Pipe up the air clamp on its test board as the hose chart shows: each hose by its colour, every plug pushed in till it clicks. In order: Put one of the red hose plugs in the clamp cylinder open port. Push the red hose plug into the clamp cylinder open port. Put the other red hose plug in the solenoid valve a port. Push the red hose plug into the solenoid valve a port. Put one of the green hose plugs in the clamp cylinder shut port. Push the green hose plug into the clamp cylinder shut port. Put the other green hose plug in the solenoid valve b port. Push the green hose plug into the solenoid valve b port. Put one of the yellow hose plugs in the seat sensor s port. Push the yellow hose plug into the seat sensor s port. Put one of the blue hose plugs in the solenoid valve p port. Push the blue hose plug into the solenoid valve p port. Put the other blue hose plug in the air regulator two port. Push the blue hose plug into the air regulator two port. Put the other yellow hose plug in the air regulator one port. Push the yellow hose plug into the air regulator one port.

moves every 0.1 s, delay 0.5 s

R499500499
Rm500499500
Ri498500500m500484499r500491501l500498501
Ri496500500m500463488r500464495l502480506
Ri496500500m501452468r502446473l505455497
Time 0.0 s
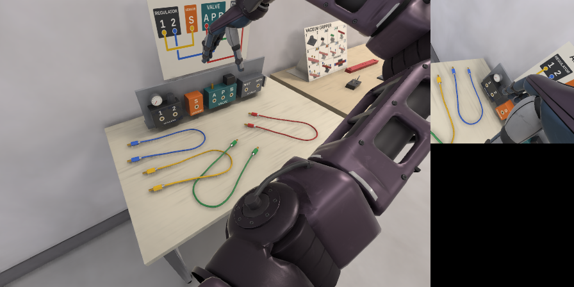C545 R504541362500600500416500554081t513490603i518589604m503590605r489590602l476588586e573522313

Ri497500500m502463463r502455456l506448474
Rm502483472l504465460
Rr501496480
Rm500498494l500499486
Rt500501500i500499500m500500496r500501495l500501495
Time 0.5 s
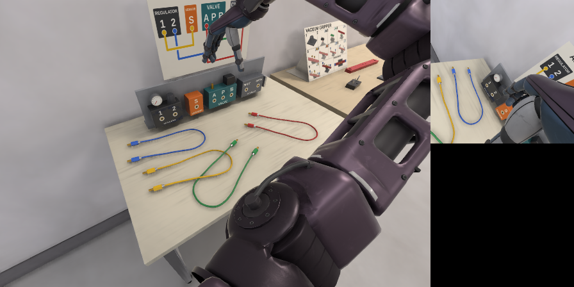C545 R504541362500600500416500554074t513490603i515589604m503563600r489567602l477577590e573522313

R499499500t500511501i500489501
R499497499t500512501i500487501e499495498
R498497499t500515501i500485501e499494497
Rt500513500i500487500
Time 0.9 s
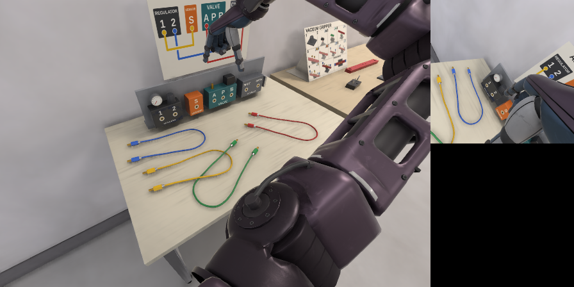C545 R504541362500600500416500554061t513489603i513589604m505537566r492533559l482532552e573522313

Rt500513500i500487500
Rt500513500i500488500
Rt500506500i500495500m500500499
Rt501520496i501482496m500500497r500500498l500500498
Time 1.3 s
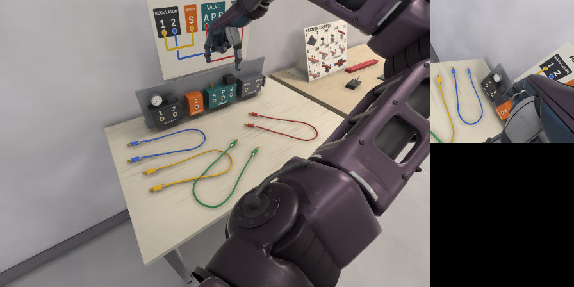C545 R504541362500600500416500554043t513501604i513576605m505537563r492534555l482533550e573520312

Rt500502500i500498500m500499500r500499500l501500500
R498499499t500502500i500497500m500500501
Rt499494502i499507502r500500501l500500501
hold
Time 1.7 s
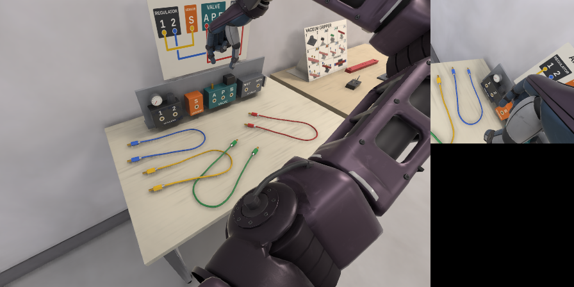C545 R504540362500600500416500554021t513516605i513562605m505537563r492534555l482533550e573520312

R498500499
hold
hold
R499499499
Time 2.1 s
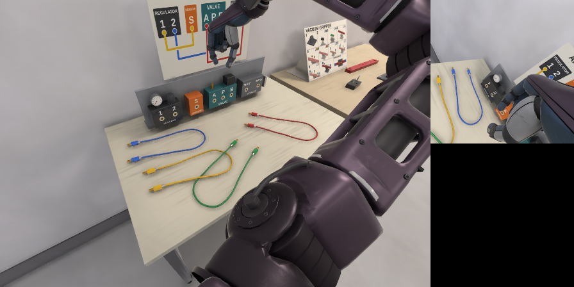C545 R504540362500600500416500554014t513520604i513557605m505537562r492533555l482533550e573520312

R499495499e500496500
R499489499e500489500
R499482499e500482500
R499475499e499478501
R499471499e498476501
R498474499e499477501
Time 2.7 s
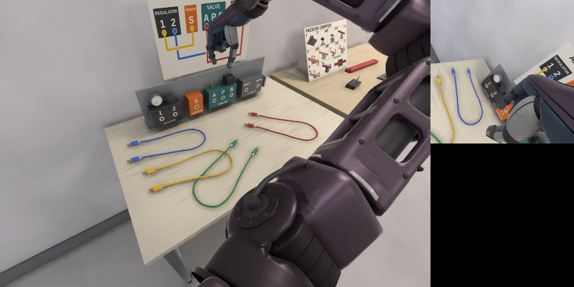C545 R504540362500600500416500554017t512519605i513560606m505537563r492534555l482533550e573519312

R498477499e500478501
R499477499e500478501
R499477499e500478501
R499476499e500477501
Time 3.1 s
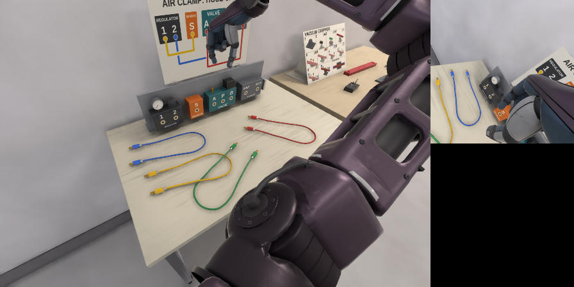C545 R504539362500600500416500554017t512519605i513560606m505537563r492534555l482533550e573518312

R498476499e500477501
R499476500e500477500
R499478500e500478500
R499479499e500479500
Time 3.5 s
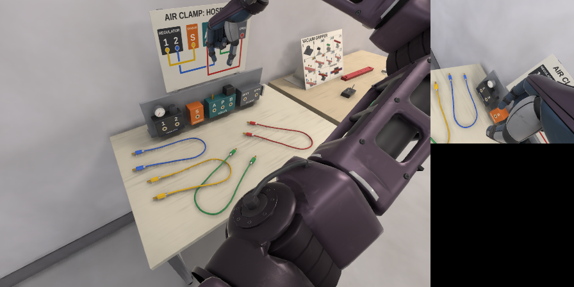C545 R504539362500600500416500554017t512519605i513560606m505537563r492534555l482533550e572518312

R498483499e501481501
R498489499e502487501
hold
hold
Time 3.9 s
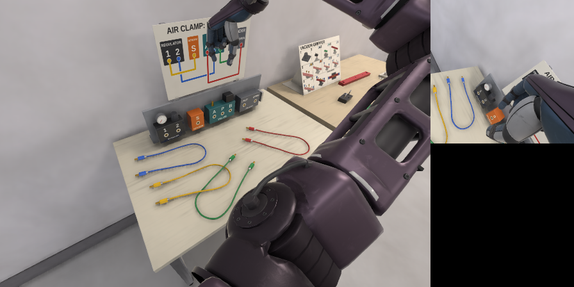C545 R504538362500600500416500554017t512519605i513560606m505537563r492534555l482533550e572518312

hold
hold
hold
B499497499
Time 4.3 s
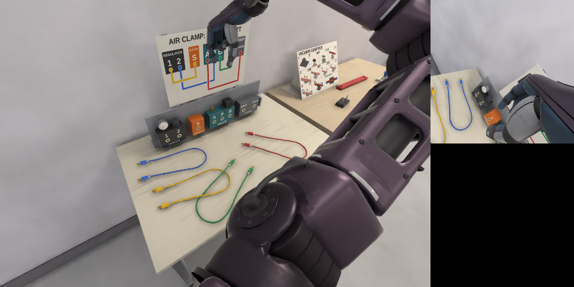C545 R504540362500600500416500554017t512519605i513560606m505537563r492534555l482533550e573520312

R499500499 B495488495
B490475490
B485464486
B482458483
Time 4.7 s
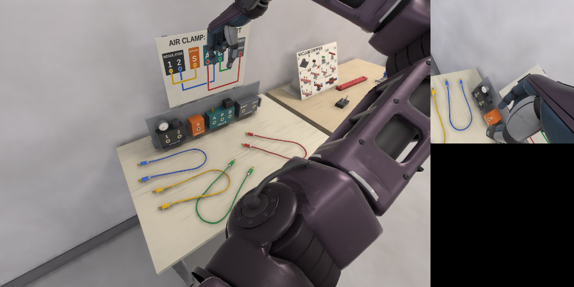C545 R504540362500600500416500554017t512519605i513560606m505537563r492534555l482533550e573520312

B481456482
B482458483
B484464486
B489474490
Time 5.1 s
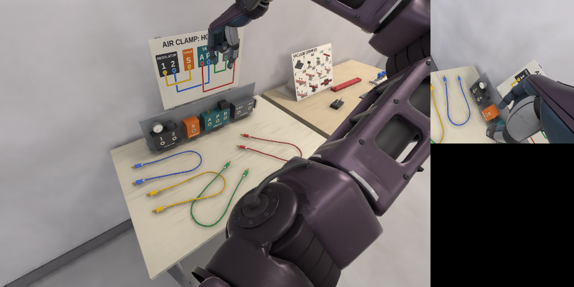C545 R504540362500600500416500554017t512519605i513560606m505537563r492534555l482533550e573520313

B495487495
B501493498
B508488497
B516478494
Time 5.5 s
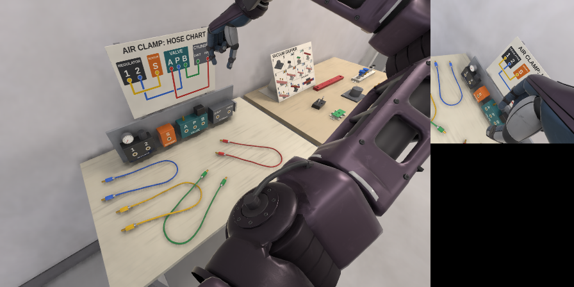C545 R504541362500600500416500554017t512519605i513560606m505537563r492534555l482533550e570520311

B523467491
B528458489
B531452487
B533450486
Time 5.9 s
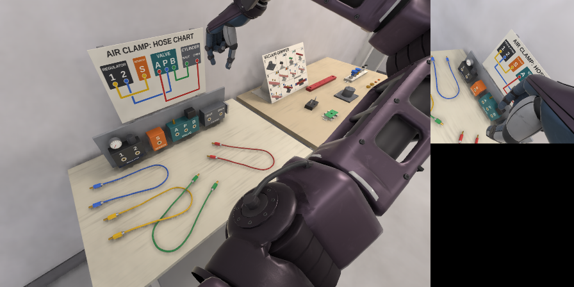C545 R503540362500600501416500554017t512519605i513560606m505537563r492534555l482533550e573520314

B532451487
B530455488
B526461489
B521469491
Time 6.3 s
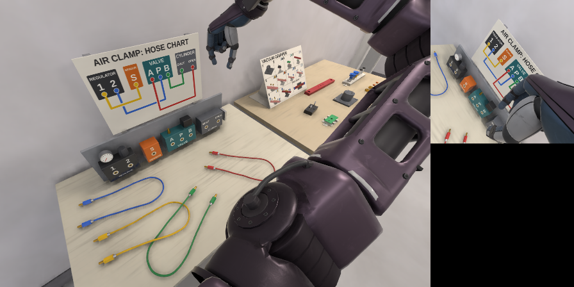C545 R504541362500600500416500554017t512519605i513560606m505537563r492534555l482533550e573520312

B515478494
B507489497
hold
hold
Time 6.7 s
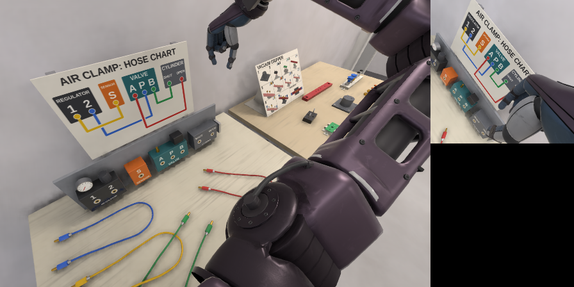C545 R504541362500600500416500554017t512519605i513560606m505537563r492534555l482533550e573520309

hold
hold
hold
hold
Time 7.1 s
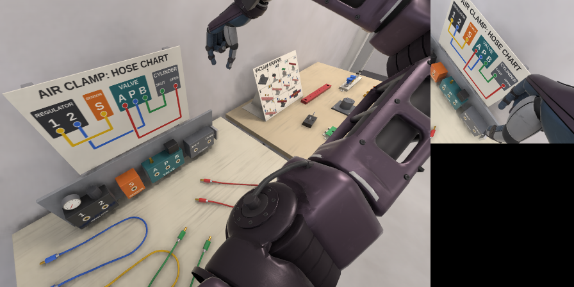C545 R503541361500600500416500554017t512519605i513560606m505537563r492534555l482533550e573520311

hold
hold
hold
hold
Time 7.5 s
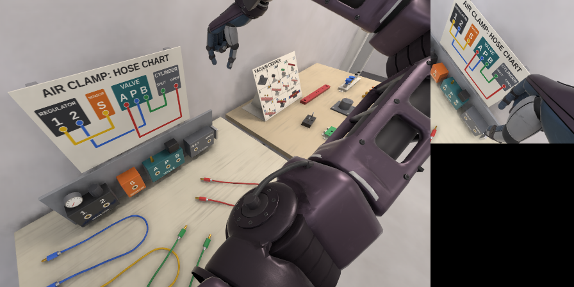C545 R504540362500600500416500554017t512519605i513560606m505537563r492534555l482533550e573520312

hold
R497501500
R494503500
R487508503500499499500
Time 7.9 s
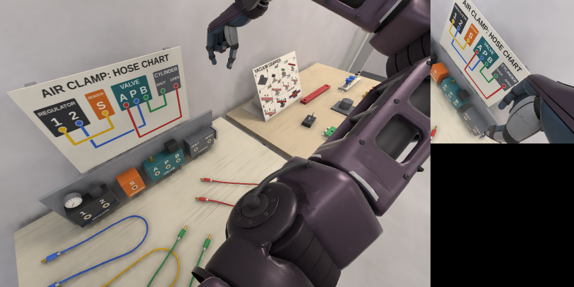C545 R504540362500600500416500554017t512519605i513560606m505537563r492534555l482533550e573520312

R480514505500498499500e490509518
R472520507499498500500e487515524
R465527508499498501500e483520529
R460533508499498501500e480524531
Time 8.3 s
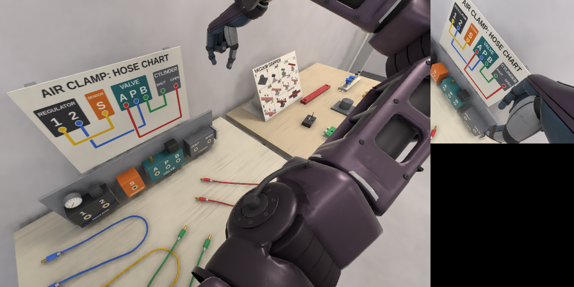C545 R503541362500600500416500554017t512519605i513560606m505537563r492534555l482533550e573520312

R455539506498498503500e477532533
R452545503497498505500e476541532
R450550500496499507500
R451553497495501510500
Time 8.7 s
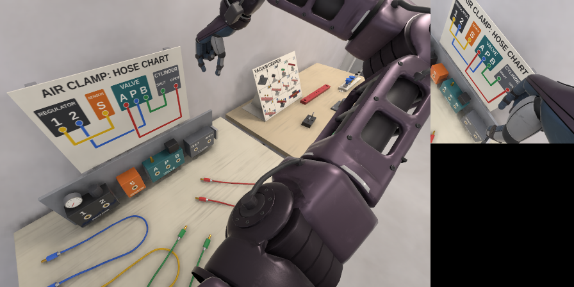C545 R494548365500600499415501552017t512519605i513560606m505537563r492534555l482533550e568525321

R453556494493503512500e476561516
R457558490491506514500e479569510
R463559488490510515500e482575500
R472559488489513516500e489576488
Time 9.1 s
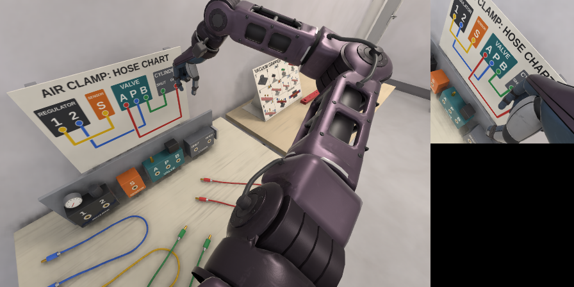C545 R476566366495600495413498550017t512519605i513560606m505537563r492534555l482533550e558539334

R482558488488516516500e495576476
R493557489487520515500e501573465
R505555490487523514500e505568455
R515554492487525513500e510561447
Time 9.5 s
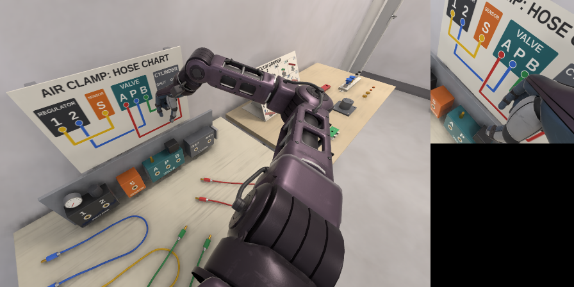C545 R459588363477596484419490557017t512519605i513560606m505537563r492534555l482533550e550565338

R526553494488527510500e513552441
R534550494490528508500e514542438
R541547493491528505500
R546543492492527503500
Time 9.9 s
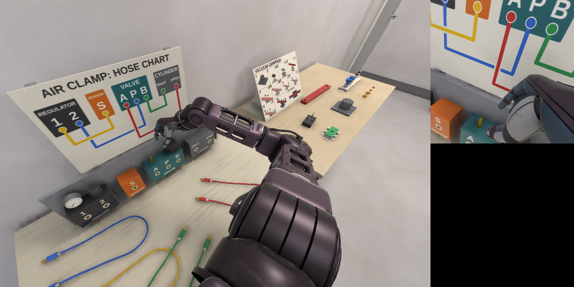C545 R454608359456587477435487575017t512519605i513560606m505537563r492534555l482533550e549588330

R548539492494525501500e513516442
R546533491496522500500e511509449
R543528490496519499500e509505455
R537521490497515498500e506503463
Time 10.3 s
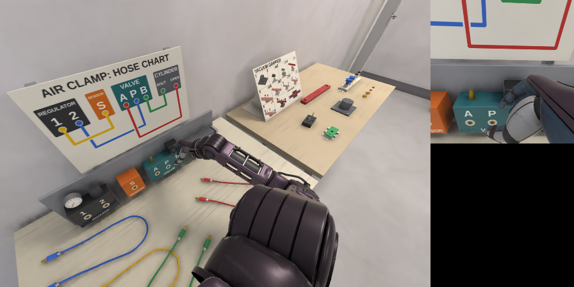C545 R464628358437576484468493594017t512519605i513560606m505537563r492534555l482533550e553609308

R529516491498512498500e505501472
R519510494499508498500
R510505497
R503502499500502499500
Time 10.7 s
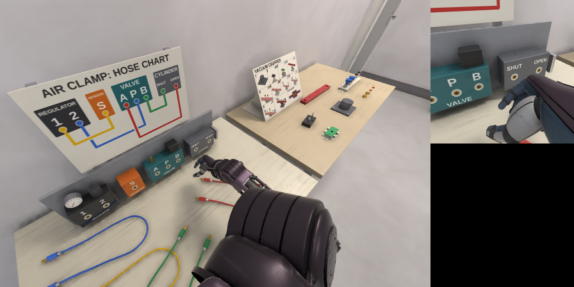C545 R485644355433574501504502600017t512519605i513560606m505537563r492534555l482533550e559617281

hold
R498500500500500500500
hold
hold
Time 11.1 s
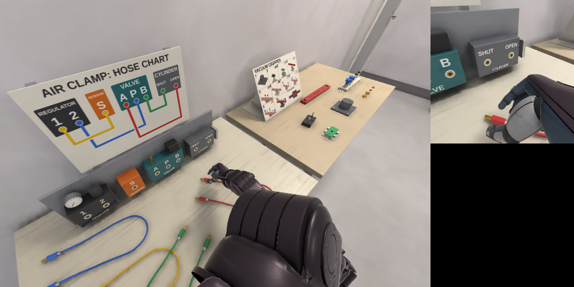C545 R494649353435576508516504599017t512519605i513560606m505537563r492534555l482533550e561617272

R498505503
R496512507
R494518511
R494521513500500499500
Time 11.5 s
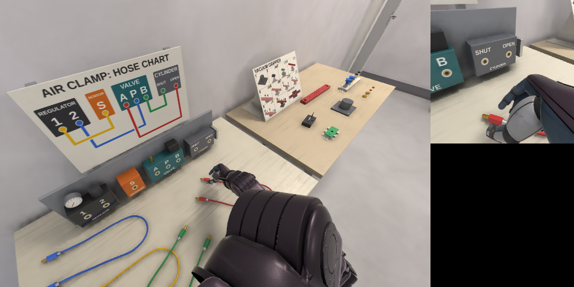C545 R495649353435576508516504599017t512519605i513560606m505537563r492534555l482533550e561617272

R495520511
R497517506
R498515502
R499513500
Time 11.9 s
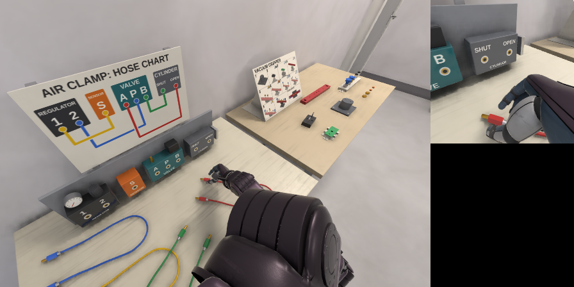C545 R494652355435576508516504599017t512519605i513560606m505537563r492534555l482533550e560617273

R499509500
hold
hold
Rt500507500i499497500
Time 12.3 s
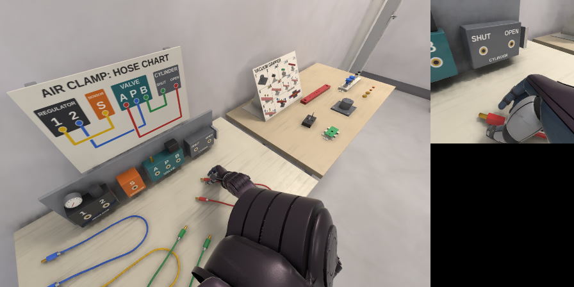C545 R493660358435576508516504599017t512519605i513560606m505537563r492534555l482533550e556619276

Rt500508499i499495500
Ri500495500
Rt500506500i500494500
Rt500504500i500493500
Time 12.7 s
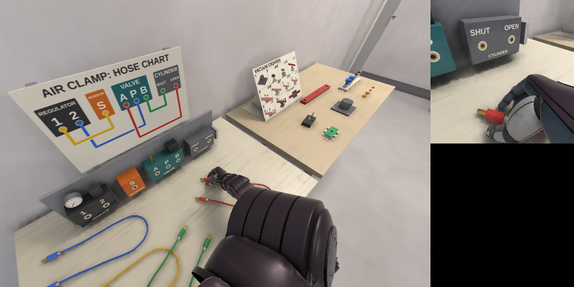C545 R492662359435576508516503599017t512519605i513559605m505537563r492534555l482533550e555620277

Rt500504500i500494500
Ri500495499
R499503498t501509497i501489496m500500498r500500499l501500499
Rt502516494i503482493m500500497r500500497l501500498
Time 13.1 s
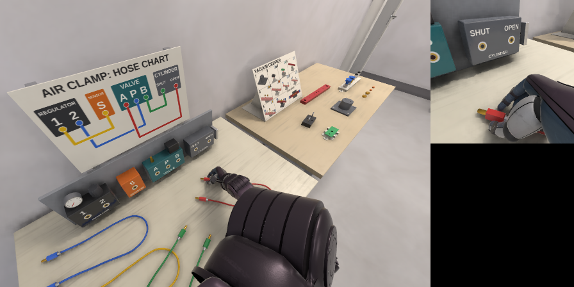C545 R492662359435576509516503599008t513526604i513556606m505537563r492534555l482533550e555620277

Rt502518493i503481493
Rt502519493m500500497l501500498
Rt501518493m500500497r500500498l501500498
Rr500500498
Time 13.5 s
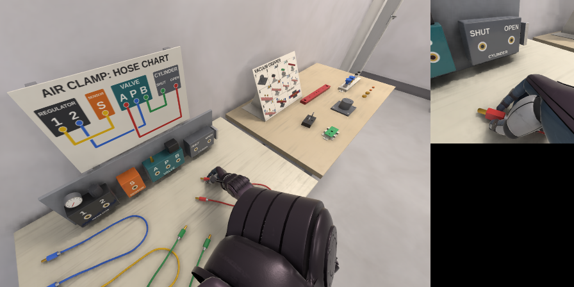C545 R492662359435576509516503599006t513527605i513554606m505537563r492534555l482533550e555620277

R499499499m500500497r500500498l500500498
R499496499
R499491500t501516494i501484494m500500498r500500498l500500498
R499485500t502510497i500489497m500500498r500500498
R499488499t503508498i501492498m500500498
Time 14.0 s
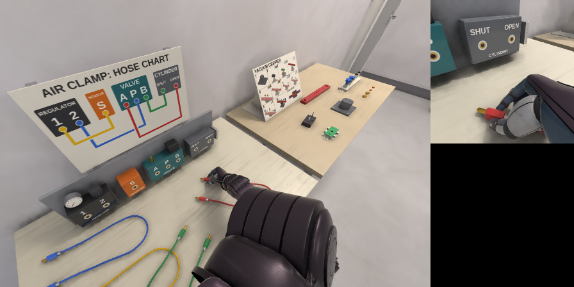C545 R493662359435576508516503599003t513529604i514552605m505537559r492534552l483533547e555620277

R499494499r500501499l500501499
hold
Rt502509497
hold
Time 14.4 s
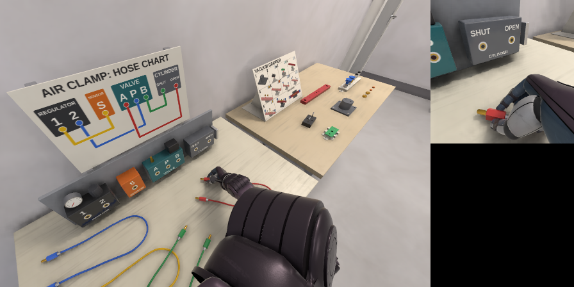C545 R493660359436576508516504599003t511529604i513552605m505537556r492533550l482533545e556619277

Rr500501499l500501499
hold
hold
R499489502499502500500
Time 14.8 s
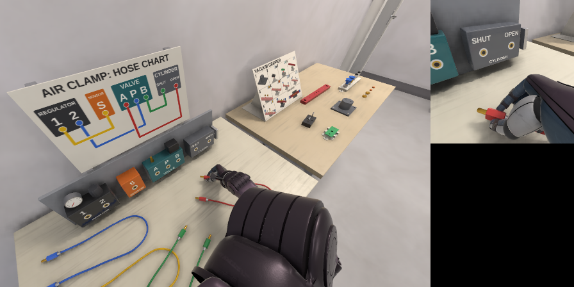C545 R493658359436576508516504599004t512528605i513552606m506537554r492534549l482534544e556619277

R501480507497506501500
R511478518493515500500
R521483527488524499500e483506516
R528486534485530500500t502510497i501491497r499501500e479506524
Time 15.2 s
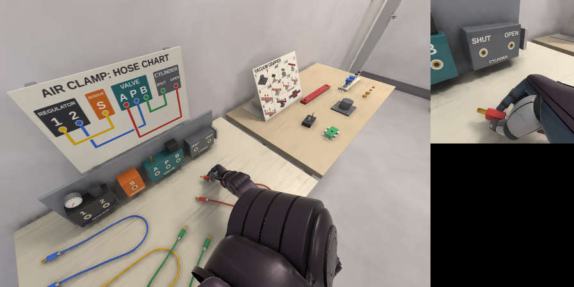C545 R493658359436576508516504599004t512528604i513552606m506537554r492535548l482535543e556619277

R529489535484531501500t502512496i501489496m500501499
R527490537485530501500t502514496i501488496r499501499
R522491538486527502500t502515494i502486495
R507495535490519501500t503517494i503485495
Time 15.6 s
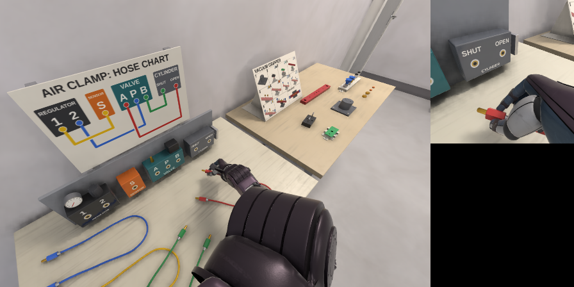C545 R497651365437577513534512593004t512528604i513552606m506537554r492535548l482535543e552621280

R491499530495510500500t503519493i503483494
R484500523t503518493
R485499517500501500500
R491499509t503515495i502485495
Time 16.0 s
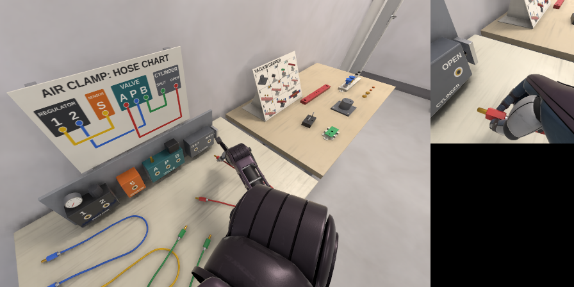C545 R508647380442579521566531569004t512528604i513552605m506538553r491536547l482535543e543622293

Rt502510497i501490497
Rt502508498i501492498
hold
hold
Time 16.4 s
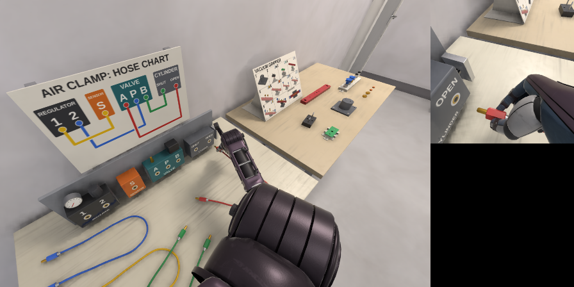C545 R504647390443579522572534561003t512529604i513552605m506538553r491536547l482535543e536620303

hold
hold
hold
hold
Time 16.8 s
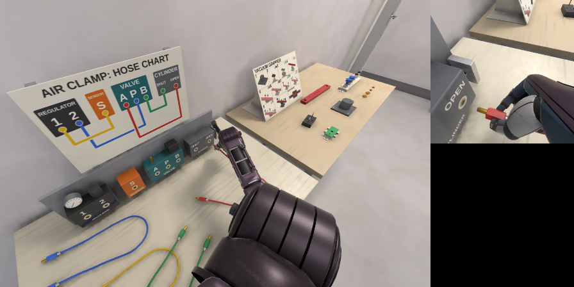C545 R503647391443579522572534561005t512528605i513552606m506538553r491536547l482535543e535619304

hold
R496499503
R493499507500501500500
R491499510
R491500510
R493499508
R495499506
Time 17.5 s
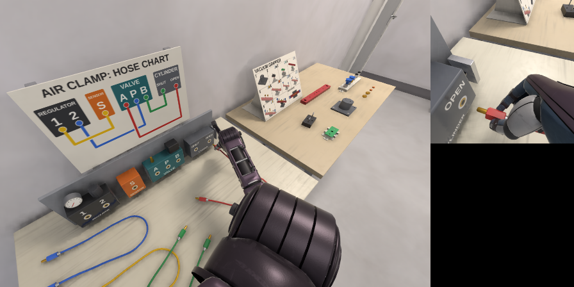C545 R503647391443579522572534561005t512528605i513552606m506538553r491536547l482535543e535619304

R495499504
R495499502e499497505
R496499501
hold
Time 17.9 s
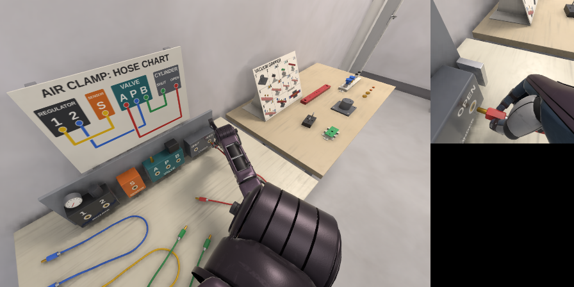C545 R500647395443579522572534560005t512528605i513552606m506538553r491536547l482535543e532618307

hold
hold
R496499501t503510497i501490497
R494498503t504515495i502486495
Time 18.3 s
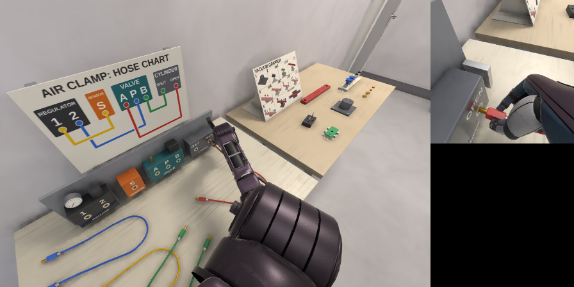C545 R498646396444579522572534560005t512528605i513552606m506538553r491536547l482535543e530617309

R493498505t504518493i503483493
R493499505t504520492i504480492
R493499504t505522491i504478491
Rt504523489i503475488
Rt506523489i501473487
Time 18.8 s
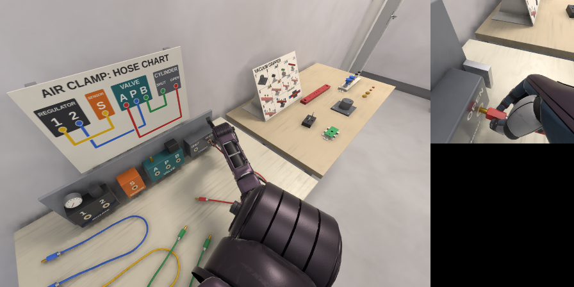C545 R497646397443579522572534560004t512529604i513552606m506538553r491536547l482535543e529617310

hold
Ri504474488
hold
Rt503512496i502486496
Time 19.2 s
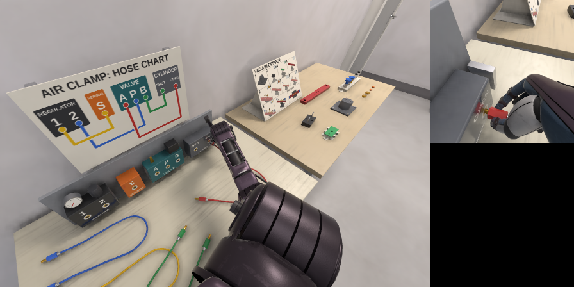C545 R496646398444580522572534560002t512531604i517552606m506538553r491536547l482535543e528616311

Rt499500500i499500500
Rt500498500i499502500
R498500500t501496500i500503499
R501500498502500501500t501499500i500499499
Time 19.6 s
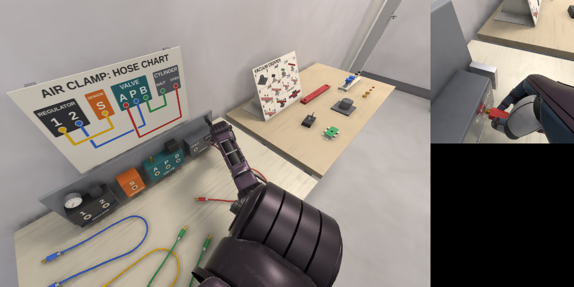C545 R496646398444579522572534560002t511531604i513552605m506538553r491536547l482535543e528616311

R505501494504501503500t500498500i500500499
R509501490507502506500i500499500
R512503487510502509500
R512502487511502509500
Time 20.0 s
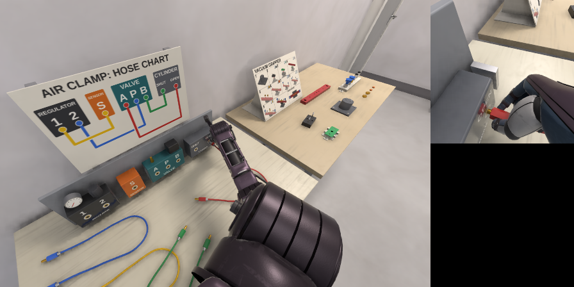C545 R495646398443579523572534560006t511529604i512556606m506538553r491536547l482535543e528616311

R510502489509502507500t500498500i500499500m500500502r500500501l500500501
R505501494505502504500t502503501i501495500m500499510r501498509l501498507
R501501498502501502500
Ri501495500
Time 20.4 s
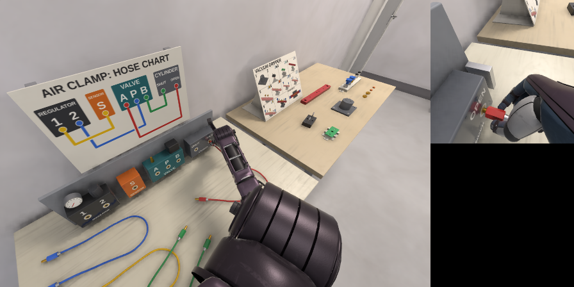C545 R498646396438573530571534562007t511527604i512556605m506538553r491536547l482535543e531620304

R498500500t500503500i500495500r500500502
R497499501t500504499i500496499
R494498504t501514495i502487495m500500498r500500498l500500499
R492498506t501503499i501496499m500500499r499500500l500500501
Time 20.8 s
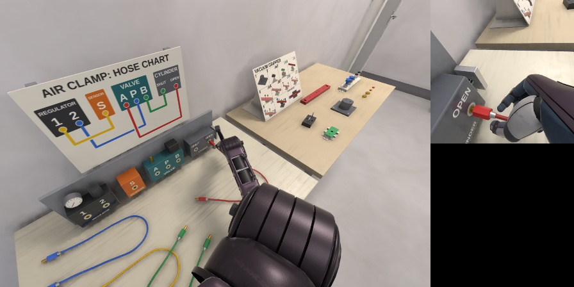C545 R501647394434565537570534563004t512528605i513553605m506537560r492534554l482533548e534622298

R490498507t502509497i502490497m500499498r500500498l500500499
R488498507t503517493i504481492m500500497r500500497l500500498
R486498507t505524488i505474487r500500497
R486499507t505521490i505476488m500500497
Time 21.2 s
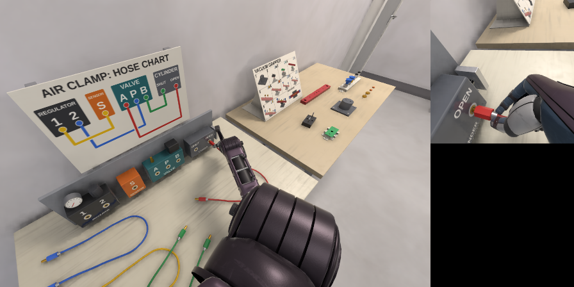C545 R500647394434565537570534563000t512533604i513548605m506537562r492534555l483533550e533622299

Rt505519491i505478489m500500497r500500498l501500498
Rt504513495i503484493r500500498
Rt504512495m500500497r500500498
Rr500500498l500500498
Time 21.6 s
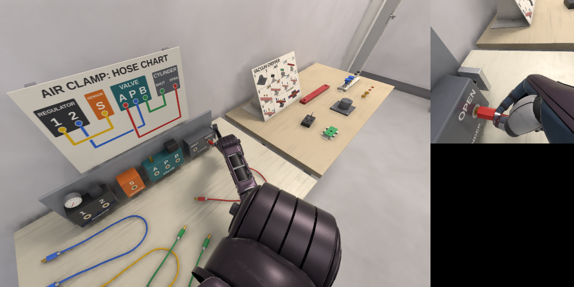C545 R498647396435566537570534562000t511535603i513548605m506537559r492534553l482533548e529622301

Ri503484494m500500498r500500498
R493499503m500500498r500501498l500500498
R496499500t504514494i503482492l500501499
R499499498m500501498r500501499l500501499
R501499497i502483493r500501499e509500497
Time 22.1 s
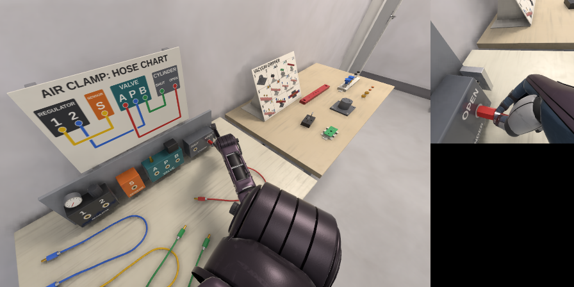C545 R497647397435566537570534562000t511536603i513548605m506537556r492534550l483533546e529622302

Rt502513495l500501499
hold
Rr499501499
Rt502512495i500484493
R499498499t502511496i500485494
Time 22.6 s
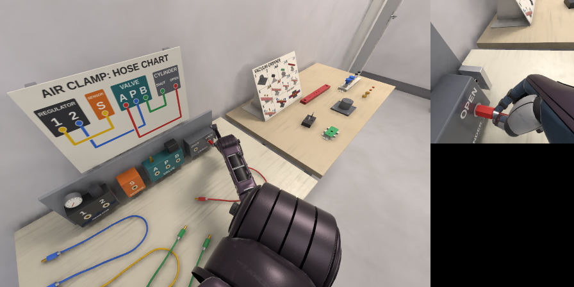C545 R499647395435566537570534562000t513535603i517548606m506538553r492535548l482534544e531622299

R499498499t501510496i499486494
R498498501t501509497i499487495
R497499501t502507497i500489495m500500501
Rt503497500i501498499m500498503r500498502l500500502
Rt502487501i499508500m500499505r500499505l501498506
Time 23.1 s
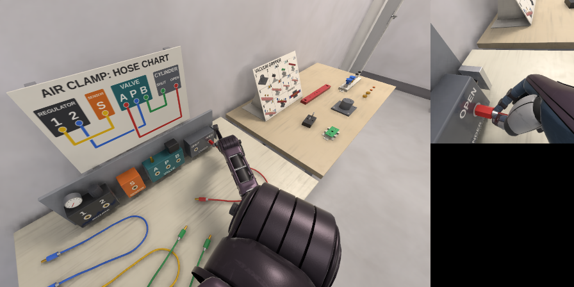C545 R499647395434565537570534563000t512535603i516549606m506538553r491536547l482535543e533622299

Rt502484501i499511500m500499505r500498508
Rt501486501i499512500l500499503
Ri499509500l500500501
Rt500497500i500502500m499500502l500500502
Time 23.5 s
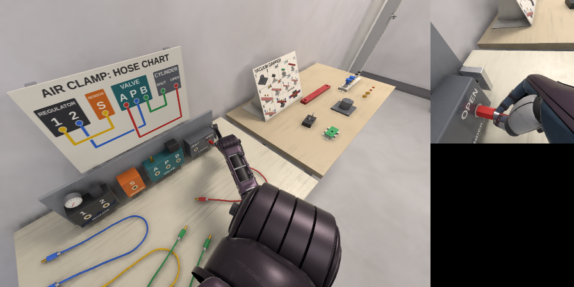C545 R499646395434565537570534563000t510535603i513549605m506538553r491535547l482535543e532622300

Rm499500504l500500501
R502496497l500500501
R506489492m500500502l500500501
R511481486m500500501
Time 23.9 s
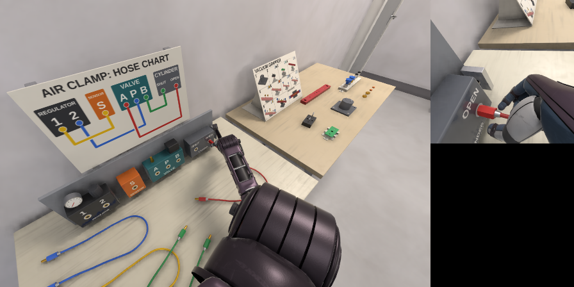C545 R498646395434565537570534563017t512519604i513560605m506537558r491533555l482533548e532622300

R515476482
R515477482
R512482486
R507489491
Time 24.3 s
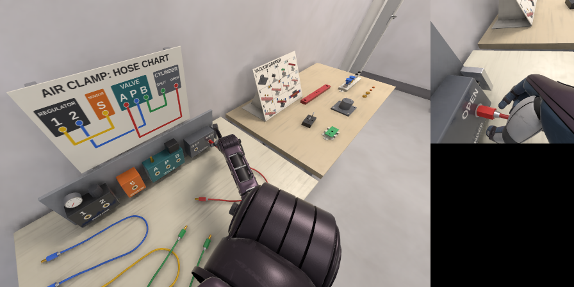C545 R500645394434565537570534563018t512518604i513561605m505536562r491533555l482533549e533622299

R503495495
hold
hold
hold
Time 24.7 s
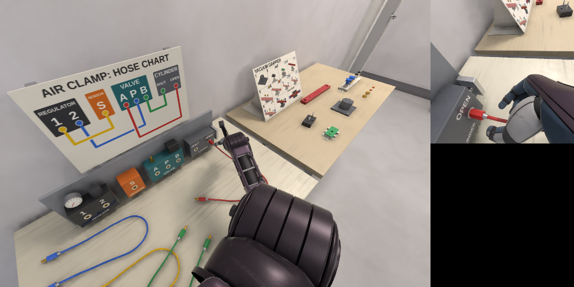C545 R505636388434565538570534563018t512518604i513560605m505536562r491533555l482533550e538622295

B497502500
B487509500
B474518500
B463526500
R502496494 B457530500
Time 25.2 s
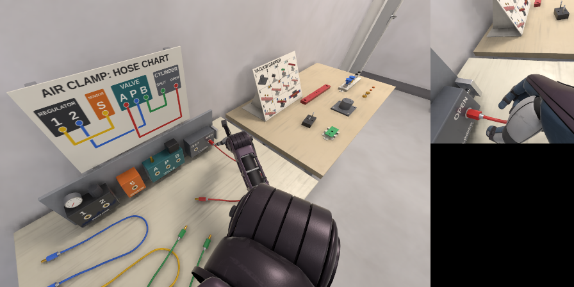C545 R506635387434565537570534563018t512518604i513560605m505536562r491533555l482533550e540622294

B457530500
B462527500
B471520500
B485510500
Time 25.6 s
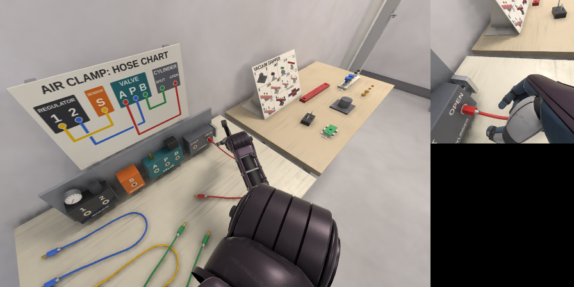C545 R506636386434566537570534563018t512518604i513560605m505536562r491533555l482533550e542622289

B498507500
B505516501
B508527501
B508529500
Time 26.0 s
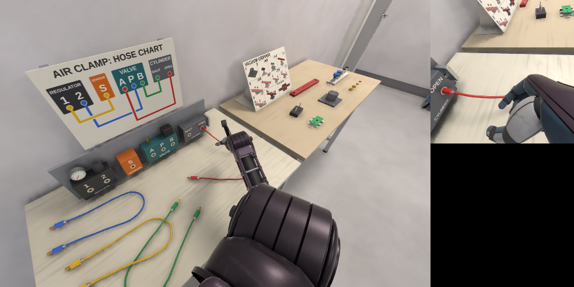C545 R506635387434565537569534563018t512518604i513560605m505536562r491533555l482533550e539622296

B505519500
hold
hold
hold
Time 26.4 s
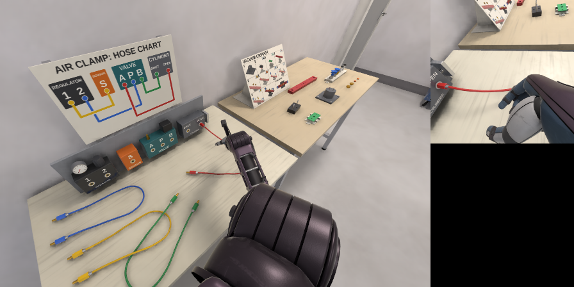C545 R505636387434565537569535563018t512518604i513560605m505536562r491533555l482533550e538622293

hold
hold
hold
hold
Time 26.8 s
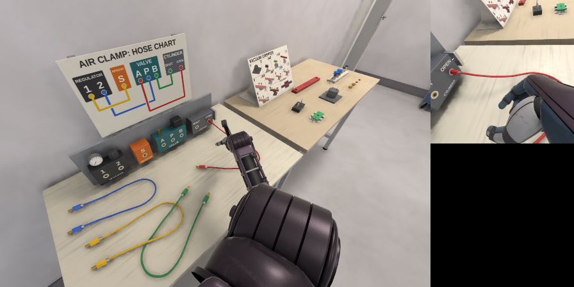C545 R507634388434565538570533563018t512518604i513560605m505536562r491533555l482533550e541622297

hold
hold
hold
R498500498500499500500
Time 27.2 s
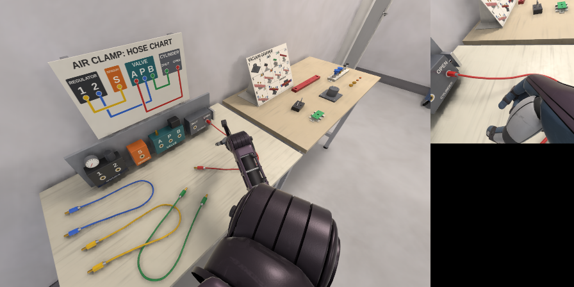C545 R506635387434565537570534563018t512518604i513560605m505536562r491533555l482533550e539622294

R496502496501495498500
R492504492503489496500
R487506488505481494500
R483509484507475492500
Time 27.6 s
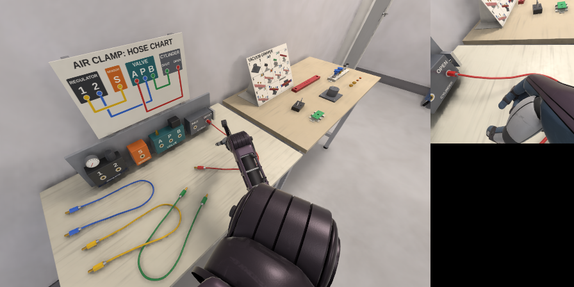C545 R506635387434565537570534563018t512518604i513560605m505536562r491533555l482533550e539622294

R481510482508471492500
R480510481509470492500
R480511480509471493500
R479514481509471494500
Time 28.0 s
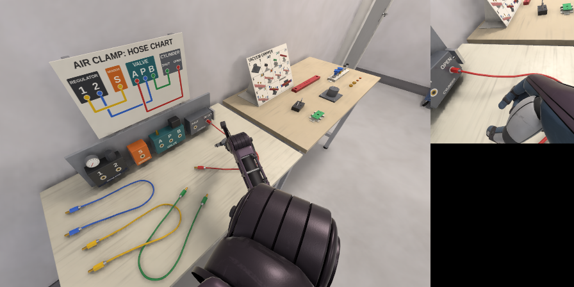C545 R505636386433566534566531568018t512518604i513560605m505536562r491533555l482533550e541622294

R483521484508476495500e520487505
R487527487507481496500
R492527492504489498500
R496522497
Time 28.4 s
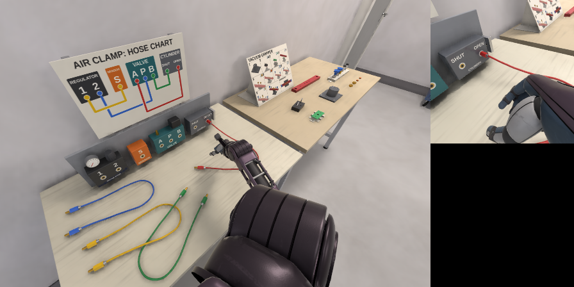C545 R498640379432571516539517590018t512518604i513560605m505536562r491533555l482533550e550619291

R498513499
hold
hold
R500500500
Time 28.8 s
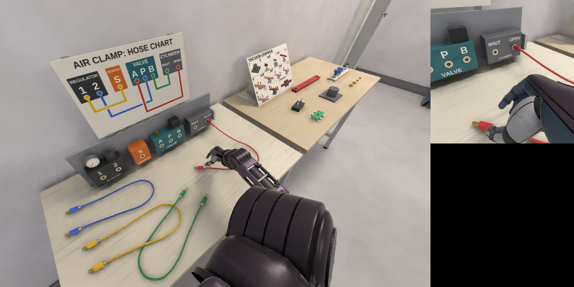C545 R491649371435576501506504600018t512518604i513560605m505536562r491533555l482533550e557615292

hold
hold
R492505504
R486510508
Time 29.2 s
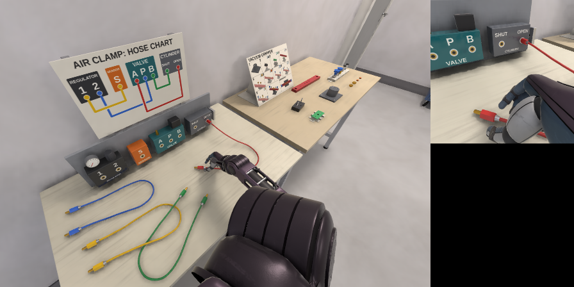C545 R490654371435576500504503600018t512518604i513560605m505536562r491533555l482533550e557615292

R484513509
R488514507
R493514503
R497513500
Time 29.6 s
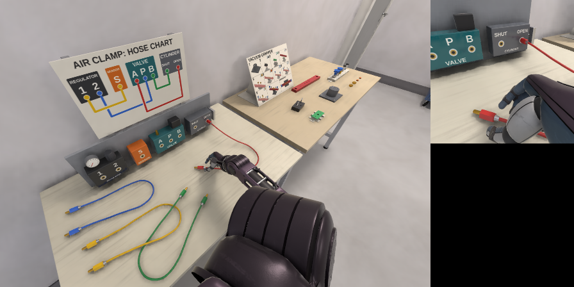C545 R490654371435576500504503600018t512518604i513560605m505536562r491533555l482533550e557615292

R499508499
hold
R500502499500500499500
Rt500504500i499496500
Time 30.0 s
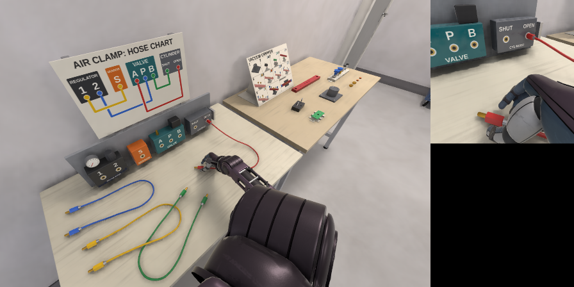C545 R485660374435576500504504600018t512518604i513560605m505536562r491533555l482533550e551617295

R499502499
Rt500504500i499496500
Rt500503500i499495500
Rt500503500i500495500
Rt500503501i500494500
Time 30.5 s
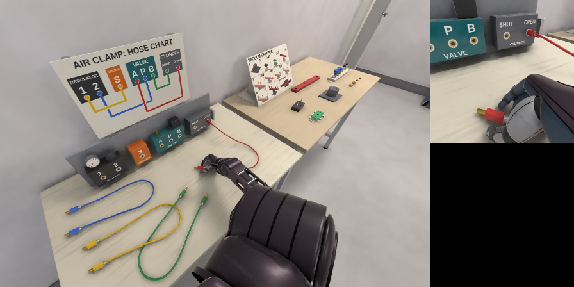C545 R485662375435576501504503600017t512518604i513560605m505536562r491533555l482533550e550617296

Rt500503500i500493499
Rt500504500i500493499
Rt500505500i500493500
Rt500503499i500496499
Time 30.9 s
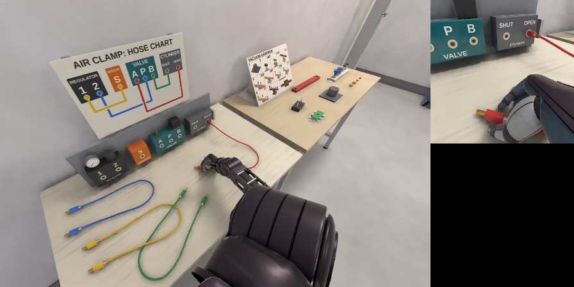C545 R485662375435576501504502600011t513523604i513557606m505536562r491533555l482533550e550618296

Rt501509497i501491497m500500499r500501499l501500499
Rt501514495i502486494m500500497r500500497l501500498
Rt501515495i502485494
Rt501516495m500500497r500500498l501500498
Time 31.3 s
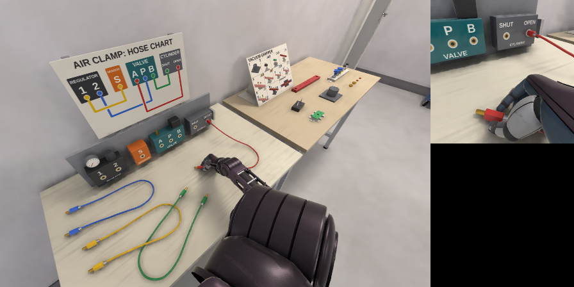C545 R485662375435576501504503600007t513526605i513553606m505536562r491533555l482533550e550618296

Rt501515495m500500497r500500498l501500498
R499499499r500500498
R499496499m500500497r500500498l500500498
R499490499
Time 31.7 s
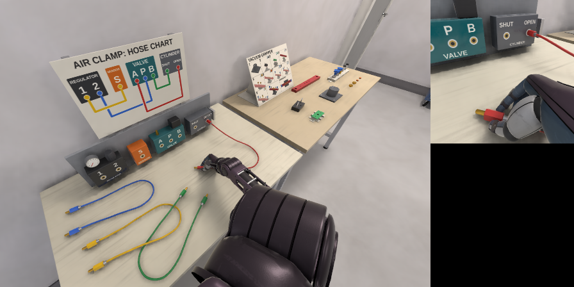C545 R485662375435576501504503600004t513527604i513550605m505537560r491534553l482533548e550618296

R500485499t502511497i502491498m500500497r500500498l500500498
R500488499t502507498i501495499r500501498
Rm500501498l500501499
hold
Rr500501499
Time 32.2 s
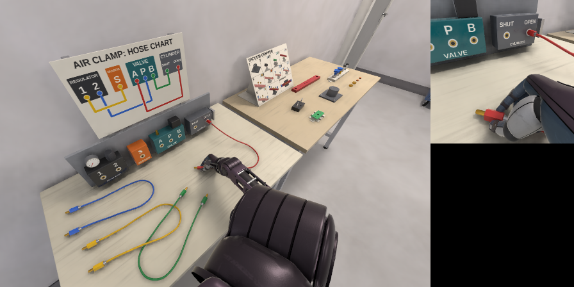C545 R485662375435576500504503600004t512527604i513550605m505537557r492533551l483533546e550617296

hold
R497495499499501500500
R492486499499503500500
R484483500496509500500
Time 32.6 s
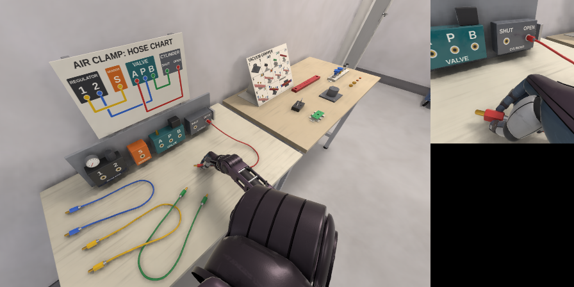C545 R485658375435576500504503600005t512526604i514551606m505537554r492534549l482533545e551617296

R474487500492519499500
R466493501489527498500t502508498i501493498m500500501
R461497501487531498500t502510497i501492497r500501500l500501499
R461499501487531499500t502511497i501490497m500500499r500501499e429509500
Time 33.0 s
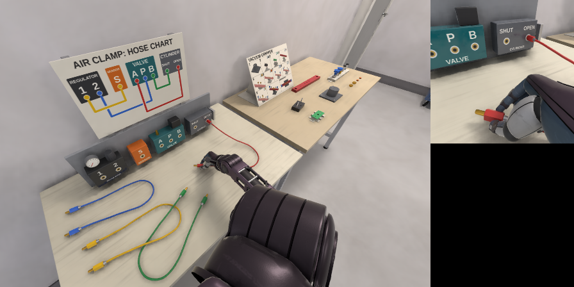C545 R485657375435576500504504600006t512526604i513551606m505538554r492535548l482534544e551617296

R462500501487530501500t502512496i501489496e440499508
R463498504488529502500t502514496i502487496e445492514
R463493508490525502500t502515495i502486495l500500499
R466488512492518501500
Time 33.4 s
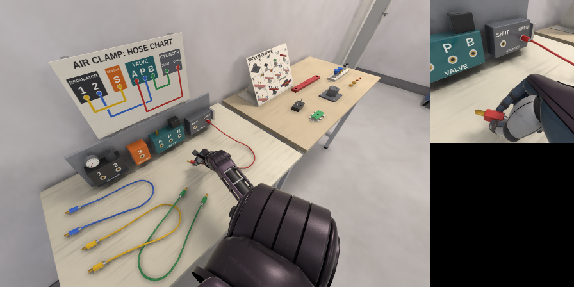C545 R474652375437577509531515594005t512527604i514551606m505538554r492535548l482534544e528625293

R472485516496510500500t503514495
R480486517t503512496i502488495
R485491516t502507498i501493497
R491496511t502506498i501494498l501500501
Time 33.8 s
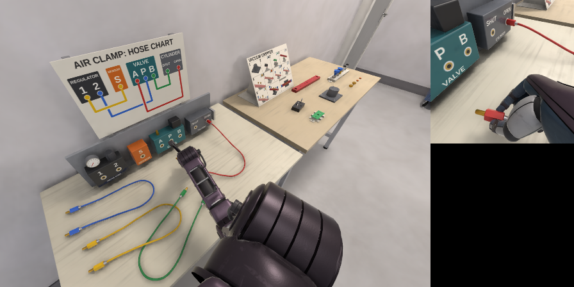C545 R462652377441579519561529574005t512527604i513551605m505538553r492536548l482535543e511625295

R495498504m500500501
Rr500500501
hold
hold
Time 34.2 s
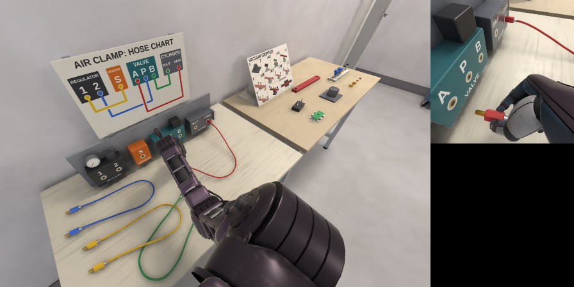C545 R450647384444580523573534560004t512527604i513550605m505538553r492536547l481535543e494617304

hold
hold
R501500499
hold
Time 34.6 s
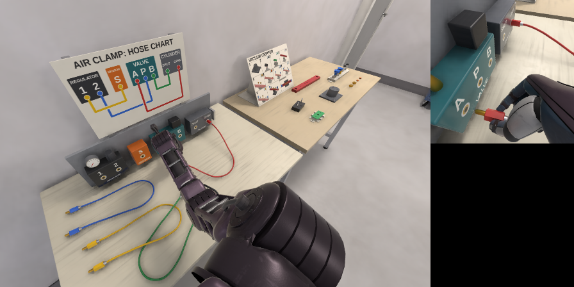C545 R448646386444580523572534560005t512527604i513551605m505538554r492536548l482535544e493616305

R501499499
hold
hold
hold
hold
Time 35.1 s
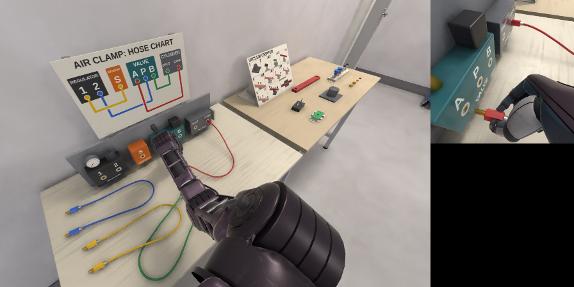C545 R448647386444580523572534560005t512527604i513551605m505538554r492536548l482535544e493616305

hold
hold
hold
hold
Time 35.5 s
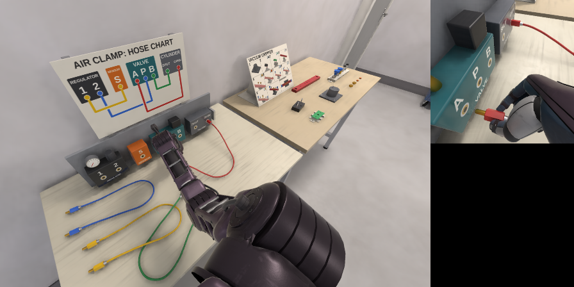C545 R448647386444580523572534560005t512527604i513551605m505538554r492536548l482535544e493616305

hold
hold
hold
hold
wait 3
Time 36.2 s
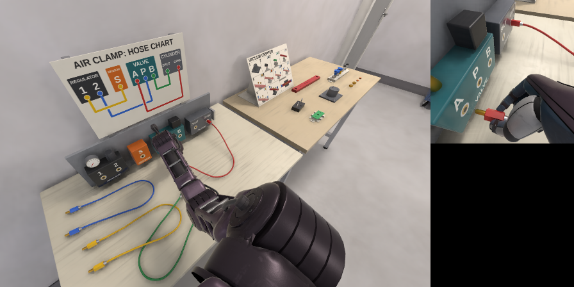C545 R448647386444580523572534560005t512527604i513551605m505538554r492536548l482535544e493616305

hold
hold
hold
hold
hold
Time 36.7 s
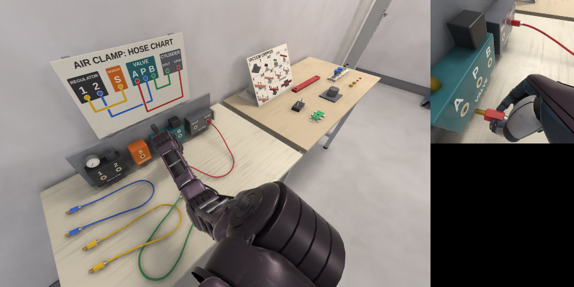C545 R448647386444580523572534560005t512527604i513551605m505538554r492536548l482535544e493616305

hold
hold
hold
Rt503506499m500500501l500500501
hold
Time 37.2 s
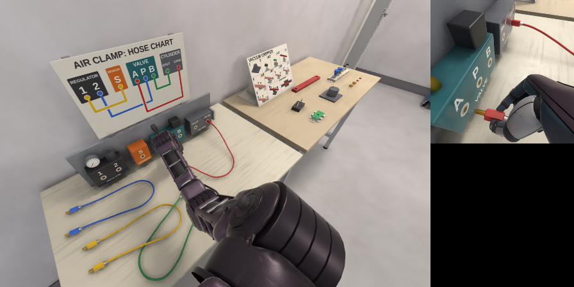C545 R448647386444580523572534560005t512527604i513551605m505538554r492536548l482535544e493616305

hold
hold
hold
hold
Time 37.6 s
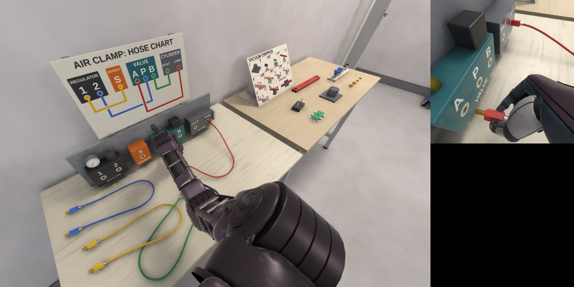C545 R448647386444580523572534560005t512527604i513551605m505538554r492536548l482535544e493616305

hold
hold
hold
hold
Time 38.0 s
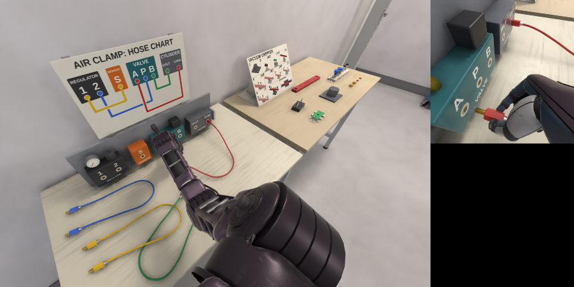C545 R448647386444580523572534560005t513527604i513551605m505538554r492536549l482535544e493616305

hold
hold
hold
Rt501507498
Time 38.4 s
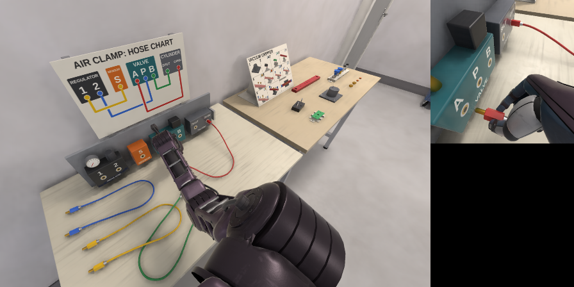C545 R448647386444580523572534560005t514527604i513551605m505538554r492536549l482535544e493616305

hold
hold
hold
hold
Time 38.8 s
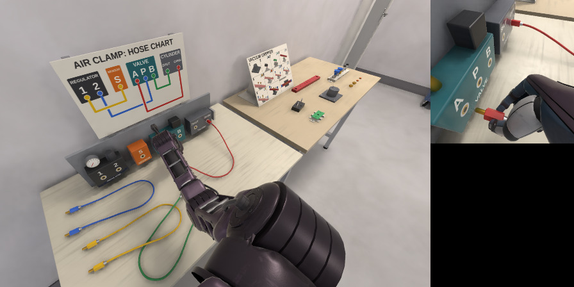C545 R448647386444580523572534560005t514527604i513551605m505538554r492536549l482535544e493616305

hold
R496499501
R491500503500501500500
R490500504
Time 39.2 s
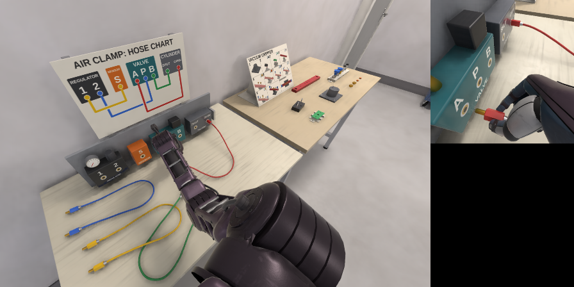C545 R448647386444580523572534560005t513527604i513551605m505538554r492536549l482535544e493616305

R492499504
R495499503
R495498502
R497499501
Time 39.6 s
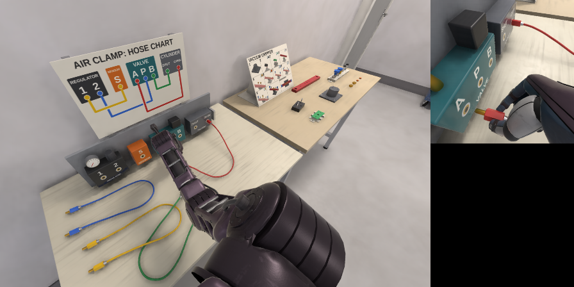C545 R447647386444580523572534560005t513527604i513551605m505538554r492536549l482535544e493616305

hold
hold
hold
R498498501t501510497i502489497
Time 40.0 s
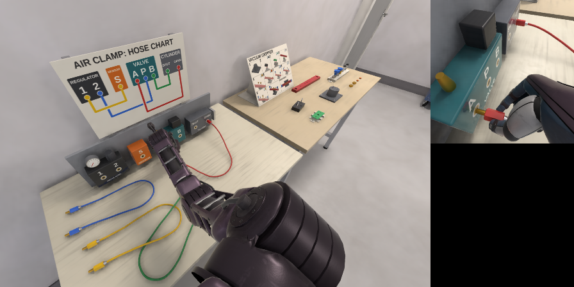C545 R444647388444580523573534559005t513527604i513551605m505538554r492536549l482535544e490613307

R496497502t501511496i502488496m500500499r500500499l500500499
R494497504t502513496i502487495
R492498505t503515495i503484494
R493499504t504516494i503481492m500500499l500500499
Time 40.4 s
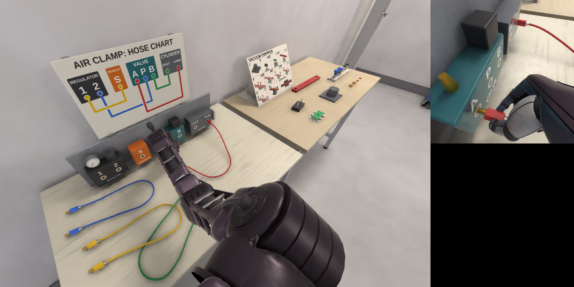C545 R444647389444580523573534559005t513527604i513551605m505538554r492536549l482535544e489613308

Rt505519493i504479491r500500499
Rt506521491i505477489
Rt506523490i505474488
hold
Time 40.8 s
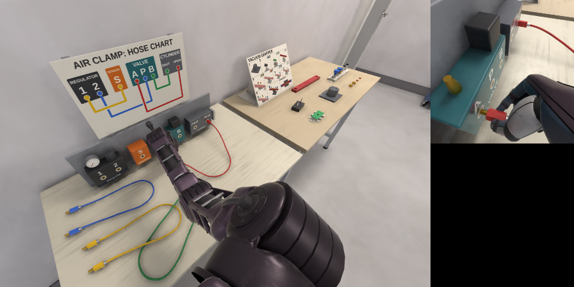C545 R443646390444580523573534559003t511529604i513551605m505538554r492536548l482535544e488612309

R498499500t503512496i502486495
R499499500t500499500i499500500
R500500499t500497500i500502500
Rt500496500i500504500
R501500498501500501500t500499500i500500499
R504500495504501504500
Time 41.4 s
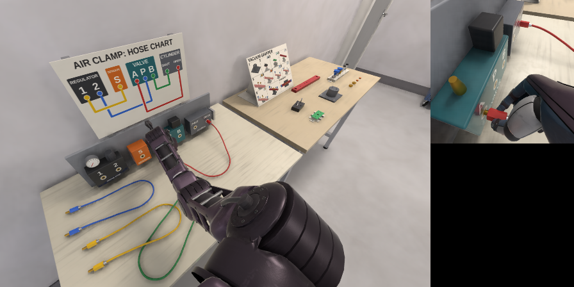C545 R442646391444580523573534559003t511529604i513551605m505538553r492536547l482535543e487611310

R508501490508502507500i500499500
R511503486511502509500
R511502486511502509500e523521478
R509501489508501507500e521515485
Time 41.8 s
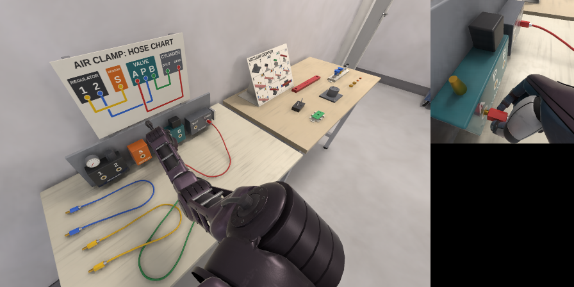C545 R442646390444580523573534560008t511526604i513555605m505538553r492536547l482535543e488611309

R504500494505501504500t502503501i500495500m500499510r500498509l501498507e515508494
R500501498e509502501
R499500500501500501500i501495500e505500504
Rt501501500e503499503
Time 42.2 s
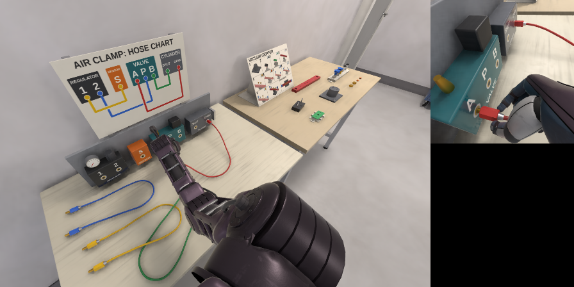C545 R446647387437569534571534562007t510527604i513554605m505538553r492536547l482535543e495619301

R498499501t501509497i501491497m500500499r500500499
R495498503t500502500i500498500m499500500r499500500e499496508
R492498505t501510496i501490496m500500499r500500499l500500499e497495510
R490498506t503519492i504480491m500500497r500500498l500500498e494494510
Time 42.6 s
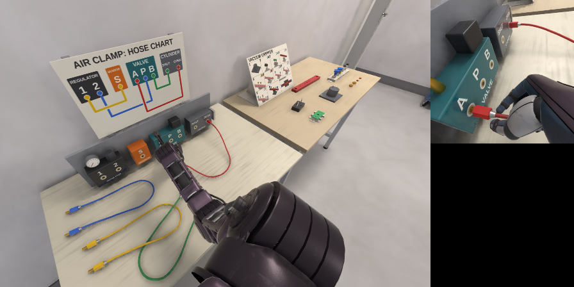C545 R446647386435565538570534563002t512529605i513550606m505536561r492534555l482533549e499621300

R489498507t504525488i505474486
R487498507t505523489i505475487r500500497l501500498
R487498506m500500497l501500498
R487498506t505519490i505477488r500500498
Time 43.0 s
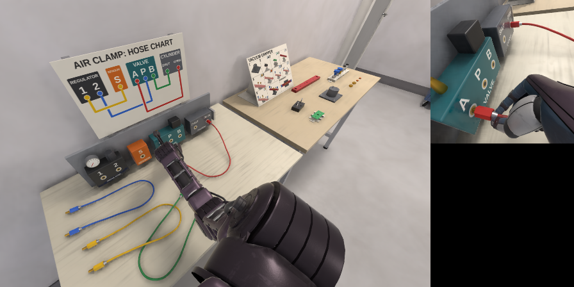C545 R445647387434565538570534563000t511532604i513548605m505536562r491534555l482533550e499620302

Rt504518491i504478489m500500497r500500498l500500498
Rt504511496i503485494m500500497r500500498l500500498
Rr500500498
R491499504m500500498r500500498l500501498
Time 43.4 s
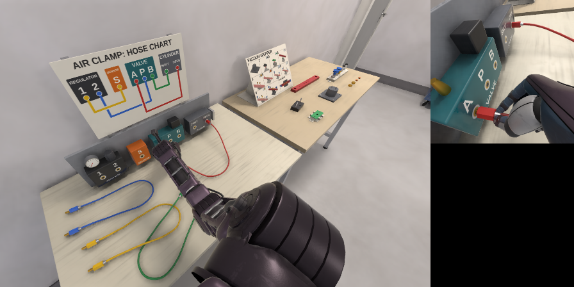C545 R443646389435566538570534562000t511536603i514547605m505537559r492534552l483533547e496618305

R494499503t503511496m500500498r500501498
R497499500m500501498
R500499498i501485494l500501499
R502499497t503510496r500501499
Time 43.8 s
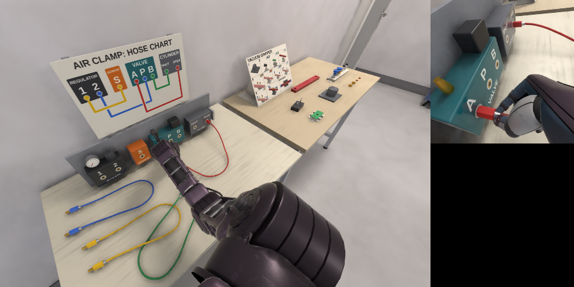C545 R443647389435566538571534562000t511535603i514548605m505537556r492533550l482533545e495618305

R502499497
Ri502486495
Rt503509497i502488495r499501499
Rt502505499i501493498
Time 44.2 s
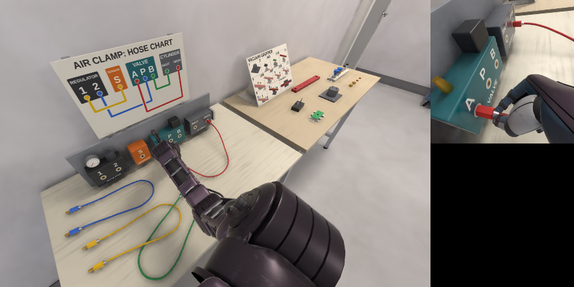C545 R444647387434565538570534563000t512535603i515548606m505538553r492534548l482534543e498619303

R501499498i501493497
R501499499t502506498i501492497r500501500
R499499500
R499499501t502504499i501494498m500500501
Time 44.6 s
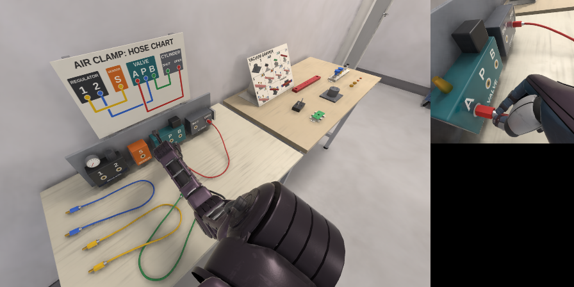C545 R445647387434565538570534563000t511535603i514546605m505538553r492535547l482535543e499620302

Rt502496500i500502499m500500502r500498502l500500502
Rt501487501i499510500m500499505r500498506l501498506
Rt502484501i499513500m500499508r500498507
Ri499514501l500499503
Rr500500503l500500502
Rt500498500i500502500m500500502r500500502l500500502
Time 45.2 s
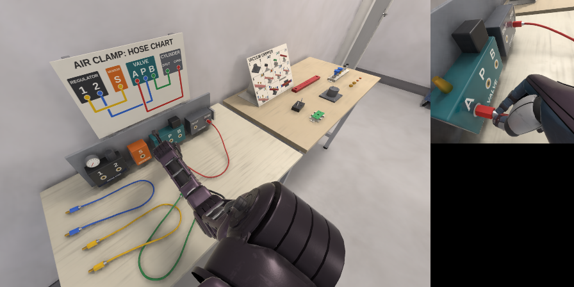C545 R444647387434565537570534563000t511535603i514546605m505538553r492536547l482535543e498619303

hold
R502496496
R506489491
R511481486
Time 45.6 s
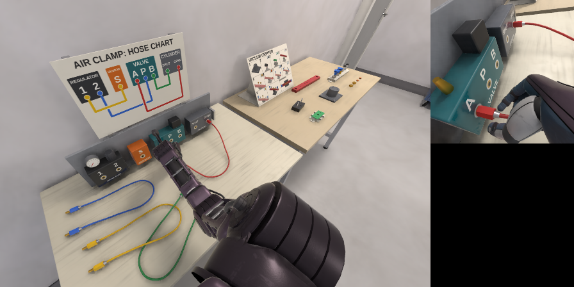C545 R444647388434565538570534563016t513520604i513559605m505536561r492534554l482533548e498619303

R515476482
R515477482
R512482485
R508489490
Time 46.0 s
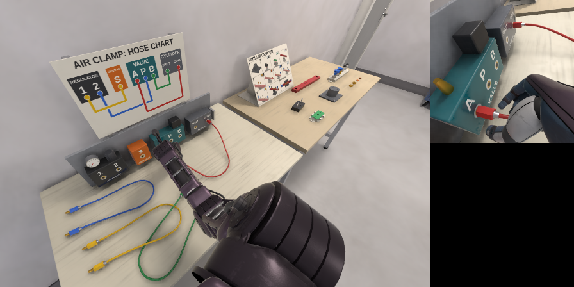C545 R445645386434565538570534563017t513519604i513560605m505536562r492534556l482533550e499620301

Re505501500
R500498498
hold
R500499499
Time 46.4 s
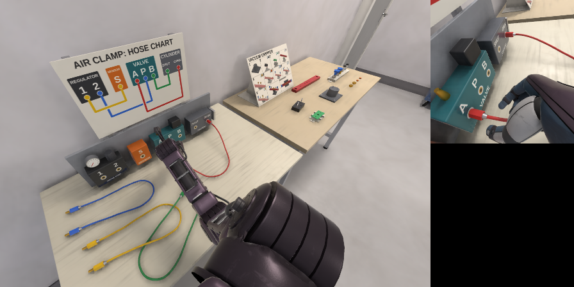C545 R450637381434565538570534563017t513519604i513560605m505536562r492534556l482533550e502622299

B500501501
B498508506
B496520516
B493534527
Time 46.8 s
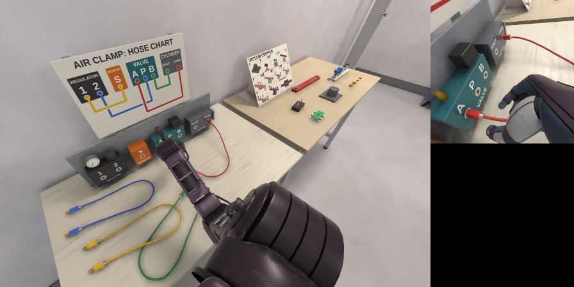C545 R452635379434565538570534563017t513519604i513560605m505536562r492534556l482533550e504623298

B490547537
B487554543
B486558547
B487556545
B488551541
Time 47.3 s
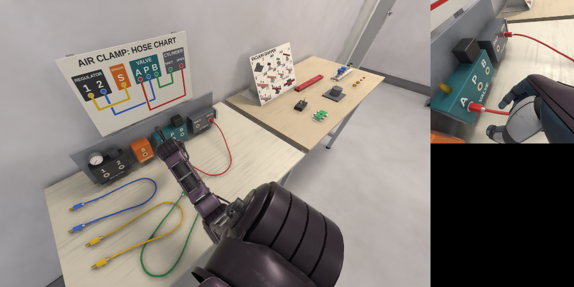C545 R451636378434565537570535563017t513519604i513560605m505536562r492534556l482533550e503623296

B490542534
B493531525
B497518514
hold
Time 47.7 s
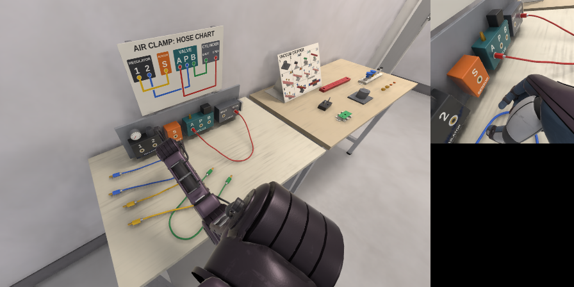C545 R452635379434565538570534563017t513519604i513560605m505536562r492534556l482533550e503623295

hold
hold
hold
hold
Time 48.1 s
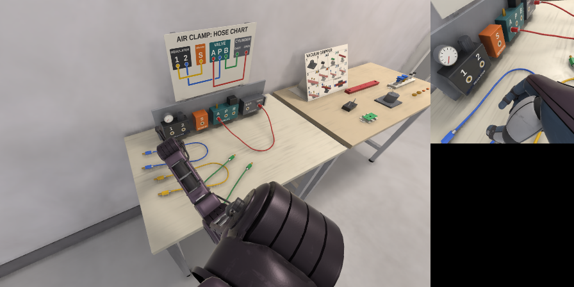C545 R452635380434565538570534563017t513519604i513560605m505536562r492534556l482533550e505623299

hold
hold
hold
hold
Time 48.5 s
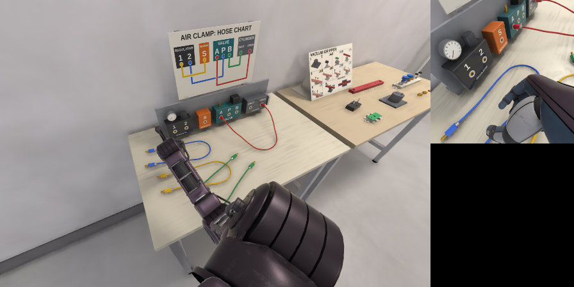C545 R452636379434565537570534563017t513519604i513560605m505536562r492534556l482533550e504623297

hold
R511501498500505499500
R524503497501512497500
R541506496501520495500e494507477
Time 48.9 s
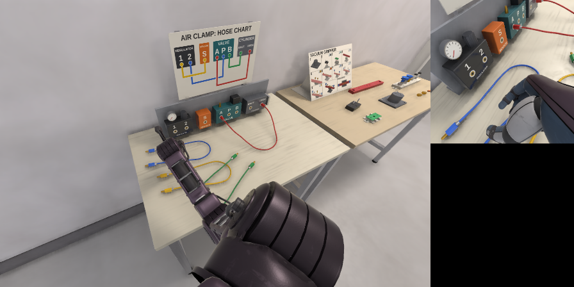C545 R452635379434565538570534563017t513519604i513560605m505536562r492534556l482533550e505623298

R552508494501526494500e483507469
R560511493501530493500e478504468
R562511494501531492500e479501476
R562511496500532492500e479497485
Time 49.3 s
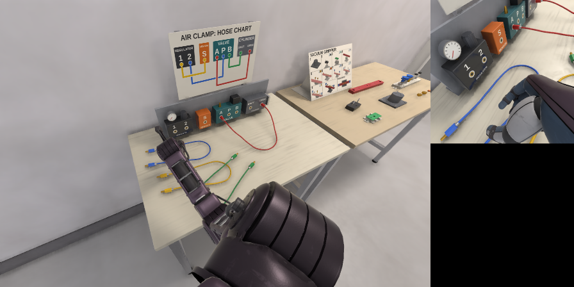C545 R453635379435565539571534562017t513519604i513560605m505536562r492534556l482533550e505623297

R562511496499532492500e479495494
R562511496498532492500e480493502
R562511496497533492500e481491511
R562510497496532493500e483489520
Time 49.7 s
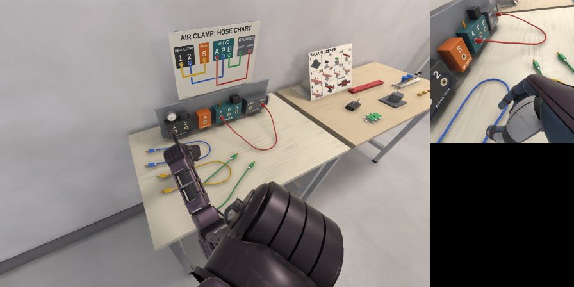C545 R473639378455569557589528536017t513519604i513560605m505536562r492534556l482533550e500626287

R562510497496532493500e487487528
R561511498496531494500e492486534
R555513498496529494500e498485537
R540516498497521496500e500487531
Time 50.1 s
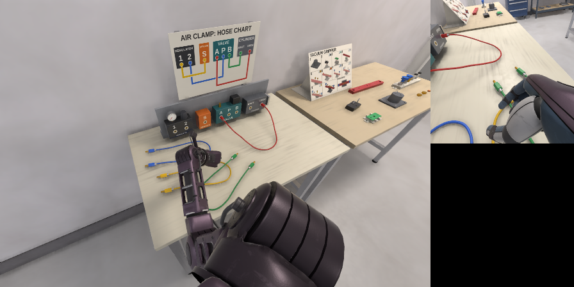C545 R502644377494573568598517491017t513519604i513560605m505536562r492534556l482533550e491623285

R522517498498512498500e500490521
R508512499499505499500e499495510
hold
R500500499
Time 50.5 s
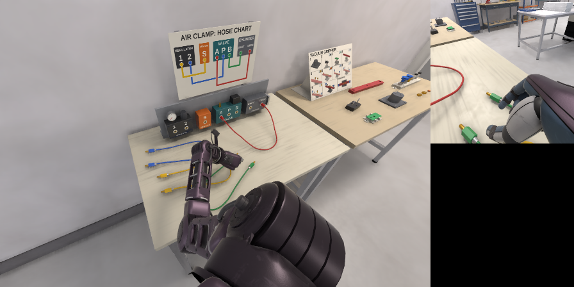C545 R524648377524575562589509455017t513519604i513560605m505536562r492534556l482533550e488620293

hold
hold
R507505501500501500500e502498505
R512511502e503496509
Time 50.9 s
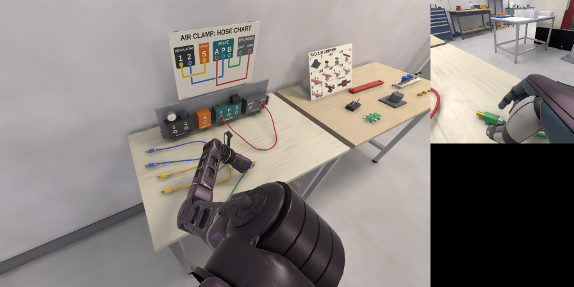C545 R536654376539576553578504438017t513519604i513560605m505536562r492534556l482533550e487616301

R513514502500501500500e502495511
R508514501500501500500e501495509
R504513500e502497506
R501512499
R500508499
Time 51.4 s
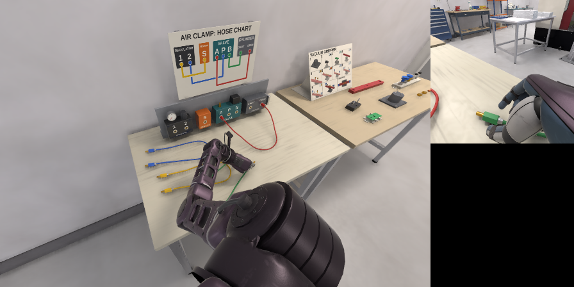C545 R538655376539576552578503437017t513519604i513560605m505536562r492534556l482533550e488615303

hold
hold
Rt500505500i499497500
hold
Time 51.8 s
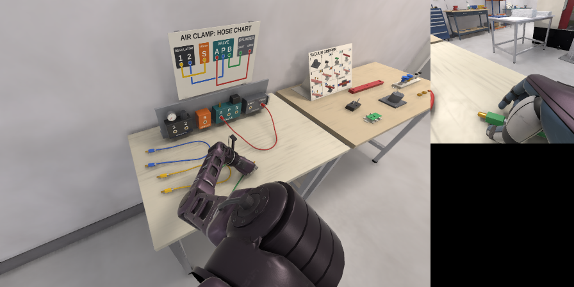C545 R541661377540576552577503436017t513519604i513560605m505536562r492534556l482533550e488614305

hold
Rt500504500i500496500
R499502500t500503500
Rt500503500i500496500
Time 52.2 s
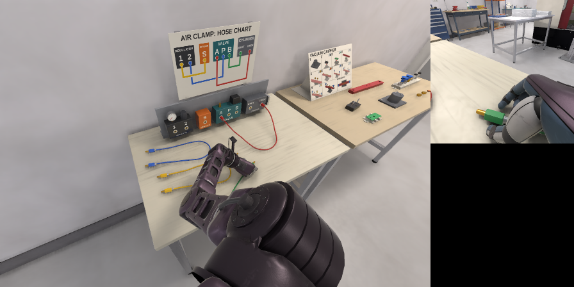C545 R541662377540576552577503436016t513519604i513559605m505536562r492534556l482533550e489614306

Rt499504500i499496500
Ri499495500
Rt500504500
Rt500501500i500494500
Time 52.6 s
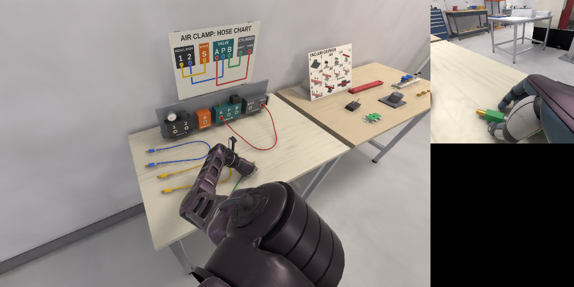C545 R541662377540576552577503436011t513524604i513558605m505536562r492534556l482533550e489614306

Rt500504499i500494498
Rt501510496i501487496m500500498r500500498l500500498
Rt502517493i502482493m500500497
Rt502518493r500500497l501500498
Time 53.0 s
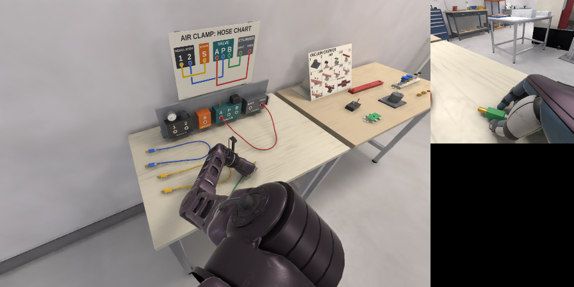C545 R541662377540576552577503436006t512528604i513556606m505536562r492534556l482533550e489614306

Ri503483494m500500497l501500498
Rm500500497r500500498
Rr500500498l500500498
R499498500t501516494i502484494m500500497r500500498l500500498
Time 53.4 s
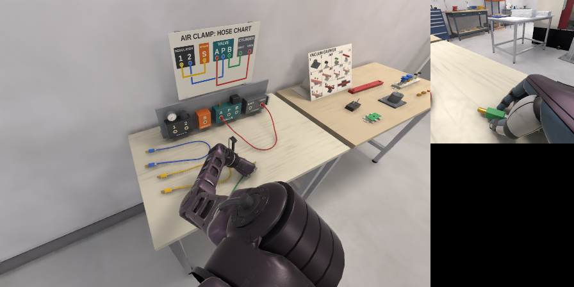C545 R541662377540576552577503436004t513529604i513554605m505537561r492534555l482533549e489614306

R499495500
R499489500m500500498r500500498l500501498e492496501
R499485499t503511497i501489497m500500498r500500498e487492502
R499488498t503507498i500494498r500500498l500501498
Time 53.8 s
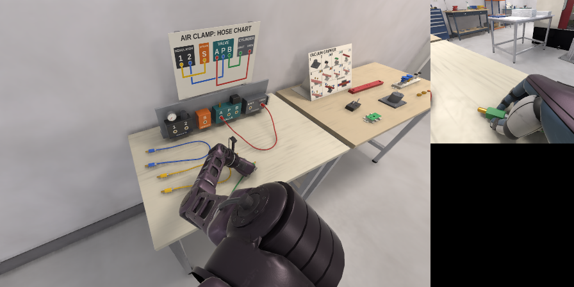C545 R541662377540576552577503436003t513530604i514553605m506537558r492534553l483533547e489614306

Rm500501498r500501498
Rm500501499l500501499
hold
hold
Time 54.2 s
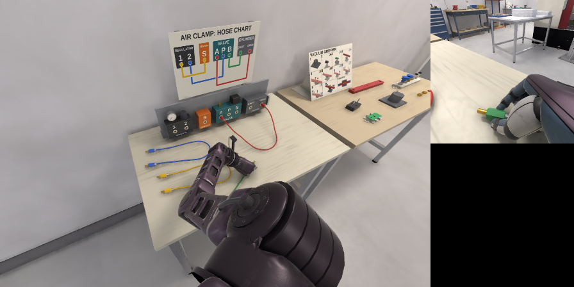C545 R540660377540576552577503436003t511530604i514553605m506537555r492534550l482533545e486613305

R500499499t501508498r499501500
hold
R501495502501496500500
R503487507501490500500
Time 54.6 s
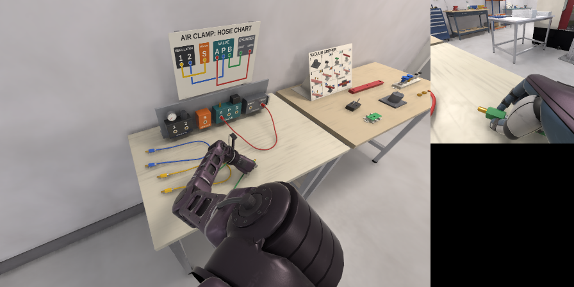C545 R540658377540576552577503436004t513529604i513553605m506537553r492534548l482534543e485612306

R503481512500481500500
R500478517500472500500
R496477520500466500500t501510497i501492498r500501499
R494476521500464501500t501512496i501490498
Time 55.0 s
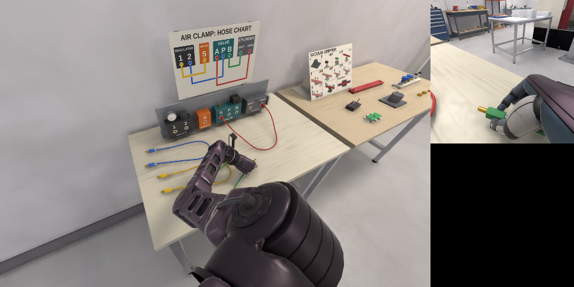C545 R541658377539576552577503437004t512529604i513553605m506538553r491535548l482535543e485612306

R493479522499465504500t502513495i502488497
R491481523497466508500t502515494i502486495
R490486521496471510500t502516493i503484494
R491490517495478510500t502517493i503484494
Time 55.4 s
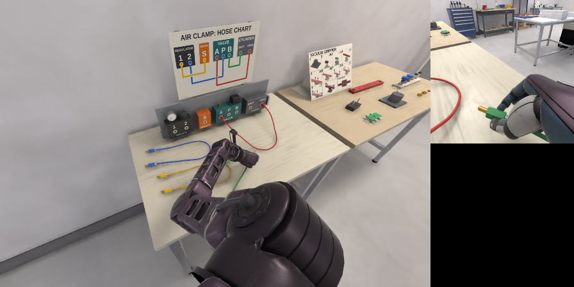C545 R540650384519576562594504467004t512529604i513553605m506538553r491535548l482535543e484614301

R493494510496486507500
hold
hold
Rt501512496i501490497
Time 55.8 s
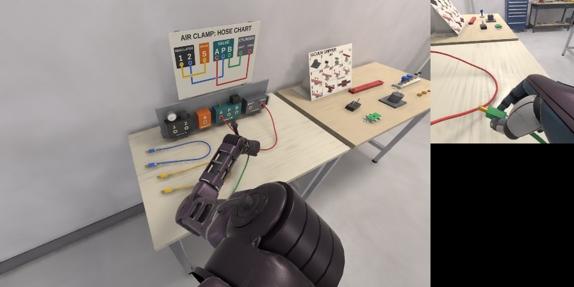C545 R536643392488578562599510506003t513530604i513553605m506538553r491536547l482535543e487615302

Rt500507498i500494499
hold
Rt501507498
Ri501493498
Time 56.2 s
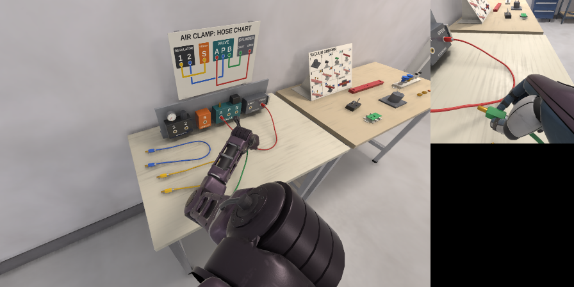C545 R533641396472579555596519521003t513530604i514553605m506538553r491536547l482535543e492615306

hold
hold
hold
hold
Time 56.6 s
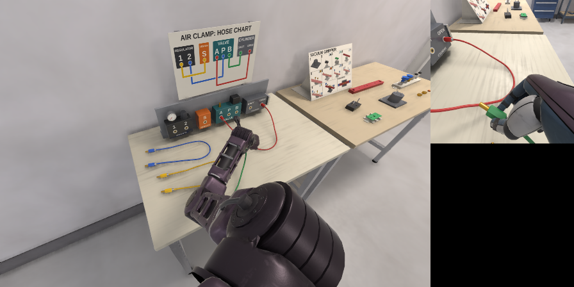C545 R534641396472579555596519521004t512530604i513554606m506538553r491536547l482535543e492615306

hold
hold
hold
hold
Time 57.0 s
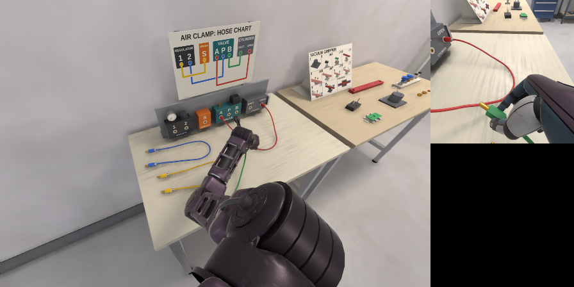C545 R534641396472579555596519521004t513529604i513553605m506538553r491536547l482535543e492615306

hold
Rt499507498
hold
hold
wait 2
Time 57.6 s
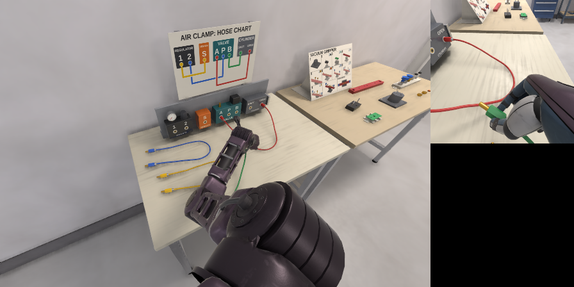C545 R534641396472579555596519521004t513529604i513553605m506538553r491536547l482535543e492615306

hold
hold
hold
B500497500
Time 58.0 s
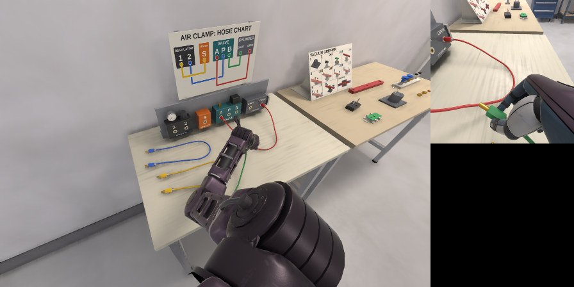C545 R534641396472579555596519521004t512529604i513553605m506538553r491536547l482535543e492615306

B499489500
B498478500
B497467499
B497459499
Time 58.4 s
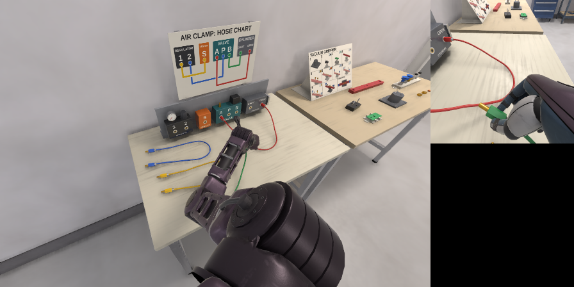C545 R534641396472579555596519521004t512529604i513553605m506538553r491536547l482535543e492615306

B496453499
B496448499
B496446499
B496446499
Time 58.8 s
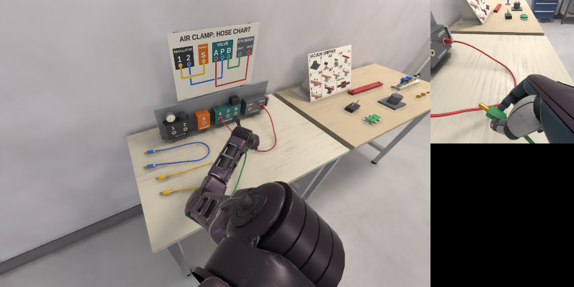C545 R534641396473579555596518521004t512529604i513553605m506538553r491536547l482535543e495615309

B495449499
B496454499
B497461499
B498470499
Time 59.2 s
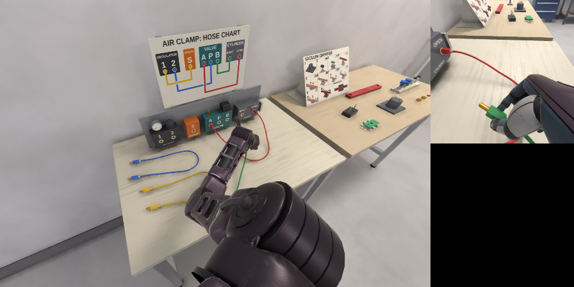C545 R534641396472579555596519521004t512529604i513553605m506538553r491536547l482535543e493615306

B498481500
B499492500
hold
hold
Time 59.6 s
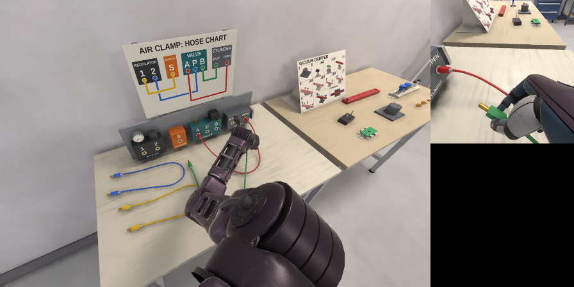C545 R533642395472579555596519521004t512529604i513553605m506538553r491536547l482535543e492615305

hold
hold
hold
hold
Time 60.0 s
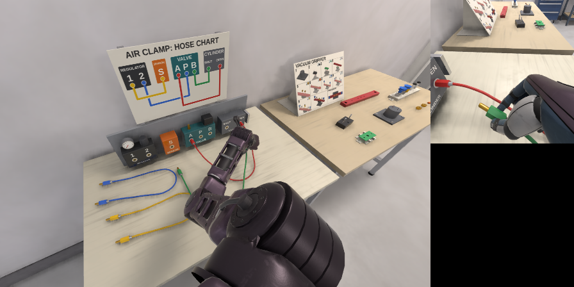C545 R533641395472579555596519521004t512529604i513553605m506538553r491536547l482535543e491615305

hold
hold
hold
hold
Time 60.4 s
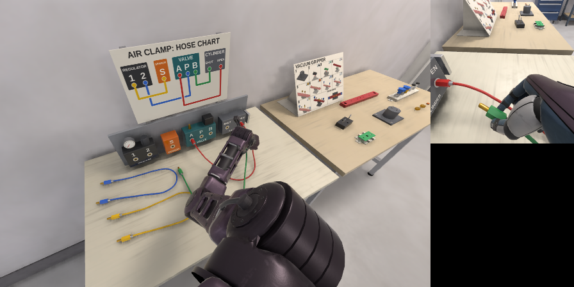C545 R534641396472579555596519521004t512529604i513553605m506538553r491536547l482535543e492615306

hold
hold
hold
R496502507498496502500
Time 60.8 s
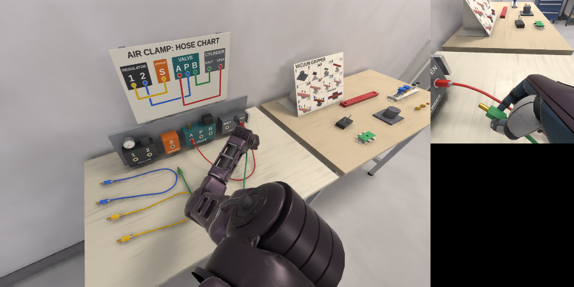C545 R534641396472579555596519521004t512529604i513553605m506538553r491536547l482535543e492615306

R491505515496492504500
R486508525494488506500
R484510531493486507500t501510497i501492498
R485509529494487507500t502511496i502490497
R487506523496490506500t502513495i502488496
R490503517498494503500t501514494i502486495
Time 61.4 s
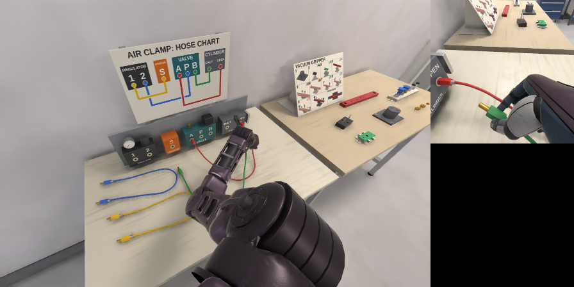C545 R532642399468579552594522525004t512529604i513553605m506538553r491536547l482535543e494614309

R492500514499497501500t501515494i502484494
R495499508t502516493i503484494
Rt501511496i502489497
Rt500507498i501494498
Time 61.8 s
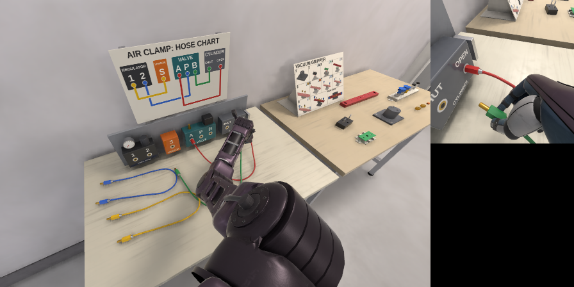C545 R526646409453580538587532538003t512530604i513553605m506538553r491536547l482535543e500609319

hold
hold
Rt501507498
hold
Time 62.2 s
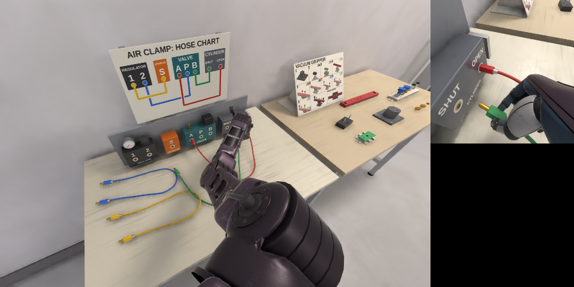C545 R523647413452580536585534540002t512530603i513553605m506538553r491536547l482535543e502606322

hold
hold
hold
hold
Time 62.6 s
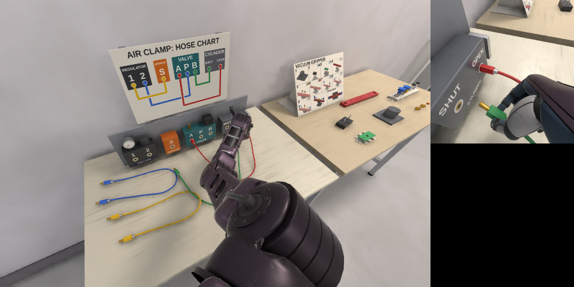C545 R523647413452580536585533540003t512530604i513553605m506538553r491536547l482535543e502606322

R498500501500498500500
R497501503500496499500
R495501505501493499500
R494502506501491498500
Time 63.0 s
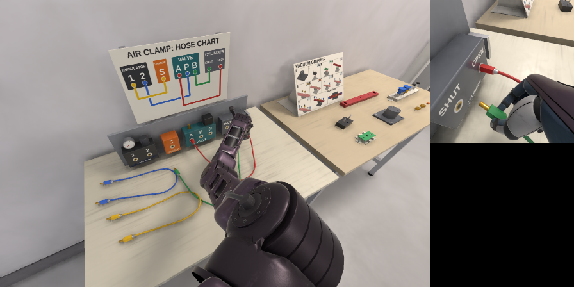C545 R523647413452580536585533540003t512530604i513553605m506538553r491536547l482535543e502606322

R494502506501491498500
R494502506501492498500
R495501504501494498500
R497500503501495499500
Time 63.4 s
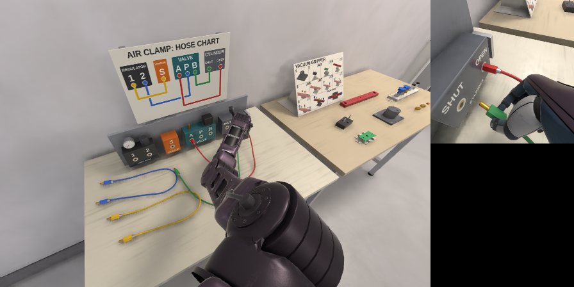C545 R522647414451580534584533544003t512530604i513553605m506538553r491536547l482535543e503605323

hold
hold
hold
R498499500500499499500
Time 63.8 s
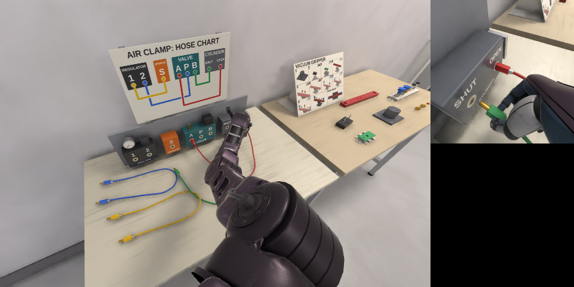C545 R520648417449581530579530553004t513530604i513553605m506538553r491536547l482535543e505604325

R497499502500497499500
R497499504500497499500
R498499505
R498498504
R497496503t499507498
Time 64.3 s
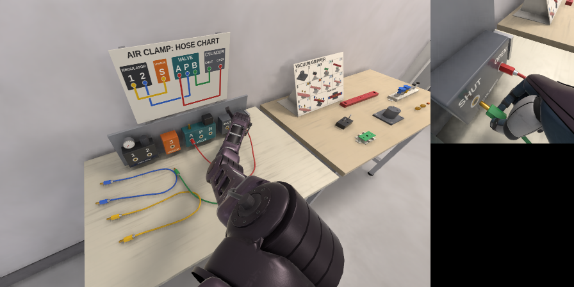C545 R520648417449581529578529556004t513530604i513553605m506538553r491536547l482535543e506604325

R497494502
R498493501t500509497i501493498
Rt502510497i502491498
R499497499t502508497i501492498
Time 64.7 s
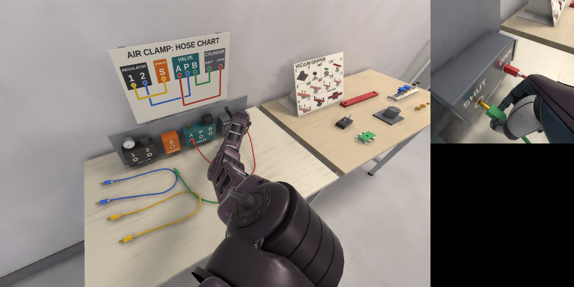C545 R519649419449582527576529558004t513530604i513553605m506538553r491536547l482535543e507602327

R499498499t502510497i502490498
Rt502511496i502488496
Rt502513496i502486496
R499498500t503520492i503479492
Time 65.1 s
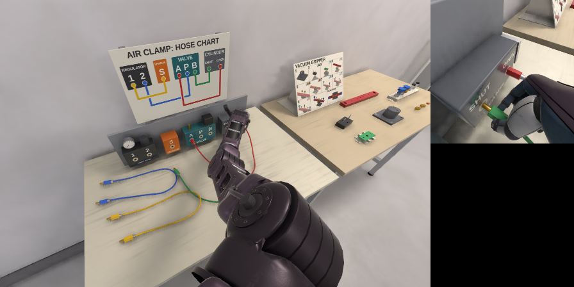C545 R518647420449582527577529558004t511530604i513554605m506538553r491536547l482535543e507601328

R498497500t504524489i505476490
R497496501t504524489i505475489
R495496502i505474489
R494497504
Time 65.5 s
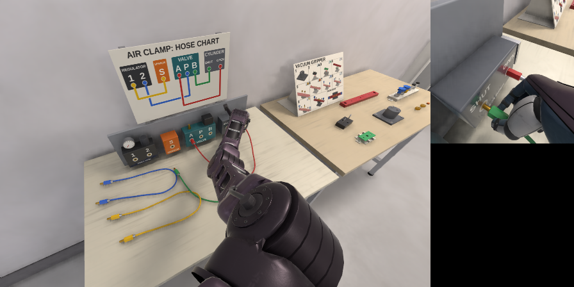C545 R518647420449582527577529558003t511530604i513554605m506538553r491536547l482535543e507601328

R492498505
R492498505
hold
hold
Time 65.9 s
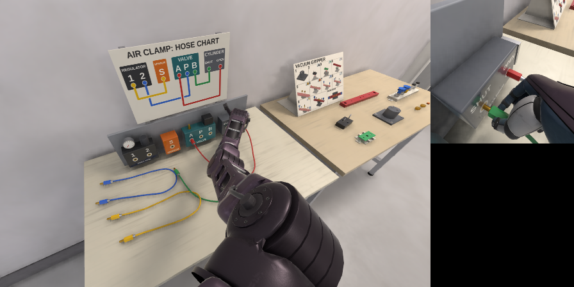C545 R518646420449582527577529558002t511532603i513554605m506538553r491536547l482535543e506601328

hold
R498499501t502512496i502486496
R500500500t501500500i500499500
Rt500498500i500502500
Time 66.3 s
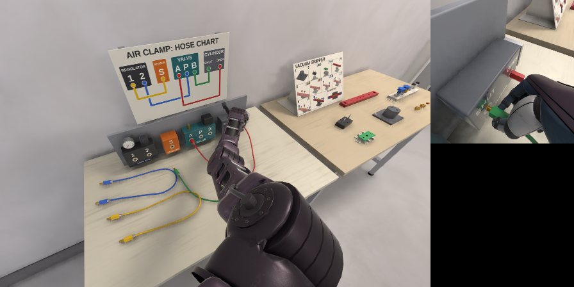C545 R516646422449582527577529557002t511532603i513554606m506538553r491536547l482535543e506599329

Rt500500499i500501500
R500500497502502502500t500499500i500502500
R503500494504505504500
R505501490507509506500t500499500
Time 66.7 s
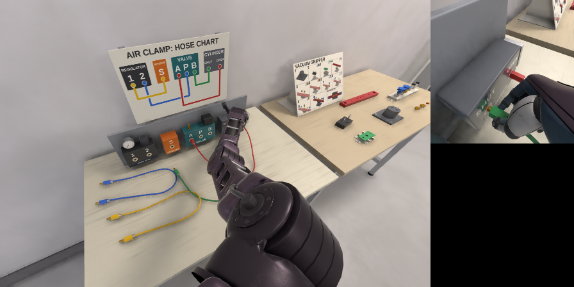C545 R516646422449582527577529557002t510532604i512555606m506538553r491536547l482535543e506599330

R507502488508512508500i500498500
R507503486509513509500
R507503487509512509500
R505502490507509507500
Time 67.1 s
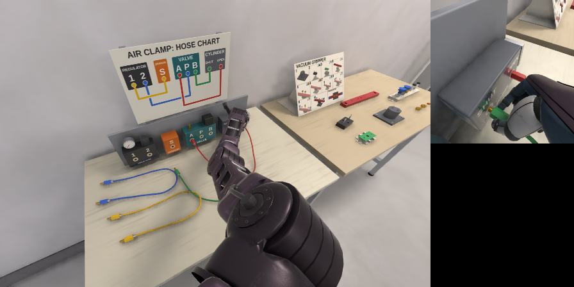C545 R517646421448580530578529556006t510529604i512558606m506538553r491536547l482535543e506601328

R503501494504506504500t502502501i501492499m500499510r500498508l500498507
hold
R499499500t502502501i501493500
Rt501502499i500496499m499500502
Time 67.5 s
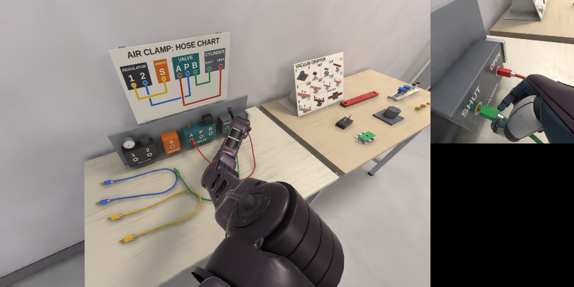C545 R520647418446569548582533546006t510529603i512556606m506538553r491536547l482535543e502607321

R498499500t502512496i502488496m500500498r500500499l501500499
R497499503t501506498i501494498m500500499r501500500l501500500
R494498506t502512496i502487495m500500498r500500498l501500498
R492497508t503521491i504479490m500500497r500500498
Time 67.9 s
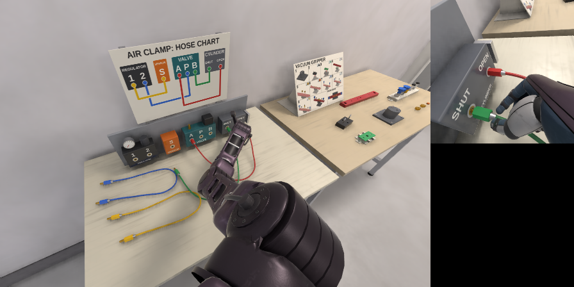C545 R521647417446565553583534543001t512530604i513550605m506536561r491534554l482533549e501609319

R490498509t505523489i505476487l501500498
R488499510t505522490i505476488m500500497r500500498l501500498
R486500510t505520491m500500497r500500498
Rt504517492i504479490r500500498l500500498
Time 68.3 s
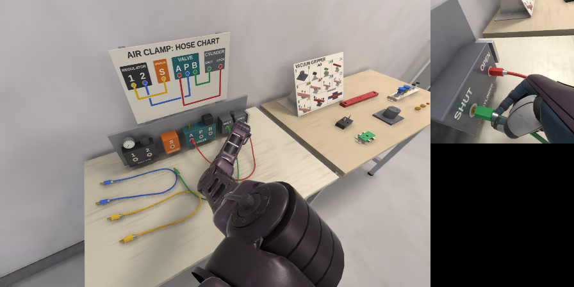C545 R520647418446566553583534543000t511532603i513547605m505536561r492534554l482533549e500608320

Rt504514494i503481492m500500497r500500498l500500498
Rt504513495i503482492r500500498
Rt504512496i503483493m500500498r500500498l500501498
Rt504510496i502484493m500501498r500501498
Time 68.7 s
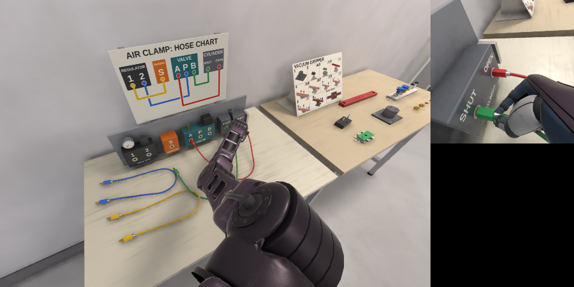C545 R517646420446566553584534543000t510535603i513547605m505537558r492534552l483533547e499607322

R491499507t503509497i501485494
R494499504t502508497i500486495l500501499
R497500500t503509497i501485494r500501499
R500500497t503510496i501484493
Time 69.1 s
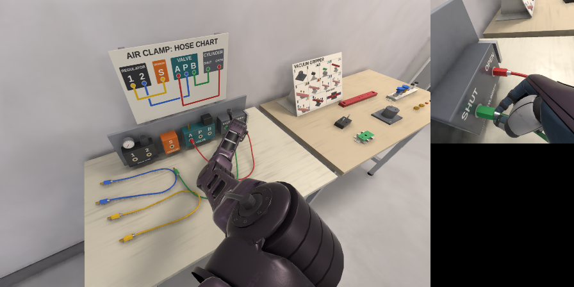C545 R517647420447566553584534542000t511535603i516548606m505537555r492534550l482533545e499606323

R501500495i503485494l500501499
Rt504509497i503486495r499501499
Rt504508497
hold
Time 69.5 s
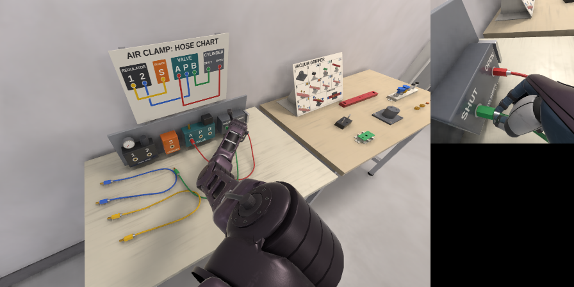C545 R518646419447566553584534542000t510535603i513548606m505538553r492535548l482534543e499607321

Ri500487495
Rt502507498i500489496
R499499500t502506498i500490496
R499499501t503504499i501493497
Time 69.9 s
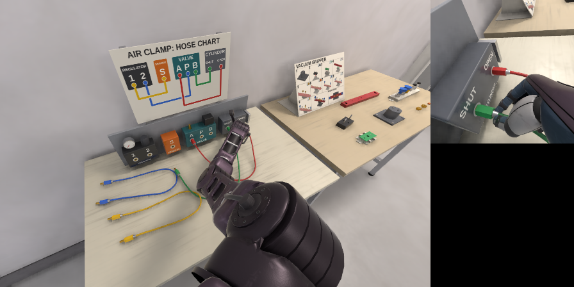C545 R519647417446566553584534543000t511535603i515548606m506538553r491536547l482535543e500608319

Rt502499500i500498499m500500502r500500501l500500501
Rt502491501i499507500m500499506r500499503l501499502
Rt502485501i499513500m500499505r501498507l501498506
Rt501486501i499514500m500499507r500499504l500498504
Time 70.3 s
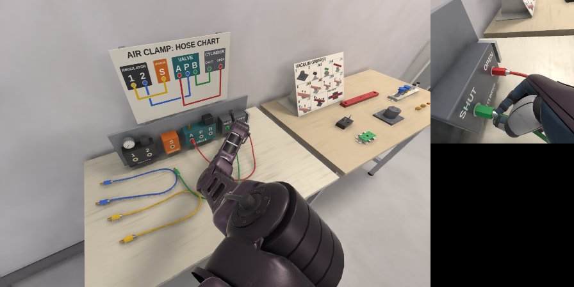C545 R519647418446565553584534543000t511535603i514546605m506538553r491536547l482535542e500608320

Rl500499503
Ri500503500r500500502l500500501
Rl500500501
R500498498l500500501
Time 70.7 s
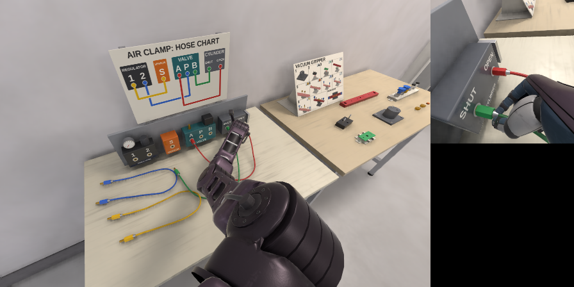C545 R519647418446565553583534543000t512530604i513549605m506537557r491535549l482535544e500608320

R503492493r500500502l500500501
R506485487l501500501
R509478481
R510476479l501500501
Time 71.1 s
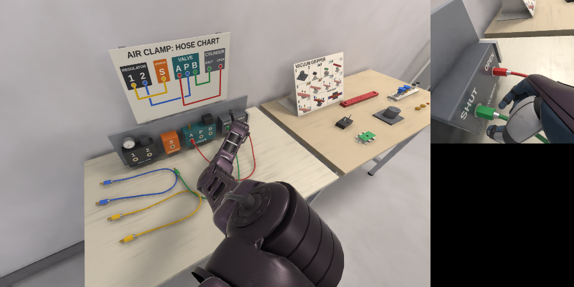C545 R519646418446565553583534543017t512519604i513560605m506536562r491534553l482533548e500608320

R509479480l500500501
R507485485
R503492491
hold
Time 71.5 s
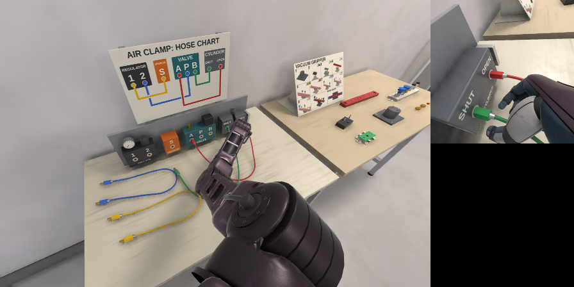C545 R520643415446565553584534543017t512518604i513560605m506536562r492534555l482533549e499609318

hold
hold
B503504500
B510513499
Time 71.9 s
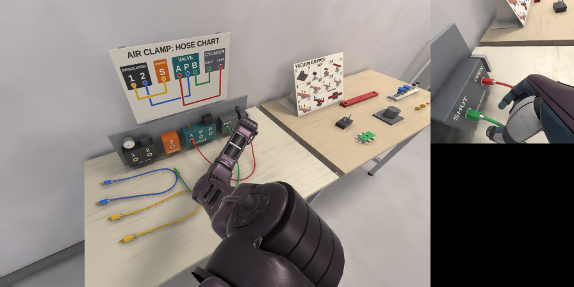C545 R524636409446565553584534543017t512518604i513560605m506536562r492534556l482533550e497611315

B518523499
B521527499
B517522499
hold
hold
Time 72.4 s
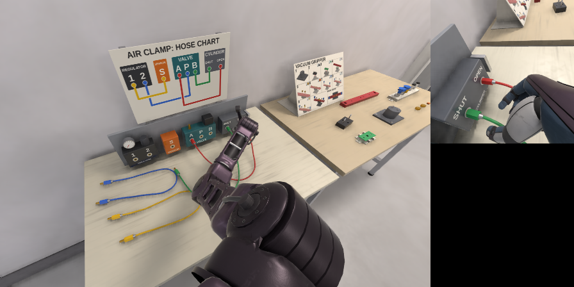C545 R524635408446565553583534543017t512518604i513560605m506536562r492534556l482533550e496611315

hold
hold
hold
hold
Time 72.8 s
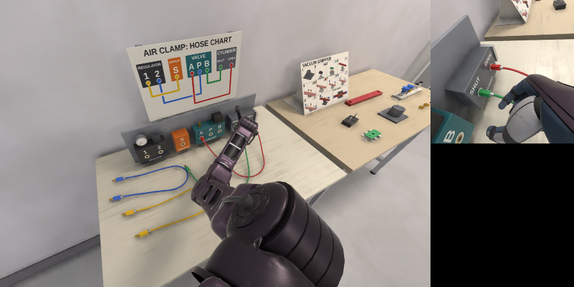C545 R524635408446566553584533543017t512518604i513560605m506536562r492534556l482533550e499611315

hold
hold
hold
hold
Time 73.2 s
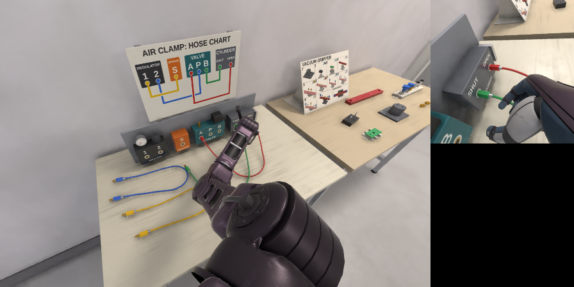C545 R524636408446565553583534543017t512518604i513560605m506536562r492534556l482533550e496611314

hold
hold
R498499498500500499500
R494498497499499497500e502504496
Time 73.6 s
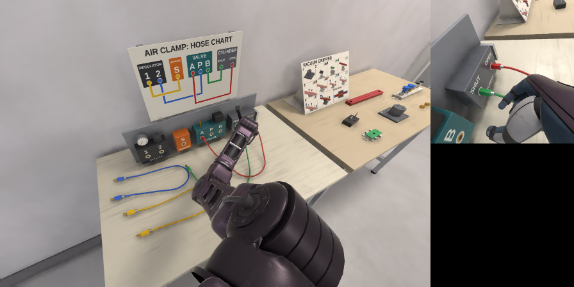C545 R524635408446565553583534543017t512518604i513560605m506536562r492534556l482533550e497611315

R488497494498499494500e503508491
R480497491498498490500e505512485
R471498487498498488500e505515479
R462500482499497487500e506518474
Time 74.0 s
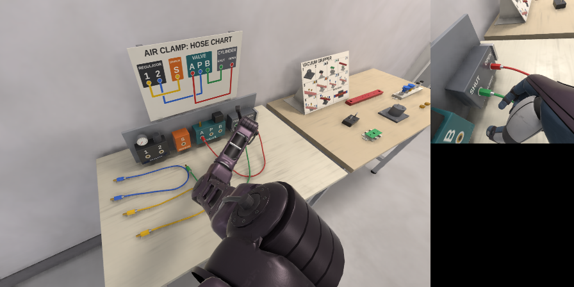C545 R524635408446565553584534543017t512518604i513560605m506536562r492534556l482533550e497611315

R454503475500496487500e507520470
R447506468501496488500e509520466
R442509460502495489500e511519463
R440512453503494492500e512517461
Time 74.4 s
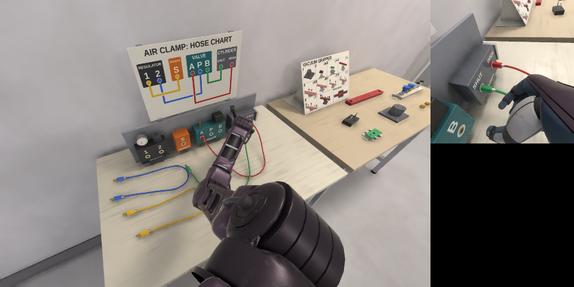C545 R518635406452572550586527544017t512518604i513560605m506536562r492534556l482533550e498615309

R441513447504494495500e513515461
R446513445504494498500e513512462
R453512446503495500500e512509466
R462510450502495502500e510506470
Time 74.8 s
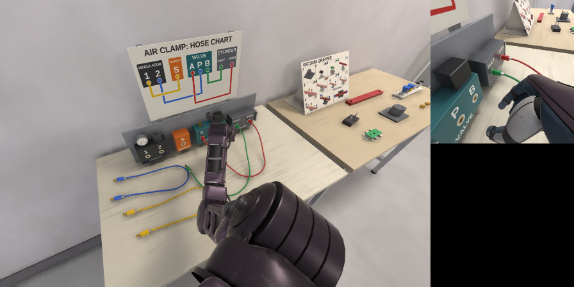C545 R503636398462579549587513547017t512518604i513560605m506536562r492534556l482533550e500621300

R471508459502496502500e509504477
R481505471501497502500e507502484
R490502484e504501492
hold
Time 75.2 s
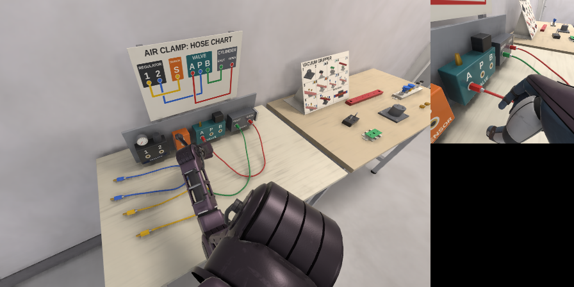C545 R481641378465579550584503554017t512518604i513560605m506536562r492534556l482533550e504627285

hold
hold
hold
hold
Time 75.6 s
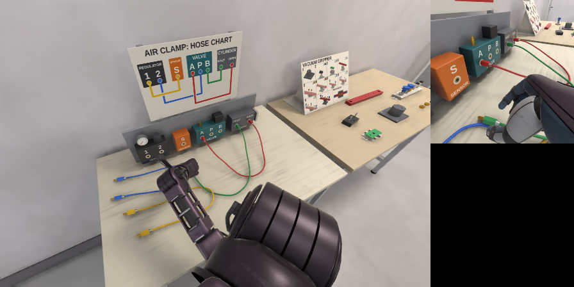C545 R468644361461577550581503558017t512518604i513560605m506536562r492534556l482533550e508629274

R499499500
hold
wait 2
R502507505
R504515512500501500500
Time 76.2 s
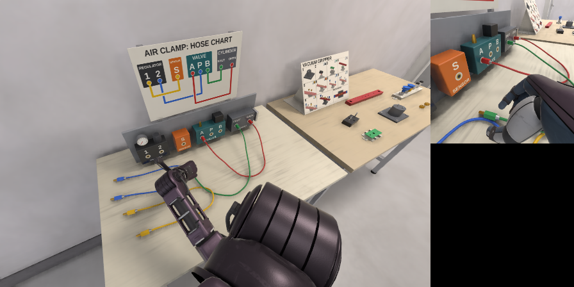C545 R468644360461577550581503559017t512518604i513560605m506536562r492534556l482533550e508629274

R505521517499502500500
R506523519
R506523519499501499500
R506522517499501499500
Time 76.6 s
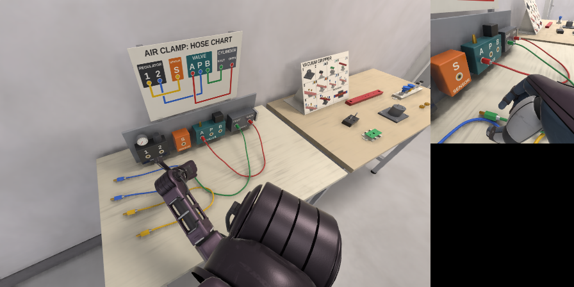C545 R468644361461577550581503559017t512518604i513560605m506536562r492534556l482533550e508629275

R505519512
R505515506500502500500
R506509504500506500500
R507504505500509500500
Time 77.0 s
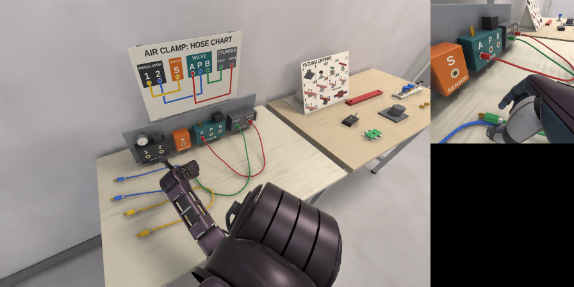C545 R470653368462578550582504557017t512518604i513560605m506536562r492534556l482533550e508629279

R507505504500508500500
R506507503
R503505501500502500500
Rt499502500
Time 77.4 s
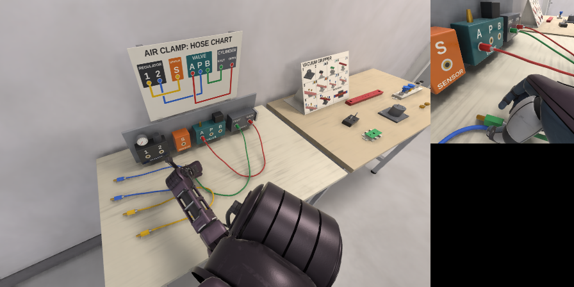C545 R472660372463578550583504556017t512518604i513560605m506536562r492534556l482533550e508628282

Rt498504500
Rt498507500i500496500
hold
Ri500496500
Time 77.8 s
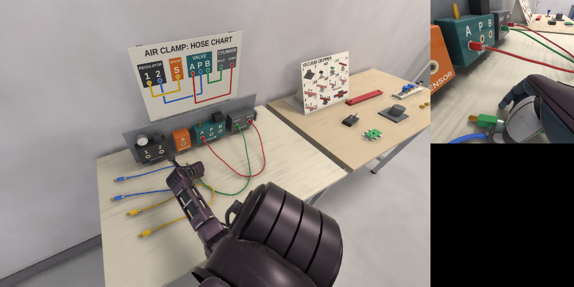C545 R475662374468578553588504548019t513517604i513560605m506536562r492534556l482533550e506628283

Rt498502499i500496500
Ri500496500
Ri500496500
Ri500496500
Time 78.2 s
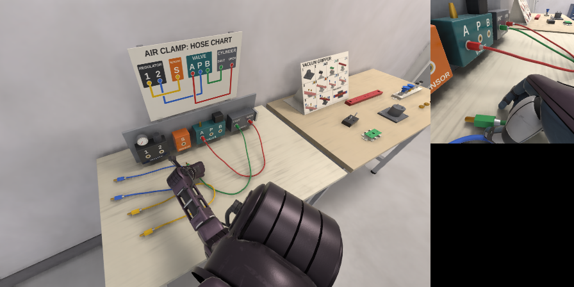C545 R475662375467578553588504547019t514516605i513558605m506536562r492534556l482533550e506628284

Rt498502500i500496500
Ri500496500
Ri500495500
Rt498502500i501495500
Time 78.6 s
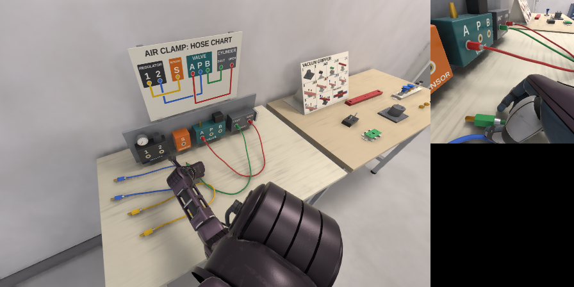C545 R475662375467578553588505547017t514516605i513554605m506536562r492534556l482533550e506628284

Ri501495500
Ri501495500
Ri500495499
Ri500495499
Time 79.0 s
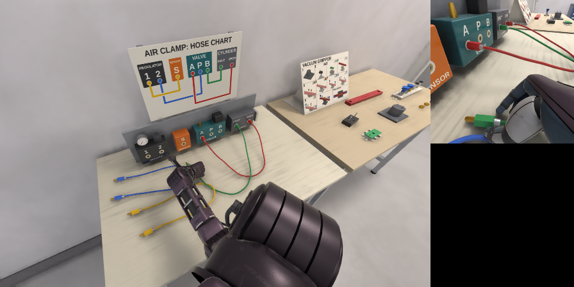C545 R475662375468578553588504547015t515516605i513549605m506536562r492534556l482533550e506628284

Rt498506499
Rt499513498i502492497m500500499r500500499l500500499
Rt499518496i502487494m500500497r500500497l500500498
Rt500520496i503486494l501500498
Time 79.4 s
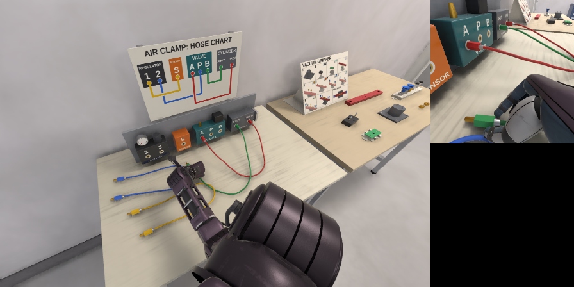C545 R475662375468578553588504547013t515515605i514544606m506536562r492534556l482533550e506628284

Rt499518496i501489495m500500497l501500498
Rt499516497i501490495m500500497r500500498l501501498
R501500500r500500498l500500498
R501496500t499515496i502489494m500500497r500500498l500500498e503500503
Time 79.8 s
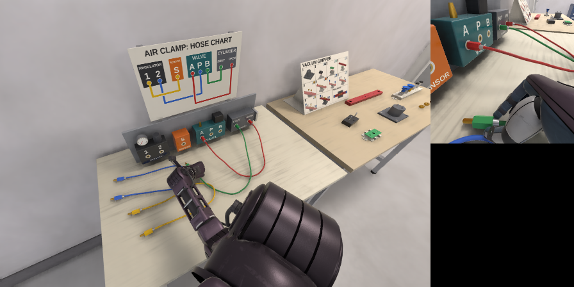C545 R475662375468578553588504547010t515516605i514540605m506536562r492534555l482533550e506628284

R500490500t498508498i501494497r500500498l500500498
R499486499t498509497i501492496r500500498
R499488499t499507498i501494497m500501498r500500498l500501498
Rt499505499i501495498r500501498
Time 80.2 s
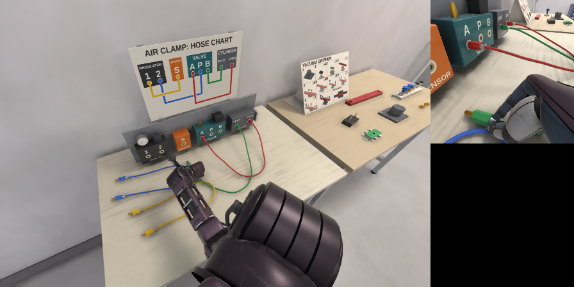C545 R475662375468578553588504547000t515524604i515535603m506536558r492534552l483533547e506628284

Rm500501499
hold
Rt499506499m500500501
Rl500500501
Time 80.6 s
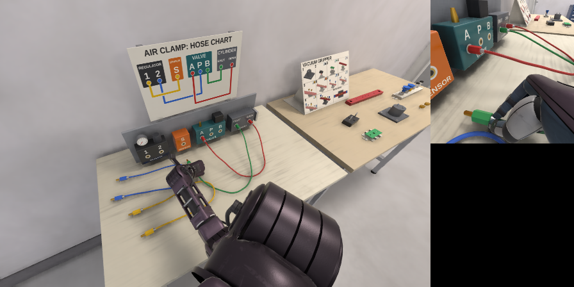C545 R475658374468579553588504547000t514526604i515537603m506536555r492534550l482534545e506628283

hold
R503501498
R509503498
R513505498
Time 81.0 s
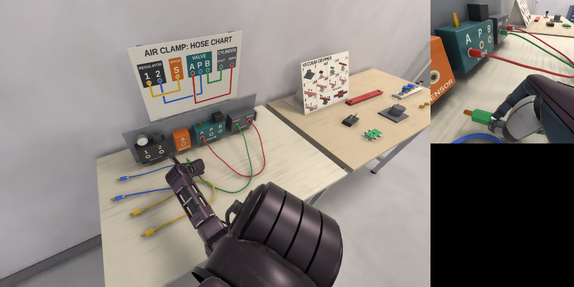C545 R475658374468579553588504547000t514526604i516537604m506537554r492535548l482534544e506628284

R514506498
R510507498
R505508498
R502508498t499505499i500497499m500500501r500500501
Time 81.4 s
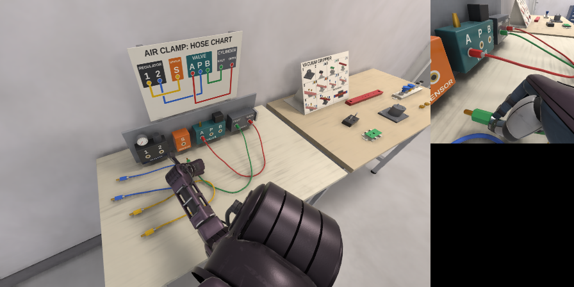C545 R475658374468579553588504547000t514526604i516537604m506537555r492535548l482534544e507628283

Rt499500499i499507501m500499503r500499503l500500501
R499501499t498495500i498518502m500500505l501498503
Rt499493500i497524502m500500505r500499506l501498503
Rt499493501i497523500m500500505l501499503
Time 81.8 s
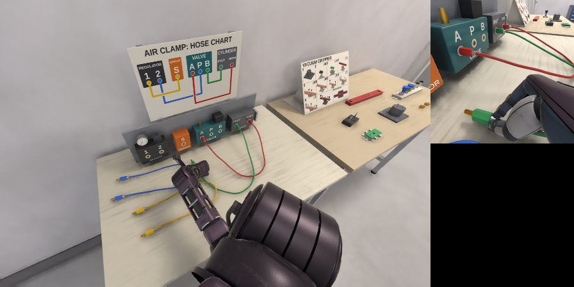C545 R480661374468578553588504547000t514526604i516537604m506537555r492535548l482534544e510628282

Rt500496500i498517498
Ri498512498l500500502
hold
R500500500i499504499
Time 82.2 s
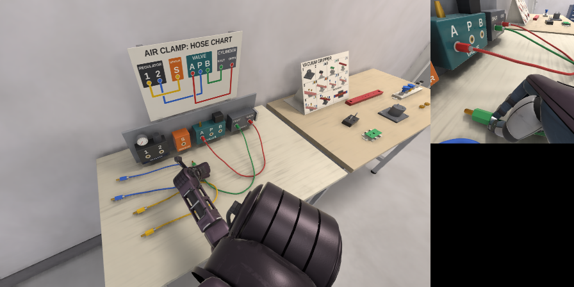C545 R480662374468578553588504547005t513524604i514545606m506537558r492534551l482533546e510628282

Ri499501500l500500501
Ri500500501
Ri500498501
Ri500497502
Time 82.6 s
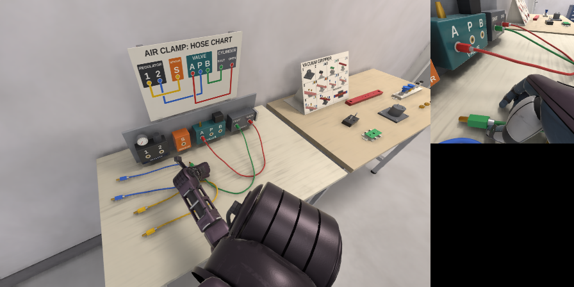C545 R480662374468578553588504547019t513519604i513563604m506537562r492534555l483533549e510628282

hold
Ri500496501
Ri500496500
Ri500495500
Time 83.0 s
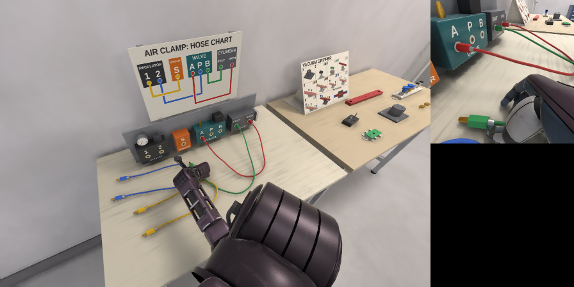C545 R480662374468578553588504547020t513518604i512565603m506537562r492534555l482532550e510628282

hold
Ri500496500
R497501499500498500500i500496500
R495500499500495500500
R494499500500493500500
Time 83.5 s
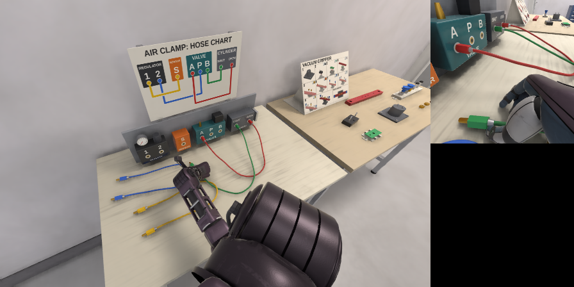C545 R481662374468578553588504547019t513518604i512563605m506537562r492534555l482533550e510628282

R493498502500492500500
R492499505500494500500i500501500
R492500508i500502500
R493500508
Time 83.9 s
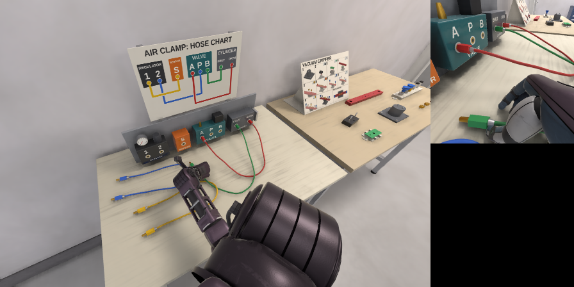C545 R480662374468578553587503548017t513518604i513559606m506537562r492534555l482533550e510628282

hold
hold
R500500499
hold
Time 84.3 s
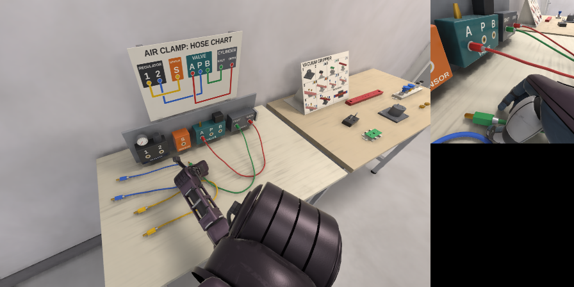C545 R477662375463579550583503556016t513519604i513558605m506537562r492534555l482533550e512628283

R499500499
R496500501
R493500502
R493501504i500501500e500498509
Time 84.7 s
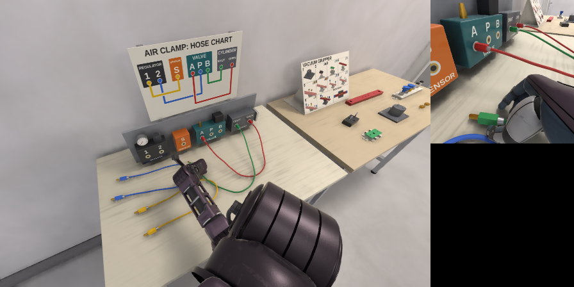C545 R476662377463579550583503556017t513519604i513559605m506537562r492534555l482533550e511628285

R494502505e503498511
R497503504
hold
hold
Rt500504500i500496500
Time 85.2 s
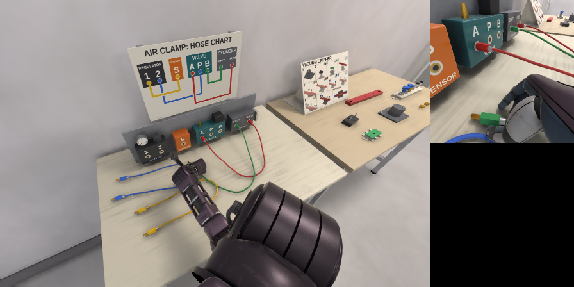C545 R475662378463579550583503556017t513519604i513559605m506537562r492534555l482533550e509628286

hold
Rt500504500
Rt500504500i500496500
Rt499504500i499496500
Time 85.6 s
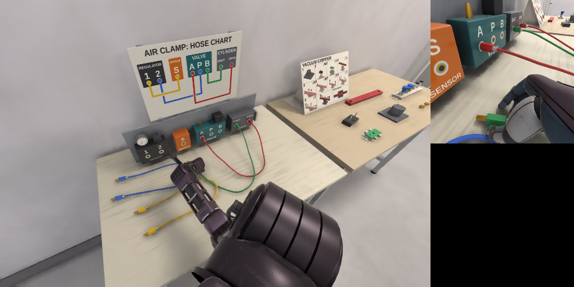C545 R474662379463578550583503556017t513519604i513559605m506537562r492534555l482533550e510627289

Ri500496500
Rt500504500i500495500
Rt500504500i500494500
Rt500499500i500494500
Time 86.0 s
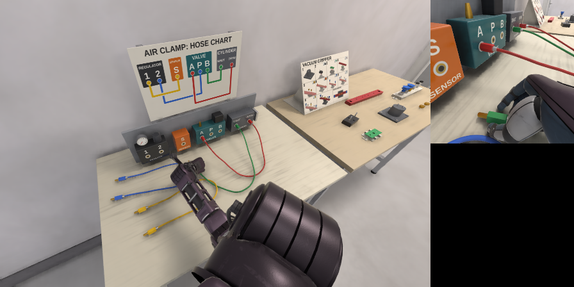C545 R474662379463578550583503556011t513523604i513556605m506537562r492534555l482533550e510627289

Rt501507498i501492497
Rt501515495i502484494m500500497r500500498l500500498
Rt502521493i503480491l501500498
Ri503482493r500500497
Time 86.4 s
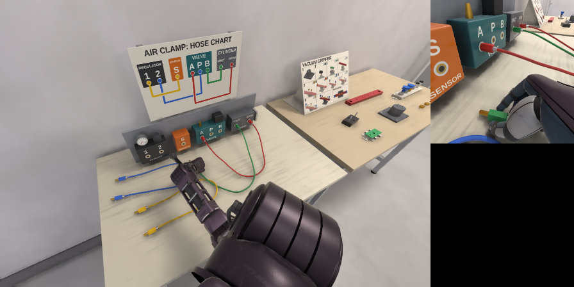C545 R474662379463578550583503556007t513525604i513553606m506537562r492534555l482533550e510627289

Rm500500497l501500498
R499501499r500500498
R499499499m500500497r500500498l500500498
R499495499
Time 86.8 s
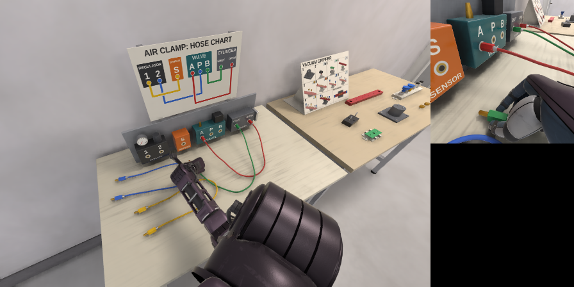C545 R474662379463578550583503556005t513526604i513550605m506537560r492534554l482533549e510627289

R499489499m500500497r500500498l500500498
R500485499t502514496i498488496r500500498
R500489499t502509498i497493498m500500498r500500498l500501498
R500495499m500501498
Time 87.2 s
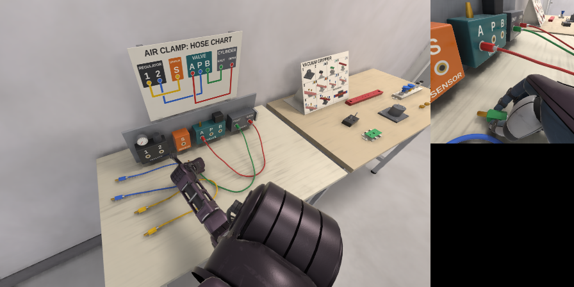C545 R474662379463578550583503556004t513527604i517549605m506537557r492534552l483533547e510627289

Ri500492497r499501499
Rt503510497l500501499
hold
hold
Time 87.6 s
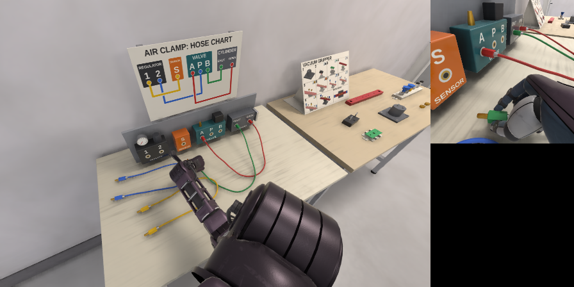C545 R474658379463579550583503556004t510526605i515549606m506537554r492533549l482533545e510627289

Rr500501499
hold
hold
R505490497501501501500
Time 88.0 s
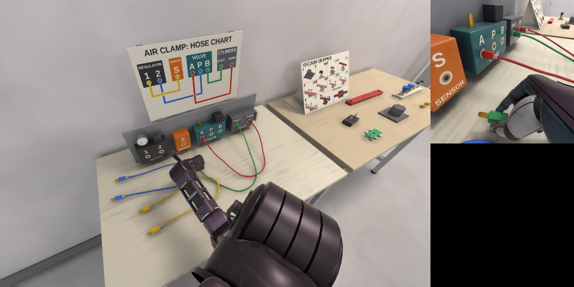C545 R474658379463579550583503556005t511526605i514550605m506538553r491534548l482534544e510627288

R512480495502502502500
R524471496503505502500
R533469500503509502500t502511497i501491497r500501500
R541473507502512501500t502513496i501489496e514499505
R545480514501512500500t502515495i502487495
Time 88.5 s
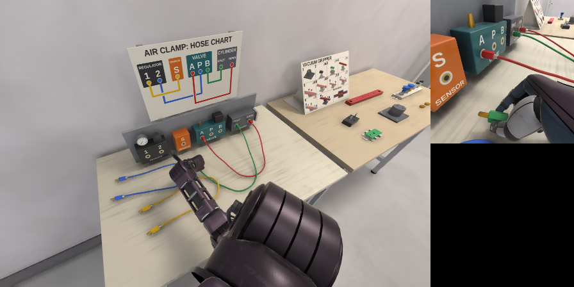C545 R474658379463579550583503556005t511526605i514550605m506538553r491535548l482534543e510627288

R548487519501510500500t502513496i502489496r500501499l500501499
R549492521500506500500t502510498i501492498e514497511
R549496523500503500500e511497510
R548497524499501500500e506496511
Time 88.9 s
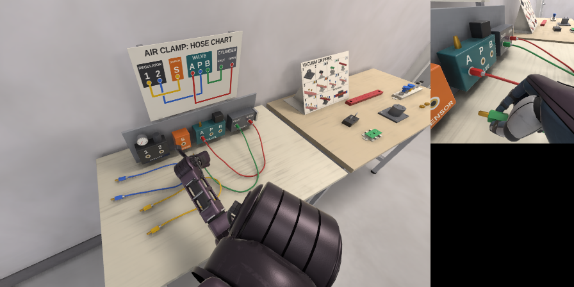C545 R484646379465575556587504549005t511526605i513550605m506538553r492535548l482534543e515628287

R543497526493499505500t502511497i502489496e509492522
R533496526487496511500t501512496i502487495
R515498527483495515500t501514495i503485494
R499503526483494515500t501516494i503485494
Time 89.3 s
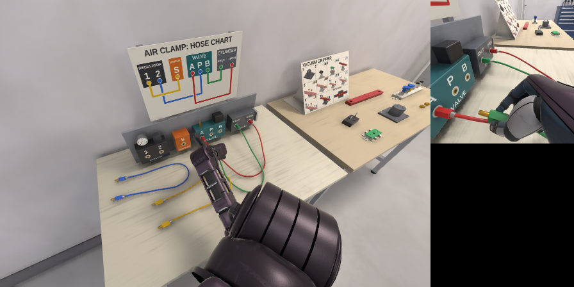C545 R501642385471575559592504539005t511526605i513550605m506538553r492536547l482535543e520627290

R489510525488496510500t501517493i503484493
R487514524494498505500t501517494i502483493
R488512520t502517494
R490506516
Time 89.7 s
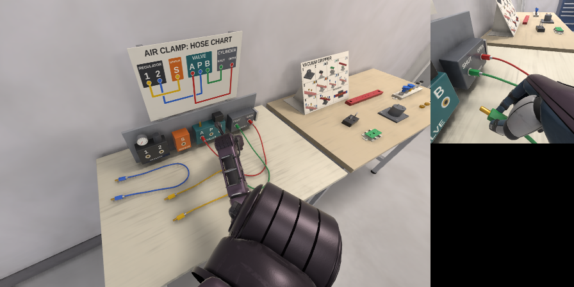C545 R518641397463578550590518540004t512527605i513549605m506538553r492536547l482535542e524622303

R494501509
R498499503
Rt504513496i502488495
Rt503508498i501492497
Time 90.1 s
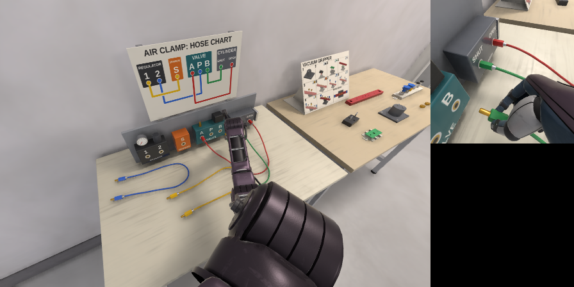C545 R515645405451579536585534540003t510528604i514548605m506538553r492536547l482535542e522616312

hold
Rl500500501
Rr500500501
R498501501
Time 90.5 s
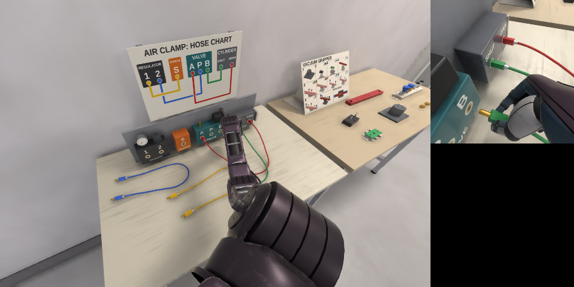C545 R512647410451579536585535540004t510527604i514549605m506538553r492536547l482535542e520613316

R496503505
R495503508500499499500
R495503508
R495501507
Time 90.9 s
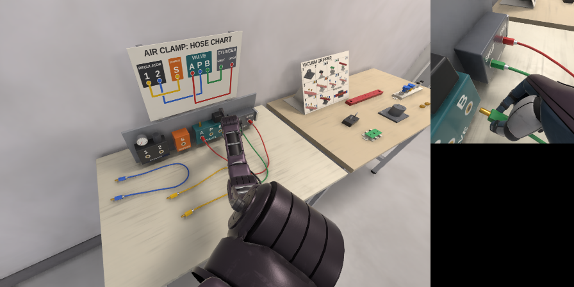C545 R512647410451579536585535540005t511527605i513550605m506538553r492536547l482535543e520613316

R496499506
R496496504
R497493502
R498493500
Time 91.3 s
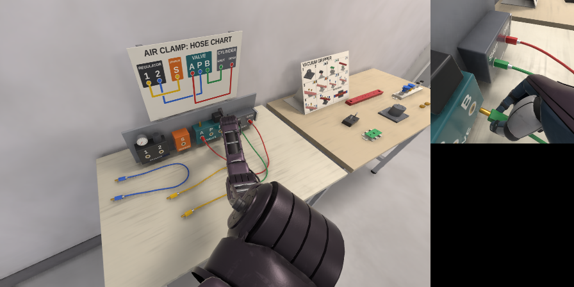C545 R511648412451580536585534540005t511526605i513550605m506538553r492536548l481535543e519612318

Rt503511497i502490497
Rt503513496i502488496r500500499
Rt503515496i503486495
Rt503515495i503483494l500500499
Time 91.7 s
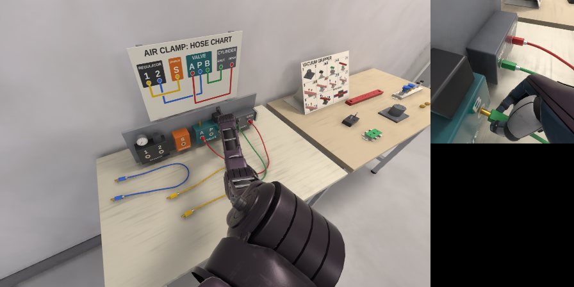C545 R509648415451580535585534541005t510527605i513550605m506538553r492536548l481535543e517609321

Rt504520493i504479491
R498497500t504524490i504474487
R497496501t505525489i505473486
R496496502t505526489
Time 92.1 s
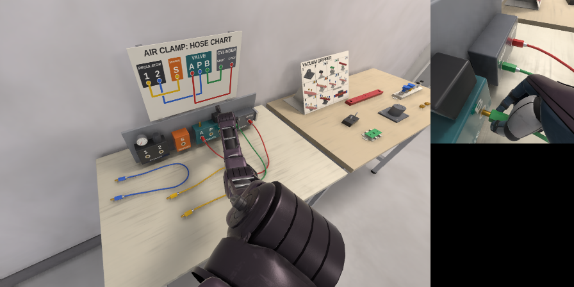C545 R509647415451580535585534541004t510527604i513550606m506538553r492536548l481535543e517609321

R494497504i505472486
R493497505
R493497506
R494498504
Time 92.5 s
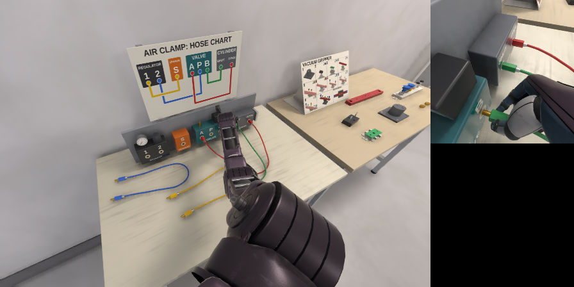C545 R509647415451580535585534541003t510528604i513550606m506538553r492536547l481535543e517609321

hold
hold
R497499501t505518493i504478491
R500500500t502506498i501492498
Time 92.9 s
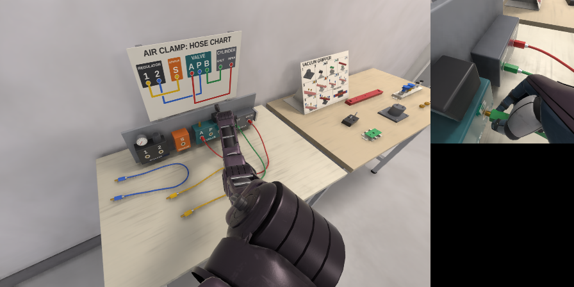C545 R508646416452580535585534540002t510529604i513551606m506538553r492536547l481535542e515608323

R500500499t500499500i500501500
R499500499501500501500
R500501495504500502500t500498500i500503500
R503501490507501504500t500496500i500503500
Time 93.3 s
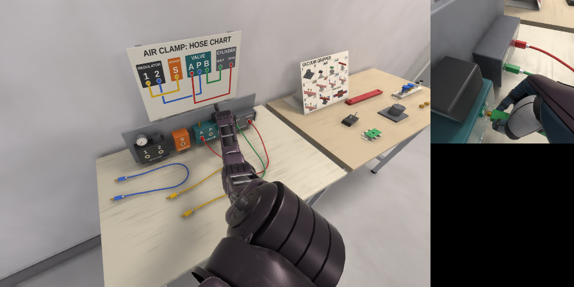C545 R508646417452580535585534540002t509530604i513551606m506538553r492536547l481535542e515607323

R507502484511503506500i500503500
R509502481513504507500t500497500
R507503483511503506500t502499500i500500499m500501503r500500501l500499501
R505501488508502504500t505506500i501491499m500499509r500497509l501497508
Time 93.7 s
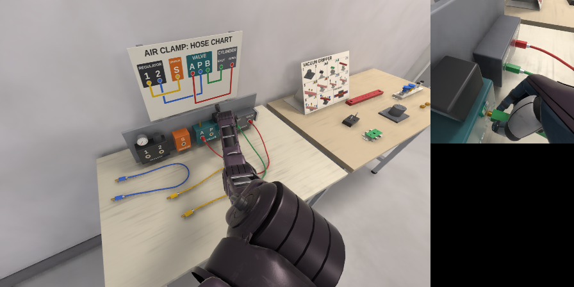C545 R508646416450579537585534541006t508528604i513554606m506538553r492536547l481535542e517609321

R502501495t504505500i501492499
hold
Rt501504500i500497500r500500502
R499499501t500502499i500497499
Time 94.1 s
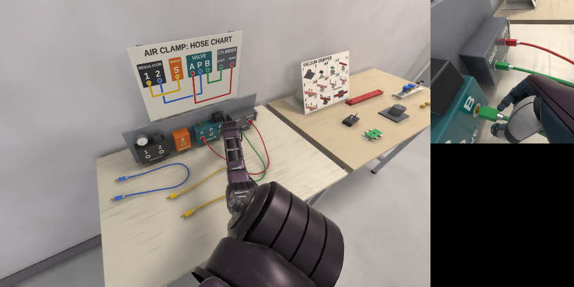C545 R511647411446568550583535543011t509524604i513556606m506538553r492536547l481535543e519618310

R497498503t501511496i502488495m500500499r500501498l500501498
R494498506t500503499i500496499m499500500r500501500l500500499e500496507
R492498508501500500500t501512496i502487495m500500499r500500499l500500499e499495509
R491498510t503521491i504478489m500500497r500500498l500500498
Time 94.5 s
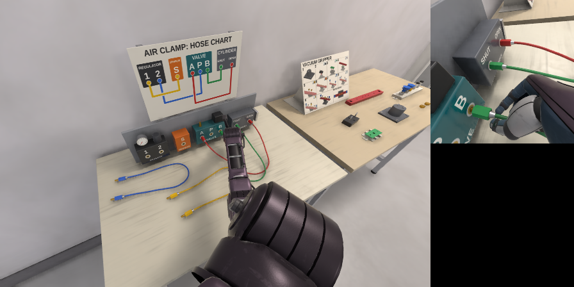C545 R512647410445565553583535543001t512529604i514548605m506537562r492533556l482532550e520619308

R490499510t506525488i506473485l501500498
R489499510r500500498
R489499509t506524488m500500497r500500498l501501498
Rt506523489r500500498
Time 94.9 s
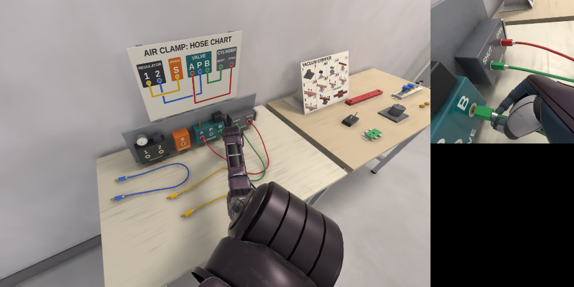C545 R511647411446565553583535543000t511532603i514547605m505537561r492534555l482533549e519618310

Ri505474486r500500498l500500498
Rt505521490i505475487m500500498r500500498l500500498
Rt505520491i505476488m500500498r500500498
R493500505t505519492i505477489m500500498r500500498l500501498
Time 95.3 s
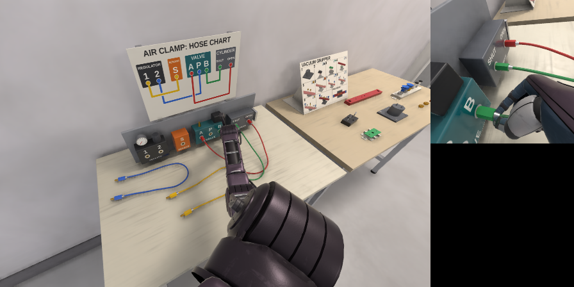C545 R509647414446566553584534543000t510533603i513548605m506537558r492534552l483533547e517617313

R495500502m500500498r500501498
R498500499
R500500496t505518493i505478490m500501498l500501499
R501500495t505517493i504479490r499501499
Ri504480491
Rt504515494i503481492
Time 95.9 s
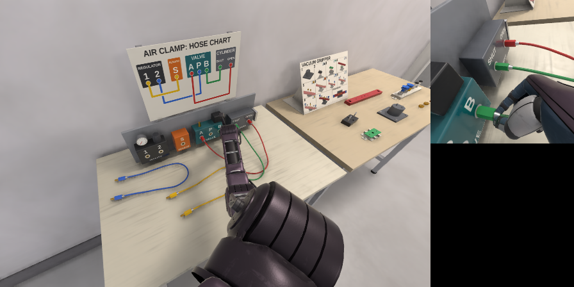C545 R509647413446565553584534543000t510533603i513548605m506537555r492534549l482534544e517617312

Rt504514495i503482493r500501499
Rt503513495i502483493
Rt502507498i500490496
R498499501t500504499i497494497m500499501r500500501l500500501
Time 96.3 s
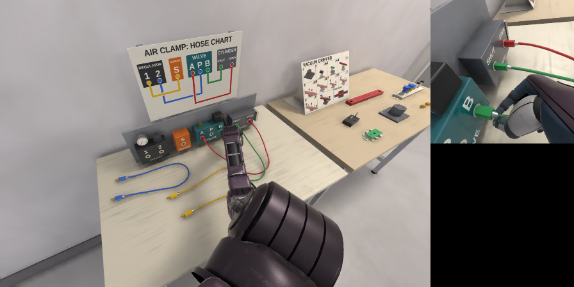C545 R511647411446565553583534543000t510533603i513548605m506538553r492535547l482535543e520618309

R496498503t499503499i494494498m500499502
Rt501499500i497497499m500499503r500500502l500500502
R499500500t503491501i499506500m500500505r500499503l501498504
Rt502487501i498512499m499501506r500498506l501498506
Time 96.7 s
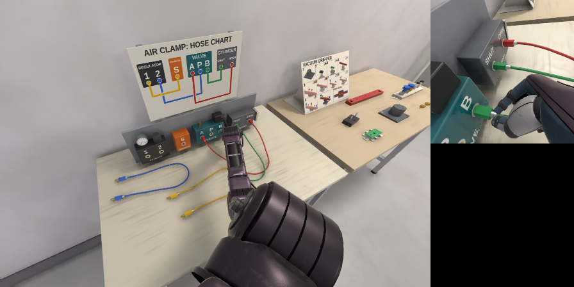C545 R511647411446565553583534543000t513533604i517547606m506538552r491536547l482535543e519618309

Rt501487501i498513500r500499503
Rt500492501i499509500
Ri500503500m500500502r500500502
Rt500499500r500500502l500500501
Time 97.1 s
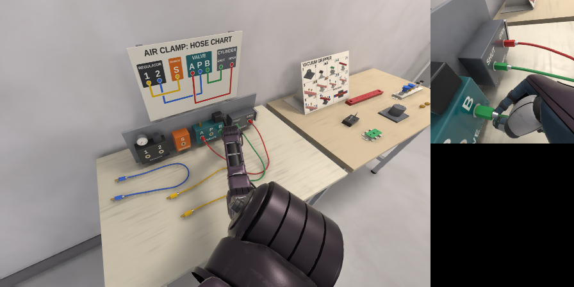C545 R510647412446565553583534543000t510533603i514547606m506537554r492536548l482535544e519618310

hold
Rm500499501r500500501
R500498498
R502492493
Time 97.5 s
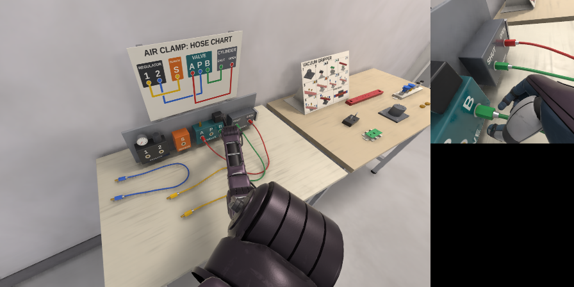C545 R510647412445565553583534544018t512519605i513560605m505538560r492535553l482533549e519618310

R506485487r500499501
R509478482
R510475479
R509479481
R507485485
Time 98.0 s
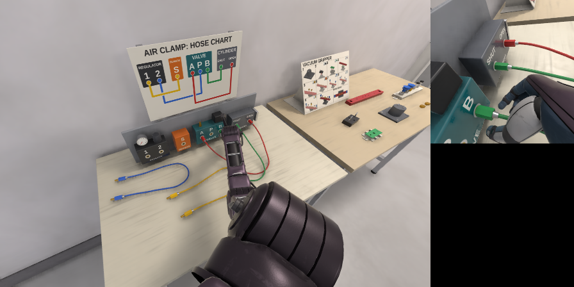C545 R510646411445565553583534543017t512519605i513560605m505537562r492534555l482533550e519618310

R503492491
hold
hold
hold
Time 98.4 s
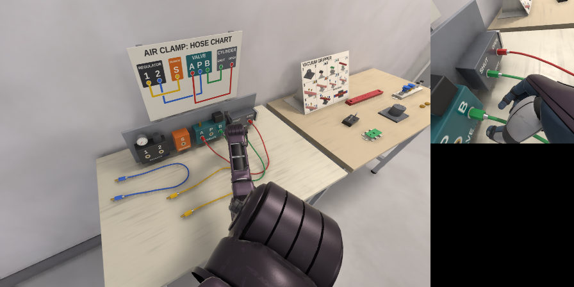C545 R514637404446565553583534543017t512519605i513560605m505537562r492533555l482533550e522621304

B500503505
B500511519
B500520536
R497498497 B500527548
B500527548
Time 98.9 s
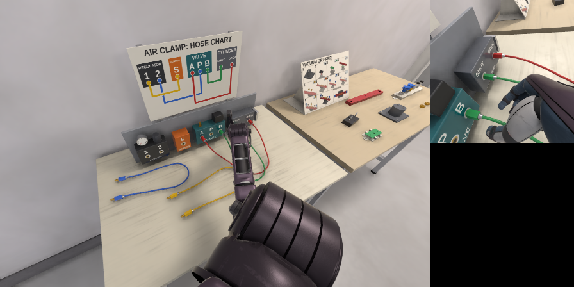C545 R515636402445565553583534543017t512519605i513560605m505537562r492533555l482533550e523622303

B501521537
B501511519
hold
hold
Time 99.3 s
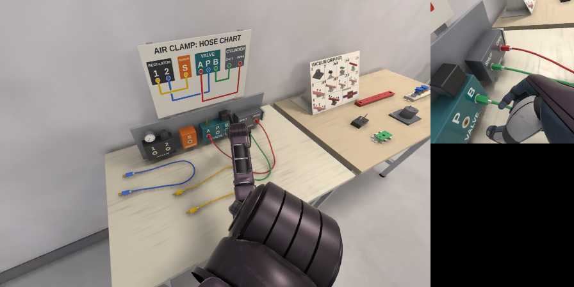C545 R514636401445565553583535544017t512519605i513560605m505537562r492533555l482533550e522622302

hold
hold
hold
hold
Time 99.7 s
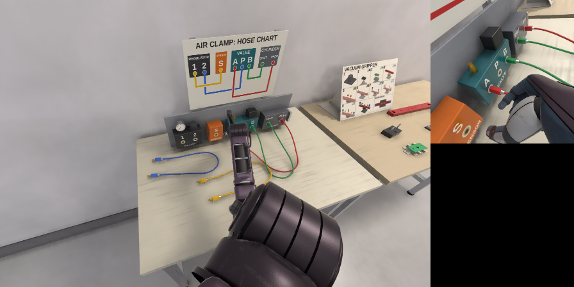C545 R516635403446565553583534544017t512519605i513560605m505537562r492533555l482533550e525622305

hold
hold
hold
hold
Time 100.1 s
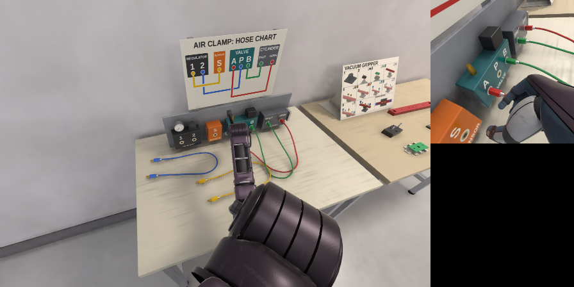C545 R515636402445565553583534544017t512519605i513560605m505537562r492533555l482533550e523622303

R496501492501493499500
R493503484501486497500
R490504475502477495500
R487505469503471494500
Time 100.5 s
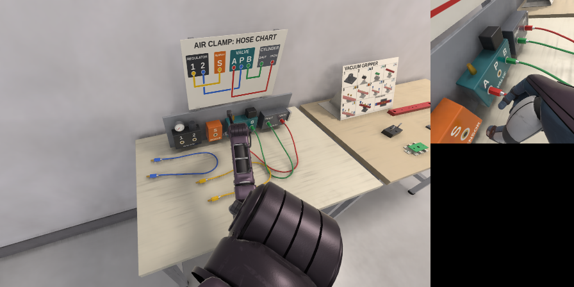C545 R515636402445565553583534544017t512519605i513560605m505537562r492533555l482533550e523622303

R484506465504468494500
R483506464505466494500
R483506464505466494500
R483507464506466495500
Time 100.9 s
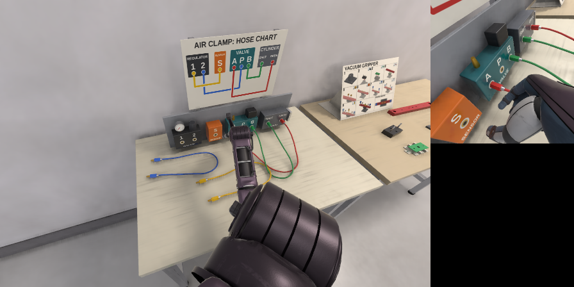C545 R513636398441566547578532554017t512519605i513560605m505537562r492533555l482533550e526622301

R482507464506465496500
R482506464507465497500
R482507464507466497500
R482509464507467498500
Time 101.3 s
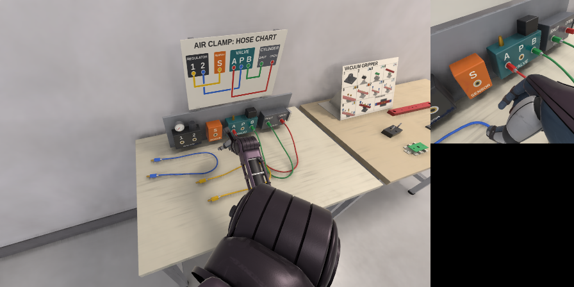C545 R506639382432570519546521586017t512519605i513560605m505537562r492533555l482533550e542623289

R484516467506470499500
R486523473505474499500
R491526484503484499500
R495523493
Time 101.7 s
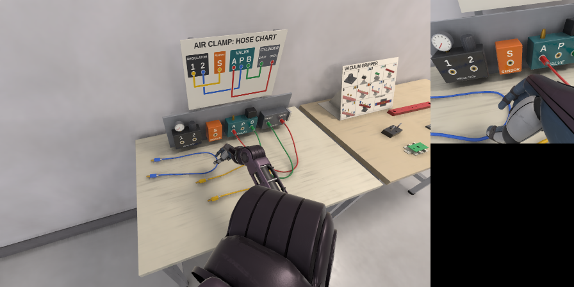C545 R500642369432573497508512599017t512519605i513560605m505537562r492533555l482533550e552620285

R498514499
hold
hold
R500500499
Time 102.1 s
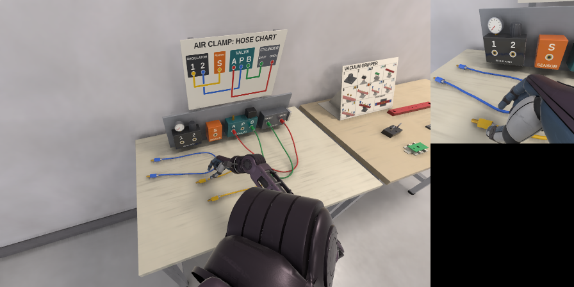C545 R495649357438576478471504596017t512519605i513560605m505537562r492533555l482533550e559616284

hold
R495503501
R486507503
R481511504
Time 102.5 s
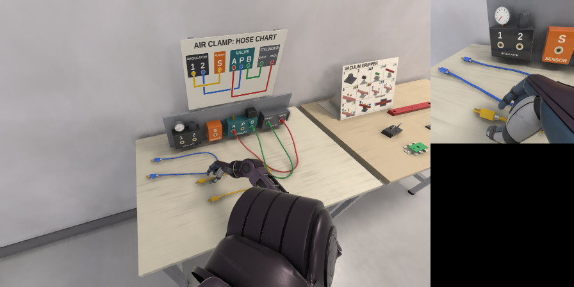C545 R495654356439576476468504595017t512519605i513560605m505537562r492533555l482533550e559616284

R482514504501499500500
R488515502
R495515501
R498511500
R499506499
hold
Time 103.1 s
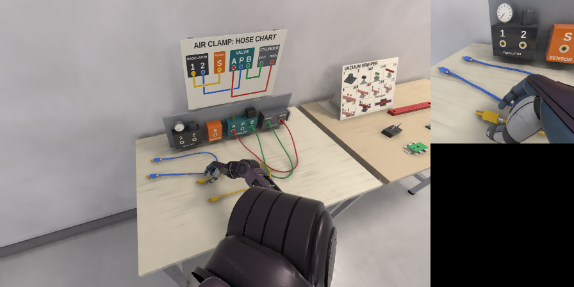C545 R490657357439576476468504595017t512519605i513560605m505537562r492533555l482533550e554618287

Ri499501500
Rt500505500i499496500
hold
Rt500506500
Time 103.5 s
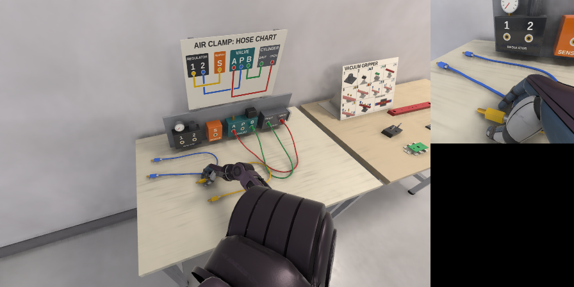C545 R488662358439576477467503594017t512519605i513559605m505537562r492533555l482533550e552619287

Rt500505500i500495500
Rt500504500
Rt500505500i500495500
Rt500505500i500494500
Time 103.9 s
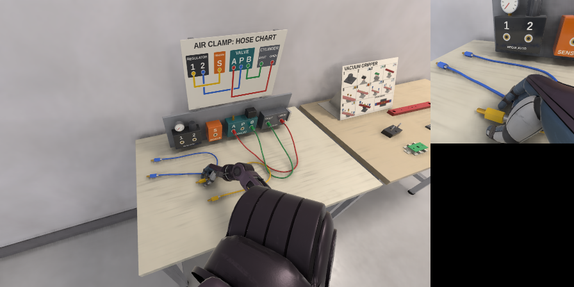C545 R488662358439576477467502595014t513522605i513558605m505537562r492533555l482533550e552619287

Rt500505500i500494500
Rt500503499i500495499
R499503498499500499500t501509496i501489496m500500499r500501499l500500499
Rt501516493i502483493m500500497r500500497l500500498
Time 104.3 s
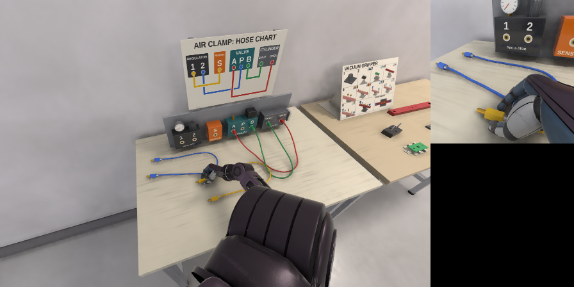C545 R488662358439576477468502595007t513527605i513556606m505537562r492533555l482533550e552619287

Rt501518493i502481493l501500498
Ri502483494m500500497r500500498l501500498
Rm500500497r500500498l501500498
R500501498r500500498
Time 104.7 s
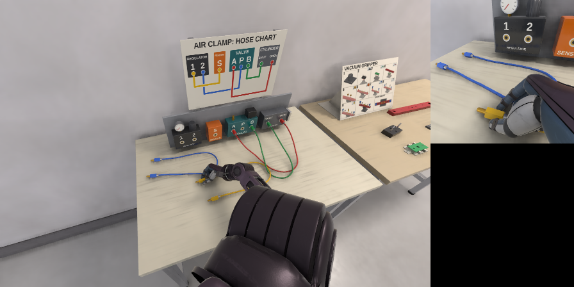C545 R488662358439576477468502595005t513528605i514555606m505537562r492533555l482533550e552619287

R500498499m500500497r500500498l500500498
R499493499
R499486499t502515495i502486496m500500498r500500498l500500498
R499486499t503510497i501492498m500500498r500500498
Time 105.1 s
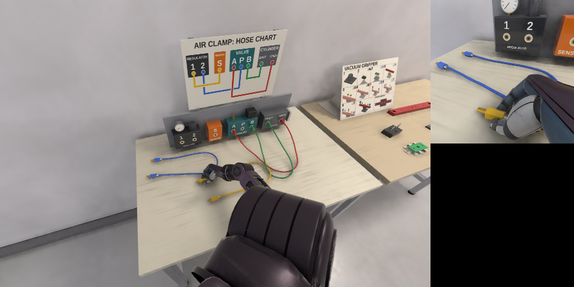C545 R488662358439576477468503595003t513529604i513552605m505537559r492534553l483533548e552619287

Rt503508498i501494498m500500498l500500498
Rm500501498r500501499l500501499
hold
Ri500493498
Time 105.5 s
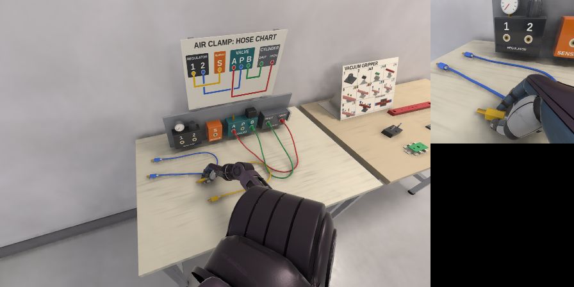C545 R488660358439576477468503595003t512529604i513552605m505537556r492533551l482533546e553619287

hold
Rr499501499l500501499
hold
hold
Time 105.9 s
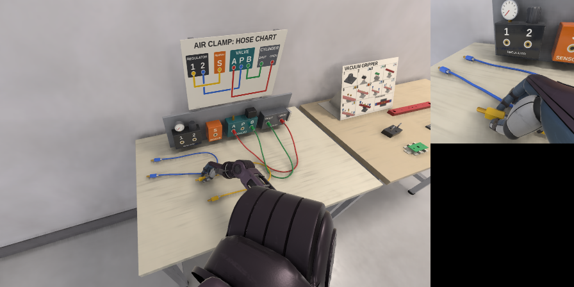C545 R488658358439576477468503595005t513529604i514553605m505538553r492534549l482534544e554618287

hold
R501493505500508500500
R503486511500516501500
R506484520500526501500
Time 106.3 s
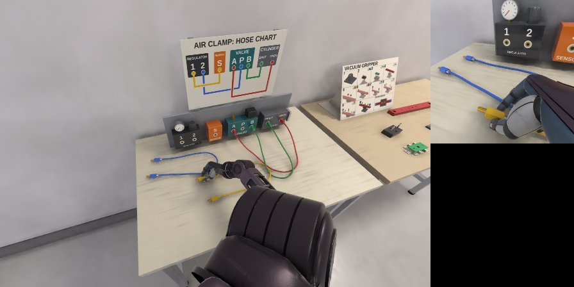C545 R488658358439576477468503595005t513529605i513553605m505538553r491535548l482535543e554618287

R507486526500532500500
R508488529500536500500t501509497i502492498r500501500
R508489530499536500500t501511496i502490497e459515495
R510491528497536500500t501513495i502488496r500501499e467509505
R512491526495536500500t502514495i502486496e473504512
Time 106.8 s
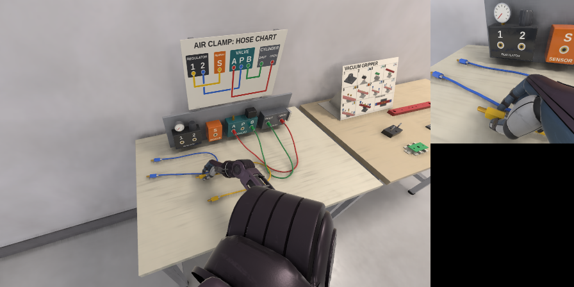C545 R489654361436576485481503598005t513529605i513553605m505538553r491535548l482535543e551621284

R515493522492536501500t502515495i502485495e475502517
R517494518489535501500t503517494i502483494e475500520
R519495516488534503500e472499522
R520495515487534505500e465497524
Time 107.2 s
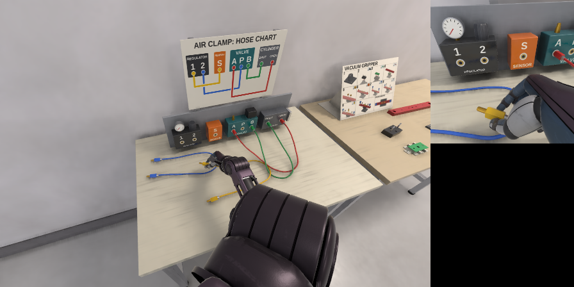C545 R492650372435575511522504598004t513529604i514553605m505538553r491536548l482535543e539626281

R520496517487534506500e457493527
R517496520488532507500e440487530
R507499525492522505500e448483532
R497502529495512503500e462480533
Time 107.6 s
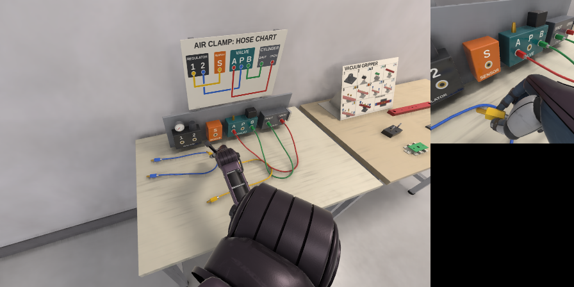C545 R498647382445577532564514576003t512530604i514553605m505538553r491536547l482535543e529627287

R493502528e476481528
R493500522e481484522
R495499511e488490512
hold
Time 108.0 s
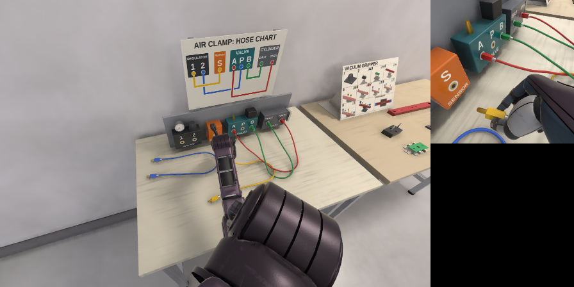C545 R507646390455579542588530537003t512530604i513553605m505538553r491536547l482535543e513625296

Rt503514495i502486496
R500499499t503509497i501492498
Rt503507498i501493498
R499499500501501500500
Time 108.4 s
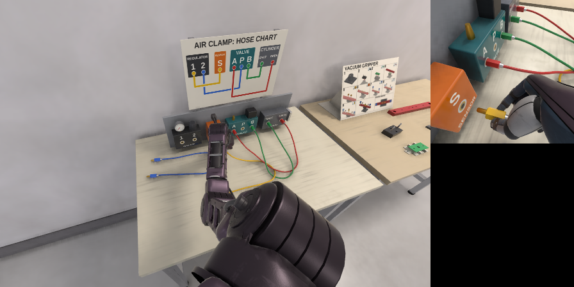C545 R505647400457579543590534526003t512530604i513553605m505538553r491536547l482535543e501618307

R497500502502503500500
R496500504503503501500
R496500505503503501500
R497500504502502501500
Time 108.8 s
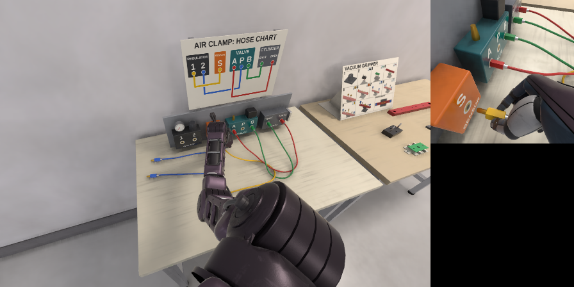C545 R505646401457579543590534526004t512530604i513553605m505538553r491536547l482535543e499617308

R497499504
R497498504501501500500
R497498504
R498499503
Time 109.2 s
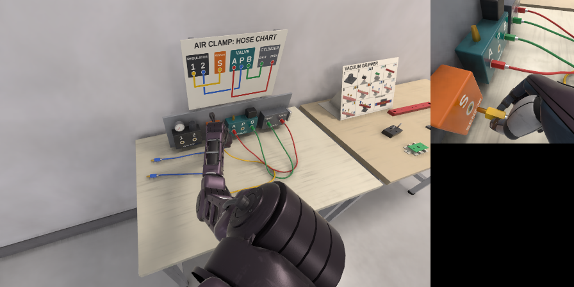C545 R504646402458578546591534525004t513529604i513553605m505538553r491536547l482535543e498616308

R499499501
hold
R499499500t502509497i501491497
Rt503511496i502489496
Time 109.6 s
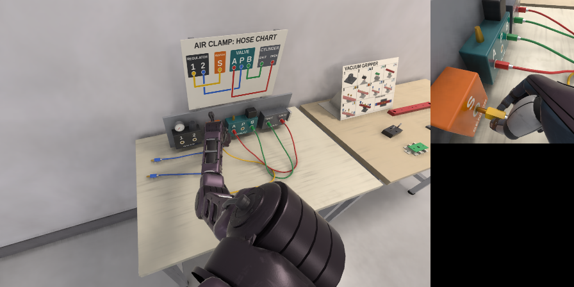C545 R503647405459577549591534524004t513529604i513553605m505538553r491536547l482535543e498615309

Rt503515494i503485495
R499498502t504522490i504478491
R498498504t504524489i504476489
R496498506i504475489
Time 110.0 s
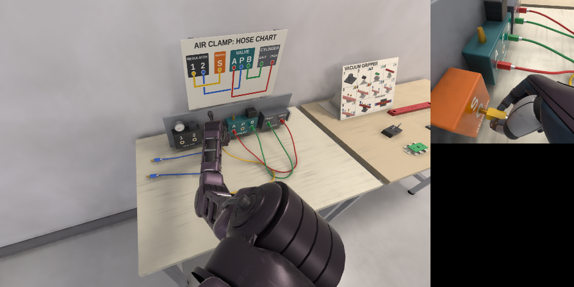C545 R502646406459577549591534523004t513529604i513553605m505538553r491536547l482535543e497615310

R495498508
Rt506522490
R496499504
hold
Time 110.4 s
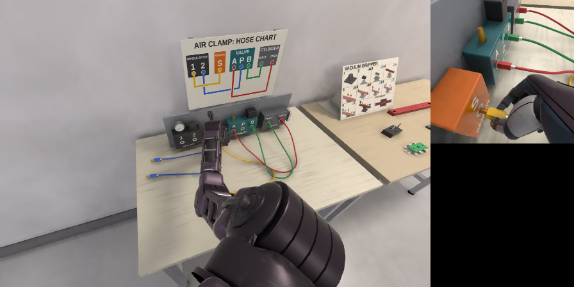C545 R502646406459577549591534523002t512531604i514553605m505538553r491536547l482535543e497614311

hold
R498499501t506517493i504480493
R499499500t502506498i501493498
R499499500t500499500i500501500
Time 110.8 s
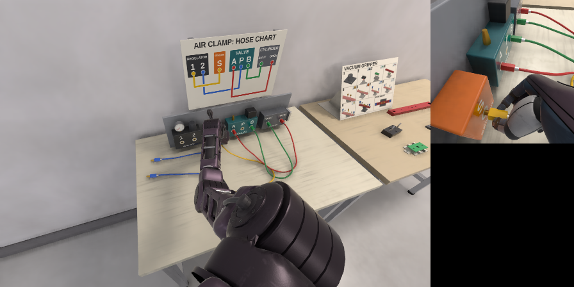C545 R502646408459577549591534523002t510532603i513553605m505538553r491536547l482535543e497613313

R499499500
R500500496503499501500t500498500i499501500
R502501491506499502500
R504502485509500503500
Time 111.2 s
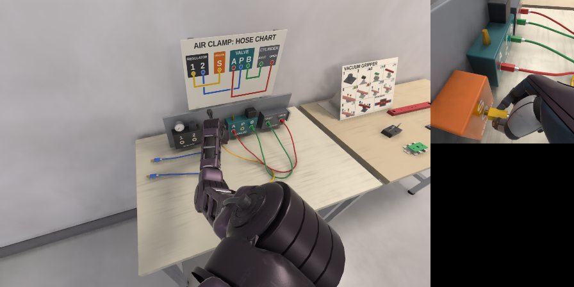C545 R502646408459577549591534523002t511531603i514553605m505538553r491536547l482535543e497613313

R506502483511500503500
R505502485509500503500i500499499
R503501490507500502500t502502501i500494500m500499510r500498509l501498507
R501501495
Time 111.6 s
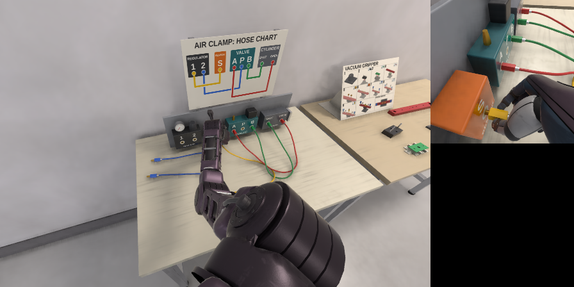C545 R502646406458575551591534525005t510529603i513556606m505538553r491536547l482535543e498615309

R500501499t502502501m500499508
Rt501500500i500496499
R499499501t501507498i501491497r500500499
R498498503t500501500i500497500r501500500
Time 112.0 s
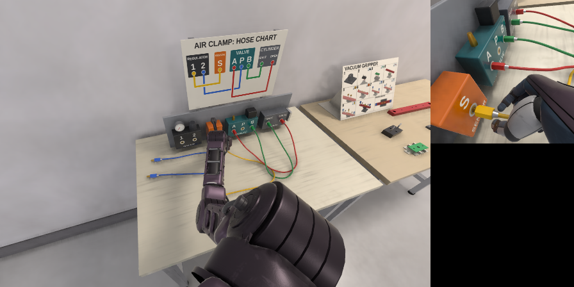C545 R504646402455567559589534529005t510529603i513555605m505538553r491536547l482535543e499620302

R496498506t501509497i501490497m500500499r500500499l500500499
R494498509t503518492i504481491m500500497r500500498l500500498
R492498511t504525488i505475487
R491498511t504521490i505477489m500500497r500500498l501500498
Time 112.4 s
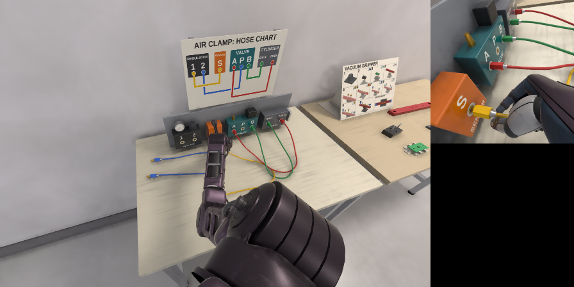C545 R504647402455565561589534529000t512531604i513550605m505536562r491534556l482533550e499621300

R491499511i504478489m500500497r500500498l501500498
R491500511t505518492r500500498
R493500508501499500500t504513495i503483493m500500497r500500498l500500498
R493498507t504512495r500500498l500500498
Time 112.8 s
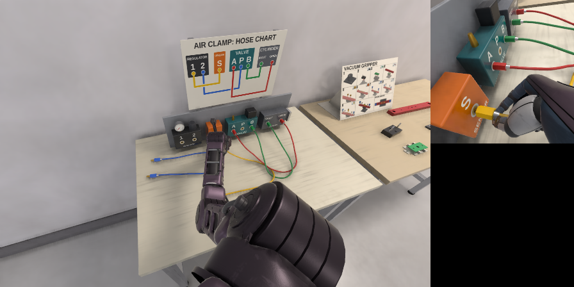C545 R503647404455566560589534529000t511534603i513548605m505537560r492534554l482533548e498619303

Rm500500497r500500498
Rr500500498l500500498
Ri501483493m500500498r500500498
R494498507t503511496m500501498l500501499
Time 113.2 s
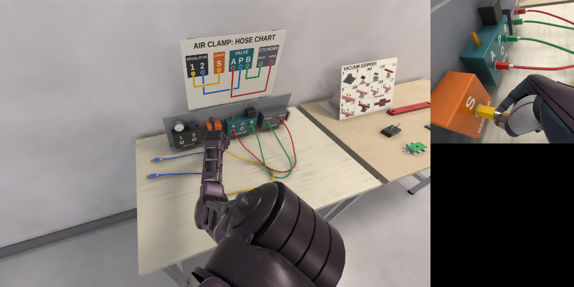C545 R502647406456566560590534528000t511537602i514548605m505537557r492534552l483533546e497619305

R496499503r500501498l500501499
R498500498i503484493
R500500495l500501499
R500500494t504510496i503484494r500501499
R500500495i503485494
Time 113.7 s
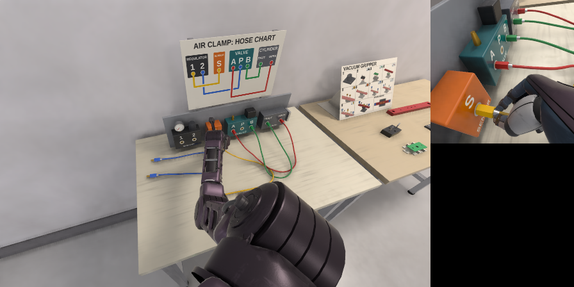C545 R501647406456566560590534529000t510537602i514549605m505537554r492534549l482533544e497619305

Rt503507497i502489496
Rt502509497i501488495r500501499
Rt502509497
hold
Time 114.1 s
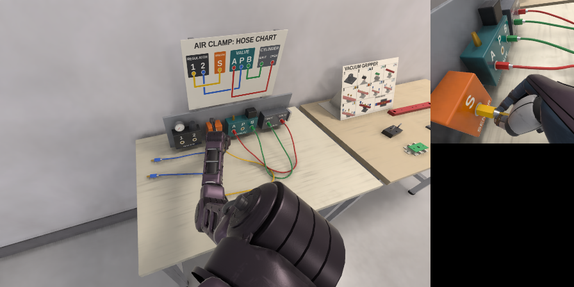C545 R502647404455566561589534529000t510537603i513548605m505538553r492535548l482534543e498619302

R500499499
R500499500t503508497i502489496
R500499500t503502499i501495498m500500502r500499501l500500501
Rt503491501i500505500m500499506r500498505l500499503
Rt502484501i499512500m500500506r500499505l501498506
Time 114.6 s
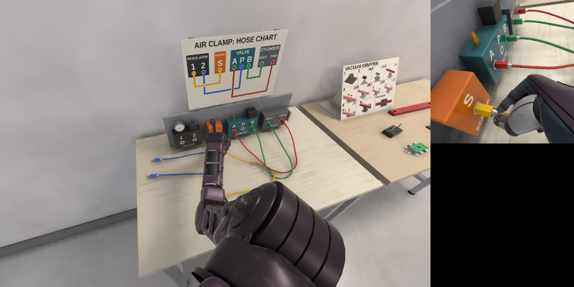C545 R502647403455565561589534530000t511536603i514546605m505538553r492536547l482535543e498620301

Rt502483501i499513500m500499507r500499507l500499504
Rt500488501i499510500
Rt500495500i500504500m500499503r500499503l500500501
Rm500500502l500500501
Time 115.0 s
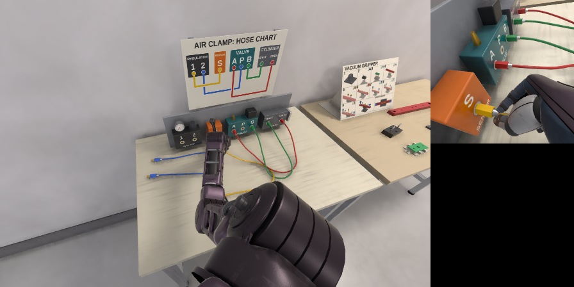C545 R502647404455565561589534530000t511536603i514547605m505538553r492536547l482535543e498620302

R500499498i500499500l501499502
R502492493
R504485486l500500501
R506478480l500500501
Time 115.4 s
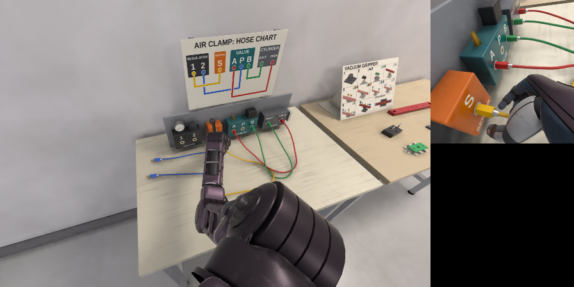C545 R502647404455565561589534530017t513519604i513561605m506536562r492534555l482533548e498620302

R506476477e502507487
R506478480
R504485484
R502492491
hold
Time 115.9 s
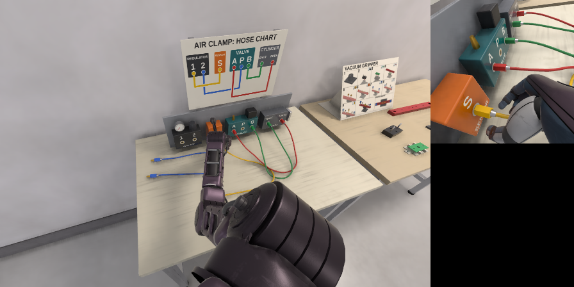C545 R503643400455565561589534530017t513519604i513560605m506536563r492534555l482533550e498621298

hold
R500500499
hold
hold
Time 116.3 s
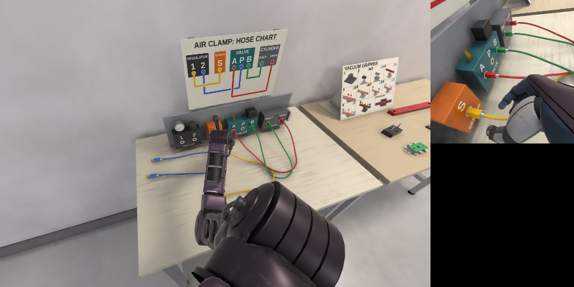C545 R506636394455565561589534530017t513519604i513560605m506536563r492534555l482533550e498622295

R488499498501494498500
R474499496501486497500
R458499494502477495500
R447500493502471493500
R438500492503466492500
R436499491504465492500e512501503
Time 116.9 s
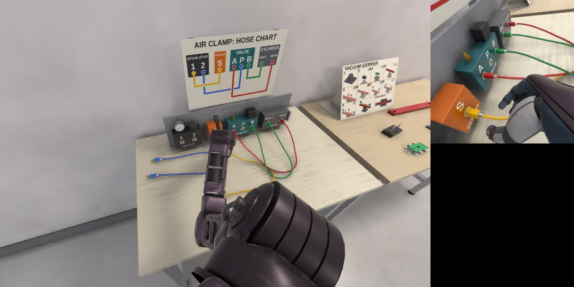C545 R506635393455565561589534530017t513519604i513560605m506536563r492534555l482533550e498623295

R435498491506465493500e527501512
R435499491506465494500e532498521
R436501491506464494500e521494524
R436502491506465495500e507490524
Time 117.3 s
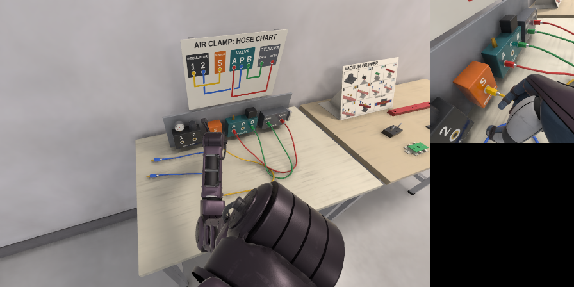C545 R491635391444568548580527554017t513519604i513560605m506536563r492534555l482533550e499624293

R439507492507467496500e499489522
R447516493506472497500
R466529495504481499500
R484538497502490500500
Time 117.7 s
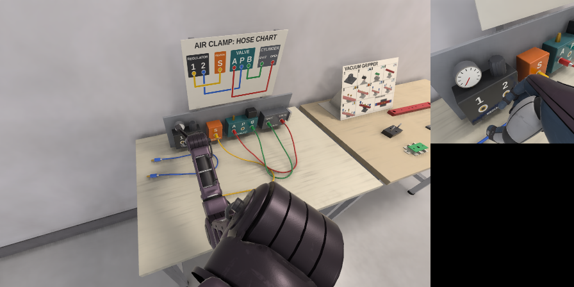C545 R462636387434572521544514589017t513519604i513560605m506536563r492534555l482533550e508623299

R496537498
R500528499
R500516499
hold
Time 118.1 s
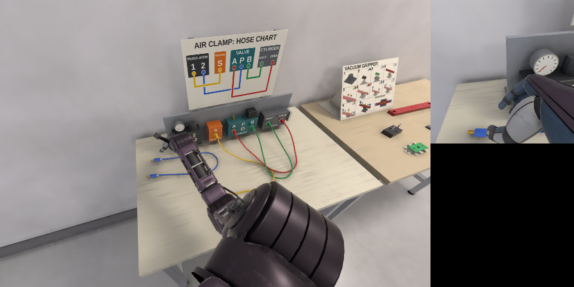C545 R442639383434575501508506600017t513519604i513560605m506536563r492534555l482533550e507620305

hold
hold
R494505504501499500500
R488510509501497500500
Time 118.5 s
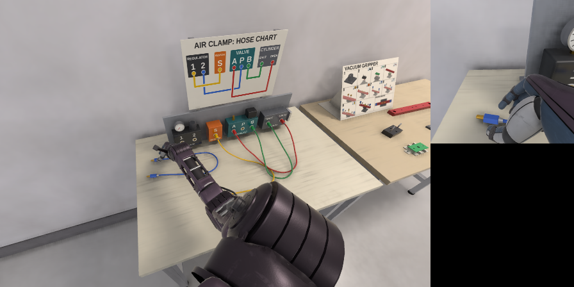C545 R437653382435575496499504600017t513519604i513560605m506536563r492534555l482533550e506620305

R488513509500497500500
R492514507500498500500
R496514503500499500500
R499512500
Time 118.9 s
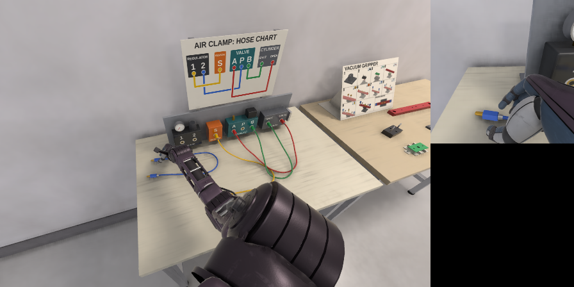C545 R437654382434575497499504600017t513519604i513560605m506536563r492534555l482533550e506620305

R500507499
hold
Rt500500501
Rt500503501i499497501
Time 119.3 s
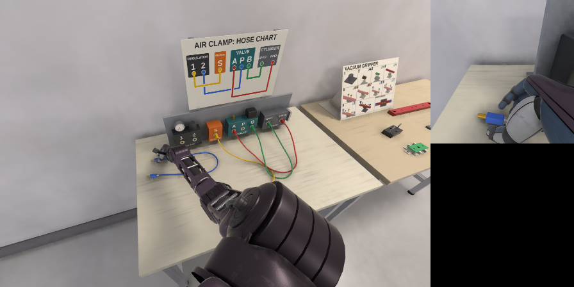C545 R433659386435575494496504600017t513519604i513560605m506536563r492534555l482533550e502616310

Rt500504500i499497500
Rt500505500i499496500
R500503497t500505500i500494500
Rt500504500i500495500
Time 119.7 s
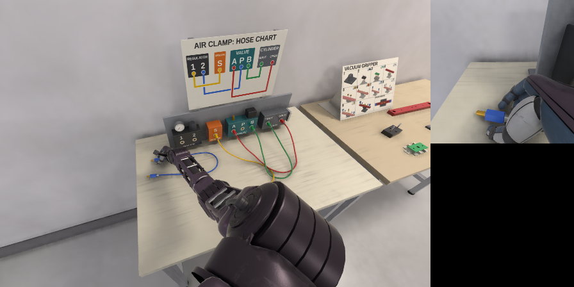C545 R433662387434575495495503600017t513519604i513559605m506536563r492534555l482533550e501615312

Rt500504500i500494500
Rt500505500i500493500
Ri500493500
Rt500503499i500494498
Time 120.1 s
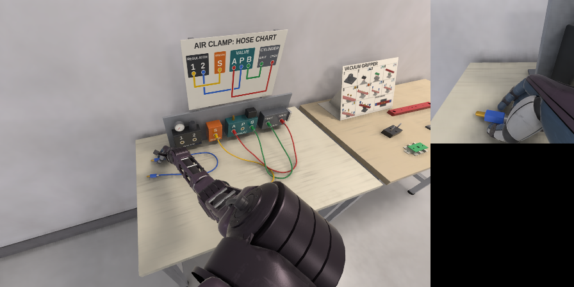C545 R433662387434575495495503600013t513522604i513558605m506536563r492534555l482533550e501615312

Rt500510496i501488495m500500498r500500499l500500499
Rt501516493i502482492m500500497r500500497l501500498
Rt502519493i503482493
Ri503484494m500500497l501500498
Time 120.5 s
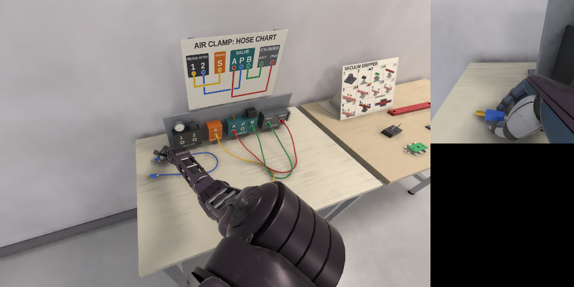C545 R433662387434575495495503600006t513526605i513553607m506536563r492534555l482533550e501615311

Rt502518494m500500497r500500498l500500498
Rr500500498
R500499498i502483493m500500497r500500498l500500498
R499496498
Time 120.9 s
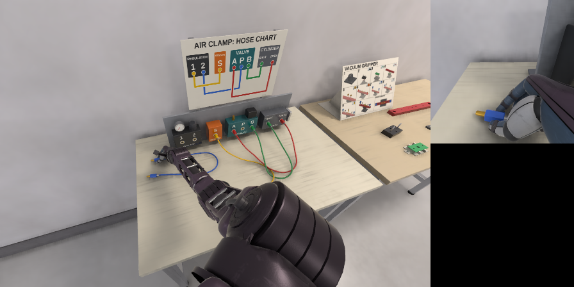C545 R433662387434575495495503600005t513526604i513550605m506537561r492534554l482533549e501615311

R499490498m500500497r500500498l501501498
R500485499t501513496i502488496r500500498
R501488499t500508498i501493498m500500498l500501498
R500494499m500501498r499501499
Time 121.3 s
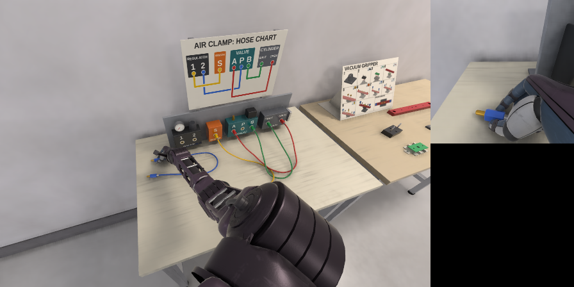C545 R433662386434575495495503600004t513527604i514550605m506537557r492533551l482533547e501615311

Rt501508498
Rl500501499
hold
R501496493500501500500m500500501r500501499
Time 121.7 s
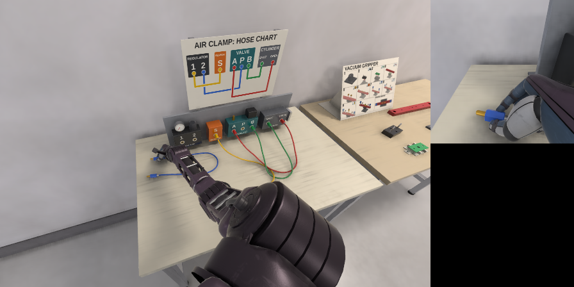C545 R433658386435575494495504600005t512527604i513550605m506537554r492533549l483534544e502616310

R503490482500504500500
R512483474500508500500
R527476473500513500500t502510497i501491497r500501500e521522465
R541472477500516500500t503512497i502490497m500500499e529519468
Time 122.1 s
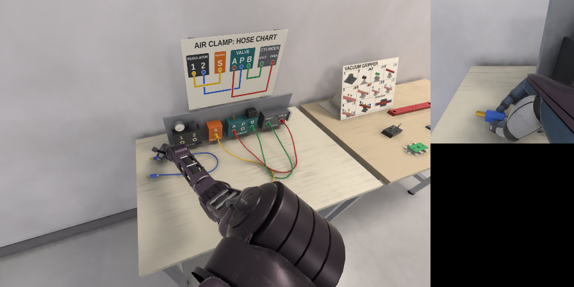C545 R433658386435575494495504600006t512526605i513550605m506538553r491534548l482534543e502616310

R549472483500517500500t502514496i502488496r500501499e535513476
R552474489500517500500t502515495i502486495e534508483
R553477494500518500500t502516494i502484494e529506484
R554483500500518500500t503518493i503483493
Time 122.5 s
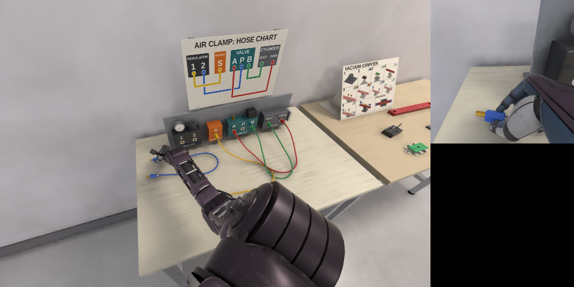C545 R438652379435576501505504600006t512526604i513550605m506538554r492535548l482535543e506622300

R555489506500519500500
R556493511500519500500
R556496514500519500500
R555497515500519499500
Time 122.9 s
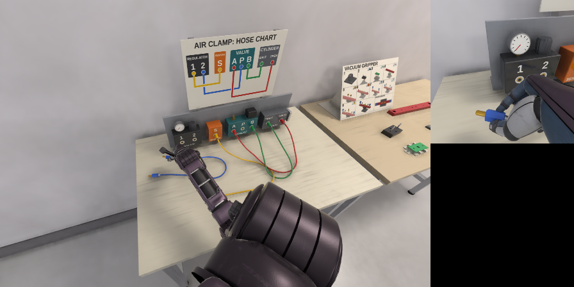C545 R455643375436575514526504597005t512527604i513550605m506538553r492536547l482535543e516626293

R555497515500520499500
R555497516499520500500e508498504
R556498517497519502500e504497508
R557500519494519504500
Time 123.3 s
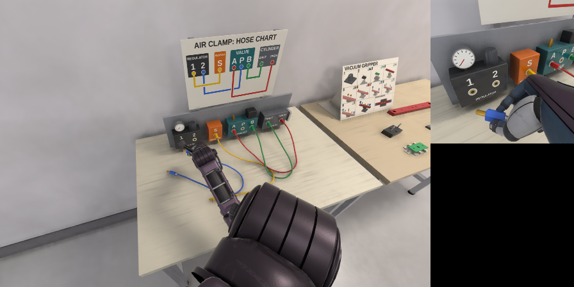C545 R480638379442575532552504586004t512527604i513550605m506538553r492536547l482535543e524627288

R559501521490520506500
R559502522488520507500
R560502524487520508500
R556504525488519508500
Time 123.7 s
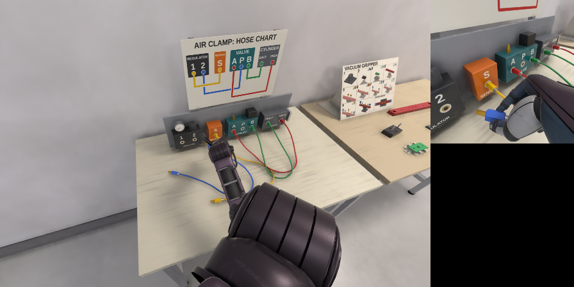C545 R499638385451575543570505571004t512527604i513550605m506538553r492536547l482535543e526627288

R548506526489516507500
R532512526492512505500
R513517527495507502500
R499517526
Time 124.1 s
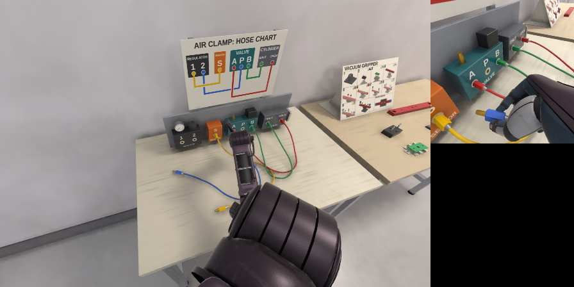C545 R523639394456577545585520549004t512527604i513550605m506538553r492536547l482535543e527624296

R493510523500501499500
R493504516
R496500507
Rt502515495i502486495
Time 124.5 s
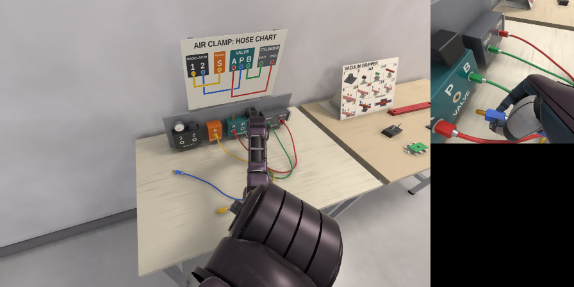C545 R540644406457579543590534527004t513527604i513550605m506538553r492536547l482535543e529615313

R499499499t502509497i502491497
Rt501508498i501493498
R499500500
R499500503501502501500
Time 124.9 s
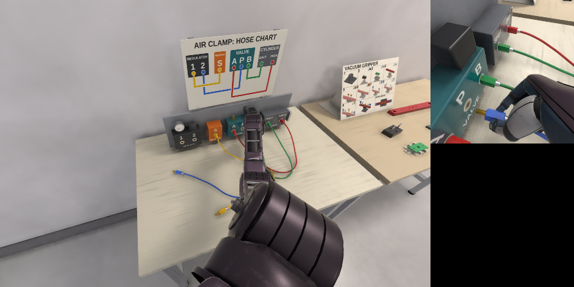C545 R538647412458580543590534526004t513527604i513550605m506538553r492536547l482535543e528611318

R498500506502504501500m500500501
R498500507502504501500
R497500507502503500500
R497499506
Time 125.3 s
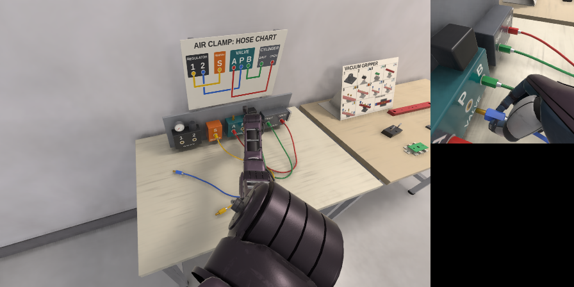C545 R538647413458580543590534526005t513526604i513550605m506538553r492536547l482535543e528610319

R496499505
hold
hold
Rt502510497i502490497
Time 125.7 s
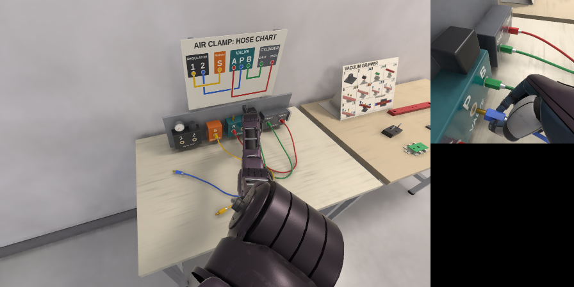C545 R538647416459578547591534523005t513526605i513550605m506538553r492536547l482535543e526609321

Rt502512496i502488496m500500499
R499499500t502514496i502487495
R499499501t503520492i503480491
R498498503t504525489i505475488
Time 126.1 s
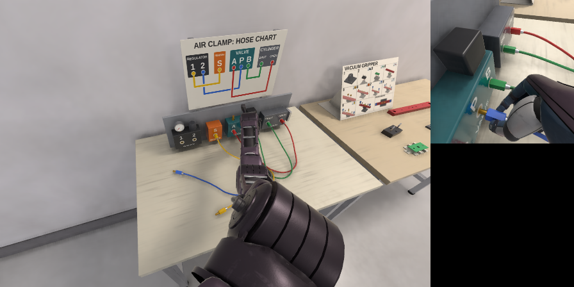C545 R537647417459578548591534522005t512527604i513551605m506538553r492536547l482535543e526608322

R497498506t504525489
R495497508i501475487
R494498507t507524490
Ri505475488
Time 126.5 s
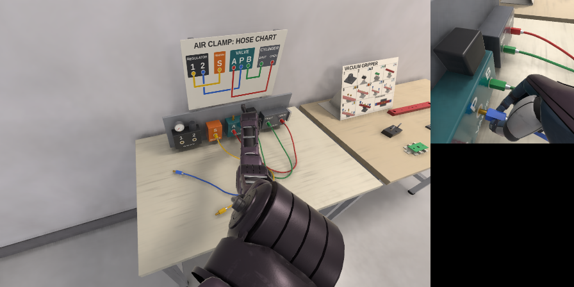C545 R537647417459578548591534522004t512527604i513550605m506538553r492536547l482535543e526608322

R497499503
hold
hold
R498499501t506519493i504481492
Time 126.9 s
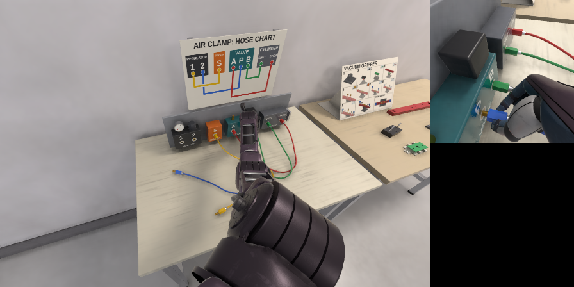C545 R536646420460578547591534522003t510528604i513550605m506538553r492536547l482535543e525605325

R499499500t502507498i501493498
Rt500499500i500501500
hold
R499500496503499501500t501497500i500502500
R501501491506499502500t501498500
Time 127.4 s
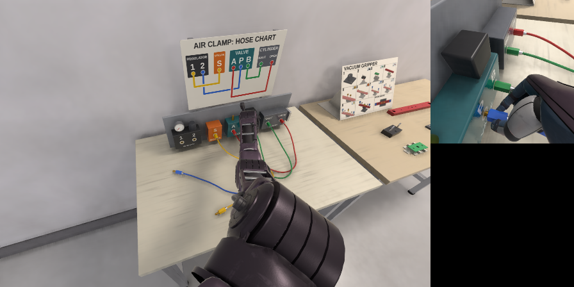C545 R536646420460578547591534522003t510528604i513550605m506538553r492536547l482535543e525605326

R504501485510500503500i500501500e508522475
R505501482512500504500
R505501484511500503500
R503501489508499502500t502504500i500495500m499499510r500498509l500498507
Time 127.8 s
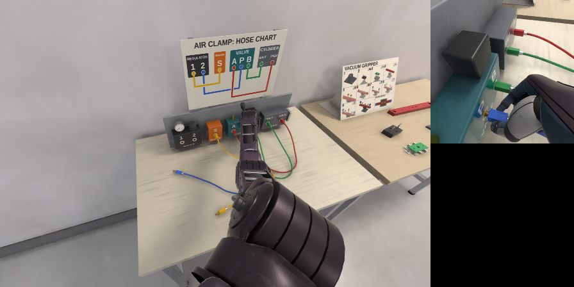C545 R536646420459578548591534523006t510527604i513552605m506538553r492536547l482535543e525606324

hold
R499500499t502504500i501495500
Rt501503501i501496500
R499499501t500503501i500498500
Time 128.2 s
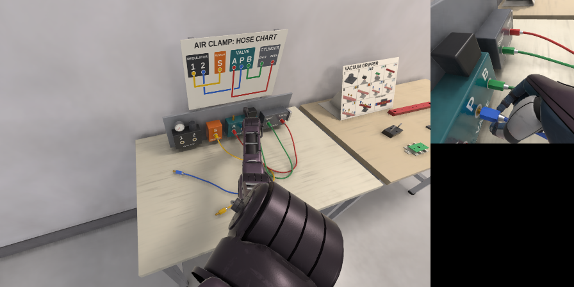C545 R538646415456569557590534528008t511525604i513553605m506538553r492536547l482535543e528615314

R497499503t500503499i500495498
R495498506t501510496i502488496m500500498r500500498l500500498
R493498509t501510496i502488496m500500497l501500498
R492499510t502511497i502487496r500500497
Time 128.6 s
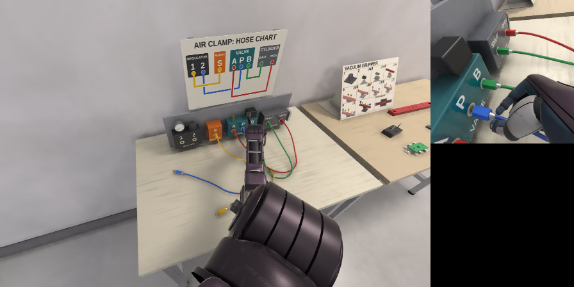C545 R538647413455566560589534530002t512528604i513549606m505536562r492534555l482533549e528616312

R492499511501500500500t503516495i503482493m500500497l501501498
R491499512t504514495i503483493r500500498
R491499511t504511496i503486494m500500497r500500498l500500498
R492500508t503507498i502489496r500500498l500500498
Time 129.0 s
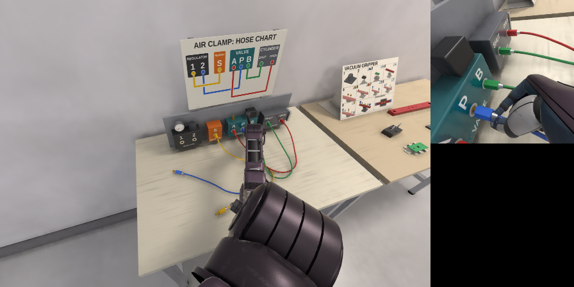C545 R537647414455566560589534530000t512531604i514546605m505537562r492534555l482533550e528615313

Rt503505499i501491497m500500497r500500498
Rt502503500i499492498r500500498
Rt503502500i501493498r500501499l500501499
R494500506t503501500i501494498m500500501r500501500l500500501
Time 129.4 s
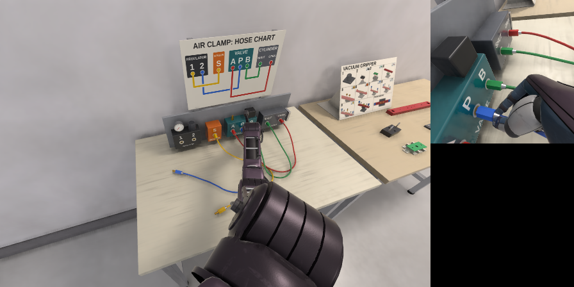C545 R536646417455566560589534529000t510533604i514546606m505537558r492534553l483533547e526614317

R496500502i501494498m500500503r500501501l500500502
R498500499r500500502
R499500496t503501500i501495499m500500503r500500502l500500502
R500499495r500499502
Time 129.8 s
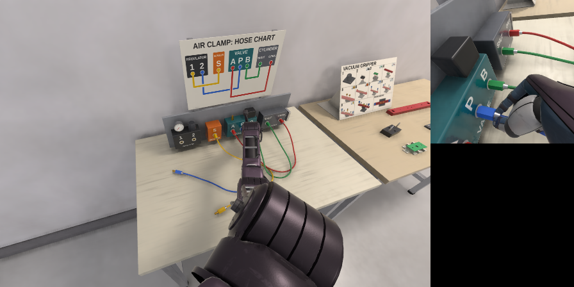C545 R536646418455566560589534529000t509533604i513547606m505537555r492534550l482533545e525614317

Rt502501500m500500502l500500502
R499500496m500500502r500500502
R499500497
hold
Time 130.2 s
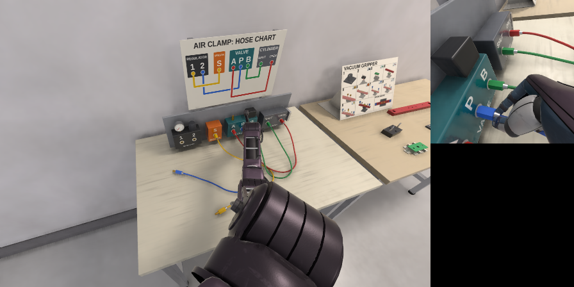C545 R537646416455566560589534530000t510532604i513547606m505537558r492535551l482534546e527615314

hold
R499500499
R498500501i500496499l501499500
Rt501497500i500500499m500500501
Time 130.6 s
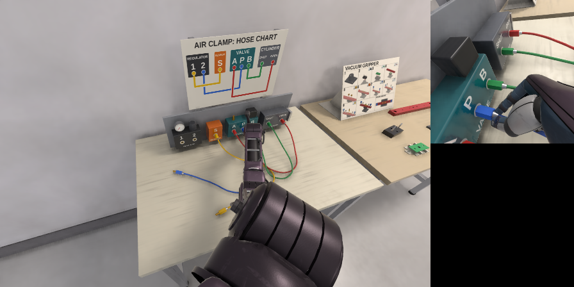C545 R537646415455565561589534530000t512532604i514547606m505537560r492534553l482534548e527615313

Rt501491501i499508500r500499501l500500501
Rt501488500i499513499m500500502l500500501
Ri499513499r500500501
Ri499511499
Rt500497500i500504500
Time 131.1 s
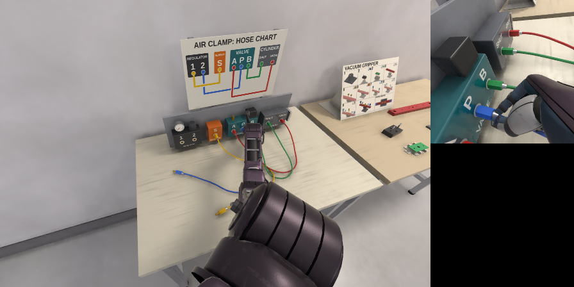C545 R537646415455565561589534530000t512532604i514546606m505537561r492534554l482533549e527615313

hold
R500498498i500499500
R502492493
R504484486
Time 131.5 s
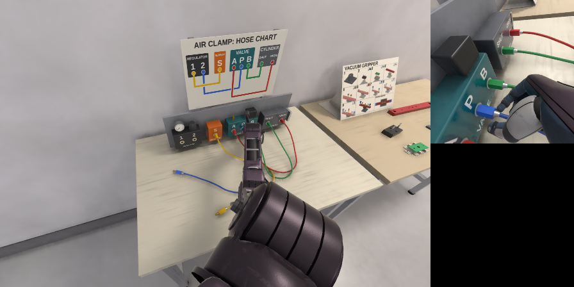C545 R537646415455565560589534530012t513522605i513556605m505537562r492534555l482533550e527615314

R506478480i500499500
R506475477
R506480479
R504485484
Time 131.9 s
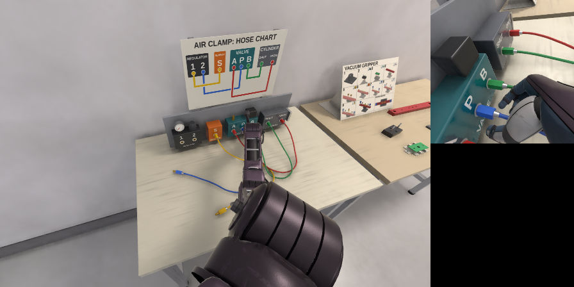C545 R537646415455565560589534530017t513519605i513561605m505537563r492534555l482533550e527615313

hold
R500497497
hold
hold
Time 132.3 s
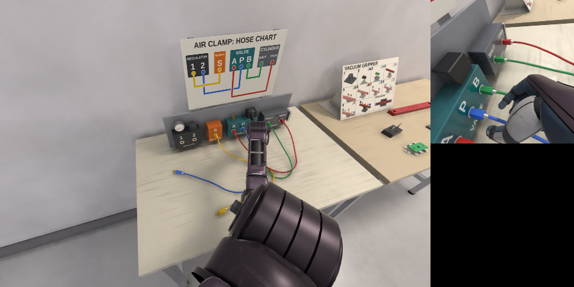C545 R539638408455565561589534530017t513519605i513560605m505537563r492534555l482533550e529618308

B502503500
B507513500
B513526500
B519539501
B524548501
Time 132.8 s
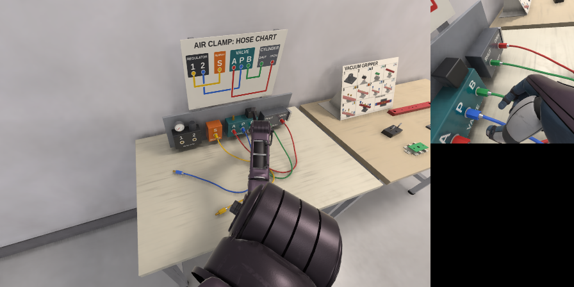C545 R540635405455565560589534530017t513519605i513560605m505537563r492534555l482533550e530619306

B526551501
B525549501
B522545500
B517535500
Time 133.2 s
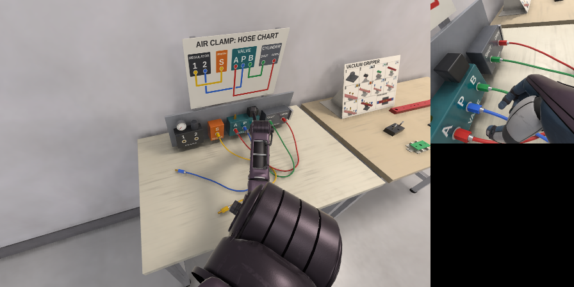C545 R539636404454565560589535530017t513519605i513560605m505537563r492534555l482533550e528619304

B512523500
B505510500
hold
hold
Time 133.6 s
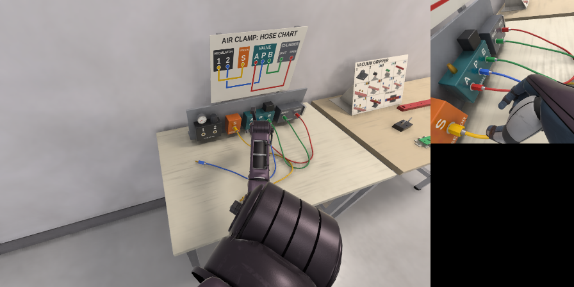C545 R541635405455565561589534530017t513519605i513560605m505537563r492534555l482533550e531619306

hold
hold
hold
hold
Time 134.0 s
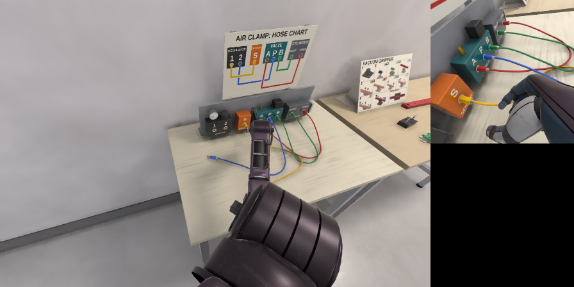C545 R541635405455566561589534530017t513519605i513560605m505537563r492534555l482533550e532619307

hold
hold
hold
hold
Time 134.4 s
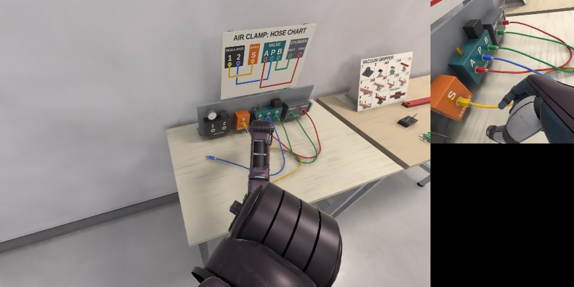C545 R540635405455565560589534530017t513519605i513560605m505537563r492534555l482533550e530619306

R491500495501494498500
R482501490501487496500
R471502485502478493500
R463501481503472491500
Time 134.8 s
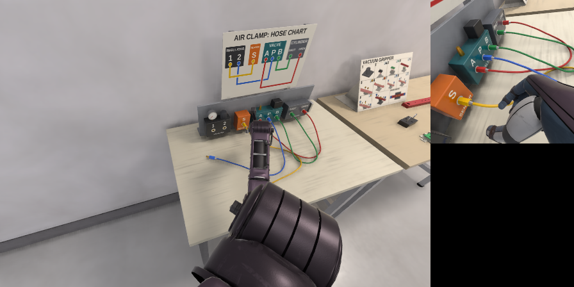C545 R540635405455565560589534530017t513519605i513560605m505537563r492534555l482533550e530619306

R458502479504469491500
R456502478505468491500
R455503478506467491500
R455503478506467492500
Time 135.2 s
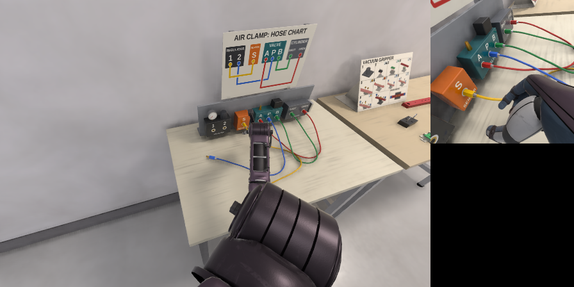C545 R536635402451567556586531540017t513519605i513560605m505537563r492534555l482533550e531620304

R457509479506468493500e521496491
R462516481506472494500e519496494
R473528486505480496500
R485535492503489498500
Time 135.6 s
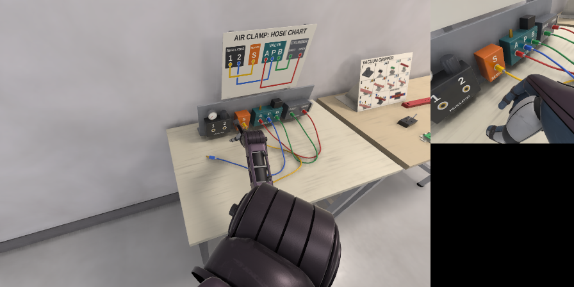C545 R517637393439572534562515577017t513519605i513560605m505536563r492534555l482533550e537623295

R494534497
R498526499
R500514499
hold
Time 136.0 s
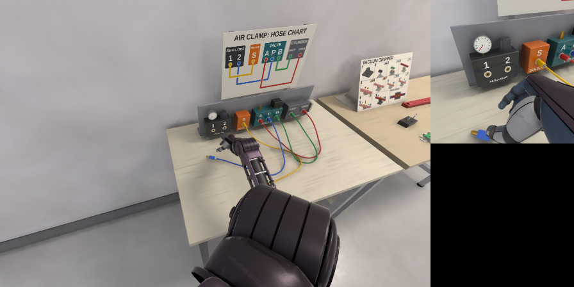C545 R504641386437575518533505594017t513519605i513560605m505537563r492534555l482533550e543622292

R499500499
hold
hold
hold
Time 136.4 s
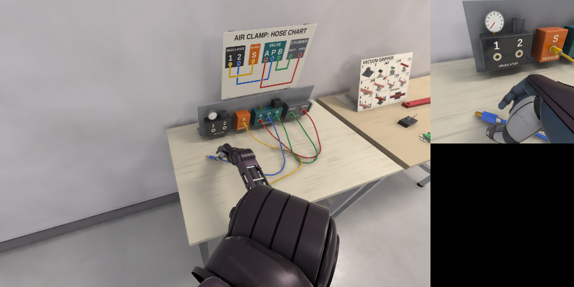C545 R501654384436575515527504596017t513519605i513560605m505537563r492534555l482533550e543623290

R494504506
R490510511500500499500
R489514512
R491515509
R495514504
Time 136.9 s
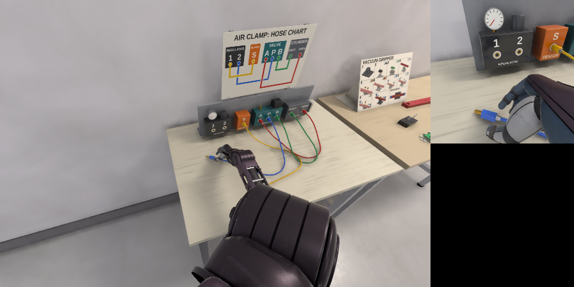C545 R501654384436575515527504596017t513519605i513560605m505536563r492534555l482533550e542623290

R498512501
R500508499
hold
hold
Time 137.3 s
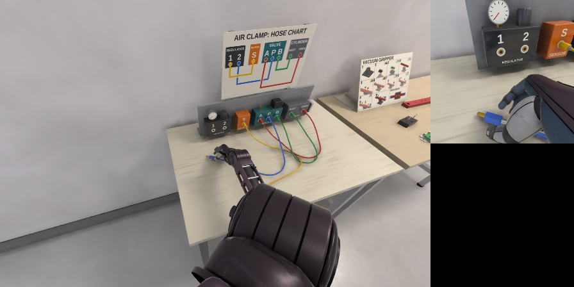C545 R498659389437576515527504596017t513519605i513560605m505537563r492534555l482533550e539622294

R499502499t500506500i499496500
hold
hold
Rt500505500i500495500
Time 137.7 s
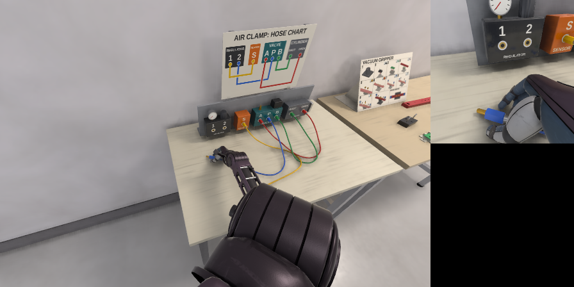C545 R498662389437576515527503596017t513519605i513559605m505537563r492534555l482533550e537623295

Rt500505500i500495500
Rt500505500i500495500
Rt500505500i500494500
Rt500502499i500496499
Rt501508497i501491497m500500498r500500499l500500499
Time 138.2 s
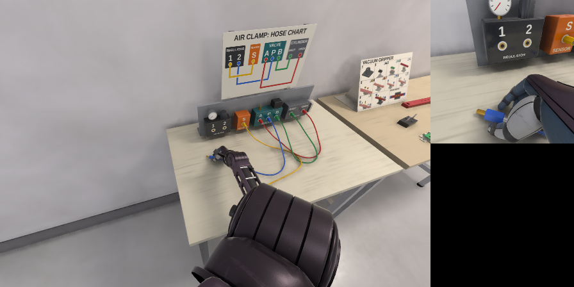C545 R498662390437576516527503596010t513524605i513558605m505537563r492534555l482533550e537622295

Rt501513495i502485495m500500497r500500497l500500498
Rt501515494i502484494
Rt501515495i502486495m500500497l501500498
Rm500500497r500500498l501501498
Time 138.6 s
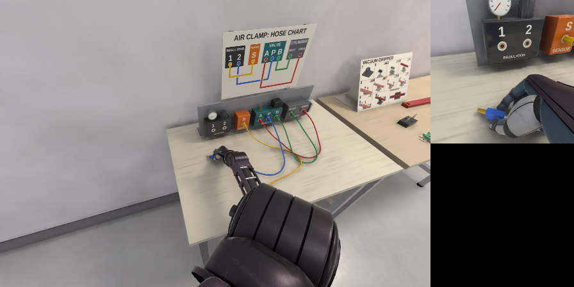C545 R498662390437576516527503596006t513528605i513555606m505537563r492534555l482533550e537623295

R499499498r500500498
R499495499m500500497r500500498l500500498
R499489499t501513496i501489497r500500498l500500498
R499485499t501508498i500493498m500500497r500500498
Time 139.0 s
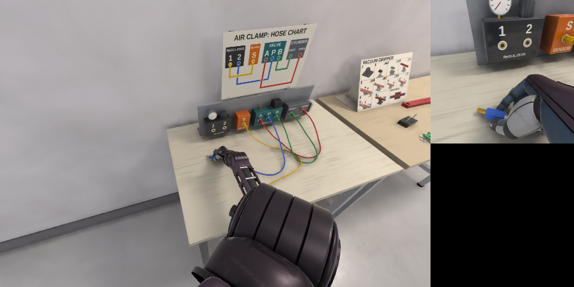C545 R498662390437576516527503596003t513529604i514552605m505537560r492534552l482533548e537623295

R499489499t502506498i500494498l500501498
Ri500494498m500501498r499501499l500501499
Rm500501500
R500499499t501507498
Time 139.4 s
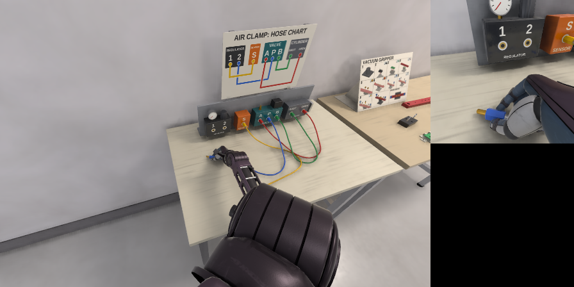C545 R497661389437576515527503596003t512529604i514552605m505537557r492534551l483534546e538623295

R500499499
R501496501500503500500
R504490505499510501500
R510488508497519501500
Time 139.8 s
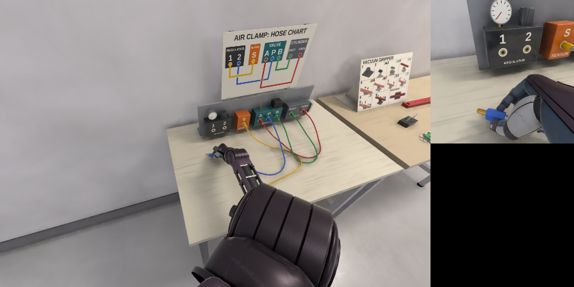C545 R497658389437576515527503596005t512528604i513552605m505537554r492534549l482534544e538622295

R518490510493526501500
R523493511490531502500t501509498i501493498r500501500
R525496513488532503500t501510497i501491498m500500499r500501499
R525497513488533503500t502512496i502490497l500500499
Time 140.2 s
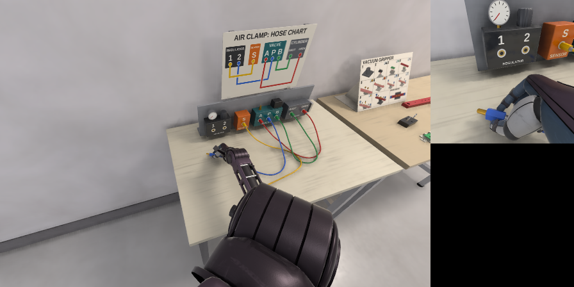C545 R498656390437576518532504595005t512528604i513553605m505538554r491535549l482535544e536623294

R525497513488533504500t502513496i502488496
R524495515489532505500t503514495i502486495m500500499r500501499
R522492519490530506500t503514495
R514488523492524505500
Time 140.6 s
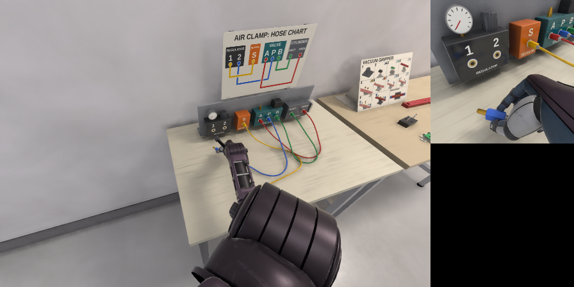C545 R506653394443577530560514578005t512528604i513553605m505538554r491535549l482535544e527625295

R504484527495514502500
R496484526498505500500
R493490522t503512496i502489496
R494495515t503507498i501493498
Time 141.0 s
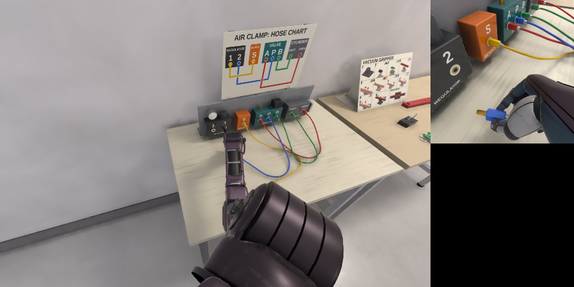C545 R516652401453579540586529543004t511529604i513552605m505538553r491536547l482535543e516622303

Rt503506499i501495499m500500501
Rr500499501l500500501
Rt502507498
Rm500500501
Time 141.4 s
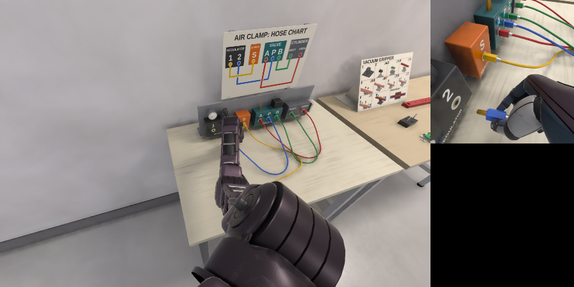C545 R517647412458580543590534526004t511529604i513552605m505538553r491536547l482535543e511612318

R500499499t501506498i501493498
hold
hold
hold
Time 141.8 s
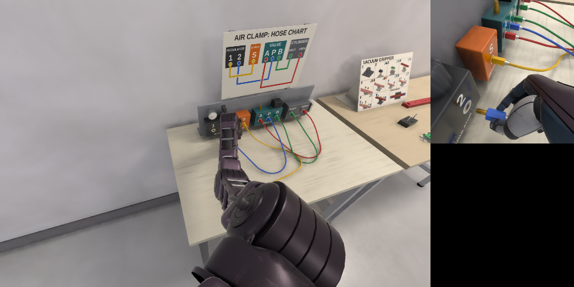C545 R516646414458580543591534526004t512529605i513553605m505538553r492536548l482535544e510610320

hold
hold
hold
hold
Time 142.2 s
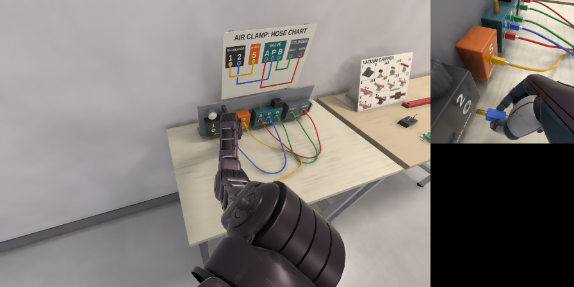C545 R516646414458580543590534526004t512529604i514553605m505538554r492535548l481535544e511610320

hold
hold
hold
hold
hold
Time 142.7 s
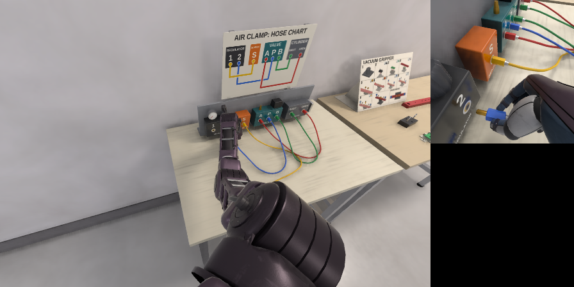C545 R516646414458580543590534526004t512529604i514553605m505538554r492535548l481535544e511610320

hold
hold
hold
hold
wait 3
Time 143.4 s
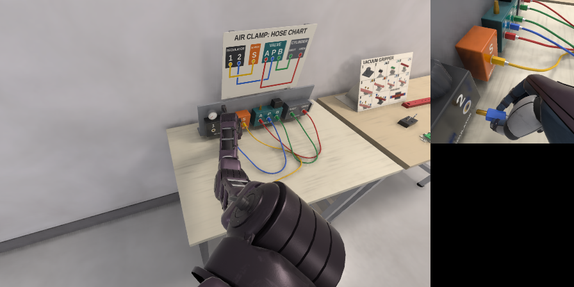C545 R516646414458580543590534526004t512529604i514553605m505538554r492535548l481535544e511610320

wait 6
R498499501500503500500
R497499503500506500500
R496499505500507500500
R496499505500507501500
R496499505500505501500
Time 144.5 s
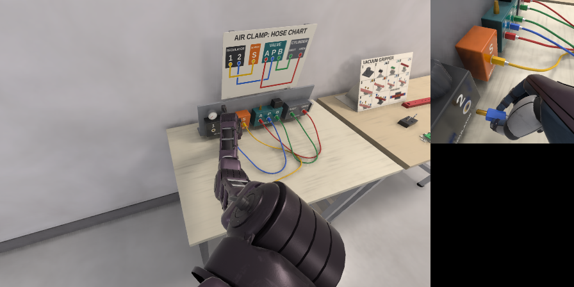C545 R516646414458580543590534526004t512529604i514553605m505538554r492535548l481535544e511610320

R496499505500503500500t503505499i500493498
R497499505
R497499504
R498499502
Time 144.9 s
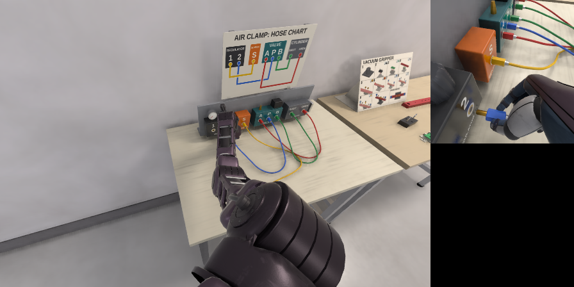C545 R515646416461580547592534518004t512529604i514553605m505538554r492535548l481535544e509607322

hold
Rt502508498i501493498
Rt502510497i501491497
Rt503511497i502490497m500500499r500501499l501500499
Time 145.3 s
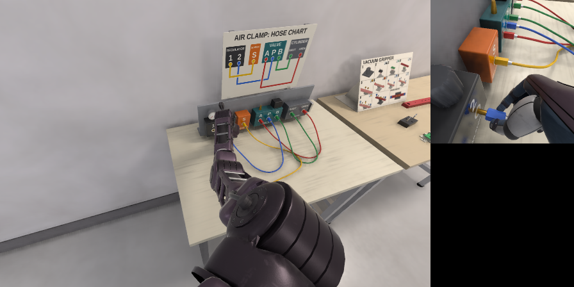C545 R514646418462580547593534516004t512528605i513552605m505538554r492535548l481535544e508605325

R499499500t503517494i503483494
R499498502t505525489i505476489
R498497505
R496497507t505525489i505475488
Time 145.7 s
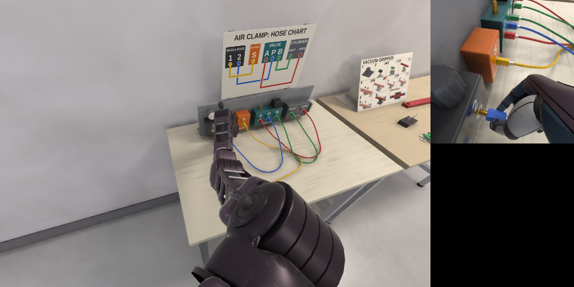C545 R514646419463580547593534516004t512528604i513552605m505538554r492535548l481535544e508604325

R496498507t506524489
Rl500501500
hold
R497499502
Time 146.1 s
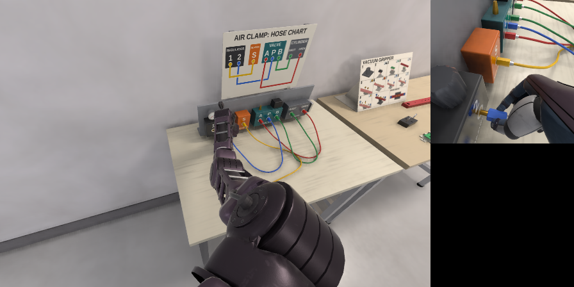C545 R514646419463580547593534516002t511530604i513552605m505537553r492536548l482535543e508604326

hold
hold
R498499501t506518493i504481492
R499499500t502506498i501493498
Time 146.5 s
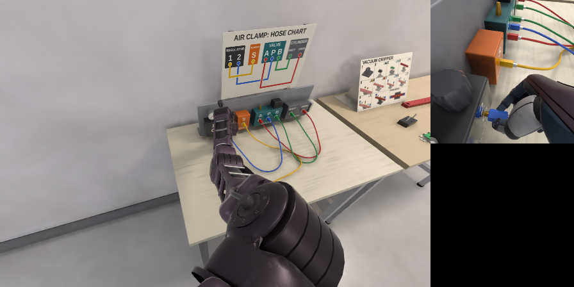C545 R513646421463580547593534516002t510531604i513552605m505537553r492536547l482535543e507602328

Rt500499500i499501500
R499499500501500500500t500499500i497501500
R500500496504499501500t501498500i499502500
R502502490508498502500t501498500
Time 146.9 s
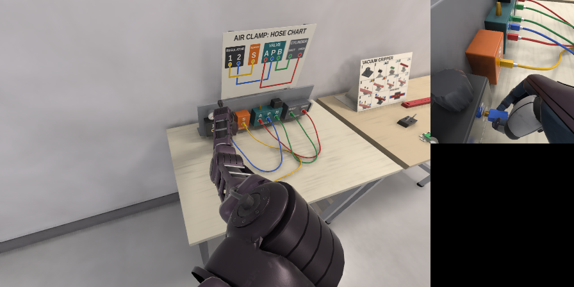C545 R513646421463580547593534516002t510531604i513552605m505537553r492536547l482535543e507601328

R504503484512496503500
R505503482514496503500
R505502484512496503500e510524472
R504501489509498502500t503503501i500495500m500499509r500497508l500497507e510515481
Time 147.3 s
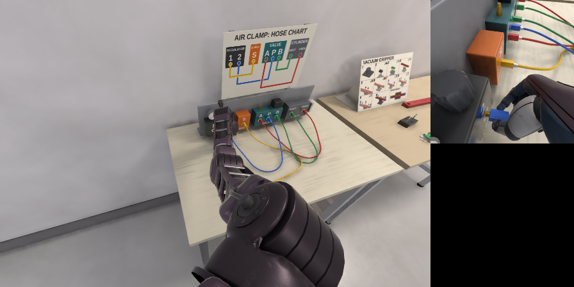C545 R513646421462579549592534517005t510529604i513555606m505537553r492536547l482535543e508603326

R502500495505499501500e506507491
R500500499t502504500i500495500r500498507
Rt501503500i500495500
R499499501t501507498i501493498r500501500
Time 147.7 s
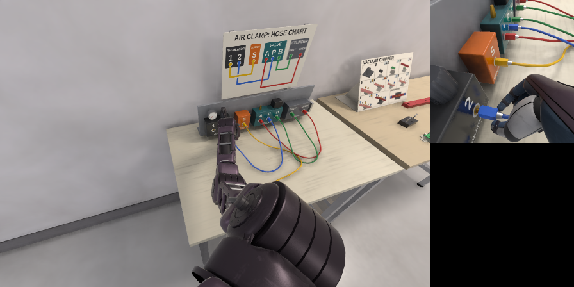C545 R515647415456568559590534527007t510527604i513555605m505537553r492536547l482535543e510614315

R497499503t500501500i500497500
R495498506t501508497i502491497m500500499l501501499
R494498509t501513495i502486494m500500497r500500497l501500498
R492499510t503515494i503483493
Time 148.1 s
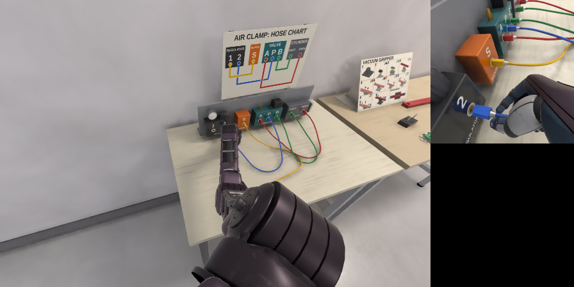C545 R515647415455565561589534529000t513531604i513551605m505536562r492533555l482532550e511616312

R491498511t503513495i503484494m500500497l501500498
R491499512t504516494i504480492m500500497r500500498l501500498
R491499511r500500498
Rt504512496i503484494m500500497r500500498l500500498
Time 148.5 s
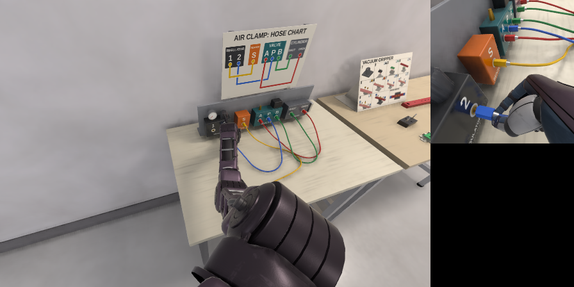C545 R514647417455566561589534529000t511534603i513548605m505537561r492534554l482533549e510615315

Rt503506498i502490496r500500498l500500498
Rt503501500i501494498m500500497r500500498
Rm500500499r500501499l500501499
R495500506t503503500i501491498l500501500
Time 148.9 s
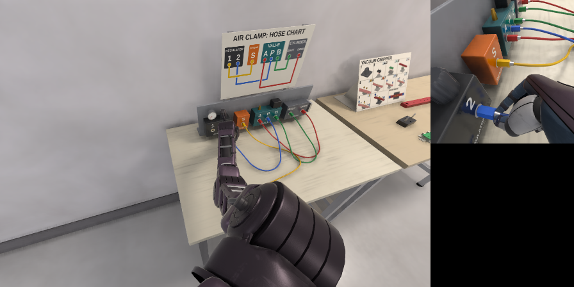C545 R513647419456566561590534528000t510536603i513548605m505537558r492534552l483533547e509613318

R497500502t503508498i502487496
R498500499t504510497i503485495m500501499r499501499l500501499
R499500496t503508498i502487496
R500500495t503505499i502490497
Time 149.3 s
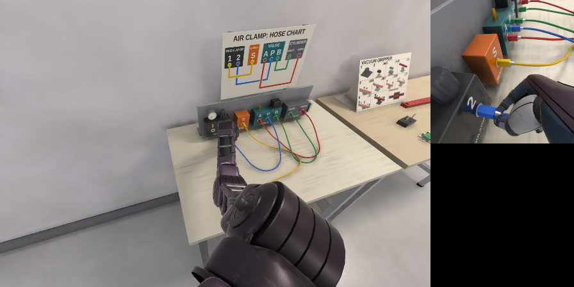C545 R513646419456566561590534528000t510536603i513550606m506537555r492534549l483533545e509613318

Rt502503499i501492497
Ri501493498m500499501r500500501l500500501
Rt502501499i500494498m500499502r500500502l500499502
Rt502501500m500499503r500499502
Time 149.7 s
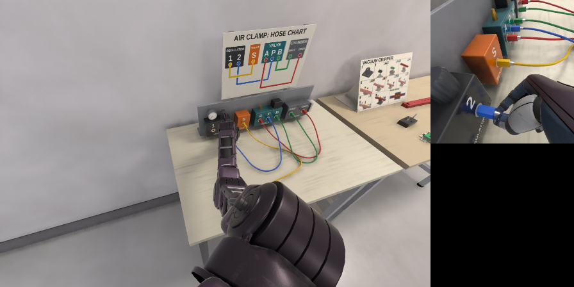C545 R514646417456566561590534529000t511536604i514549606m506537554r492535549l482534544e510614316

Rt502501500i500495499m500500503r500499502l501499502
Rt502501500i500496499m500500503r500499502l501500502
Rm500500503r500500502
R499499499t502501500r500500502l500500502
R498500501i500497499m500500502
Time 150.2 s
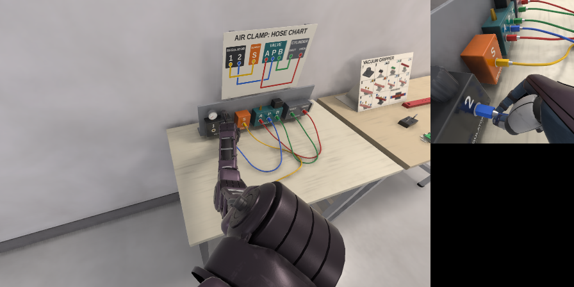C545 R514646416455565561589534529000t511535604i514548606m506537555r491535549l482534545e510615314

Rt502497500i500500499r500500502
R499499500t502490501i500506500m500500502l500500501
Rt502486500i500510499r500500502l500500501
Rt501488500i500510499m500500502l500500501
Ri499509499
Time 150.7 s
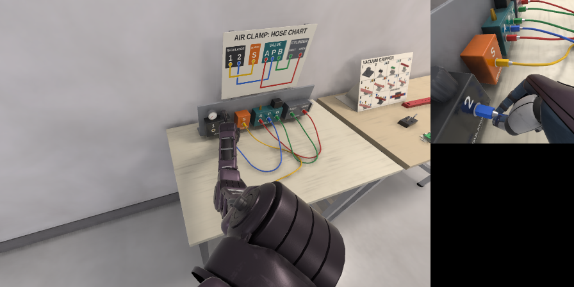C545 R514646416455565561589534529000t511534604i513548606m506537559r491534552l482534547e510615314

Ri499504500
Rl501500501
R500498498i500499500
R502492493i500499500
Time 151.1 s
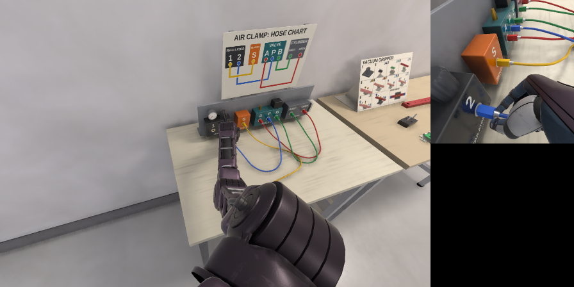C545 R514646417455565561589534529006t512526605i513553606m506537561r491534554l482533549e510614315

R504485486
R506478480
R506475477
R506479479
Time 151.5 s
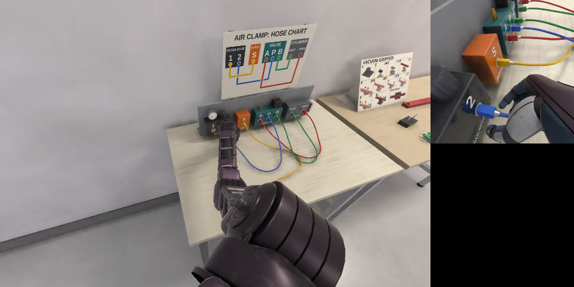C545 R514646417455565561589534529017t513519604i512561605m506537562r491534555l482533550e510614315

R504485485
R502493491
hold
hold
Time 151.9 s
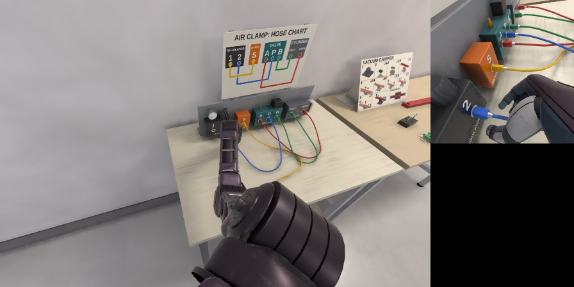C545 R516640411455565561589534529017t513519604i513560605m506537562r491534555l482533550e510617311

hold
R505501492500493499500
R510503484501486498500
R517505474502477496500e542513475
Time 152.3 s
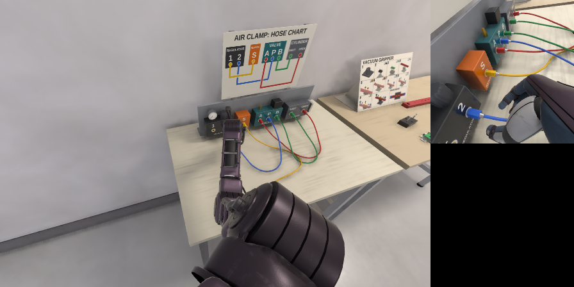C545 R517635406455565561589534529017t513519604i513560605m506537562r491534555l482533550e510619307

R520507467502470495500
R523508463503466495500
R523508461503465495500
R523508461504465495500
R523508461504465496500
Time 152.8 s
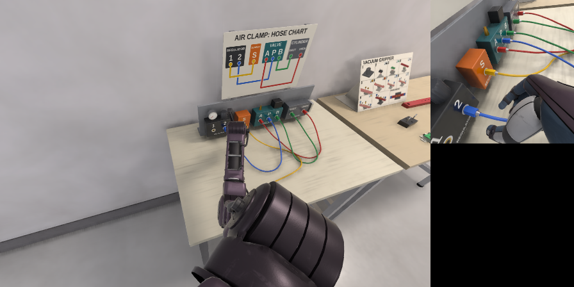C545 R520636402449566556586532540017t513519604i513560605m506537562r491534555l482533550e519622301

R523509462504465496500
R522509462505464497500
R522508462505465498500
R521508462506465498500
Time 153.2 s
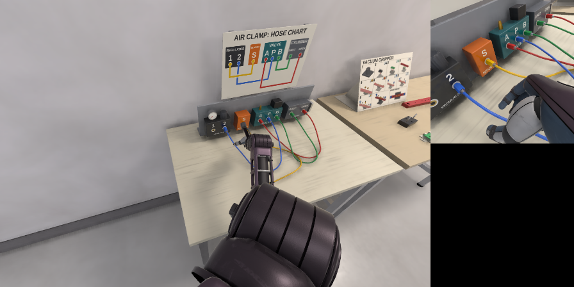C545 R527639389436568535566525571017t513519604i513560605m506537562r491534555l482533550e536624292

R521509462506465499500e535474494
R520509462506465499500e537468498
R521510462506466500500e534467503
R519512464506468500500e527471508
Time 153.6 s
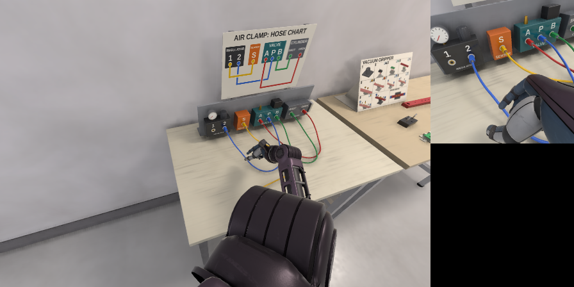C545 R535643374430571506527518595017t513519604i513560605m506537562r491534555l482533550e556618282

R513516474504477500500e517480511
R506518486502486500500e507489511
R502512494e501496508
R500505498
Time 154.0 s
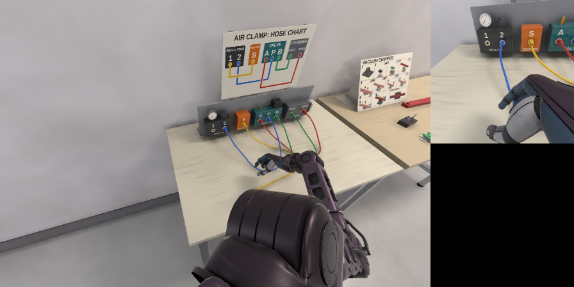C545 R545647356437574477475508596017t513519604i513560605m506537562r491534555l482533550e573606278

hold
hold
hold
hold
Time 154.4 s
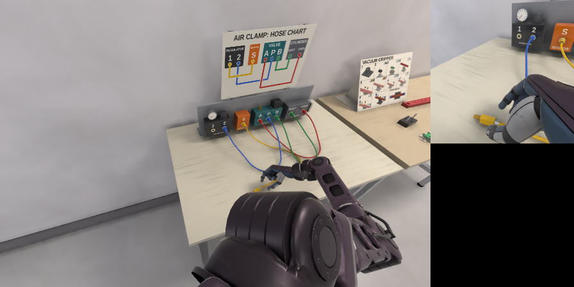C545 R550653347444575464449503586017t513519604i513560605m506537562r491534555l482533550e577600282

hold
R498500500
hold
R498500500
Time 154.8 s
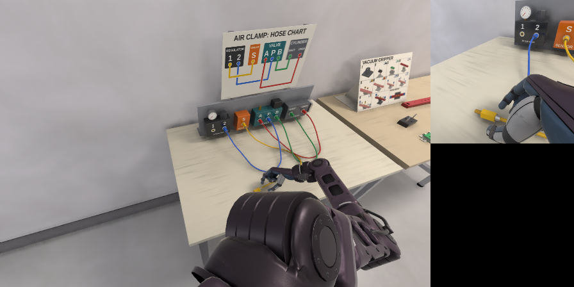C545 R551654346444575464449504586017t513519604i513560605m506537562r491534555l482533550e577600282

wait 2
R490504500
R483510500501501499500
R481514500501502499500
R485515500
R491514500
R496513499500500499500
R498508499
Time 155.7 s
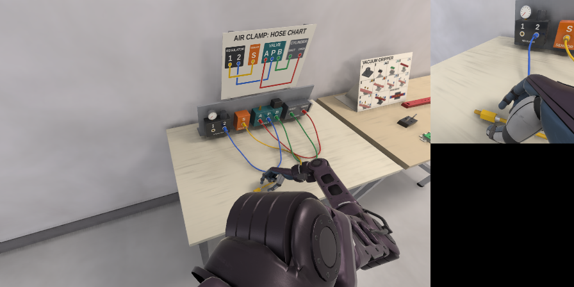C545 R549655347445575464449504586017t513519604i513560605m506537562r491534555l482533550e576601282

hold
hold
R499503499t500504500i500497500
hold
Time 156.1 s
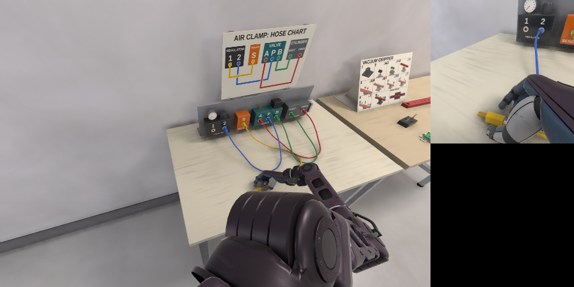C545 R544661347444576465450503587017t513519604i513560605m506537562r491534555l482533550e573605282

Rt500504500
Rt500504500i499497500
Ri499497500
Rt499503500i499496500
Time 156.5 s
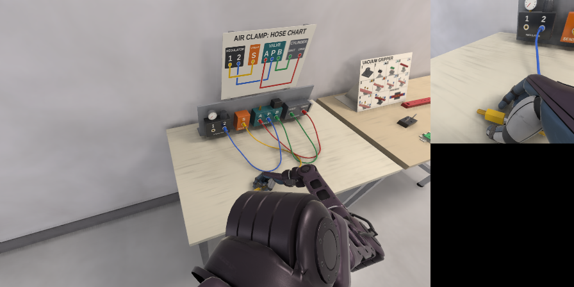C545 R544662347445576466450503587016t513520604i513559605m506537562r491534555l482533550e573605282

Rt499504500i499501500
hold
Rt500504500
Rt500504500
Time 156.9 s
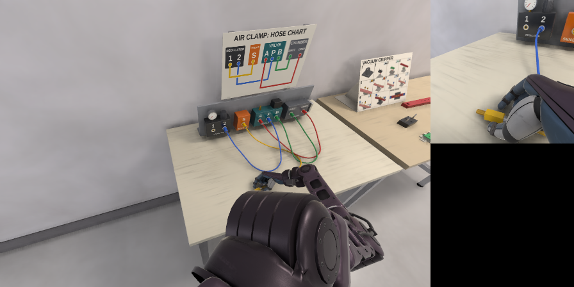C545 R544662347444576466450503587011t513524604i514558605m506537562r491534555l482533550e573605282

Rt499504500
Rt499504500i499501500
Rt499505500
Rt499505500
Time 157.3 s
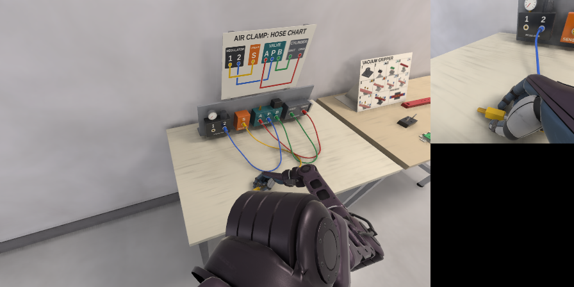C545 R544662347445576466450503587008t513528604i513559605m506537562r491534555l482533550e573605282

Rt500504498i500496499
Rt500510496i501489498m500500498r500500498l500500498
Rt501516492i502482495m500500497
Rr500500497
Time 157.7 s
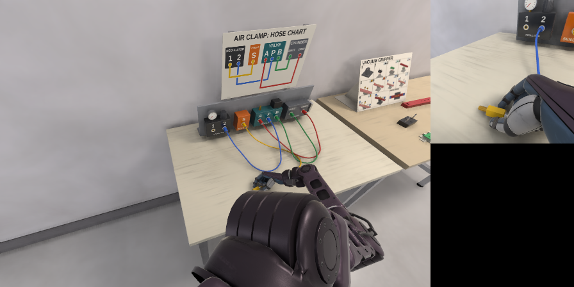C545 R544662347445576466450503587005t513531605i513560605m506537562r491534555l482533550e573605282

Rt501515493m500500497l501500498
Rm500500497r500500498
Rr500500498l501500498
R499499498m500500497r500500498l500500498
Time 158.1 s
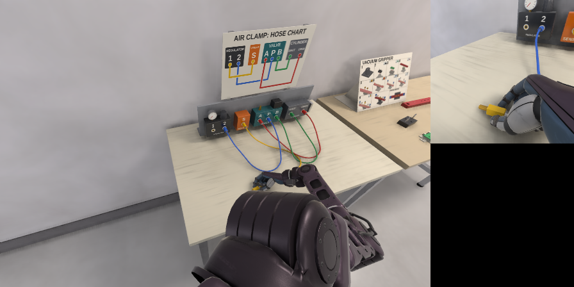C545 R544662347445576466450503587002t514534604i514559605m506537561r491534554l482533549e573605282

R499495498
R498489499m500500497r500500498l500500498
R498486499t500510496i500490498r500500498
R499489499t500505498i500495499m500500498l500501498
Rm500501499r500501498
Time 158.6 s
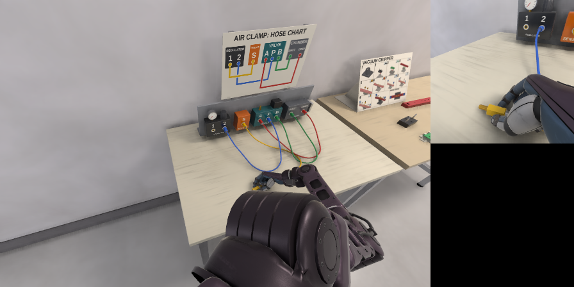C545 R544662347445576466450503587001t514534603i514558605m506537557r492534552l483533547e573605282

Rt501506498i501494499
hold
hold
R495488502500501500500
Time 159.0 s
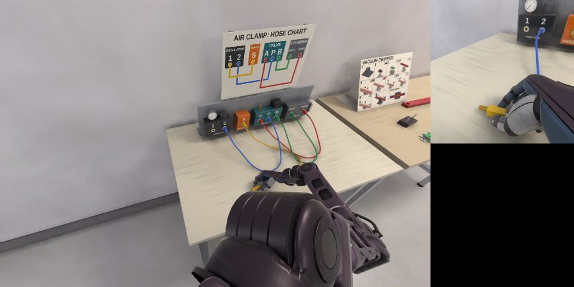C545 R544659347445576465450504587001t513534604i513558605m506537554r492534549l482533545e574604281

R491476506500504501500
R484467515500511501500
R477465525500518500500
R471468532500524500500
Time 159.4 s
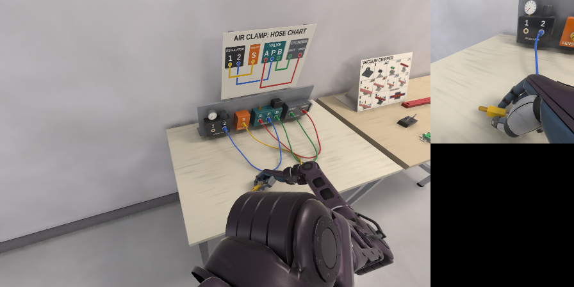C545 R544658347445576465450504587003t512533604i513558605m506538553r492535548l482534543e575603280

R467473536500529500500t502508497i501492498r500501500
R465483537500532500500t502510497i501490498l500501500
R463491538500535500500t502512496i501489497r500501499
R462497538501536501500t501513495i501487497
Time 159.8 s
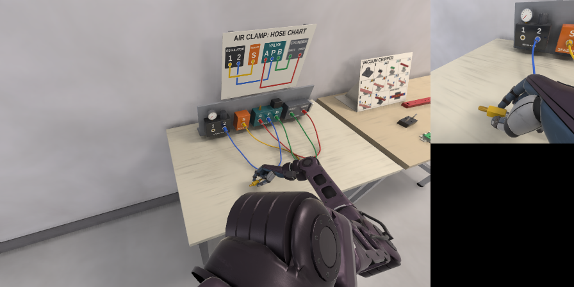C545 R541650350442576469456504590003t512533604i513558605m506538553r492535548l482534543e576601279

R464499538501537500500t502515494i502486496m500500499
R467500537498537500500i502485496
R470500534495538500500t503516493i502484495
R476501529491537501500l500500499
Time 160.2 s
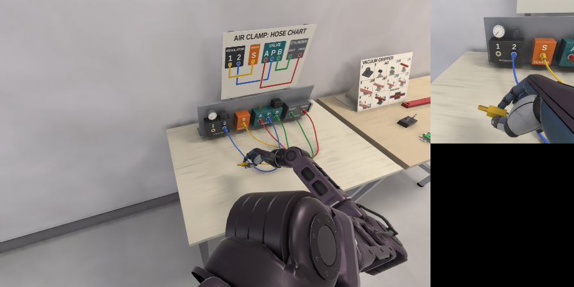C545 R529640364436576491491505599002t513533604i513557605m506538553r492535548l482535543e578600281

R481500524489535502500
R487500517489528503500
R491500512491521503500
R494499510493517503500e467499518
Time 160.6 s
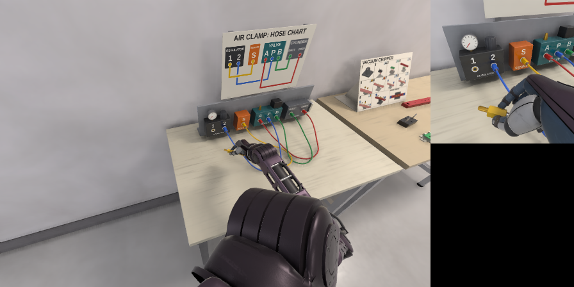C545 R516639380438576521538505592001t512534604i513557605m506538553r492536547l482535543e560615286

R495498512494517503500t504514495i502486496e433500513
R492503516492520505500t504511496i502489497e411492517
R485510521490522506500t504513495i502487496e416479526
R484516526492517504500t504515494i502486496e444473529
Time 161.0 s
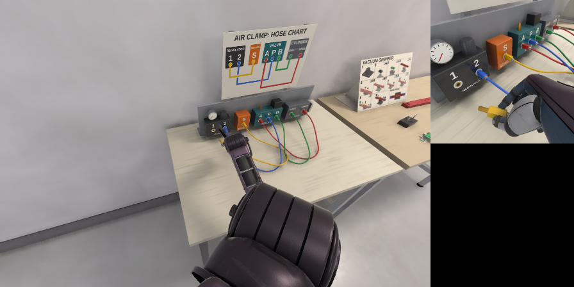C545 R509639391450578538576519562000t511534603i513557605m506538552r492536547l481535542e532623298

R487519528496510502500t504516493i502485495e470475527
R490516525e489480523
R493508520e498485519
R495503512
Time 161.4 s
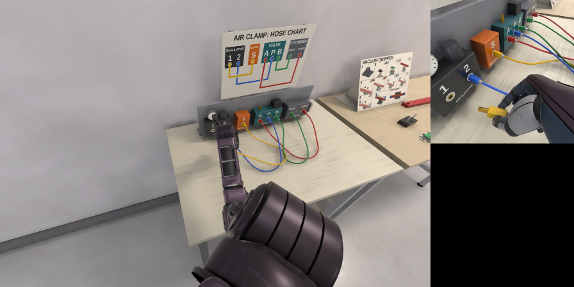C545 R507639396454578542586528543001t511534604i513557605m506538552r492536547l481535542e511622302

R498500505t504514495i501486496
Rt504512496i501488497
Rt504506498i501493499
Ri501494499
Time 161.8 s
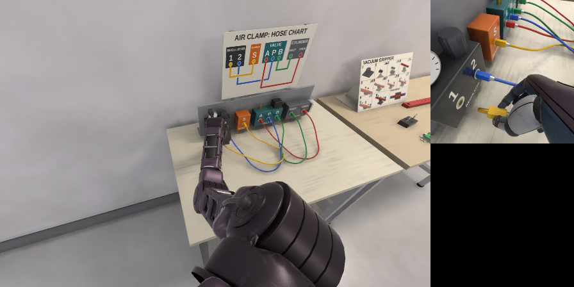C545 R502646406458580543590534526000t511534603i513557605m506538552r492536547l481535542e497612313

Rm500500501l501500501
hold
R500499498
R501499498
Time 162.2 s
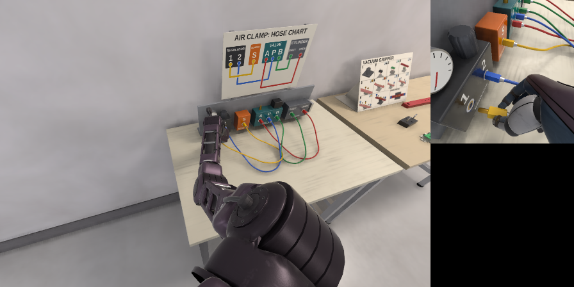C545 R501647410458580543590534526001t511534604i512557605m506538552r492536547l481535542e497610316

hold
hold
hold
hold
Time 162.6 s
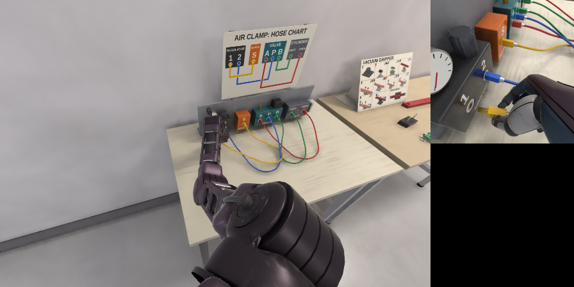C545 R501647410458580543590534526001t512534604i513558605m506538553r492536547l482535543e497610316

hold
Rt502506498r500500501
hold
R499499499500501500500
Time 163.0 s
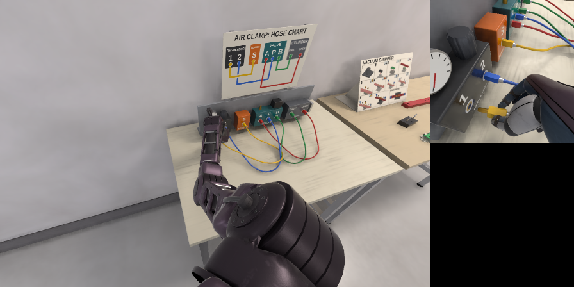C545 R501647410458580543590534526001t513534604i513558605m506538553r492536547l482535543e497610316

R498498500500504500500
R496497501500507500500
R495497503501509500500
R495497504501509500500
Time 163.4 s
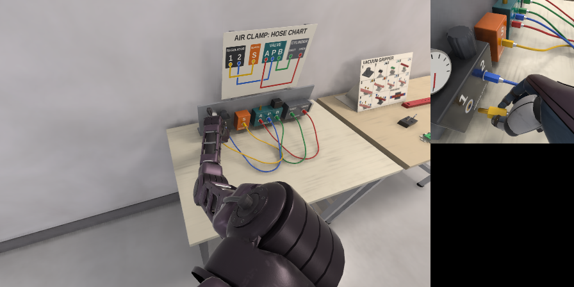C545 R501647410458580543590534526001t513534604i513558605m506538553r492536547l482535543e497610316

R496497505500507500500
R496498505500504500500
R496499505
R497499503
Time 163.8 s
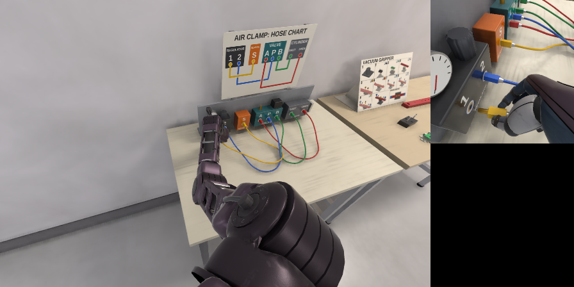C545 R501646410461580546592534520001t513534604i513558605m506538553r492536548l482535543e495609317

Rt501506498
hold
R499499500t501507498i501491498
Rt501505498i501492498
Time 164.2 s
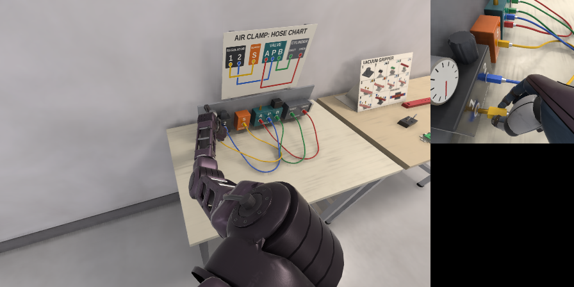C545 R499645413464579549593534513001t513534604i513558605m506538553r492536548l482535543e494606319

Rt502507498i502491498r499500499
Rt502509497i502488497
R498499501t503515494i503482494
R497498503t504520491i503477492
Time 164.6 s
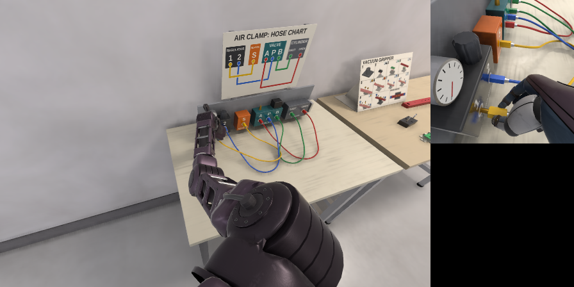C545 R499645414464579550593534513001t512534604i513558605m506538553r492536548l482535543e494605320

R496498506t504522489i503475490
R495499507i504475490m500500499
R495499506t506521490l500500499
hold
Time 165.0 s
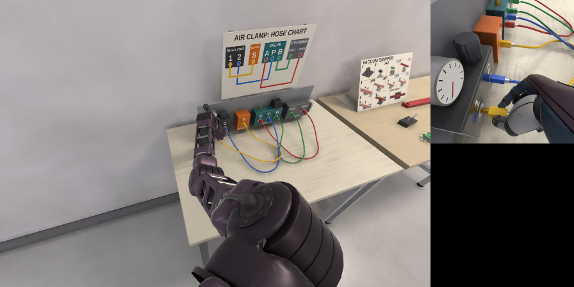C545 R498645414464579550593534513000t512535604i513558605m506538553r491536547l482535543e494605320

R497499502
hold
hold
hold
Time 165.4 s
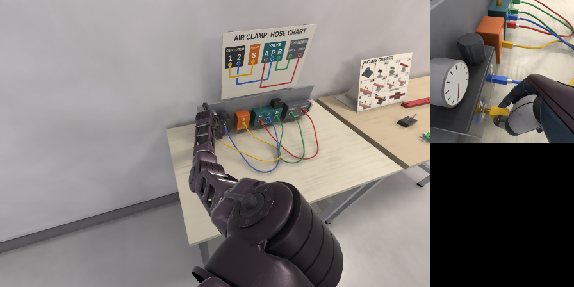C545 R497645416465579549593534513000t511536603i512558605m506538553r491536547l482535543e494603323

hold
R498500500t504512495i503484496
R499500499t501502499i501497499
Rt500498500i500502500
R499500499t500499500i499500500
R501501496504498501500t500499500i500499500
R504502491507496502500
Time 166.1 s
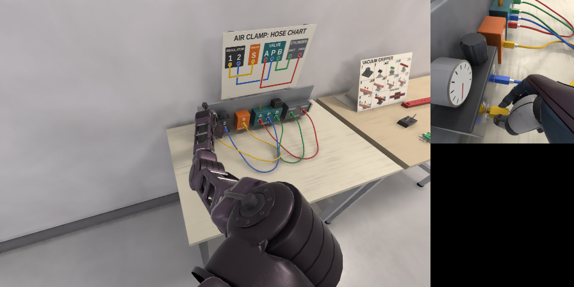C545 R497645416465579549593534512000t511536603i512558605m506538552r491536547l482535542e494603323

R507503485511495503500
R510503483514494503500
R509503485512494502500
R507502490509496502500t502496501i500495500m500499510r501498509l501498508
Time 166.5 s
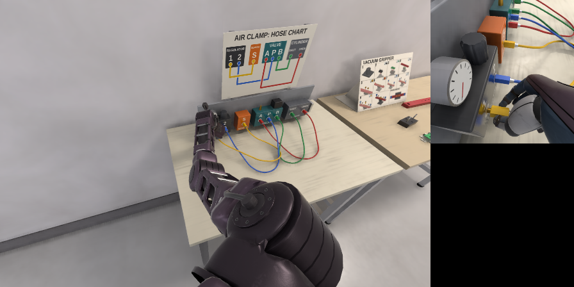C545 R498645416464579550593534513002t511535603i512561605m506538552r491536547l482535542e494603322

hold
R501501499i500496500
Ri501495500
R499499500t500499500
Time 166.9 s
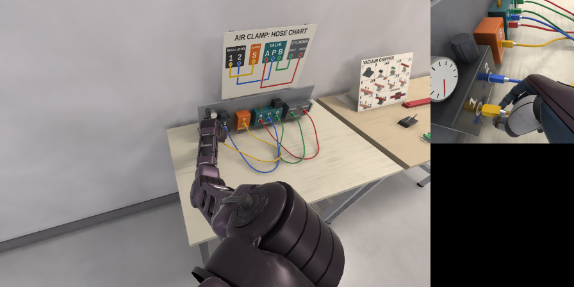C545 R500646411457569558590534525002t511534603i512560605m506538552r491536547l482535542e496614310

R498499503t500499500i500495500
R496499506i500495500
R494499509t500499500
R493499509t501506498i501494498r499500499l500500499
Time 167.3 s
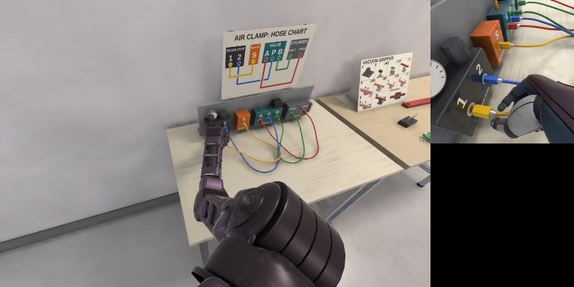C545 R501647410455565561589534529003t512531604i513555605m506537562r492533555l482533550e497616308

R492498509t501512496i502488495m500500498r499500498l500500498
R491498510t501508498i501491497m500500497
Rr500500498l500500498
R492499508r500501498
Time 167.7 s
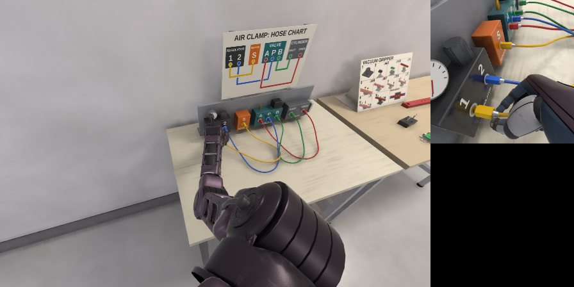C545 R501647412455566561589534529002t512530604i513550606m506537562r492534556l482533550e497615310

R494501505501499500500t504507498i502488497
Rt503509498i502486496m500500499l500500499
Rt503510497i502485496r500500499
Rt503511497i503484495m500500498
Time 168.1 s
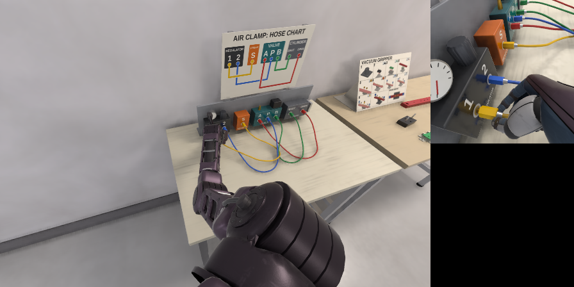C545 R499647414456566560590534528000t511532603i513552605m506537561r491534554l482533549e496613313

R497500501t503509497i502485495m500500499
R498500500t502502499i501492497m500500501r500500501l501500501
R499500500t502494500i500499499m499499503r500500502l500500501
Rt502491500i500502499
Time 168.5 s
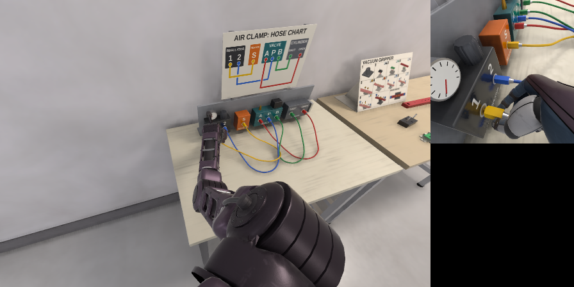C545 R499647414455566561589534529002t511531604i512554606m506537559r491534552l482533548e496613312

R500499497t502493501i500500499m500500503r500500502l500500502
R503499491t500496501i500499500r500500502
R505500488t500500501r500500502l501500502
R506500486t500501500r500500502l501500502
R505500490t500507500i500500499r500500501l500500501
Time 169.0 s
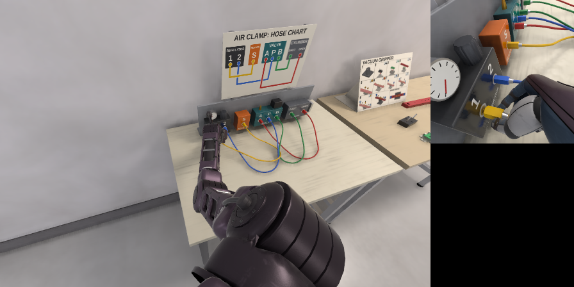C545 R499647414455565561589534529004t512529604i512555606m505536560r491534553l482533548e496613312

R502500495i500501500
R500500500t500506500i500502500
Rt500503499i500496500l500500499
R499499502t501512495i502486496m500500498r500500498l501500498
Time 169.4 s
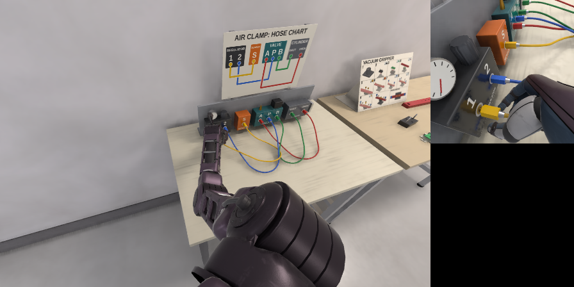C545 R500647412455565561589534529011t513523605i512556606m506537562r492534555l482533550e497615310

R497498504t500501500i501495500m499500500r500500499l501500500
R495498507i500497501
R493498509t500502499i500498499
R493499509t502513495i502487495m500500498r500500498l500500498
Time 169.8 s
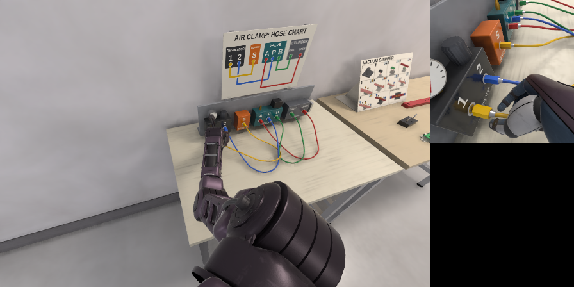C545 R501647410455565561589534530005t513529605i513556605m506537562r491534556l482533551e497616308

R491499509t502508497i502491497
R491499509t502507499i501491498
R492499509m500500498r500500499l500500499
hold
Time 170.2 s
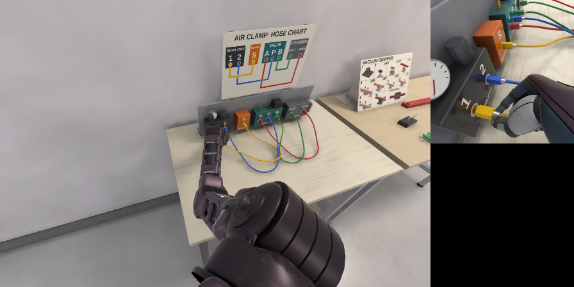C545 R500647412455566561589534529000t512532604i513550606m505537562r492534555l482533550e497614311

hold
hold
R492499509
R492499510
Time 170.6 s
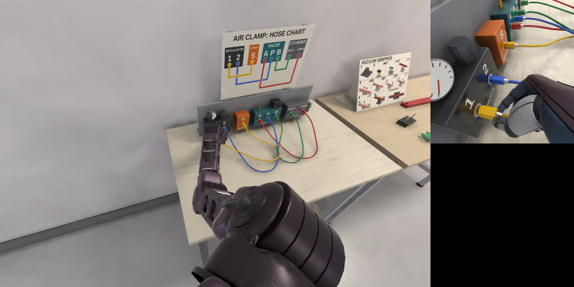C545 R499647414455566560590534529000t510534604i513552605m505537560r492534553l482533548e495613313

R492499510r500500499l500500499
Rt503505498
Ri502489497
Rm500500499
Rt504506498i502488497
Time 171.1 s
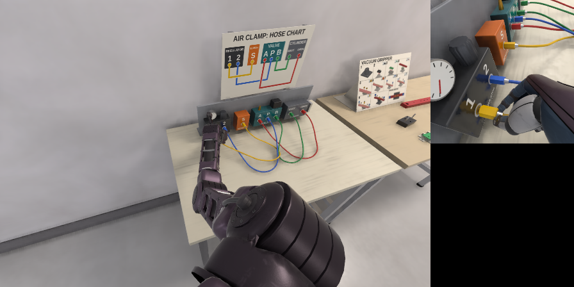C545 R499647414456566561590534528000t510535604i513553606m505537559r492534553l482533548e495613313

R494500504
R497501499t506508498i502486496r500501499
R499501496t506508498i503484495m500500499
R501501493t506509497i503483495l501501499
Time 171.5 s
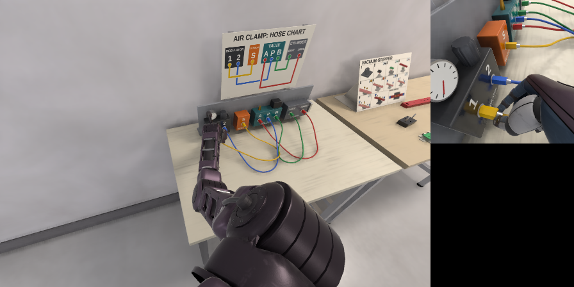C545 R499646415456566561590534529000t509534603i512554606m505537559r492534552l482533547e495613314

R501500493t505511496i503482494r500500499
R500499494
Rt501507497i502489496m500500499l500500499
Rt501508497i502490496
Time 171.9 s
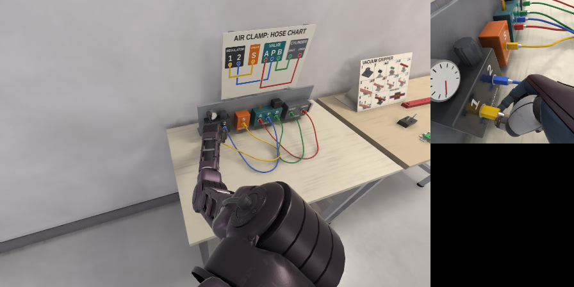C545 R499646414455565561589534529000t508535603i512555606m505537558r492534551l482533547e496613312

Rt501509497i502488496m500500499r500501499
Rt501510496i502487495m500500499
R499498499t501511495i502486494m500500498r500501499l500501499
R498499501t500512495i502485494r500500499l500500499
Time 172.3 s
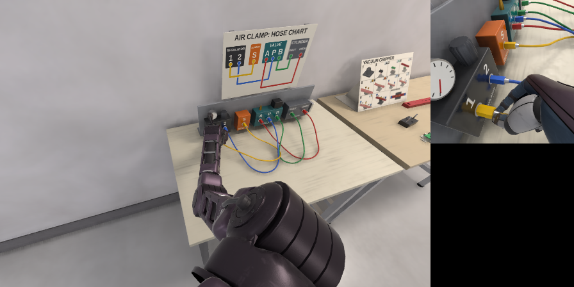C545 R500646412455565561589534529000t513536603i513549605m505537557r492535551l482534546e496614309

Rt500505497i501491496m500500501r500499500l500500501
Rt499492500i500503499m500499503r500498503l501499503
Rt499484501i499510500m500500503r500499503l500499503
Rt499482502i499512501m500498504
Ri500511501m500499503r500500503l500500502
R500499500t500494500m500499503r500500503
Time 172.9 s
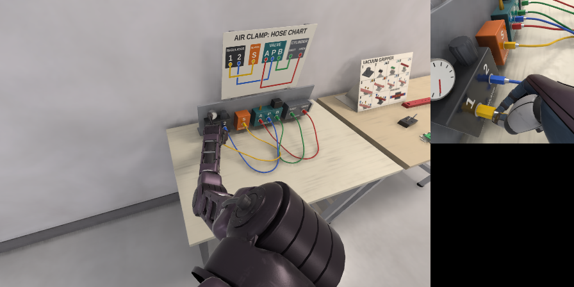C545 R499647412455566561589534529000t513536603i513548605m505537555r492535549l482534545e496614310

Rt500499500i500501500r500500504
R500498498500499500500i500498500m500501502r500500504l500500501
R503492492500492500500
R507483485500484500500
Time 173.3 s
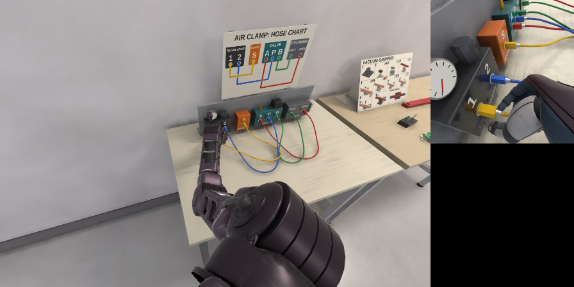C545 R499646413455565561589534529015t512520605i513560605m505536560r492534553l482533548e496614310

R512474477500475500500r500500499
R517468471500470500500r500500498e542515488
R526467467500474500500
R534469466500482500500
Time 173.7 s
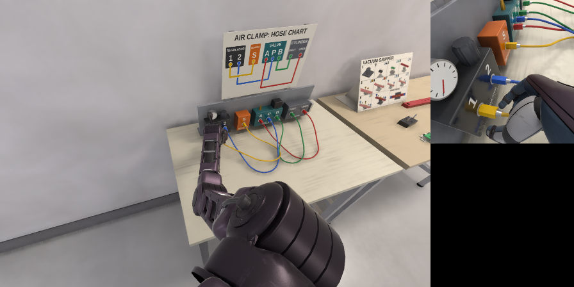C545 R499646412454565560589534531017t512519605i513561605m505536562r492534557l482533549e496614310

R538474469501489501500e561507487
R537477472500492501500e584499485
R538478472500492500500e592489483
R540476470499492500500e583481480
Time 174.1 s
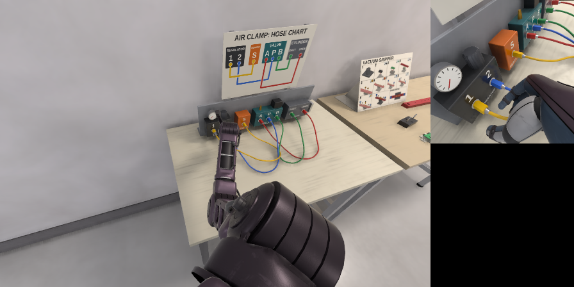C545 R504636403438566542575534557017t513519605i513560605m505536562r492534556l482533549e506619306

R539476470500493500500e572477478
R537476472500493501500e562474477
R529481478500494501500e547476481
R519487485e530482487
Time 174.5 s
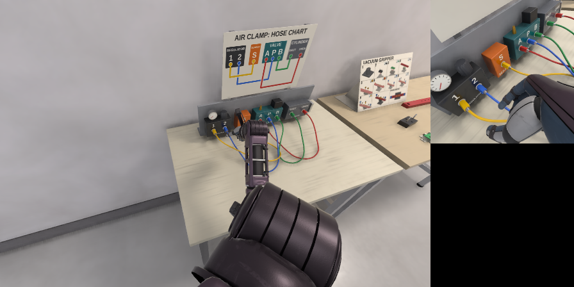C545 R519626391432565533565534568017t512519605i513560605m505536562r492534556l482533549e529622300

R510493492e516489493
hold
hold
hold
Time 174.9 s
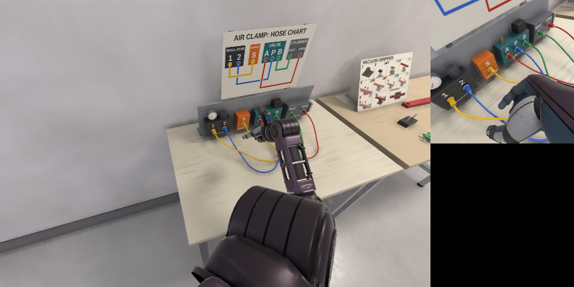C545 R533617380429565526558534574017t512519605i513560605m505536562r492534556l482533549e558614292

hold
hold
R498500500
hold
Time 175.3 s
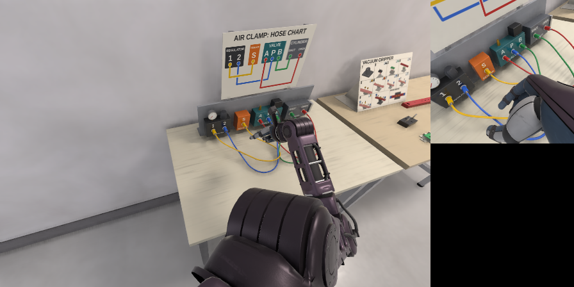C545 R538615377428565525557534575017t512519605i513560605m505536562r492534556l482533549e566609288

hold
R498500499
hold
hold
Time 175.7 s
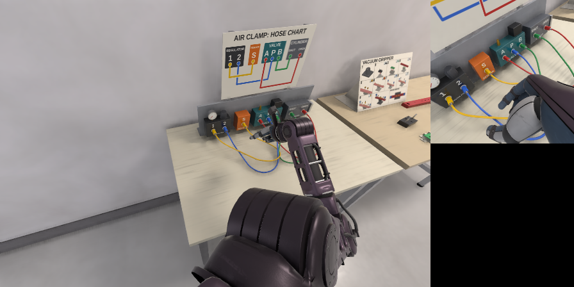C545 R537615377428565525557534575017t512519605i513560605m505536562r492534556l482533549e566609288

hold
R499500500
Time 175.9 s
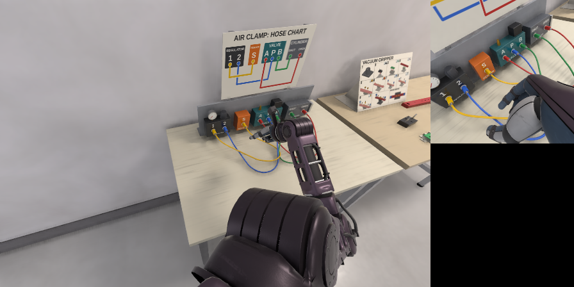C545 R537615377428565525557534575017t512519605i513560605m505536562r492534556l482533549e566609288

done
